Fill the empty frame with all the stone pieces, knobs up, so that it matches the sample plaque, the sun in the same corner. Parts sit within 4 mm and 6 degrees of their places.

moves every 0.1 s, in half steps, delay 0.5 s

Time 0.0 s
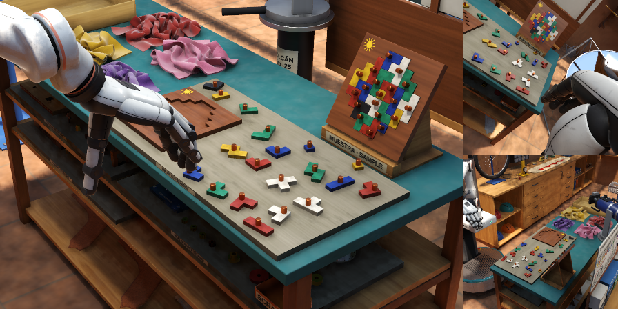C530 R461664520499600500582501557137t521485675i530648677m506649678r482650673l460647646e340582527

hold
Ri499500500m500498500
Ri497500500m500473498r500485502l500497502
Ri494500500m501437479r501441491l502469509
Ri493500499m502423446r502416458l509424494
Rm503444439r503429424l511414454
Rm502477456r501467434l506445432
Rm501495483r501494465l502484452
R500500500m500498491l499502479
Rm500500494r501500497l501502495
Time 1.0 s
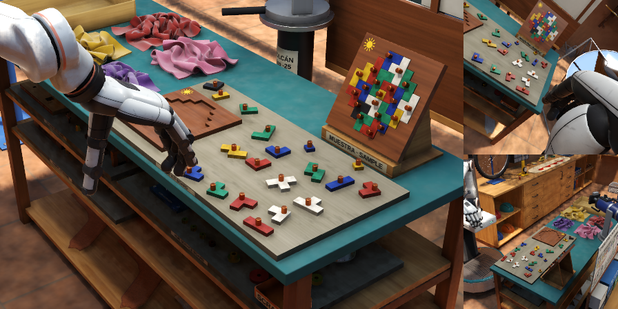C530 R461664520499600500582501557111t521484675i524647677m507585655r483589661l464609655e340582527

Rr501501498l501501496 B504500500
Rl501500497 B515501500
B529502500
B541503500
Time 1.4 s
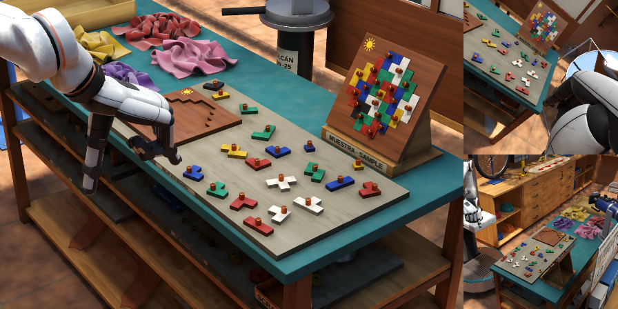C530 R461664520499600500582501557097t521484675i522643678m509562610r485556595l469554589e340582527

B550504500
B557504500
B559504500
B557504500
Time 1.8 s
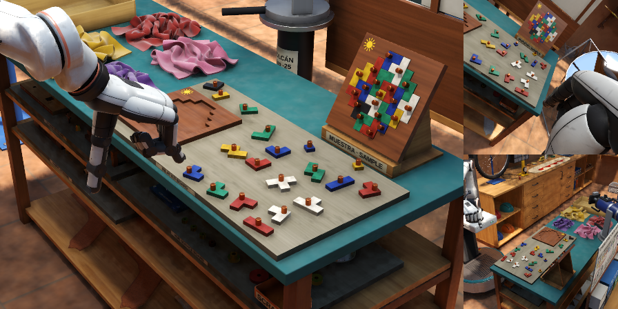C530 R466664523499600501582500557098t521484675i522643678m509562606r486557593l470555585e345582531

B553504500
B544503500
B533502501
B519501501
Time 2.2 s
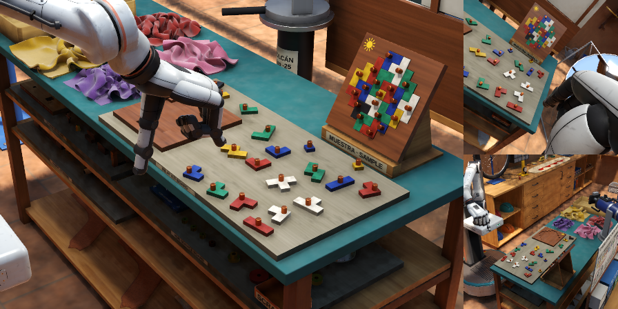C530 R482664537499600500582501557098t521484675i522643678m509562606r486557593l470555584e359582542

hold
hold
hold
hold
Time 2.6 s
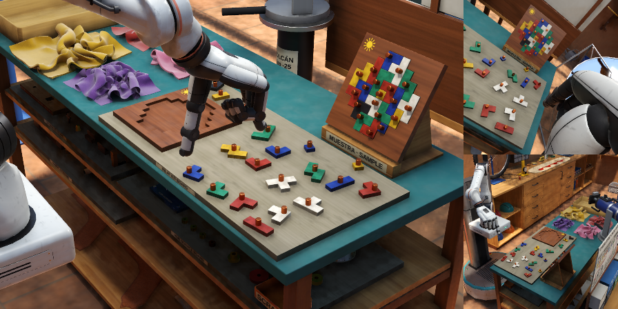C530 R500664551499600500582501557097t521484675i522643678m509562606r486557593l470555584e377582556

hold
R500504500
R498516499e500518500
R498530499e499534502
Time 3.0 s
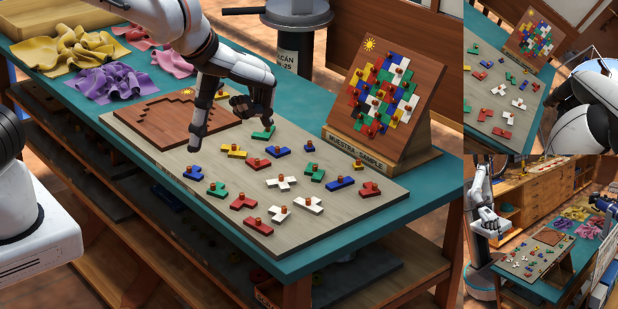C530 R501664552499600500582501557097t521484675i522643678m509562606r486557593l470555584e380582559

R500540500e500540500
R500550500e503540500
R499548502e500540500
R499540502e500540500
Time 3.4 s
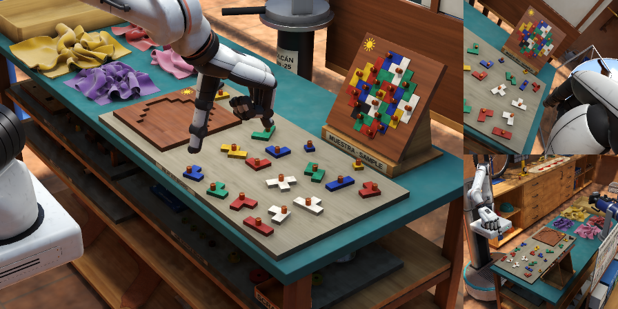C530 R502665552499600500582501557097t521484675i522643678m509562606r486557593l470555584e380582559

R500536500e500538500
R500538500e500540500
R500538500e500542500
R499538502e499540502
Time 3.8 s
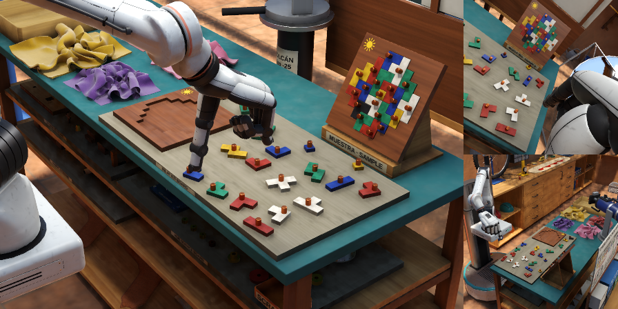C530 R501675552499600500582501557097t521484675i522643678m509562606r486557593l470555584e381590559

R497538500e500540500
R498540499e500540500
R500538500e500540500
R500532500e500540500
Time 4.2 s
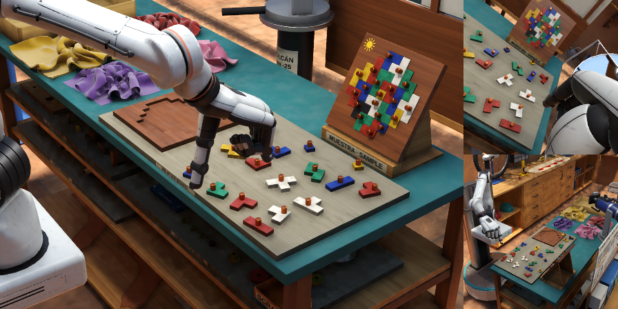C530 R502684552499600500582501557097t521484675i522643678m509562606r486557593l470555584e381599559

R500522500e497536500
hold
hold
hold
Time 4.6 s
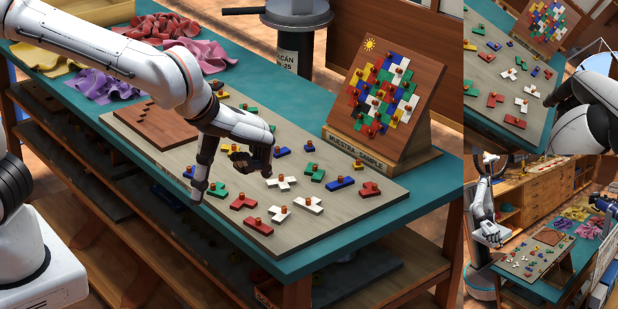C530 R501693552499600500582501557097t521484675i522643678m509562606r486557593l470555584e381608559

hold
hold
R497500510t500503501i499499500
R498500520t500508501i499494500
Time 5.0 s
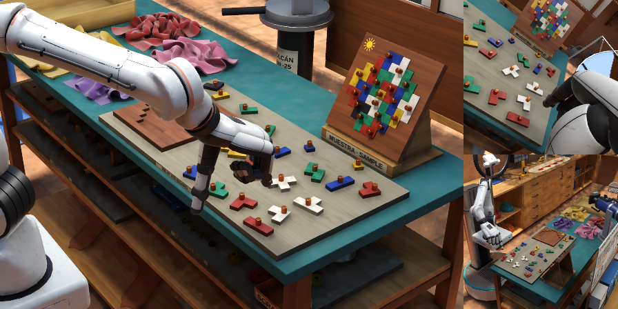C530 R502696552499600500582501557097t521484675i522643678m509562606r486557593l470555584e380615559

R498498533500506500500t500511501i500491500
R497498542500514500500t500512501i500493499
R497498552500522500500t500512500
R496498561501526498500t500512500i500495499
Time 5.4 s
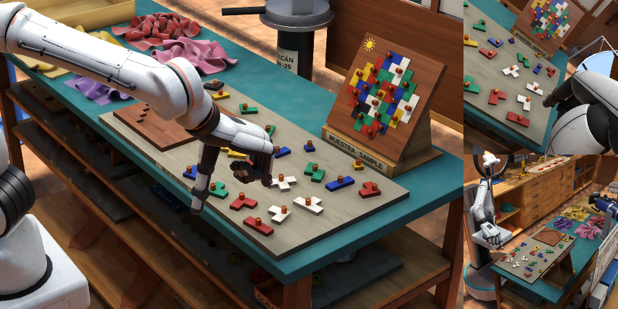C530 R501697553499600500582501557097t521484675i522643678m509562606r486557593l470555584e380614559

R495500568501530498500t500511500i500491500
R494500570501530498500t500511500i500490500
R495498568500530497500t500511500i500490500
R495498565500528497500t500510500i500490500
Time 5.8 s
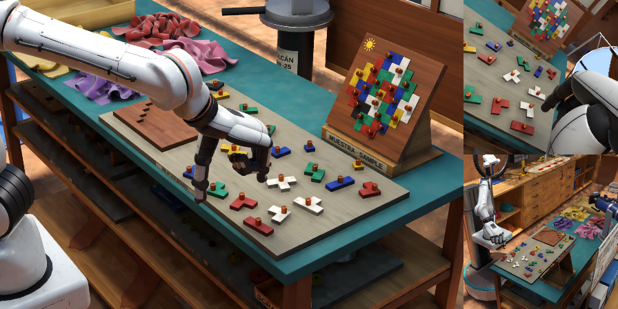C530 R501696561498600500586501551078t522497677i521631679m509562606r486557593l470555584e377615559

R495500565501528498500t500509500i500489500
R498500565502528501500t500509500i500489500
R498498568502530501500t500509500i500488500
R496500574502532501500t500509500i500487500
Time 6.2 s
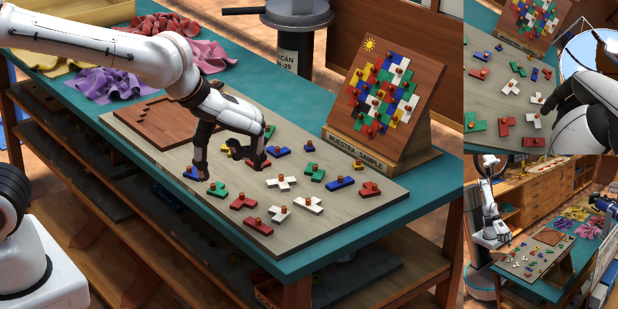C530 R500697575498600500595502530059t522512677i521621678m509562606r486557593l470555584e369616557

R495500575501534498500t500510500i500486500
R495500578501536498500t500510500i500486500
R497500579500536500500t500511500i500493500
R497504579502534501500t500511500i500495500
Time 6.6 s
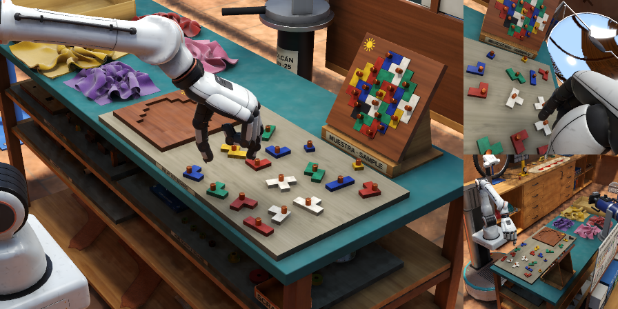C530 R499696590499600500600501508040t522524677i521608679m509562606r486557593l470555584e369616552

R496510581502534501500t500505499i501492498m500500499
R495516578500534503500t500500499i500498499m500500499
R496522574500534503500t499500500i500499500m500499500
R498530568500534503500t500508499i500495499m500500498r500500498l500501499
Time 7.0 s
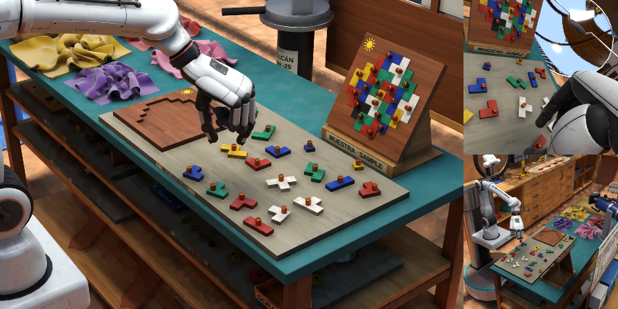C530 R499696607500600500598500481020t522535677i522591679m509562606r486557593l470555584e378615551

R497540559500532503500t501515497i502488496m500500495r500500496l501501496
R497548545500520503500t500501500i499503500m500500501r500500501l500500501
R498550530502508501500
R499544514t499493502m500500503l500500502
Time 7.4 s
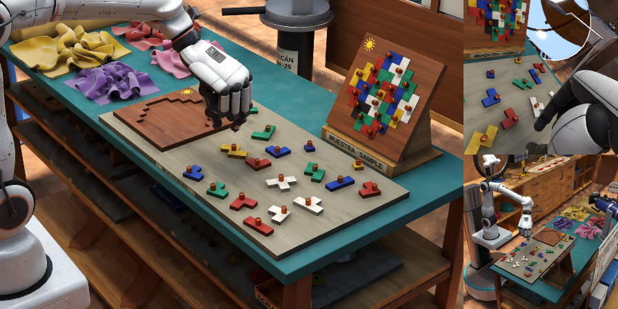C530 R498699625500600500589500455011t522542676i522585678m509562605r486557593l470555584e392614561

R499534504502500501500
R500518500l501500500
hold
hold
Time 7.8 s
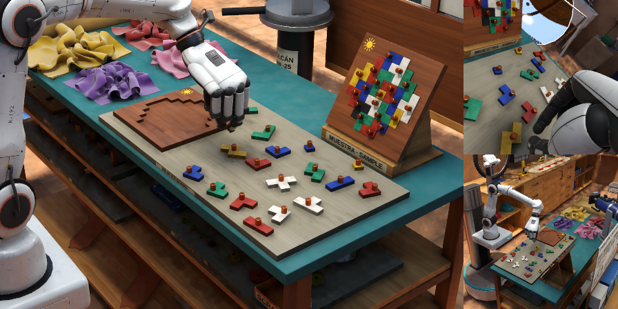C530 R497708637500600499579500439000t522550675i523582676m509562604r486557592l470556583e403617575

hold
hold
R498498496
hold
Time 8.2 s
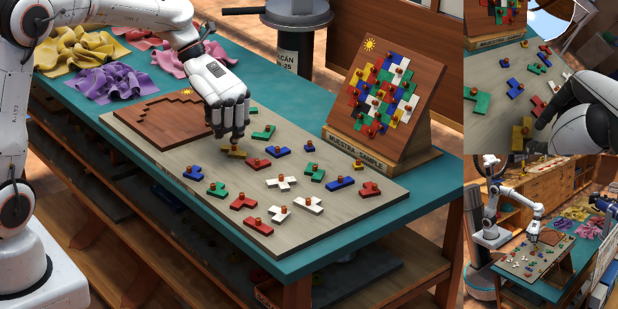C530 R497714639499600499579500438009t521545677i522587678m509562605r486557594l470556585e405619579

hold
R500498497
hold
hold
hold
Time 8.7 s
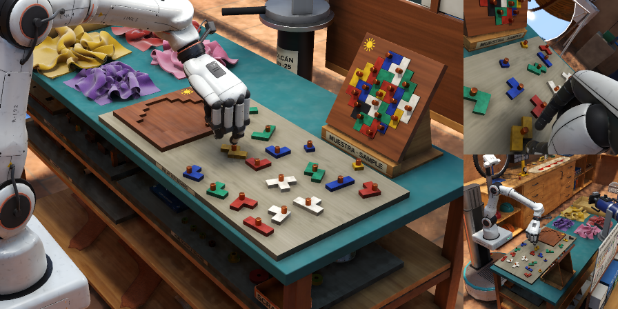C530 R497714638499600500579500438009t521545677i522587678m509562605r486557594l470555585e405619578

R506500499
R509502501
R509502501
R510502500
R508504499
R506506499
R506506502
R506508502
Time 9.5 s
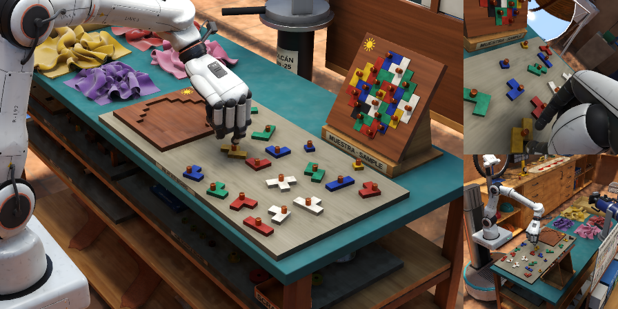C530 R498715638499600500579501438009t521545677i522587678m509562605r486557594l470555585e406619579

R503508500
R501508498
R501508498498500499500
R501510498
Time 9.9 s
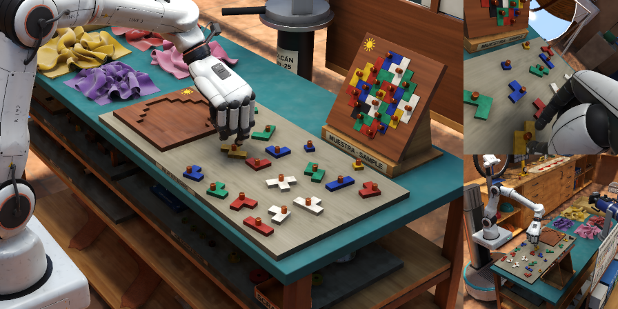C530 R500716639499600500579501438009t521545677i522587678m509562605r486557594l470555585e407619580

R498508499
R500508497
R500506497
R500504497
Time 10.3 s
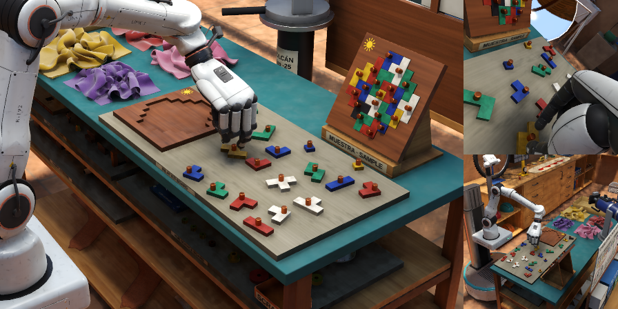C530 R501718639499600500579501438009t521545677i522587678m509562605r486557594l470555585e408620581

R500498497
hold
hold
hold
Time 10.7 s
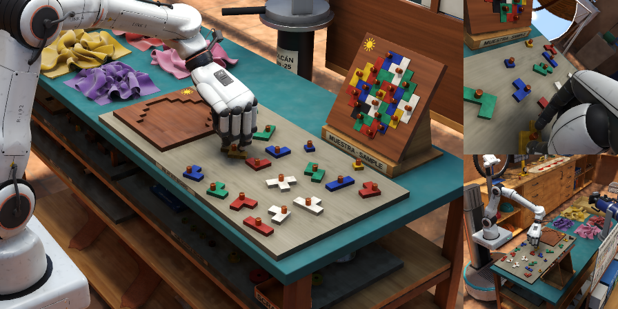C530 R501720639499600499579500438009t521545677i522587678m509562605r486557594l470555585e409620582

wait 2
Rt500504500i500497500
Rt500505500i500496500
Rt500505500
Rt500505500i500496500
Rt500499500i500496500
Rt500499500i500496500
Rt500501500i500499500
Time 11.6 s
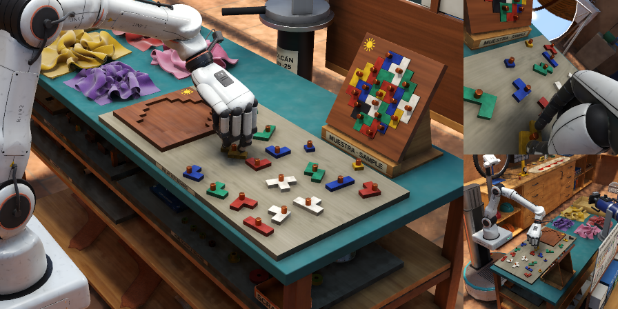C530 R501720639499600499579500438006t521547677i522586678m509562605r486557594l470555585e409620582

Rt501506499i501497499m500500499r500500499l500500499
Rt501510497i501494497m500500496r500500496l500500496
R498496499t501511497i502491497m500500495l501500496
R498488499i501491497m500500495r500500496l501501496
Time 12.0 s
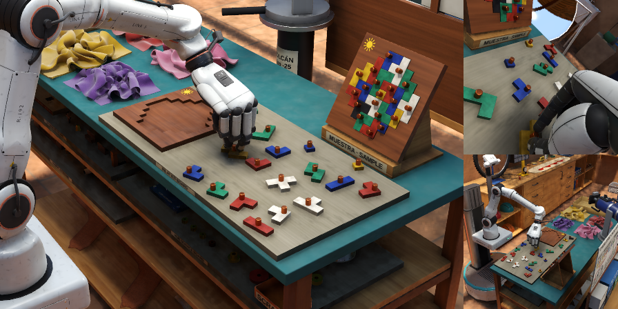C530 R501720639500600499579500438001t521550677i522582678m509562605r486557594l470555585e409620582

R497478500m500500495r500500496l501501496
R495468504501498498500m500500496r500500496
R488462513500494500500m500500496r499501496l500501497
R474468533500486500500m500500496r499501496l500501497
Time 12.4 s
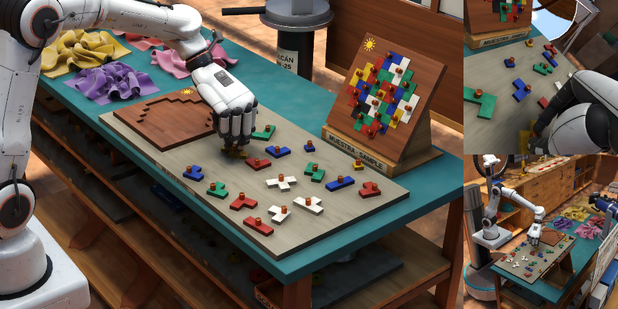C530 R501720639499600499579500438000t522552676i523581678m509562603r486557591l470556582e409620582

R463482552500478500500
R452494566502472501500m500500496r500501496l500501497
R445498576502468501500
R442498577502468501500m500501496r500501497l500501498
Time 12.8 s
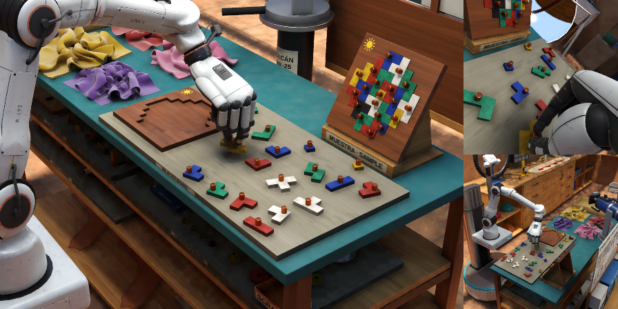C530 R501715640500600499579499439000t521552676i523580678m509562597r486557587l470557578e408620581

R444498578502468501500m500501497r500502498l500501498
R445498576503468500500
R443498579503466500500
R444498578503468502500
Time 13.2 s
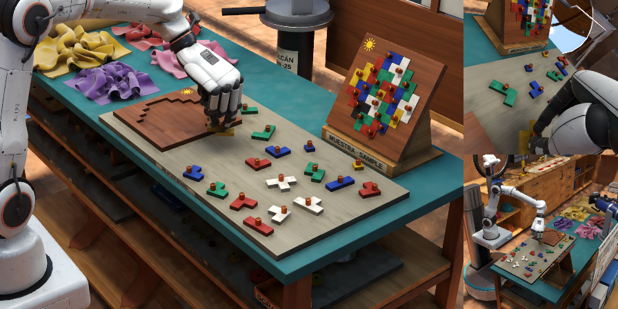C530 R490712655500600499590500457000t521552676i523580678m509563592r486558582l469558574e404619582

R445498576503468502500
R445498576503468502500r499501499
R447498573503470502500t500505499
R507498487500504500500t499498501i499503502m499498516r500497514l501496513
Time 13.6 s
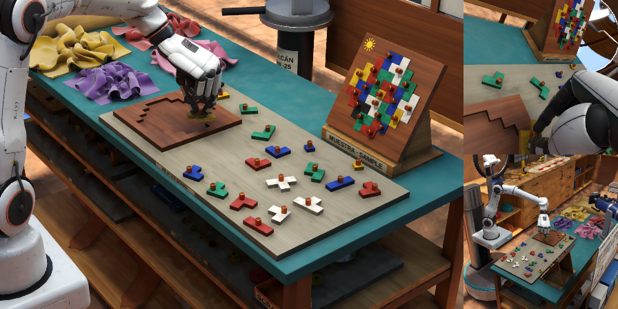C530 R478712673501600498598499481000t521552676i523580678m509564590r486560580l469559572e401620585

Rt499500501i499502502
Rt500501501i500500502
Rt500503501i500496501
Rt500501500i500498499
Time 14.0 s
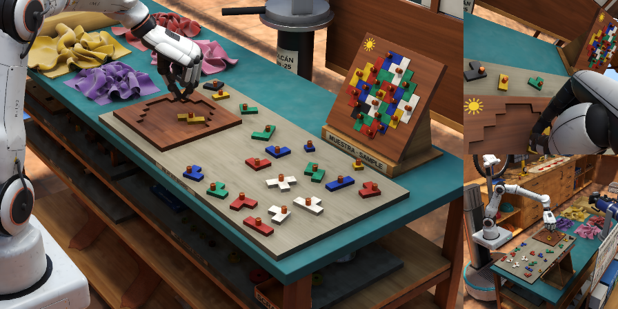C530 R466712690500600498600500505000t522558675i524575676m509564589r486561579l469559572e399621590

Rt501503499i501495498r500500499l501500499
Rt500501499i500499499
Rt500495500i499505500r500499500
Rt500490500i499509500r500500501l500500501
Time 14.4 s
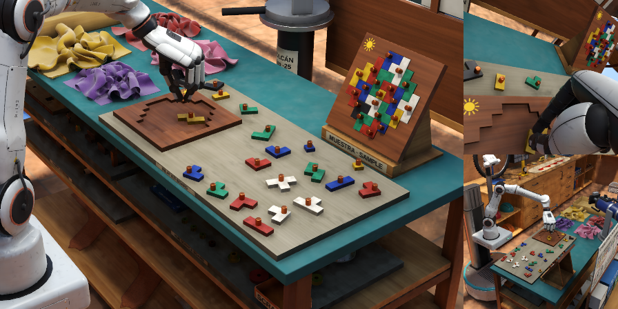C530 R469712685500600498600500497000t521557676i523577679m508562605r486557593l469555585e400621588

Ri499509500l500500501
Rt500494500
hold
hold
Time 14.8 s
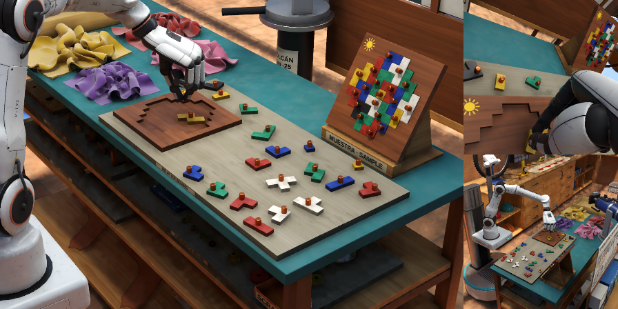C530 R470712685500600498600500497000t521557676i523576678m508562605r486557593l470555584e400621588

hold
hold
R500498493500502500500t500497500i499503500
R501498488500506500500
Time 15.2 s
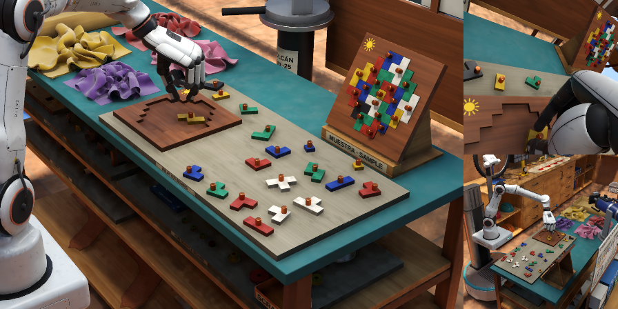C530 R470712685500600498600500497005t521548676i522585678m508562605r486557594l470555585e400621588

R502498487501510498500t500498500
R501498486501514498500
R498500482502518501500
R501502481500522500500
R502504480500526500500
R501506481500526500500
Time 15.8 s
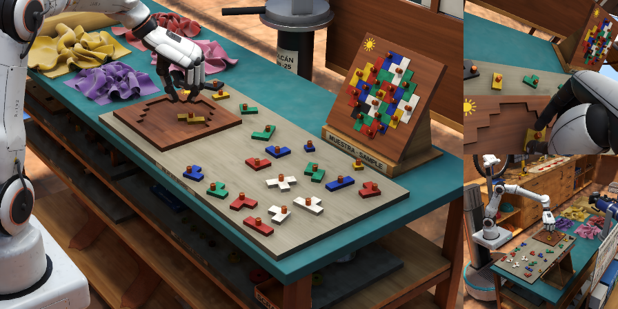C530 R470712683500600498600500494008t521545676i522586678m508562606r486557594l470555585e400621588

R500504483500522500500
R502502484499518502500
R502498484499512502500
R502498487500508500500
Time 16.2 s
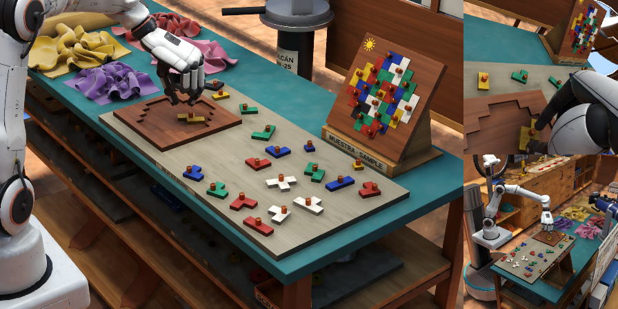C530 R470713680500600499598499478008t521545676i522586678m508562606r486557594l470555585e400621588

R500498490
hold
hold
hold
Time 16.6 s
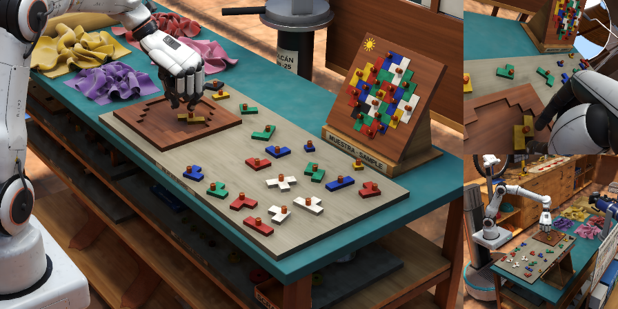C530 R470714676500600500593500463008t521545676i522586678m508562606r486557594l470555585e401622591

R503498500
R506498502
R508500503
R509502504
R509502504500502500500
R508502503
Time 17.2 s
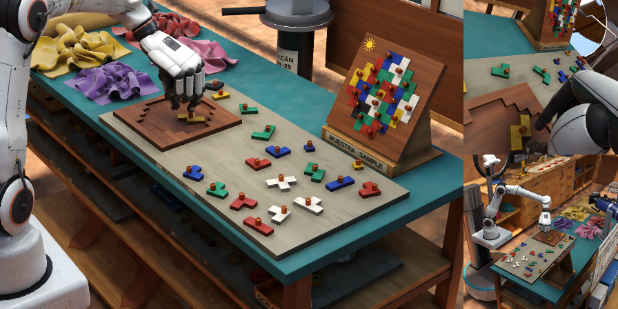C530 R470714675500600500592500461008t521545676i522586678m508562606r486557594l470555585e401622590

R508502503500500500500
R508502503
R508504503
R504506501
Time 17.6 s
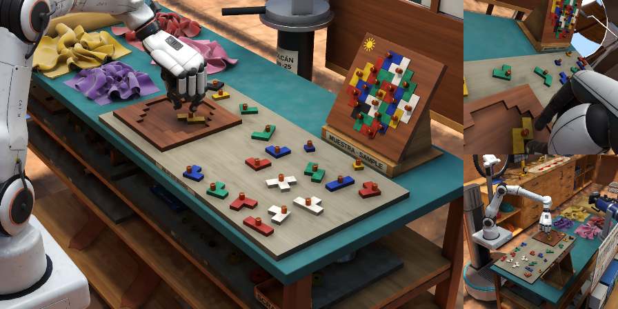C530 R472714677500600499592500461008t521545676i522586678m508562606r486557594l470555585e402623593

R503508500
R501508498500500500500
R501508498
R498508499
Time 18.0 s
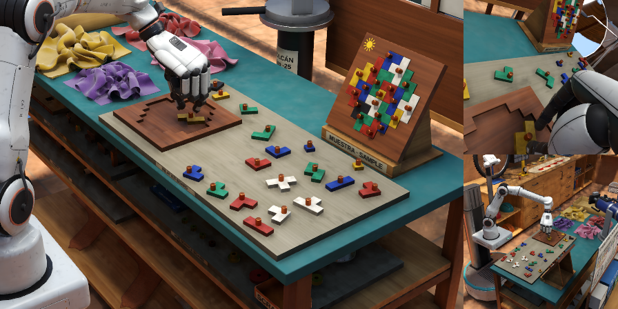C530 R474715678500600499592500460008t521545676i522586678m508562606r486557594l470555585e403624594

R500506497
R500504497
R500504497
R500504497
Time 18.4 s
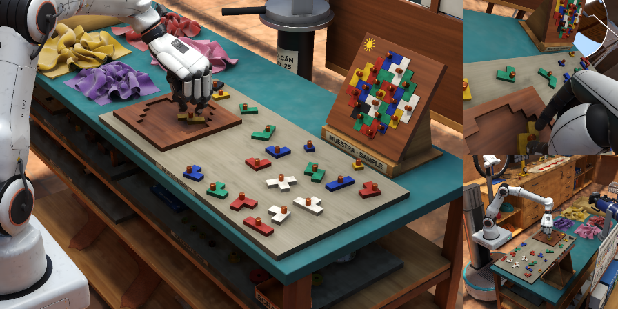C530 R475717678500600499592500460008t521545676i522586678m508562606r486557594l470555585e404625595

R500498497
hold
Ri500502500
hold
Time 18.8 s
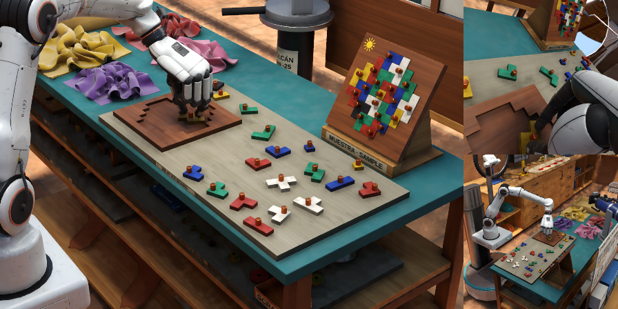C530 R475719678500600499592500460008t521545676i522586678m508562606r486557594l470555585e404625596

hold
hold
Rt500501500
Rt500505500i500497500
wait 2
Rt500504500i500497500
Rt500504500i500497500
Rt500499500i500497501
Ri500497500
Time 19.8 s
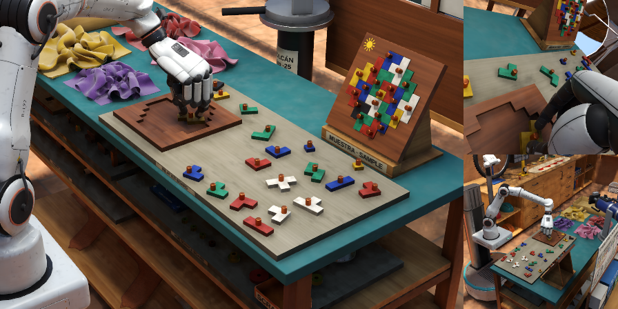C530 R475719678500600499592500460005t521548676i522586678m508562605r486557594l470555585e404625596

R500492497t500503499i500499499
R500486497t501508498i501496498m500500498r500500498l500501498
R497474500500498500500t501512497i501494497m501500495r500500496l501500496
R495466504500496500500t501508498i501495499r500500496l501501496
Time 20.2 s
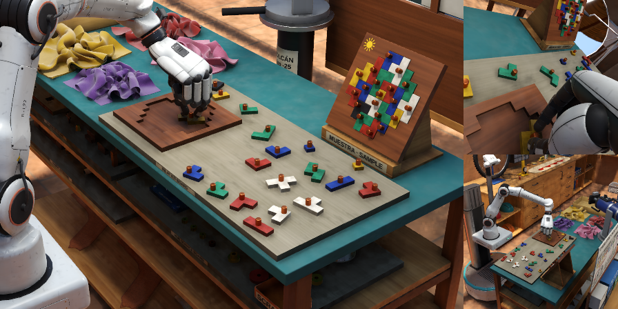C530 R475719678500600499592500460000t521551677i523583678m508562605r486557594l470555585e404625596

R487468515500490500500i500499500m500500495r500500496l501501496
R478478526500482500500t499494502i499507502m500499500r500500499l500500499
R471488536500474500500t499499502i499501502m500500505r500500505l500499504
R467492543502470501500m500500506
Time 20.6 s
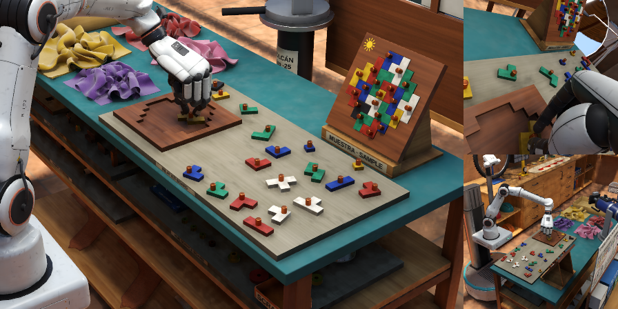C530 R475718678500600499592500460000t521552676i523580677m508562605r486557593l470555585e404625595

R463496547503468500500t500504500i500496500
R463498547503468500500t500504500i501494500
R465500541502470501500t501503499i501496499m500500499r500500499
R470500538503474500500t501507498i502491497m500500496r500500496l500501497
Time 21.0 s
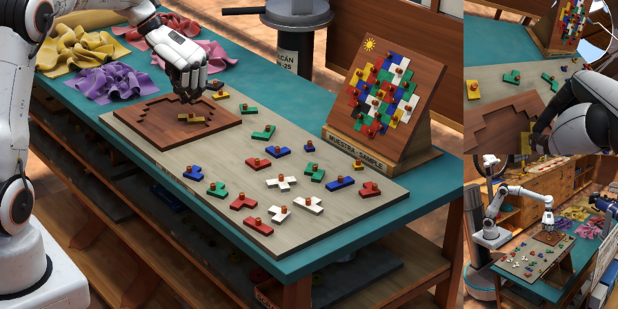C530 R472712682500600498595500468000t522557675i523578677m509562600r486557589l470556580e402624595

R476504530503480500500t500508498i501491497m500499495l501500496
R483512520502486501500t500505499i500498499m500500495r500500496l501501496
R490516510t500504499i500501500m500500499r500501499l500500499
R496516502t500504499m500500502r500500501l500500502
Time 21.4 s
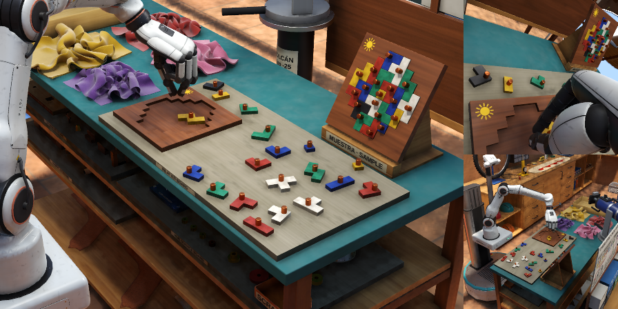C530 R464712693500600498600500491000t521558677i523577679m509562605r486557594l470555584e400624595

R498510499503498500500m500500504r500500503
Rm500500504l500500503
Ri499501500r499500502l500500502
hold
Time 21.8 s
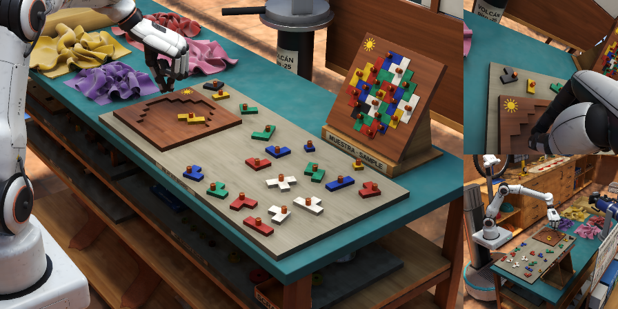C530 R459713700500600498600500507000t521556678i524572678m509561600r486557590l470556581e399624596

Rm500500501r500500501
hold
hold
Rt500503499i499504501
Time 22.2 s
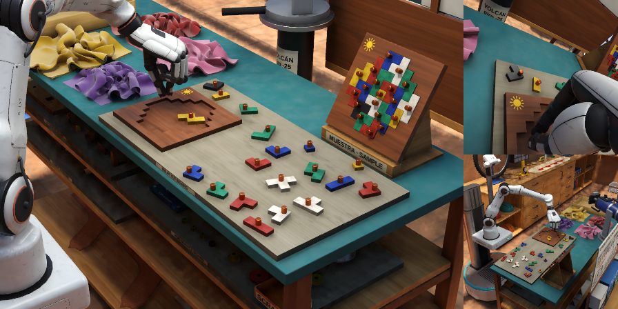C530 R458716701500600499600500509000t521555678i524572678m509562603r486557592l470556583e399624596

Rt500497499i498512502
Rt500493499i498512500
Rt500492500i498513501
Rt500494500i498511500
Ri500503499
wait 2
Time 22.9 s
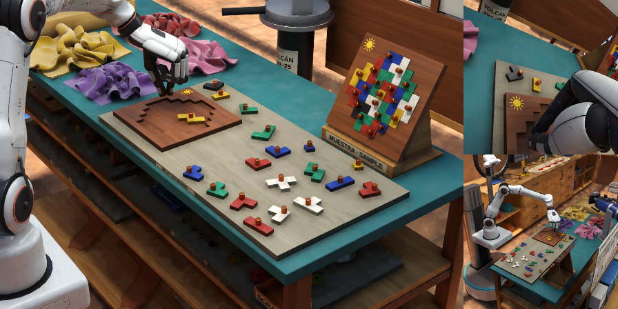C530 R458716701500600499600500509000t521555677i523574679m509562605r486557593l470556584e399624596

hold
hold
hold
R500490497
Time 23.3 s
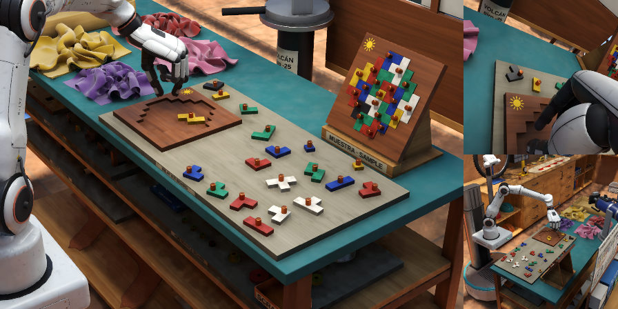C530 R458716701500600499600500509006t521547677i522586679m509562605r486557593l470556584e399624596

R500480497500502500500
R497474493500506500500
R494476488500508500500
R490482483502512501500
R488490482500516500500
R490496483499516502500
R492498487499512502500
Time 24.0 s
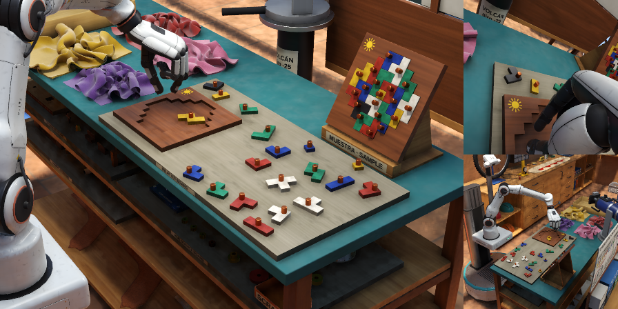C530 R458713701500600499600500507005t521547677i522585678m509562605r486557593l470556584e399624596

hold
hold
hold
R496500485
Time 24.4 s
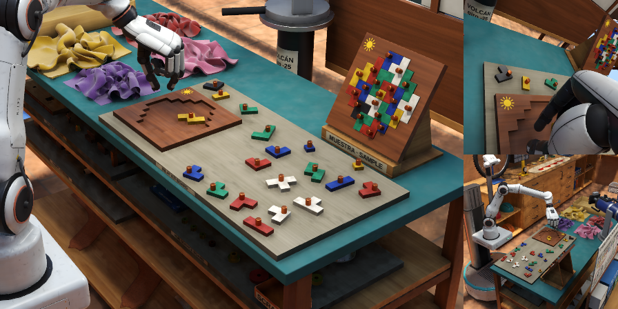C530 R456710697500600500600500496005t521547677i522585678m509562605r486557593l470556584e398623595

R493498473
R489486460
R486476451
R484472447
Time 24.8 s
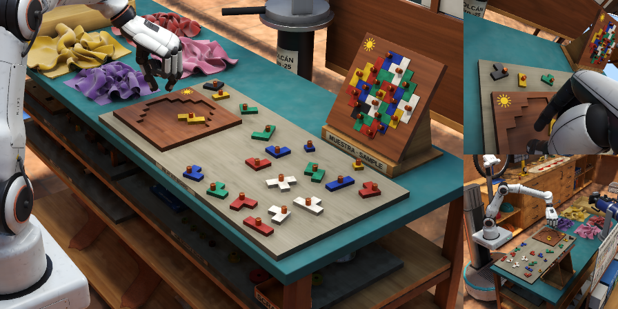C530 R456710697499600500600501494005t521547677i522585678m509562605r486557593l470556584e397623595

R486476451
R490486459
R491494469
R494498484
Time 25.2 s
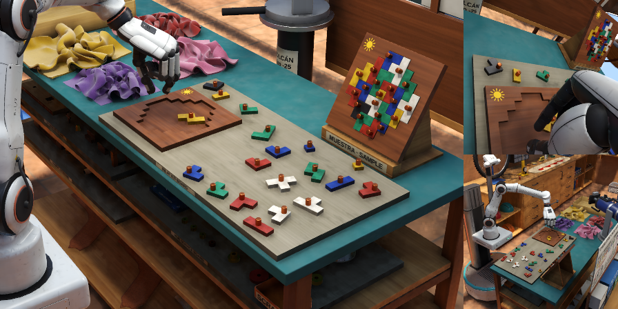C530 R453708689499600500600501494005t521547677i522585678m509562605r486557593l470556584e395620587

hold
hold
hold
hold
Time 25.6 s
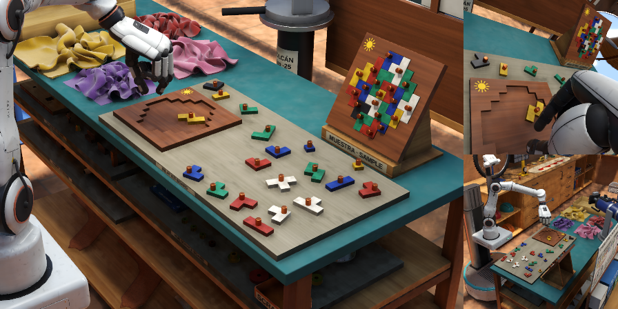C530 R451705680500600500600500494005t521547677i522585678m509562605r486557593l470556584e393617580

R509498494498498499500
R517498493500494500500
R527500490500488500500
R534502487501482498500
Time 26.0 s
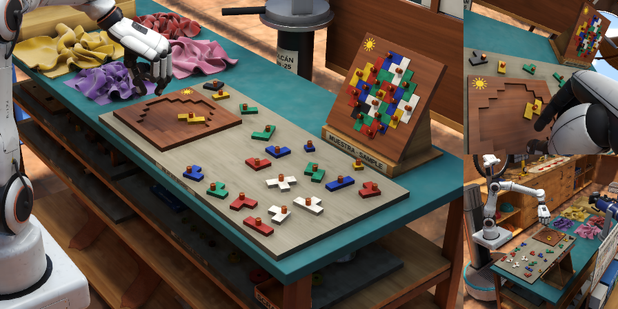C530 R450705679499600500600501494005t521547677i522585678m509562605r486557593l470556584e393617578

R535520489501476498500
R535538489502472501500
R542540486502470501500
R549528483503470500500
R550512482502472497500
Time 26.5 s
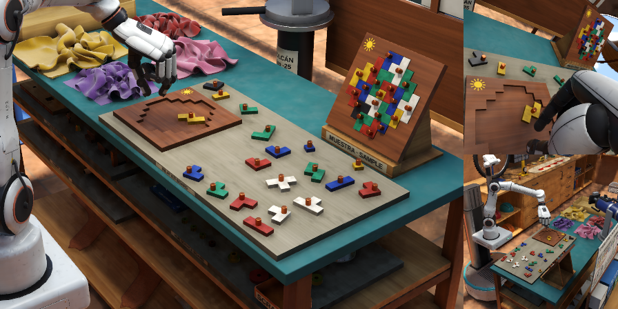C530 R454705678500600499600500499005t521547677i522585678m509562605r486557593l470556584e393617577

R543500484502478497500
R537496487503484500500
R527498490503490500500
R515498493
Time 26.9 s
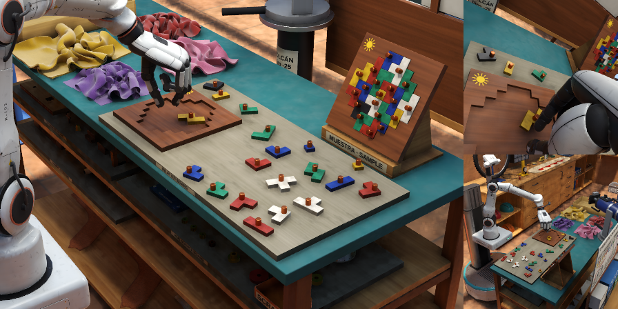C530 R462712676499600498598501519005t521547677i522585678m509562605r486557593l470556584e394616574

hold
hold
hold
R501500508
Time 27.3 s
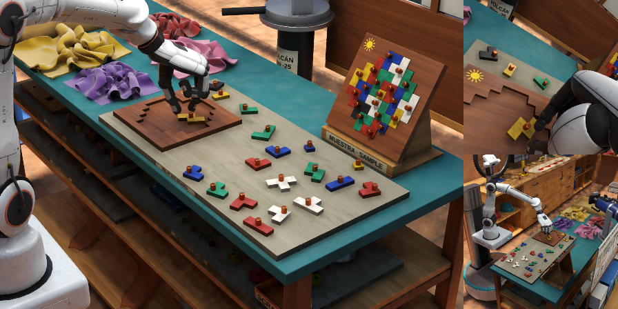C530 R472714673499600499593501536005t521547677i522585678m509562605r486557593l470556584e396616571

R504504518
R505510521
R503514520
R501516513
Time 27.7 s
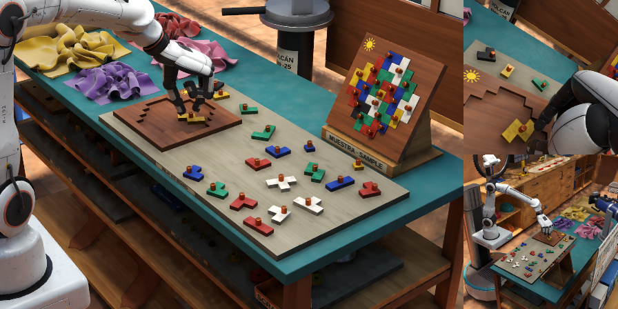C530 R474714673499600500592501538005t521547677i522585678m509562605r486557593l470556584e396616571

R499516504
R500514500
R501508498
R500502497
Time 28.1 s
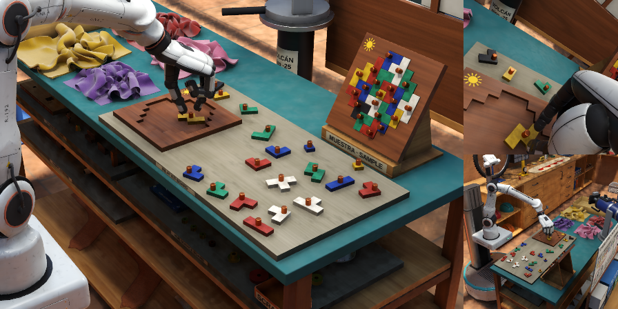C530 R475716677499600499593501538005t521547677i522585678m509562605r486557593l470556584e398617575

hold
R500498497
Rt500504500i500498500
Rt500506500i500496500
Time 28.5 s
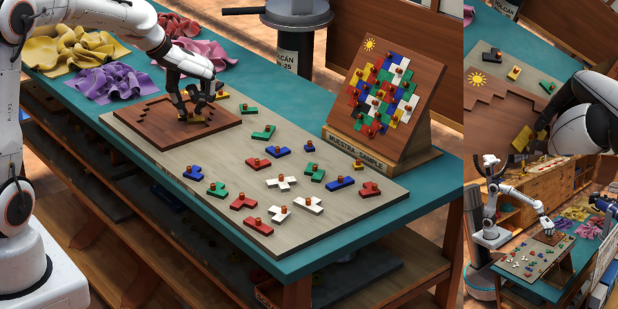C530 R475719678499600499593501538005t521547677i522585678m509562605r486557593l470556584e399617577

Rt500506500i500496500
Rt500501500i500495500
Rt500502499i500499499
Rt501506498i501495498m500500498r500500499l501500499
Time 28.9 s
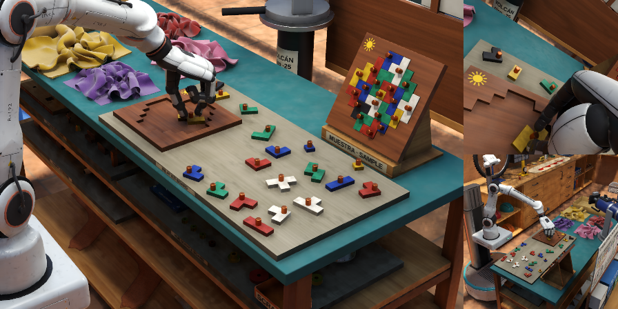C530 R475720678500600500593501538005t521547677i522585678m509562605r486557593l470556584e399617577

Rt501511497i501493497m500499495r500500496l501500496
Rt501508498i501494498
Rt500504499i500497499m500500495r500500496l501501496
R500496497m500500495r500500496l500501497
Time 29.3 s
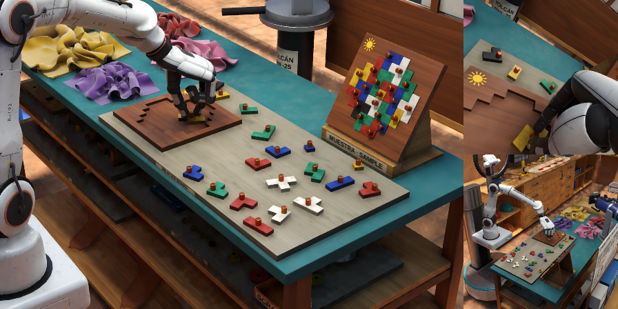C530 R475720678500600500593500538000t521551677i522581679m509562605r486557593l470556584e399617577

R500490497r500501496l500501497
R498482499m500501496l500501497
R498470503500498500500
R494464508498494499500r499501499
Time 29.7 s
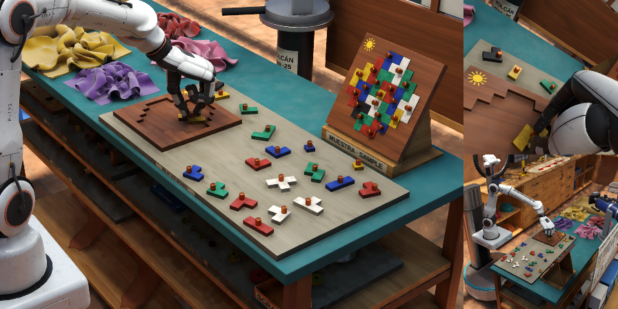C530 R475720678500600500593501538000t521553676i523581678m509561601r486557590l470556581e399617577

R486470517500486500500
R475480528500478500500t501505499i501495499r499501499
R469488539500472500500t501506498i501494498m500500498r500501498l500500499
R464494546502470501500t501507498i501493498m500500497r500501497l500501498
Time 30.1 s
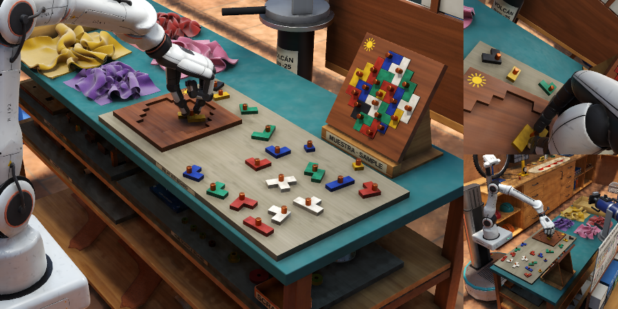C530 R475716679500600500592500539000t521552677i523582678m509563595r486558585l470558577e398617576

R463498547502468501500t501508498i501492498m500501496r500501497l500501497
R463498547502468501500t501509497i501492497r500501497
R467500543502472501500i501491497m500501497r500502498l500501498
R470500538502476501500r499502498
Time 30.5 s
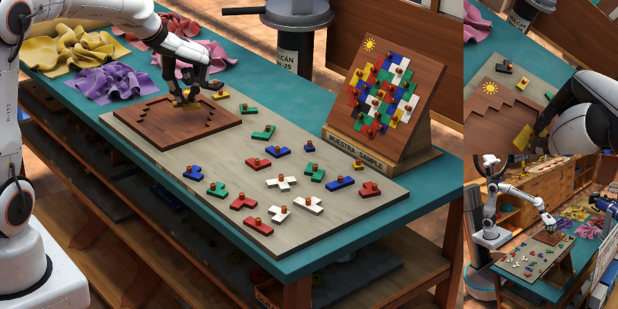C530 R471712684500600499587500550000t521552677i523581678m509563595r486558585l470558576e398617576

R478508526502482501500
R486514517503488502500
R493518507
R497518500
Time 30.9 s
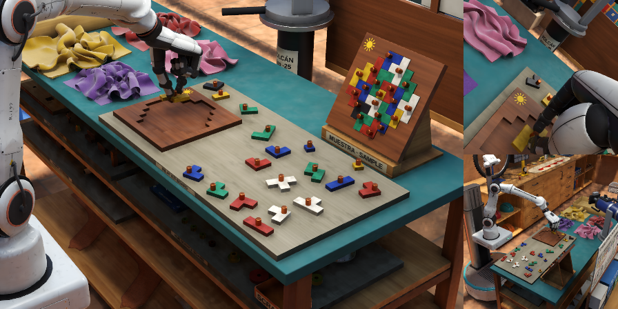C530 R462712696500600498571501570000t521553676i523581678m509564591r486560581l469559573e399618580

Rt501508498i501493498
Rt501509498i501492498
R501496496i501491497
hold
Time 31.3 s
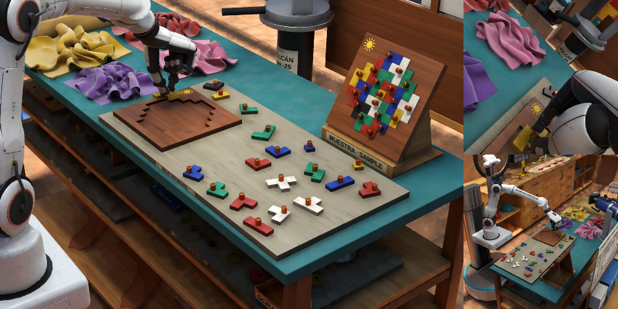C530 R459714700500600498564501577000t521553676i523581678m509564589r485561580l468560572e399619582

Rt501509497
hold
R500498497501500498500
R500500497
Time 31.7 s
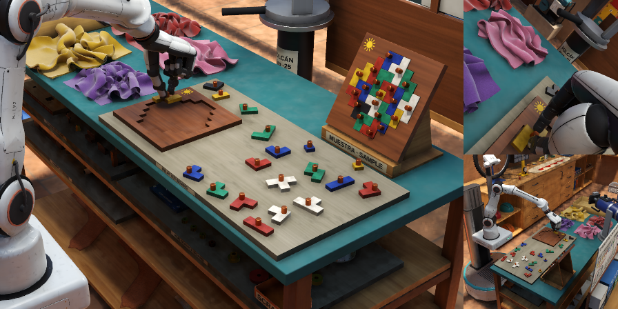C530 R458716701499600499564501577000t521553676i523581678m509564589r485561580l468560572e400619583

R498502499
R500506500
R501506498
R500506497
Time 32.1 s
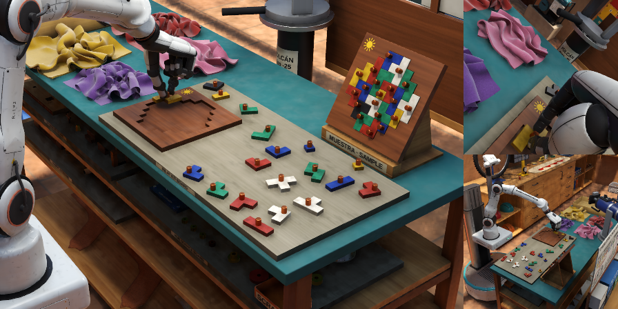C530 R458716700500600499564501577000t521553676i523581678m509564589r485561580l468560572e400619583

R500504497
R500504500
R502502501
R500500500
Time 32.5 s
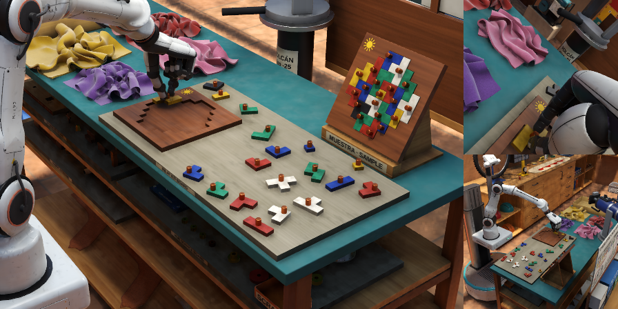C530 R458718701500600499564500577000t521553676i523581678m509564589r485561580l468560572e400619583

R500500500
hold
R500498497
hold
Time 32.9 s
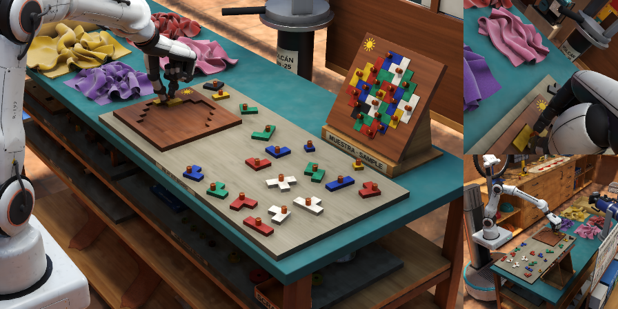C530 R459719701500600499564500577000t521553676i523581678m509564589r485561580l468560572e400619584

hold
Rt501505499i501496499
R500496497t500501500i500500501
Rt500499500i500501500
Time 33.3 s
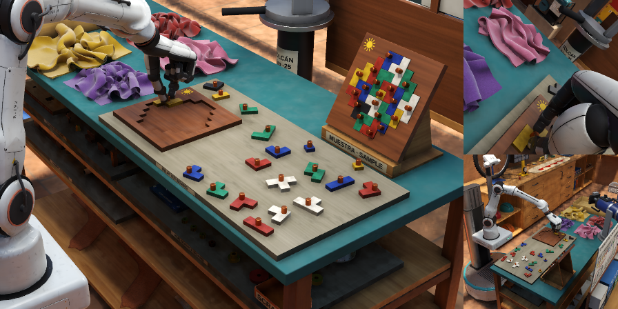C530 R459720701500600499564500577000t521552676i523580678m509564589r485561580l468560572e400619584

Rt500498500i500501500
Rt500498500i500502499
Rt500498500
Ri499502500
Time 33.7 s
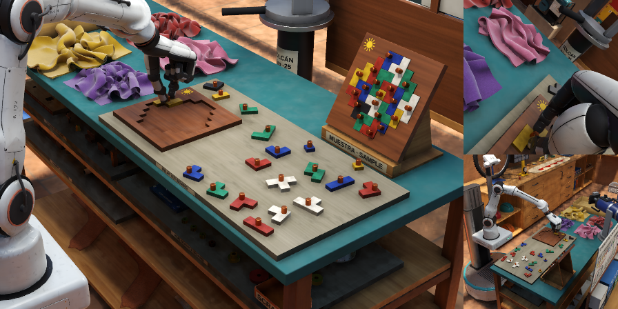C530 R459720701500600500564500577000t521552677i523581678m509564589r485561580l468560572e400619584

R500496497t500498500m500497504r500497504l501497503
R500488497m500499505r501496505l500498504
R502478497i500501500m499499511r500498509l501497508
R512474487m499500509r500499506l501500505
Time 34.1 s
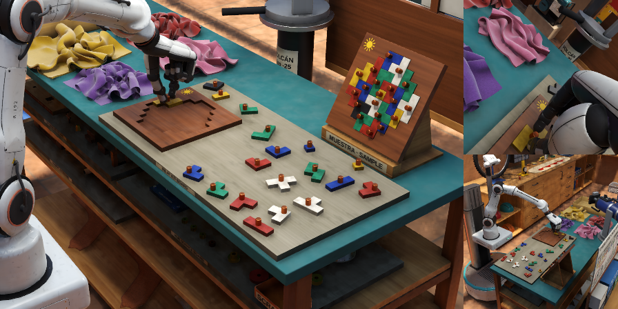C530 R459720701500600500564500577003t521550677i523583678m509564589r485561580l468560572e400619584

R525476472m500500504l501500503
R543484454m500500503r500500503l501500502
R555494441500498500500m500500503r500500503l500500502
R566498432m500499505r500500503l500500502
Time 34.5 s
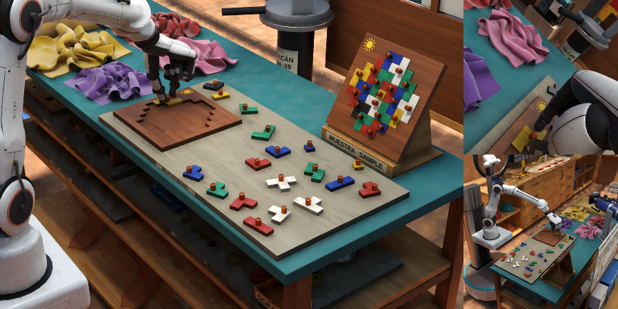C530 R459717701500600500564500577005t521548677i522585678m509562595r486557585l469557577e400619583

R570498427m500500503r500500503l500500502
R573498427500498500500m500500502
R574498425
R575498423l501499501
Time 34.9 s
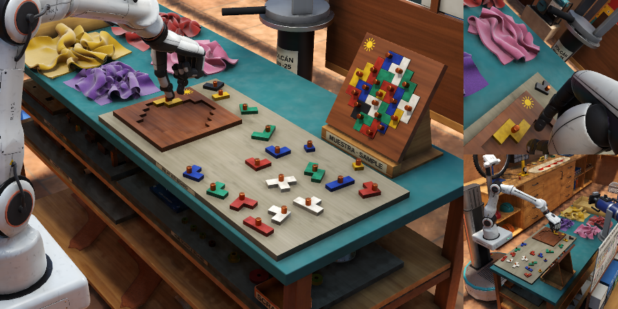C530 R466714694500600500564500577005t521548677i522585678m509562601r486557590l469556581e400618580

R573498422498498499500
R572498424l501499501
R574498425
R574498425
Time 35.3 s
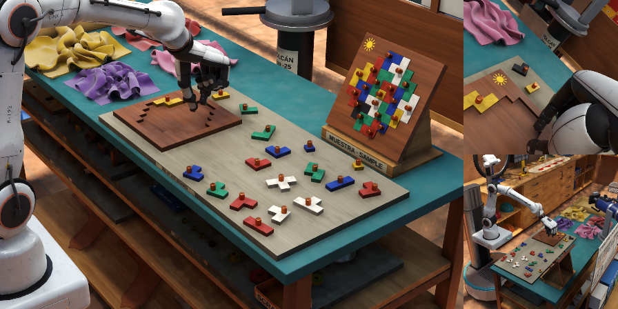C530 R481714679500600500562500578005t521548677i522585678m509562605r486557593l469556583e401617574

R574500425500498500500
R575500423
R575498423498498499500
R571498425
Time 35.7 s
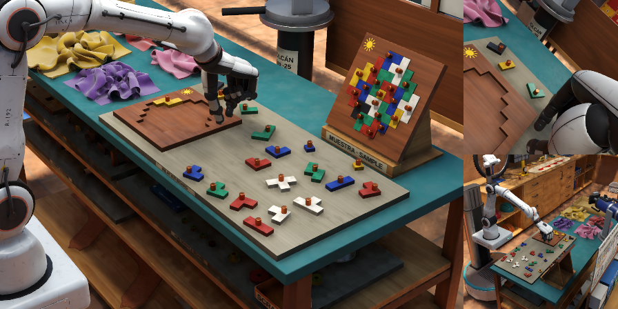C530 R498714662500600500561500579005t521548677i522585678m509562605r486557594l470555584e404617571

R571498425
R571498425498498499500
R573498427
R569500429
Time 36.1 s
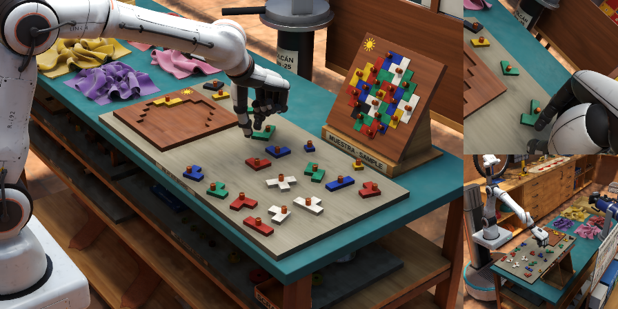C530 R515714646499600500560500580005t521548677i522585678m509562605r486557594l470555585e411618570

R562500434500500500500
R555498441
R545500451
R533500465498500499500
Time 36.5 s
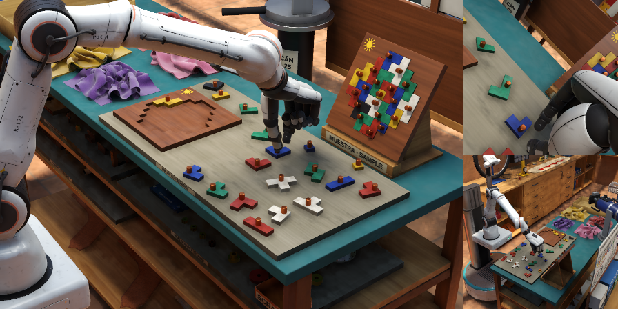C530 R531714629499600500559500581005t521548677i522585678m509562605r486557594l470555585e420621568

R522502476
R511500488
R502498497
hold
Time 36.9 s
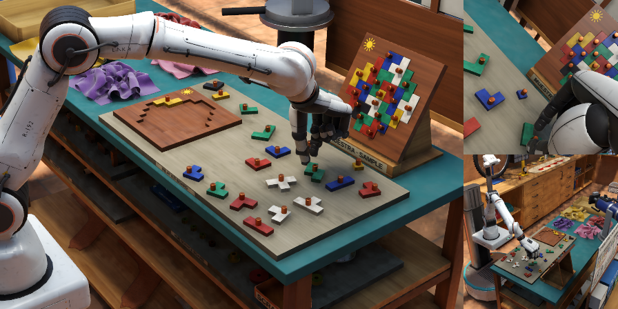C530 R545714614499600500559501581005t521548677i522585678m509562605r486557594l470555585e432626565

hold
hold
hold
hold
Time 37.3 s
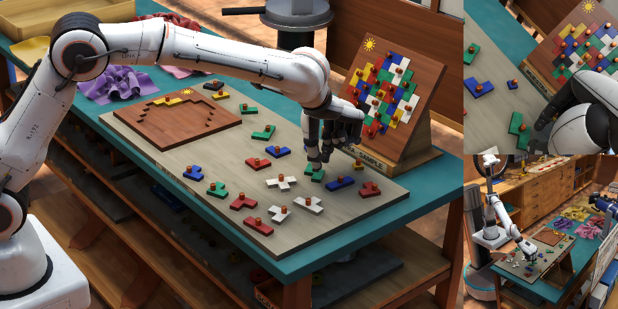C530 R549715611499600500559501581005t521548677i522585678m509562605r486557594l470555585e434628564

R499498502
hold
R497498500
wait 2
R496500509
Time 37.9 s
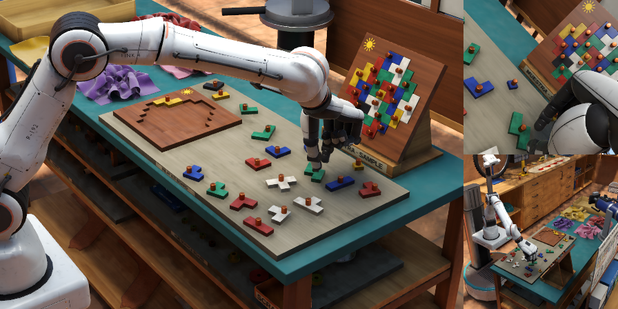C530 R549715611499600500559501581005t521548677i522585678m509562605r486557594l470555585e434628565

R492504519
R489508522
R490512517501500498500
R492516511
R494518505
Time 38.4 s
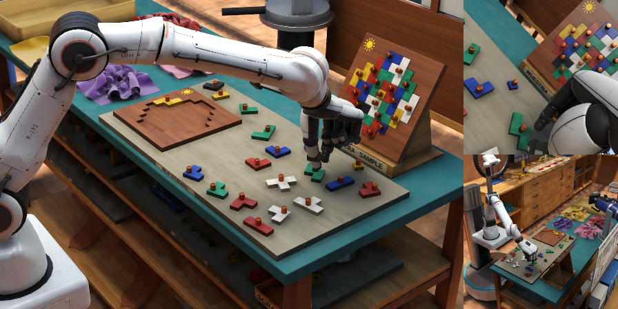C530 R549715612499600500559501581005t521548677i522585678m509562605r486557594l470555585e434628565

R499514502
R498508499
R498504499
hold
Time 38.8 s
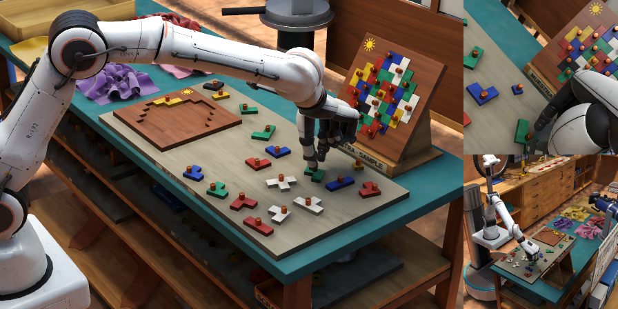C530 R547718616499600500559500581005t521548677i522585678m509562605r486557594l470555585e433627566

hold
Rt500503500i500498500
Rt500506500i500496500
Ri500496500
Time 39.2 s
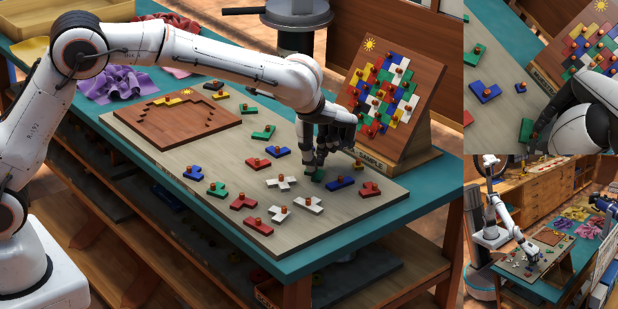C530 R547721617500600500559500581005t521548677i522585678m509562605r486557594l470555585e434628566

Rt500503500i500495500
Ri500499500
Rt501505498i501496498m500500499r500500499l500500499
Rt501510497i501493497m500500496r500500496l501501497
Rt501512496i501491497m500499495l501501496
Rt501510497m500500495r500500496l501501496
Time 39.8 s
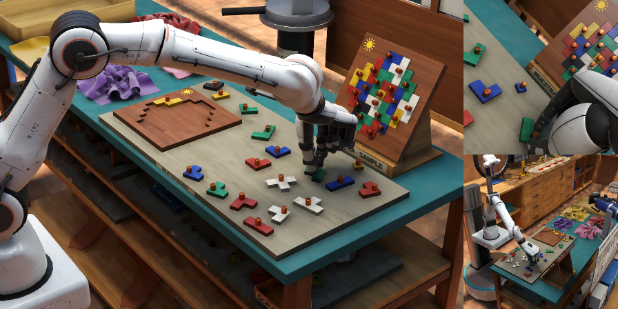C530 R547721617500600500559500581000t521551677i522582678m509562605r486557594l470555585e434628566

Rm500500495r500500496l501501496
Rm500500495r500500496
Rm500500496r500501496l500501497
Rm500500496r500501496l500501497
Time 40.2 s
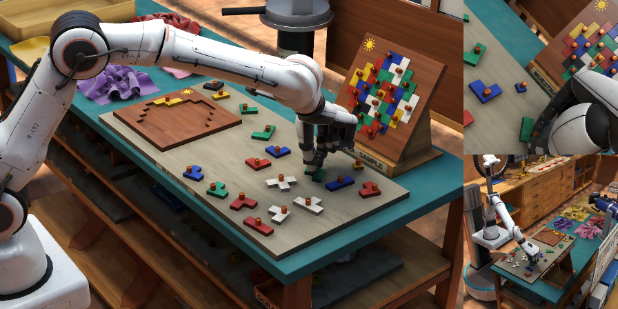C530 R547721617500600500559500581000t521553677i523581678m509562603r486557591l470556582e434628566

R498496499m500500496r500501496l500501497
R498488499
R497478500m500501496r500501497l500501497
R493466503
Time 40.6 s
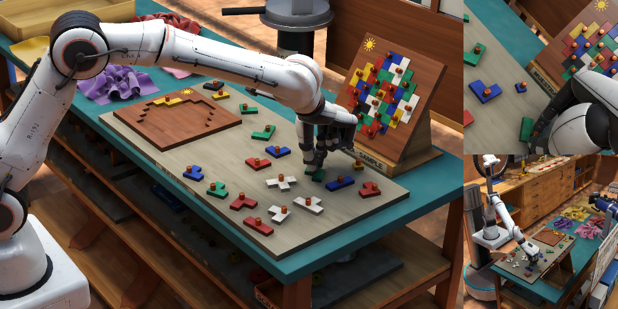C530 R547721617500600500559500581000t521553676i523581678m509562596r486557586l470557577e434628566

R487460511500502500500m500501497r499502498
R471464526500508500500
R452476542500512500500
R436488558500516500500m500501499r500502499
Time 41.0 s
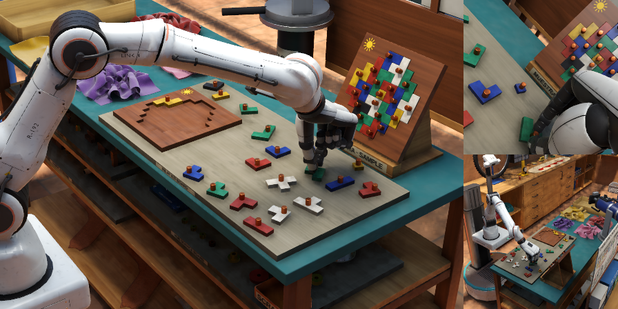C530 R547719617500600500559500581000t521553676i523581678m509562593r486558583l470558574e434628566

R428496566500518500500
R425498569498518499500
R422498570500520500500
R424496568500520500500
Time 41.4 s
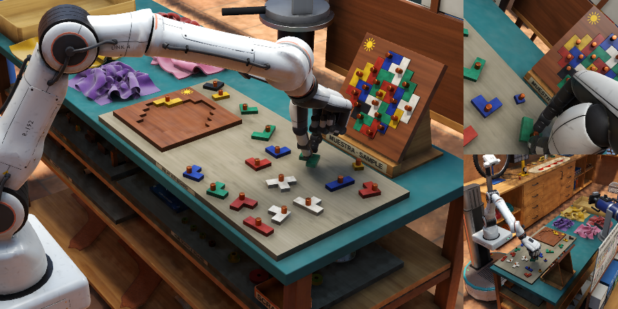C530 R542713621500600500562500578000t521553676i523581678m510563589r486560580l469559572e429625567

R425498569499518502500
R425496569499518502500
R425498569500520500500
R426498568500520500500
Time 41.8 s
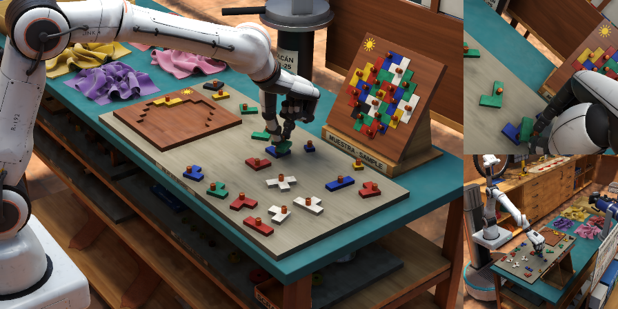C530 R527712636500600500572500569000t521553676i523581678m510564589r486561580l469559572e416620568

R422498570502520501500
R426498568502518501500
R428498566500518503500
R435500559499518502500
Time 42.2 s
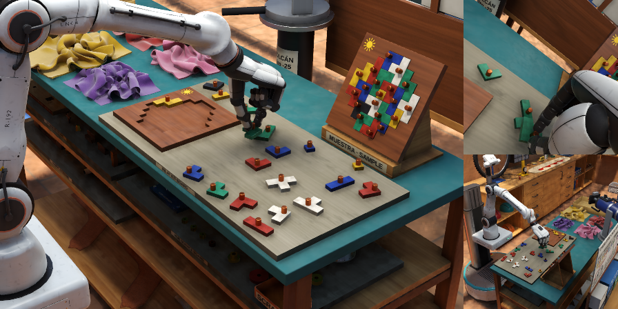C530 R510712651500600499582501557000t521553676i523581678m510564589r486561580l469559572e407617570

R443500552500516500500
R458508538502510501500
R471516526500506503500
R486520512
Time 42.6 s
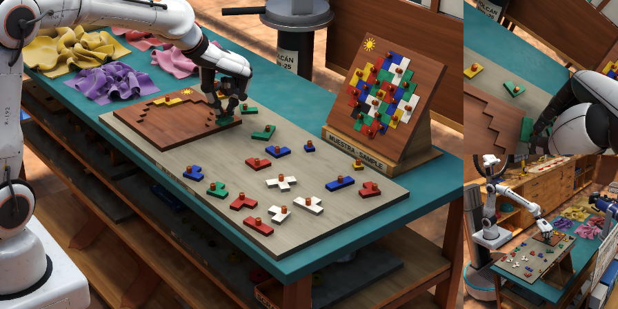C530 R494712666500600499589500545000t521553676i523581678m510564589r486561580l469559572e401616572

R494518501
R498510496
hold
hold
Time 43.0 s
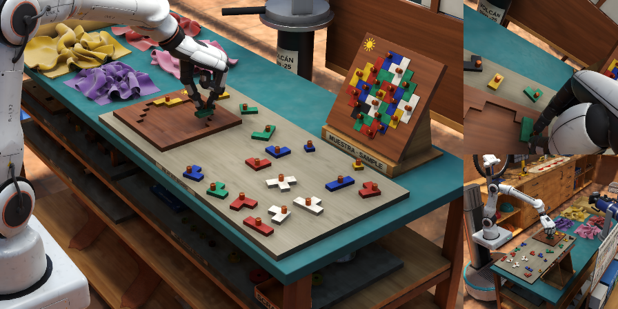C530 R483713677500600499594500535000t521553676i523581678m510564589r486561580l469559572e400617577

hold
hold
hold
R502496497
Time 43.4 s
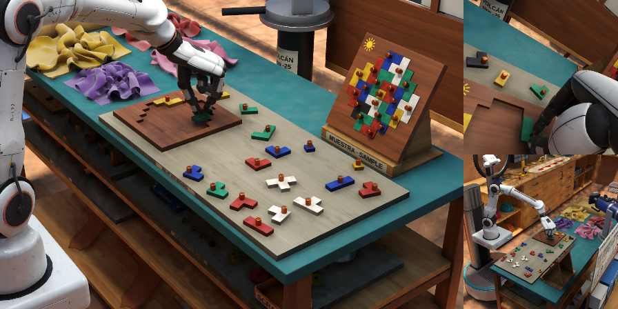C530 R481717678499600499594501534000t521553676i523581678m510564589r486561580l469559572e401618579

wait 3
R500500497500502500500
R498502496501504498500
R498502496
R500504497
R500506497
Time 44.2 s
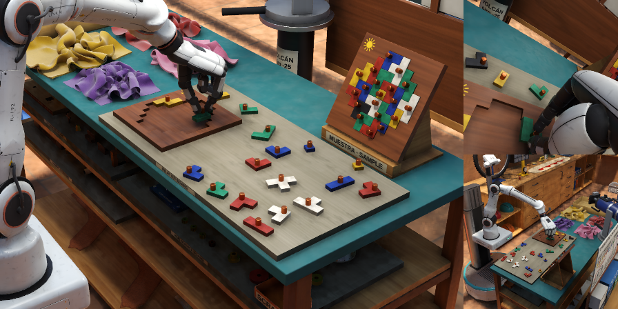C530 R482716678499600499594501534000t521553676i523581678m510564589r486561580l469559572e401618579

R500508497
R501506498
R502504497
R502502497
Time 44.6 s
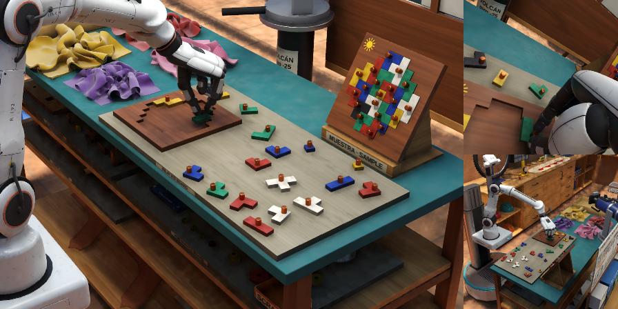C530 R482717678500600500595500533000t521553676i523581678m510564589r486561580l469559572e401618579

R502500497
R501500498
hold
hold
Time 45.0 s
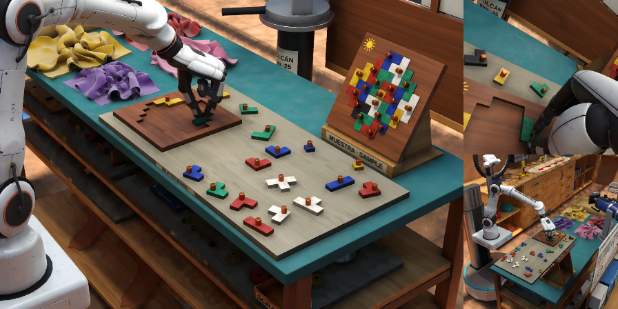C530 R482719678500600500595500533000t521553676i523581678m510564589r486561580l469559572e401618579

Rt501507498i501493498
R500496497t500502499i500498499
Rt500499500i500501500
Rt500499500i500501500
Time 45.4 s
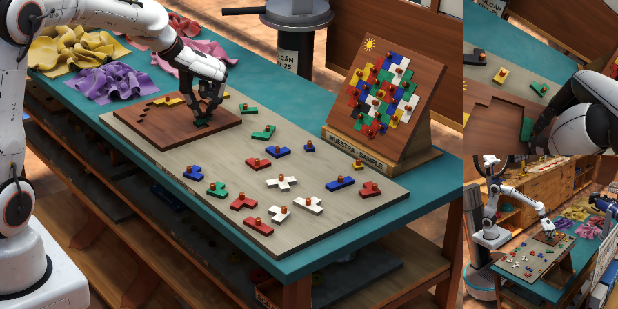C530 R482720678500600500595500533000t521553676i523581678m510564589r486561580l469559572e402618580

Rt500498500i500502500
Rt500498500i499502500
Rt500498500i499503500
Rt501497500i500502500m500500503r500499502l500499502
R498488499i500501500m500495506r500500505l501496504
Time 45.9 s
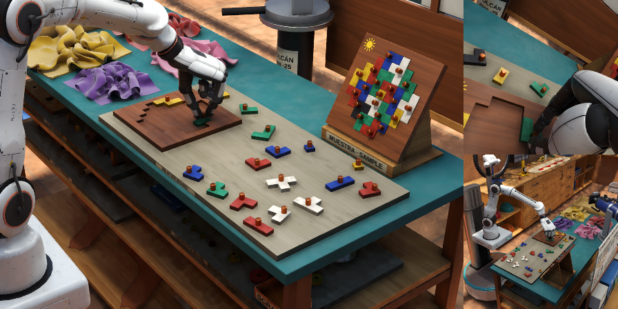C530 R482719678500600500595500533000t521552677i523582678m510564589r486561580l469559572e402618579

R502478497m499499508r500498505l501497507
R514474488500502500500m499499511r500495506l501499504
R532476476500504500500r500496506l501500503
R553484464500506500500m500500507r500498505l500500502
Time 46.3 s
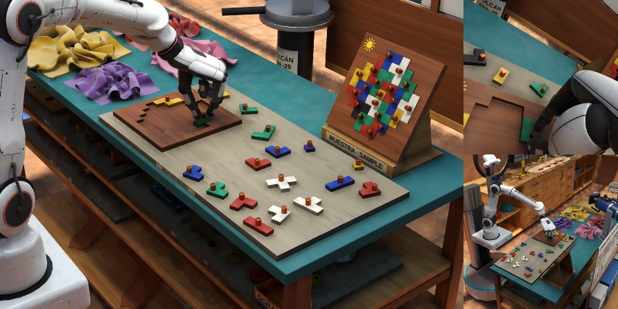C530 R482719678500600500595500533004t521549677i522585678m510564589r486561580l469559572e402618579

R571494453500508500500r500500503l500500502
R583500444500510500500m500500503r500500503l500500502
R587498442500510500500r500500503l501500502
R590498439500510500500l501500502
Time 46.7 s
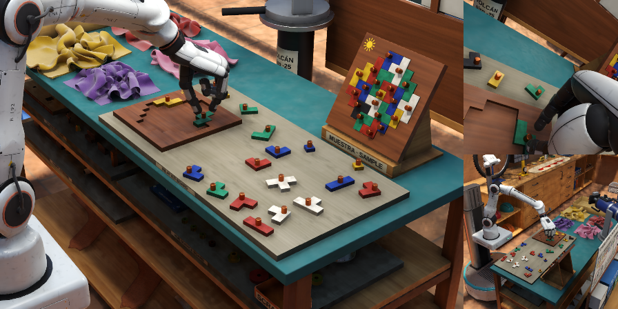C530 R485715676500600499595500532005t521547676i522586678m509562600r486557587l469556578e401618578

R590498440501512498500r500501502l501500503
R592496438500512497500
R589498441500510497500
R589498441500510497500
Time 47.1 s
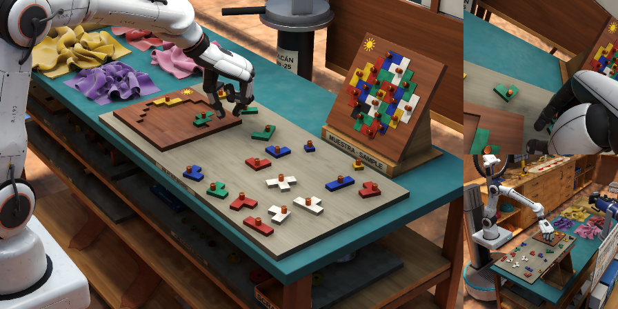C530 R503714664499600499597501525005t521547676i522585678m509562605r486556592l469556581e406619578

R583498444500510497500
R570498452500510497500
R555498461500508497500
R543500472
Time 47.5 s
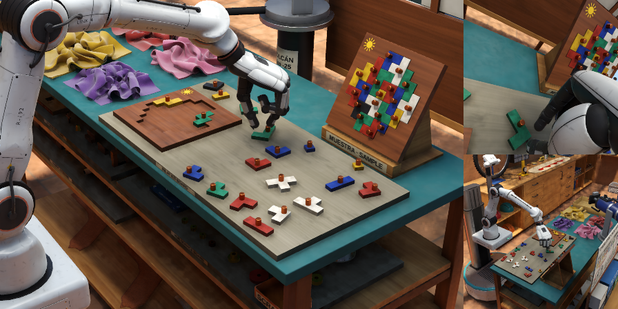C530 R521714653499600500598501518005t521547676i522585678m509562605r486557594l470556584e412620578

R528502481500502497500
R513500489500502497500
hold
hold
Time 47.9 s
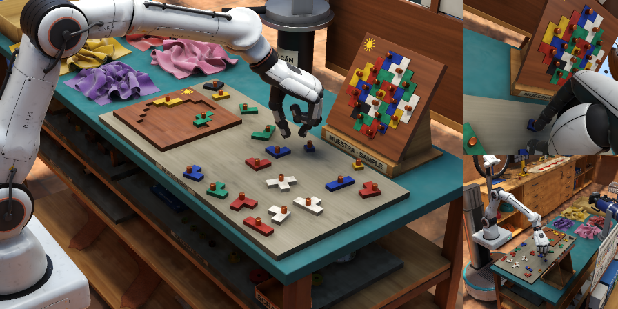C530 R538714642498600500599502511005t521547676i522585678m509562605r486557594l470556584e421624579

hold
hold
hold
hold
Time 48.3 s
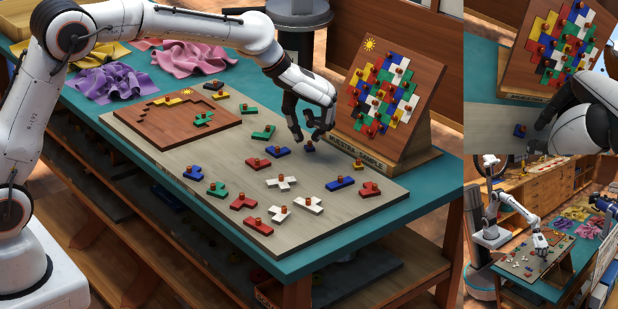C530 R544715638499600500600501509005t521547676i522585678m509562605r486557594l470556584e425625579

R497500500
hold
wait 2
R504500508
R508502516
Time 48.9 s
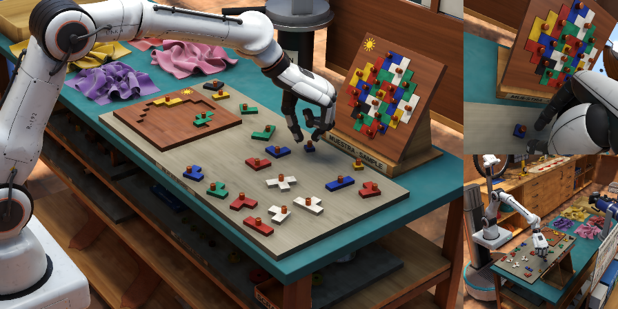C530 R544715638500600499600500509005t521547676i522585678m509562605r486557594l470556584e425625579

R510508520
R508512516
R505518511502500501500
R502516504
R500514500
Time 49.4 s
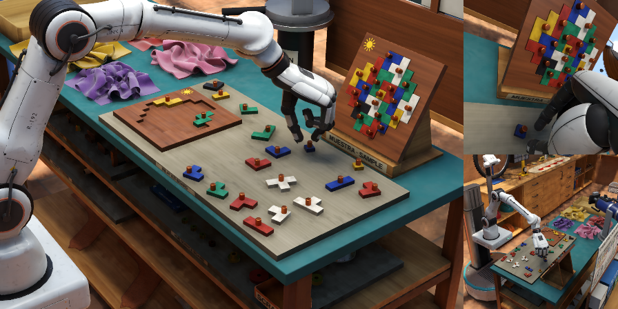C530 R544715639500600500600500509005t521547676i522585678m509562605r486557594l470556584e425626579

R498508499
R498504499
hold
hold
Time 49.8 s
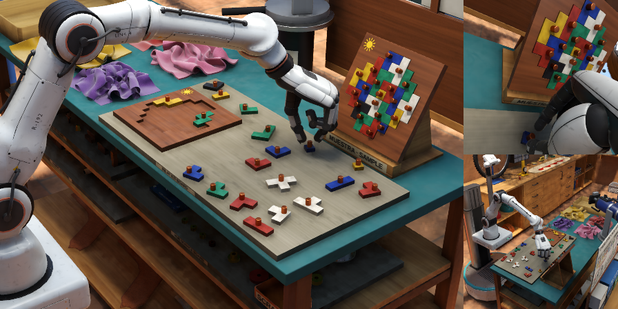C530 R546719643499600500600501509005t521547676i522585678m509562605r486557594l470556584e429628582

Rt500502500i500498500
Rt500505500i500496500
Ri500495500
Rt500504500i501495500
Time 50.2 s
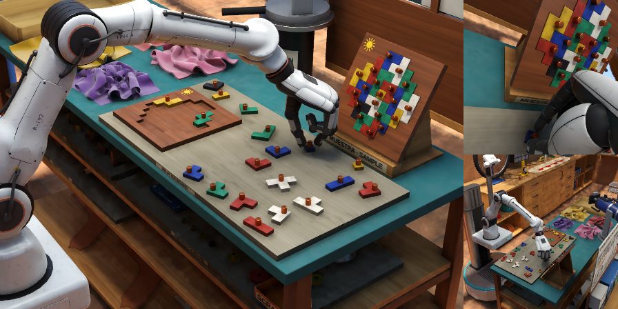C530 R546721643499600500600501509005t521547676i522585678m509562605r486557594l470556584e429628582

Rt499500500i500499500
Rt500504499i501496499m500500499r500500499l500500499
Rt501508497i501493497m500500496r500500496l500500497
Rt501510497i501491497m500499495l501500496
Rm500500495r500500496l501501496
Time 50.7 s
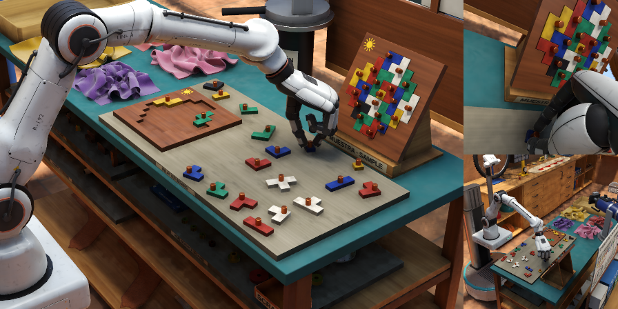C530 R546721643499600500600501509000t522551677i522582678m509562605r486557594l470556584e429628582

Rt501509497i501491497m500500495r500500496l501501496
Rm500500496r500500496
Rm500500496r500501496l500501497
Rm500500496r500501496l500501497
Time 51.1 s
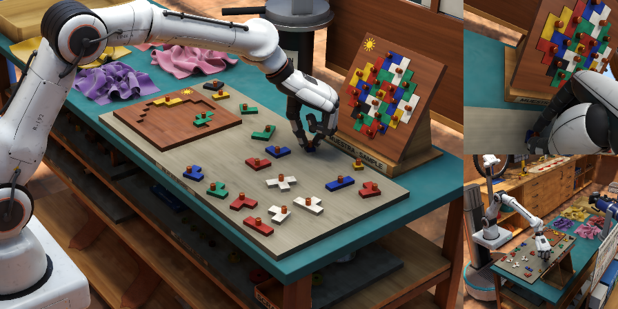C530 R546721643499600500600501509000t521552676i523581678m509562603r486557592l470556582e429628582

R498496499
R498488499m500500496r499501496l500501497
R498478499m500500496l500501497
R493466500
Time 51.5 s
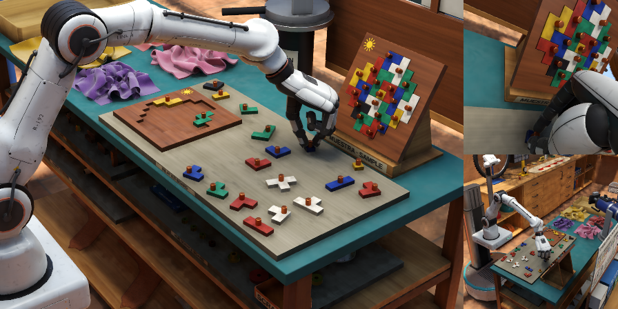C530 R546721643499600500600501509000t521552676i523580678m509562598r486557587l470557578e429628582

R484460501500498500500m500501497r500502498l500501499
R463466507500494500500
R438478514500492500500
R417490519498490499500m500501499r499502499
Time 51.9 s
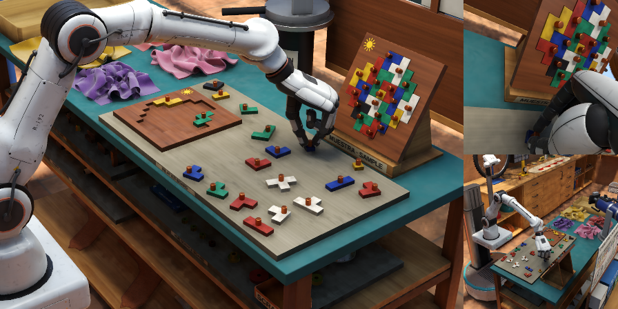C530 R546720643499600500600501509000t521552676i523580678m509562594r486558583l470558575e429628582

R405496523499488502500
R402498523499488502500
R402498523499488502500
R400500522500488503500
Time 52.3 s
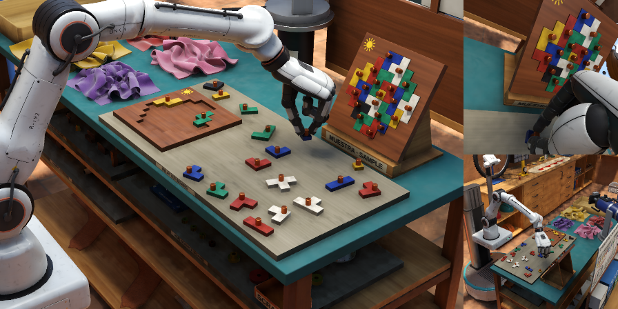C530 R542713644499600500599501511000t521552676i523580678m509563590r486560580l469559573e424625580

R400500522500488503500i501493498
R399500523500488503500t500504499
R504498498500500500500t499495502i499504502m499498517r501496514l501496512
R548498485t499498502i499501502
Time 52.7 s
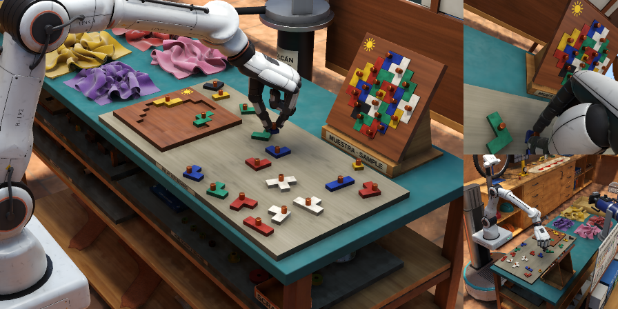C530 R522712649500600499598500519000t521552676i523580678m509564589r485561580l469560572e412619576

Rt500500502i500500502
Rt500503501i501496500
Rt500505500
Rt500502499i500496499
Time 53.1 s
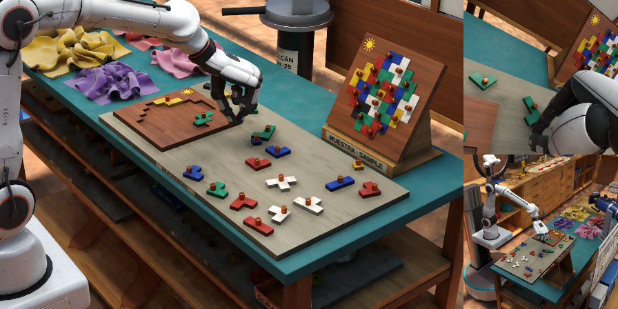C530 R500712655501600500596499528000t522557674i524575676m509564589r485561580l469560572e400616569

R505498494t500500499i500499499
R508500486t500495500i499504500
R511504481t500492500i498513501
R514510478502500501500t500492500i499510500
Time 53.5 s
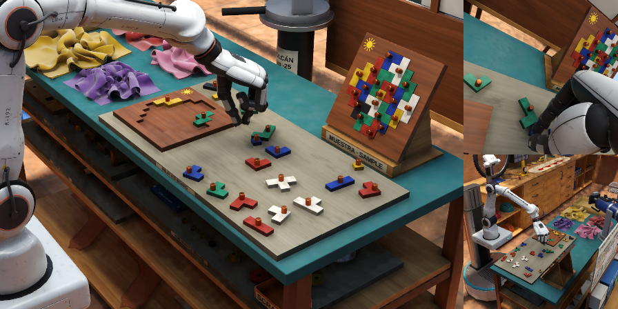C530 R506712653501600499597500526000t521556677i523576679m508562606r486557593l470556584e403617571

R515508476
R515502476
R509498484
R503498492
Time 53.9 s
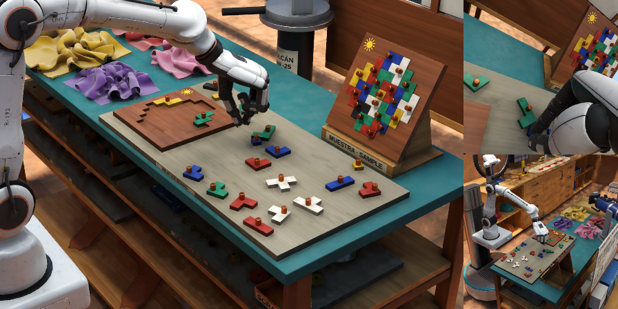C530 R507712651500600499597500526000t521554677i523577678m508562606r486557594l470556584e403617571

hold
hold
R507500507499506502500
R514504518499512502500
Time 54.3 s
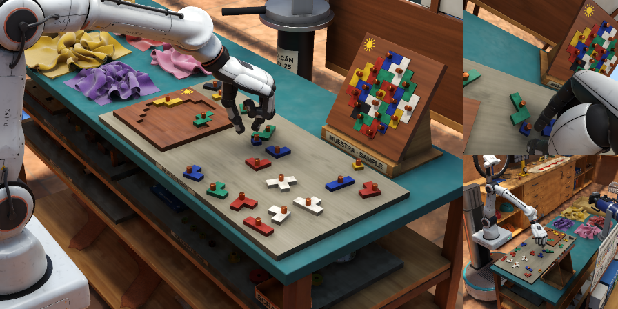C530 R510713647500600500597500526005t521548676i523584678m508562606r486557594l470556584e404617570

R518516520500514500500
R514524518500514500500
R509524511500514500500
R506518505498514499500
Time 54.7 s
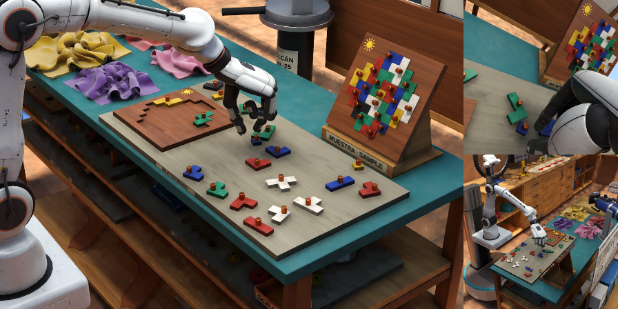C530 R511713646500600500597500526005t521547676i523585678m508562606r486557594l470556584e404617570

R501514498
R498510499501502498500
hold
R498498499500500500500
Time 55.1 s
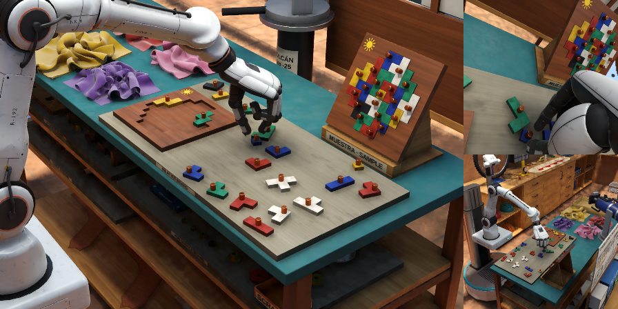C530 R514717650499600500599501516005t521547676i523585678m508562606r486557594l470556584e409619575

hold
Rt500505500i500496500
hold
Rt500505500i500496500
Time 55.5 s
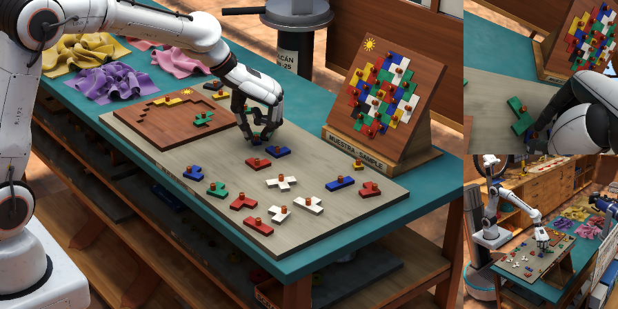C530 R515721651499600499600501510005t521547676i523585678m508562606r486557594l470556584e411620578

Rt500500499i500499500
Rt500503499i500496499m500500499r499500499
Rt500507498i501493498m500499495r499500496l501501497
Rt501510498i502491497r500500496l501501496
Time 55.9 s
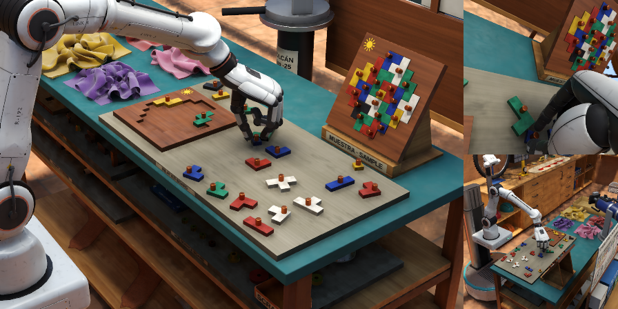C530 R515721651499600499600501510004t521548677i523584678m508562606r486557594l470556584e411620578

Rm500500495r500500496
Rt501510497i501491497m500500495r500500496l501501496
Rr500500496
Rm500500496r500501496l500501497
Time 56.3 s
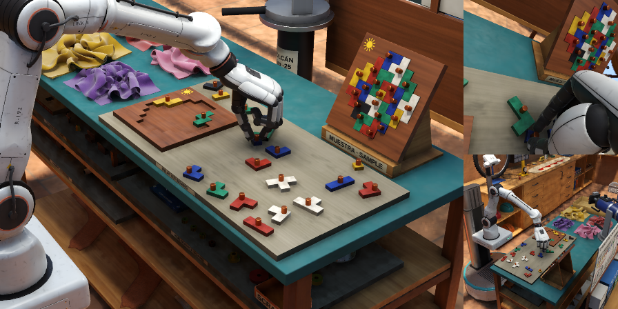C530 R515721651499600499600501510000t521551676i522582678m508562606r486557593l470556584e411620578

Rm500500496r500501496l500501497
hold
R498494499m500500496r500501496l500501497
R498484499m500500496l500501497
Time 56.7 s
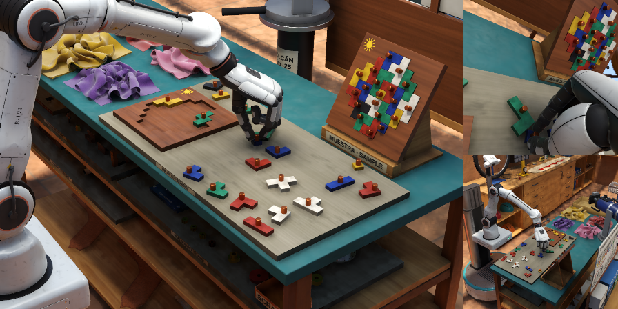C530 R515721651499600499600501510000t521552676i523580678m509562599r486557588l470557580e411620578

R496472499
R488462499500498500500m500501497r499502498
R470462503500494500500
R447470511500490500500
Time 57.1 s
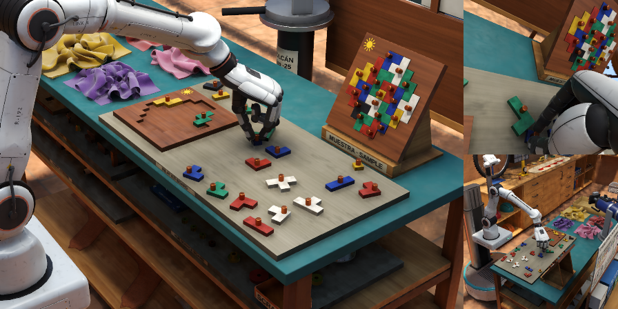C530 R515721651499600499600501510000t521553676i523581678m509562595r486558584l470558576e411620578

R425486515500488500500
R409494520500486500500
R398496522499482502500
R395498523500482503500
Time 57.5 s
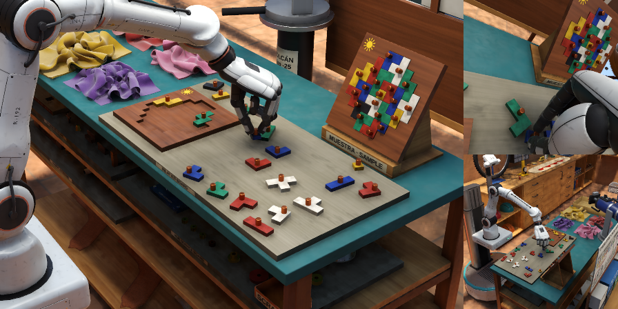C530 R513714651499600499599501511000t521553676i523581678m509563590r486560580l469559573e407618575

R398500522500482503500
R396500524500482503500
R403500521500482503500
R416500518500484503500
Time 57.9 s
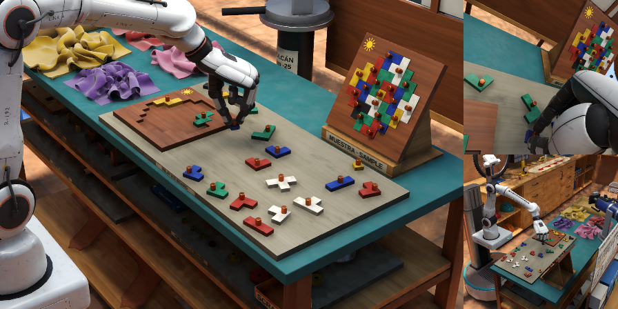C530 R496711656500600499598500521000t521553676i523581678m509564590r485560580l469559573e398615569

R429504516499488504500
R449512513499492504500
R468520507
R487522501500498503500
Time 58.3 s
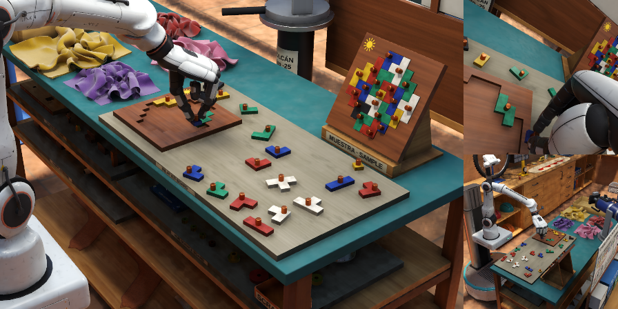C530 R473711661501600499594499534000t521553676i523581678m509564590r485560580l469559573e390614561

R498514499
R501506498
hold
hold
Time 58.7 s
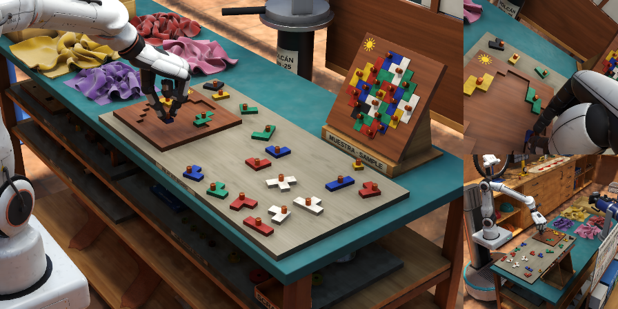C530 R459713664500600499591500541000t521553676i523581678m509564590r485560580l469559573e388614559

hold
hold
hold
R501498498
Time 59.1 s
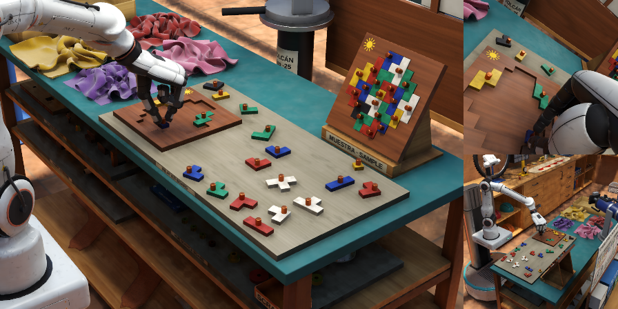C530 R459716664500600499591501542000t521553676i523581678m509564590r485560580l469559573e389614559

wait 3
R501500498
R501502498503500500500
R500506497
R500506497
R501506498
R501506498
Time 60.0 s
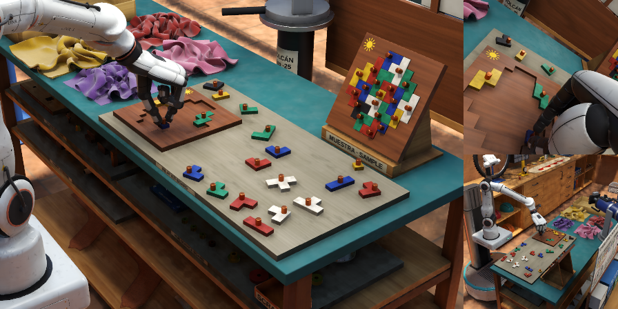C530 R459716664499600499591501542000t521553676i523581678m509564590r485560580l469559573e389614559

R501506496
R499504494
R499502494
R500502497
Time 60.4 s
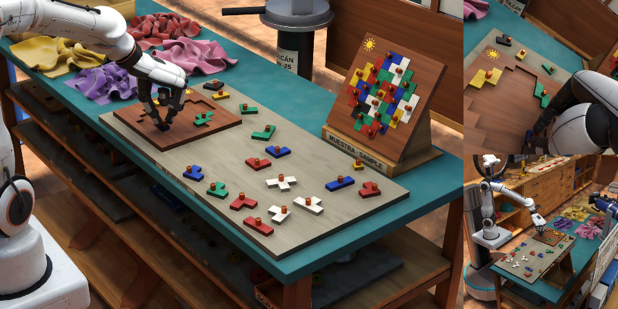C530 R459718664500600500591500542000t521553676i523581678m509564590r485560580l469559573e389614559

R500502497
R500500497
hold
hold
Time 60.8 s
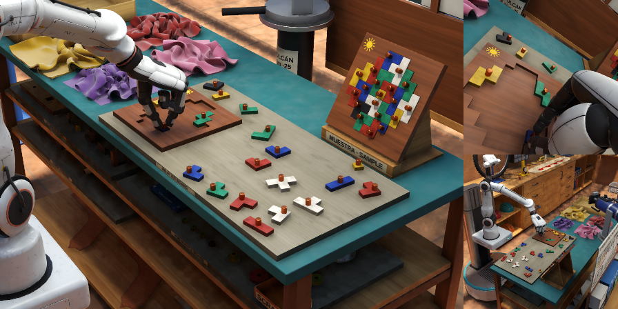C530 R459719664500600500591500542000t521553676i523581678m509564590r485560580l469559573e389614559

Rt501504499i501495499
R501496498t499500500i500499500
Rt500499500i500501500
Rt500499500i500502500
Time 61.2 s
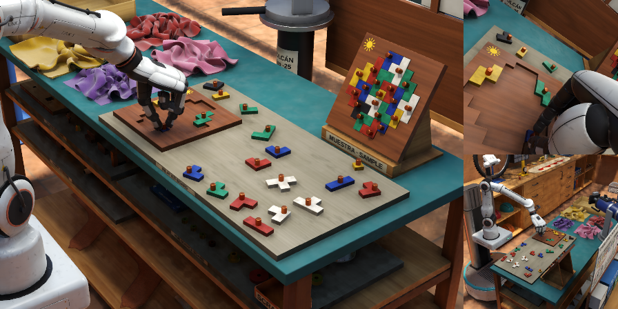C530 R459719664500600500591500542000t521553676i523581678m509564590r485560580l469559573e389614559

Rt500498500
Rt500498500i499503500
hold
Rt500499500m500498504r500498503l500499502
R498494499m500499506r500497509l500500505
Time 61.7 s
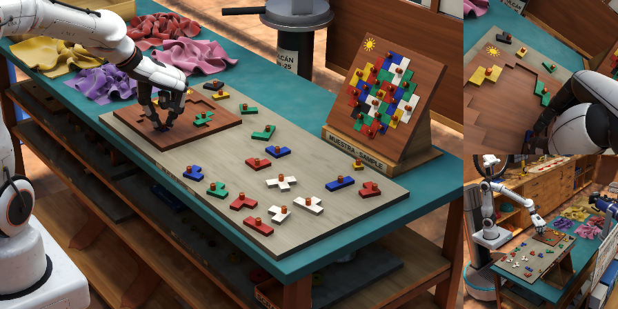C530 R459719664500600500591500542001t521551677i523582678m509564590r485560580l469559573e389614559

R498486499t500499500i500501500m500496508r500498508l500498505
R504478491m500500510l502496505
R512476477r500500503l501497505
R520480458m500502505r500500503l501499505
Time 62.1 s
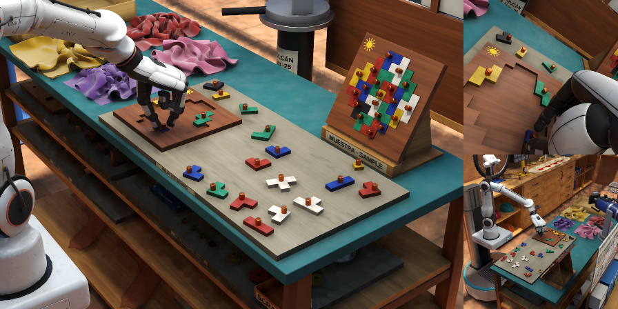C530 R459719664500600500591500542004t521549677i522584678m509564590r486560580l469559573e389614559

R533490437m500500503r500500503l500501504
R542496422m500500503r500500503l501500503
R546498412r500500503
R548498406498500499500
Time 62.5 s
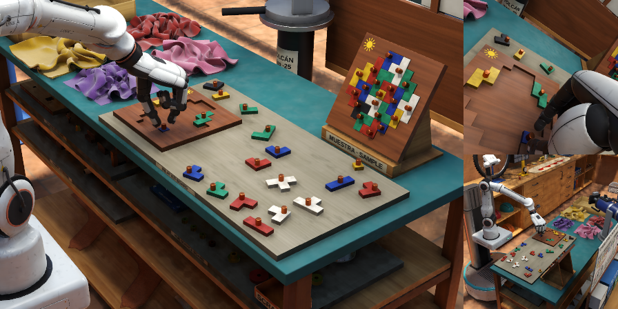C530 R460715662500600500591500542004t521548677i522586678m509561602r486557589l470555580e387614557

R548498406
R549500405498500499500
R550500403
R551498406
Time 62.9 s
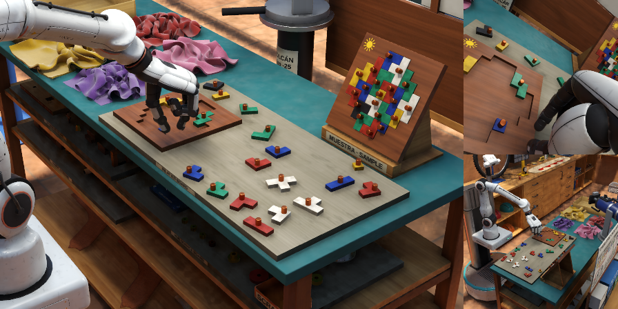C530 R467714648499600500591501542005t521548677i522586678m509561605r486557592l470556584e384614551

R549500405
R548500406
R549498407
R552498404
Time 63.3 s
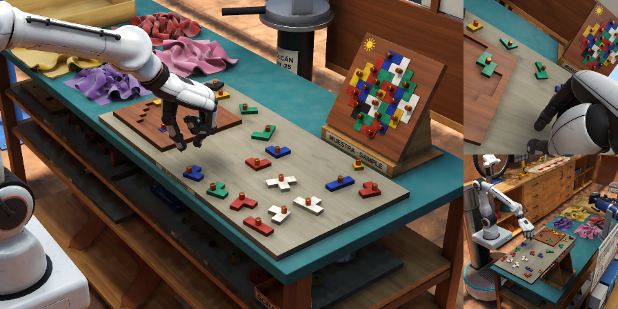C530 R479714625499600501591501543005t521548677i522586678m509562606r486557594l470555585e374616546

R550500403
R549502405
R549500405496498499500
R548500406
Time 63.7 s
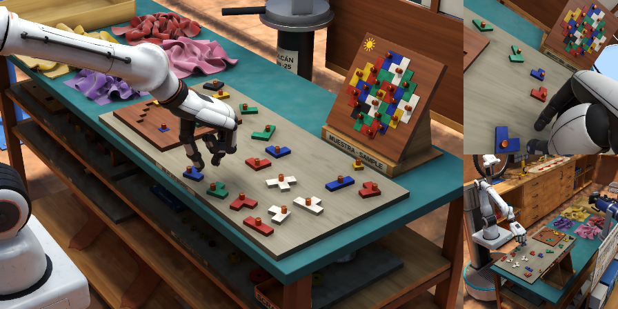C530 R488714607499600501591501542005t521548677i522586678m509562606r486557594l470555585e371616549

R547500411
R542500422
R534500436
R527502448
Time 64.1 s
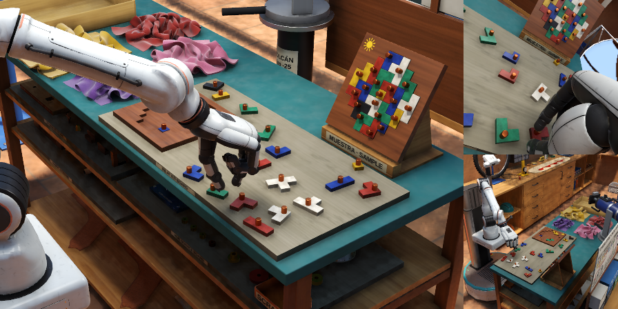C530 R499714586499600501591501543005t521548677i522586678m509562606r486557594l470555585e374615555

R518504461
R512502477
R505500489
hold
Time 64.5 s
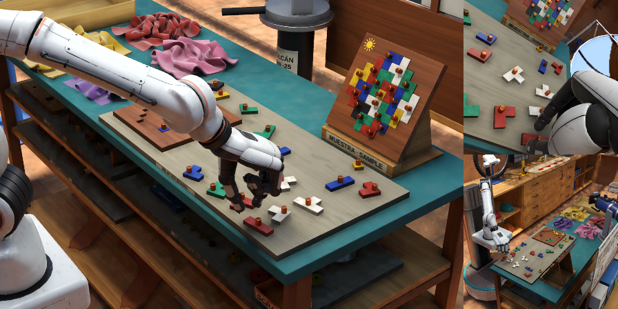C530 R509714568499600501590501543005t521548677i522586678m509562606r486557594l470555585e384614557

hold
hold
hold
hold
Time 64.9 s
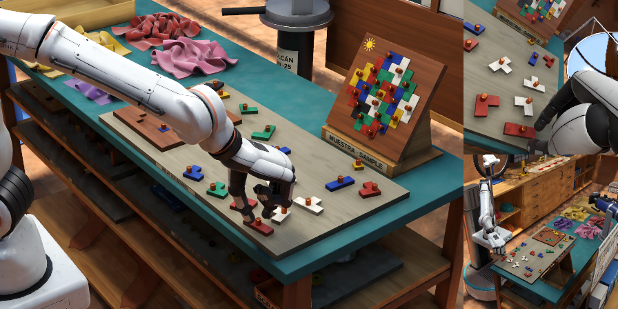C530 R513715560499600500590501543005t521548677i522586678m509562606r486557594l470555585e390614556

R499500502
hold
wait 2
R500500510
R500504520
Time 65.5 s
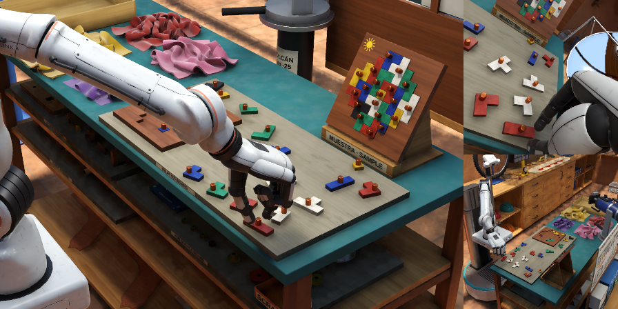C530 R513715560499600500590501543005t521548677i522586678m509562606r486557594l470555585e390614557

R501510523
R502514521
R501518513
R500520507
R499514502
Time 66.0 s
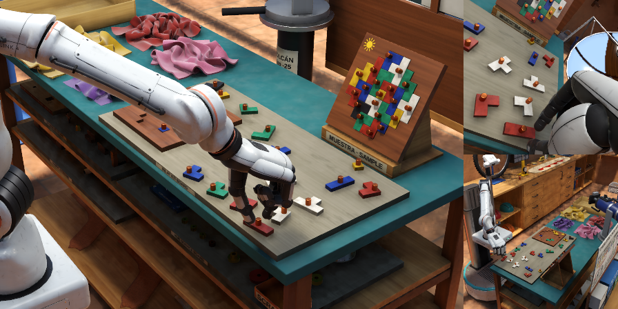C530 R513715561499600500590501543005t521548677i522586678m509562606r486557594l470555585e390614557

R500508500501500498500
hold
hold
hold
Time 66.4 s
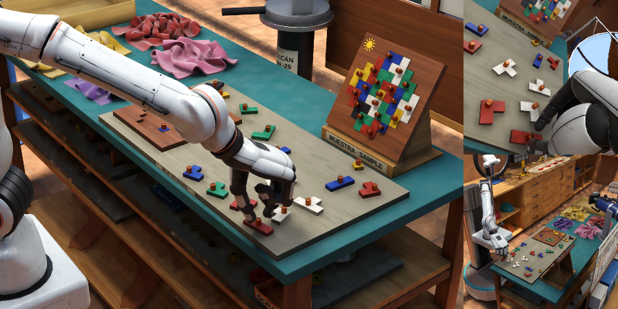C530 R514719566499600499590501543005t521548677i522586678m509562606r486557594l470555585e392614556

Rt500503500i500496500
Rt500505500i500494500
hold
Rt500505500i501494500
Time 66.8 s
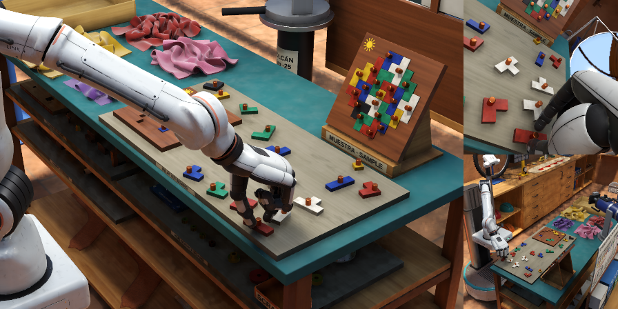C530 R514720566499600500590501543005t521548677i522586678m509562606r486557594l470555585e392614556

Rt501502499i501496499
Rt501506498i501493497m500500497r500500497l500501498
Rt501510497i501490496m500499495r500500496l501500496
Rt501510497r500500496l501501496
Rt501510497i502490497m500500495r500500496l501501496
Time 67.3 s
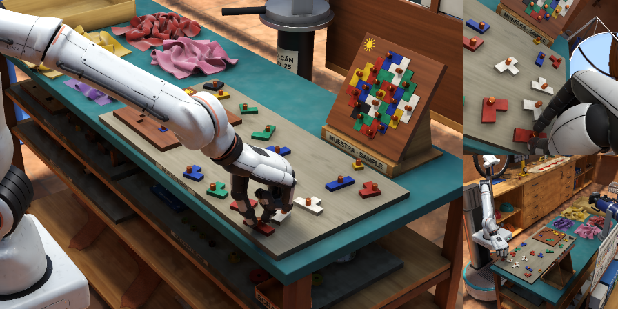C530 R514720566499600500590501543000t521551677i522582679m509562606r486557594l470555585e392614556

Rm500500495r500500496l501501496
Rr500501496
Rm500500496r500501496l500501497
Rm500500496r500501496l500501497
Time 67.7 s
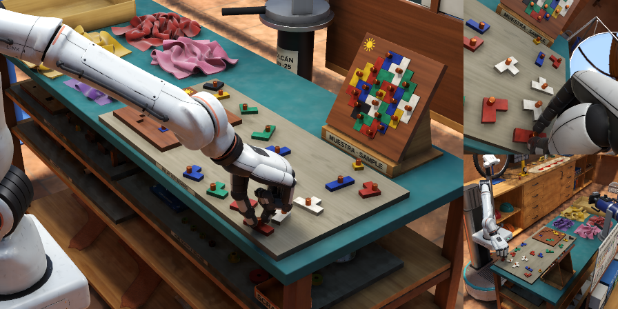C530 R514720566499600500590501543000t521551677i523580678m509562603r486557591l470556583e392614556

hold
R497490500m500500496r500501496l500501497
R497480500
R497466508500498500500m500501497r499502498l500501498
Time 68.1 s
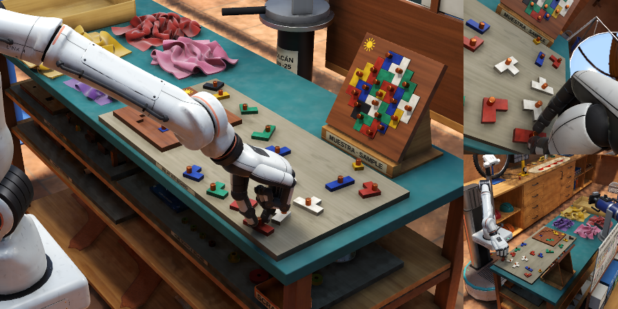C530 R514720566499600500590501543000t521552676i523580678m509561597r486558586l470557578e392614556

R494460518500496500500
R486468539500488500500m500502498r499502499
R477480562502480501500
R470492582500474503500
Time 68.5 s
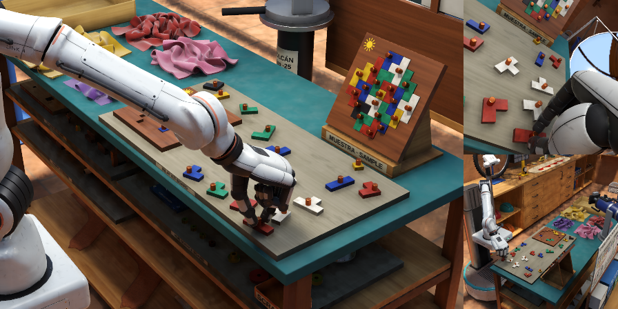C530 R513719566499600500590501543000t521552676i523580678m509562592r486558581l470558574e391614557

R467498594500470500500
R466500599500470500500
R465498600502470501500
R464498597503470502500
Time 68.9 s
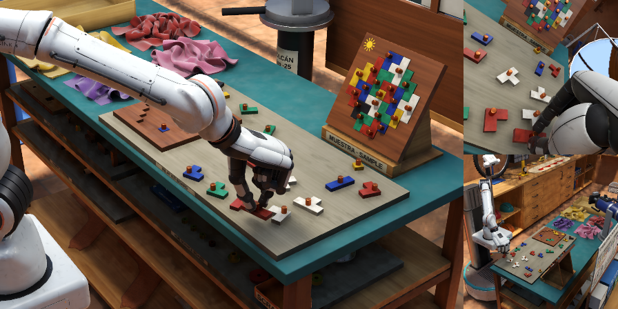C530 R511712572500600500587500549000t521552676i523580678m509563590r486560580l469559573e387614557

R464500597504472501500
R466500599504470501500
R465498600503470500500
R465498600503470500500
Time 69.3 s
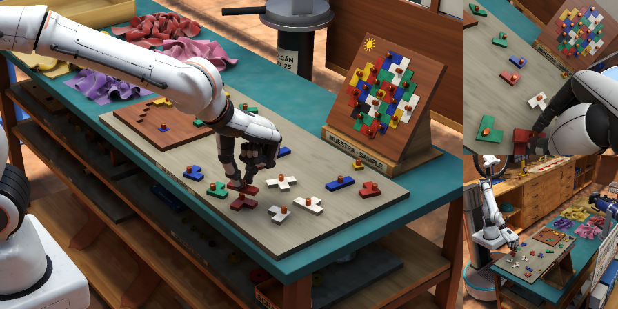C530 R504712593499600498574502567000t521552676i523580678m509564589r485561580l469559573e386614557

R465500600503470502500
R465500600503470502500
R465500596504470501500
R464498597504470501500
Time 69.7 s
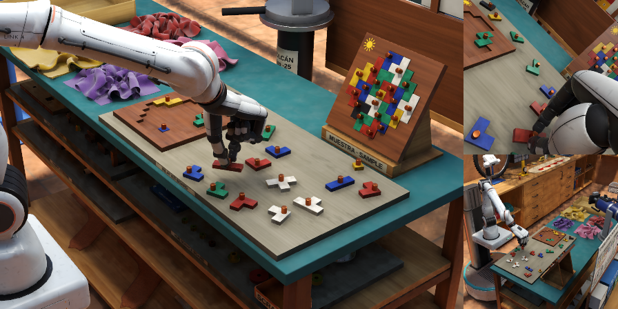C530 R498712612499600498559502580000t521552676i523580678m509564589r485561580l469559573e388614557

R466498599504472501500
R465498603504470501500
R465498600502470501500
R466498599502470501500
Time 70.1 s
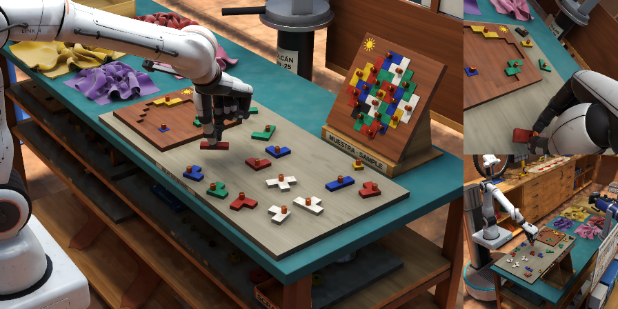C530 R489712637500600498537502593000t521552676i523580678m509564589r485561580l469559573e395615561

R466500599504470501500
R465500600504470501500
R465498596504472501500
R470498587504474501500
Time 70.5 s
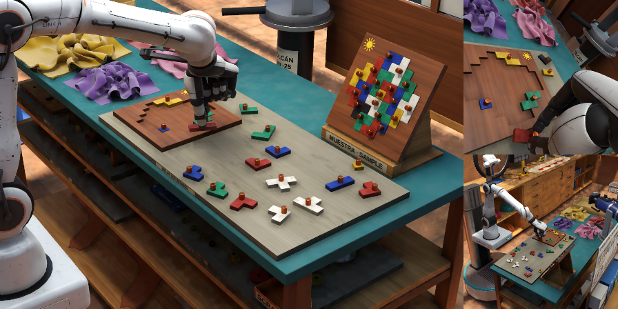C530 R482712656500600498517502598000t521552676i523580678m509564589r485561580l469559573e401616567

R473500575504478501500
R479506556503484502500
R486514539502488501500
R493518520
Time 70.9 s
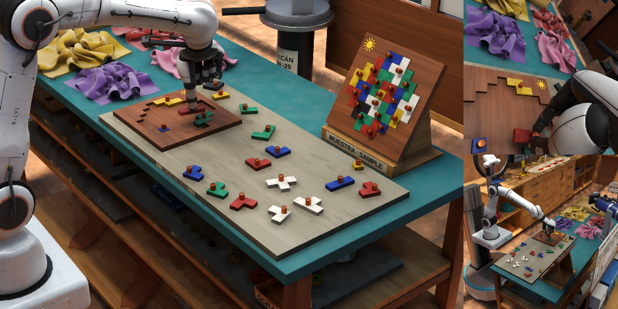C530 R475712678500600497494503600000t521552676i523580678m509564589r485561580l469559573e410619578

R498518503
R502510497
R502502497
R500498497503500500500
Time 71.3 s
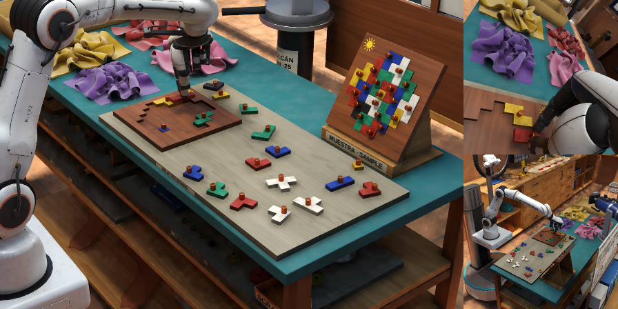C530 R469712695500600498477502597000t521552676i523580678m509564589r485561580l469559573e415625589

hold
hold
hold
hold
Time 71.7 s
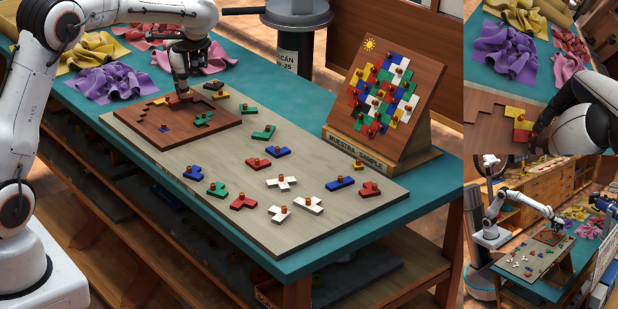C530 R468716698500600498475502597000t521552676i523580678m509564589r485561580l469559573e417626591

R500496497t502510497r500501499
R501496496
R501496496
hold
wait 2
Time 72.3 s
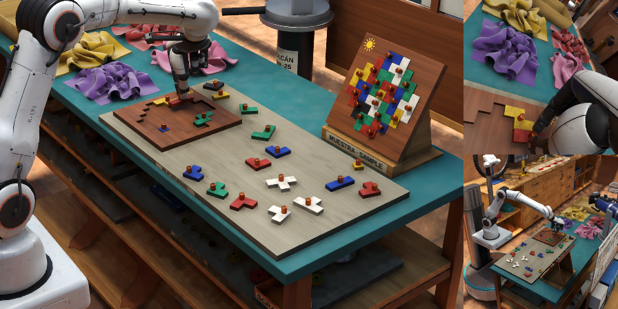C530 R468716698500600499475501597000t521552676i523580678m509564589r485561580l469559573e416626591

R500498500
R500502500
R500506500
R500506497
R500506497
R501506498
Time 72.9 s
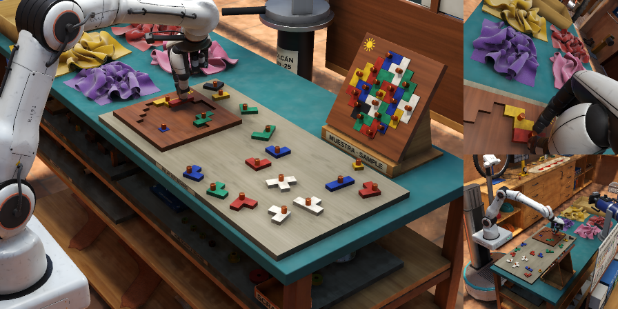C530 R468716698500600499475501597000t522552676i523580678m509564589r486561579l469559572e416626591

R500504500
R500502500
R500502500
hold
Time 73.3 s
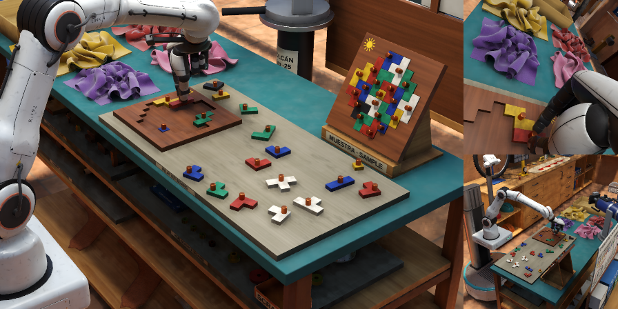C530 R468718698500600499475501597000t522552676i523580678m509564589r486561579l469559572e417626591

hold
hold
Rt501505499i500495499
Rt500499500i500499500
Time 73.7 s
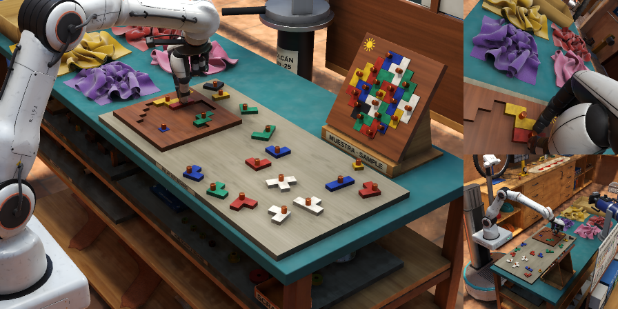C530 R468719698500600499475501597000t522552676i523580678m509564589r486561579l469559572e417627592

Ri500501500
Rt500499500i500502500
Rt500499500i500503500
Rt500498500i499503500
Rt500497500i499504500
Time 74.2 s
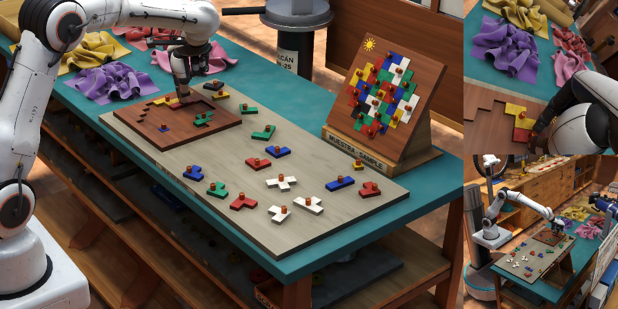C530 R468719699500600499475501597000t522552677i523580679m509564589r486561579l469559572e417627592

Ri499504500
Rt500499500i500504500
R501494498t500501500
R500486497
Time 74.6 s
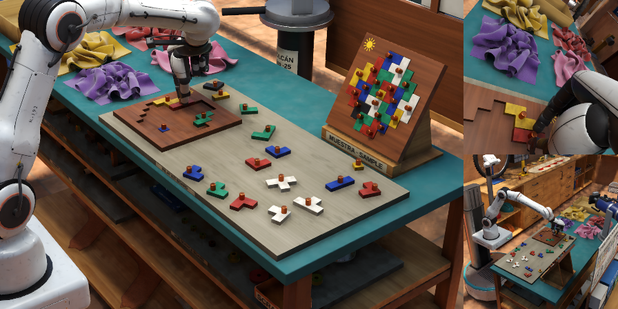C530 R468719699500600499475501597002t521550677i523581678m509564589r486561579l469559572e417627592

R500478493m500499506r500498505l501498503
R505474479t500499500i499499500l501496505
R512476462499498502500t500499500m499498511r500497510l501498507
R523484440499496502500m499500506r500499506l500499504
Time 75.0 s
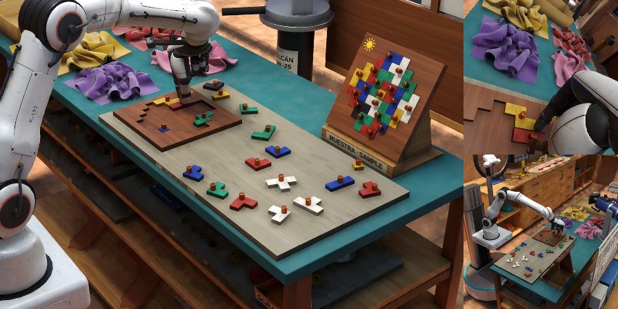C530 R468719699500600499475501597006t521547677i523585678m509564589r486561579l469559572e417627592

R532494422500494500500m499501506r500500505l500500503
R535498407502494501500m500500503r500500503l500500502
R537498401499494502500m500500503r500500503l501500502
R539500398497494500500m500500503r500500503l501500502
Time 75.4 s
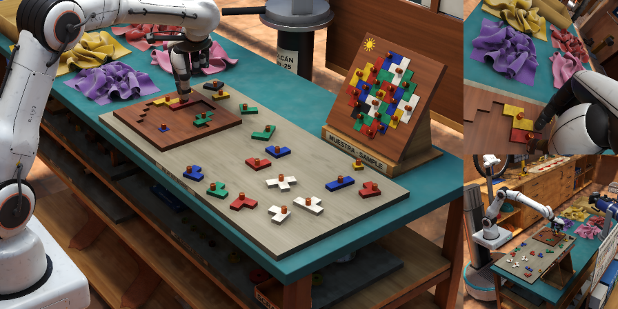C530 R469715696500600499475501597006t521548677i522587678m510563594r486559584l470556576e416625589

R538500399497494500500m500500503r500499502l501500503
R538498396497494500500r500499502
R537500398497494500500l500500502
R540500396497494500500m500500501
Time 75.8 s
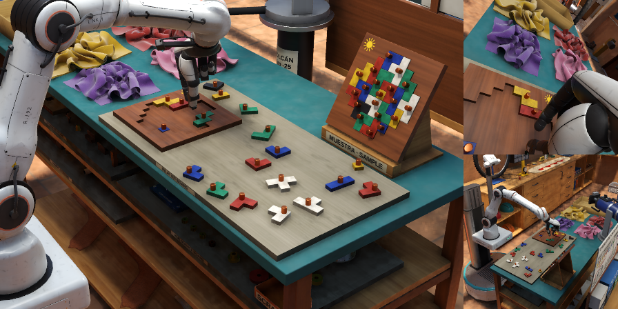C530 R476714678500600500471500596006t521547677i522586678m509562602r486558591l469556581e416622581

R539500398496494502500
R539500398496494502500
R538500399497492500500
R538500399497492500500
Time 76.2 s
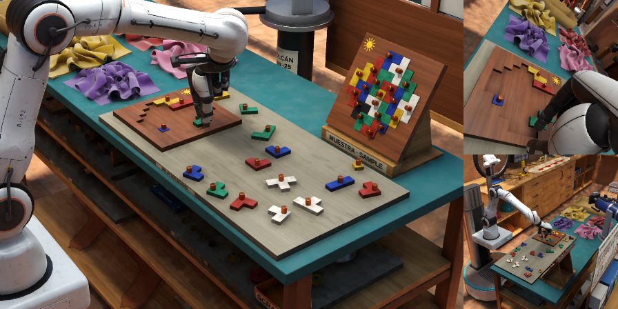C530 R484714659500600501467499594006t521547677i522586678m509562605r486557594l470556584e416621575

R537500398496494502500
R538502396496494502500
R539500398497494500500
R537500404496494499500
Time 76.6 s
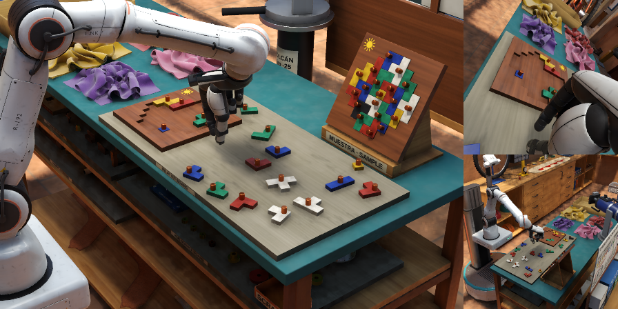C530 R492714637500600501463499593006t521547677i522586678m509562606r486557594l469556585e418620569

R534500409494494501500
R529502422496496502500
R524502436497496500500
R517502453
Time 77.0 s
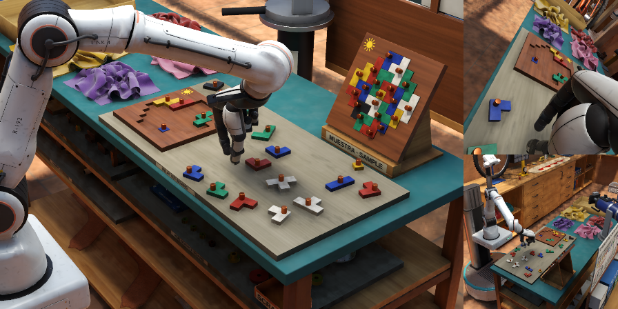C530 R502714612500600501458499591006t521547677i522585678m509562606r486557594l469556585e423622563

R511502468497498500500
R504502484
hold
hold
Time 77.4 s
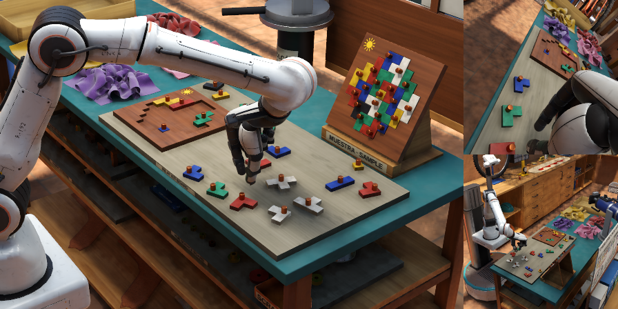C530 R508714596500600501455499589006t521547677i522585678m509562606r486557594l469556585e428624560

hold
hold
hold
R499498502
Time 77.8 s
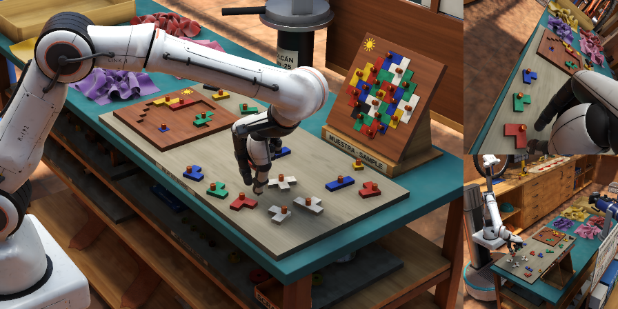C530 R511715588500600500453500588006t521547677i522585678m509562606r486557594l469556585e431625558

hold
hold
R496500499
R487500501
R479502502
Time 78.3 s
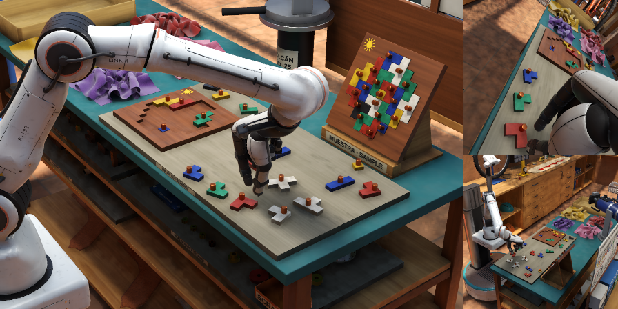C530 R511714588500600500453500588006t521547677i522585678m509562606r486557594l469556585e431625558

R476508502
R477514501
R484518501
R490518500
R497514500
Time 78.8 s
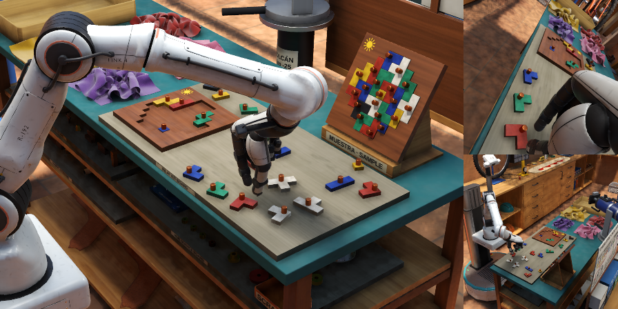C530 R510715588500600500453500588006t521547677i522585678m509562606r486557594l469556585e430625558

R498510499
hold
hold
Rt500503500i500497500
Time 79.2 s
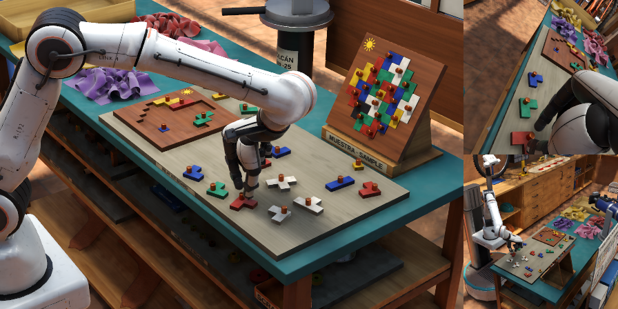C530 R506718589500600500453500588006t521547677i522585678m509562606r486557594l469556585e427623558

Rt500505500i501495500
Rt500505500i501494500
Rt500506500i501494500
Rt500506500i500499500
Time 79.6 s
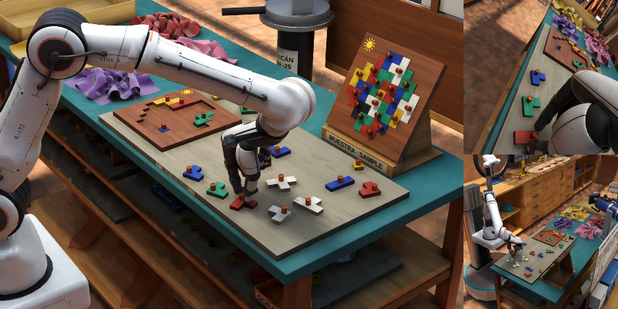C530 R506720589500600500453500588005t521547677i522585678m509562606r486557594l469556585e428624558

Rt500503499i500496499
Rt501506497i501492497m500500498r500500498l501500499
Rt501509496i502488496m500499495r500500496l501500496
Rt501511497i502488496r500500496
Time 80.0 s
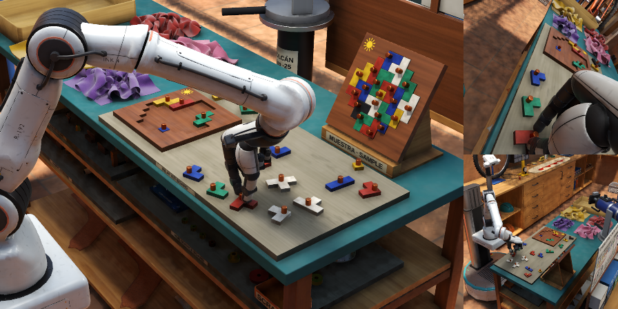C530 R506720589500600500453500588000t521551677i523582679m509562606r486557594l469556585e428624558

R498498499t501511497m500500495r500500496l501501496
R498490499m500500495r500500496l501501496
R497480500r500500496
R496468505502502501500m500500496r500501496l500501497
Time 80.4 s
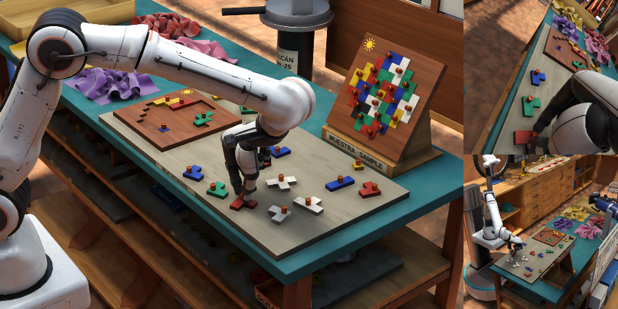C530 R506720589500600500453500588000t521552677i523580678m509562603r486557592l470556583e428624558

R492462511502506501500m500500496r500501496l500501497
R484466526500516500500
R475478541500524500500m500500496r499501496l500501497
R470490555500530500500
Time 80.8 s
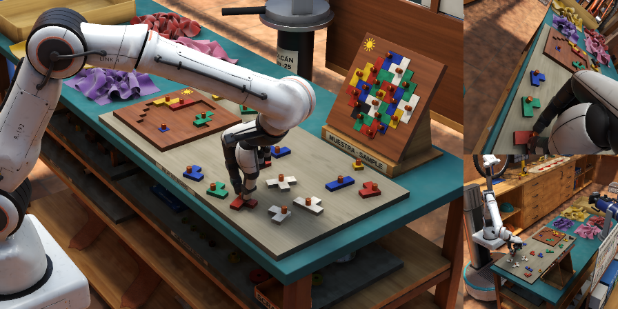C530 R505718589500600500453500588000t521552677i523580678m509562597r486557587l470557578e427623558

R466494561501534498500m500501496r499501497l500501498
R462496566501536498500r500502498
R462498566501536498500
R463498565502536497500
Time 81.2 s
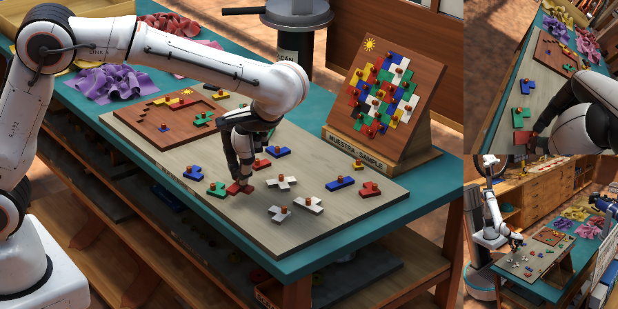C530 R503712593499600500461500592000t521552677i523580678m509562594r486558583l470558575e423621559

R463496565502536497500m500501499r499502499
R463496565504536498500
R462498566504536498500
R463498565502536497500
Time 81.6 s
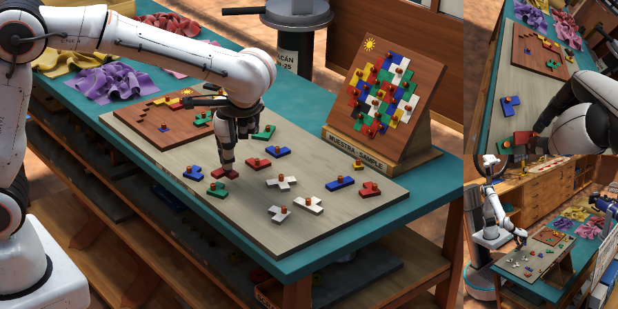C530 R496712607499600499486501599000t521552677i523580678m509563590r486559580l469559573e410617560

R463498565502536497500
R462498566502536497500
R463498565501536498500
R467496560501534498500
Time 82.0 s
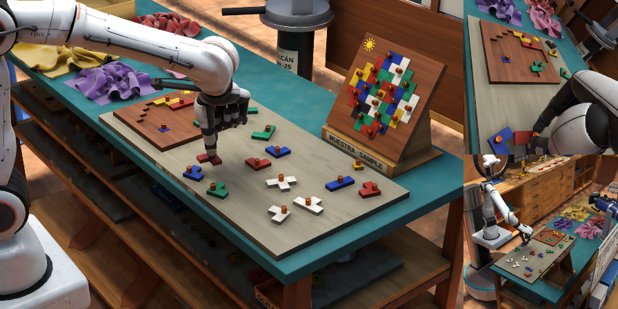C530 R488712622499600499514501599000t521552677i523580678m509564589r485561579l469559573e397615560

R469496557502530497500
R471498553504528498500
R473498552503528500500
R472498549501526498500
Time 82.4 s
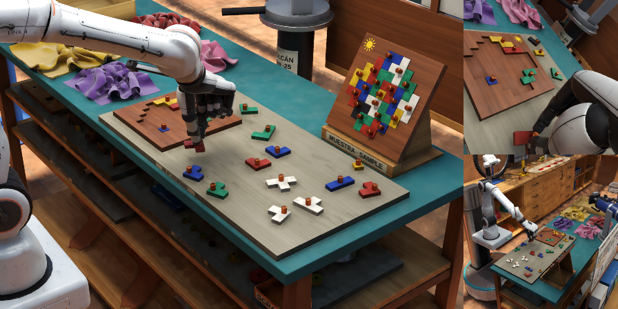C530 R480712636499600498541502591000t521552677i523580678m509564589r485561579l469559573e387614557

R472498549501526498500
R474498550501526498500
R471498553500528500500
R468498558502532501500
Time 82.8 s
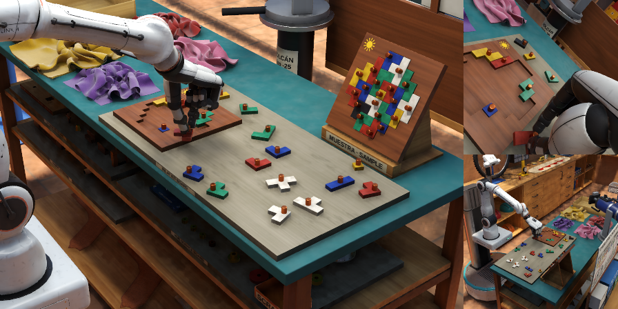C530 R473712650499600499563501577000t521552677i523580678m509564589r485561579l469559573e385614555

R467498563502536501500
R465498566500536500500
R465498566500536500500
R465500566500536500500
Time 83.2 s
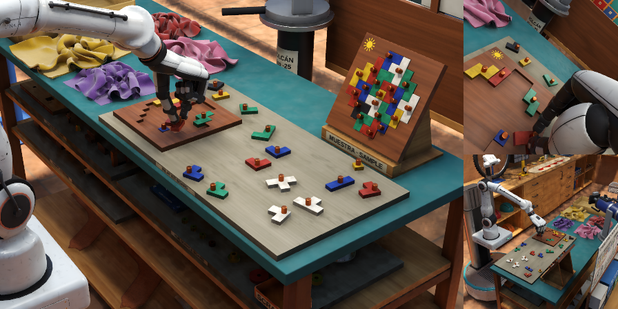C530 R468712660500600499576501565000t521552677i523580678m509564589r485561579l469559573e387614556

R467500563500534500500
R468500558500530500500
R474502546499524502500
R481510533499518502500
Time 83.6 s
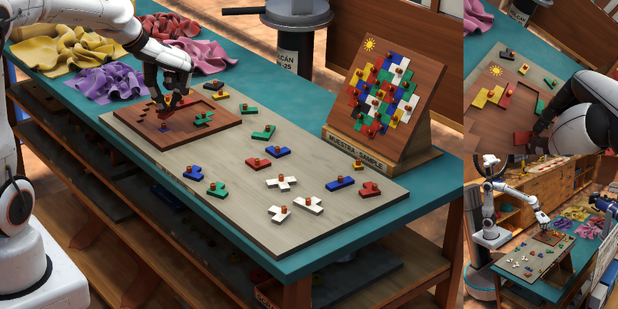C530 R461711674500600499591501542000t521552677i523580678m509564589r485561579l469559573e391614565

R486516522502512501500
R493518510
R499516502
hold
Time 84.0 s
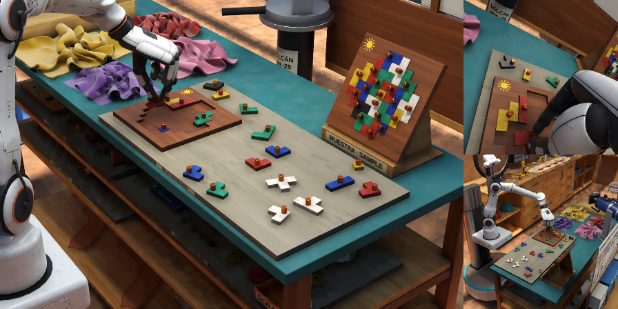C530 R453712689500600499599500516000t521552677i523580678m509564589r485561579l469559573e395618583

R500500497
R500496497500500500500
R500498497
hold
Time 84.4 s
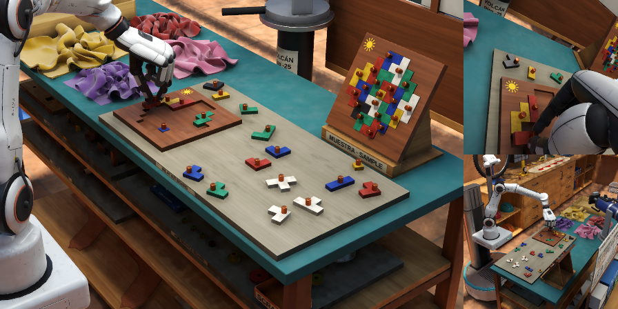C530 R451715693500600499599500510000t521552677i523580678m509564589r485561579l469559573e395620588

hold
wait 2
R502498497
hold
hold
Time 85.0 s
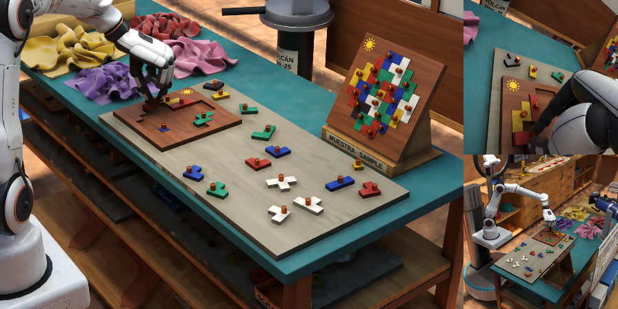C530 R451716692499600499599501511000t521552677i523580678m509564589r485561579l469559573e395620588

R500496497
R498498496500502500500
R499500494501504498500
R501502496
R500504497
R500506497
R500506497
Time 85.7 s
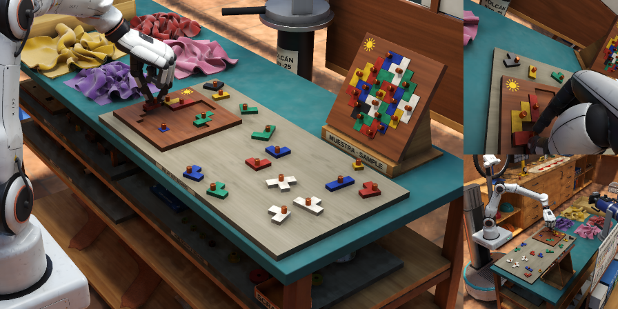C530 R451716692499600499599501510000t521552677i523580678m509564589r485561579l469559573e395620588

R500506500
R498506499
R498504499
R498502499
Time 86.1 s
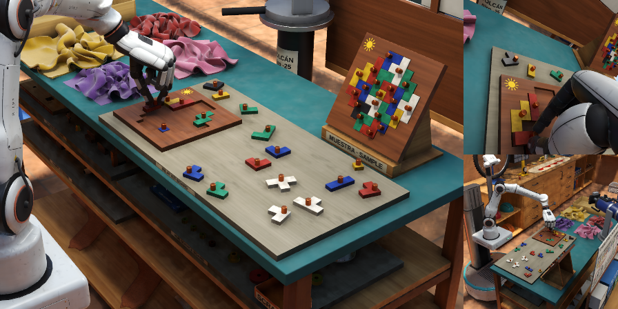C530 R451717692500600499600500509000t521552677i523580678m509564589r485561579l469559573e395620588

hold
hold
R500498497t501510497i501491497
Rt501504499i501496499
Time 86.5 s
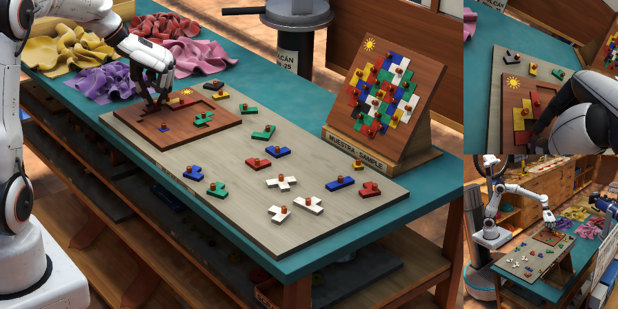C530 R451719692500600499600500509000t521552677i523580678m509564589r485561579l469559573e395620589

Rt500499500i500501500l500500501
Rl500500501
Rt500498500i500502500l501500500
Rt500498500i500502500l501500500
Rt500496500i499504500
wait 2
R500488497m500498504r500498503l501498503
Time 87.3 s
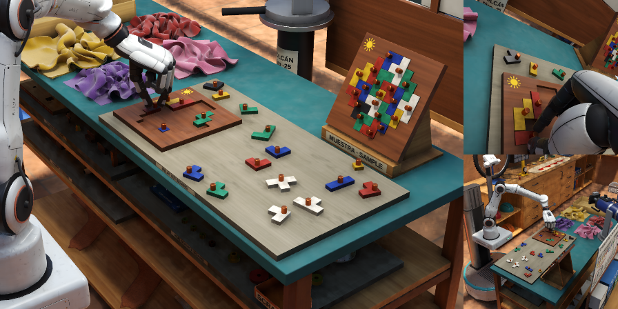C530 R451719692500600499600500509002t521550677i523582679m509564589r485561579l469559573e395620589

R501478496t500501500m500498507r501496505l501498505
R509474487500496500500m500499505r500497509l500499505
R522476474500490500500m499500510r500499507l500499504
R538484458500482500500r500500504
R551494443500476500500m500501506r500500503l501500502
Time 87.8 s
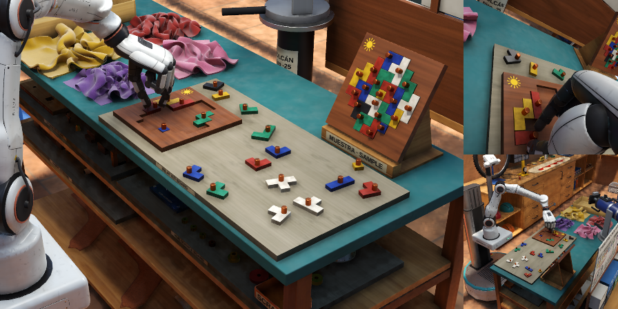C530 R451719692500600499600500509007t521547677i522585679m509564589r485561580l469559573e395620589

R559498432502472501500m500500503r500500503l501500502
R567496425502468501500m500500503r500500503l501500502
R568496423501468498500r500500503l500500502
R568496423501468498500m500500502l500500502
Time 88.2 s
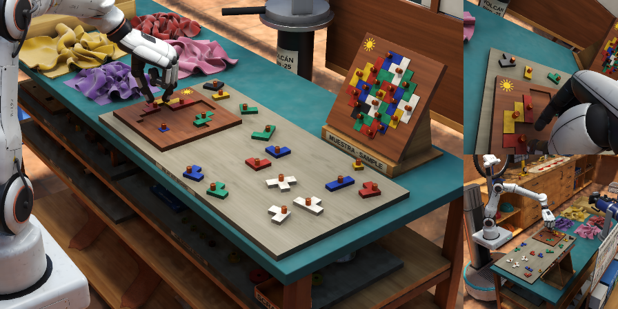C530 R454714688500600499599500514006t521547677i522586679m509562599r486557589l469557579e395619585

R564498428501470498500
R561498433501472498500l501499501
R553498440500476500500l501499501
R549498442500478500500l501499501
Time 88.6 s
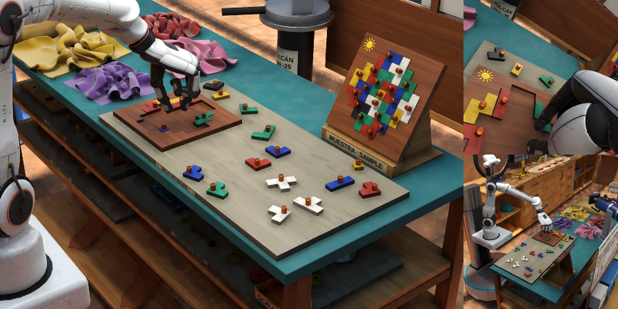C530 R470714672499600499592501540006t521547677i522586679m509562604r486557592l469557582e394615569

R547498445500478497500
R549498446500476497500
R549498446501476498500
R550498445500476500500
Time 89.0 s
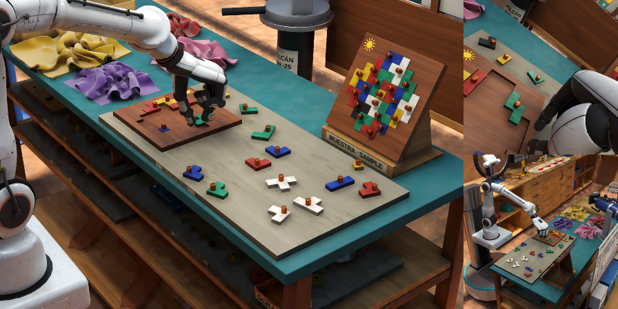C530 R481714659499600500582501557006t521548677i522586679m509562605r486557594l469556583e393614563

R550498440500474500500
R556498437500472500500
R560500434498472499500
R561500433498472499500
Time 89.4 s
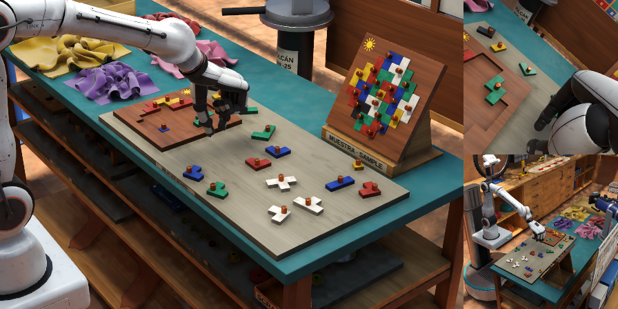C530 R492714647500600500570501571006t521548677i522586679m509562605r486557594l470555584e394614562

R553500440499474502500
R543502450499478502500
R532502462498484499500
R525502472498490499500
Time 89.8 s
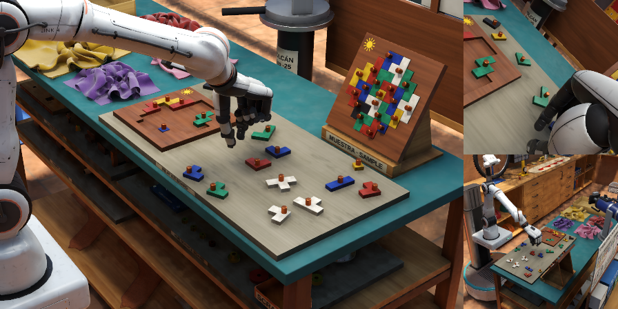C530 R506714632500600500552500585006t521548677i522586679m509562605r486557594l470555584e403616563

R513500485
hold
R498498499500500500500
R498498499
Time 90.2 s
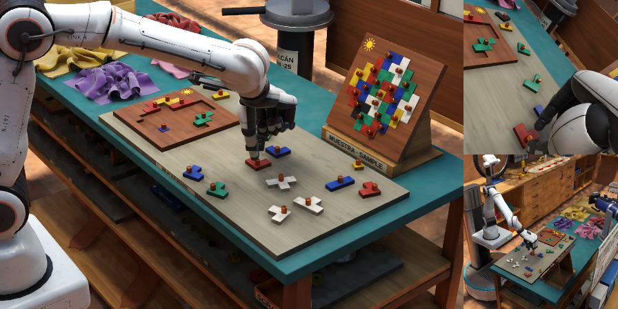C530 R516714621500600500537501593006t521548677i522586679m509562605r486557594l470555584e413618563

hold
hold
hold
hold
R497498500
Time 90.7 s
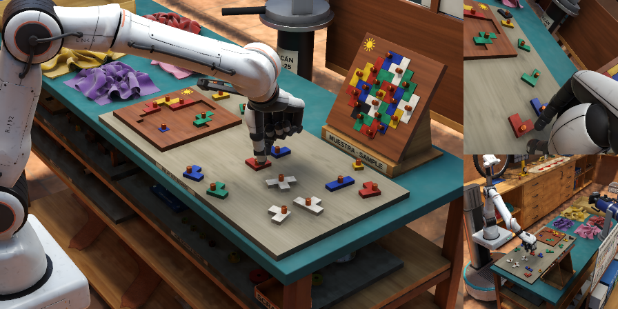C530 R518715619499600499535501594006t521548677i522586679m509562605r486557594l470555584e415619563

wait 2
R491500509
R486504517
R486510517
R486514512
R489518509
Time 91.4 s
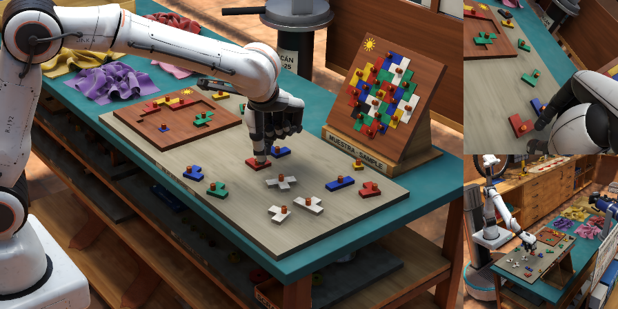C530 R518715619499600499535501594006t521548677i522586679m509562605r486557594l470555584e415619563

R494518505
R497516500
R500508500
hold
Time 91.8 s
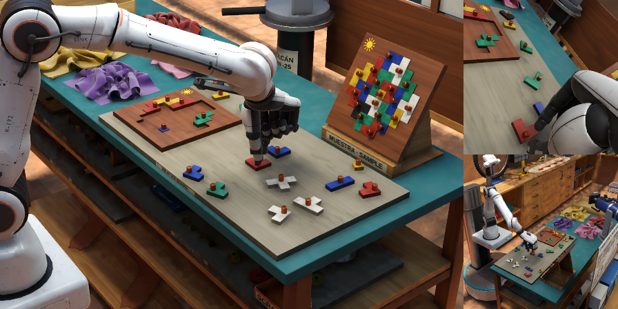C530 R515716622499600499535501594006t521548677i522586679m509562605r486557594l470555584e414618564

R498500499
Rt501504500i501496500
Rt501506500i501493500
Rt500506500
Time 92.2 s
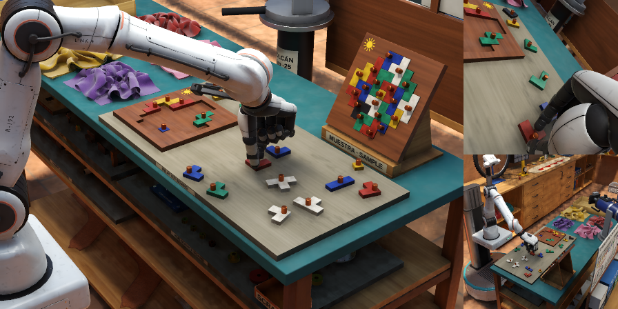C530 R514720623499600499535501594006t521548677i522586679m509562605r486557594l470555584e415619564

Rt500500499i501492499
Rt500503499i501493499
Rt501507498i501493498m500500499r500500499
Rt501512497i501491497m500500496r500500496l500501497
Rt502514496i502489496m500499495l501501496
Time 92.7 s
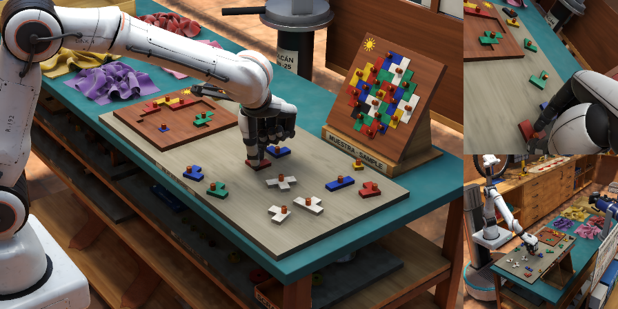C530 R515720623499600500535501594001t521550677i523582679m509562605r486557594l470555584e415619564

Rm500500495r500500496
R498498499m500500495r500500496l501501497
R498492499t501512497m500500496r500500496l501501497
R498482499m500500496r500501496l500501497
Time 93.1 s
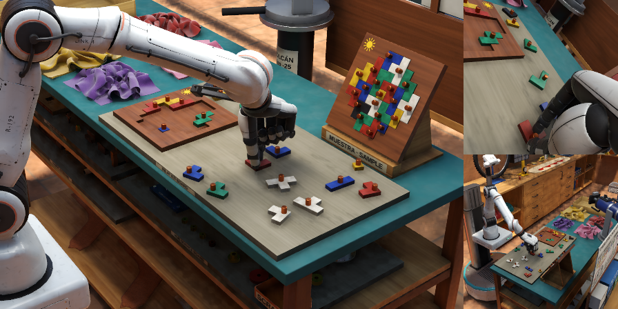C530 R515720624499600500535501594000t521550677i523579679m509562605r486557594l470555584e415619564

R494468501m500500496r500501496l500501497
R487458508
R468466521m500500496r500501496l500501497
R447476533
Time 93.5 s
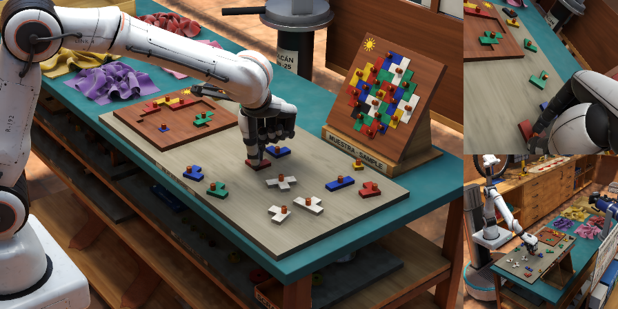C530 R514720623499600499535501594000t521551677i523579679m509562598r486557588l470557579e415619564

R431488544m500501497r499501497l500501497
R420494553500498500500
R417500554m500502498r499502498
R415498552
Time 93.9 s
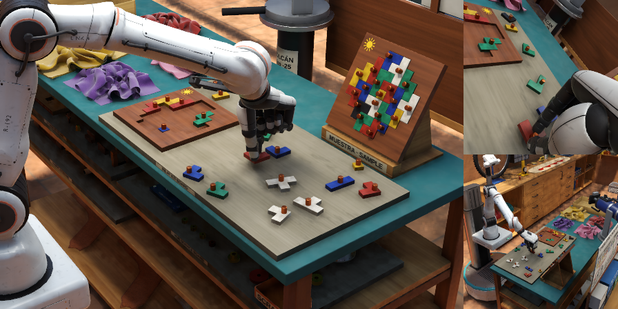C530 R513713625500600499535501594000t521551677i523579679m509562594r486558584l469558576e410617564

R415498552
R416498555502498501500
R416498555
R418498552
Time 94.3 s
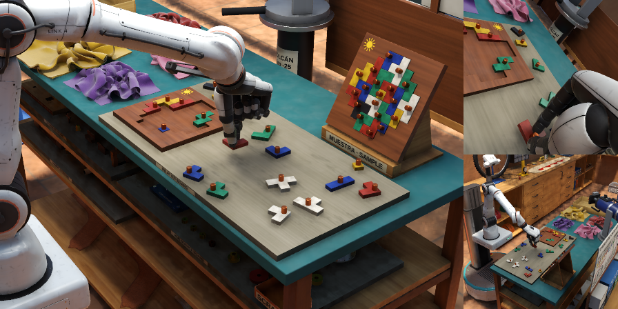C530 R497712635500600499535501594000t521551677i523579679m509563590r486559580l469559573e399615562

R417498554
R419498555
R426498548502498501500
R438500539
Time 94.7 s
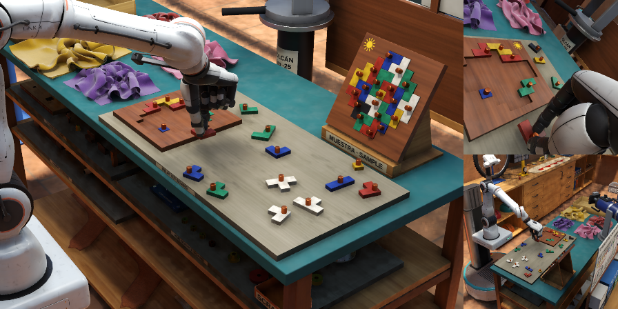C530 R481712646500600499534501594000t521552677i523579679m509564589r485560579l469559572e392614560

R452506529
R465514521
R485518511
R496516502
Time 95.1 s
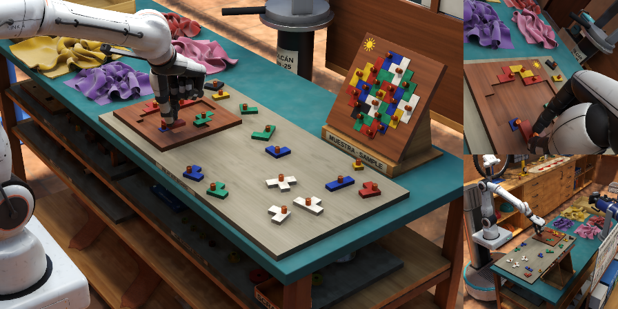C530 R463712658500600498534501594000t521552677i523579679m509564589r485560579l469559572e387614556

R500510497
hold
hold
hold
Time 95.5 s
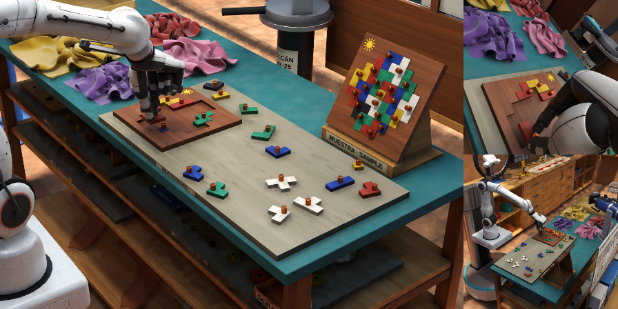C530 R451713665500600498533501594000t521551677i523579679m509564589r485560579l469559572e386614555

hold
R501498498
hold
R501498498
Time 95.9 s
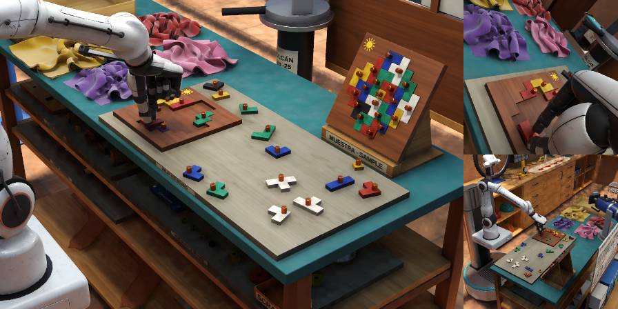C530 R451716666500600499533501594000t521551677i523579679m509564589r485560579l469559572e387614556

R501498498
hold
Rt502512497r500501500
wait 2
R501500498500498500500
R501504498
R501508498
R501508498
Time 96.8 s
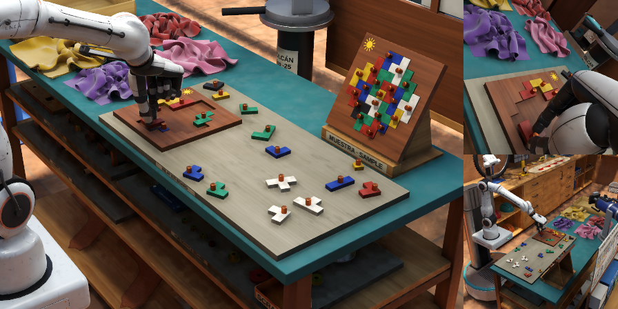C530 R451716666500600499533501594000t521552677i523579679m509564589r486560580l469559572e387614556

R500508497
R498506496
R499506494
R499504494
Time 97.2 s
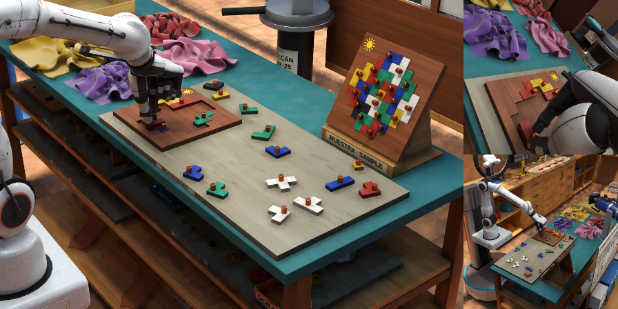C530 R451716666500600499532501595000t522552677i523579679m509564589r486561580l469559572e387614556

hold
R500500497
hold
hold
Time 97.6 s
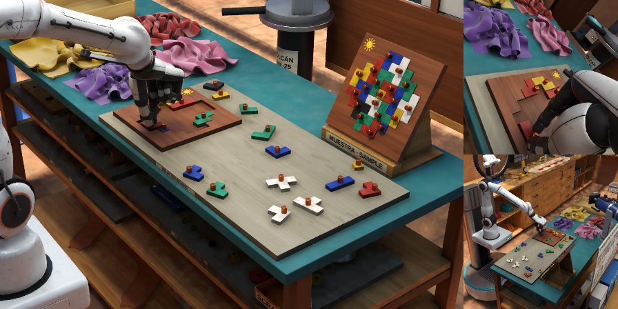C530 R451719666500600499532501595000t522552677i523579679m509564589r486561580l469559572e388614557

hold
Rt502509497i501491497
R500498497t500503499i500497499
Rt500499500i500501500
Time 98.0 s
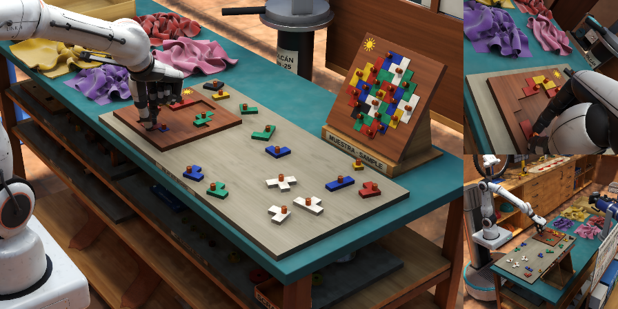C530 R451719665500600499533501595000t522552677i523580679m509564589r486561580l469559572e387614557

Rt500499500i500501500
Rt500498500i500502500
Rt500497500i500502500
Rt500495500i499506499m500499502r500499502l500499502
Rt500497500i499505499m500501505r500498506
Ri499503499m500499507r500498505l501497507
R500496500t500501500m500498511r500498509l501499504
R500490500i500499500l501498507
R503482500m499501505r500499507l501499506
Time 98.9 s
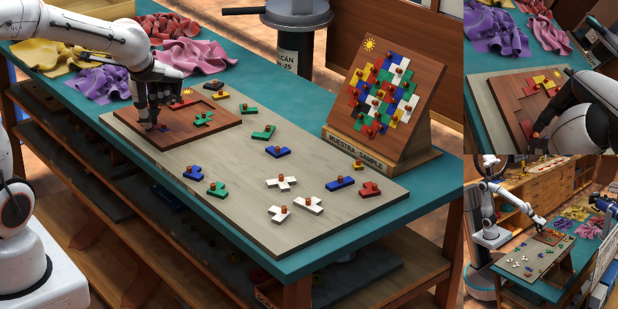C530 R451719665500600499532501595004t521548677i523583679m509564589r486561580l469559572e387614557

R511476508500496500500t500501499m499500503r500500503
R522476521500492500500m500500503r500500502
R540486536500488500500r500500501l500500501
R555496550502484501500
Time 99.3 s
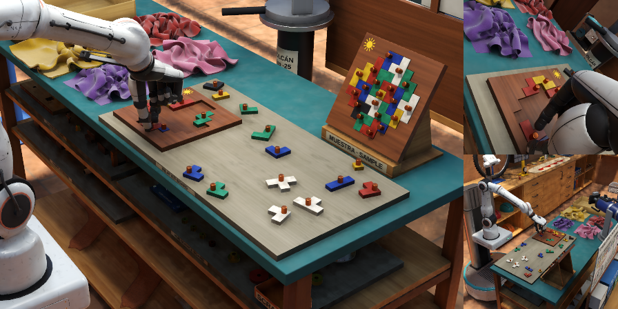C530 R451719665500600499532501595007t521546677i522587678m509562600r486558588l469557578e387614557

R563500560502482501500
R568498564500480500500
R571498566501478498500
R572498567503478500500
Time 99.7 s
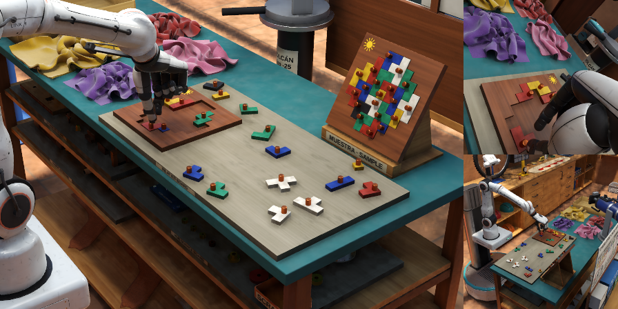C530 R455714669500600499528501596006t521548676i522586678m509562604r486557593l470556584e389614558

R571498566503478500500
R571498566503478500500
R566498562503480500500
R564498558503482500500
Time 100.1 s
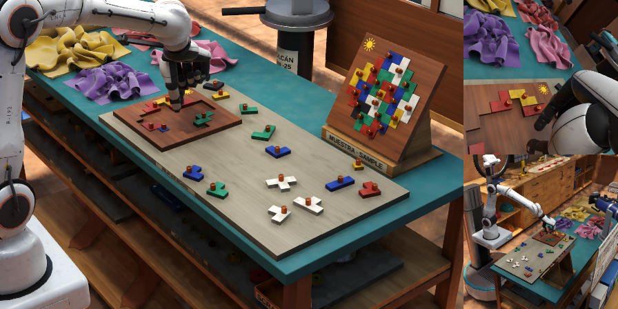C530 R469714682500600498514502599006t521548676i522586678m509562605r486557594l469555584e402617574

R554498551504484498500
R542500540504488498500
R532498531503492500500
R523500519503496500500
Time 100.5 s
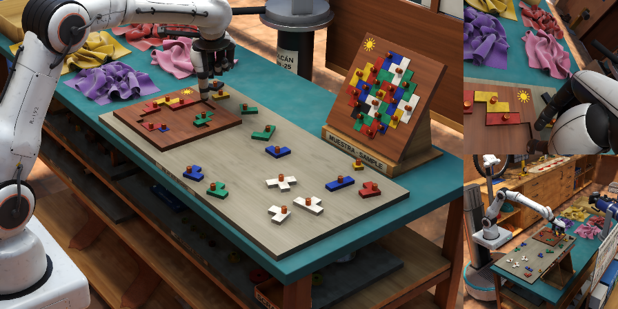C530 R484714697499600497496503600006t521548676i522586678m509562605r486557594l469555584e419627590

R513500509
hold
hold
hold
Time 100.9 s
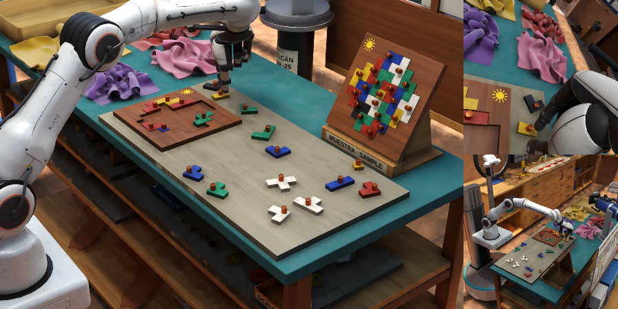C530 R496715708500600498485502599006t521548676i522586678m509562605r486557594l469555584e433641602

R489500502
R481502506
R478508506
R479514505
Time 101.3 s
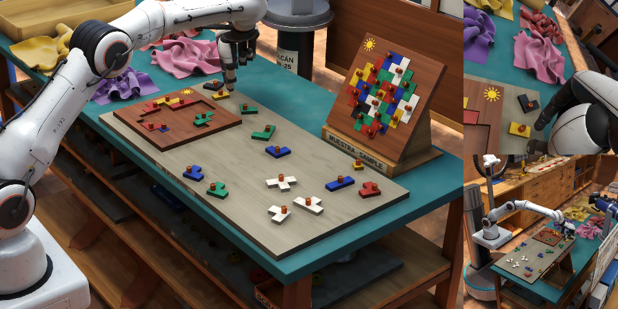C530 R498715710500600499483501599006t521548676i522586678m509562605r486557594l469555584e436646605

R486516502
R493516500
R498514499
R500510497
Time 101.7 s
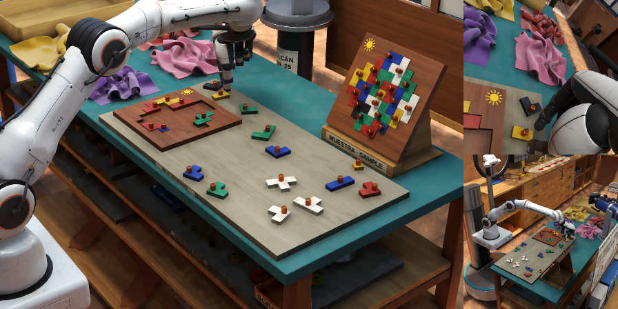C530 R495716712500600499484501599006t521548676i522586678m509562605r486557594l469555584e434645605

hold
hold
hold
Rt500504500i500495500
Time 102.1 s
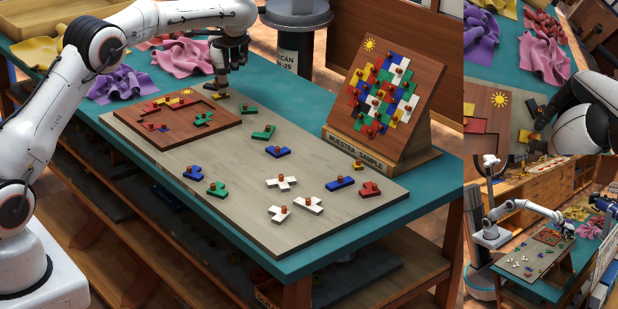C530 R493720712500600499484501599006t521548676i522586678m509562605r486557594l469555584e433644605

hold
Ri500495500
Rt500504500i501494500
Rt500501500i500498499
Rt501504499i501495498m500500499r500500499l501500499
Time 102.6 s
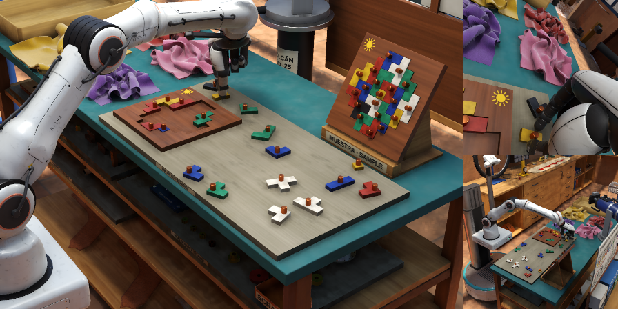C530 R493721712500600499484501599006t521548676i522586678m509562605r486557594l469555584e433644605

Rt501508497i502492496m500499495r500500496l501501496
Rt501509497i502491497
Rt500509497i501491497m500500495r500500496l501501496
Rm500500495r500500496l501501497
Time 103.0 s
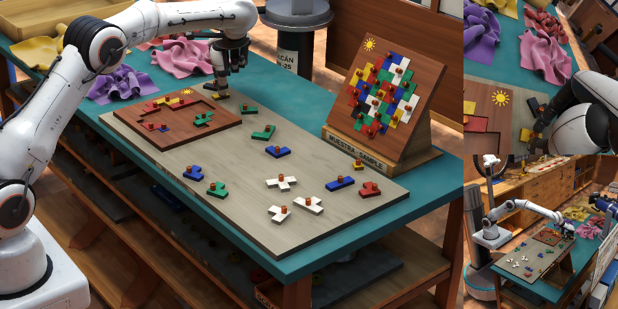C530 R493721712500600499484501599000t521551677i523581679m509562605r486557594l469555584e433644605

Rr500500496l501501497
Rt501508498m500500496r500501496l500501497
Rm500500496r500501496l500501497
hold
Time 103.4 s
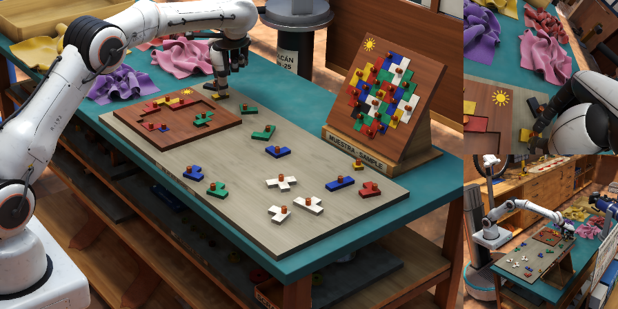C530 R493721712500600499484501599000t521552676i523580678m509562600r486557590l470557580e433644605

R500496497t502509497m500500496r500501496l500501497
R500488497
R500480497m500501497r499501497l500501498
R496466495
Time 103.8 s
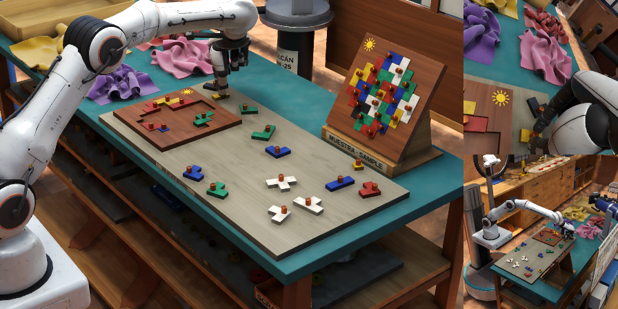C530 R493721712500600499484501599000t521552676i523580678m509562595r486558585l470558576e433644605

R492460487500498500500m500502498r499502499
R483464466500496500500
R474474444500496500500
R465484425500494500500
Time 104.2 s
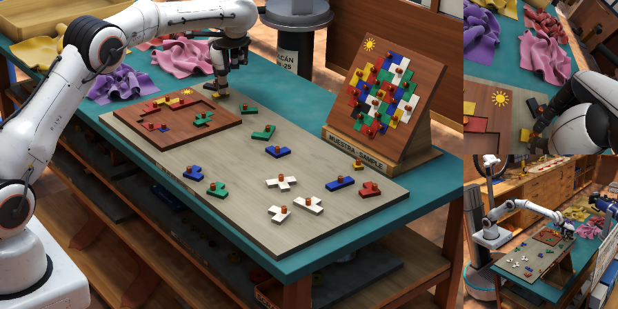C530 R493719712500600499484501599000t521552676i523580678m510563591r486559581l469559573e433644605

R458494415499494502500
R454500413499494502500
R456500411499494502500
R456498411498492503500
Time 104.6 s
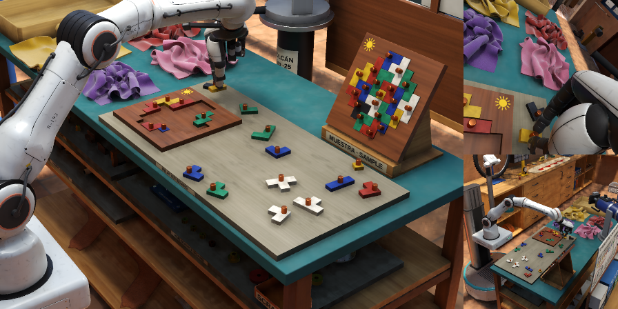C530 R490713708500600499482501598000t522552676i523580678m510565589r485560580l469559573e431640602

R456498414496492502500
R461500420496494502500
R464502430496494502500
R473510448
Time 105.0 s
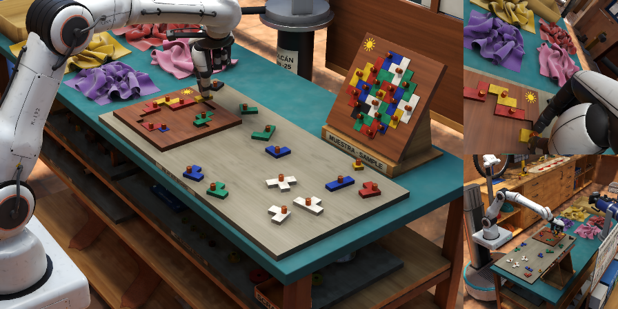C530 R481712689501600501478500597000t522552676i523580678m510565589r485560580l469559573e421627589

R480516466
R491520481
R497518493
hold
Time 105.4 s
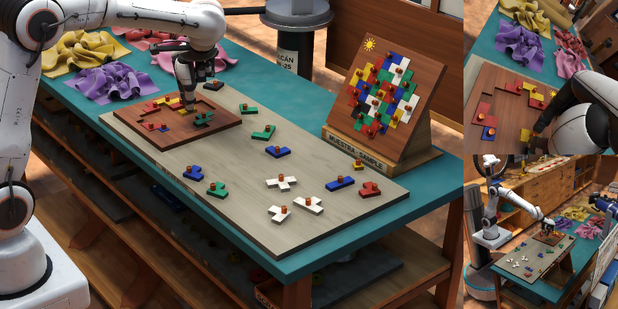C530 R472712672501600500473500596000t522552676i523580678m510565589r485560580l469559573e411620577

R501502498
hold
R500498497
hold
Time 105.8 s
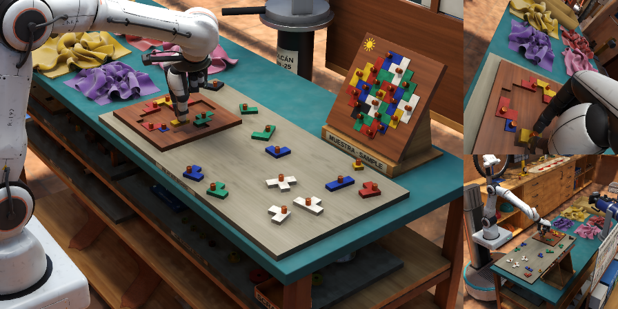C530 R469715665500600499472501596000t522552676i523580678m510565589r485560580l469559573e407618573

hold
R498498499500498500500
R498500499502496501500
R500504497502496501500
R500506497
R500506497
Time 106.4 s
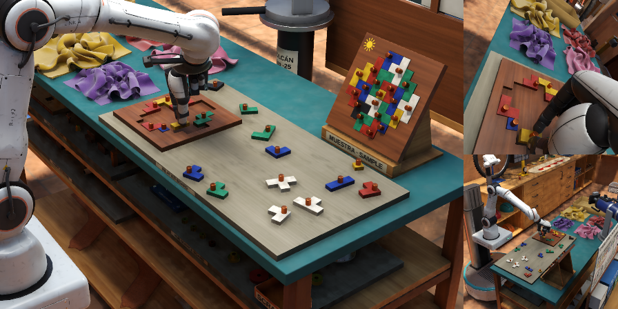C530 R469716665500600499472501596000t522552676i523580678m510565589r485560580l469559573e408618573

R498506499
R500506497
R498504496
R499502494
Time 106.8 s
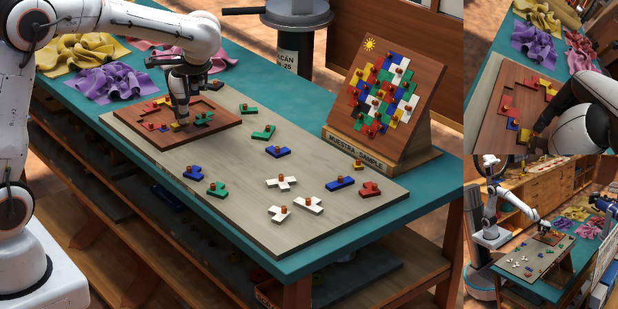C530 R469717665500600499470500595000t522552676i523580678m510565589r485560580l469559573e408618574

R498502496
hold
hold
hold
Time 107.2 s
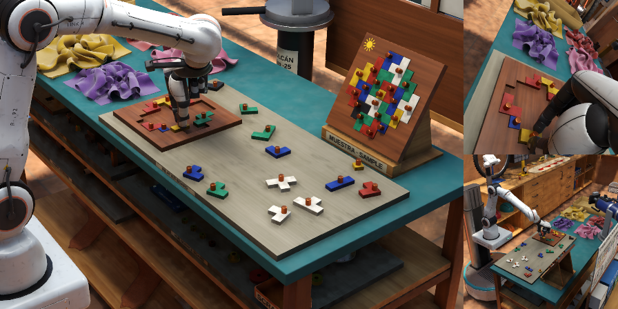C530 R469719665499600499470501595000t522552676i523580678m510565589r485560580l469559573e409618574

Rt501504499i501496499
R500496497t501500500i500499500
Rt500499500i500501500
Rt500498500i500501500
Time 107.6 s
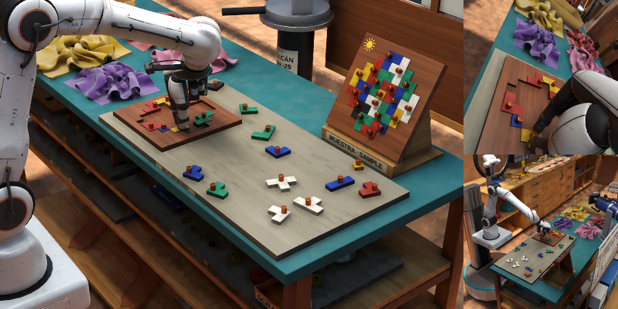C530 R469720665499600499470500595000t522552676i523580678m510565589r485560580l469559573e409618574

Rt500498500i500502500
hold
hold
R498488499i499502500m500497504r500499502l501498503
R501478496t500499500i499502500m500499505r500497509l500498504
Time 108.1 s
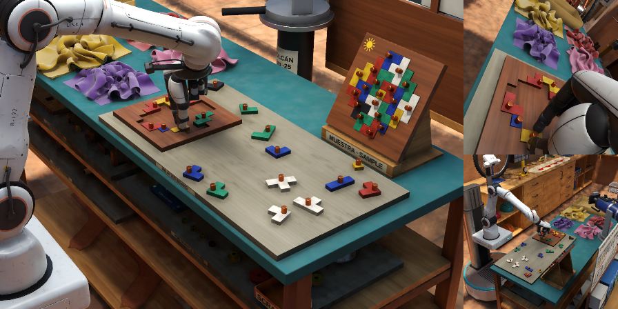C530 R469719665499600499470500595001t522551676i523581678m510565589r485560580l469559573e409618574

R506472482501498498500i500502500m499498510l501497508
R513476465500494500500i500502500m499500506r500499505l500499505
R522484442500490500500i500501500r500500503l500500504
R531496423500488500500m500500503r500500503l500500502
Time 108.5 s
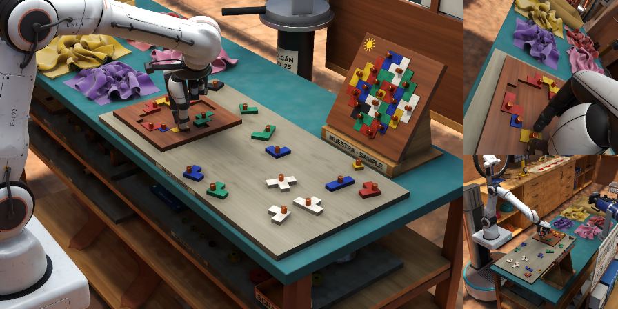C530 R469719665499600499470500595004t522549676i523583678m510565589r485560580l469559573e408618574

R537500408499486502500m500500503l501500502
R539500402497484500500m500500503r500500503l501500502
R541500399497484500500m500500503r500500503l501500502
R541500399496484502500m500500503
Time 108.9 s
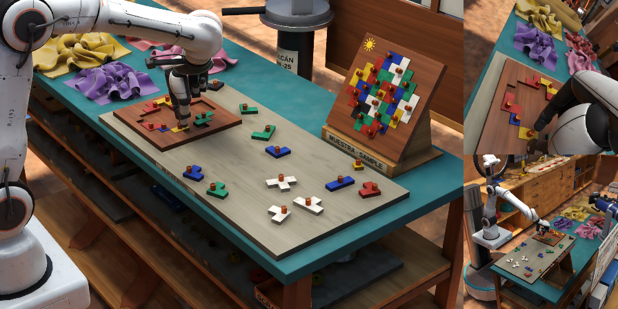C530 R470714661500600500468500595005t521548676i523585678m509562598r486557589l469556580e407618572

R540500400496484502500m500500503l501499501
R541502399494484501500m500500502
R540500403496484499500l500499501
R537502408496484502500
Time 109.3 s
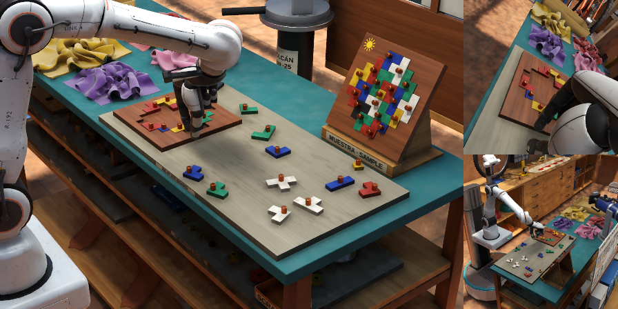C530 R479714639501600501456499590005t522548676i522586678m509562602r486557592l469556583e410618567

R531502419496486502500
R526502437496490502500
R520502452494494501500
R512504467496496499500
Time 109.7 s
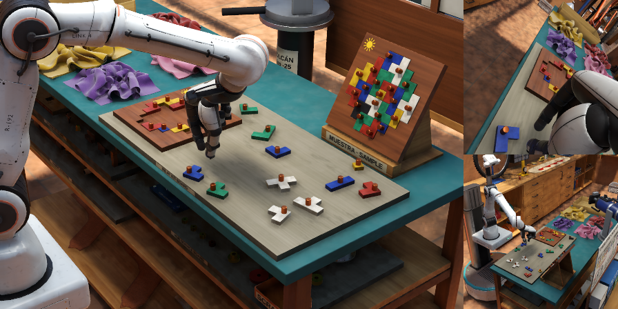C530 R487714620500600501447499585005t522548676i522586678m509562605r486557594l470556584e414618565

R506502482
hold
hold
hold
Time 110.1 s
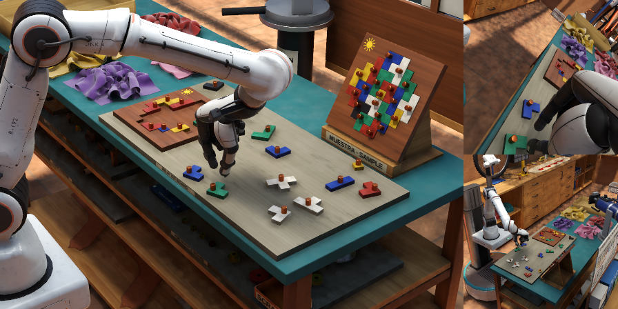C530 R494714602500600501439499579005t522548676i522586678m509562605r486557594l469555585e421621562

R498500499
hold
R496500499
hold
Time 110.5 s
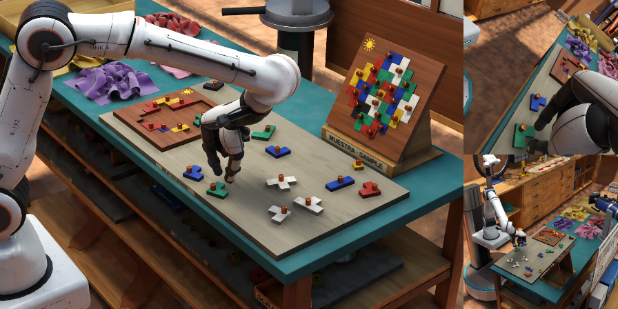C530 R496714598500600500438500578005t522548676i522586678m509562605r486557594l469555585e422621562

hold
hold
R490500497
R480504498
R475510497500500503500
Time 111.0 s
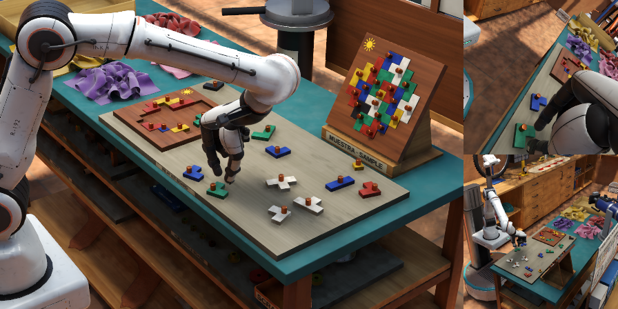C530 R495715598500600500438500578005t522548676i522586678m509562605r486557594l469555585e422621562

R477514498
R487518498
R493518500
R497514500
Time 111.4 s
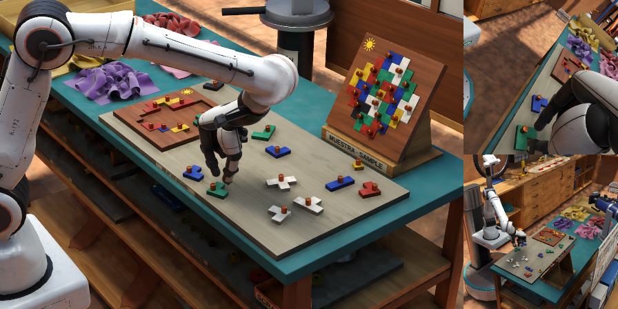C530 R494715598500600499438501578005t522548676i522586678m509562605r486557594l469555585e421621562

R498508499
hold
hold
Rt500501501i500497500
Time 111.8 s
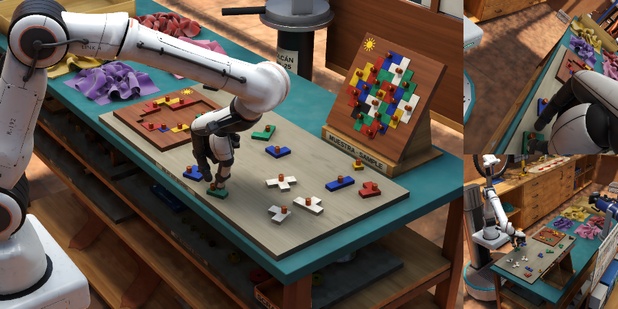C530 R490719598499600500438500578005t522548676i522586678m509562605r486557594l469555585e419620561

Rt500503501i500495500
Rt500504500i500495500
Rt500506500i501495500
Rt500506500i500499500
Rt500502499i500498499
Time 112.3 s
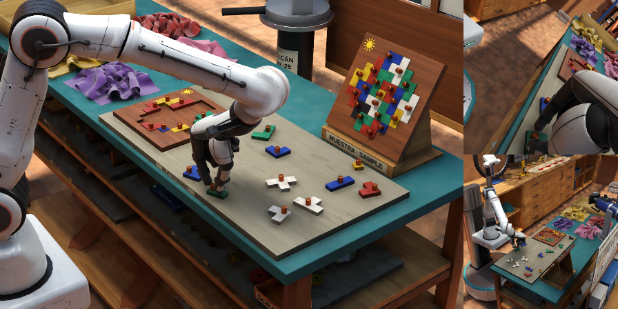C530 R490720598499600500438500578005t521548676i522586678m509562605r486557594l469555585e419620561

Rt500505498i501494498m500500499r500500498l501500499
Rt501508497i502490497m500499495r500500496l501501496
Rt501510497i502489497r500500496
Rm500500495r500500496l501501496
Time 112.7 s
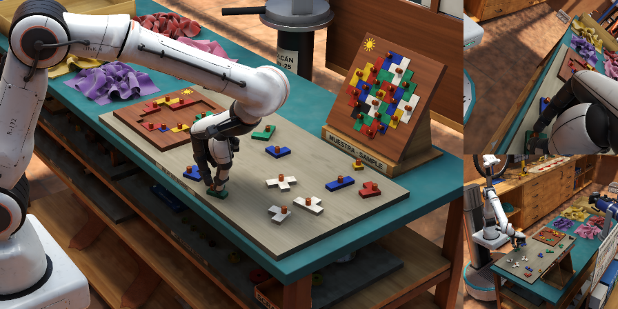C530 R490720598499600500438500578000t522551677i522582679m509562605r486557594l469555585e419620561

Rt500510497i501490497m500500495r500500496l501501496
Rr500500496
Rt501510497m500500496r500501496l500501497
Rm500500496r500501496l500501497
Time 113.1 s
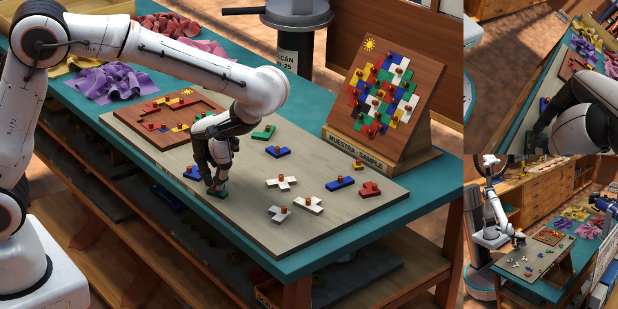C530 R490720598499600499438500578000t522552677i523581678m509562604r486557592l470555583e419620561

R500492500
R499482502m500500496r500501496l500501497
R496468505500502500500
R493462510500506500500m500501497r500501497l500501498
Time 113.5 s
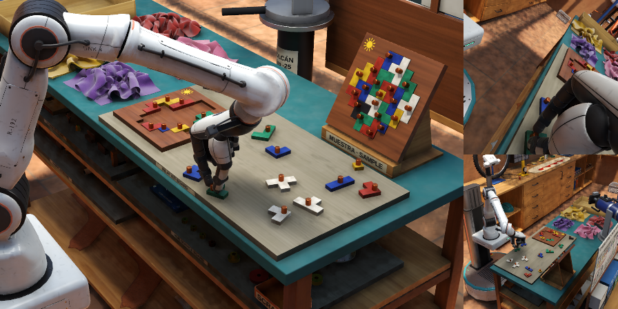C530 R490720598499600500438500578000t521552677i523580678m509562597r486557587l470557578e419620561

R487468518500516500500m500502498r499502498l500501498
R482480529500524500500
R476490540501530498500
R473494547501534498500
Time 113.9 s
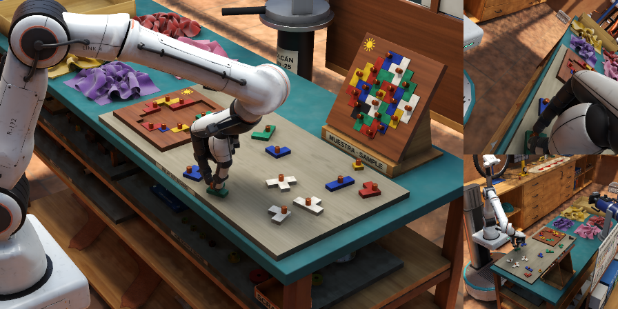C530 R490718598499600500438500578000t522552677i523580678m509562593r486558583l470558575e419620561

R472496549503536500500
R472498549503536500500
R471498551502536497500
R471496551502536497500
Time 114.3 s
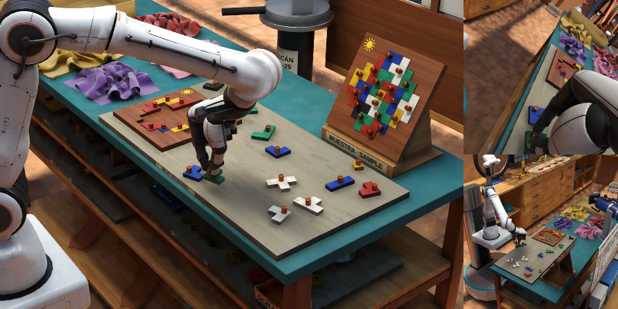C530 R488712602499600499447500585000t522552677i523580678m509564590r486560580l469560572e413618561

R471496551504538498500
R474498550502536497500
R472498549502536497500
R472498549502538497500
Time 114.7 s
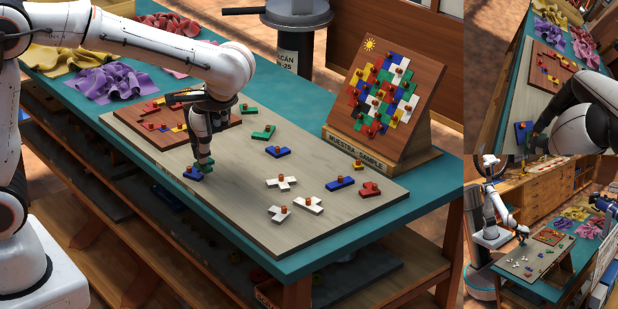C530 R482712613498600499472500596000t522552677i523580678m509564590r485560580l469560572e402615560

R472498549504536498500
R471498551504536498500
R472498549501536498500
R474496550501536498500
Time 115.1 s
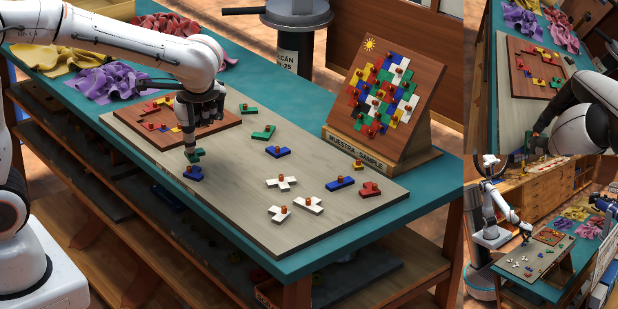C530 R476712625499600499499501600000t522552677i523580678m509564590r485560580l469560572e391614558

R473498547501534498500
R474498546502532497500
R478498541502530497500
R479498539501528498500
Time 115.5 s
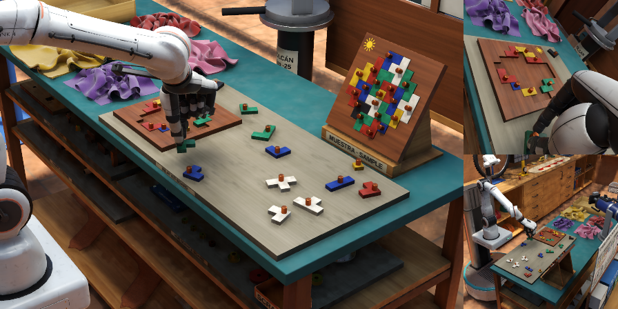C530 R470712636499600499527501596000t522552677i523580678m509564590r485560580l469560572e382614554

R478498541501528498500
R479498539501528498500
R478498541500528500500
R477498542500530500500
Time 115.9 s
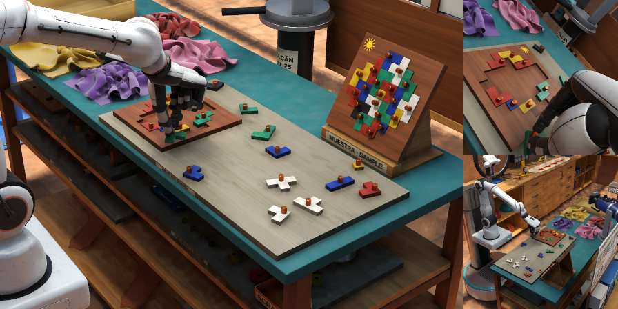C530 R465712646499600499552501586000t522552677i523580678m509564590r485560580l469560572e380615550

R475498548500534500500
R475498548500536500500
R474498550500536500500
R475500548500534500500
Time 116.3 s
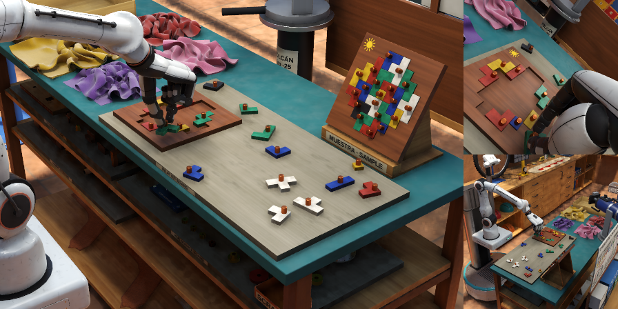C530 R460712655500600499569501572000t522552677i523580678m509564590r485560580l469560572e382615550

R480500542500530500500
R483506534500524500500
R485512524502516501500
R492516514502508501500
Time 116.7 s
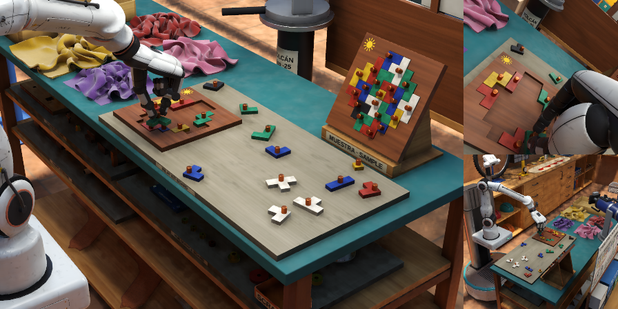C530 R454712667500600499587501549000t522552677i523580678m509564590r485560580l469560572e388614559

R496516505
R498514499
R500506497500500500500
hold
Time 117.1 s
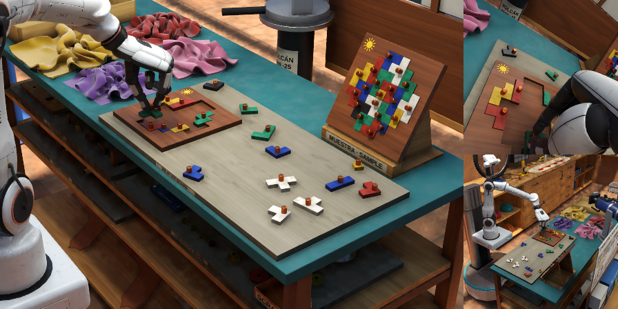C530 R450712676500600499595500531000t522552677i523580678m509564590r485560580l469560572e391615567

hold
hold
hold
R502498497
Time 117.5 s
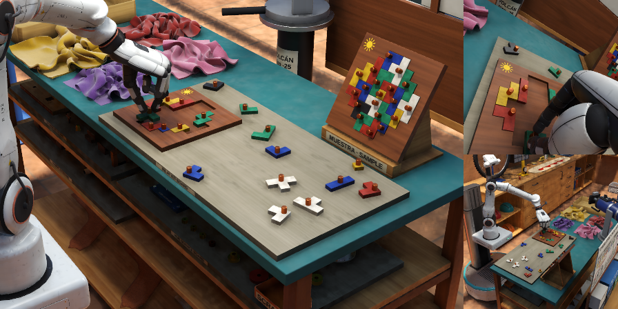C530 R449716678500600499596501527000t522552677i523580678m509564590r485560580l469560572e392615571

hold
R502498497
hold
hold
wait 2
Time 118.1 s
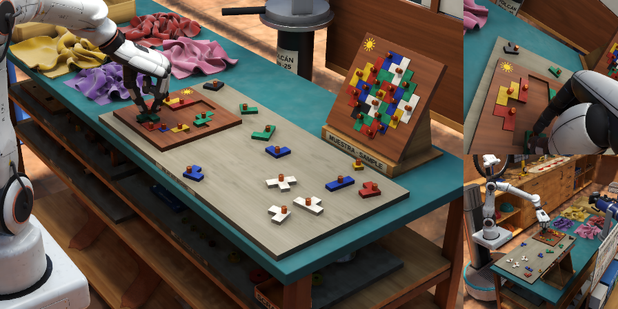C530 R449716678500600499596501527000t522552677i523580678m509564590r485560580l469560572e392615571

R501500496
R499502494
R501504496
R500506497
R500508497
R500506497
R501504496
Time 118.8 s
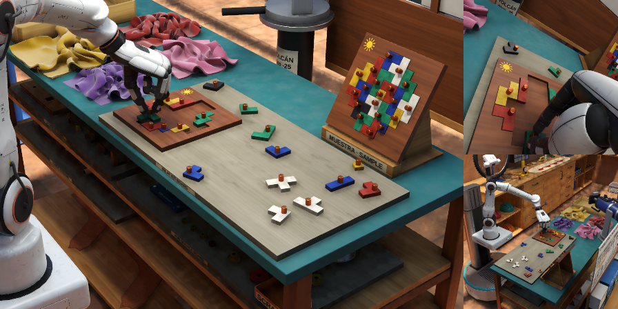C530 R449716677500600499596501527000t522552677i523580678m509564590r485560580l469560572e392615571

R499504494
R499504494
hold
hold
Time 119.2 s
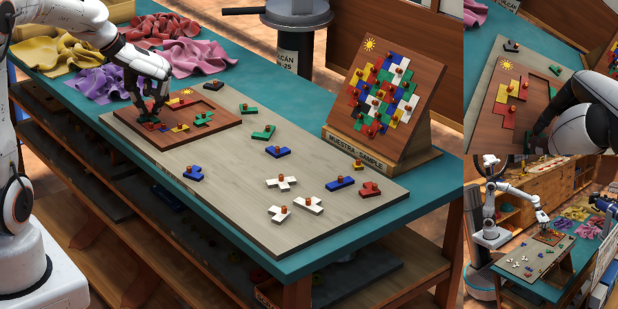C530 R449718677500600499596501527000t522552677i523580678m509564590r485560580l469560572e392615571

Rt501508498i501492498m500500499r500501499
R500498497t500503499i500497499r500501500
Rt500499500i500501500m500500501r500499500
Rt500499500i500501500m500500501r500499500
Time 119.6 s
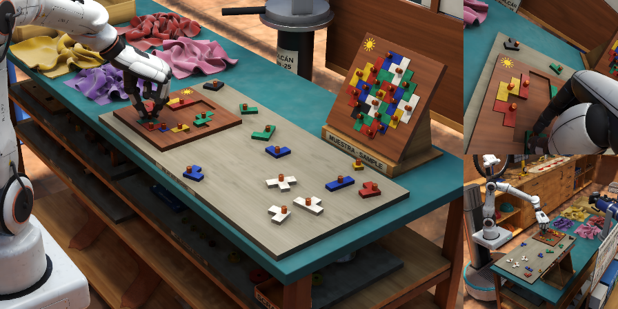C530 R449719677500600499596501527000t522552677i523580678m509564590r485560580l469560572e392615571

Rt500498500i500502500
Rt500498500i500502500
Rt500496500i499504500
Rt500498500
Rm500500503r500497504l501498505
R501494498m500496507r500498509l500498504
R501484498m499499506r500499507l501497508
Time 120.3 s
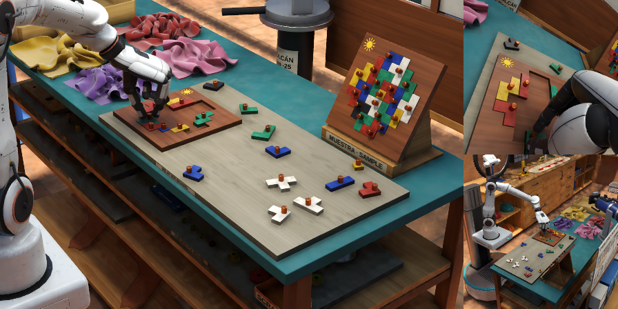C530 R449719676500600499596501527003t522549677i523582679m510564590r486560580l469560572e392615571

R505476504m499499509r500500504l500499503
R516476516500502500500m499500507r500500503l501500502
R529482531500504500500m500500507r500500503l501500502
R545490550500506500500r500500503l501500502
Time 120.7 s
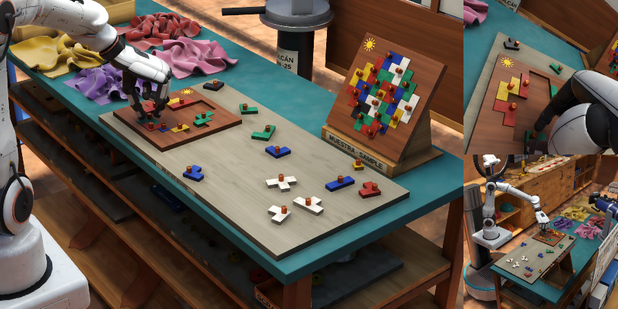C530 R449719676500600499596501527006t521547677i522586679m510563593r486557584l469558575e392615571

R554496561500508500500r500500503l500500502
R563500573500510500500m500500501r500500503l500500502
R567498578501510498500r500500503l500500502
R567498578501510498500l500500502
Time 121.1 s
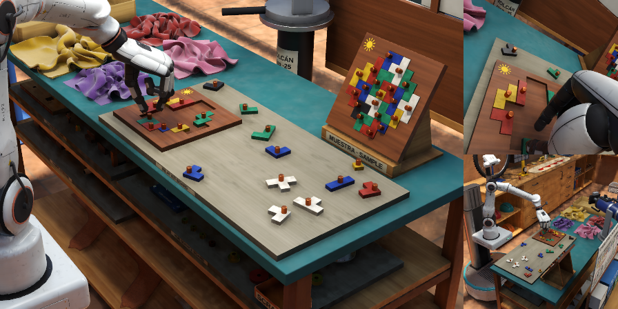C530 R452715679500600499597501526006t521547677i522586679m509561602r486557589l469557579e392615571

R567496575503510500500l501499502
R562498572504508498500
R555498564502508497500
R547498554502506497500
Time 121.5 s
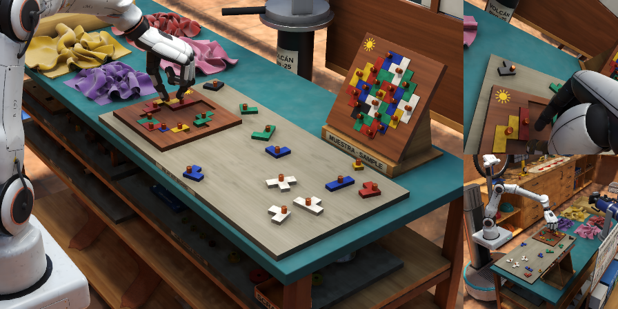C530 R464714694499600498598502520006t521547677i522586679m509562605r486557593l469556582e398620587

R538498542504504498500
R528500530
R516500519501502498500
R507498507
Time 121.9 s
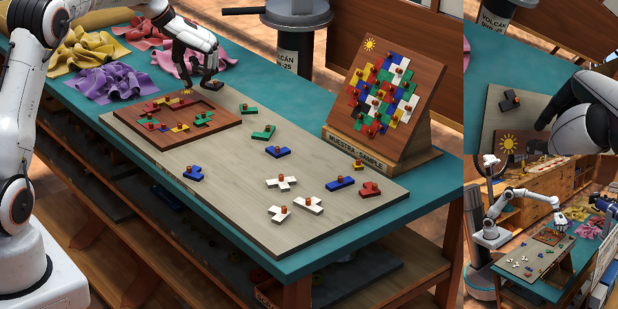C530 R480714712498600498599502512006t521547677i522586679m509562605r486557594l470555584e409635609

hold
hold
hold
R504500505
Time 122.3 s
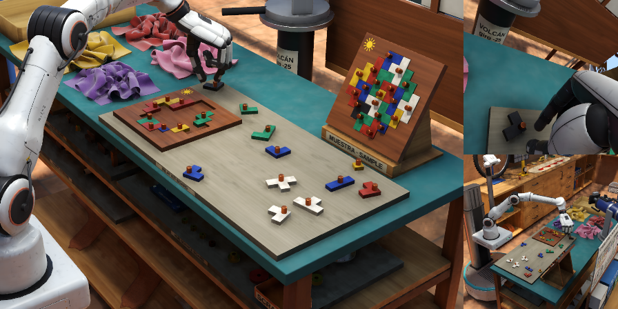C530 R486715720499600498600502510006t521547677i522586679m509562605r486557594l470555584e413642616

R509502514503500500500
R510510517
R508514516501500498500
R505516511
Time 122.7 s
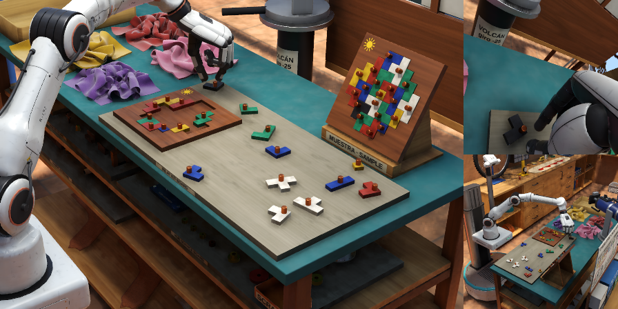C530 R487715720499600499600501509006t521547677i522586679m509562605r486557594l470555584e414644618

R502516504
R501512498503500500500
R501508498
hold
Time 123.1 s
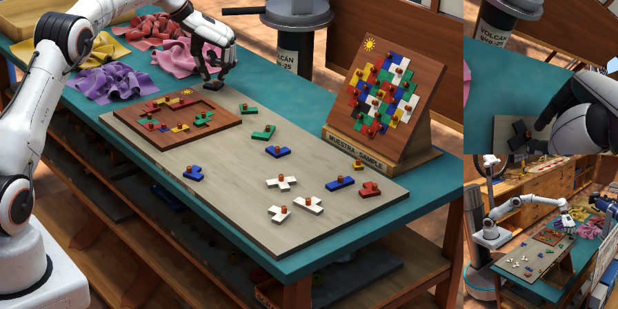C530 R489717724500600499600501509006t521547677i522586679m509562605r486557594l470555584e415648621

R500500497
Rt500504500i501495500
Rt500506500i501493500
Ri501493500
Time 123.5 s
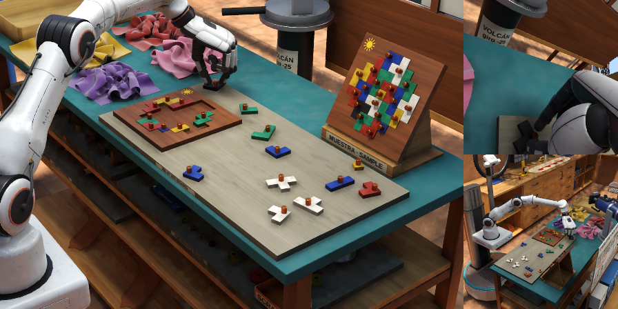C530 R489720725500600500600500509006t521547677i522586679m509562605r486557594l470555584e416649622

Rt500506499i501492499
Rt500504498i501495498
Rt500508497i501492497m500500498r500500497l500500498
Rt501512496i502489496m500499495r500500496l501500496
Rr500500496
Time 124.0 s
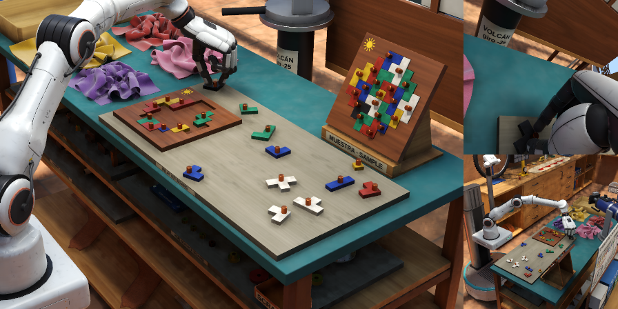C530 R489721725500600500600500509002t522549677i523582679m509562605r486557594l470555584e416649621

Rt501511497m500500495r500500496l501501496
Rm500500495r500500496l501501496
Rr500500496
Rm500500496r500501496l500501497
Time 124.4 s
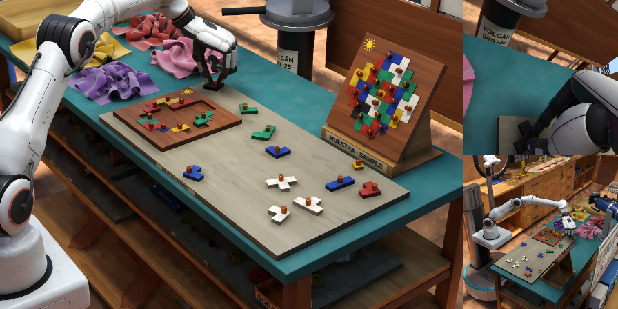C530 R489721725500600500600500509000t522550677i523579679m509562605r486557594l470555584e416649622

Rm500500496r500501496l500501497
R500496497
R500490497m500500496r499501496l500501497
R500480497
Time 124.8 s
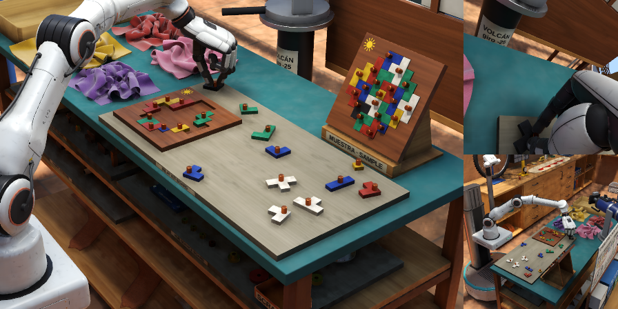C530 R489721725500600500600500509000t522551677i523579679m509561597r486557587l470556578e416649622

R498468496500498500500m500501497r499502498l500501498
R495462494500494500500
R493468490500486500500m500502498r500502499l500501499
R489478487501476498500
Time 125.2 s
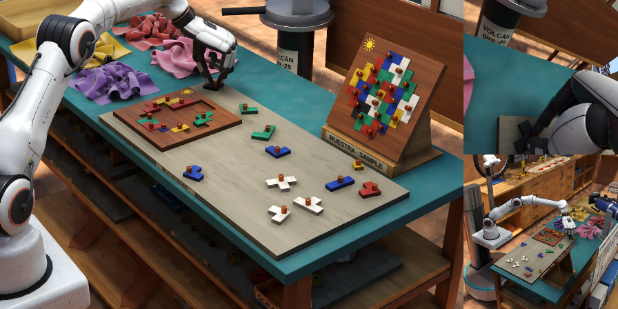C530 R489721725500600500600500509000t522551677i523579679m509561593r486558583l470557575e416649622

R487486483501468498500r500502499
R484486481500464500500
R482490480502464501500
R481494479502464501500
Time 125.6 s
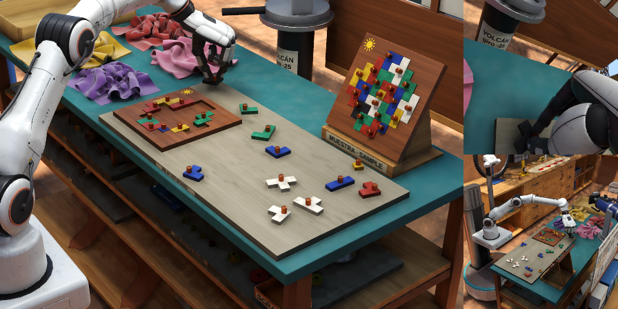C530 R489715725500600500599500511000t522551677i523579679m509562590r486559581l469559573e415647620

R482496477502464501500
R482496477502464501500
R482496477502462501500
R481496479502462501500
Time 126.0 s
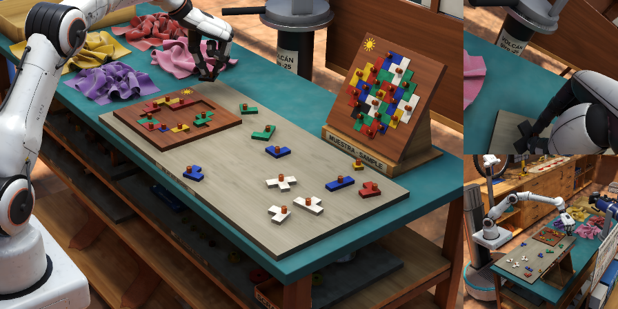C530 R486712722500600499594500533000t522551677i523579679m509564589r486561580l469560572e413638612

R481496479502464501500
R481496479502464501500
R482498477502464501500
R482498477500464503500
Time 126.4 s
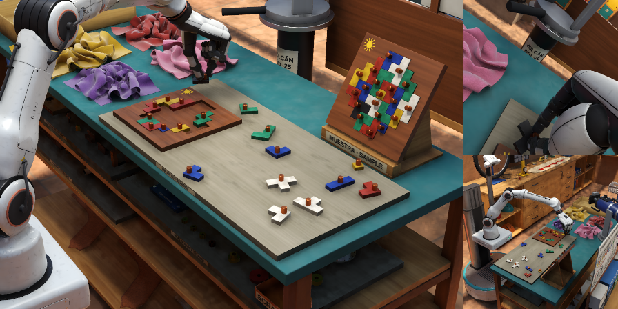C530 R482712718500600499582500558000t522551677i523579679m509564589r486561580l469560572e411631603

R482496480500464503500
R482496480502464501500
R481500479500462503500
R482498477500462503500
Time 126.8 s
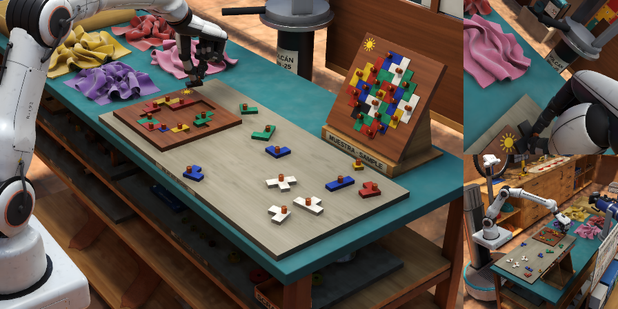C530 R478712714501600500562500579000t522551677i523579679m509564589r486561580l469560572e410626596

R481498479500464503500
R481496479500464503500
R481498479499462502500
R481498479499464502500
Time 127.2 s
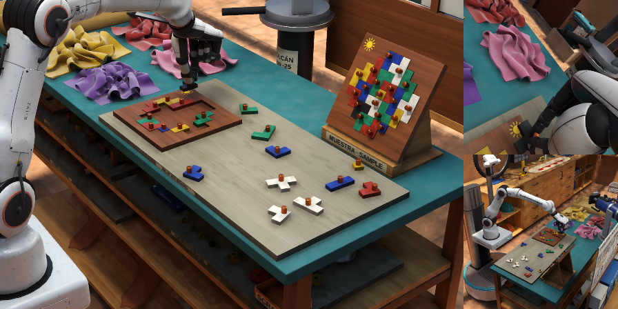C530 R474712709501600500538500593000t522551677i523579679m509564589r486561580l469560572e410624592

R481500479500464503500
R481498479500462503500
R481498479498464503500t502511497
R481498479498464503500
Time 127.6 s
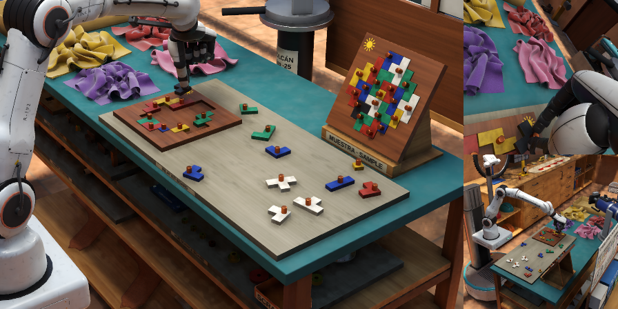C530 R470711705501600500510500599000t522551677i523579679m509564589r486561580l469560572e412624589

R481498479499462502500
R481498479499462502500
R481498479499464502500
R481498479498464503500
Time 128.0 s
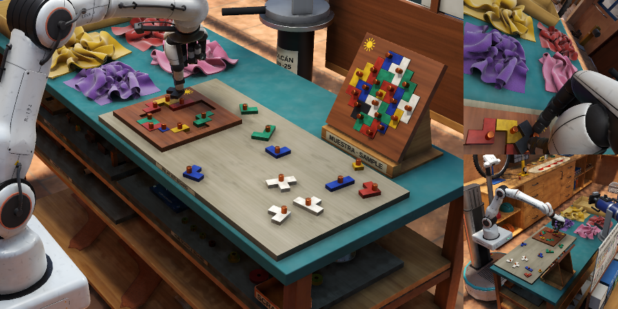C530 R466712701501600500482500598000t522551677i523579679m509564589r486561580l469560572e413624589

R481500479498462503500
R482500480499462502500
R481498479497464500500
R481496479496464502500
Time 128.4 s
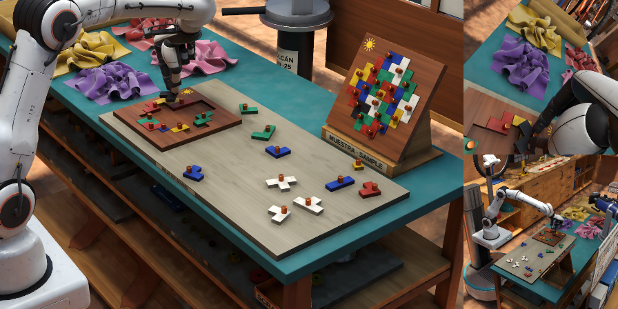C530 R461711696501600500452500588000t522551677i523579679m509564589r486561580l469560572e416626591

R481500479498464503500
R481500479498464503500
R481500482497466500500
R484502484497472500500
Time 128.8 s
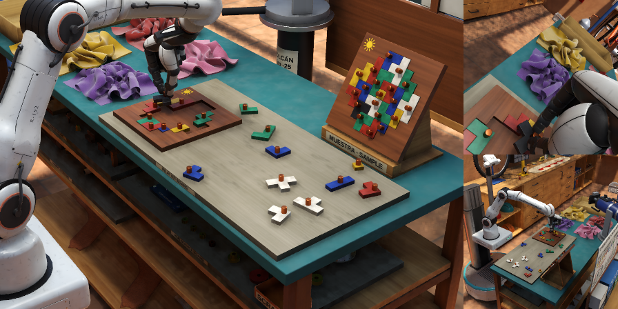C530 R457712693501600501432500573000t522551677i523579679m509564589r486561580l469560572e418628593

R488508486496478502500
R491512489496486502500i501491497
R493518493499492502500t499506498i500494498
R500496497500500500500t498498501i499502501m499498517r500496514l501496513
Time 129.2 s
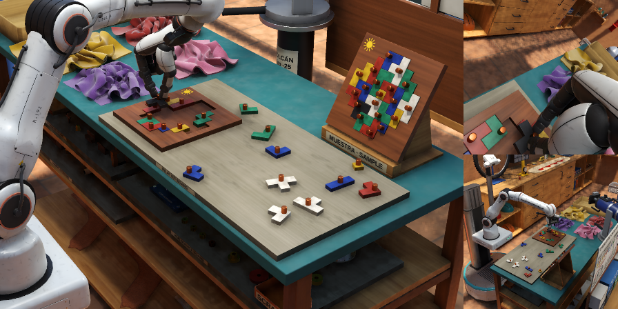C530 R453711688501600501413500549000t522551677i523579679m509564589r486561580l469560572e420630596

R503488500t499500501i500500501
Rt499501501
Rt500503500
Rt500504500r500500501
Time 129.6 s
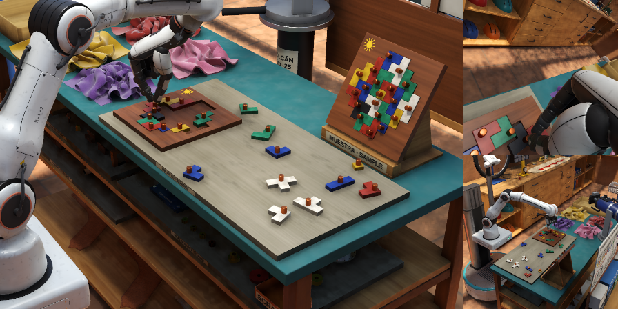C530 R451714686501600500407501536000t523556675i524574677m509564589r486561580l469560572e420631598

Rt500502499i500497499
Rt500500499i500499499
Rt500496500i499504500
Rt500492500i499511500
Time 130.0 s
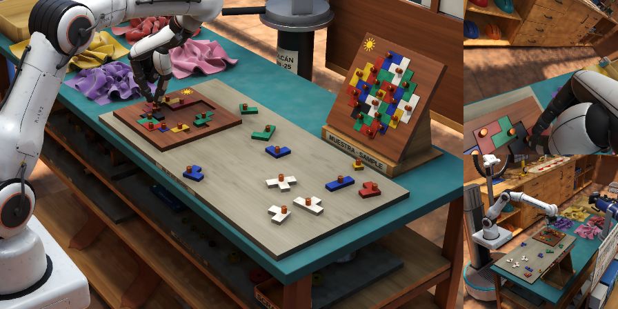C530 R451713686501600500407501537000t521556677i524575678m508562605r486557593l469555585e420631598

Rt500492500
Ri499507500
hold
hold
hold
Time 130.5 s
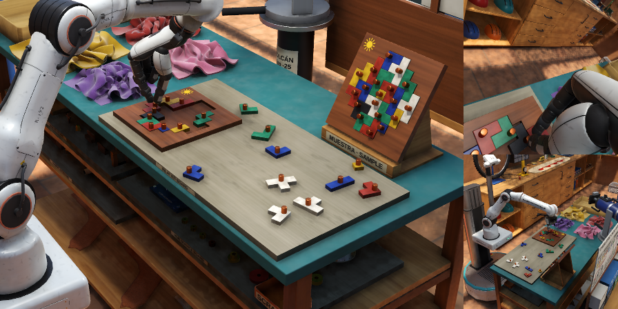C530 R451713686501600500407501537000t521555676i523575678m508562606r486557594l470556585e420631598

hold
R504498501500502500500
R509498501500506500500
R514498505502510501500
R517498507502512501500
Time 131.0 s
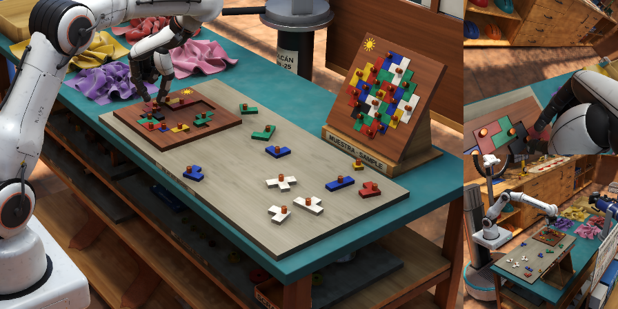C530 R451713686501600500407501537005t521548676i522585678m508562606r486557594l470556585e420631598

R519500508500512500500
R515498506500508500500
hold
R501498498
R500498497501502498500
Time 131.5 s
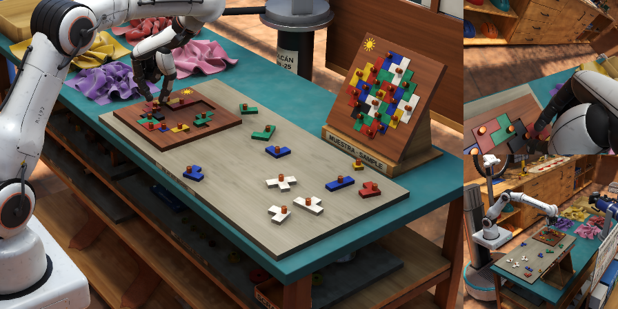C530 R453713687500600499409500541005t521548676i522585678m508562606r486557594l470556585e421632598

hold
hold
R490500493
R482504487
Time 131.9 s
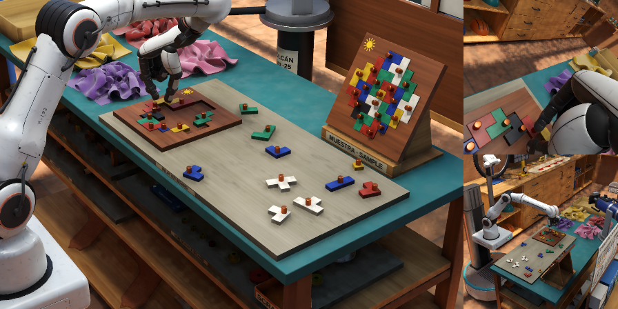C530 R456713688500600499411500546005t521547676i522585678m508562606r486557594l470556585e423633599

R479510485
R482516487502500501500
R486518492
R494516495
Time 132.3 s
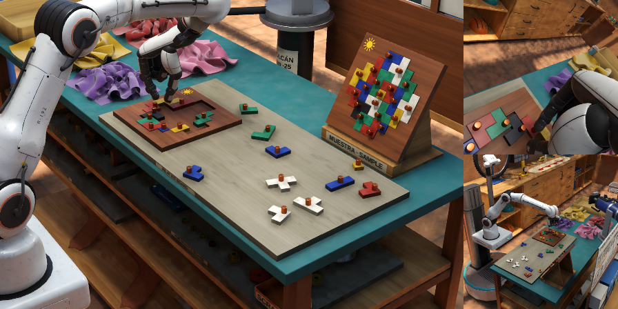C530 R456713688500600499412500547005t521547676i522585678m508562606r486557594l470556585e422633599

R498512496
R498508496
R500502497
hold
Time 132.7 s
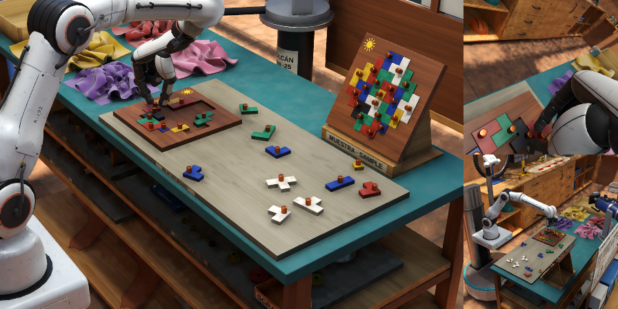C530 R452716686500600500412500547005t521547676i522585678m508562606r486557594l470556585e420630596

Rt500502500i500499500
Rt500504500i500496500
hold
Rt500504500i500496500
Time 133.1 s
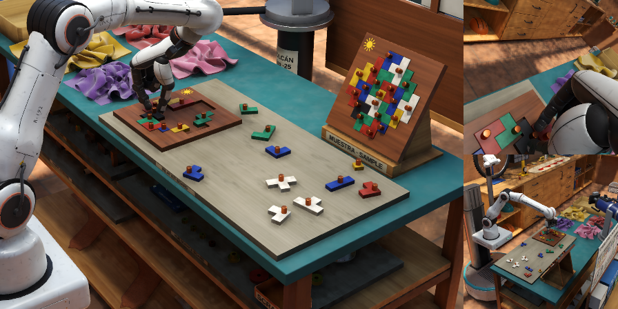C530 R451719686500600500412500547005t521547676i522584678m508562606r486557594l470556585e420630596

R500500497t500500501i501495500
Rt500501500i500498500
Rt501504498i501495498m500500498r500500498l501500498
Rt501509497i501492497m501499495r500500496l501501496
Rt501509497i502491497r500500496
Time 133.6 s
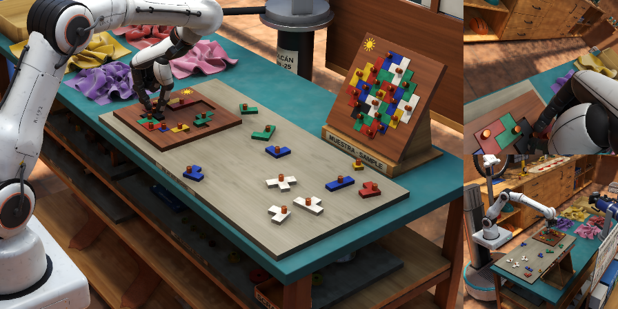C530 R451719686499600500412500547000t521551676i522582678m508562606r486557594l470556585e420630596

Rt501509497m500500495r500500496l501501496
Rm500500495r500500496l501501497
Ri501491497r500500496l501501497
Rm500500496r500501496l500501497
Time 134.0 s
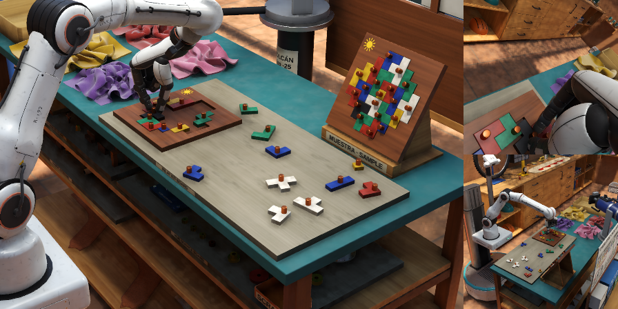C530 R451719686499600500412499547000t522551676i523580678m508562605r486557593l470556584e420630596

R500498497m500500496r500501496l500500497
R500492497m500500496r500501496l500501497
R500484497t500507499i501493498m500500496r499501496l500501497
R498470496t500504500i501496499m500501496
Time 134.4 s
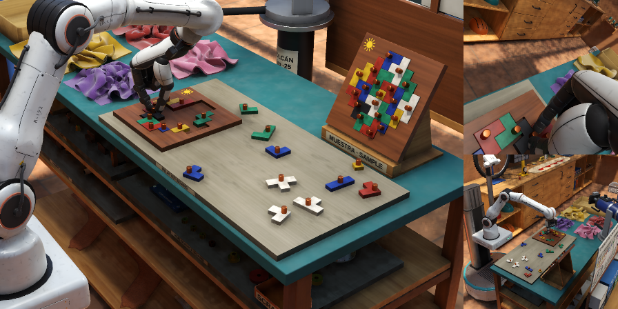C530 R451719686499600500412499547000t522552676i523580678m509562598r486557587l470557579e420630596

R498464496500502500500t500503499i501497499m500501499r499502499
R497478498500504500500t500504499m500501501r500501502l500499501
R497498498500504500500i500497499m500500503l501499502
R497510498r500500502l501499502
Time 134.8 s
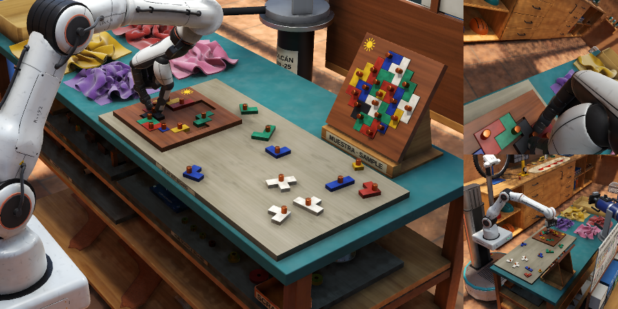C530 R451718686500600500412500547000t522552676i523580678m509562593r486558582l470558574e420630596

R497512498500502500500
R500506497
R500500497
hold
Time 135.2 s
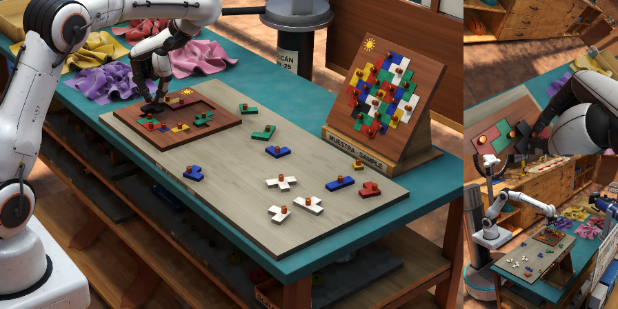C530 R451714686500600500413500549000t521551676i523580678m509563593r486559583l469558575e418629595

hold
R500498497500502500500
R500500497500506500500
R500502497500506500500
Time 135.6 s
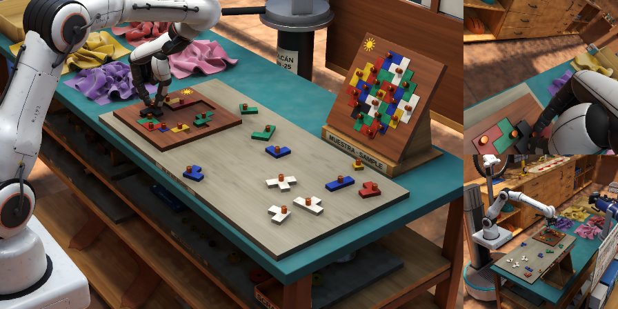C530 R450716686500600500413500550000t521551676i523581678m509563594r486559583l470558576e418629595

R500504497
R500506497
R500506497
R500506497500500500500
R497504498
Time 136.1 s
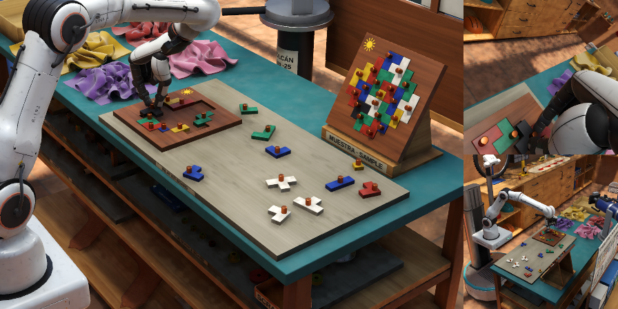C530 R450716686500600500415500552000t521551676i523581678m509563594r486559583l470558576e418628594

R497504498
R497502498
R497500498500498500500
hold
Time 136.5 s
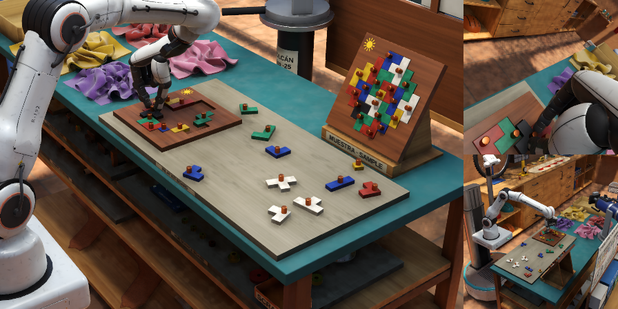C530 R450718686500600499415500553000t521551676i523581678m509563594r486559583l470558576e418628594

R500500497
Rt502505499i501495499m500500501
Rt502506498i501494498m500500499
Rt501503499i500497499m500500499
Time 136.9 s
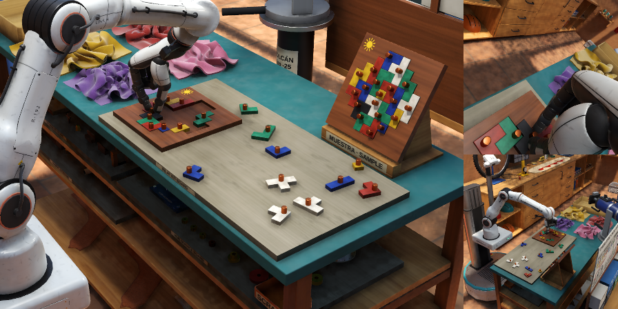C530 R450719686500600499415500553000t521551676i523581678m509563594r486559583l470558576e418629595

R500498497t499500500i500501500m500500499
Rt500499500
Rt500498500i500502500
Rt500498500i499503500
Rt500497500i499504500
Rt500498500i499504500
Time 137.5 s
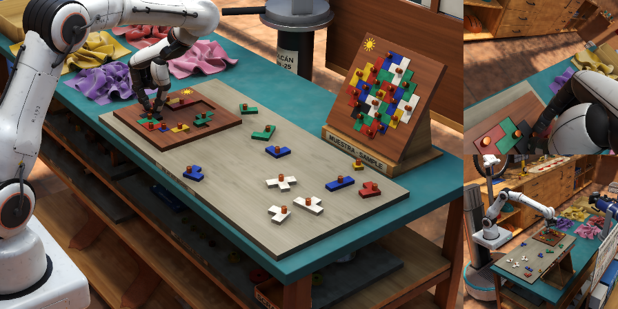C530 R450719686499600499415500552000t521551676i523580678m509563593r486559583l470558576e418629595

R500492497t500499500i499504500
R500482497
R506476492500502500500i500501500m500499504r500499503l500499502
R517474480500506500500m500498506r500498507l501497504
R534480463500512500500m500498506l501497504
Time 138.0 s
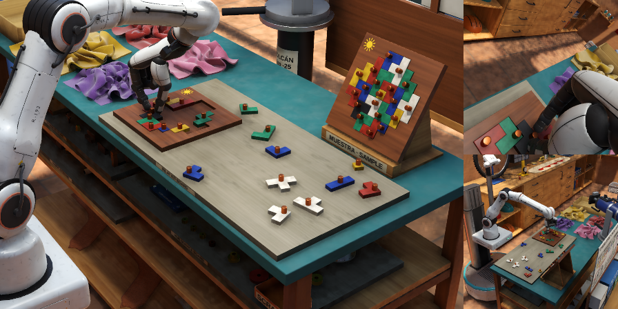C530 R450719685500600499415500552003t521548677i522582678m509563593r486559583l470558576e418629595

R550492447500518500500m500498505r500499506l501498504
R560498437500522500500m499500503
R568498430500524500500m499500503r500500503l500500502
R572496424500526500500m499501503l500501502
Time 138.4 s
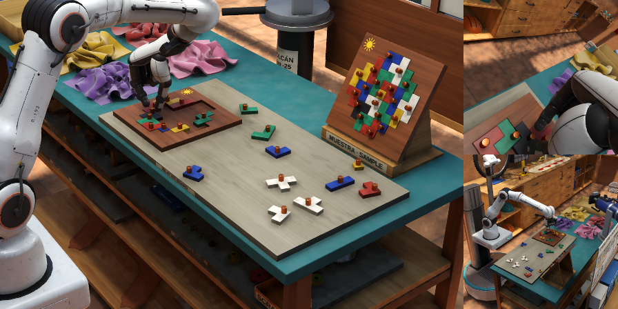C530 R451716685500600499415500553006t521547677i522586678m509562595r486558585l469557577e418628593

R572498424500528500500m500501503
R574498425498528499500l501501502
R573500427498526499500m500501502
R571498425498526499500
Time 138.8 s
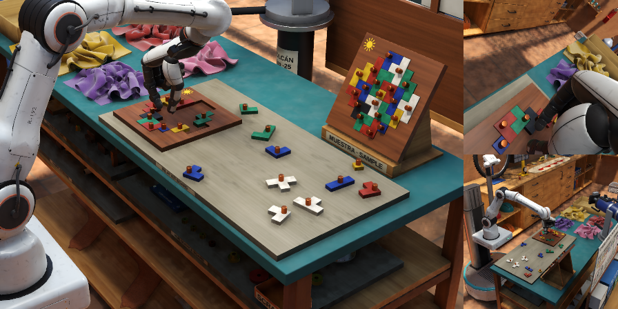C530 R460714675499600499422500563005t521547677i522586678m509560601r486557592l470554582e418625587

R572498424498526499500
R571498425500526497500
R575500423500526497500
R573498427498526499500
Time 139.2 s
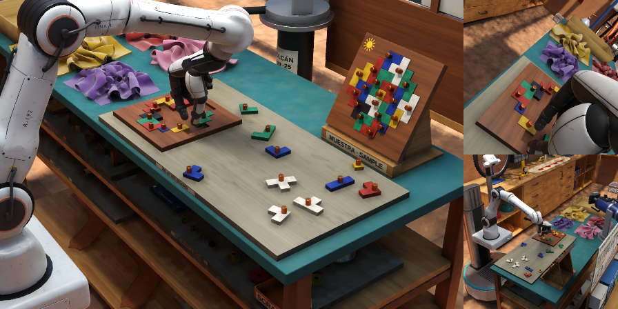C530 R477714658499600500437499578005t521547677i522586678m509561604r486557593l470555584e420623579

R574498425498526499500
R571498425498526499500
R571498425498526499500
R573498427497526498500
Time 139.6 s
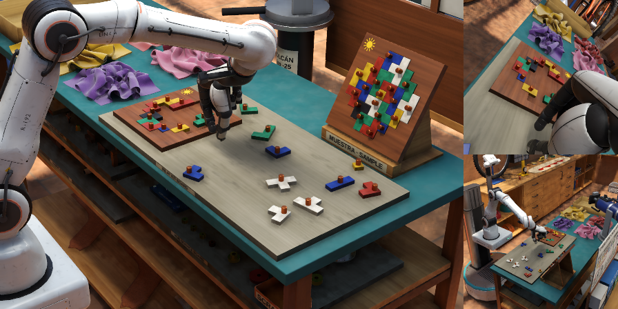C530 R495714640499600501457499590006t521547677i522586678m509562605r486557594l470555584e424623571

R566498432498526496500
R559500439500522497500
R550500447500518497500
R538500461498514499500
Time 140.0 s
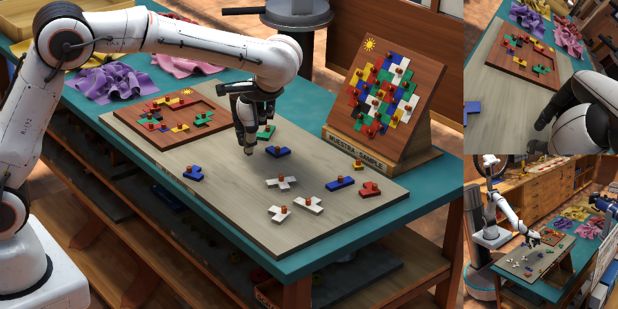C530 R510714626498600501474499596006t521547677i522586678m509562606r486557594l470555584e428624568

R528500471498510499500
R516502482
hold
R498498499500500497500
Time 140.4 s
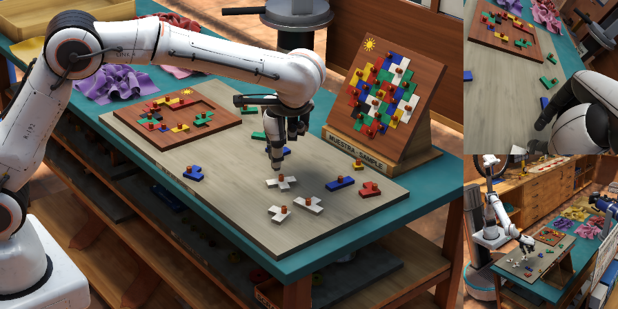C530 R526714609499600501494499600006t521547677i522586678m509562606r486557594l470555584e434628562

hold
hold
hold
hold
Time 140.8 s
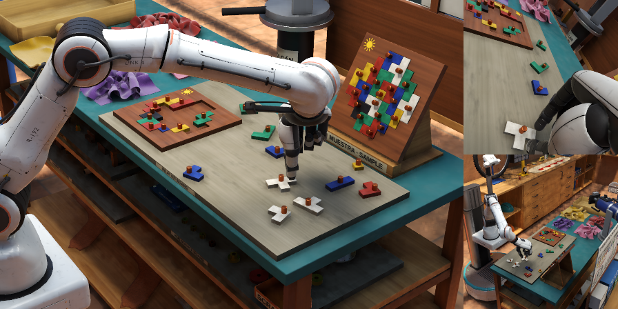C530 R532715603499600501501499600006t521547677i522586678m509562606r486557594l470555584e437629561

R497496500
R496496502
hold
hold
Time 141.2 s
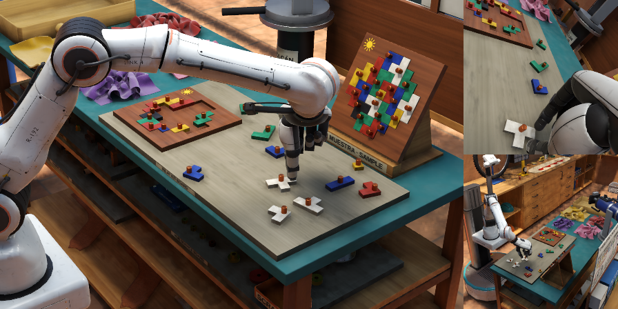C530 R532715603499600500501500600006t521547677i522586678m509562606r486557594l470555584e436629561

hold
R489500505
R480504510
R479508512
R483514510
R487518508
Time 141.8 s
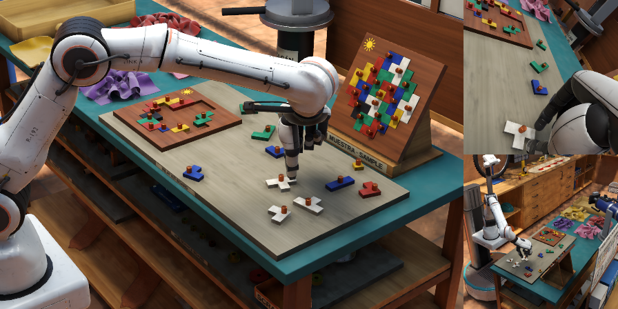C530 R532715604500600500501500600006t521547677i522586678m509562606r486557594l470555584e436629561

R492518504
R497514500
R497508500500500500500
R498502499
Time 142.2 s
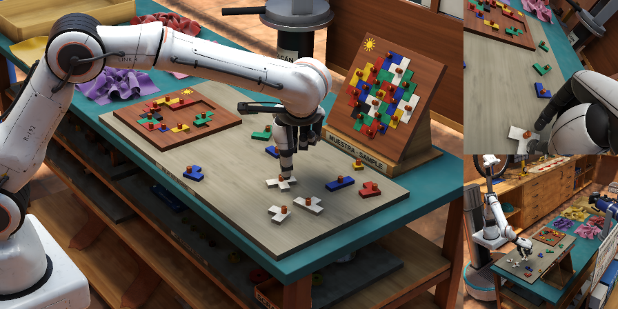C530 R528717606500600500501500600006t521547677i522586678m509562606r486557594l470555584e433627562

hold
Rt501503500i500498500
Rt500505500i500496500
Ri500496500
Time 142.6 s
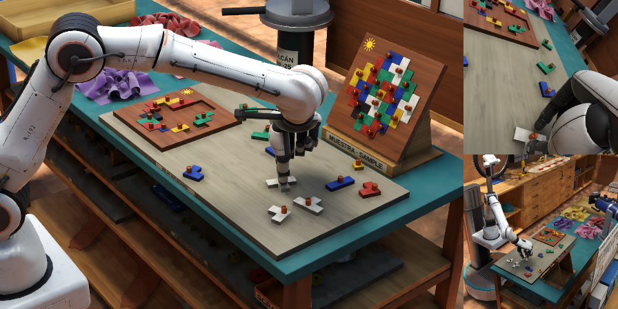C530 R527720607499600500501500600006t521547677i522586678m509562606r486557594l470555584e434627562

Rt500505500i500496500
Rt500505500i500496500
R497500500500500500500t500501500i500499500
Rt501505498i501496498m500500499r500500499l500500499
Rt501508497i501493497m500500496r500500496l500500497
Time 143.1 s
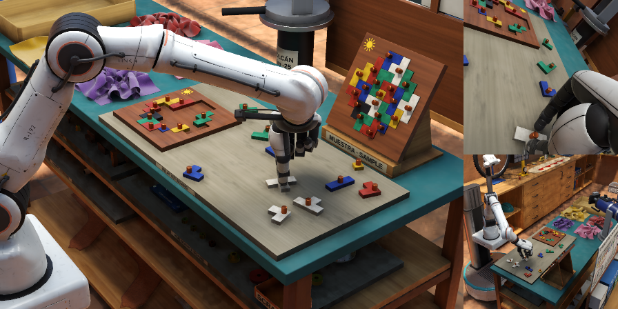C530 R527720607500600500501500600003t521549677i522584678m509562606r486557594l470555584e434627562

Rt501511496i501491497m500499495l501500496
Rm500500495r500500496l501501496
Rt501509497m500500495r500500496l501501496
Rm500500496r500500496
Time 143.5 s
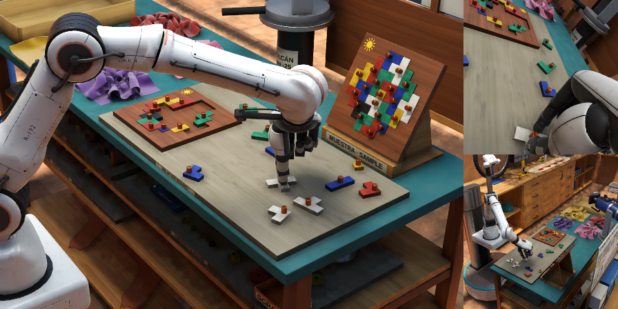C530 R527720607499600500501500600000t521551677i523581678m509562605r486557593l470555584e434627562

Rm500500496r500501496l500501497
R498496499m500500496r500501496l500501497
R498488499
R497478500t501508498i501493498m500500496r499501496l500501497
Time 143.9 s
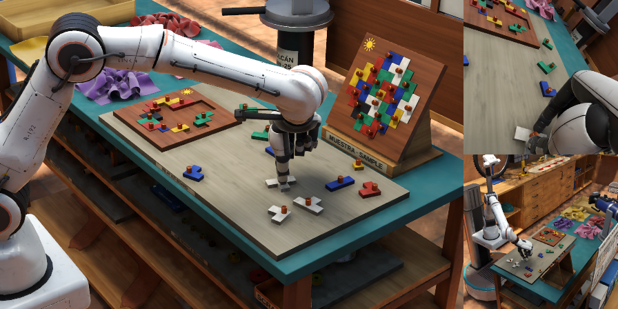C530 R527720607499600500501500600000t521553676i523581678m509562600r486557589l470556580e434627562

R496468502500502500500t501505499i501496499m500500496
R494464505500506500500t501504499i501497499m500501498r499502499l500501499
R490470510500516500500m500501500r500502501l500500501
R485478514500526500500i500497499m500500502r500501502l501500502
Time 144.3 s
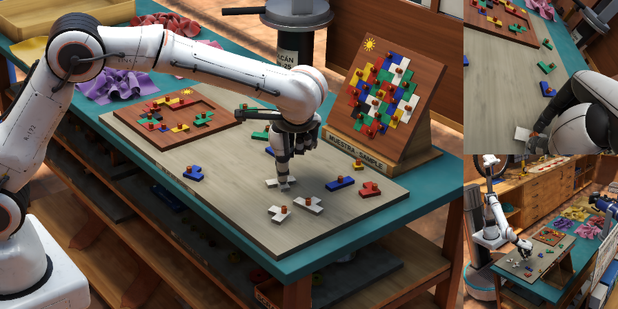C530 R527720607499600500501500600000t521552676i523580678m509562595r486558583l470557575e433627562

R480486520500532500500i500496499r500500502l501499502
R475490524501536498500t501506498i500495498r500500501
R473494527501536498500i501494498m500500499r500501499l500500499
R473494527501538498500t501507498i501493498m500501498r500501497l500501498
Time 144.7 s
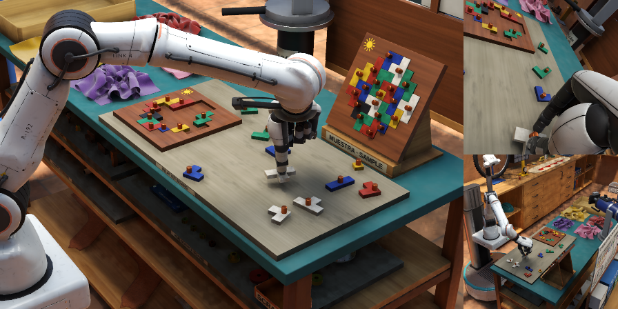C530 R526713608499600500507500600000t521552677i523581678m509563592r486559582l469558574e429625562

R476496527500538497500t501508498i501492498m500501497
R476496527500538497500t501509497i501491497m500501497r499501497l500501498
R474498526501536498500
R473498527501536498500t501510497
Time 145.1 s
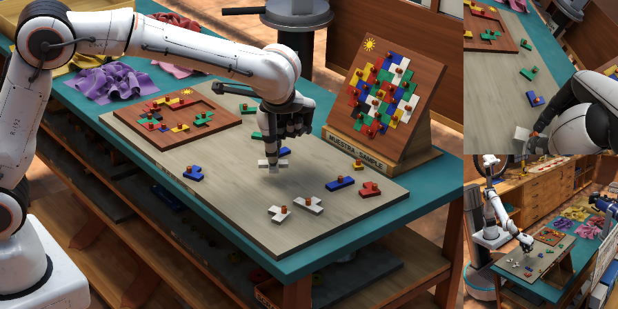C530 R522711613499600500533500594000t521552676i523581678m509563593r486560583l469558576e418620562

R475498528501538498500m500500499
R476498527498538499500
R474498526498536499500
R477498525500532500500
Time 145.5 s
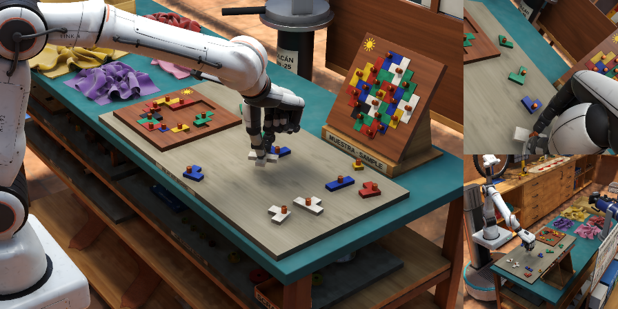C530 R517711619499600500556501583000t521552676i523580678m509564590r486561580l469559573e409617562

R478496524500532500500
R478498524498532499500
R477498525500534497500
R478500524500534500500
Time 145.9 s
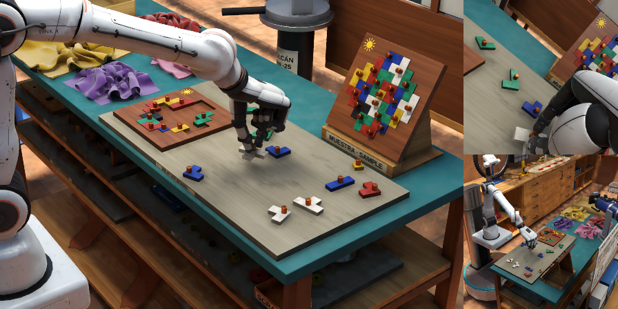C530 R512712625499600500578501563000t521552676i523580678m509564589r485561580l469559573e400615562

R477498525500536500500
R477498528500538500500
R477498528499538502500
R477498525497538500500
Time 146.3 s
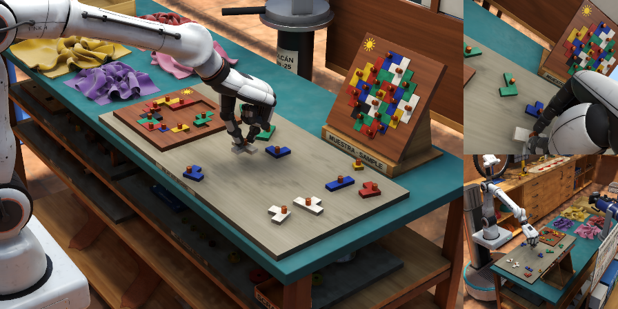C530 R507711630500600500591500542000t521552676i523580678m509564589r485561580l469559573e395614561

R476500527497538500500
R476500527499538502500
R476502527499538502500
R476500527499536502500
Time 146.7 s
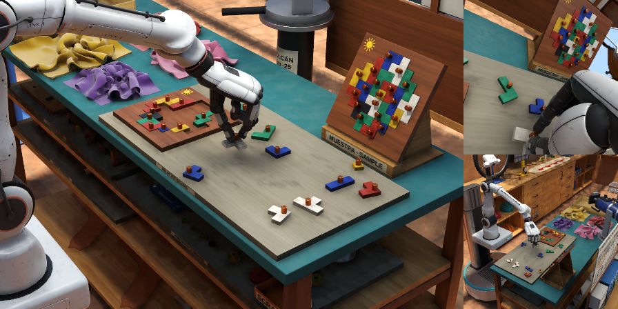C530 R502711636500600501599499515000t521552676i523580678m509564589r485561580l469559573e394614562

R476500527499536502500
R474500526500538503500
R474502526499540504500
R476502527498538503500
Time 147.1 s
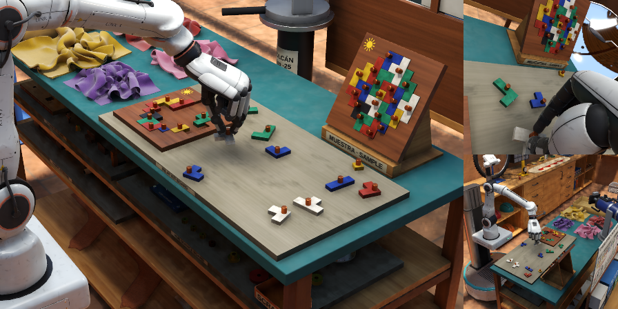C530 R497711642501600500599499485000t521552676i523580678m509564589r485561580l469559573e397615567

R476502527498538503500
R474502526500538503500
R474502526500538503500
R474500526499538504500
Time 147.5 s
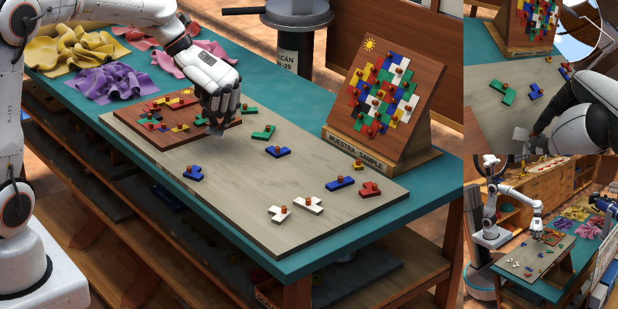C530 R492711648502600500590499457000t521552676i523580678m509564589r485561580l469559573e401617575

R477500525499538504500
R476502527499536504500
R475504524500536503500
R478504521500532503500
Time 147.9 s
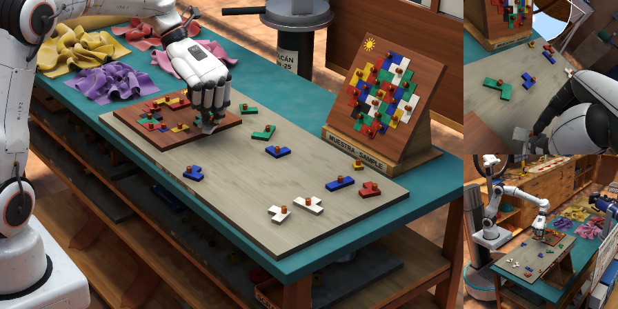C530 R487711655502600499574498433000t521552676i523580678m509564589r485561580l469559573e405621586

R483506517500526503500
R485510514500518503500
R489516509500512503500
R493518503
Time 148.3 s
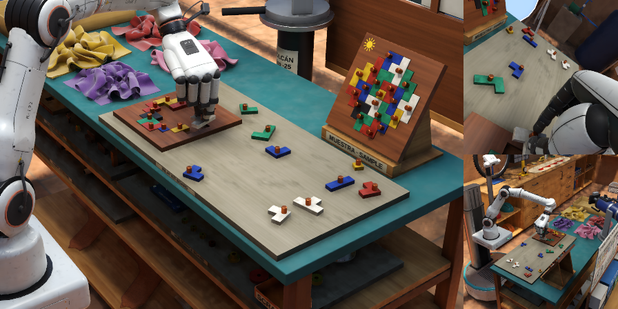C530 R481711662501600499549498413000t521552676i523580678m509564589r485561580l469559573e411628599

R498516499
hold
hold
hold
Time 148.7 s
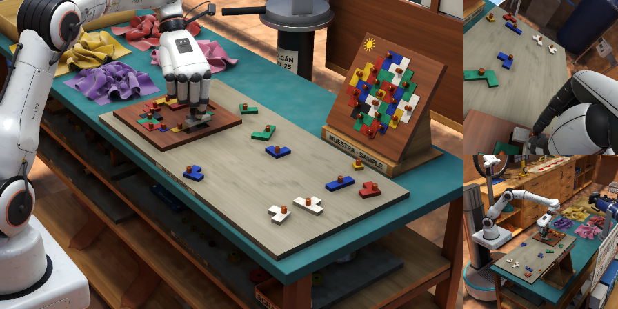C530 R478713665501600498536498407000t521552676i523580678m509564589r485561580l469559573e413632604

hold
hold
R501498496
hold
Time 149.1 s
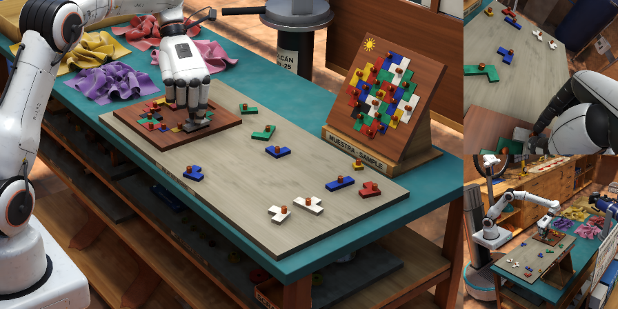C530 R478716665500600498535499406000t521552676i523580678m509564589r485561580l469559573e413633605

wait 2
R498498496502502501500
R499500494502504501500
R499504494502506501500
R498506496
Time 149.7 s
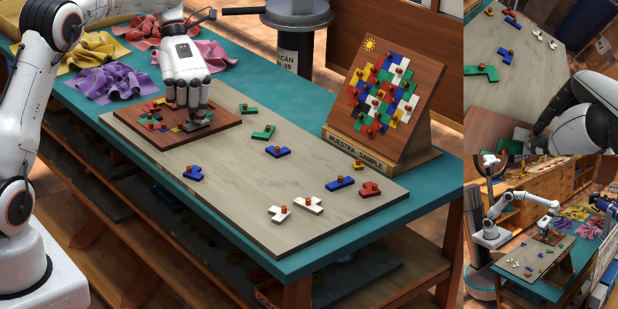C530 R478716665500600499535499406000t521552676i523580678m509564589r485561580l469559573e413633605

R500506497500500500500
R500506497
R500506497
R500504497
R500502497
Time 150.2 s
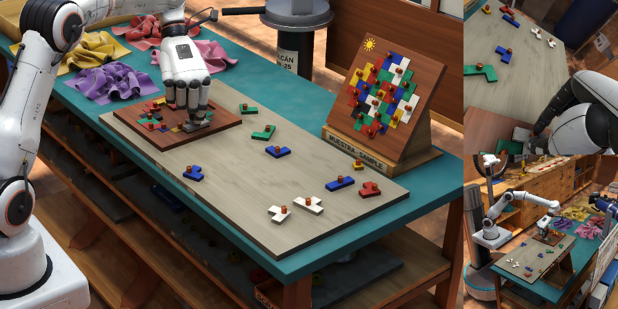C530 R478717665499600500533500405000t521552676i523580678m509564589r485561580l469559573e414633605

R500502497
hold
hold
R500498497t502508498i501493498
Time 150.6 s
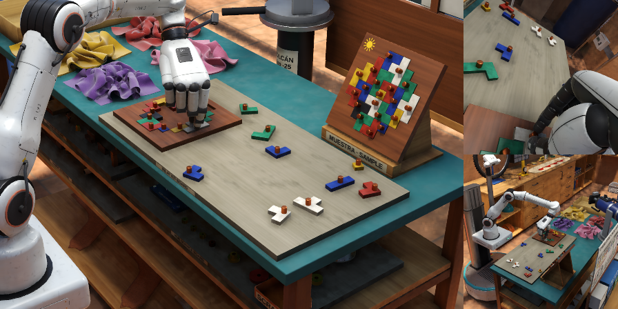C530 R478719665499600499533500405000t521552676i523580678m509564589r485561580l469559573e414633605

Rt501503499i501497499
Rt500499500i500501500
Rt500499500i500501500
Rt500498500i499502500
Rt500498500i499502500
R500496497
R500488497i500501500
R501480496t500499500i500501500m500500503r500499502l500499502
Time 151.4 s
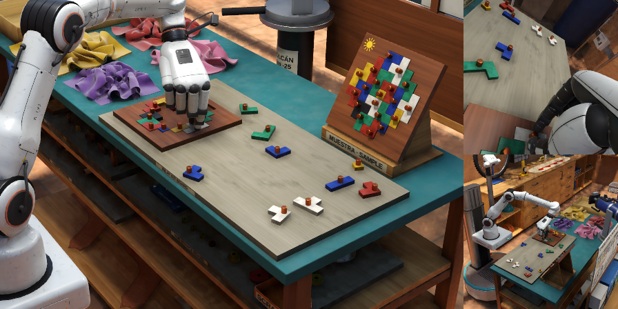C530 R478719664499600499533500405001t521551676i523581678m509564589r485561580l469559573e414633605

R511476491i500502500m500501506r500498506l500500504
R523476482500498500500t500499500m500499506r500498505l501497506
R542484469500494500500m499498510r500498509l502497508
R559492459500490500500m499498508l501498506
R570498454500490500500m499501505r500499507l500501504
R575498451501490498500m500500503r500500503l501500503
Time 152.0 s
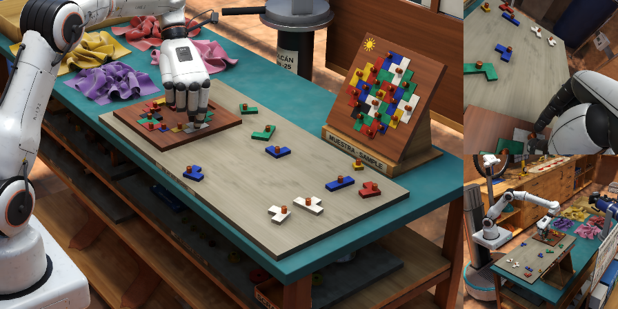C530 R478716664499600500533500406004t521549676i523584678m509564591r485560581l468559574e414633604

R579498446500488497500t500499500m500500503r500500502
R575496448500488497500l501499501
R573498449500490497500i499501500m500500502r500500501
R570498454500490497500
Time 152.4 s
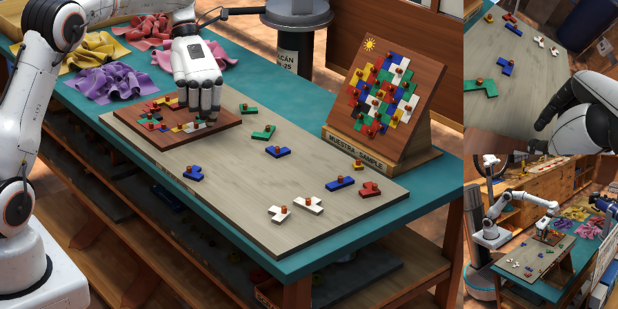C530 R487714658499600499537500407005t521548676i523585678m509562601r486557590l469556582e416631601

R561498460500492497500
R549498466500494497500
R536500474500494497500
R524502483
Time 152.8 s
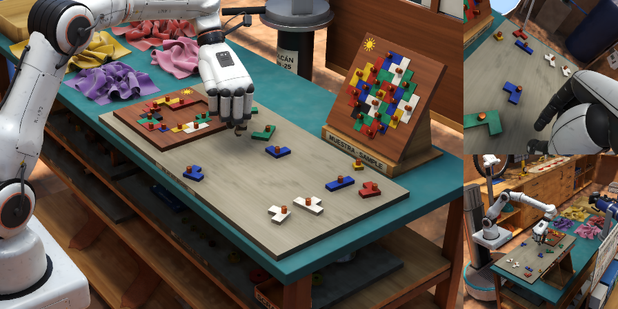C530 R504714648499600499545500411005t521547676i523585678m509562604r486557593l470556584e420631597

R511502491
hold
hold
hold
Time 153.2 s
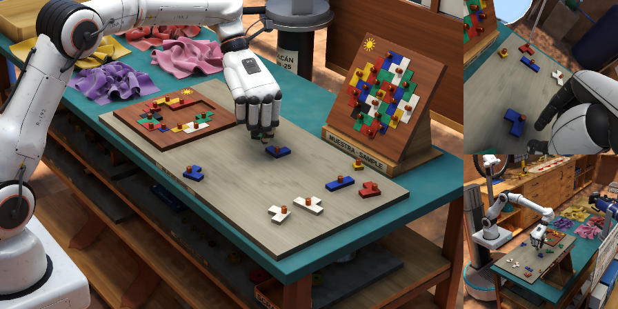C530 R519714638499600499551500414006t521547676i522586678m509562605r486557594l470556584e425631593

hold
R498498499
hold
R498498499
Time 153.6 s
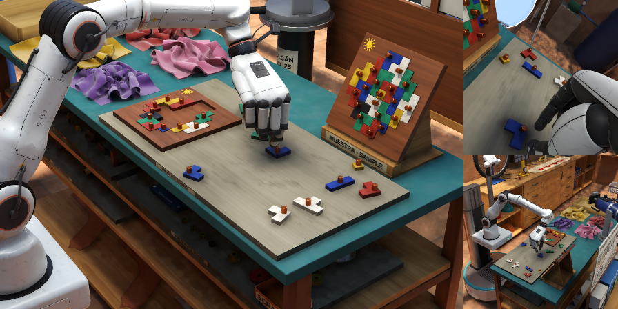C530 R521715637499600499552499414006t521547676i522586678m509562605r486557594l470556584e426631593

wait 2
R508500499
R520504497
R522510496502500501500
R520514497
R512518497
R507518497
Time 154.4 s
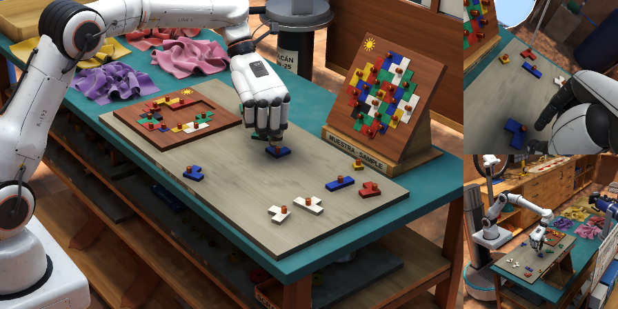C530 R521715637500600499552499414006t521547676i522586678m509562605r486557594l470556584e426632593

R501512498
R498508499
hold
hold
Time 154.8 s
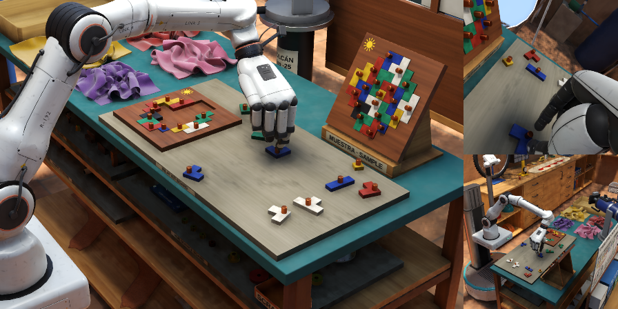C530 R526718637499600499551500414006t521547676i522586678m509562605r486557594l470556584e429634594

R500500497t500502500i500498500
Rt500504500i500496500
hold
Rt501504500i501496500
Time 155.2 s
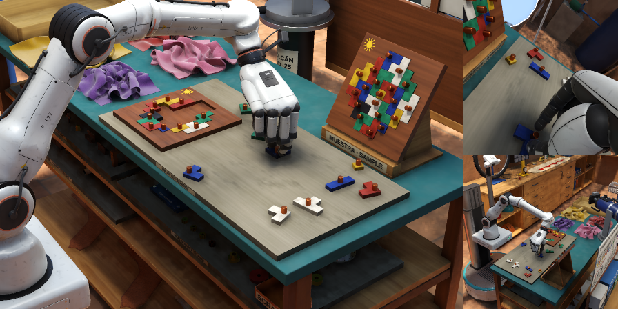C530 R526720637499600499552500414006t521547676i522586678m509562605r486557594l470556584e430634595

Rt501504500i501496500
Rt501504500i500501500
Rt500502500
Rt500503499i500496499m500500499r500500499
Rt501507498i501491498m500500496r500500496l501501497
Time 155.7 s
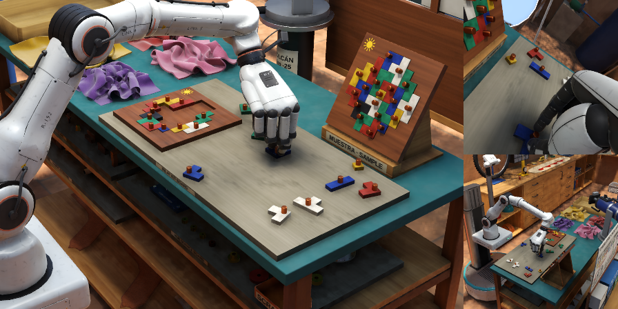C530 R526720637499600500552500414001t521550677i522582678m509562605r486557594l470556584e430634595

Rt501510497i501489497m500499495l501501496
Rm500500495r500500496
Rt501511497m500500495r500500496l501501496
R498492499t501510497m500500496r500501496
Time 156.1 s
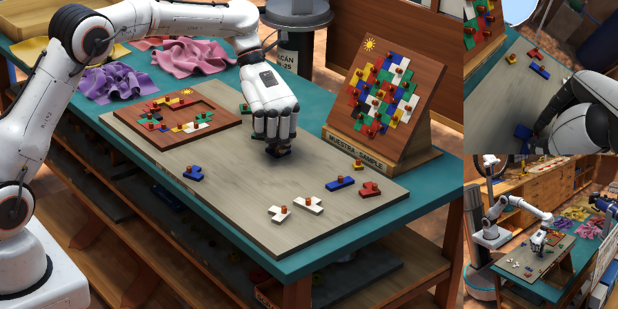C530 R526720637499600500552500414000t521551677i523583678m509562605r486557594l470556584e430634594

R498480499m500500496r500501496l500501497
R496466502500498500500m500500496r500501496l500501497
R490460507500494500500
R477466515500484500500i502490497m500500496r500501496l500501497
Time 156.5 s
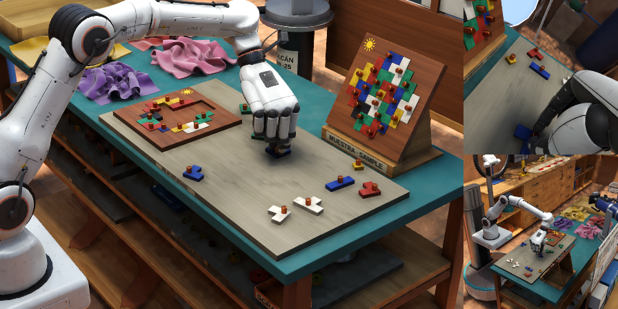C530 R526720637499600500552500414000t521552677i523580678m509562599r486557589l470557580e430634594

R465478524500476500500
R455488534501468498500m500500496r500501497l500501497
R448494541501464498500
R442496542500464500500m500501497r499502498
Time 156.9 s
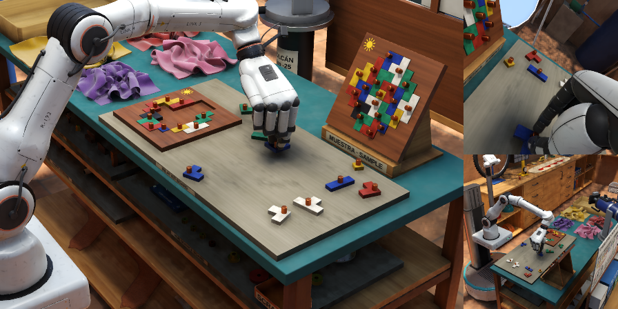C530 R526716637499600500553500415000t521552677i523580678m509563595r486558584l470558576e429634594

R444498541500464500500
R445498542502464501500
R442498542502464501500
R442496542503464500500
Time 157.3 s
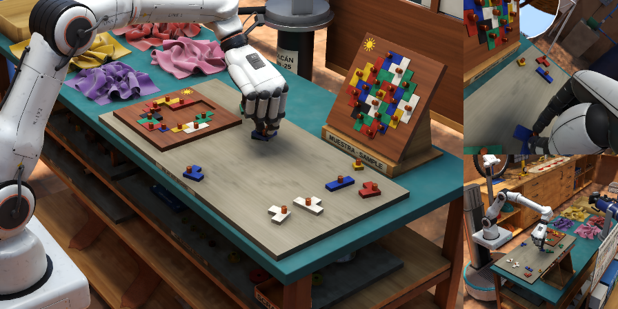C530 R518712644499600499569500428000t521552677i523580678m509563591r486559581l469559573e422629592

R445496542503464500500
R445496542502462501500
R445498542502462501500
R442498542502462501500
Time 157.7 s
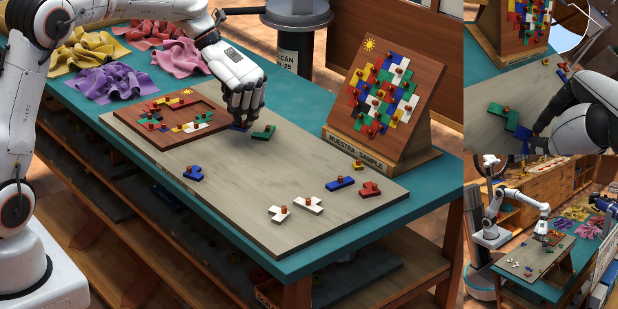C530 R503712655499600498588500453000t521552677i523580678m509564589r485560579l469559572e411623587

R446496540502464501500
R445496542502464501500
R446496540503464500500
R444498541502462501500
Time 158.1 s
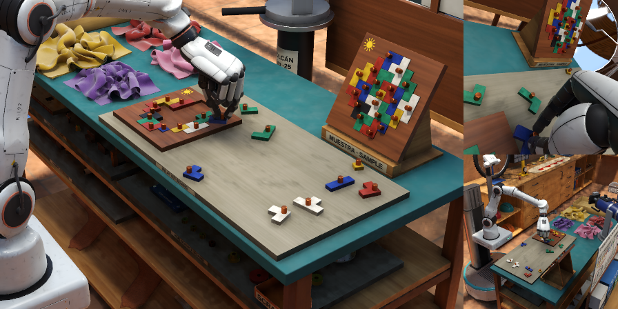C530 R493712664500600499597500477000t521552677i523580678m509564589r485560579l469559572e406620584

R445498542502464501500
R444498543502464501500
R445496542502464501500
R451496537503466502500
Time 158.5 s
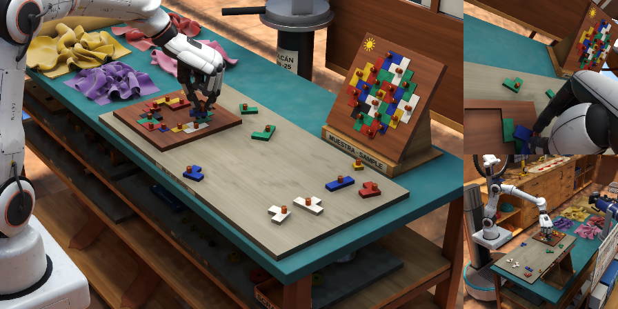C530 R481712673500600498600500505000t521552677i523580678m509564589r485560579l469559572e401618580

R459500532503470502500
R468506524502480501500
R477512518502486501500
R490516507
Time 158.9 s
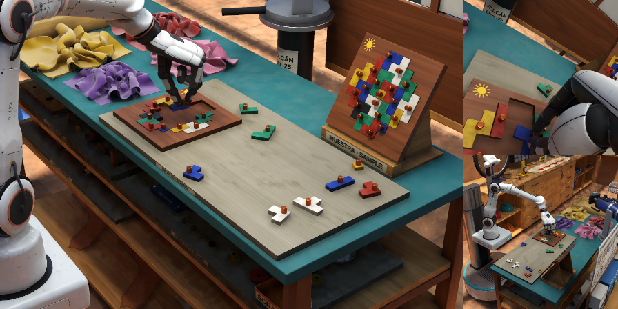C530 R468712683501600498595500532000t521552677i523580678m509564589r485560579l469559572e397617578

R498516499
R500510497
hold
R501498498502500501500t502510497r500501500
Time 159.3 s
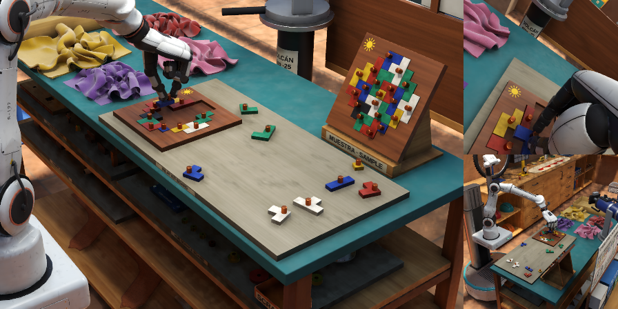C530 R460713690501600498587500550000t521552677i523580678m509564589r485560579l469559572e396617578

hold
hold
hold
hold
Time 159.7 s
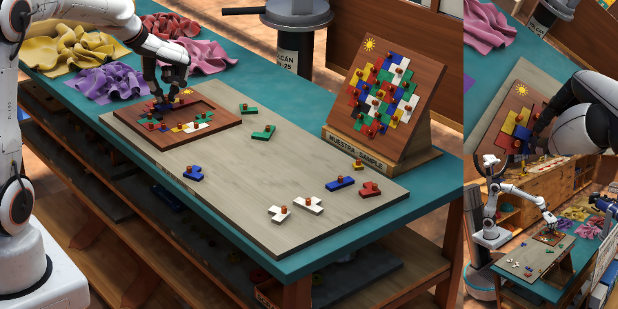C530 R459716691501600499585500552000t521552677i523580678m509564589r485560579l469559572e396617579

R501496496
hold
R502498497
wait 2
R500496497
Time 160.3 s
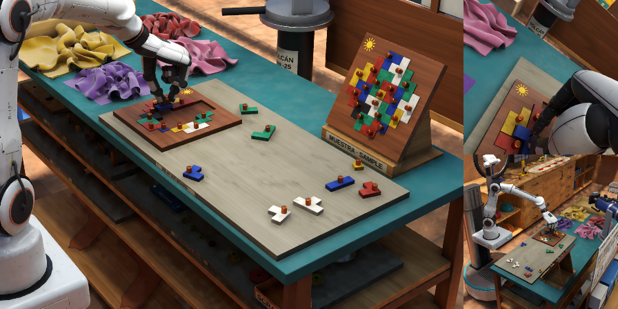C530 R459716691500600499585500552000t521552677i523580678m509564589r486561580l469559572e397617579

R500498497500502500500
R500500497501506498500
R500502497501508498500
R500504497
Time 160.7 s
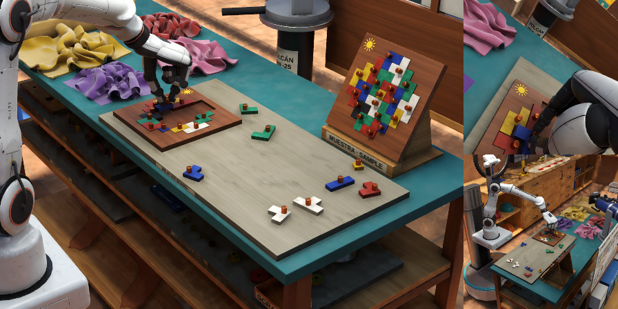C530 R459716691500600499585500552000t521552677i523580678m509564589r486561580l469559572e397617579

R498506499
R498508499
R498506499
R498504499500498500500
R497504500
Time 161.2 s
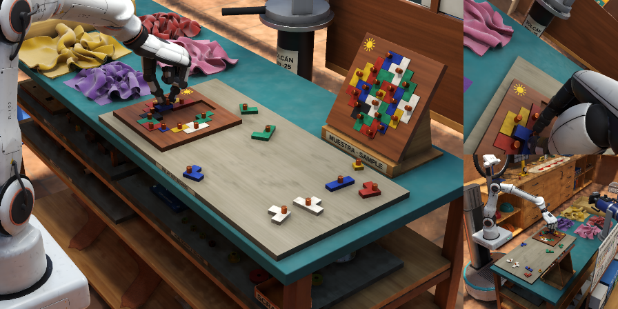C530 R459717691501600499587500549000t521552677i523580678m509564589r486561580l469559572e396617579

R500504500500498500500
hold
hold
Rt502507498i501493498
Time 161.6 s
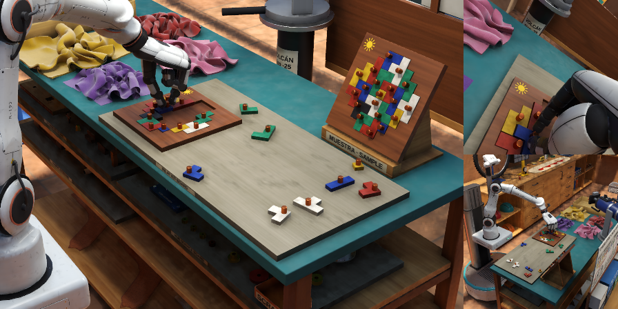C530 R459718691501600499588500548000t521552677i523580678m509564589r486561580l469559572e397618580

R498498499t500502499i500498499
Rt500499500i500501500
Rt500499500i500501500
Rt500498500i500502500
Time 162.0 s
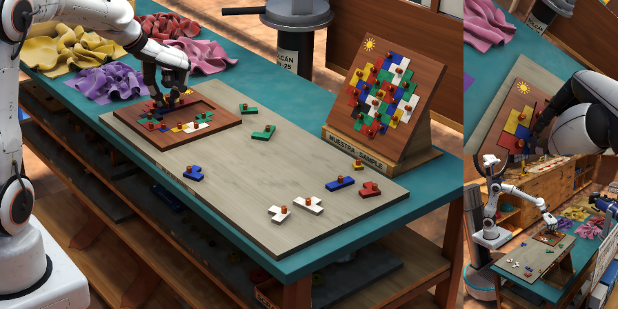C530 R459719691501600499587500550000t521552677i523580678m509564589r486561580l469559572e397618580

Rt501498500i500502500
Rt501497500i500503500
R500496497t501497500
R501488496t500497500
R502478494502498501500t500499500i499501500m500498504r500499502l501498503
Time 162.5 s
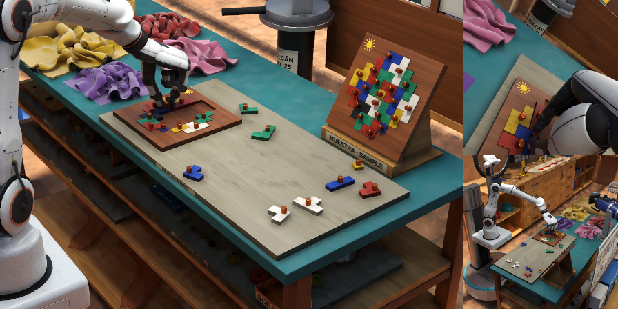C530 R459719691501600499587500550002t521550677i523582678m509564589r486561580l469559572e397618580

R504474484502494501500m500499506r501495505l500498505
R508474469500490500500t500501500m500496508r500497509l501497508
R516482447500482500500m500500510r500499505l501498507
R520494431500474500500m500501507r500500504l500500504
R522498425500470500500m500500505r500500503l500500502
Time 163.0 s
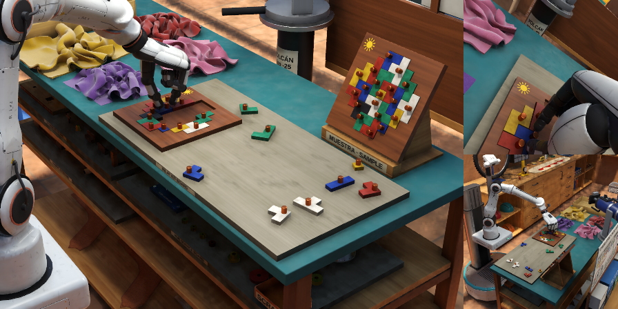C530 R459718691501600499587500550007t522546677i523585678m509564589r486561580l469559572e396617579

R521498424500470500500m499500503r500499504l500500503
R521498426500472500500m499500503l501499503
R520498431499474502500m500501503r500500503
R518498434499474502500
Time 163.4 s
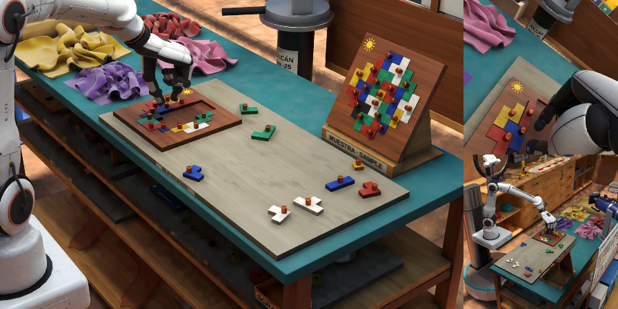C530 R460714685501600499582500557005t522547677i523585678m509560597r486557588l469556580e395616573

R518500434499474502500
R520500435500474500500
R518500434500474500500
R519498430499472502500
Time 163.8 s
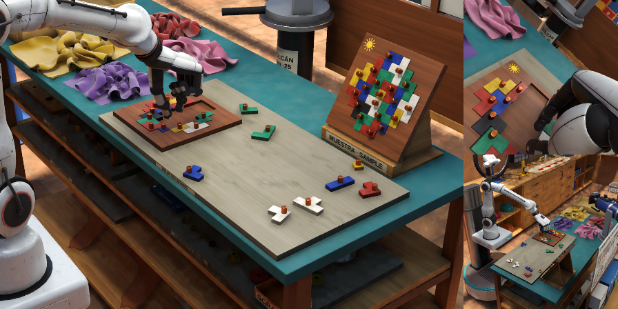C530 R466714667501600500565499576005t522547677i523585678m509561604r486556592l469556584e389614559

R521500429497470500500
R525500422497468500500
R525500414499466502500
R525500414499466502500
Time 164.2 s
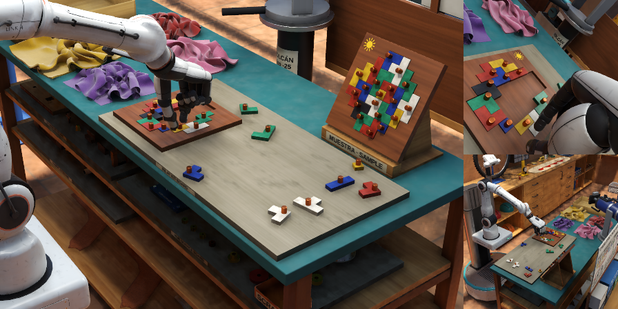C530 R469714655501600500551499586005t522547677i522585678m509562605r486557593l470555584e386614556

R525502414496466502500
R522502425496470502500
R517502438496476502500
R515504449495480504500
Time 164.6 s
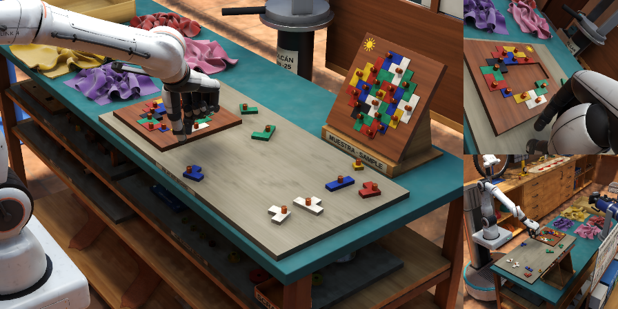C530 R474714639501600501530499595005t522547677i522585678m509562605r486557593l470555584e384614555

R511506464495488504500
R506506477496494502500
hold
hold
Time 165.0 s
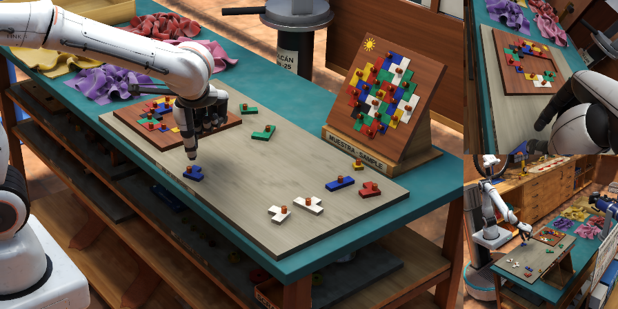C530 R479713621501600502506498600005t522547677i522585678m509562605r486557593l470555584e388614557

hold
hold
hold
R498500499
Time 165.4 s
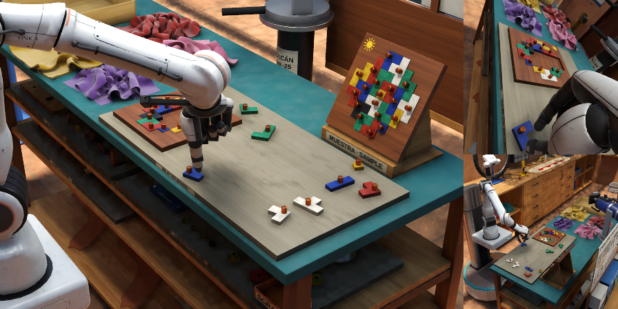C530 R481714613500600502496498600005t522547677i522585678m509562605r486557593l470555584e393614558

hold
R498500499
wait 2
R489502505
R481504509
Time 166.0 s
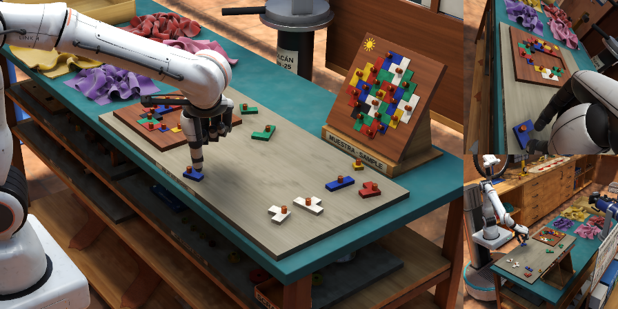C530 R481715613500600501496499600005t522547677i522585678m509562605r486557593l470555584e393614558

R479508512497500500500
R482514512
R488518506
R496518502
R497514500
R498508499
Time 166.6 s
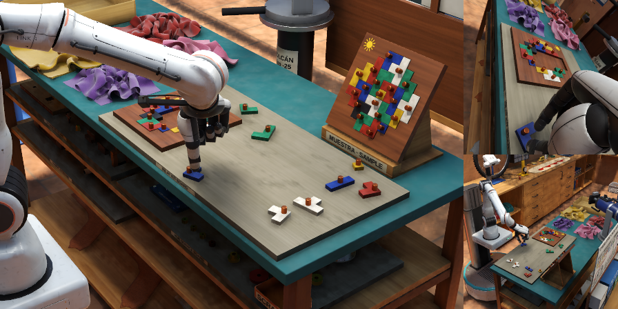C530 R479715614500600500496500600005t522547677i522585678m509562605r486557593l470555584e392614558

R500504500
hold
Ri499501500
Rt500503500i500498500
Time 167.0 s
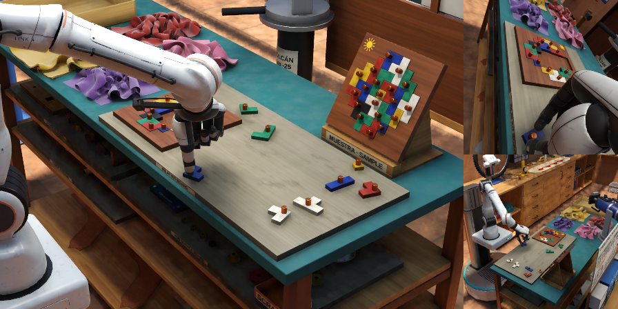C530 R477719615499600499496501600005t522547677i522585678m509562605r486557593l470555584e392614558

Rt499505500i500496500
hold
Rt499500500i501494500
Rt500499500i501494500
Ri501493500
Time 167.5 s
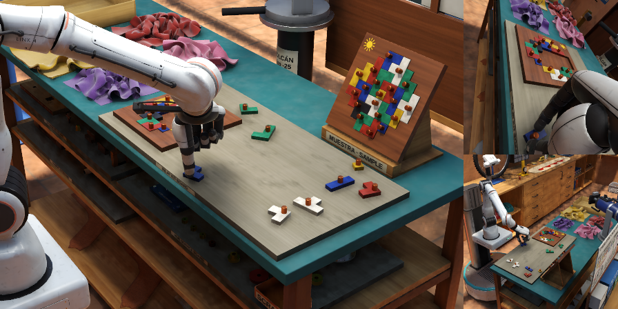C530 R476720616499600499496501600005t522547677i522585678m509562605r486557593l470555584e392614558

Ri501492499
R500502497t501506499i501495498m500500499
Rt501511497i501493497m500500496r500501497l501501497
R500500497t501514496i501491496m500499495r500500496l501501496
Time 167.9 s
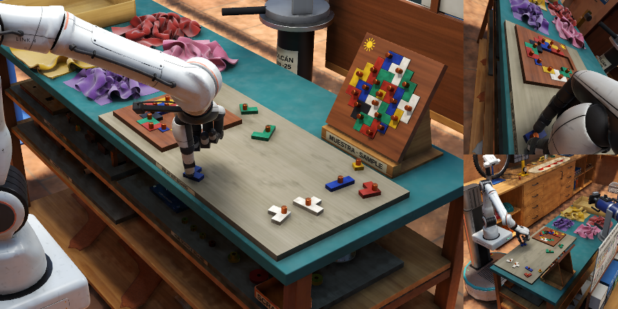C530 R476720616499600499496500600001t521549677i523582679m509562605r486557593l470555584e392614558

R498492499m500500495r500500496
R500482500t501509498i502491497m500500495r500500496l501501496
R499470504500502500500t501505499i501494498m500500496r500500496
R500464510500506500500t501504499m500500496r499501496l500501497
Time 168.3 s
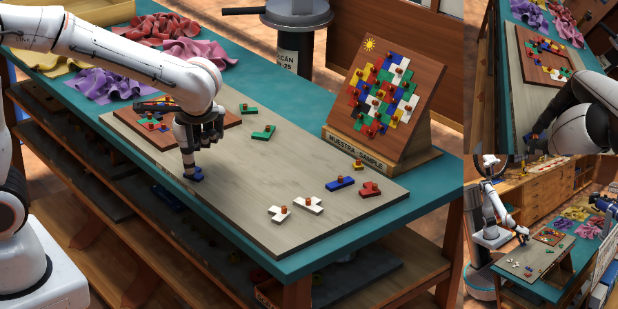C530 R477720616499600499496500600000t521549677i523578679m509562605r486557593l470555584e392614558

R500468520500514500500m500501496l500501497
R501478530500524500500m500501498r499502498
R501486543502530501500t500506498l500500499
R501494550501534498500t500507498m500500499r500502499
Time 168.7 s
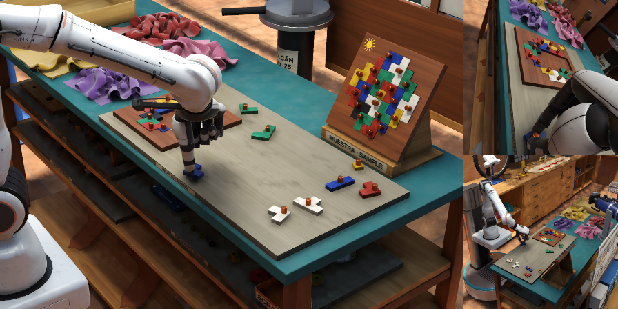C530 R477717616500600499497501600000t521550677i523579679m509562597r486557587l470557578e390614558

R500498552501536498500t500508498i501492498m500500498r500502498l500500499
R499498553501536498500t501509497m500501497r500501497l500501498
R501500553502536497500t501510497i502490496m500501497r500501497l500501497
R503498551502536497500t501511497i502489496m500501497r500501497
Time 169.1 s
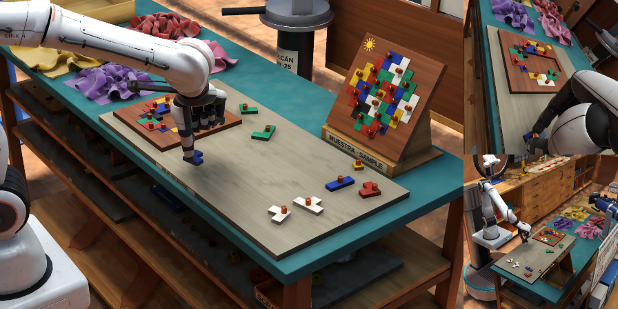C530 R477712621499600499510501600000t521550677i523579678m509563594r486558584l470558576e387614557

R501498553502534497500
R501498550502534497500
R500498547502532497500t501510497m500500499
R502498548501532498500
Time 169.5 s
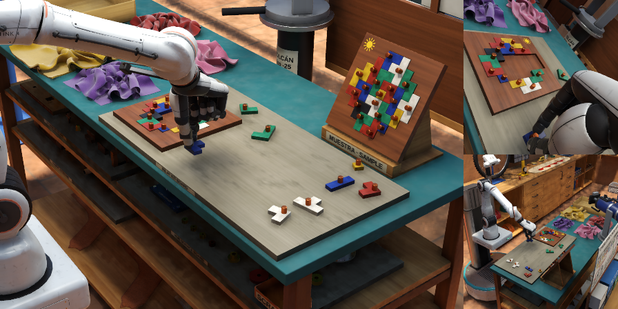C530 R477712634498600499539502592000t521550676i523579679m509564592r486560581l469559574e384614555

R502498548501532498500
R500498547501530498500
R500498547501530498500
R501500550500534497500
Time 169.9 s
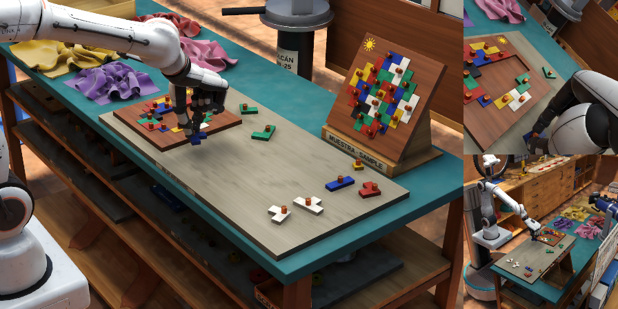C530 R478712645499600499562501579000t521551676i523579678m509564590r486561580l469559573e385614555

R503498554500536497500
R503498554501536498500
R501498553501536498500
R501498553500534497500
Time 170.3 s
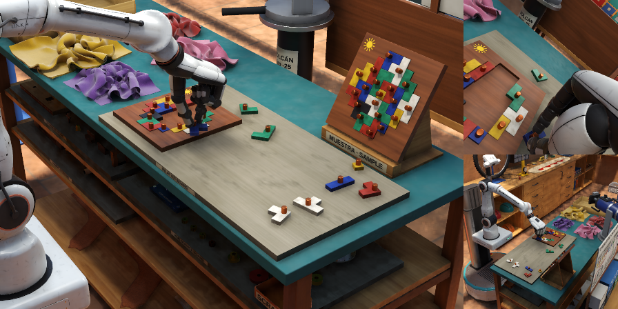C530 R478712655499600499577502564000t521551676i523579678m509564589r486561580l469559573e389614558

R501498553500536497500
R503500551500536500500
R503500551500534500500
R503500554500534500500
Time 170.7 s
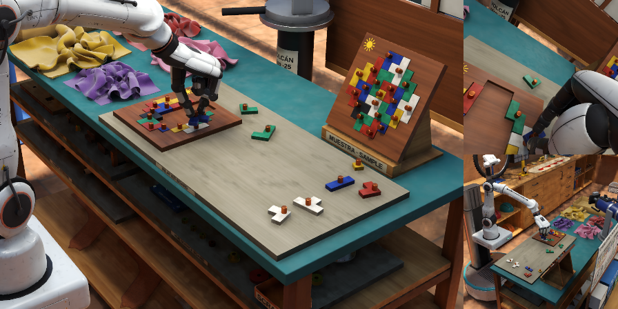C530 R479712667499600500591501541000t521551676i523579678m509564589r486561580l469559573e394615566

R501498553500534500500
R503498551498536499500
R502500548498534499500
R500502544499528502500
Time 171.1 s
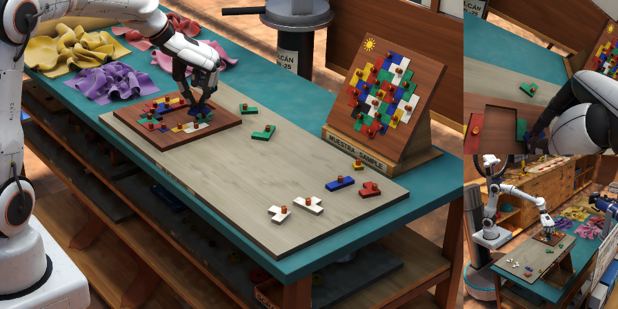C530 R480712680500600500599500511000t521551676i523579678m509564589r486561580l469559573e401619583

R500502537500524500500
R500508527500518500500
R500514517500510500500
R503518507
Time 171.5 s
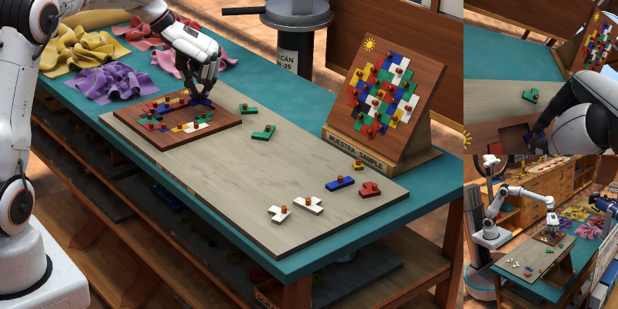C530 R480712692501600499599499483000t521551676i523579678m509564589r486561580l469559573e406627599

R500514500502500501500
R500506497t501507498i501493498
Rt501505499i500495499m500499501r499500500
Rm500499503r500499502l501499502
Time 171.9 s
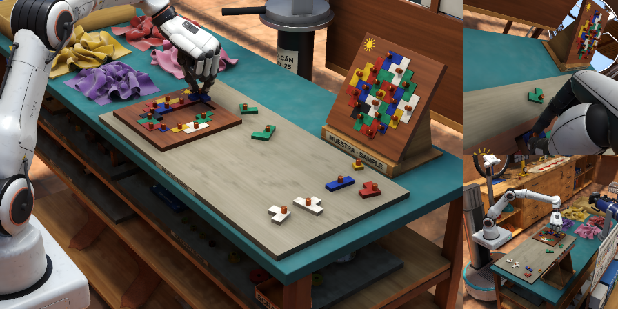C530 R480714699500600498595499469000t521551676i523579678m509564589r486561580l469559573e409635610

Ri501494498m500499504r500499503l501499503
Rt501505499r500499503
hold
R500496497
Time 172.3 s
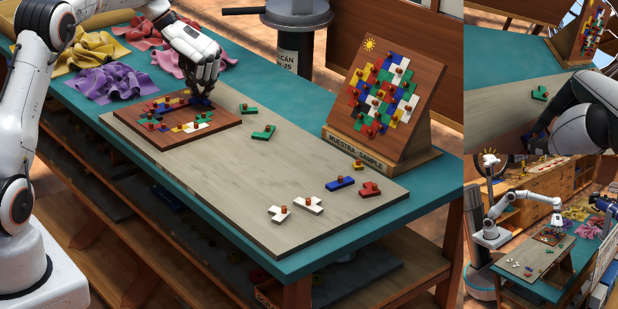C530 R480716699500600499595500469000t521551676i523579679m509564589r486561580l469559573e409635610

R501496496m500500501r500500501l501500501
hold
hold
hold
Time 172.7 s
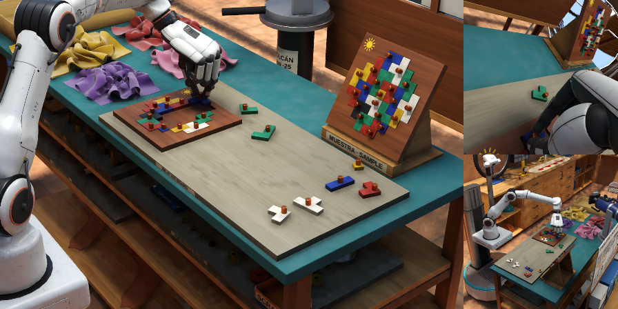C530 R480716699500600499595500469000t521550677i523579679m510563593r486559583l469558575e409635610

hold
R496498495
R496500495
R498504496
R500508497
R500508497
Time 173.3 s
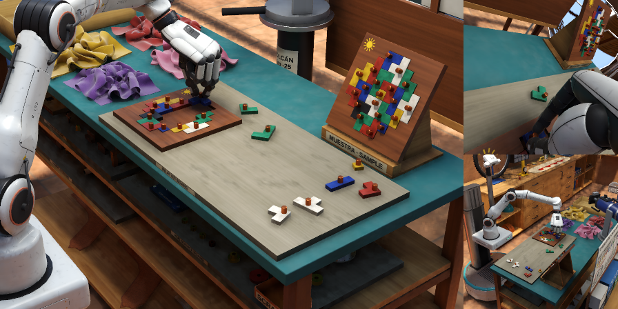C530 R481716699500600499595500469000t521550677i523579679m510563594r486559584l470558576e409635610

R498506499
R499504502
R499504504
R500502503
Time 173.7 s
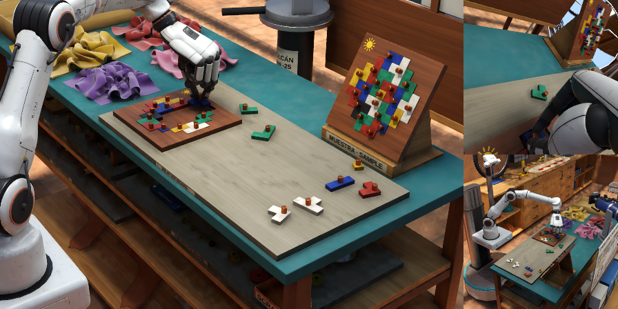C530 R480717699500600499595500469000t521550677i523579679m510563594r486559584l470558576e409635610

R500500500
hold
hold
Rt500504499i500497499
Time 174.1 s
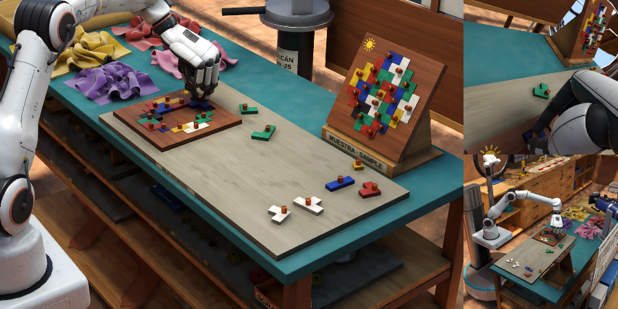C530 R480719700500600499595500469000t521550677i523579679m510563594r486559584l470558576e409635611

R501496498t500501500i500499500
Rt500499500i500501500
Rt500498500i500501500
Rt500498500i500502500
Rt501498500i500503500
Rt501496500i500504500
Rt500498500i499505500m500500503r500500503l500499502
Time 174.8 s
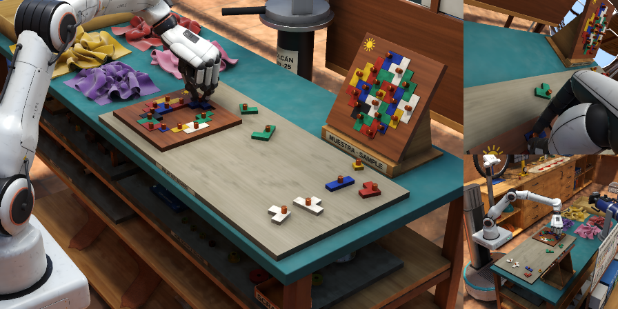C530 R480719700500600499595500469000t521550677i523579679m510563594r486559584l470558576e409636611

Rt500501500m500498505r500497505l501497504
R500494497m499498506r500497505l501498504
R500484497m499499507r500498505l501498504
R503476492500498500500m499500503
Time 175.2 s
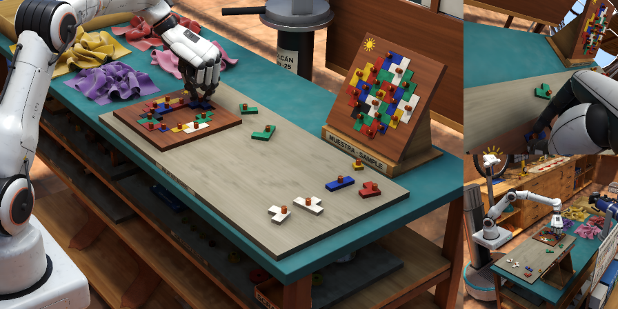C530 R480719700500600499595500469004t521547677i523581679m510563594r486559584l470558576e409636611

R512474479500496500500m500500503r500500503l500500503
R528480461500494500500m500501502r500501502
R541490443501490498500r500501502
R550496430501488498500m500501502
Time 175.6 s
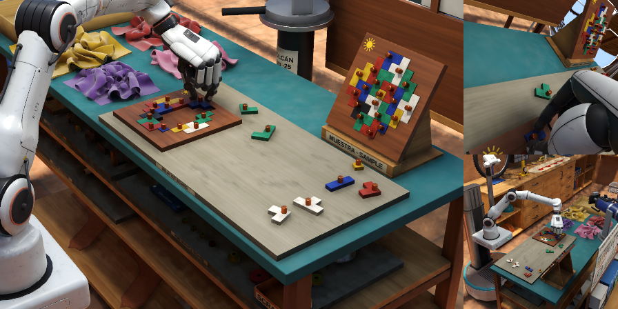C530 R480719700500600499595500469006t522547677i522586679m509561600r486557589l470555580e409636611

R557496421500488500500m500500501l500500501
R564496415500488500500
R562498417500486500500
R564498415501486498500
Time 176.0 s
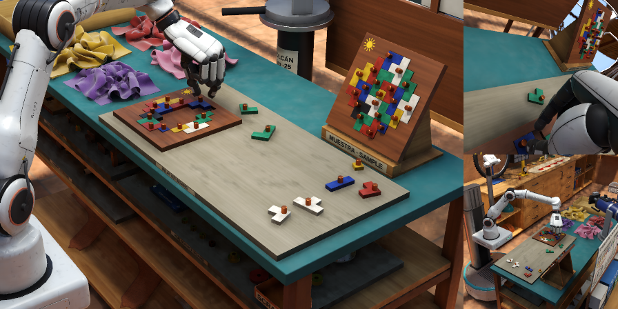C530 R485714694500600499596500473006t522547677i522586679m509562604r486557593l470555584e410631604

R561496416501488498500
R562496414501486498500
R564496415500486497500
R565498414500488497500
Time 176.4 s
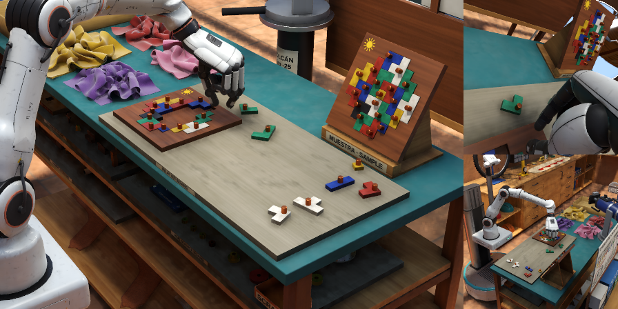C530 R496714679500600499598500481006t522547677i522586679m509562606r486557594l469555585e410626594

R564498415500488500500
R562496414500486500500
R562496414500486497500
R564496415500486497500
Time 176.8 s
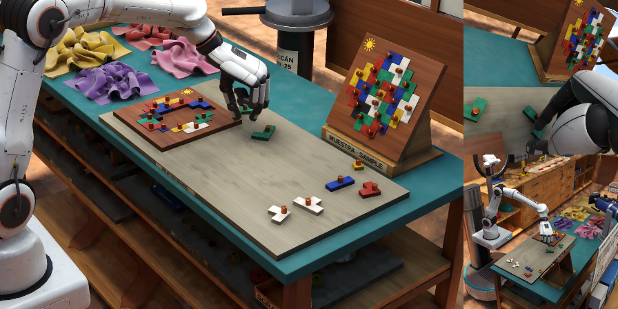C530 R510714661499600500600501493006t522547677i522586679m509562606r486557594l469555585e411621583

R562498417501486498500
R564498415501488498500
R564496415500488497500
R561496418500486497500
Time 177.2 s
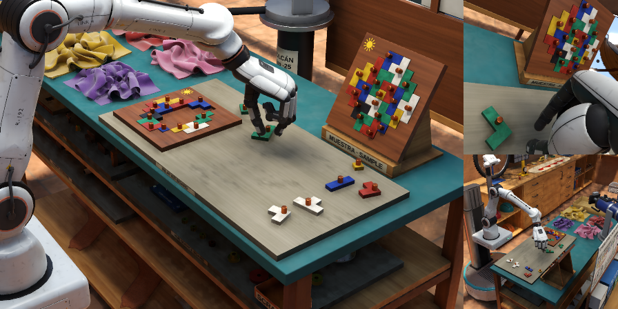C530 R526714640499600499600501505006t522547677i522586679m509562606r486557594l469555585e413620575

R559498419501486498500
R553498427501488498500
R543498440500492497500
R534500453500494497500
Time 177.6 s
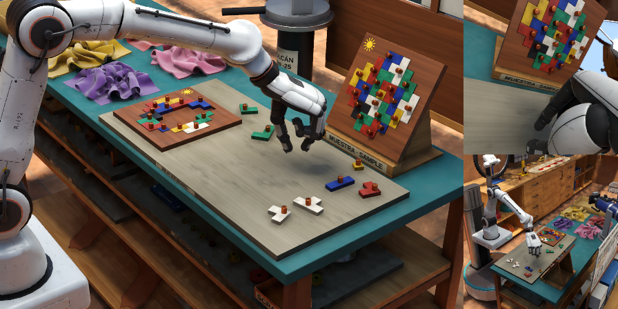C530 R540714622499600500599501516006t522547677i522586679m509562606r486557594l469555585e419621570

R522502466500496500500
R514502478500498500500
R505500489
hold
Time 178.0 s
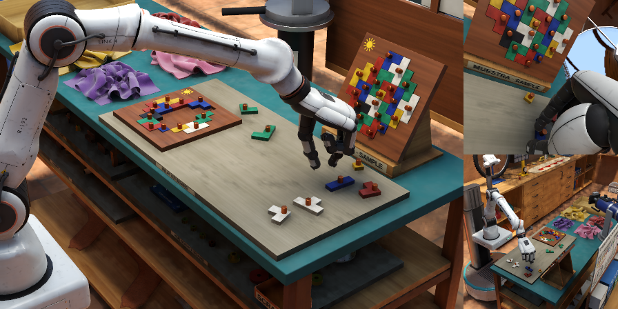C530 R553714606499600500597501526006t522547677i522586679m509562606r486557594l469555585e426623566

hold
hold
hold
hold
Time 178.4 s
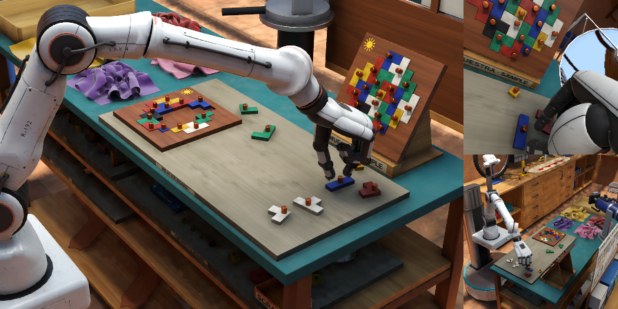C530 R558715599499600500596501529006t522547677i522586679m509562606r486557594l469555585e429625565

R499496502
hold
R497498500
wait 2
R500500510
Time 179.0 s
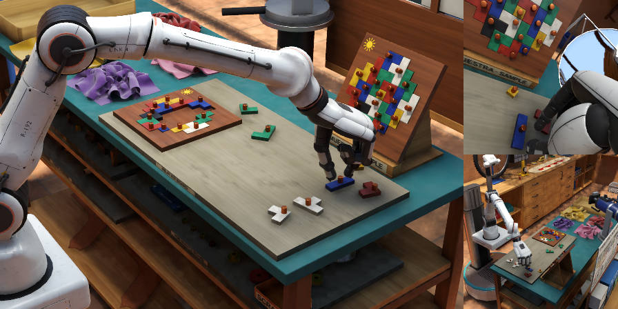C530 R558715599499600500596501528006t522547677i522586679m509562606r486557594l469555585e429625565

R503502520
R505510521
R504516518
R503518512
R501516506
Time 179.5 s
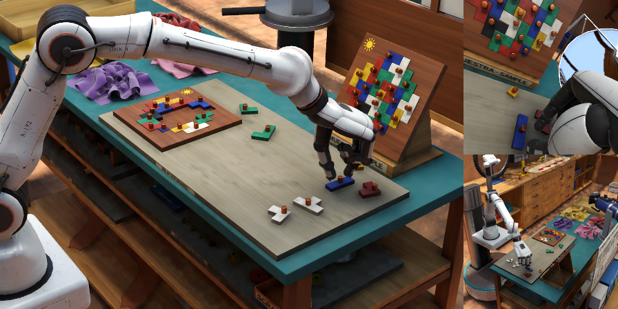C530 R558715599499600500596501528006t522547677i522586679m509562606r486557594l469555585e429625565

R499514502
R497508500
hold
R498502499i500500499
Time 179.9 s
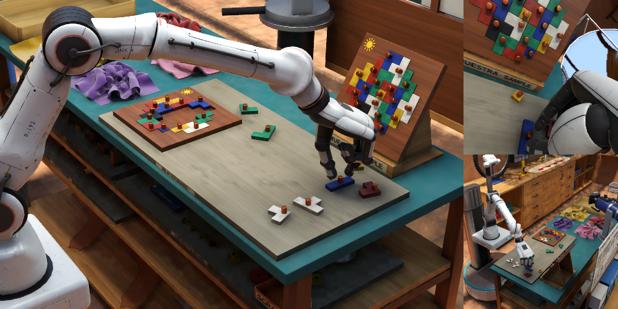C530 R559717604499600500596501528006t522547677i522586679m509562606r486557594l469555585e431626567

Ri500499499
Rt500505500i501495500
Rt500507499
Ri500496500
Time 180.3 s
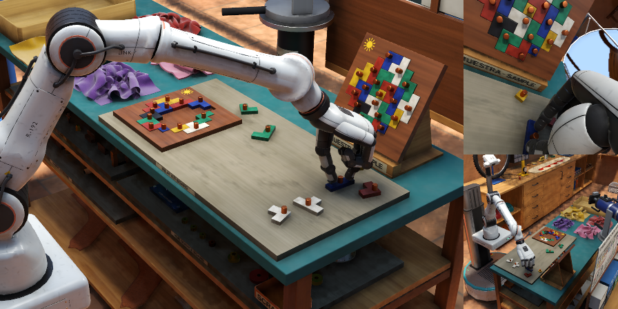C530 R559720605499600500596501528006t522547677i522586679m509562606r486557594l469555585e432627567

Rt500507499i500494500
Rt500501500
Rt500502499i500498499
Rt501507498i501496498m500500499r500500499l501501499
Rt501511497i501492497m500499495r500500496l501501496
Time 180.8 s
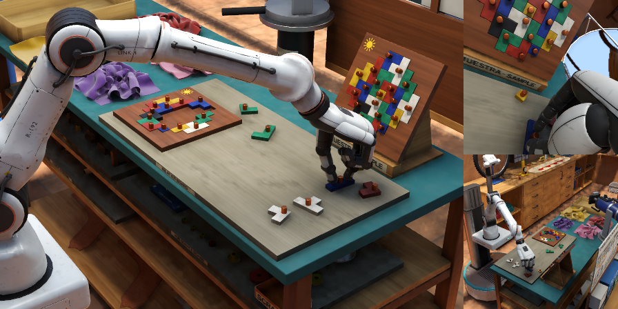C530 R559720605499600500596501528002t521549677i523582679m509562606r486557594l469555585e432627567

Rt501513496i502490496
R498498499m500500495r500500496l501501496
R498492499i502490497m500500495r500500496l501501496
R497480500t501511497r500500496
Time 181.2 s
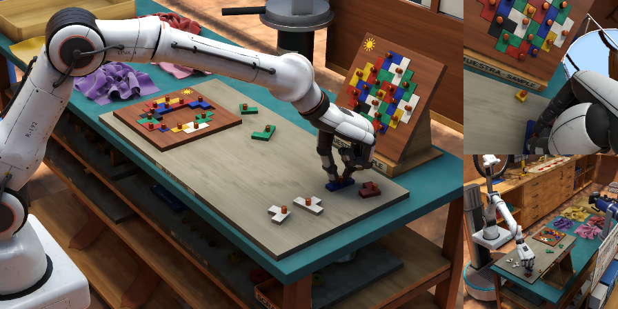C530 R559720605500600500596500528000t521550677i523580679m509562606r486557594l469555585e432627567

R493466503m500500496r500501496l500501497
R487458508i501489496m500500496r500501496l500501497
R469462522
R450474538500498500500m500500496r499501496l500501497
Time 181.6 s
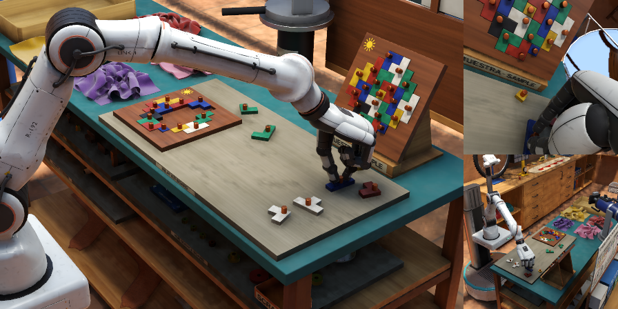C530 R559721605499600500596501528000t521552677i523580678m509562600r486557589l470557580e432627567

R434488551m500500496l500501497
R422496560500498500500
R417498564500496500500m500501497r500502498
R418498562
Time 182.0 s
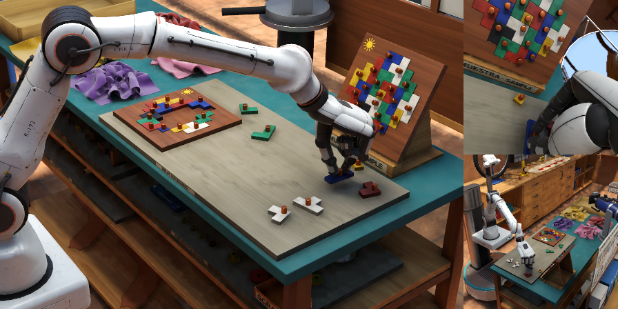C530 R558715606500600500596500528000t521552677i523580679m509562595r486558585l470558576e430625567

R420498563499498502500
R420498563
R420498560500496503500
R420498560
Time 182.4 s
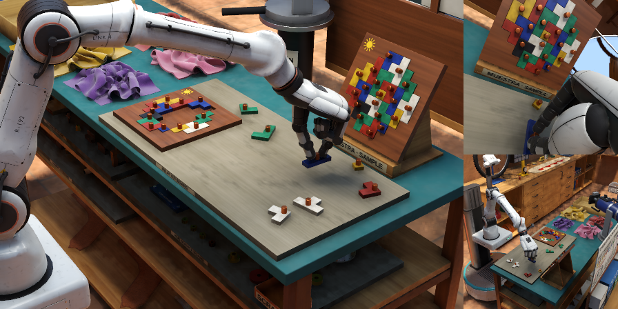C530 R542712618501600500595499530000t521552677i523580678m509562591r486559581l469559573e416620568

R420498563
R420500563500498503500
R420500560500496503500
R420498560
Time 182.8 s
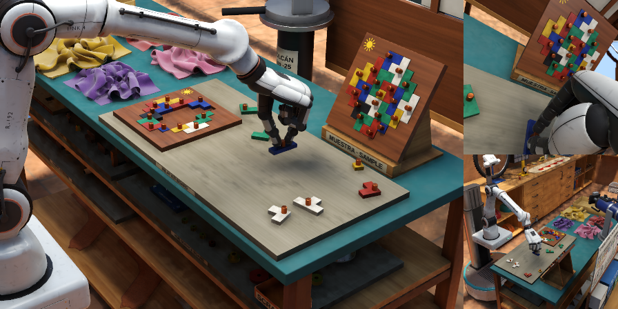C530 R525711632501600499595499531000t521552677i523580678m509563589r486560580l469559572e406617568

R418498562500498503500
R421498561500496503500
R421500561
R422500560
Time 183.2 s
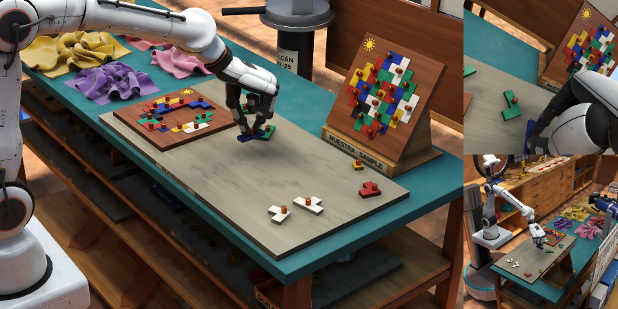C530 R509712644501600499595500533000t521552677i523580678m509563589r486560580l469559572e401616568

R429500555500498503500
R439500547
R454508536502498501500
R469514522
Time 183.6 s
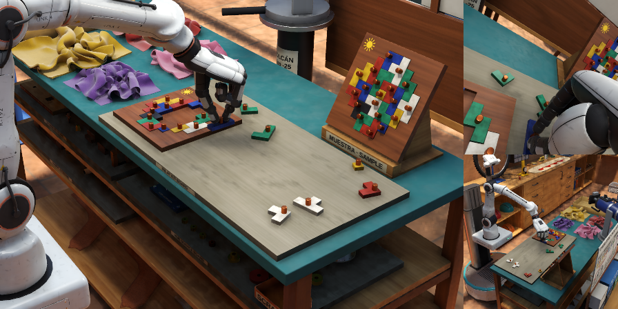C530 R491711658501600499594500535000t521552677i523580678m509563589r486560580l469559572e397615568

R485518511500498503500
R496516502
R500510497
hold
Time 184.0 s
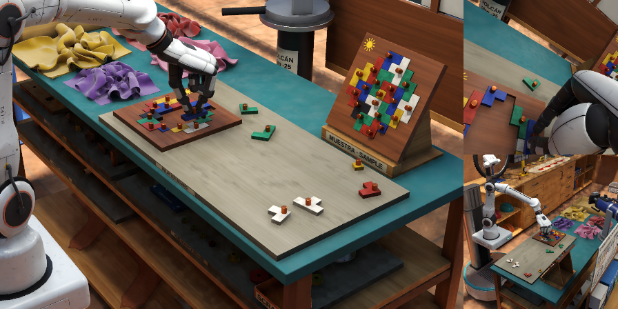C530 R476712671501600499593500536000t521552677i523580678m509563589r486560580l469559572e395615570

hold
hold
hold
hold
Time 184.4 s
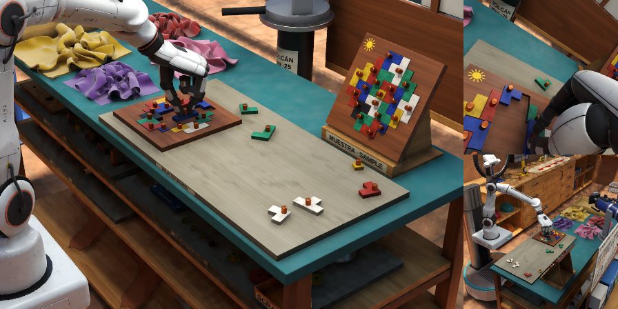C530 R471715674500600499593500536000t521552677i523580678m509563589r486560580l469559572e396616572

R501498498
R502498497
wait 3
R500500497
R500502497
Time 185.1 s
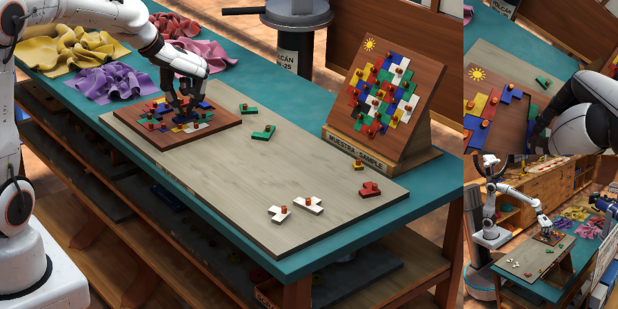C530 R471716674500600499593500537000t521552677i523580678m509563589r486560580l469559572e396616572

R500502497501498498500
R500504497
R500506497
R500508497
R501506498
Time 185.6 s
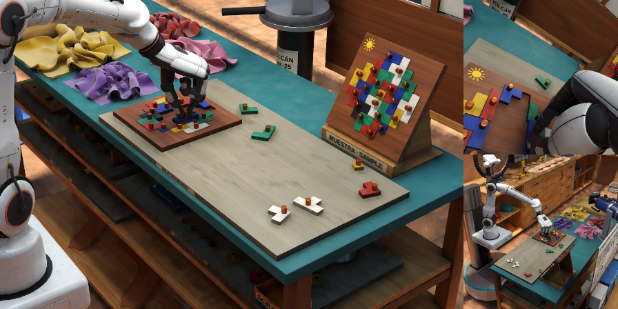C530 R472716674500600499593500537000t521552677i523580678m509563589r486560580l469559572e396616572

R504504498
R504504498
R502502497
R501500498
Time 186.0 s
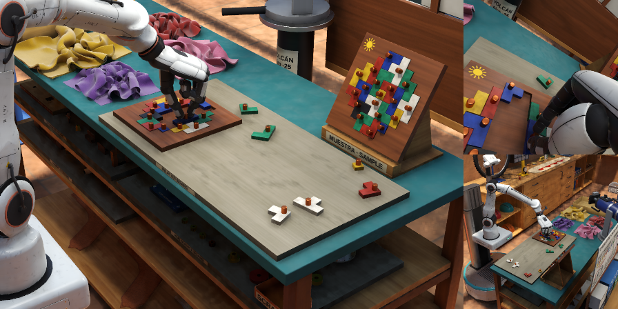C530 R471718674501600499593500537000t521552677i523580678m509563589r486560580l469559572e396616572

R501500498
hold
hold
R501498498t501506499i501495499
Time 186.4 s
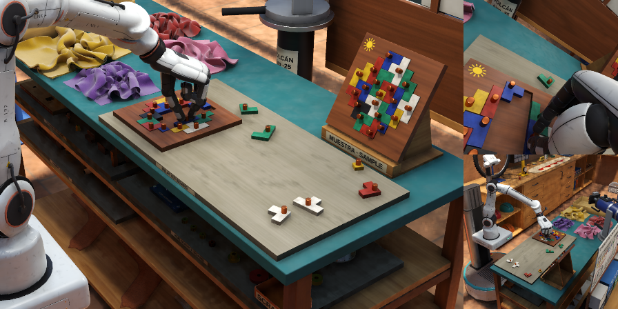C530 R472719674500600499593500537000t521552677i523580678m509563589r486560580l469559572e396616573

Rt500499500i500499500
Ri500501500
R500498497t500499500i500502500
Rt500498500i500502500
Rt500497500i499503500
Rt500496499i499504499
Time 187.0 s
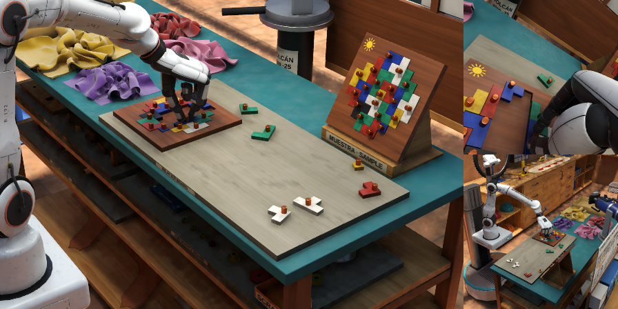C530 R472719674500600499593500537000t521551677i523580679m509563589r486560580l469559572e396616573

Ri499503500
Rt500499500m500498504r500498503l501498503
R500494497t500501500m500499510r500499505l501496504
R500486497m500501508r500499505l501498507
R505478494m500500505r500499509l500499505
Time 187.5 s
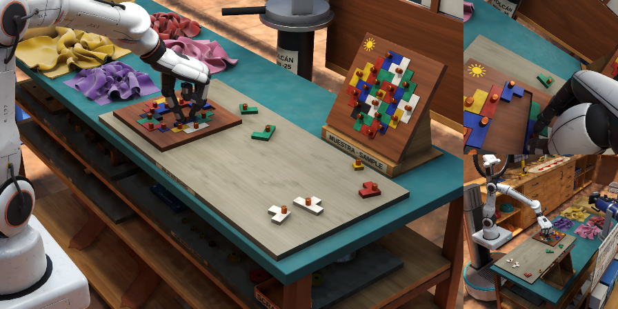C530 R472719674501600499593500537003t521548677i523582678m509563589r486560580l469559572e396616573

R514474481m500500503
R524478463m499500503r500499507l500500502
R535490444m499500503l501500502
R549496429m500500503l501500502
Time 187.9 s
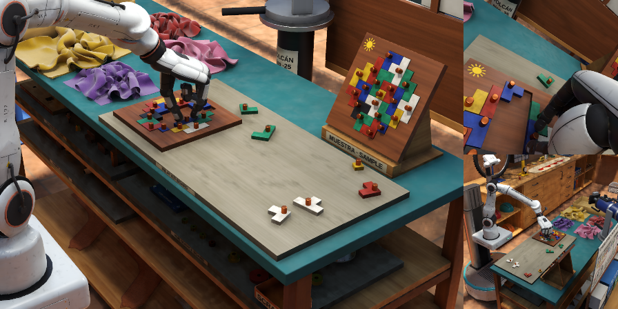C530 R472719674501600499593500537006t521546677i522586679m509561593r486559583l470557575e396616573

R557498418m500500503l500500503
R559498412m500500503
R559498412m500500503l500500502
R559498412
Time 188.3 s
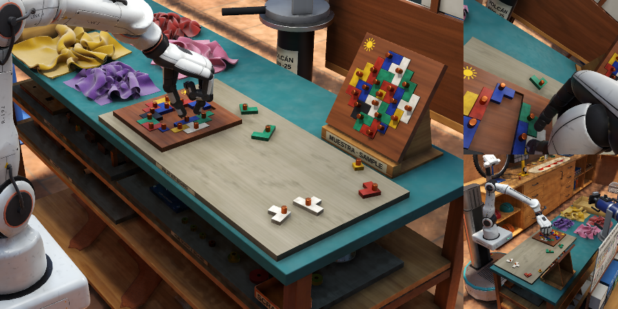C530 R475714670501600499593500537006t521547676i522585678m509562600r486558592l469556580e395615569

R560498413
R559500412
R558500413
R559498414
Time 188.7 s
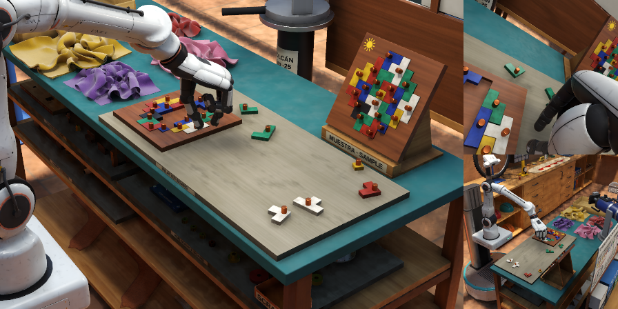C530 R489714650500600500593500538006t521547676i522585678m509562604r486557594l469556584e392614562

R560498413
R560498410
R559498412
R560498413
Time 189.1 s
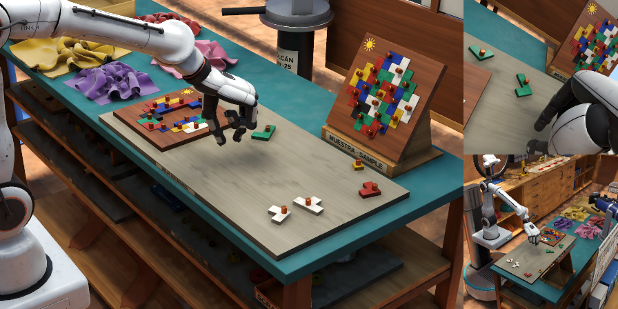C530 R500714633500600500593500538006t521547676i522585678m509562605r486557594l469556584e392614560

R558500413
R558498413
R556500415
R552500424
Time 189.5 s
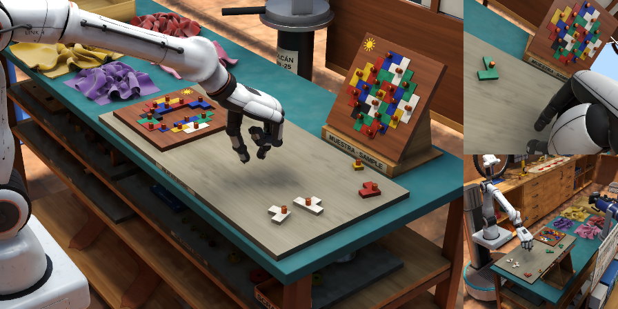C530 R514714614499600501593500538006t521547676i522585678m509562605r486557594l469556584e395614560

R543500437
R535500449
R523502465498500499500
R515502476
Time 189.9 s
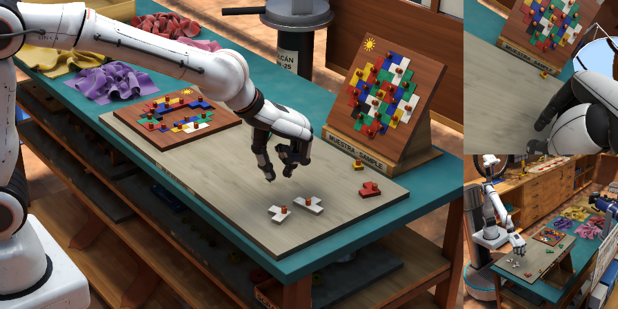C530 R527714595500600501593500538006t521547676i522585678m509562605r486557594l469556584e402615560

R505500489
hold
hold
hold
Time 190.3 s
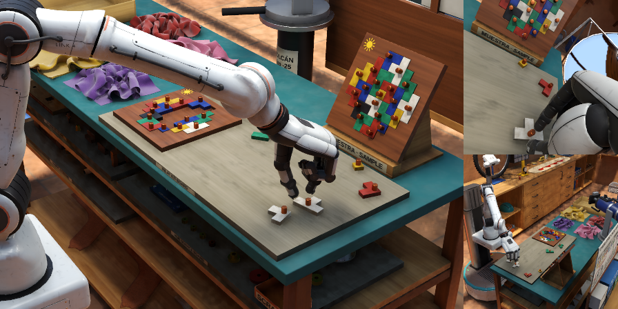C530 R537714581499600501593500538006t521547676i522585678m509562605r486557594l469556584e410617558

hold
hold
R497498500
hold
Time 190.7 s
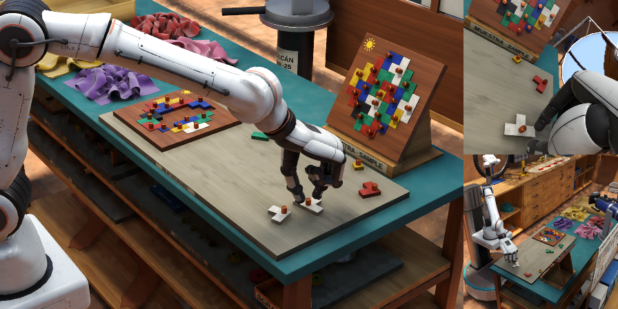C530 R539715578500600500593500538006t521547676i522585678m509562605r486557594l469556584e412618557

R497498500
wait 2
R500500510
R503504520
R502510524
R502514521
R501516513500500500500
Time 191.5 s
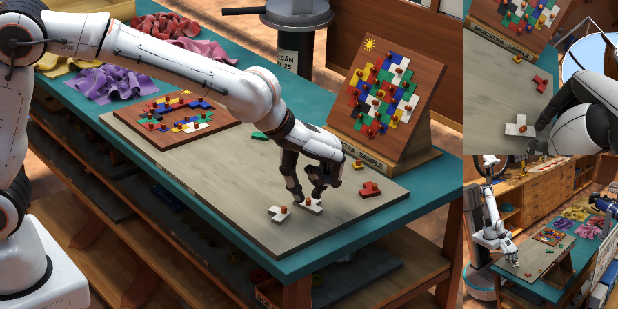C530 R539715578500600500593500538006t521547676i522585678m509562605r486557594l469556584e412617558

R501518506
R499514502
R499508502
R498502499500500500500
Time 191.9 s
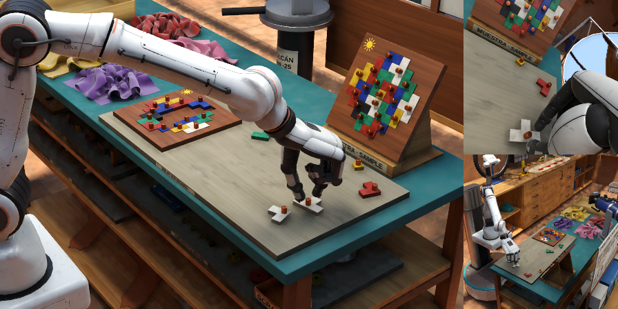C530 R540717583500600500593500537006t521547676i522585678m509562605r486557594l469556584e413618559

R498500499
hold
Rt500502500i500496500
Rt500505500i501494500
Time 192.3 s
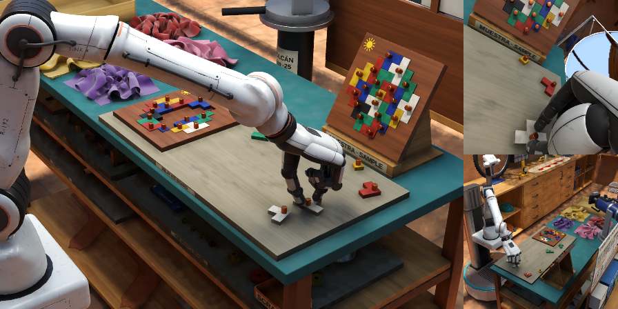C530 R540720583500600500593501538006t521547676i522585678m509562605r486557594l469556584e415618559

Ri501494500
Rt500504500i501493499
Rt500499500
Rt501504499i501495498r500500499
Rt501508497i501492497m500500496r500500496l501500497
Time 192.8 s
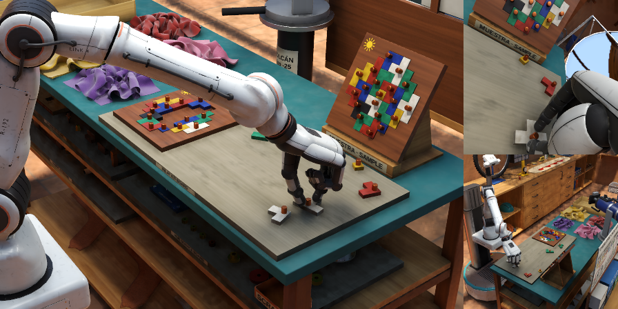C530 R540720583499600500593501538004t521548676i522584679m509562605r486557594l469556584e415618559

Rt501512497i501490497m500499495l501501496
Rr500500496
Rm500500495r500500496l501501496
R497490500m500500495r500500496
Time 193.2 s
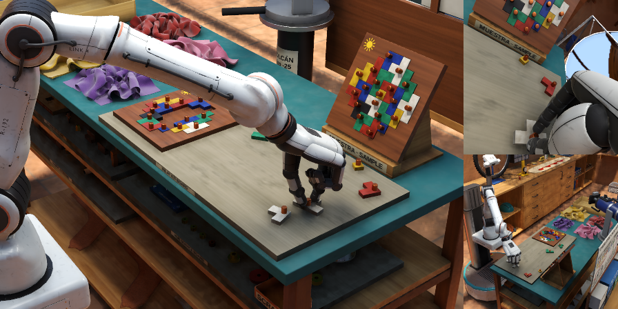C530 R540720583499600500593501538000t521549677i523579679m509562605r486557594l469556584e415618559

R497480500r500501496l501501497
R495464506500498500500m500500496r499501496l500501497
R491458516500494500500i502490496m500500496r499501496l500501497
R478464538500486500500
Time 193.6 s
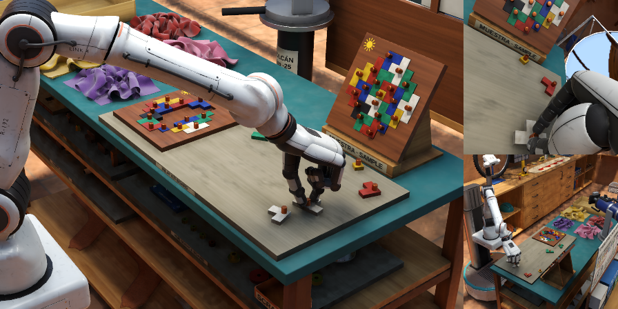C530 R540720583499600500593501538000t521551677i523579679m509561600r486557589l470557580e415618559

R464480560500476500500m500501496r500501497l500501497
R457492577500470500500
R450496590500466500500
R445498596502464501500t502510497m500502498r499502498
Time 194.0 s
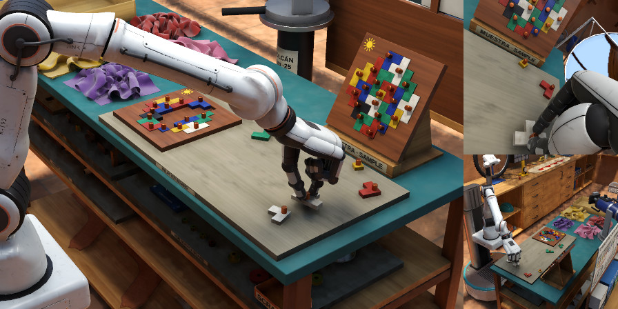C530 R539714585500600500592501539000t521551677i523579679m509562594r486558583l470558575e412618559

R446498592502464501500
R445498593502464501500
R447498595503464502500
R447498595503464502500
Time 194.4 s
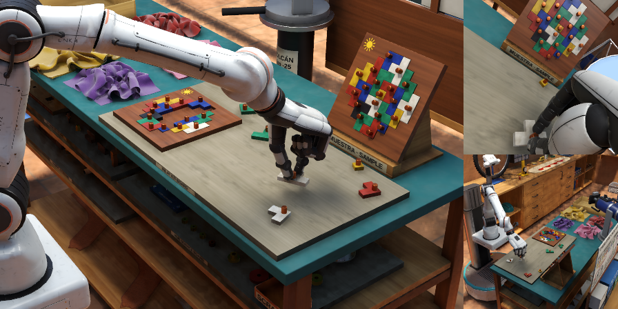C530 R531712599500600499583501556000t521551677i523579678m509563590r486559581l469559573e409617560

R447498595503464502500
R445498596503464502500
R447500595502464501500
R447500595503464500500
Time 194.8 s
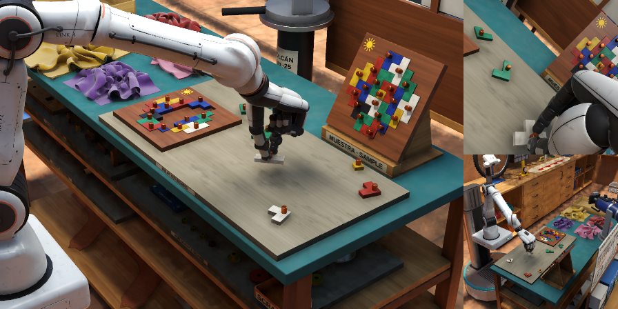C530 R518712622500600498562501578000t521551677i523579678m509565589r485560580l469559572e407617563

R447498595504464501500
R446498592503464502500
R447498595503464502500
R448498593503466502500
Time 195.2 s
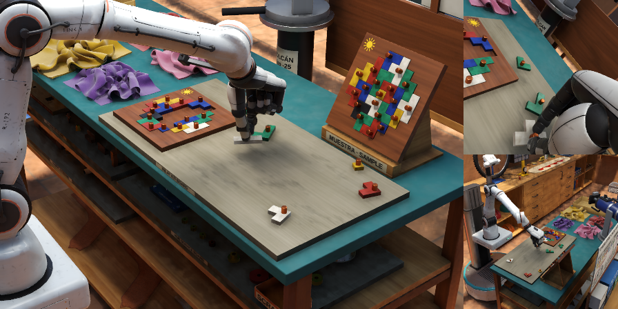C530 R508712641500600498542502591000t521551677i523579678m509565589r485560580l469559572e409617566

R446498592503464502500
R453498582502468501500
R457500573502474501500
R470506552504482501500
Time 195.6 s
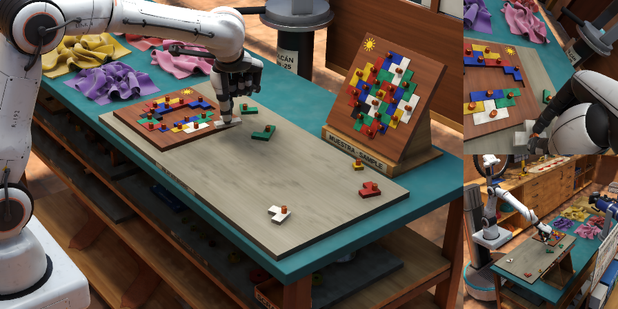C530 R495712664500600498512501599000t521551677i523579678m509565589r485560580l469559572e414620575

R479512536504486501500
R490518517t503511497i501491497
R496520505
hold
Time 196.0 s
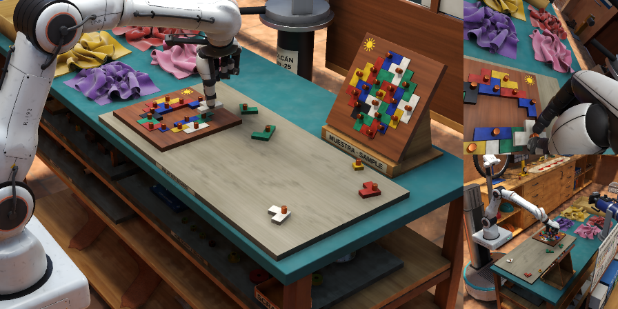C530 R486712682500600498489502599000t521551677i523579678m509565589r485560580l469559572e418623582

R501500496
R501498496
hold
hold
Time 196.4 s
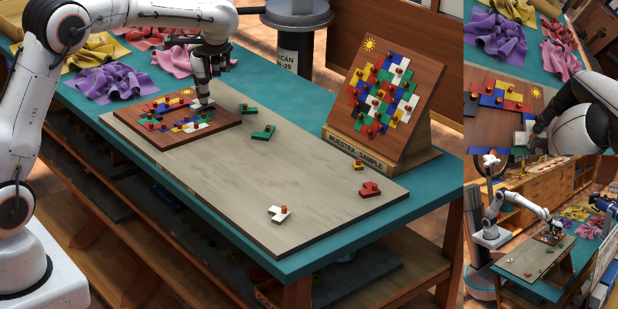C530 R482715689500600499481501598000t521551677i523579678m509565589r485560580l469559572e420626588

hold
hold
R501498496
hold
hold
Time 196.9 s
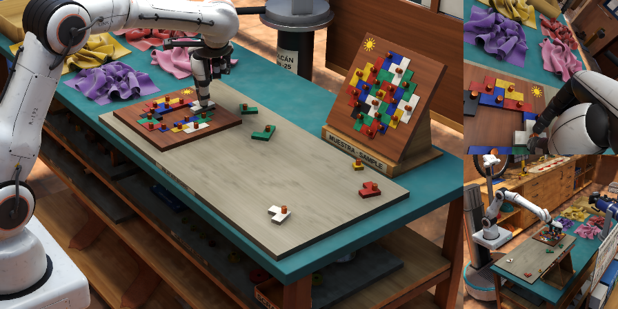C530 R482716689500600500481500598000t522551677i523579678m509565589r485560580l469559572e420626588

hold
R498498499
R498500499499504502500
R497502498499506502500
R498504496
R500506497
R501506498
R501506498
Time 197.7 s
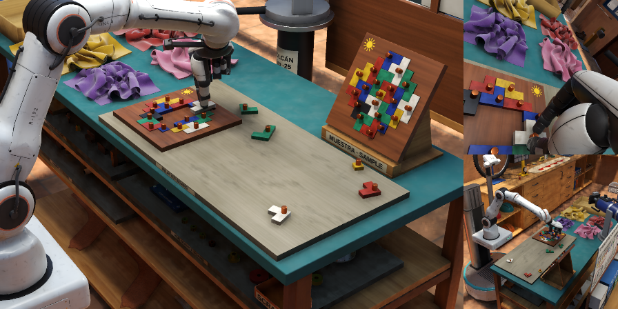C530 R482716688500600500481500598000t522551677i523579678m509565589r485560579l469559572e420626587

R501504498
R501504498
R501502498
hold
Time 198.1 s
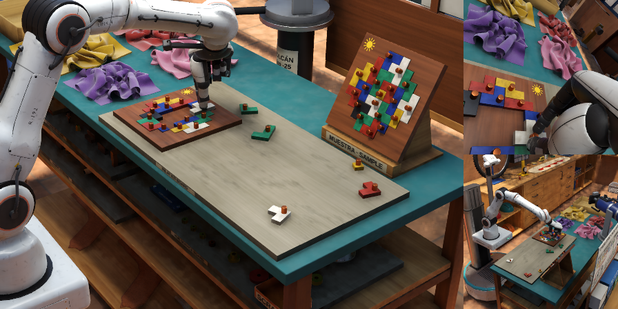C530 R482718688499600499484501599000t522551677i523579678m509565589r485560579l469559572e420626587

hold
Rt501505499i501496499
Rt499500500i500499500
Rt500499500i500501500
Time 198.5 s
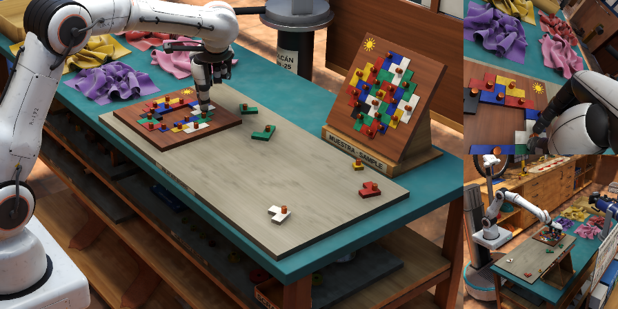C530 R482719688499600499484501599000t522551677i523579678m509565589r485560580l469559572e421627588

Rt500498500i499501500
Rt500498500i499502500
Rt500497500i499503500
Ri499504500
Ri500504499
Ri500504500
R498492499i500503500m500499502r500499501l500499501
R498482499i499501500m500500503r500499502l500499502
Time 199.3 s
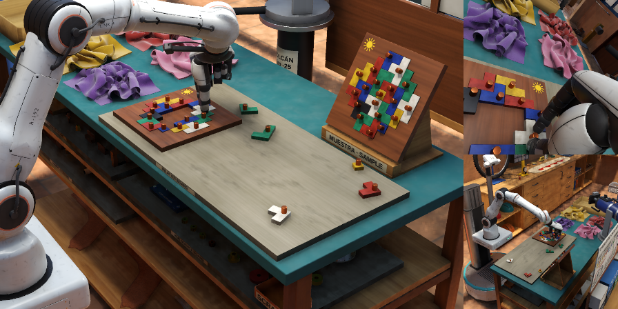C530 R482719688499600499484501599003t521548677i523581679m509565589r485560580l469559572e421627588

R501476491t500501500m500501505r501496504l500500504
R508474476500504500500m500500506r500498508l501499504
R517478456500510500500m499497510r500499506l502496506
R524488436500516500500m499498509r500500505l501497505
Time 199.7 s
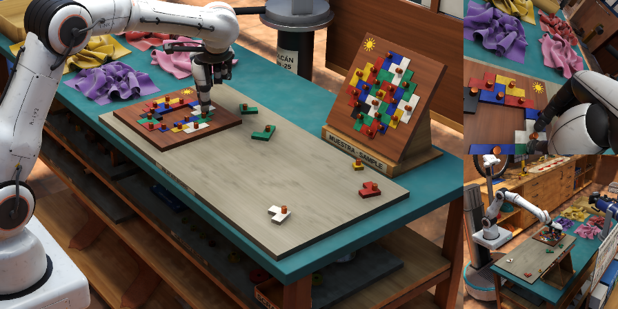C530 R482719688499600499484501599008t521546677i523585678m509565589r485560580l469559572e421627588

R530498421500520500500r500500503l501498504
R534498409500522500500m500500503r500500503
R536498403500524500500m500500503r500500503l501500503
R537498401498524499500r500500503
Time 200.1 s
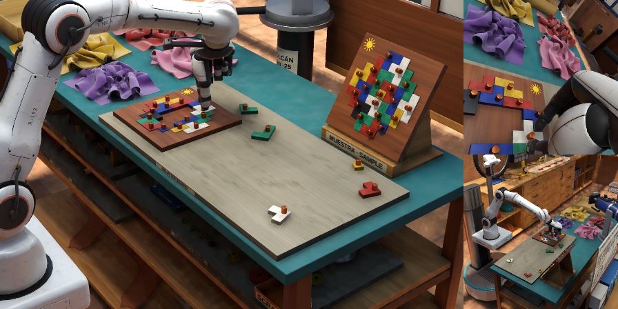C530 R483715685499600499486501599007t521547677i522586678m510564595r486557586l469558577e419624584

R537498404498524499500r500500503
R537500401497524500500l500501501
R537500401497524500500
R537498401497524500500l500500501
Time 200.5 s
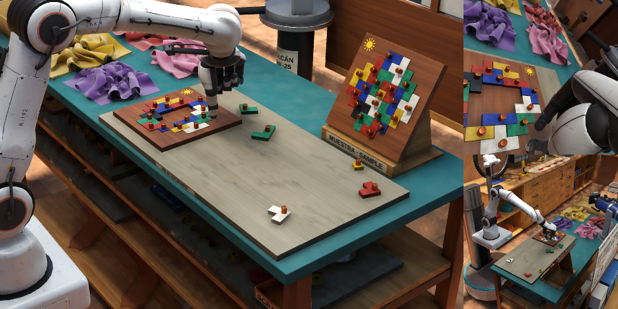C530 R489714670499600500500500600006t521547677i522586678m509562603r486557590l470555582e415621577

R536498403498524499500
R537498404497524498500
R537498404496524499500
R537500401497526500500
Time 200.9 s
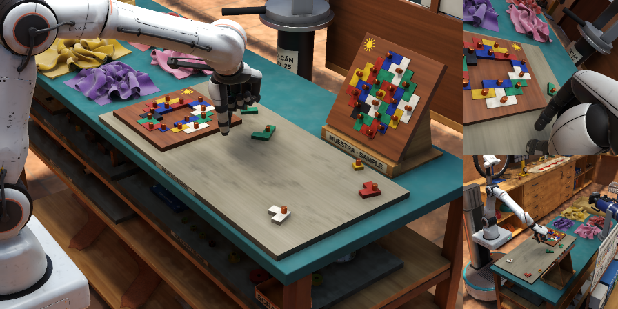C530 R498714648499600501519499598006t521547677i522586678m509562605r486557594l470555584e410618568

R537500401497526500500
R537498404497524500500
R539498402497524500500
R537500404497524498500
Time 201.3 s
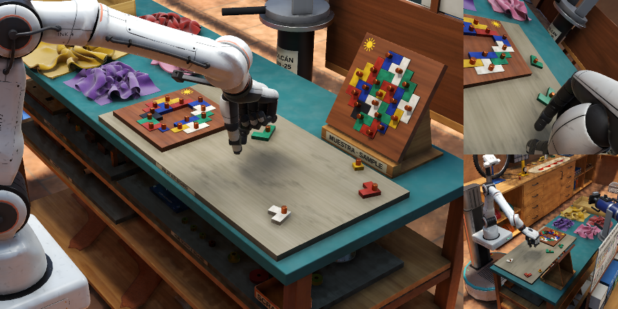C530 R506714627500600501537499593006t521547677i522586678m509562605r486557594l470555585e406616563

R536500405497522498500
R534498411497522500500
R531498419497522500500
R528498431497518498500
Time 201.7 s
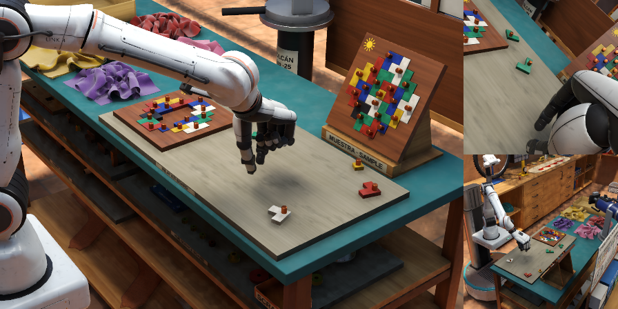C530 R515714603499600501556500583006t521547677i522586678m509562605r486557594l470555585e405616559

R521500444497514498500
R516502460497508500500
R510502475497504500500
R503502490
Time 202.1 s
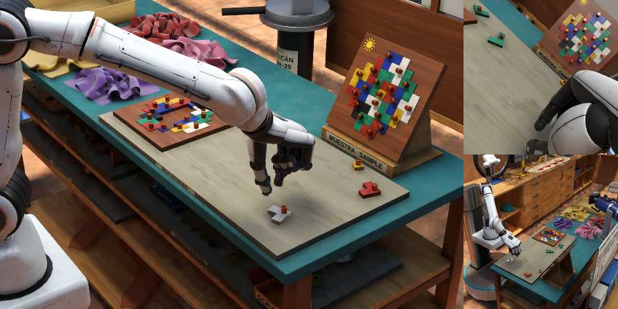C530 R522714585499600501568500573006t521547677i522586678m509562605r486557594l470555585e406616557

R500500497
hold
hold
hold
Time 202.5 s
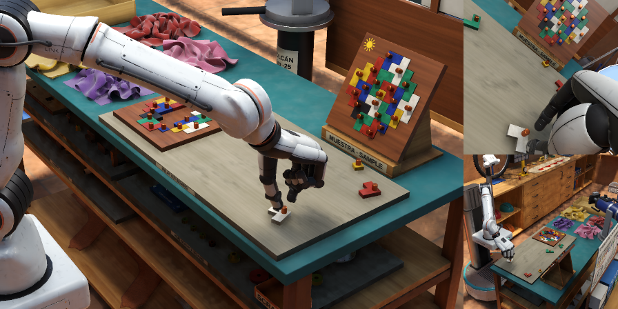C530 R527714572499600501576500565006t521547677i522586678m509562605r486557594l470555585e408617555

hold
R498498503
hold
hold
hold
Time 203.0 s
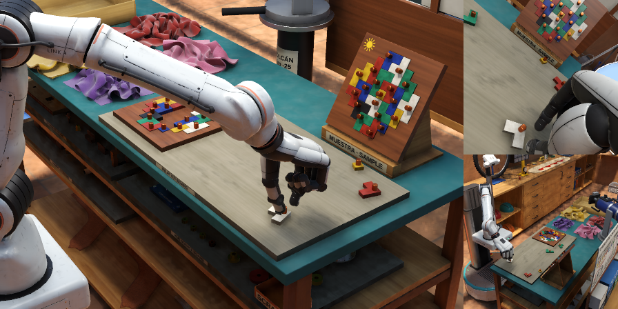C530 R528715570499600500576501565006t521547677i522586678m509562605r486557594l470555585e409617555

R497500510
R496504519
R495510524
R495514521501500498500
R496516512
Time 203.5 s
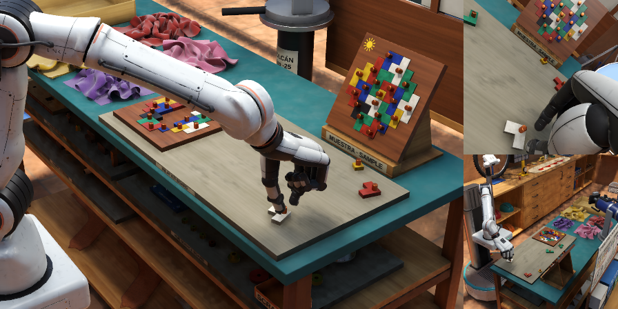C530 R528715571499600500576501565006t521547677i522586678m509562605r486557594l470555585e408617555

R498518506
R499514502
R500510500
hold
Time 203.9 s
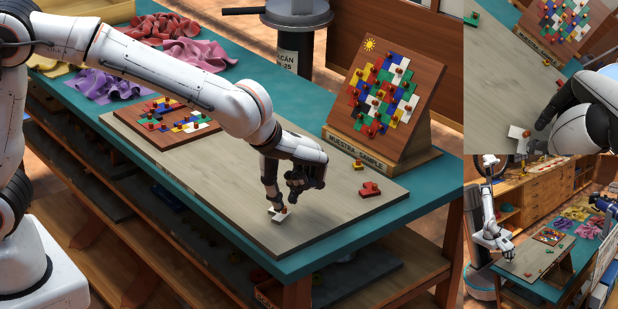C530 R527716574499600500576501565006t521547677i522586678m509562605r486557594l470555585e408617555

hold
hold
Rt500506499i501496500
Rt500506500
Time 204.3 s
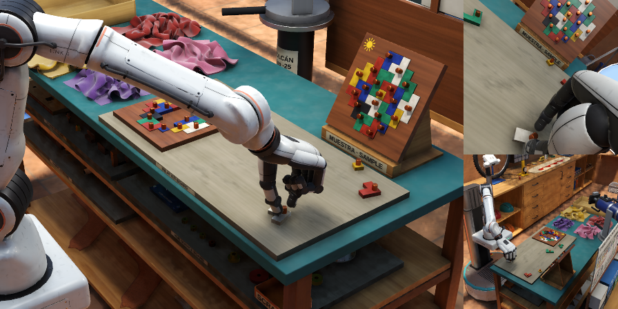C530 R527720576500600500576500565006t521547677i522586678m509562605r486557594l470555585e409617556

Ri501496500
Rt500499500i500496500
Rt500501499i500499500
Rt500505498i500496498m500500499r500501498l500500499
Rt501510497i501493497m500499495r500500496l501500496
Rt501511497i501492497r500500496
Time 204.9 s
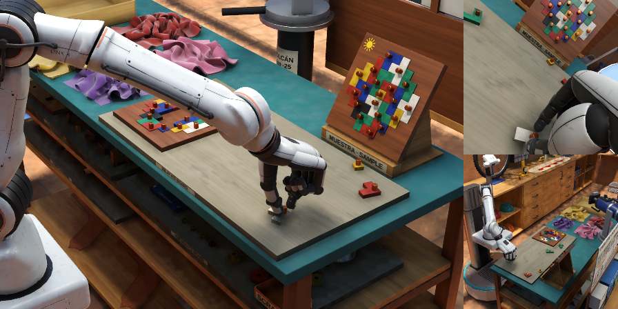C530 R527720576500600500576500565000t522551677i523583678m509562605r486557594l470555585e409617556

Rm500500495r500500496l501501496
Rm500500495r500500496l501501496
Rr500500496
Rm500500496r500501496l501501497
Rm500500496r500501496l500501497
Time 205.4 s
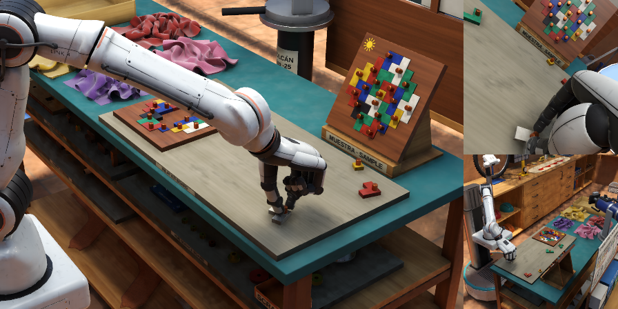C530 R527720576500600500576500565000t521552676i523581678m509562604r486557592l470555584e409617556

R497494500
R497486500m500500496r499501496l500501497
R498472503i501492498m500500496l500501497
R493460510
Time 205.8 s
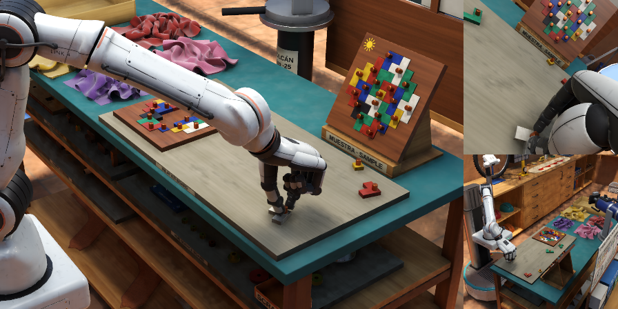C530 R527720576500600500576500565000t522553676i523581678m509562597r486557587l470556578e409617556

R481458526500502500500m500501497r500502498l500501498
R468474548502506501500
R455486569500506500500
R445494583500506500500m500501500r499502499
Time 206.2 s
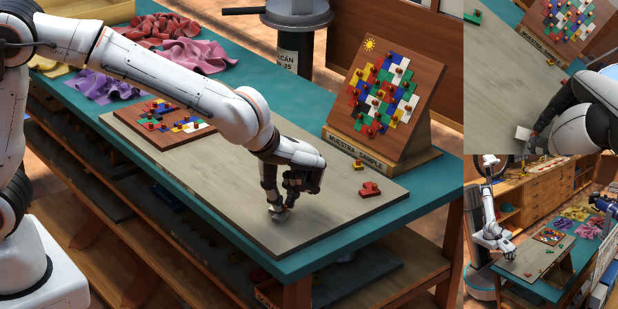C530 R527719576500600500576500565000t522553676i523581678m509562592r486558582l470558574e408617556

R440498590500508500500
R440498590500508500500
R439498592500508500500
R439498592502508501500
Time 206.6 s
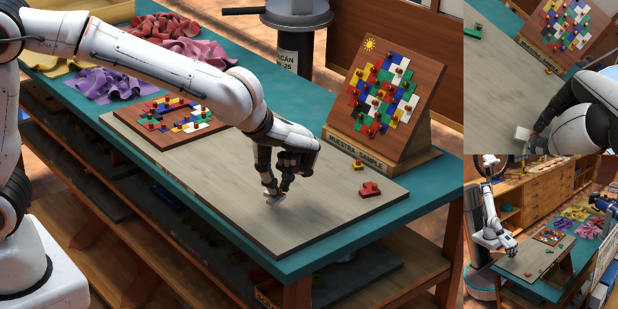C530 R522712584500600501578500562000t522553676i523581678m509563589r486560580l469559572e399615557

R440498590502508501500
R441498593502508501500
R439498594502508501500
R438500593502508501500
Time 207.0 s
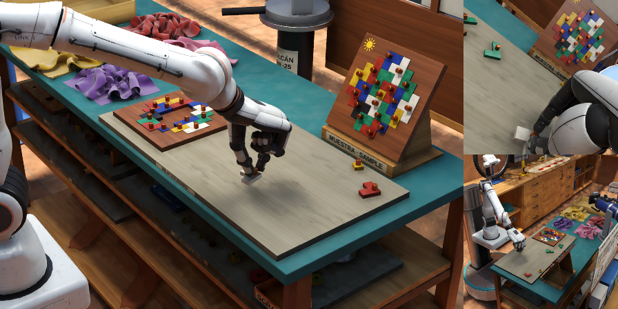C530 R511712602500600500581500558000t522553676i523581678m509564589r485561579l469559572e390614558

R439500592502508501500
R441498593503508502500
R441498593503508502500
R440500590502508501500
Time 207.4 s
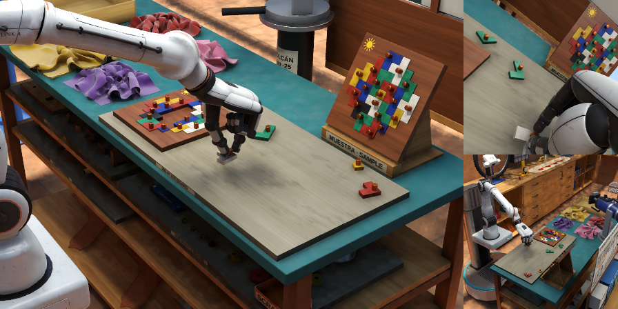C530 R496711625500600499585500552000t522553676i523581678m509564589r485561579l469559572e384614555

R440500590502508501500
R439498594502508501500t500508498i502491497
R444498588502506501500
R449500577502506501500
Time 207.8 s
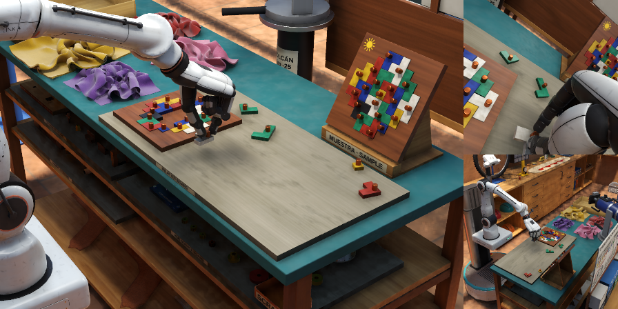C530 R484711643501600499588500547000t522553676i523581678m509564589r485561579l469559572e386614555

R460504560502506501500
R471510543
R483516527
R493520510
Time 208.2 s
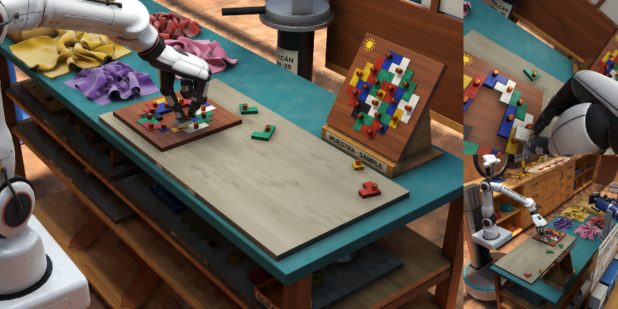C530 R470711666501600499591500541000t521553676i523581678m509564589r485561579l469559572e392614564

R497516500502500501500
hold
R501498496502500501500
hold
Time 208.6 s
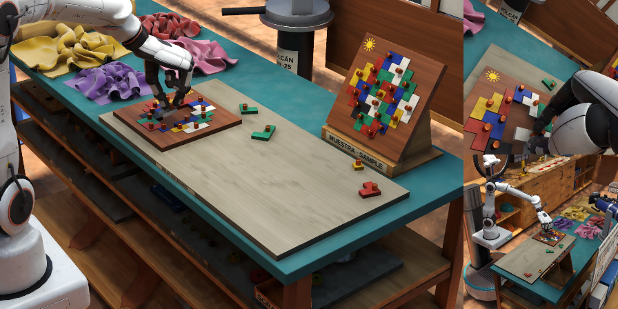C530 R462713678501600499593499538000t521553676i523581678m509564589r485561579l469559572e394615571

hold
hold
hold
R502498497
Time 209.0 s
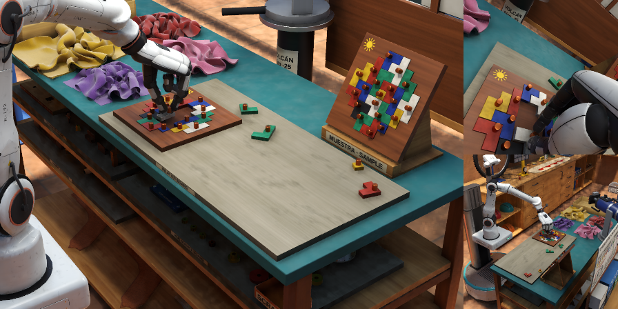C530 R461716679501600499593500538000t521553676i523581678m509564589r485561579l469559572e394616573

hold
Rt502509497
R500498497
hold
R500498497500502500500
R500500497500506500500
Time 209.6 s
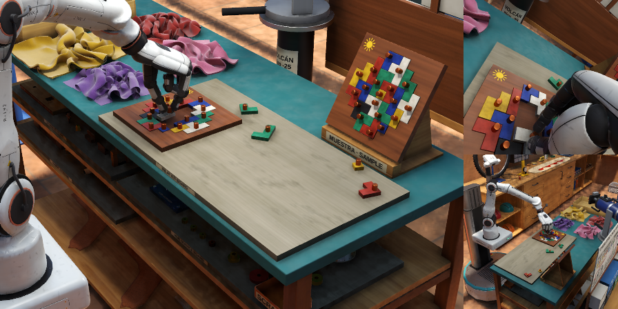C530 R461716679500600499593500538000t521553676i523581678m509564589r485561579l469559572e394616572

R500502497500508500500
R500504497500506500500
R501506498
R501506498
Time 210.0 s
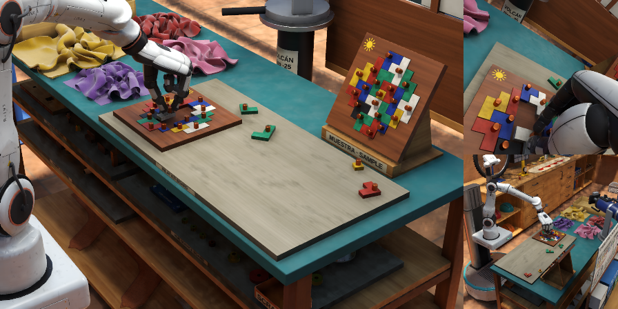C530 R461716679500600499593500538000t522553676i523581678m509564589r485561579l469559572e394616572

R500506497
R497506498
R496504499
R496502499
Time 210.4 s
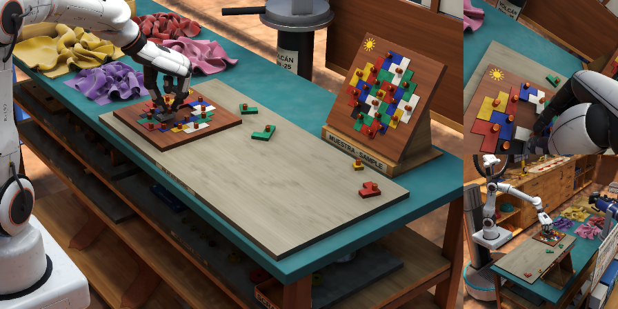C530 R461717679500600499594500533000t522553676i523581678m509564589r485561579l469559572e394616573

R497502498
hold
hold
Rt501506499i501493498
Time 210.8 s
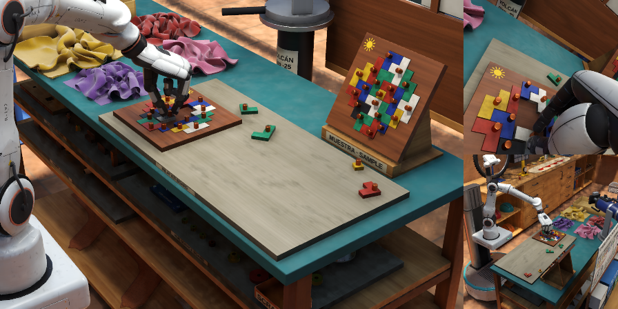C530 R461719679500600499594500533000t522553676i523581678m509564589r485561579l469559572e395616574

R500498497t500502499i500498499
Rt500499500i500501500
Rt500499500i500501500
Rt500498500i500502500
Rt500498500i500502500
R501496498t500498500
R501488498
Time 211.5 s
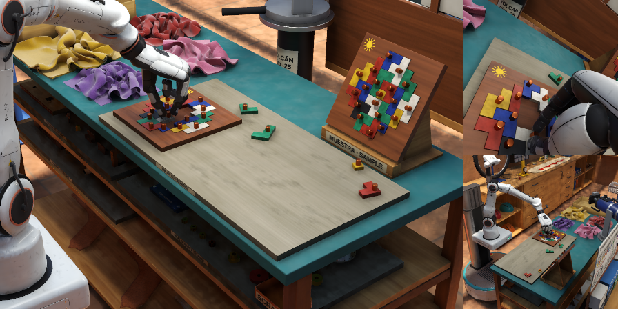C530 R460719679500600499594500533000t522552676i523582678m509564589r485561579l469559572e395616574

R502478497t500498500i499501500m500500503r500499502l500499502
R513474492500506500500m500498509r500497509l501497507
R529476487500512500500m500499506r500498506l501498505
R548486481500520500500m499499509r501496506l500500506
R566494476500528500500m499501505r500497505l501499505
R577500472500534500500m499501505r500498505l501499506
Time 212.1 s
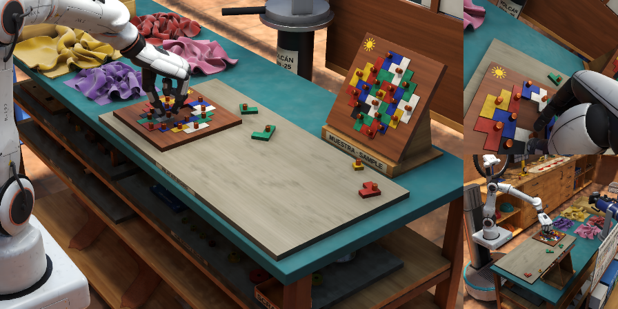C530 R461718679500600499594500533004t521549676i523584678m509564589r485561579l469559572e395616574

R583498471500536500500m500500503
R584498469498538499500i499500500r500501502
R585498468500538497500m500499502r500501502l500500501
R584500469500536497500m500499502r500501502
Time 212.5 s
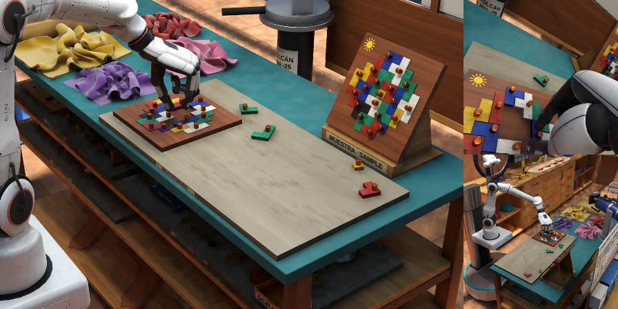C530 R471714675500600499598500519005t521548676i523585678m509563600r486556588l469557580e397617576

R584498469498536499500
R583500471498536499500m500500502
R577498472500534497500m500500501
R565500475500530497500
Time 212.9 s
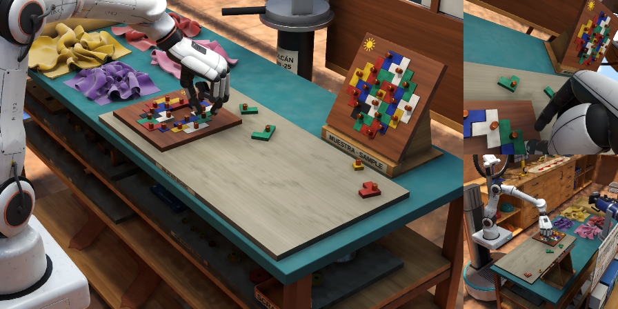C530 R489714669499600500600501490005t521548676i522585678m509562603r486556592l470556584e404619583

R554500480498524499500
R539502484498514499500
R528502488500508497500
R515500493500504497500
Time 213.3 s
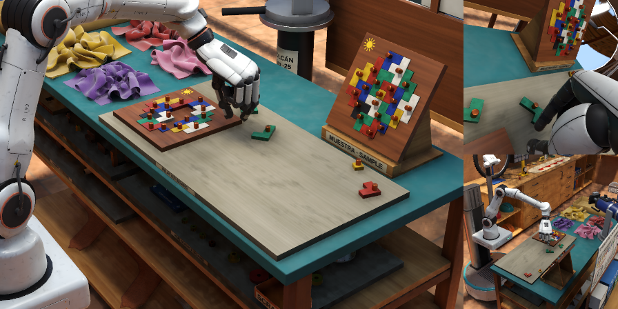C530 R507714663499600500593501464005t521548676i522585678m509562605r486557594l469556584e413625590

hold
R500498497
hold
R501498498
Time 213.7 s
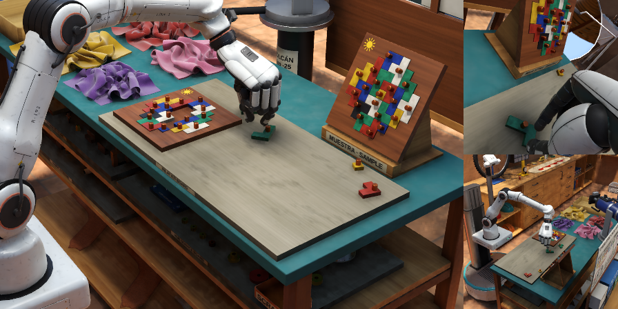C530 R516715660499600499588501452005t521548676i522585678m509562606r486557594l469556584e419628594

R508500503
R517504507
R519510508
R517514507
R511516505
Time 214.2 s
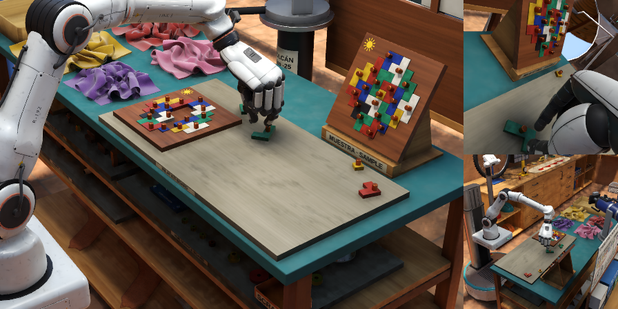C530 R518715659500600499587500452005t521548676i522585678m509562606r486557594l469556584e420629594

R504516501
R501512498
R501508498
R500504497
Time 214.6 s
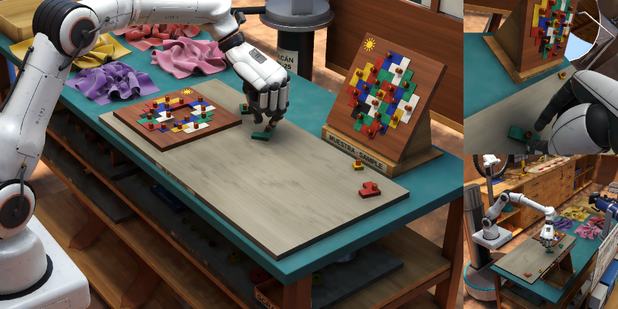C530 R521717661500600499587500452005t521548676i522585678m509562606r486557594l469556584e423632597

hold
hold
Rt500502500i500497500
Rt500504500i501495500
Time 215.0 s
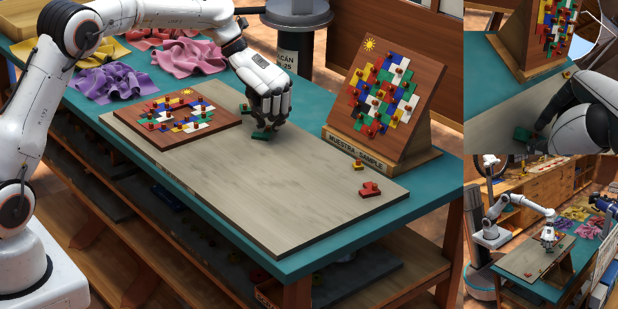C530 R522720662500600499587500452005t521548676i522585678m509562606r486557594l469556584e424633598

hold
Rt500504500i501495500
Rt500500499i500499500
Rt500504499i500495499m500500498r500500499l501500499
Rt501507498i501492497m500499495r500500496l501501496
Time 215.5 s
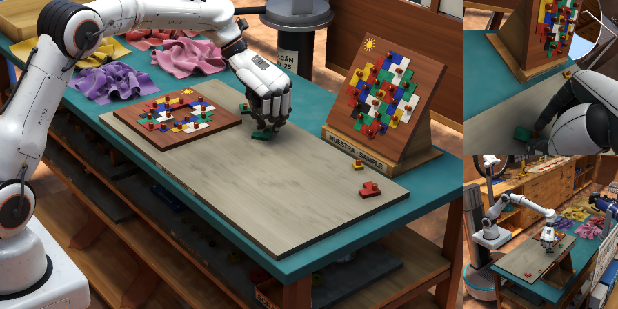C530 R522721662500600499587500452004t521548676i522585678m509562606r486557594l469556584e424633598

Rt501510497i501491496
Rm500500495r500500496l501501496
Rt501510497i502491497m500500495r500500496l501501497
Rr500501496l501501497
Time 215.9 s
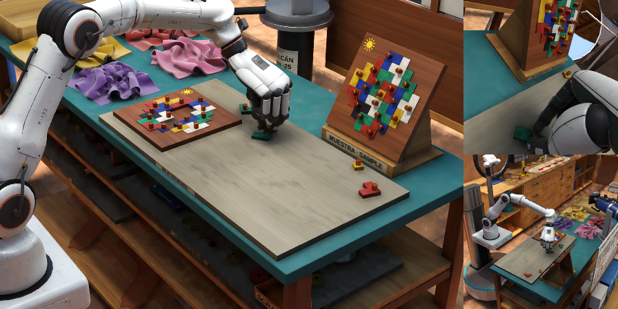C530 R522720662500600499587500452000t521550676i523581679m509562605r486557593l470556584e424633598

Rt501509498m500500496r500501496l500501497
Ri501490497m500500496r500501496l500500497
Rm500500496r500501496l500501497
R500488497m500500496r500501496l500501497
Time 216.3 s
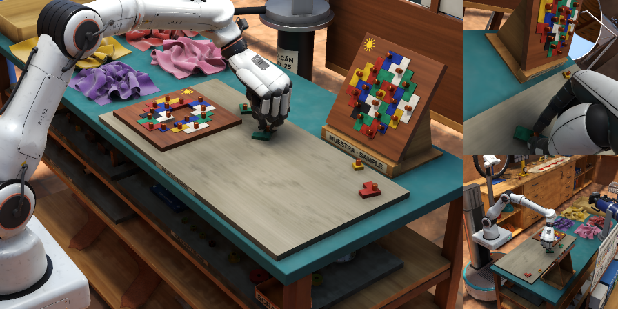C530 R522721662500600499587500452000t521552676i523580678m509562600r486557589l470557580e424633598

R498480499
R497468500500498500500t501510497m500501497r499502498l500501498
R493466503500494500500
R488468503500486500500m500502498r499502499
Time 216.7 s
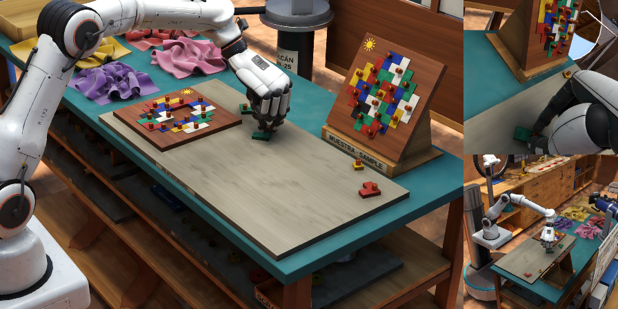C530 R522721662500600499587500452000t521552676i523580678m509562594r486558583l470558575e424633598

R484478506500476500500
R480486508500470500500
R475490511503466500500
R472492512503464500500
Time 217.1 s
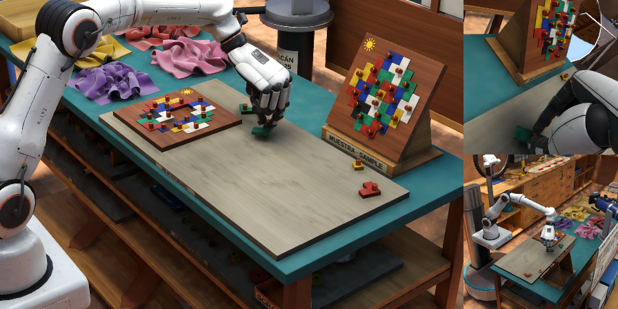C530 R522715662500600499588500453000t521552676i523580678m509563590r486560580l469560573e423632597

R472496512500464500500
R472496512500464500500
R472498512503464500500
R472496512503466500500
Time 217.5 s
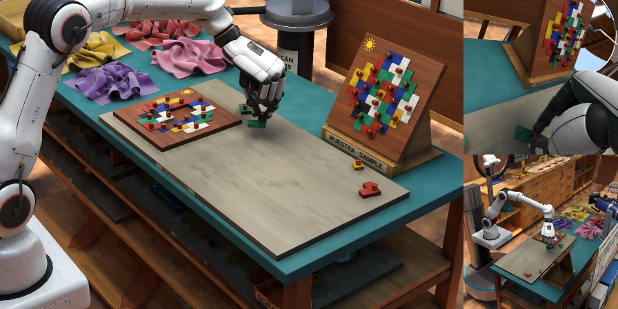C530 R517712664500600499596500474000t521552676i523580678m509564589r486560580l469560572e417627591

R472496512502466501500
R472496512502464501500
R473498510502464501500
R472498512503464500500
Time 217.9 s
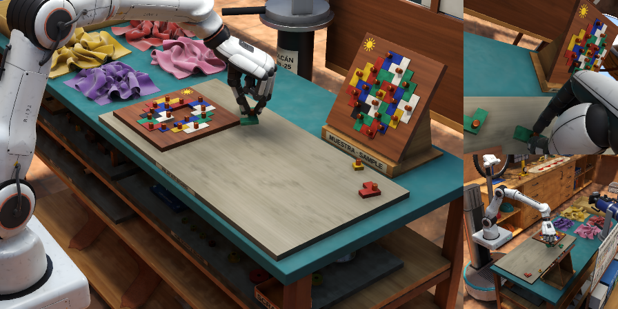C530 R511712668500600499600500502000t521552676i523580678m509564589r486560580l469560572e412623586

R472498512502464501500
R472496512502464501500
R472496512503464502500
R472498512503464502500
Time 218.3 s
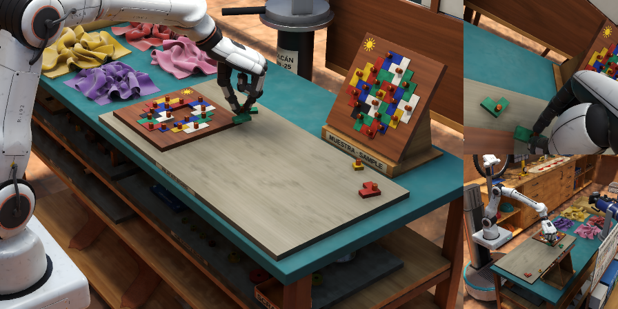C530 R506712670500600498597500525000t521552676i523580678m509564589r486560580l469560572e409621582

R473496510502464501500
R472498512502464501500
R472498512502464501500
R472498512502464501500
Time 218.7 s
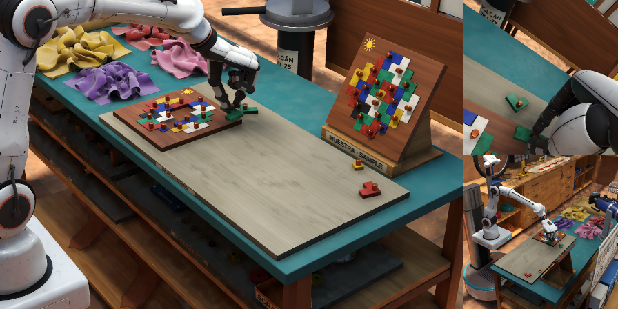C530 R499712674500600499584500554000t521552676i523580678m509564589r486560580l469560572e407619578

R472498512503464502500
R473498513503464502500
R473496513500464503500
R472498512500464503500
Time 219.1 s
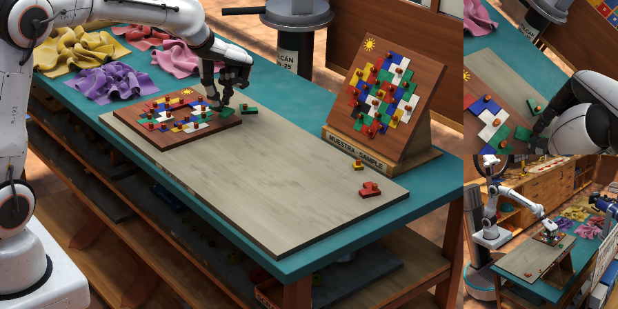C530 R493712677501600499568500573000t521552676i523580678m509564589r486560580l469560572e406618577

R471498513500464503500
R472498512503464502500
R472496512503464502500
R471498513500464503500
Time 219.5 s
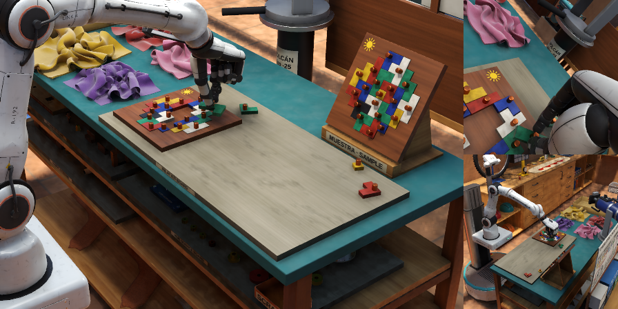C530 R487712680501600499546500589000t521552676i523580678m509564589r486560580l469560572e407618576

R471498513500464503500
R471498513500462503500
R472498512500462503500
R472500512500464503500
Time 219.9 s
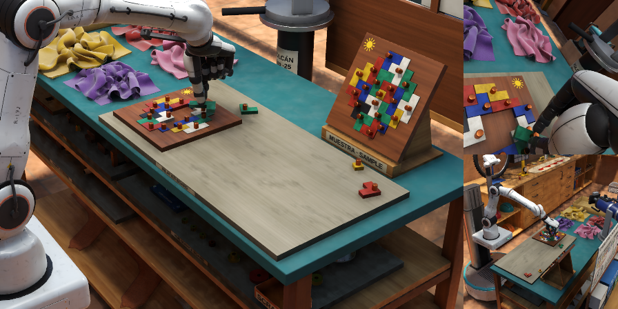C530 R481712683501600500519500598000t521552676i523580678m509564589r486560580l469560572e409619578

R472500512500466503500
R475498511500468503500
R479502509499472502500
R483506507499480502500
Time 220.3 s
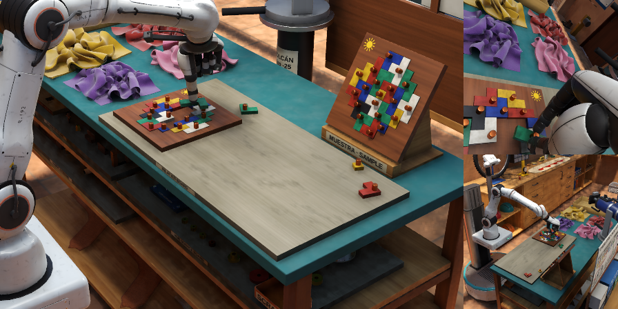C530 R474712687501600500487500599000t521552676i523580678m509564589r486560580l469560572e413622582

R484512506500486503500
R492516501
R498518499499498502500
hold
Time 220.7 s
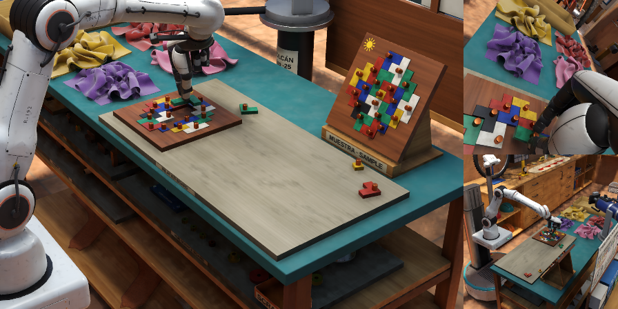C530 R469712690501600500464500593000t521552676i523580678m509564589r486560580l469560572e416624587

R498500499
hold
hold
R500498497
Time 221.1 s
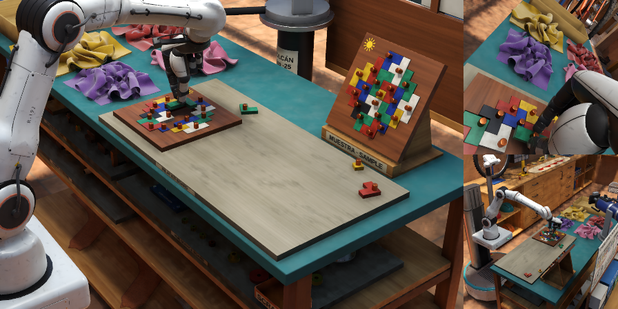C530 R467716691500600500458500591000t521552676i523580678m509564589r486560580l469560572e418626589

R498500496
R498502496501498498500
R498502499
R498504499
R500506497
R500506497
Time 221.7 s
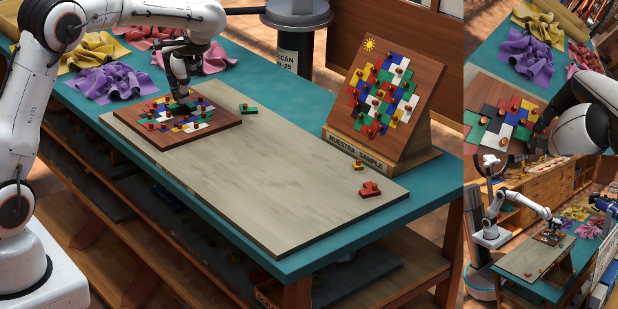C530 R467716691499600499458500591000t521552676i523580678m509564589r486560580l469560572e418626589

R498506499
R500504500
R500502500
R500502500
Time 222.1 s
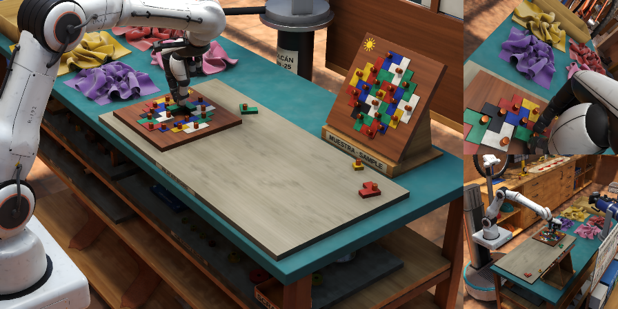C530 R467718691500600500457500590000t521552676i523580678m509564589r486560580l469560572e418626589

hold
hold
R500498497t501507498i501493498
Rt500503499i500498499
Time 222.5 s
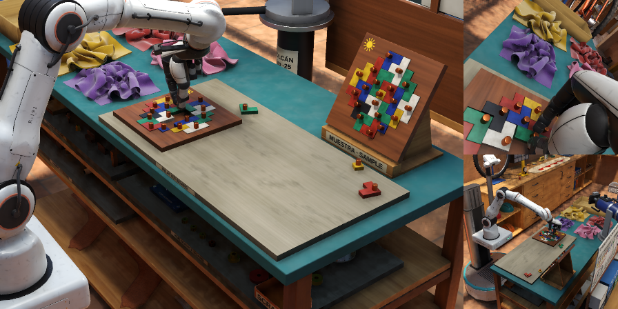C530 R466719691500600500457500590000t521552676i523580678m509564589r486560580l469560572e418626590

Rt500499500i500501500
Rt500499500i500501500
Rt500498500i500502500
Rt500498500i500503500
Rt500497500i499503500
R500496497t500498500i499503500
R500486497t500499500i499503500
R502478497t500501500m500500503r500499502l500499502
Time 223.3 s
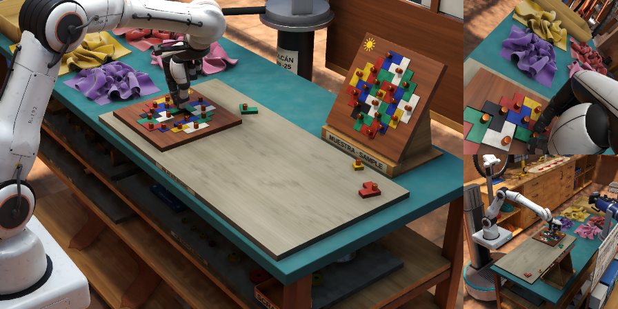C530 R467719691500600500457500590002t521549677i523581678m509564589r486560580l469560572e418626590

R509474491500506500500m500497506l501497504
R516476484500514500500m500498511r500498509l501497508
R527484480500522500500t500499500m500500507r500499506l501499504
R536494474502528501500t500499500m500500504r500499504l500500502
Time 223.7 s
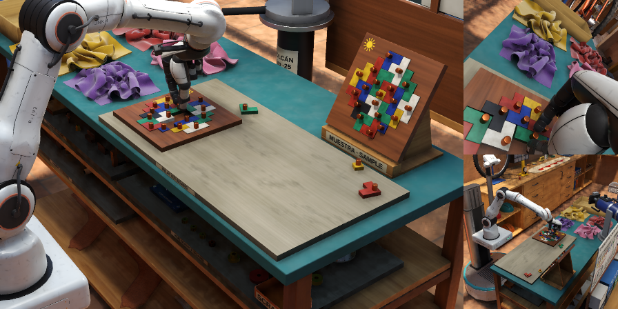C530 R467719691500600500457500590006t521547677i522584678m509564589r486560580l469560572e418626590

R541498468502532501500m499500503r500500503l500500502
R546496464500536500500m499500503
R545496466500538497500m500500503r500500503
R546498464500538497500m500500503r500500503l501500502
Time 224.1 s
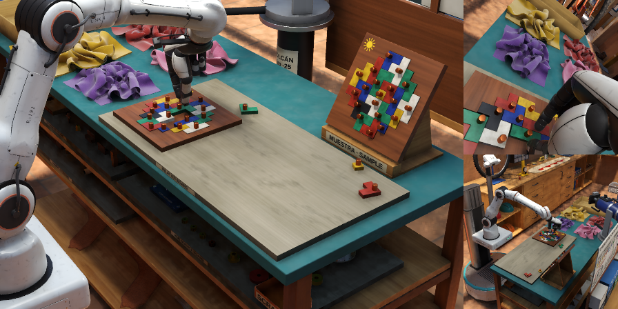C530 R470714689500600500466501594005t521548677i522586678m509562599r486558587l469557579e417624587

R546498464501538498500m500500503r500500503l501500502
R546498467501538498500m500500503
R547498465500538497500r500499502l500499502
R545498466498536499500
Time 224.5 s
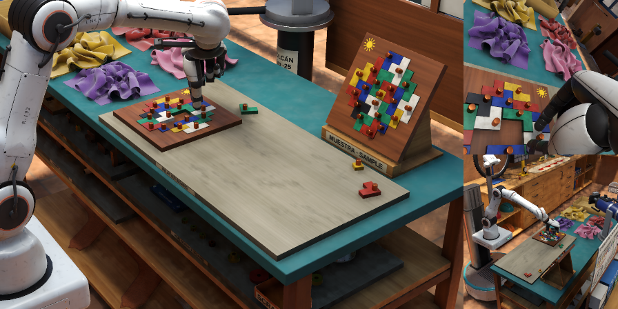C530 R479714683499600500489500599006t521547677i522586678m509562602r486558590l469557581e415623583

R545496466500536497500
R546496464500538497500
R546498464500538497500l501500500
R547498465498538499500
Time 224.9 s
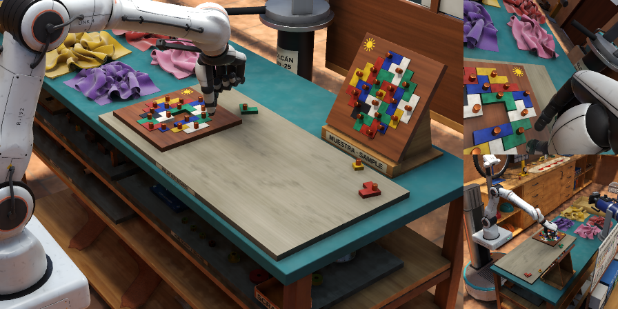C530 R489714675499600501518500598006t521547677i522586678m509562605r486558593l470556583e413620578

R546498467498538499500
R546498467498538496500
R545498466498538496500
R545498466498538499500
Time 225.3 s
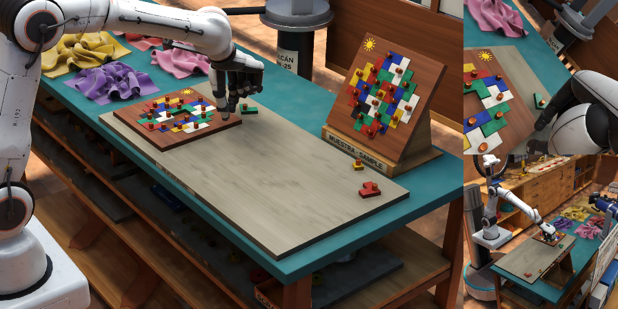C530 R501714667499600501549500587006t521547677i522586678m509562606r486557594l469555584e411619575

R547498465498538499500
R547498465497538498500
R547498465498538496500
R547498465498538496500
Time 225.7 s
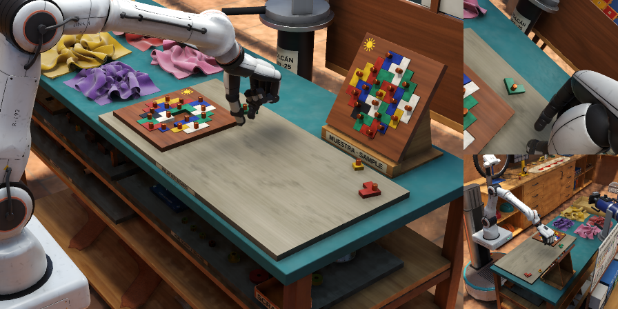C530 R510714661499600500569500572006t521547677i522586678m509562606r486557594l470555584e411619574

R545498466498538499500
R546498467498538499500
R546498467497538498500
R545498466497538498500
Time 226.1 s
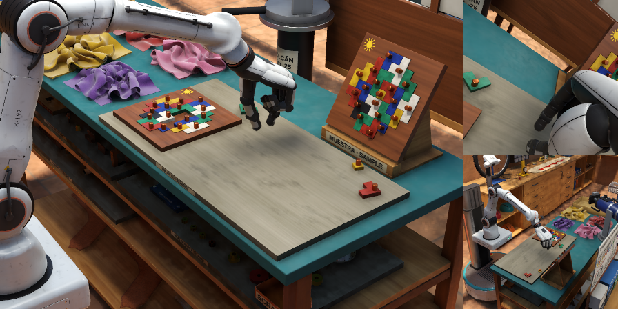C530 R522714653499600501589500546006t521547677i522586678m509562606r486557594l470555584e414620575

R545498466497538498500
R547498465498538499500
R547498465498538499500
R546500467497538500500
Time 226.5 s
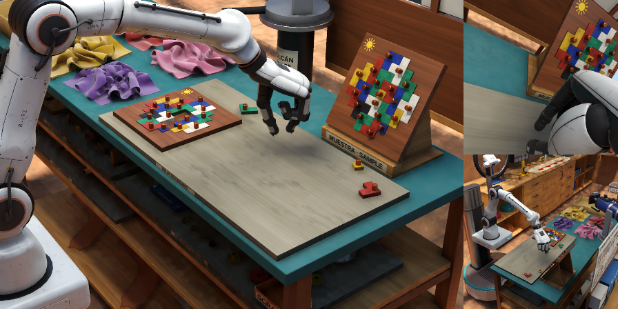C530 R532714645499600501598500518006t521547677i522585678m509562606r486557594l470555584e418622577

R545500468497538500500
R546500467497538498500
R546498467497536498500
R545498466497536500500
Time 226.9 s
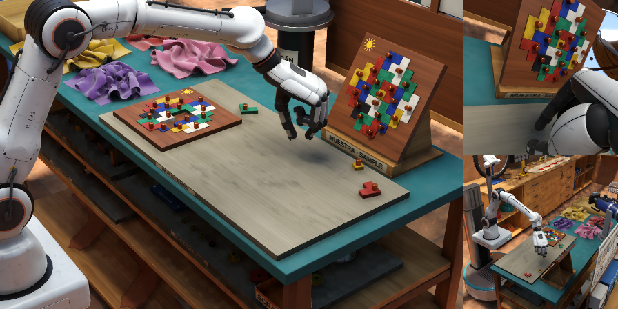C530 R541714639500600501600501492006t521547677i522585678m509562606r486557594l470555584e422624580

R543500467497536500500
R541500470498534499500
R535500476498530499500
R529500477498524499500
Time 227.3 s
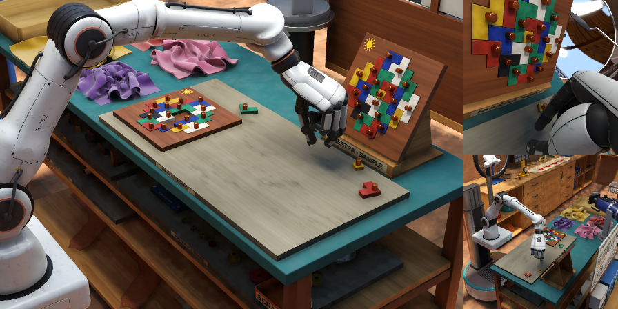C530 R552714632500600500593500464006t521547677i522585678m509562606r486557594l470555584e431630584

R523502482499516502500
R517502487499508502500
R507502493498504499500
hold
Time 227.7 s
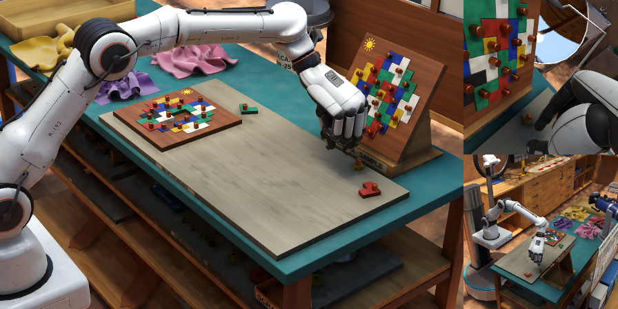C530 R562714624500600500579500438006t521547677i522585678m509562606r486557594l470555584e443641589

hold
R498498499
hold
hold
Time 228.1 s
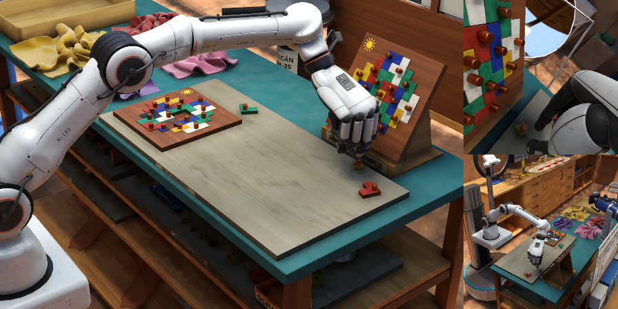C530 R566715621499600499574500432006t521547677i522585678m509562606r486557594l470555584e448646590

hold
R497498500
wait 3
R510498500504500505500
R523500502507500507500
R527508500507500507500
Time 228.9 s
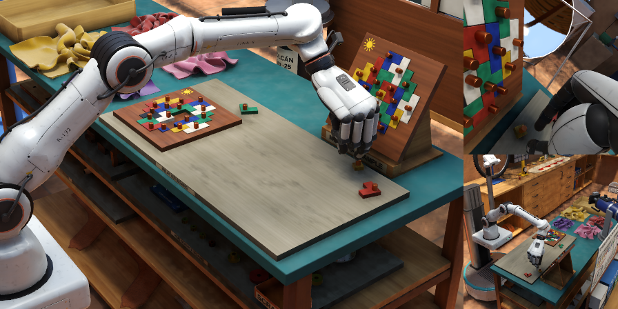C530 R566715621500600499573499432006t521547677i522585678m509562606r486557594l470555584e448647590

R523514502509500509500
R513518502509498509500
R507518500507498507500
R501512498505500504500
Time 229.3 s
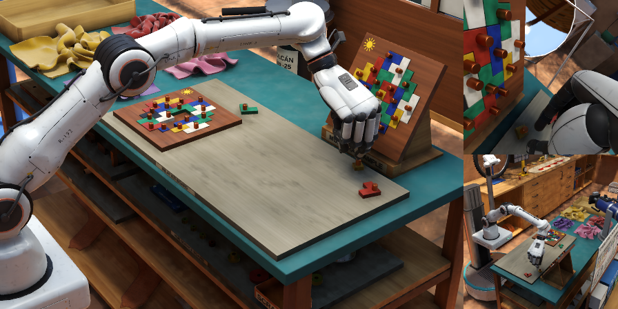C530 R568715622497600501573502432006t521547677i522585678m509562606r486557594l470555584e449648590

R498508499
hold
hold
hold
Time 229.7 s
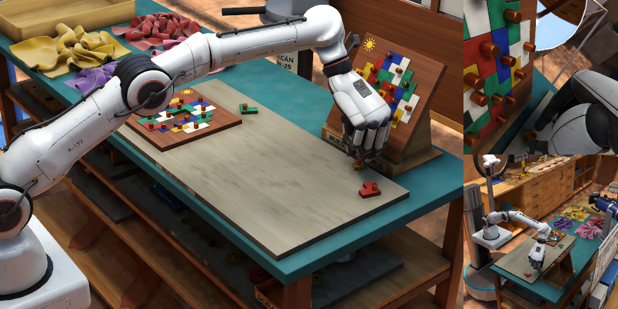C530 R572719623490599506573511433006t521547677i522585678m509562606r486557594l470555584e457659591

Rt500503500i500498500
Rt500505500i500496500
hold
Rt500505500i501496500
Rt500505500i501496500
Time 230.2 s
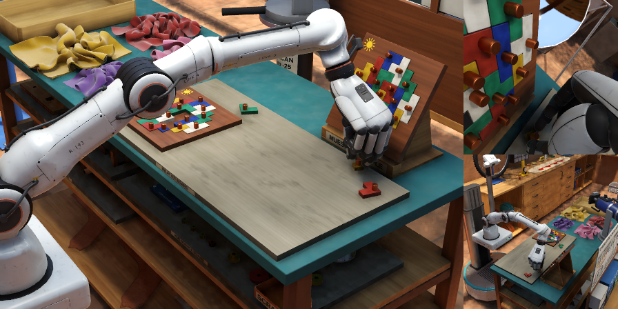C530 R572720623489599508573513433006t521547677i522585678m509562606r486557594l470555584e458661591

Rt500501499i500499499
Rt500505498i500495498m500500498r500500498l500500499
Rt501508497i501492497m500499495r500500496l501500496
Rt501509497i501491497r500500496
Rt501509497m500500495r500500496l501501496
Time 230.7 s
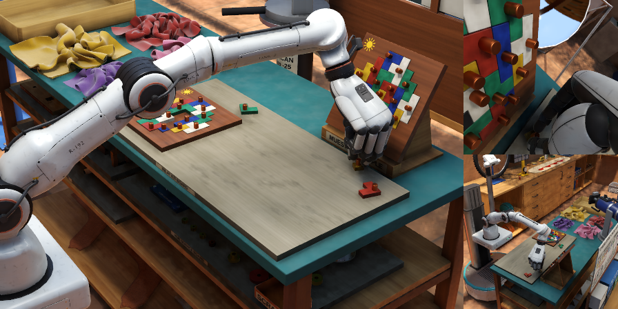C530 R572720623489599508573513433000t521551677i522582678m509562606r486557594l470555584e458661591

Rm500500495r500500496l501501496
Rr500500496
Rm500500496r500501496l500501497
R498496499m500500496r500501496l500501497
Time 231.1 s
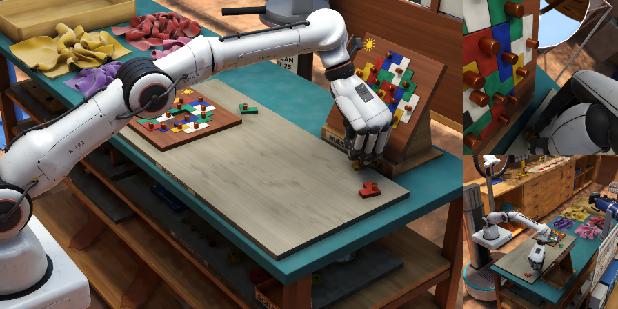C530 R572720623489599508573513433000t521552676i523581678m509562604r486557592l470556583e458661591

R498488499
R496480499m500500496r500501496l500501497
R490466503
R481458509500498500500m500501496r499501497l500501498
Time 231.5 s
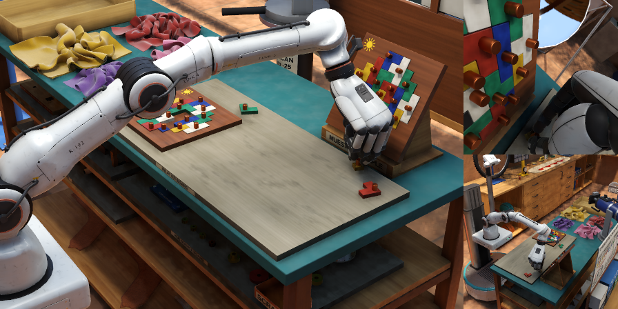C530 R572720623489599508573513433000t521553676i523580677m509561598r486557587l470557578e458661591

R462466519498494499500
R442482529498492499500m500502498r499502499l500501499
R424490541497490498500
R410494549497488498500
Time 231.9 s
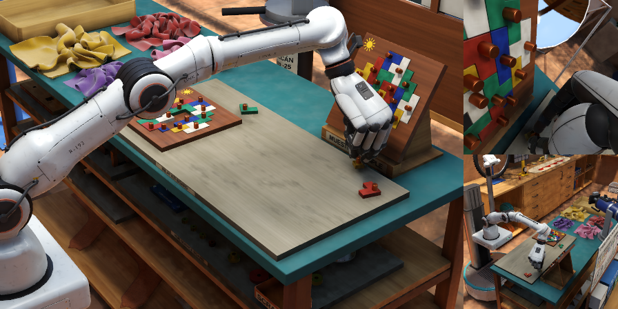C530 R571718623489599507573513433000t521553676i523580677m510562593r486558582l470558574e458660591

R401496555500486497500r500502499
R403498553500486497500
R404498551498486499500
R404498551498488499500
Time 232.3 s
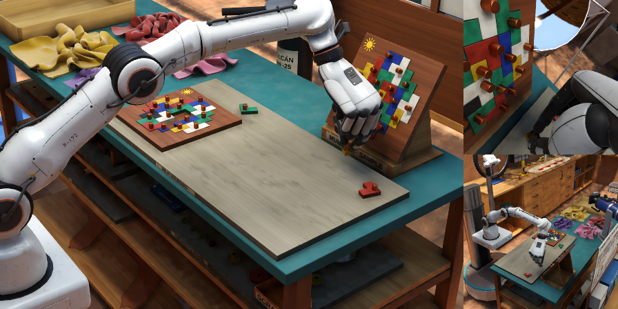C530 R564712627490599507575512435000t521553676i523580677m510563590r486559580l469559572e451651591

R404498551498488499500
R401498555498486499500
R403498553498486499500
R401498552497486500500
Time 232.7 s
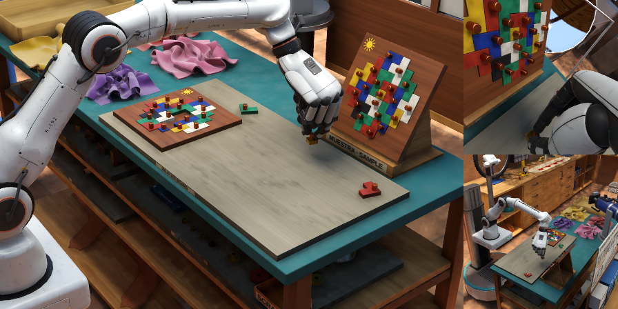C530 R544712639492600504582509443000t521553676i523580677m510564589r486561579l469560572e434635590

R404498551498486499500
R405498553500486500500
R403500553500486500500
R404498551498486499500
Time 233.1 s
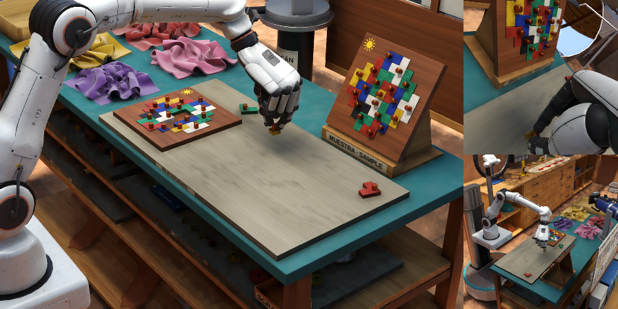C530 R523711650495600502587506452000t521553676i523580677m510564589r486561579l469560572e421627589

R407498551498486499500
R404498551500486500500
R413498546500488500500
R422500540500490500500
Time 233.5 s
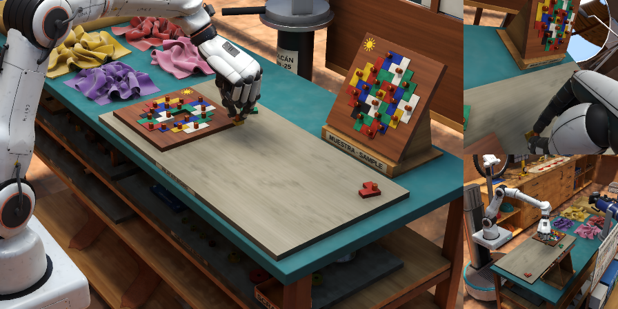C530 R501711662497600500592503462000t521553676i523580677m510564589r486561579l469560572e411623588

R441506531502492501500
R459514522502494501500
R477518511
R492520504
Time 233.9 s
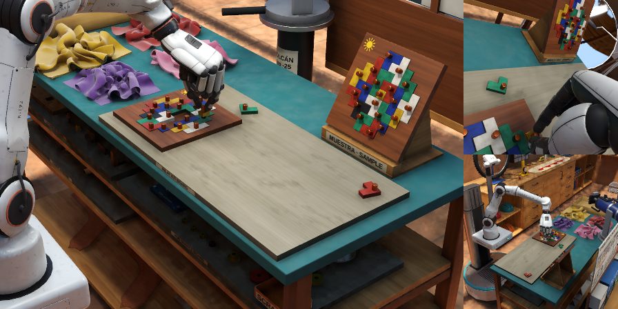C530 R477711676500600499596500473000t521553676i523580677m510564589r486561579l469560572e402621589

R501512498
hold
hold
hold
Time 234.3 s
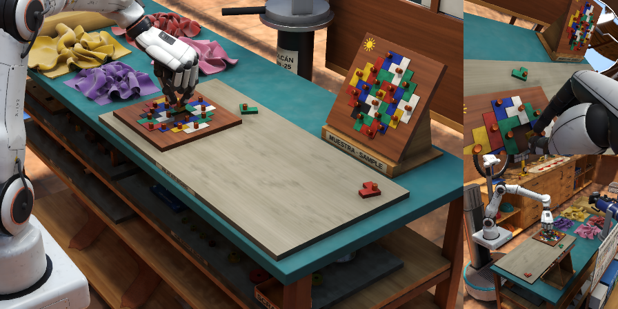C530 R466713682501600499597499478000t521553676i523580677m510564589r486561579l469560572e399621590

R498498499
hold
hold
R500500497
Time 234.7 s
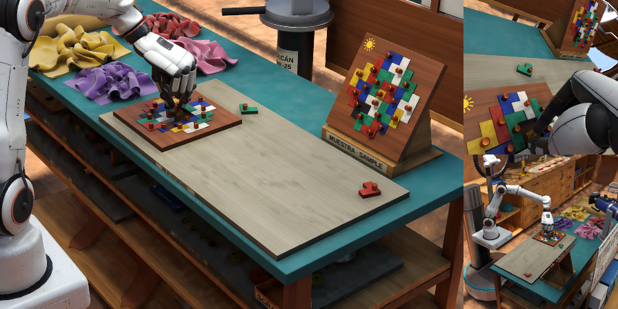C530 R465716683500600499598500478000t521553676i523580677m510564589r486561579l469560572e399622591

R500502497
R500504497
R500506497
R500508497
R500506497
R498504499
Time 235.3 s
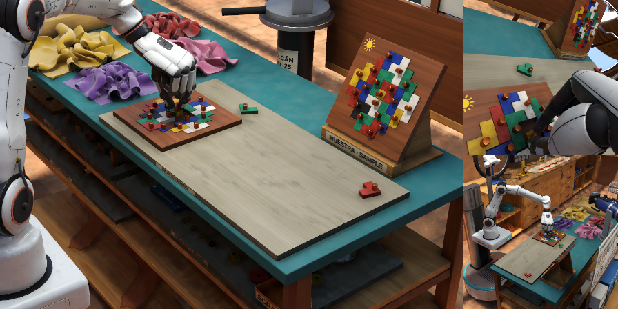C530 R465717683500600499598500478000t521553676i523580677m510564589r486561579l469560572e399622591

R497502498t502509498
R497502498
R498504496
hold
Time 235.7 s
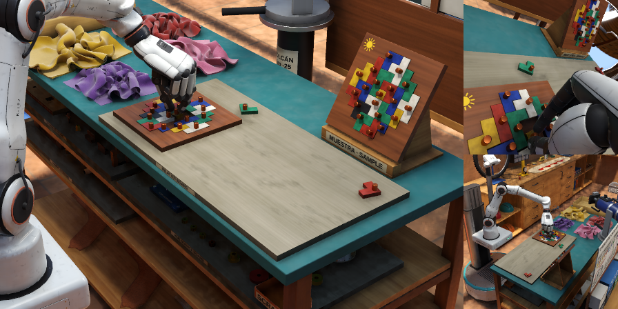C530 R465719683500600499598500478000t521553676i523580677m510564589r486561579l469560572e400622592

hold
R500498497
hold
hold
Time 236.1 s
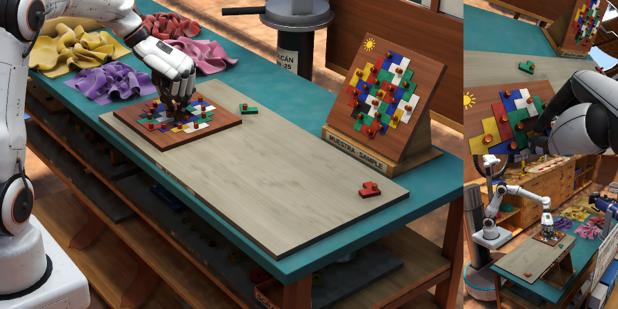C530 R465719683500600499598500478000t522554676i523581678m510564589r486561579l469560572e400622592

hold
hold
hold
R500494497
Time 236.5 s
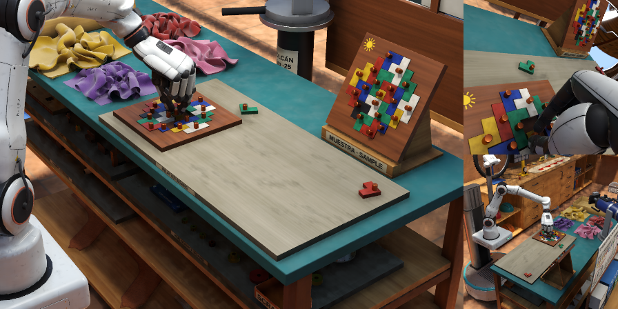C530 R465719683500600499598500478000t522554676i523581678m510564589r486561579l469560572e399622592

R500488497
R501484498
R501484498
R500490497
hold
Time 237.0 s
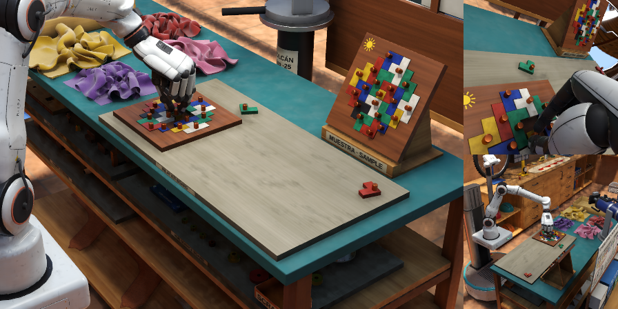C530 R465719682500600499598500478000t522554676i523581678m510564589r486561579l469560572e399622592

hold
hold
hold
hold
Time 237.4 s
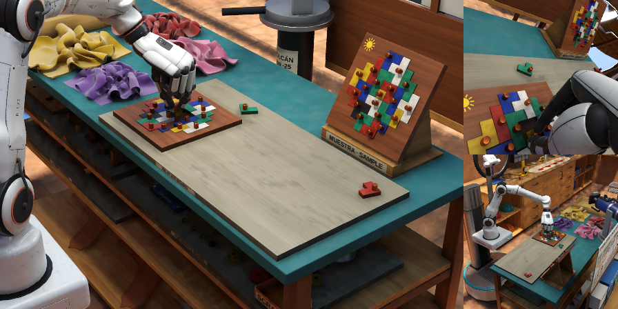C530 R465716683500600499598500478000t522553676i523581678m510564589r486561579l469560572e399622591

R502498497
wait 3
R500498497500502503500
R501500498503502507500
R501502498503500507500
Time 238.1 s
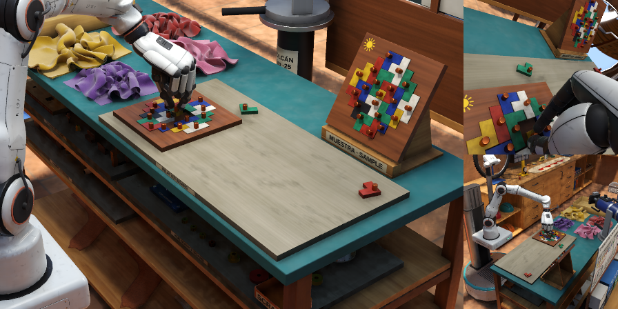C530 R465716682500600499598500478000t522553676i523581678m510564589r486561579l469560572e399622591

R501504498
R500506497502500501500
R501508496
R501506496
R498504496
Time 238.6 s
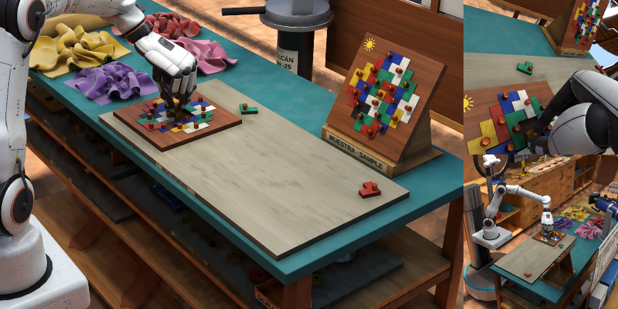C530 R465717682497600500597503477000t522553676i523581678m510564589r486561579l469560572e400622591

R497502498
R497502498t500508497
R498502499
hold
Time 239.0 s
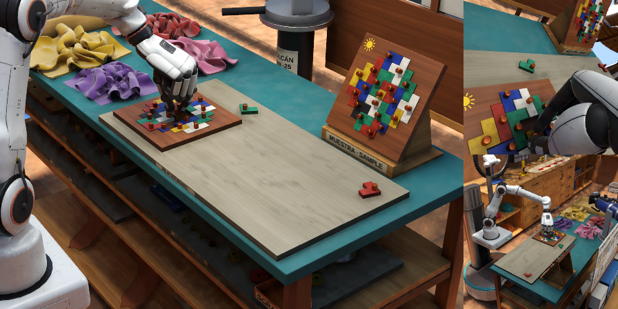C530 R465719682496600501597504477000t522553676i523581678m510564589r486561579l469560572e400622591

hold
hold
R498496496
R498488496
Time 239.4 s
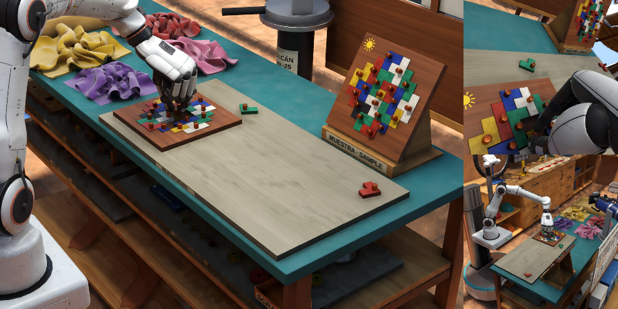C530 R465719682496600501597504477000t522554676i523581678m510564589r486561579l469560572e400622591

R498484499
R500482497
R500490497t500500501i500497499
Rt500499500i500499500m500499502r500499502l501499502
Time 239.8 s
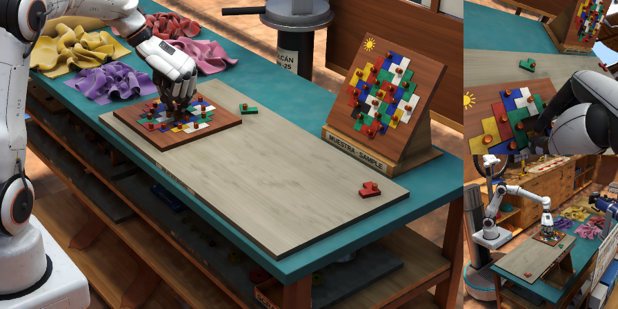C530 R465719682496600501597504477000t522554676i523581678m510564589r486561579l469560572e400622591

Rt500501500m499499503
Rt500500501i500502502m499498516r500496514l501496512
Ri500501502
Rt500500501i500499501
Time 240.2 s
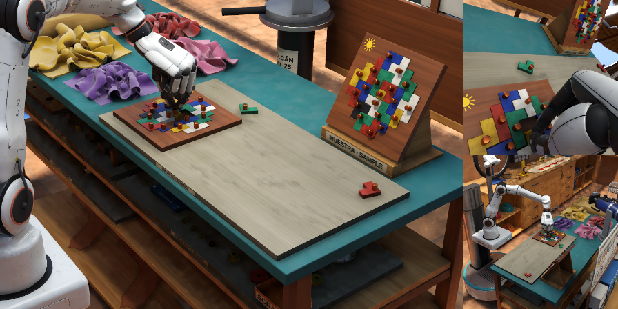C530 R464716682496600501597504477000t522558675i523576676m510564589r486561579l469560572e400622590

Rt500503500i500496500
Rt500501500i500498499
Rt500504499i501495498m500500498r500501499l500500499
Rt500501499i500498499
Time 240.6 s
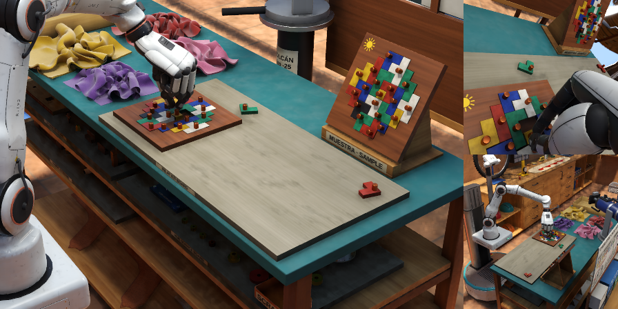C530 R465716683496600501597504477000t522557676i523578678m509561599r486557588l470556579e400622591

Rt500496500i500503500m500500499l501500500
Rt500491500i499508500m500500501r500500501l501500501
Rt500490500i499509500m500500502
hold
hold
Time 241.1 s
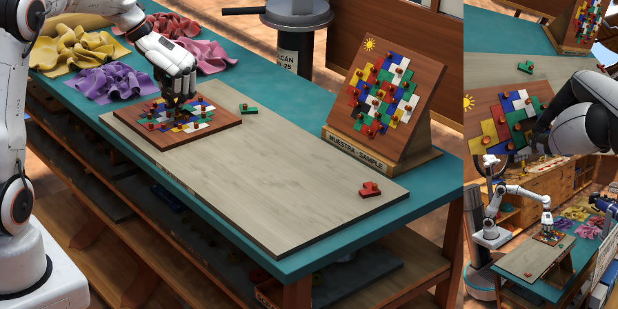C530 R465716683496600501597504477000t522558676i523576678m509562604r486557593l469555584e400622591

Rt500499501
hold
hold
hold
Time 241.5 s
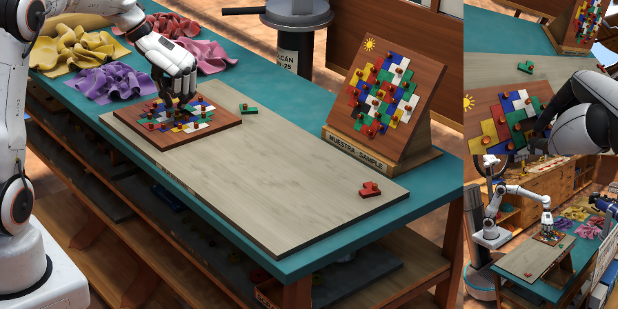C530 R465716683496600501597504477003t521549676i523583678m509562605r486557594l470555584e400622591

R505492494
R512486487
R525486476500496500500
R537492465500494500500
R553496454501494498500
R564496445501492498500
R573498437500492500500
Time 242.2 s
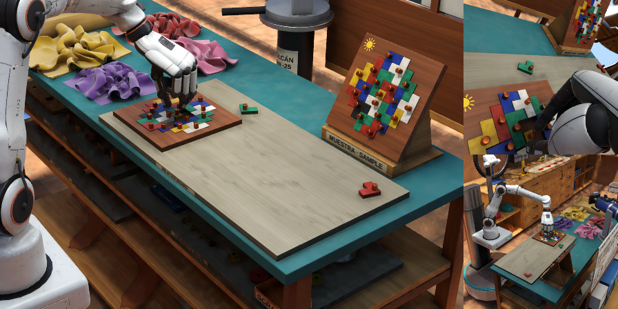C530 R465716682496600500597504477006t521547677i522585678m509562606r486557594l470555584e400622590

R578498433500492497500
R582498431500490497500
R579496431500490497500
R580496430500490497500
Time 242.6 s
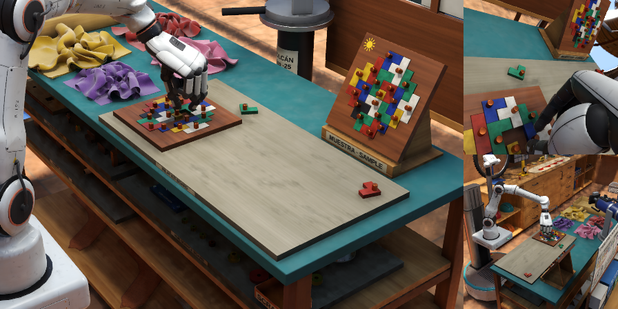C530 R473714676496600500598504481006t521547677i522585678m509562606r486557594l470555584e401620585

R579496431501490496500
R581498432501492496500
R581498432500492497500
R582498431500490497500
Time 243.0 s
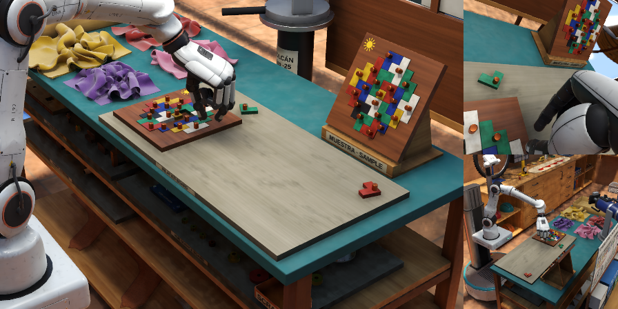C530 R492714660496600500599504489006t521547677i522585678m509562606r486557594l470555584e403618577

R582496431501490496500
R583496429501490496500
R580498430500490497500
R579498431501492498500
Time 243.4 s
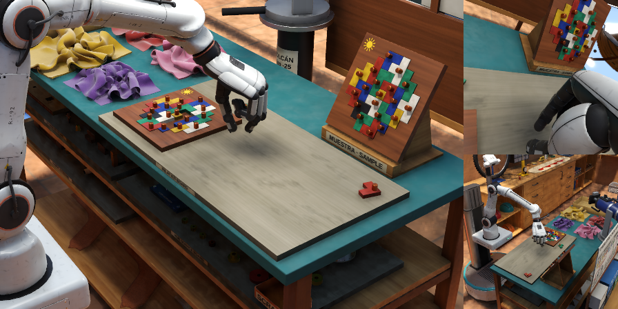C530 R508714647496600500600504496006t521547677i522585678m509562606r486557594l470555584e405618574

R580498434502492497500
R581498432501490496500
R579498431500490497500
R582496431500490497500
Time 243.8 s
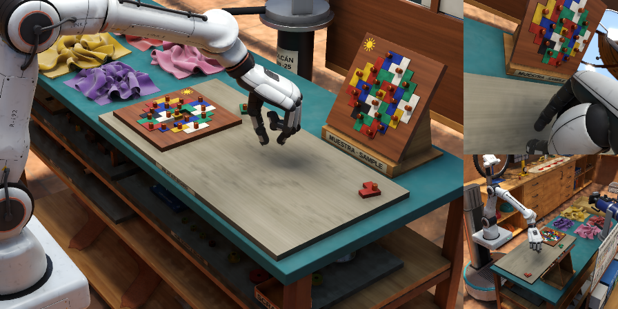C530 R526714632497600500600503504006t521547677i522585678m509562606r486557594l470555584e411619572

R580498434501492496500
R576498436501492496500
R572498438501492496500
R560498447500492497500
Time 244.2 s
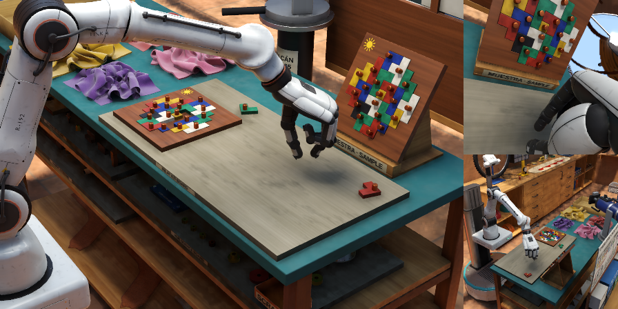C530 R544714617497600500599503512006t521547677i522585678m509562606r486557594l470555584e421622570

R548500458501494498500
R537500470
R526502477500498497500
R511500491
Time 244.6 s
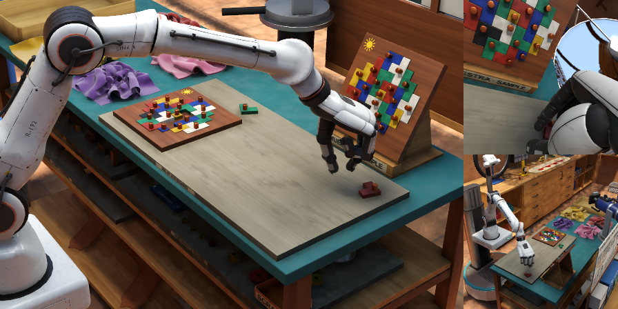C530 R564714601498600500598502520006t521547677i522585678m509562606r486557594l470555584e436629567

hold
R497498500
hold
hold
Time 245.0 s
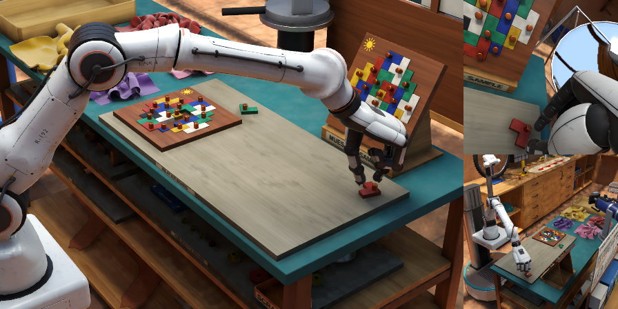C530 R573714593498600500597502524006t521547677i522585678m509562606r486557594l470555584e442633565

hold
hold
R496496502
hold
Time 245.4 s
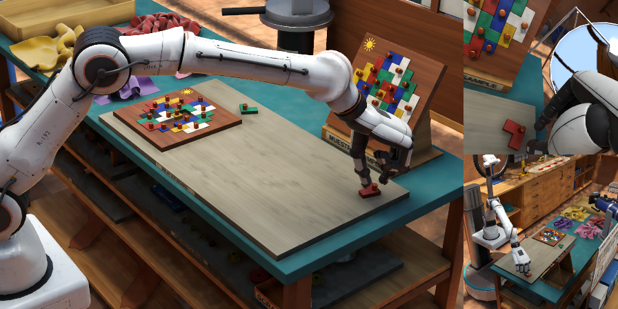C530 R575715592499600500597501524006t521547677i522585678m509562606r486557594l470555584e443634564

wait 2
R502500511
R505504521
R505512521
R504516515501500498500
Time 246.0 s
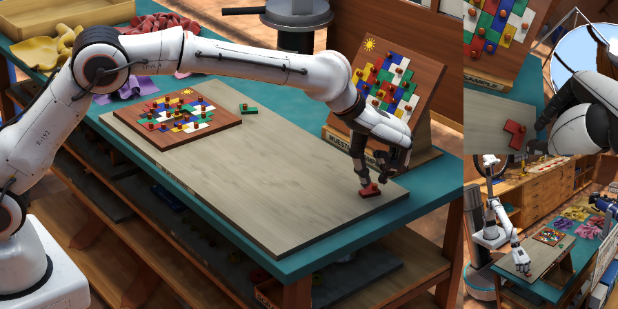C530 R575715592499600500597501524006t521547677i522585678m509562606r486557594l470555584e443634564

R502518511
R500516507
R499514502
R498508499
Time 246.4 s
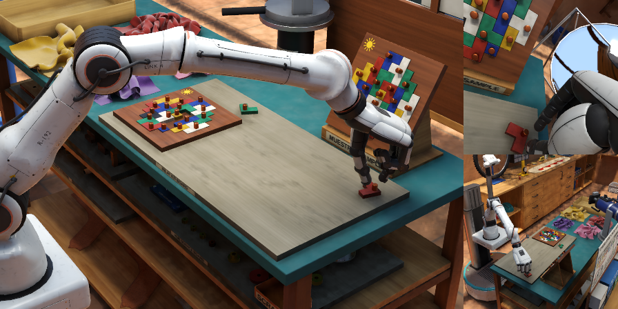C530 R576715594499600500597501524006t521547677i522585678m509562606r486557594l470555584e444635565

R498504499
hold
Rt500504500i500499501
Rt500506500i500497501
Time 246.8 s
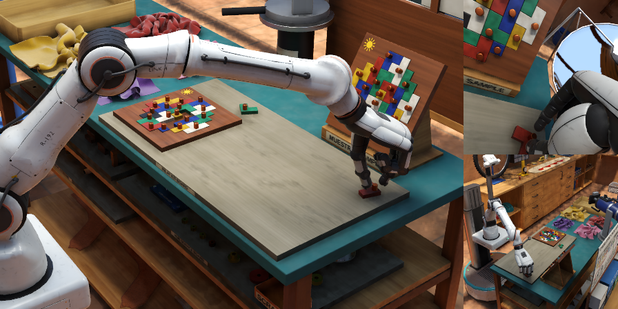C530 R577719597499600500597501524006t521547677i522585678m509562606r486557594l470555584e445636566

Rt500507499i500496500
Rt500507499i501493499
Rt500502500i501494500
Rt500504499i500496499m500500499
Rt501508497i501493497m500500496r500500497l500501497
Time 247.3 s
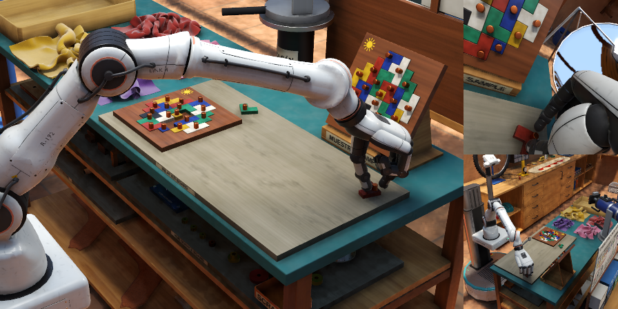C530 R577721597499600500597501524005t521548677i522585678m509562606r486557594l470555584e445636566

Rt501512496i501490496m500499495r500500496l501500496
Rm500500495r500500496l501501496
Ri502490497m500500495r500500496l501501496
Rm500500496r500500496
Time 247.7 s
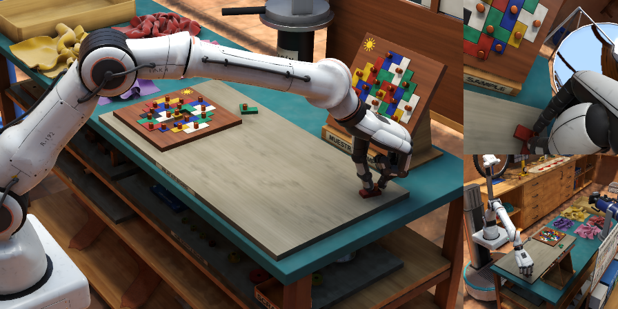C530 R577721597499600500597501524000t521551677i523581679m509562606r486557594l470555584e446636566

Rm500500496r500501496l500501497
Rm500500496r500501496l500501497
R497498500
R497490500m500500496r499501496l500501497
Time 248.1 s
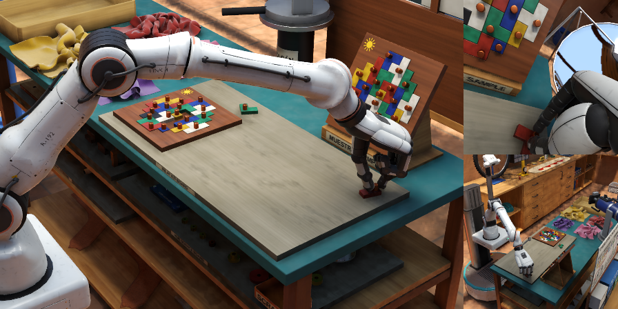C530 R577721597499600500597501524000t521552677i523581678m509562601r486557590l470556581e446636566

R497478500m500500496r499501496l500501497
R495462504
R485454511m500501497r500502498l500501498
R465464529500498500500
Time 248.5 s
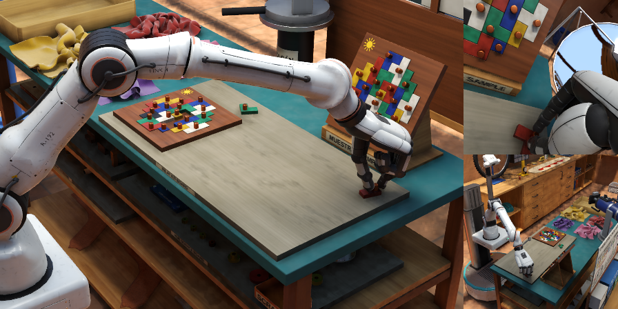C530 R577721597499600500597501524000t521552677i523581678m509562596r486558585l470557577e446636566

R444478543500496500500
R429490555500494500500
R418494566500492500500
R412498570499492502500
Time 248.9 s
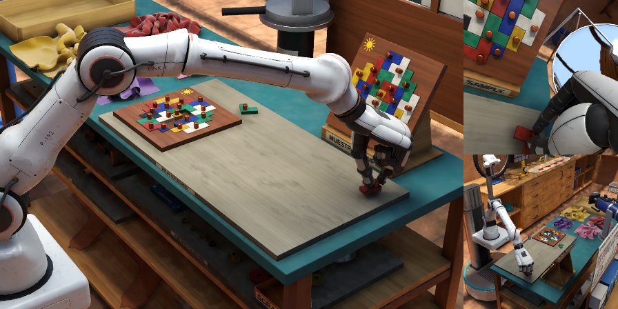C530 R576717597500600500597500524000t521552677i523580678m509562591r486559581l469559573e444635566

R412498570499492502500
R414498568500494503500
R412498570500494503500
R415498567500492503500
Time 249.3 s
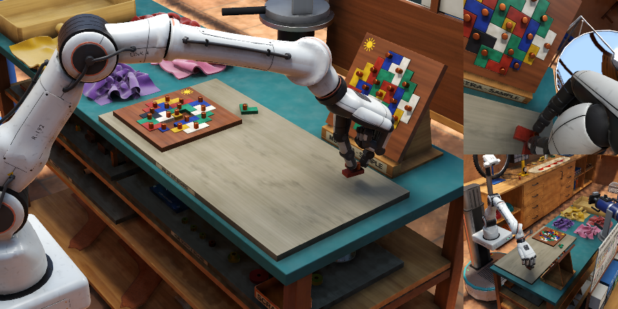C530 R565712606500600500596500527000t521552677i523580678m509563590r486560580l469560572e435629568

R415498567500492503500
R416498568500492503500
R415500570500492503500t503511497m500501499r499501499
R414498568502494501500
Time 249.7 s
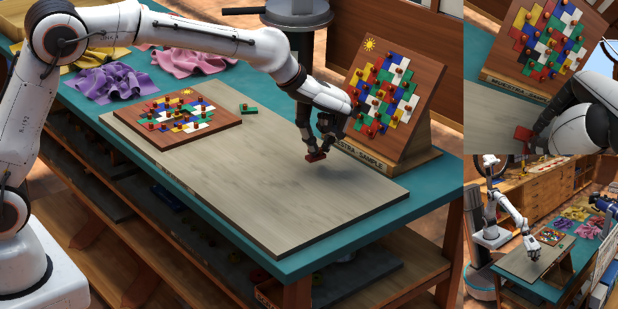C530 R544712624500600500595500532000t521552677i523580678m509563590r486560580l469560572e419621570

R414498568502494501500
R415498567500492503500
R415498567500492503500
R415498567500492503500
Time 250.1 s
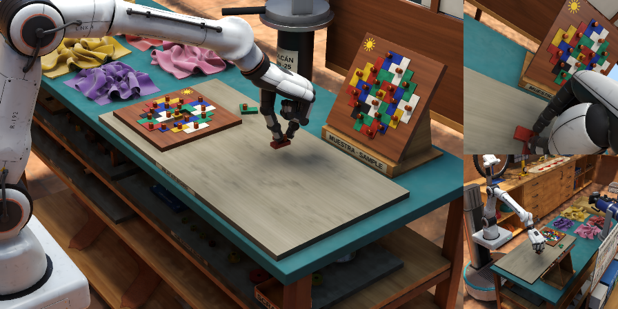C530 R528712637500600500593500537000t521552677i523580678m509563590r486560580l469560572e412619571

R416498565500494503500
R416498568500494503500
R416500568502492501500
R424500561502492501500
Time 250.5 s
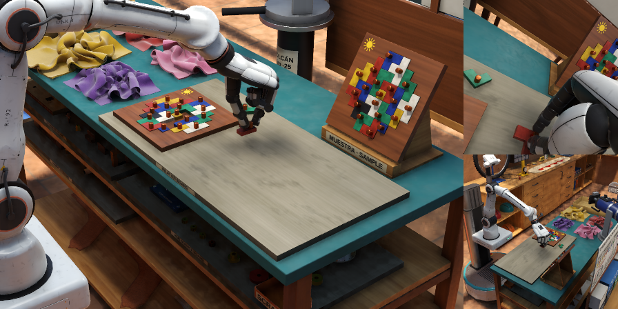C530 R506712655501600500590500543000t522553677i523581678m509564589r485561579l469560572e403616571

R434500551500494503500
R450506538500496503500
R464514526
R481518513502498501500
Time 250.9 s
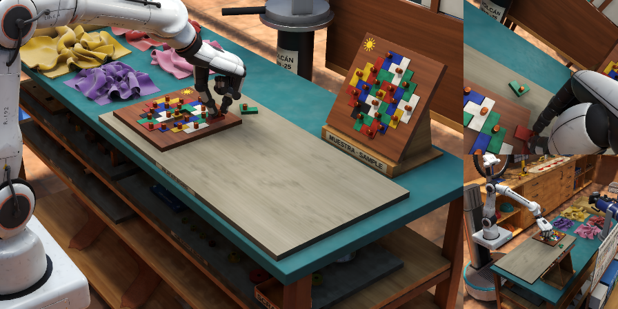C530 R488711670501600499588500547000t522553677i523581678m509564589r485561579l469560572e399616572

R495518504
hold
R500502497
R500498497
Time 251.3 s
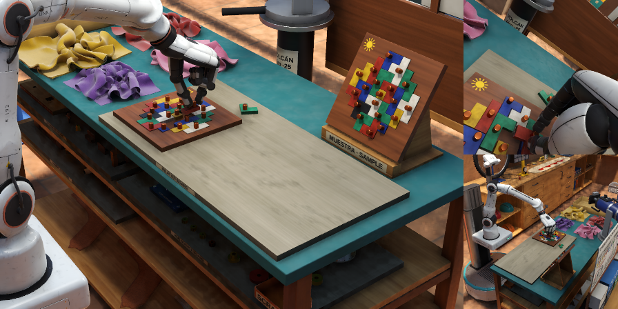C530 R476712680501600499587500550000t522553677i523581678m509564589r485561579l469560572e398616574

hold
hold
hold
R501498496
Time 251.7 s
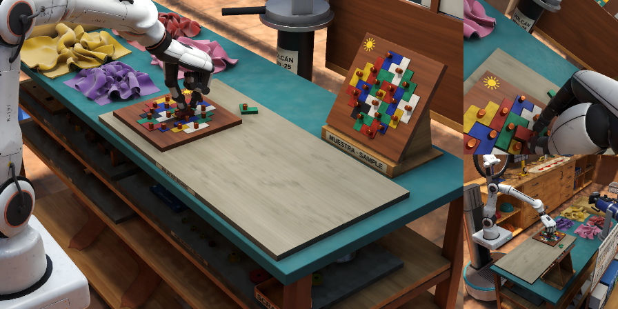C530 R473716682500600499586500551000t522553677i523581678m509564589r485561579l469560572e398617576

R502498494
hold
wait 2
R500498497500502500500
R500500497500508500500
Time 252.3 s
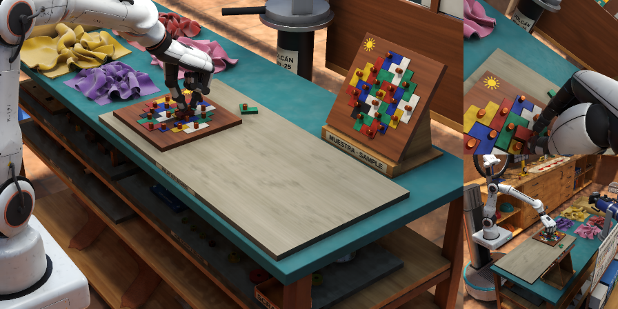C530 R473716682500600500586500551000t522553677i523581678m509564589r485561579l469560572e398617575

R500502500500510500500
R500504500
R500506497
R501508496
R500508497
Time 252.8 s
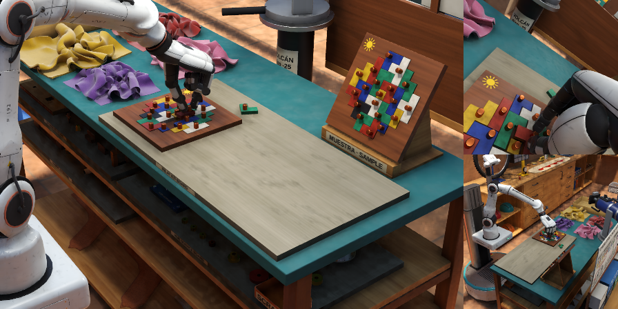C530 R473716681500600500587500549000t522553677i523581678m509564589r485561579l469560572e398617576

R500506500
R500502500
R501502498
hold
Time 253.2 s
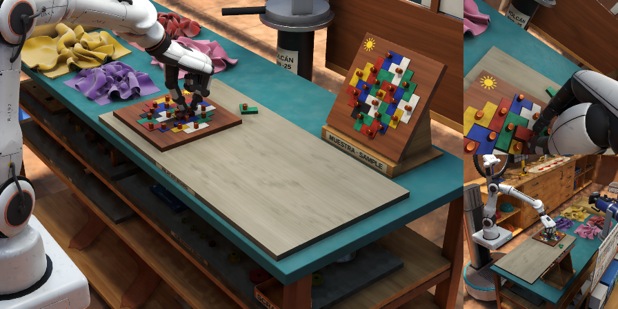C530 R473717681500600500589500546000t522553677i523580678m509564589r485561579l469560572e399617576

hold
Rt501505499i500495499
R498498499t500501500i500501500
Rt500499500
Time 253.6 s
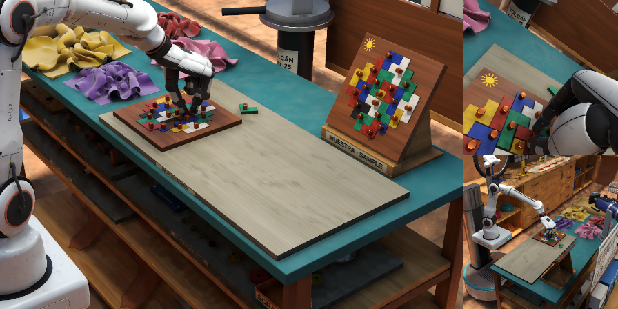C530 R473719681500600499589500546000t522552677i523580678m509564589r485561579l469560572e399617577

R501498498t500499500i500502500
Rt500498500i500502500
Rt500497500i499503500
Rt500496500i499504500
Rt501497500
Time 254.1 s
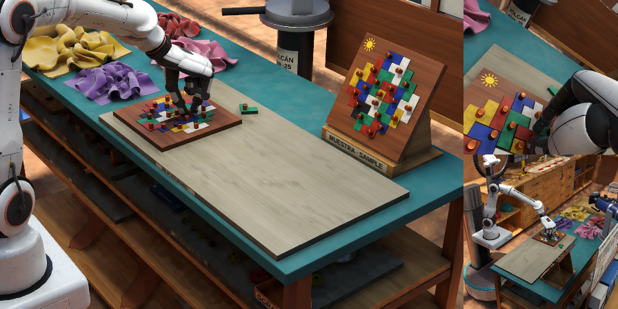C530 R473719681500600499589500546000t522551677i523581679m509564589r485561579l469560572e399617577

Rt500499500i500502500
R500496497
R500486497
R504478498m500498506r500498505l501498504
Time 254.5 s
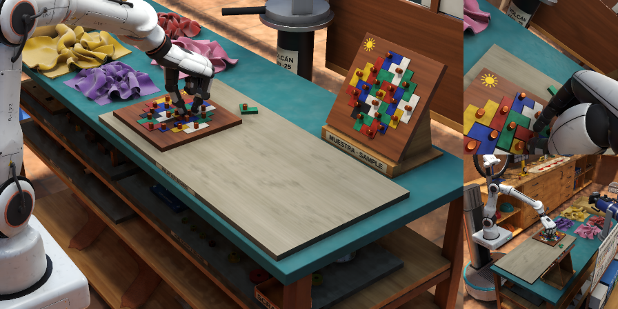C530 R473719681500600499589500546004t522549677i523583679m509564589r485561579l469560572e399617577

R519476501500496500500m500499506l500498504
R540480502500492500500m500498511r500497510l501497508
R564486504500490500500m500499506r500500506l500499505
R583494505500486500500m500500503r500500505l501500505
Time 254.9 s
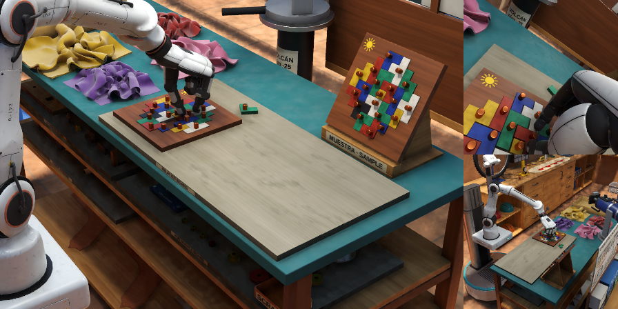C530 R473718681500600499589500546008t522547677i523586678m509564589r485561579l469560572e399617577

R593498508502484501500m500500503r500500503l501500502
R595498509503484500500i499499500r500500503l501500502
R581498507501486498500l500500502
R565498505502490497500m499500503r500499502l500500502
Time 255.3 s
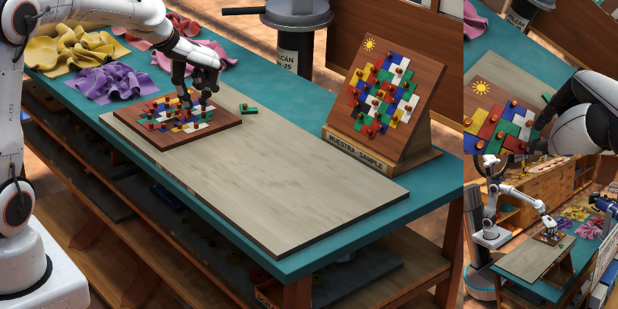C530 R482714682500600499586500551007t522547677i523586679m509562599r485558589l469556580e402618579

R549500503504494498500m499500503
R532500501503496500500m500500503r500499501l501499501
R517500500501498498500l501499501
hold
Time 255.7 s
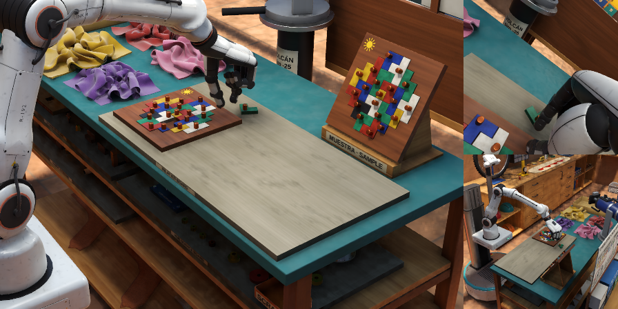C530 R501714685499600498579502561006t522547677i522586679m509562602r485558592l469557582e413623586

hold
hold
R500498497
R498498499
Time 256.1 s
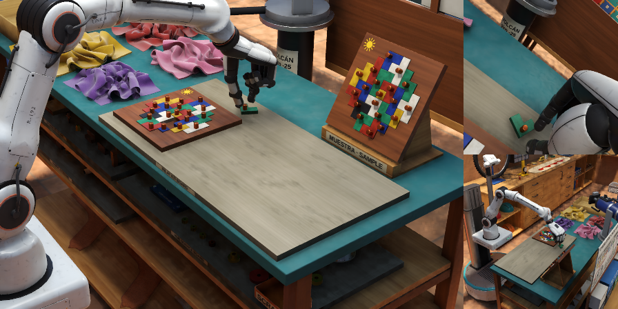C530 R509715686499600499577502564006t522547677i522585679m509562605r486557593l469556584e417625588

R499500509
R497504518
R498510520
R497514518
R497516510501500498500
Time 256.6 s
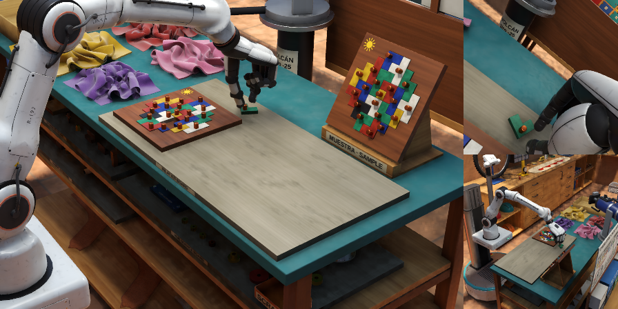C530 R509715686499600500577501564006t522547677i522585679m509562605r486557594l470555585e418625588

R496516505
R498512499
R500508497
R500502497
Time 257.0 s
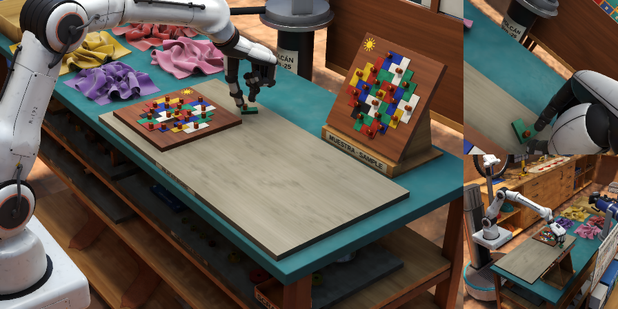C530 R509717690499600499577501564006t522547677i522585679m509562605r486557594l470555585e419627591

hold
hold
Rt500505500i501495500
Rt500507500i501494500
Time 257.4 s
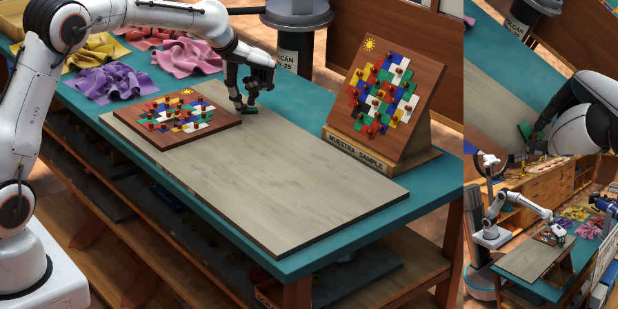C530 R509720691500600500577500564006t522547677i522585679m509562605r486557594l470555585e419628592

Ri501493500
Rt500501499i501493499
Rt500504499i500496499
Rt500509497i501493497m500500498r500500498l501500498
Rt501513496i502491496m500499495r500500496l501500496
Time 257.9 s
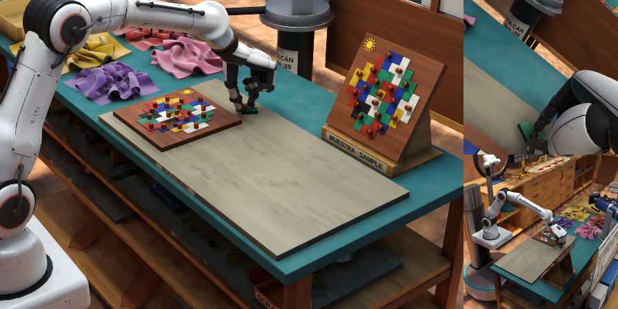C530 R509721691500600500577500564003t522549677i522584679m509562605r486557594l470555585e419628592

Rt501514496i502490496r500500496
Rt501512497i502489497m500500495r500500496l501501496
Rm500500495r500500496l501501496
R498490499r500501496
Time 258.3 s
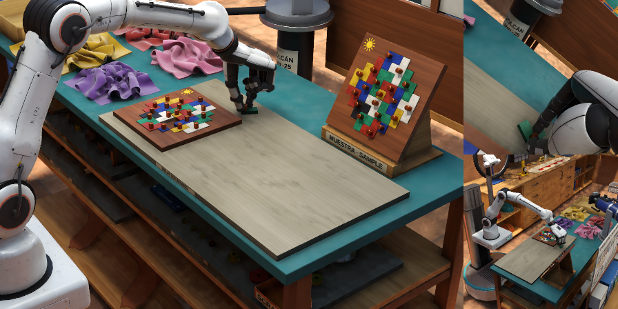C530 R509721691500600500577500564000t521550677i523579679m509562605r486557593l470555584e419628592

R498480499m500500496r500501496l500501497
R495466496500502500500m500500496r500501496l500501497
R490460493500506500500
R478464489500514500500m500501496r500501496l500501497
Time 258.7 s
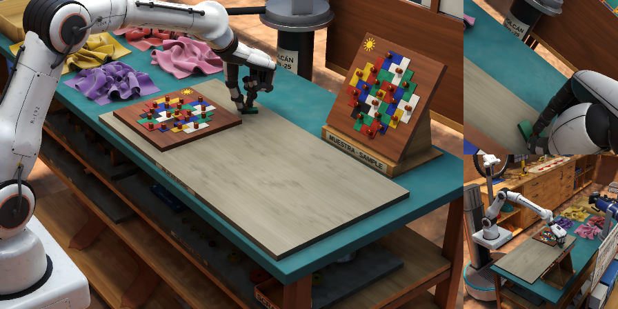C530 R509721691500600500577500564000t521552677i523580679m509561598r486557588l470556579e419628592

R466476485500522500500
R455486480500530500500
R448494477500534500500t502511497m500502498r499502499l500501499
R443498476498534499500
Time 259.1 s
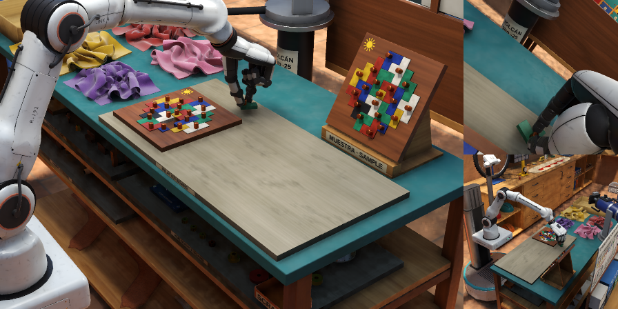C530 R508716691500600500578500563000t521552677i523580679m509561594r486558584l470558575e418627591

R443500476497534500500
R443500476499534502500r500502499
R443500476499536502500
R443498476496536502500
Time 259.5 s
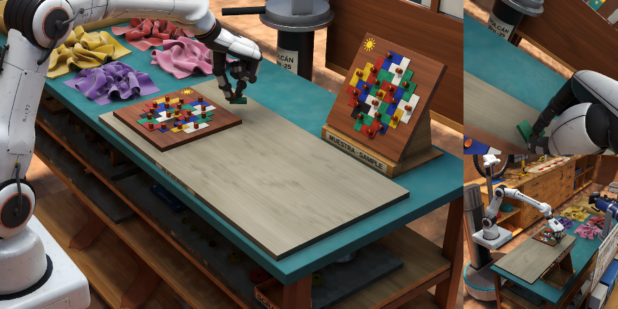C530 R500711687500600501588500547000t521552677i523580679m509563591r486558581l469559573e412623587

R443498476496534502500
R443500476497534500500
R442502475497534500500
R443500476498534503500
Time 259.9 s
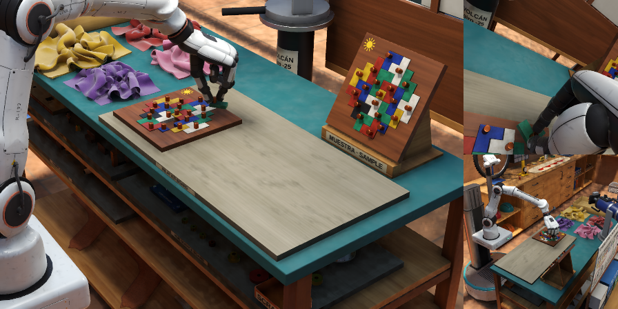C530 R486711682501600501598499519000t521552677i523580679m509564589r486561580l469559572e403620583

R445500477498534503500
R451502479498530503500
R458504482498524503500
R468510487496518502500
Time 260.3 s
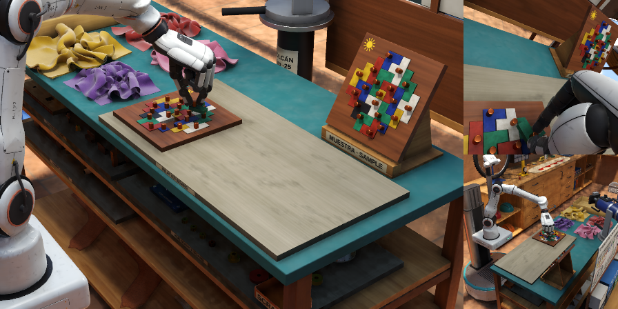C530 R476711678502600501600499496000t521552677i523580679m509564589r486561579l469559572e400619583

R475516490496512502500
R487520493498506503500
R496518495
hold
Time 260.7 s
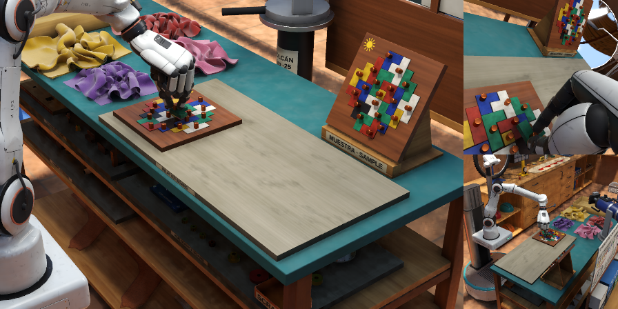C530 R463711673501600501595499470000t521552677i523580679m509564589r486561579l469559572e397619583

hold
hold
R500500497500504500500
R499500494500510500500
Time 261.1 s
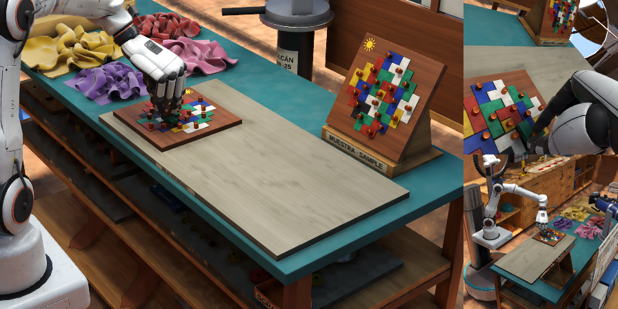C530 R460715672500600499593499465000t521552677i523580679m509564589r486561579l469559572e397619585

R499502494500508500500
R500506497t503511497
R500508497
R500506497
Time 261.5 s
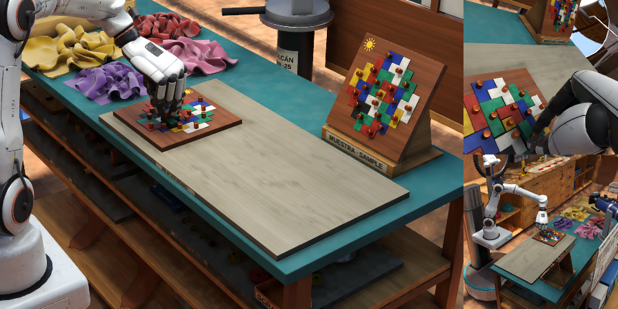C530 R460716672500600499593500463000t521552677i523580679m509564589r486561579l469559572e397619585

R500504497
R500504497500502500500t502510497i501490496
R500504497t501506498i500493497
R501504498i500494498m500499502r500499502l501499502
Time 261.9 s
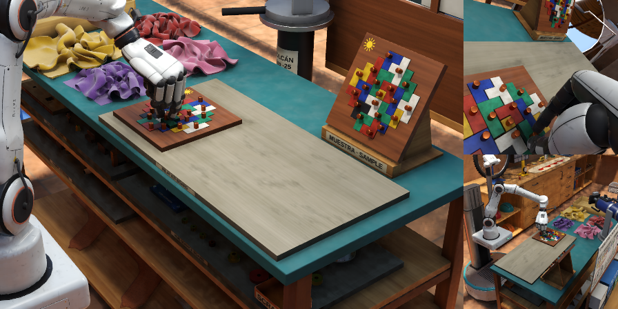C530 R460717671500600499592500460000t522552677i523580679m509564589r486561579l469559572e397620586

Rm500499504r500499503l501499503
Ri501495499m500499504r500499503l501499503
R500500497i501494498
hold
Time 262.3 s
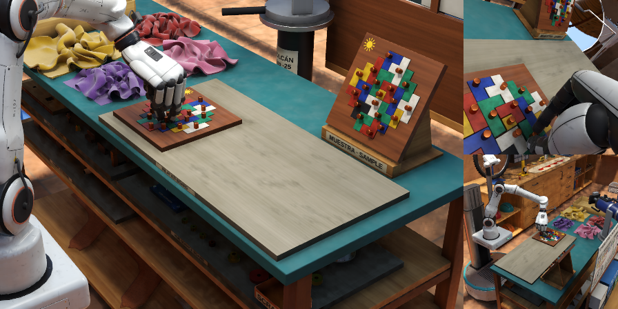C530 R460719671500600499591499459000t522552677i523580679m509564589r486561579l469559572e397620587

hold
Rt501503499i501497499
R500498497t500499500i500500501
Ri500501500
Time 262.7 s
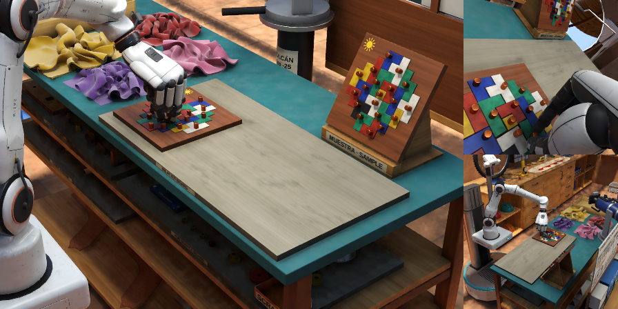C530 R460719671500600499591499459000t522551677i523580679m509563593r486560583l469558575e397620587

Rt500498500i500502500
Rt500498500i499503499
Rt500497500i499504500
Rt500496500i499505500m500499504r500498504l500498503
Rt500496500i500503500m500498506r500497505l501497504
R501490498m500498506r500498505l501498505
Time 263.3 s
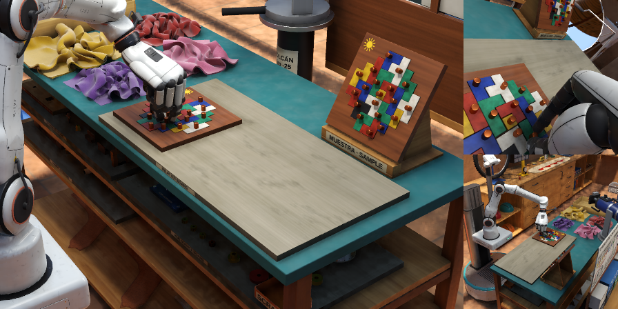C530 R460719671500600499591499459002t522550677i523581679m509563594r486560583l469558575e397620587

R500478497t500500499m499498505r500498504l501498504
R500464497t500502500m499500503r500500503l500500502
R498448496t500501500i500501500m499500503r500500503l500500503
R490434493502496501500t500499500i499503500m500501503r500500503
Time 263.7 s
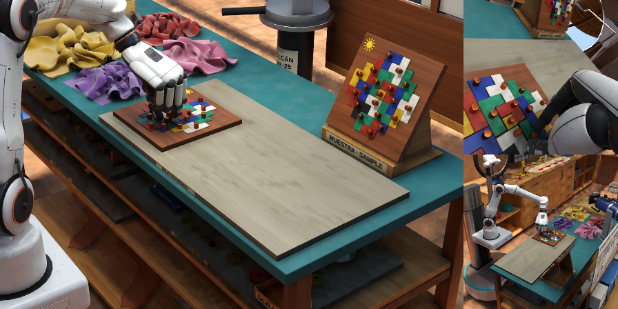C530 R460719671500600499591500459007t522546677i522585678m510562597r486558586l469556578e397620587

R478426486500490500500t499500500i499500500r500500503l501500502
R458432477500480500500t500496500i499504500m500501502l501500501
R436450469500470500500t500499500i499500500
R425472463500466500500t500494500i499505500
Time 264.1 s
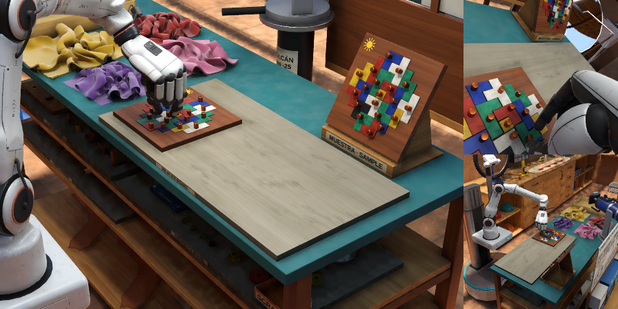C530 R460714671500600499591499459006t522546677i523586678m509561602r486557590l470555582e397620586

R420486460500464500500t500499500i500502500
R430498464500470500500t500495500i500505500
R441500469499476502500t500499500i500503500
R453500476499480502500t500495500i499505500
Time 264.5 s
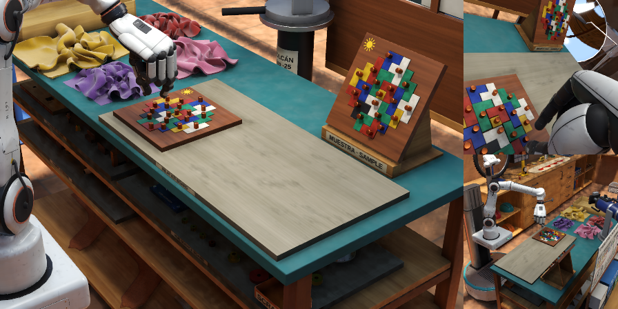C530 R451698667500600499596500473011t521544677i522589678m509562605r486557594l470555584e392616572

R466498483500486503500t500493500i499507500
R481498489500492503500
R494500495
Ri500502500
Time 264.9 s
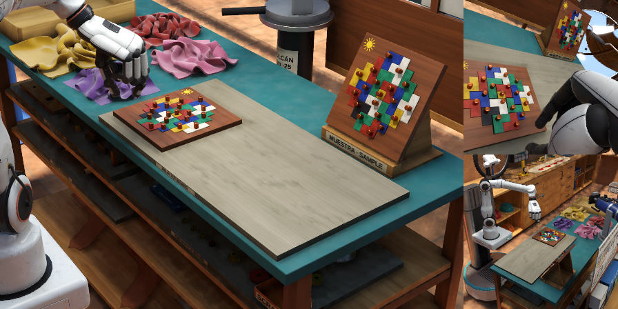C530 R436697660501600500600498494016t521540677i522592678m509562606r486557594l470555584e388614558

hold
hold
hold
hold
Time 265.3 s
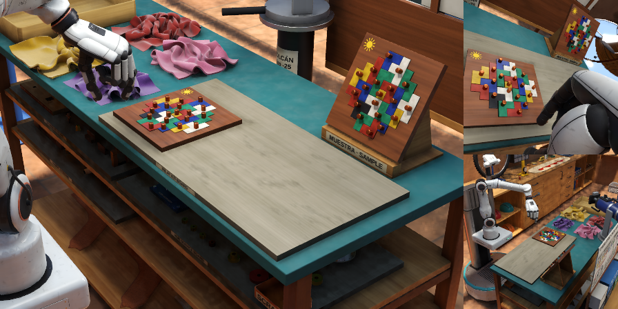C530 R430696657501600500600499504026t521533677i521599678m509562606r486557594l470555584e387614549

hold
hold
hold
hold
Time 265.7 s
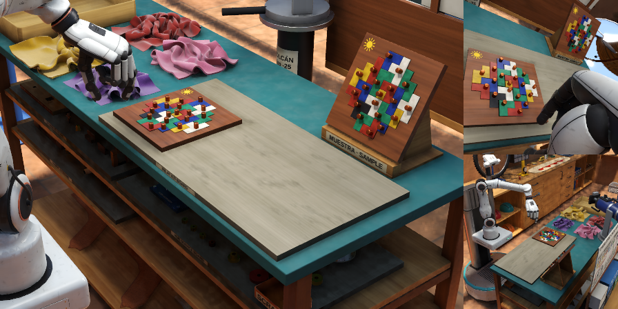C530 R430697657501600500600499504027t521533677i522600678m509562606r486557594l470555584e387614549

hold
hold
hold
hold
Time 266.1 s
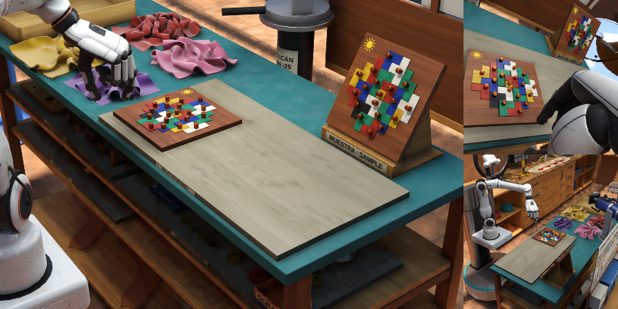C530 R430697657501600500600500504027t521533677i522600678m509562606r486557594l470555584e387614549

hold
hold
hold
hold
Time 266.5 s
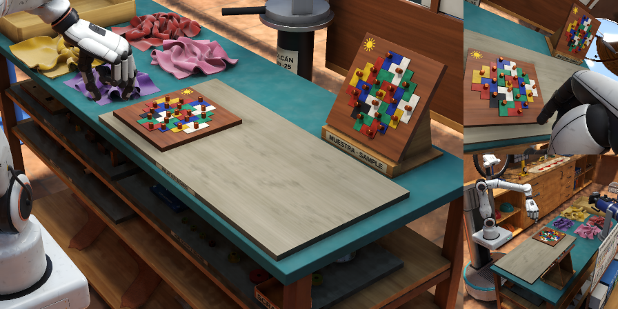C530 R430697657501600500600500504027t521533677i522600678m509562606r486557594l470555584e387614549

done
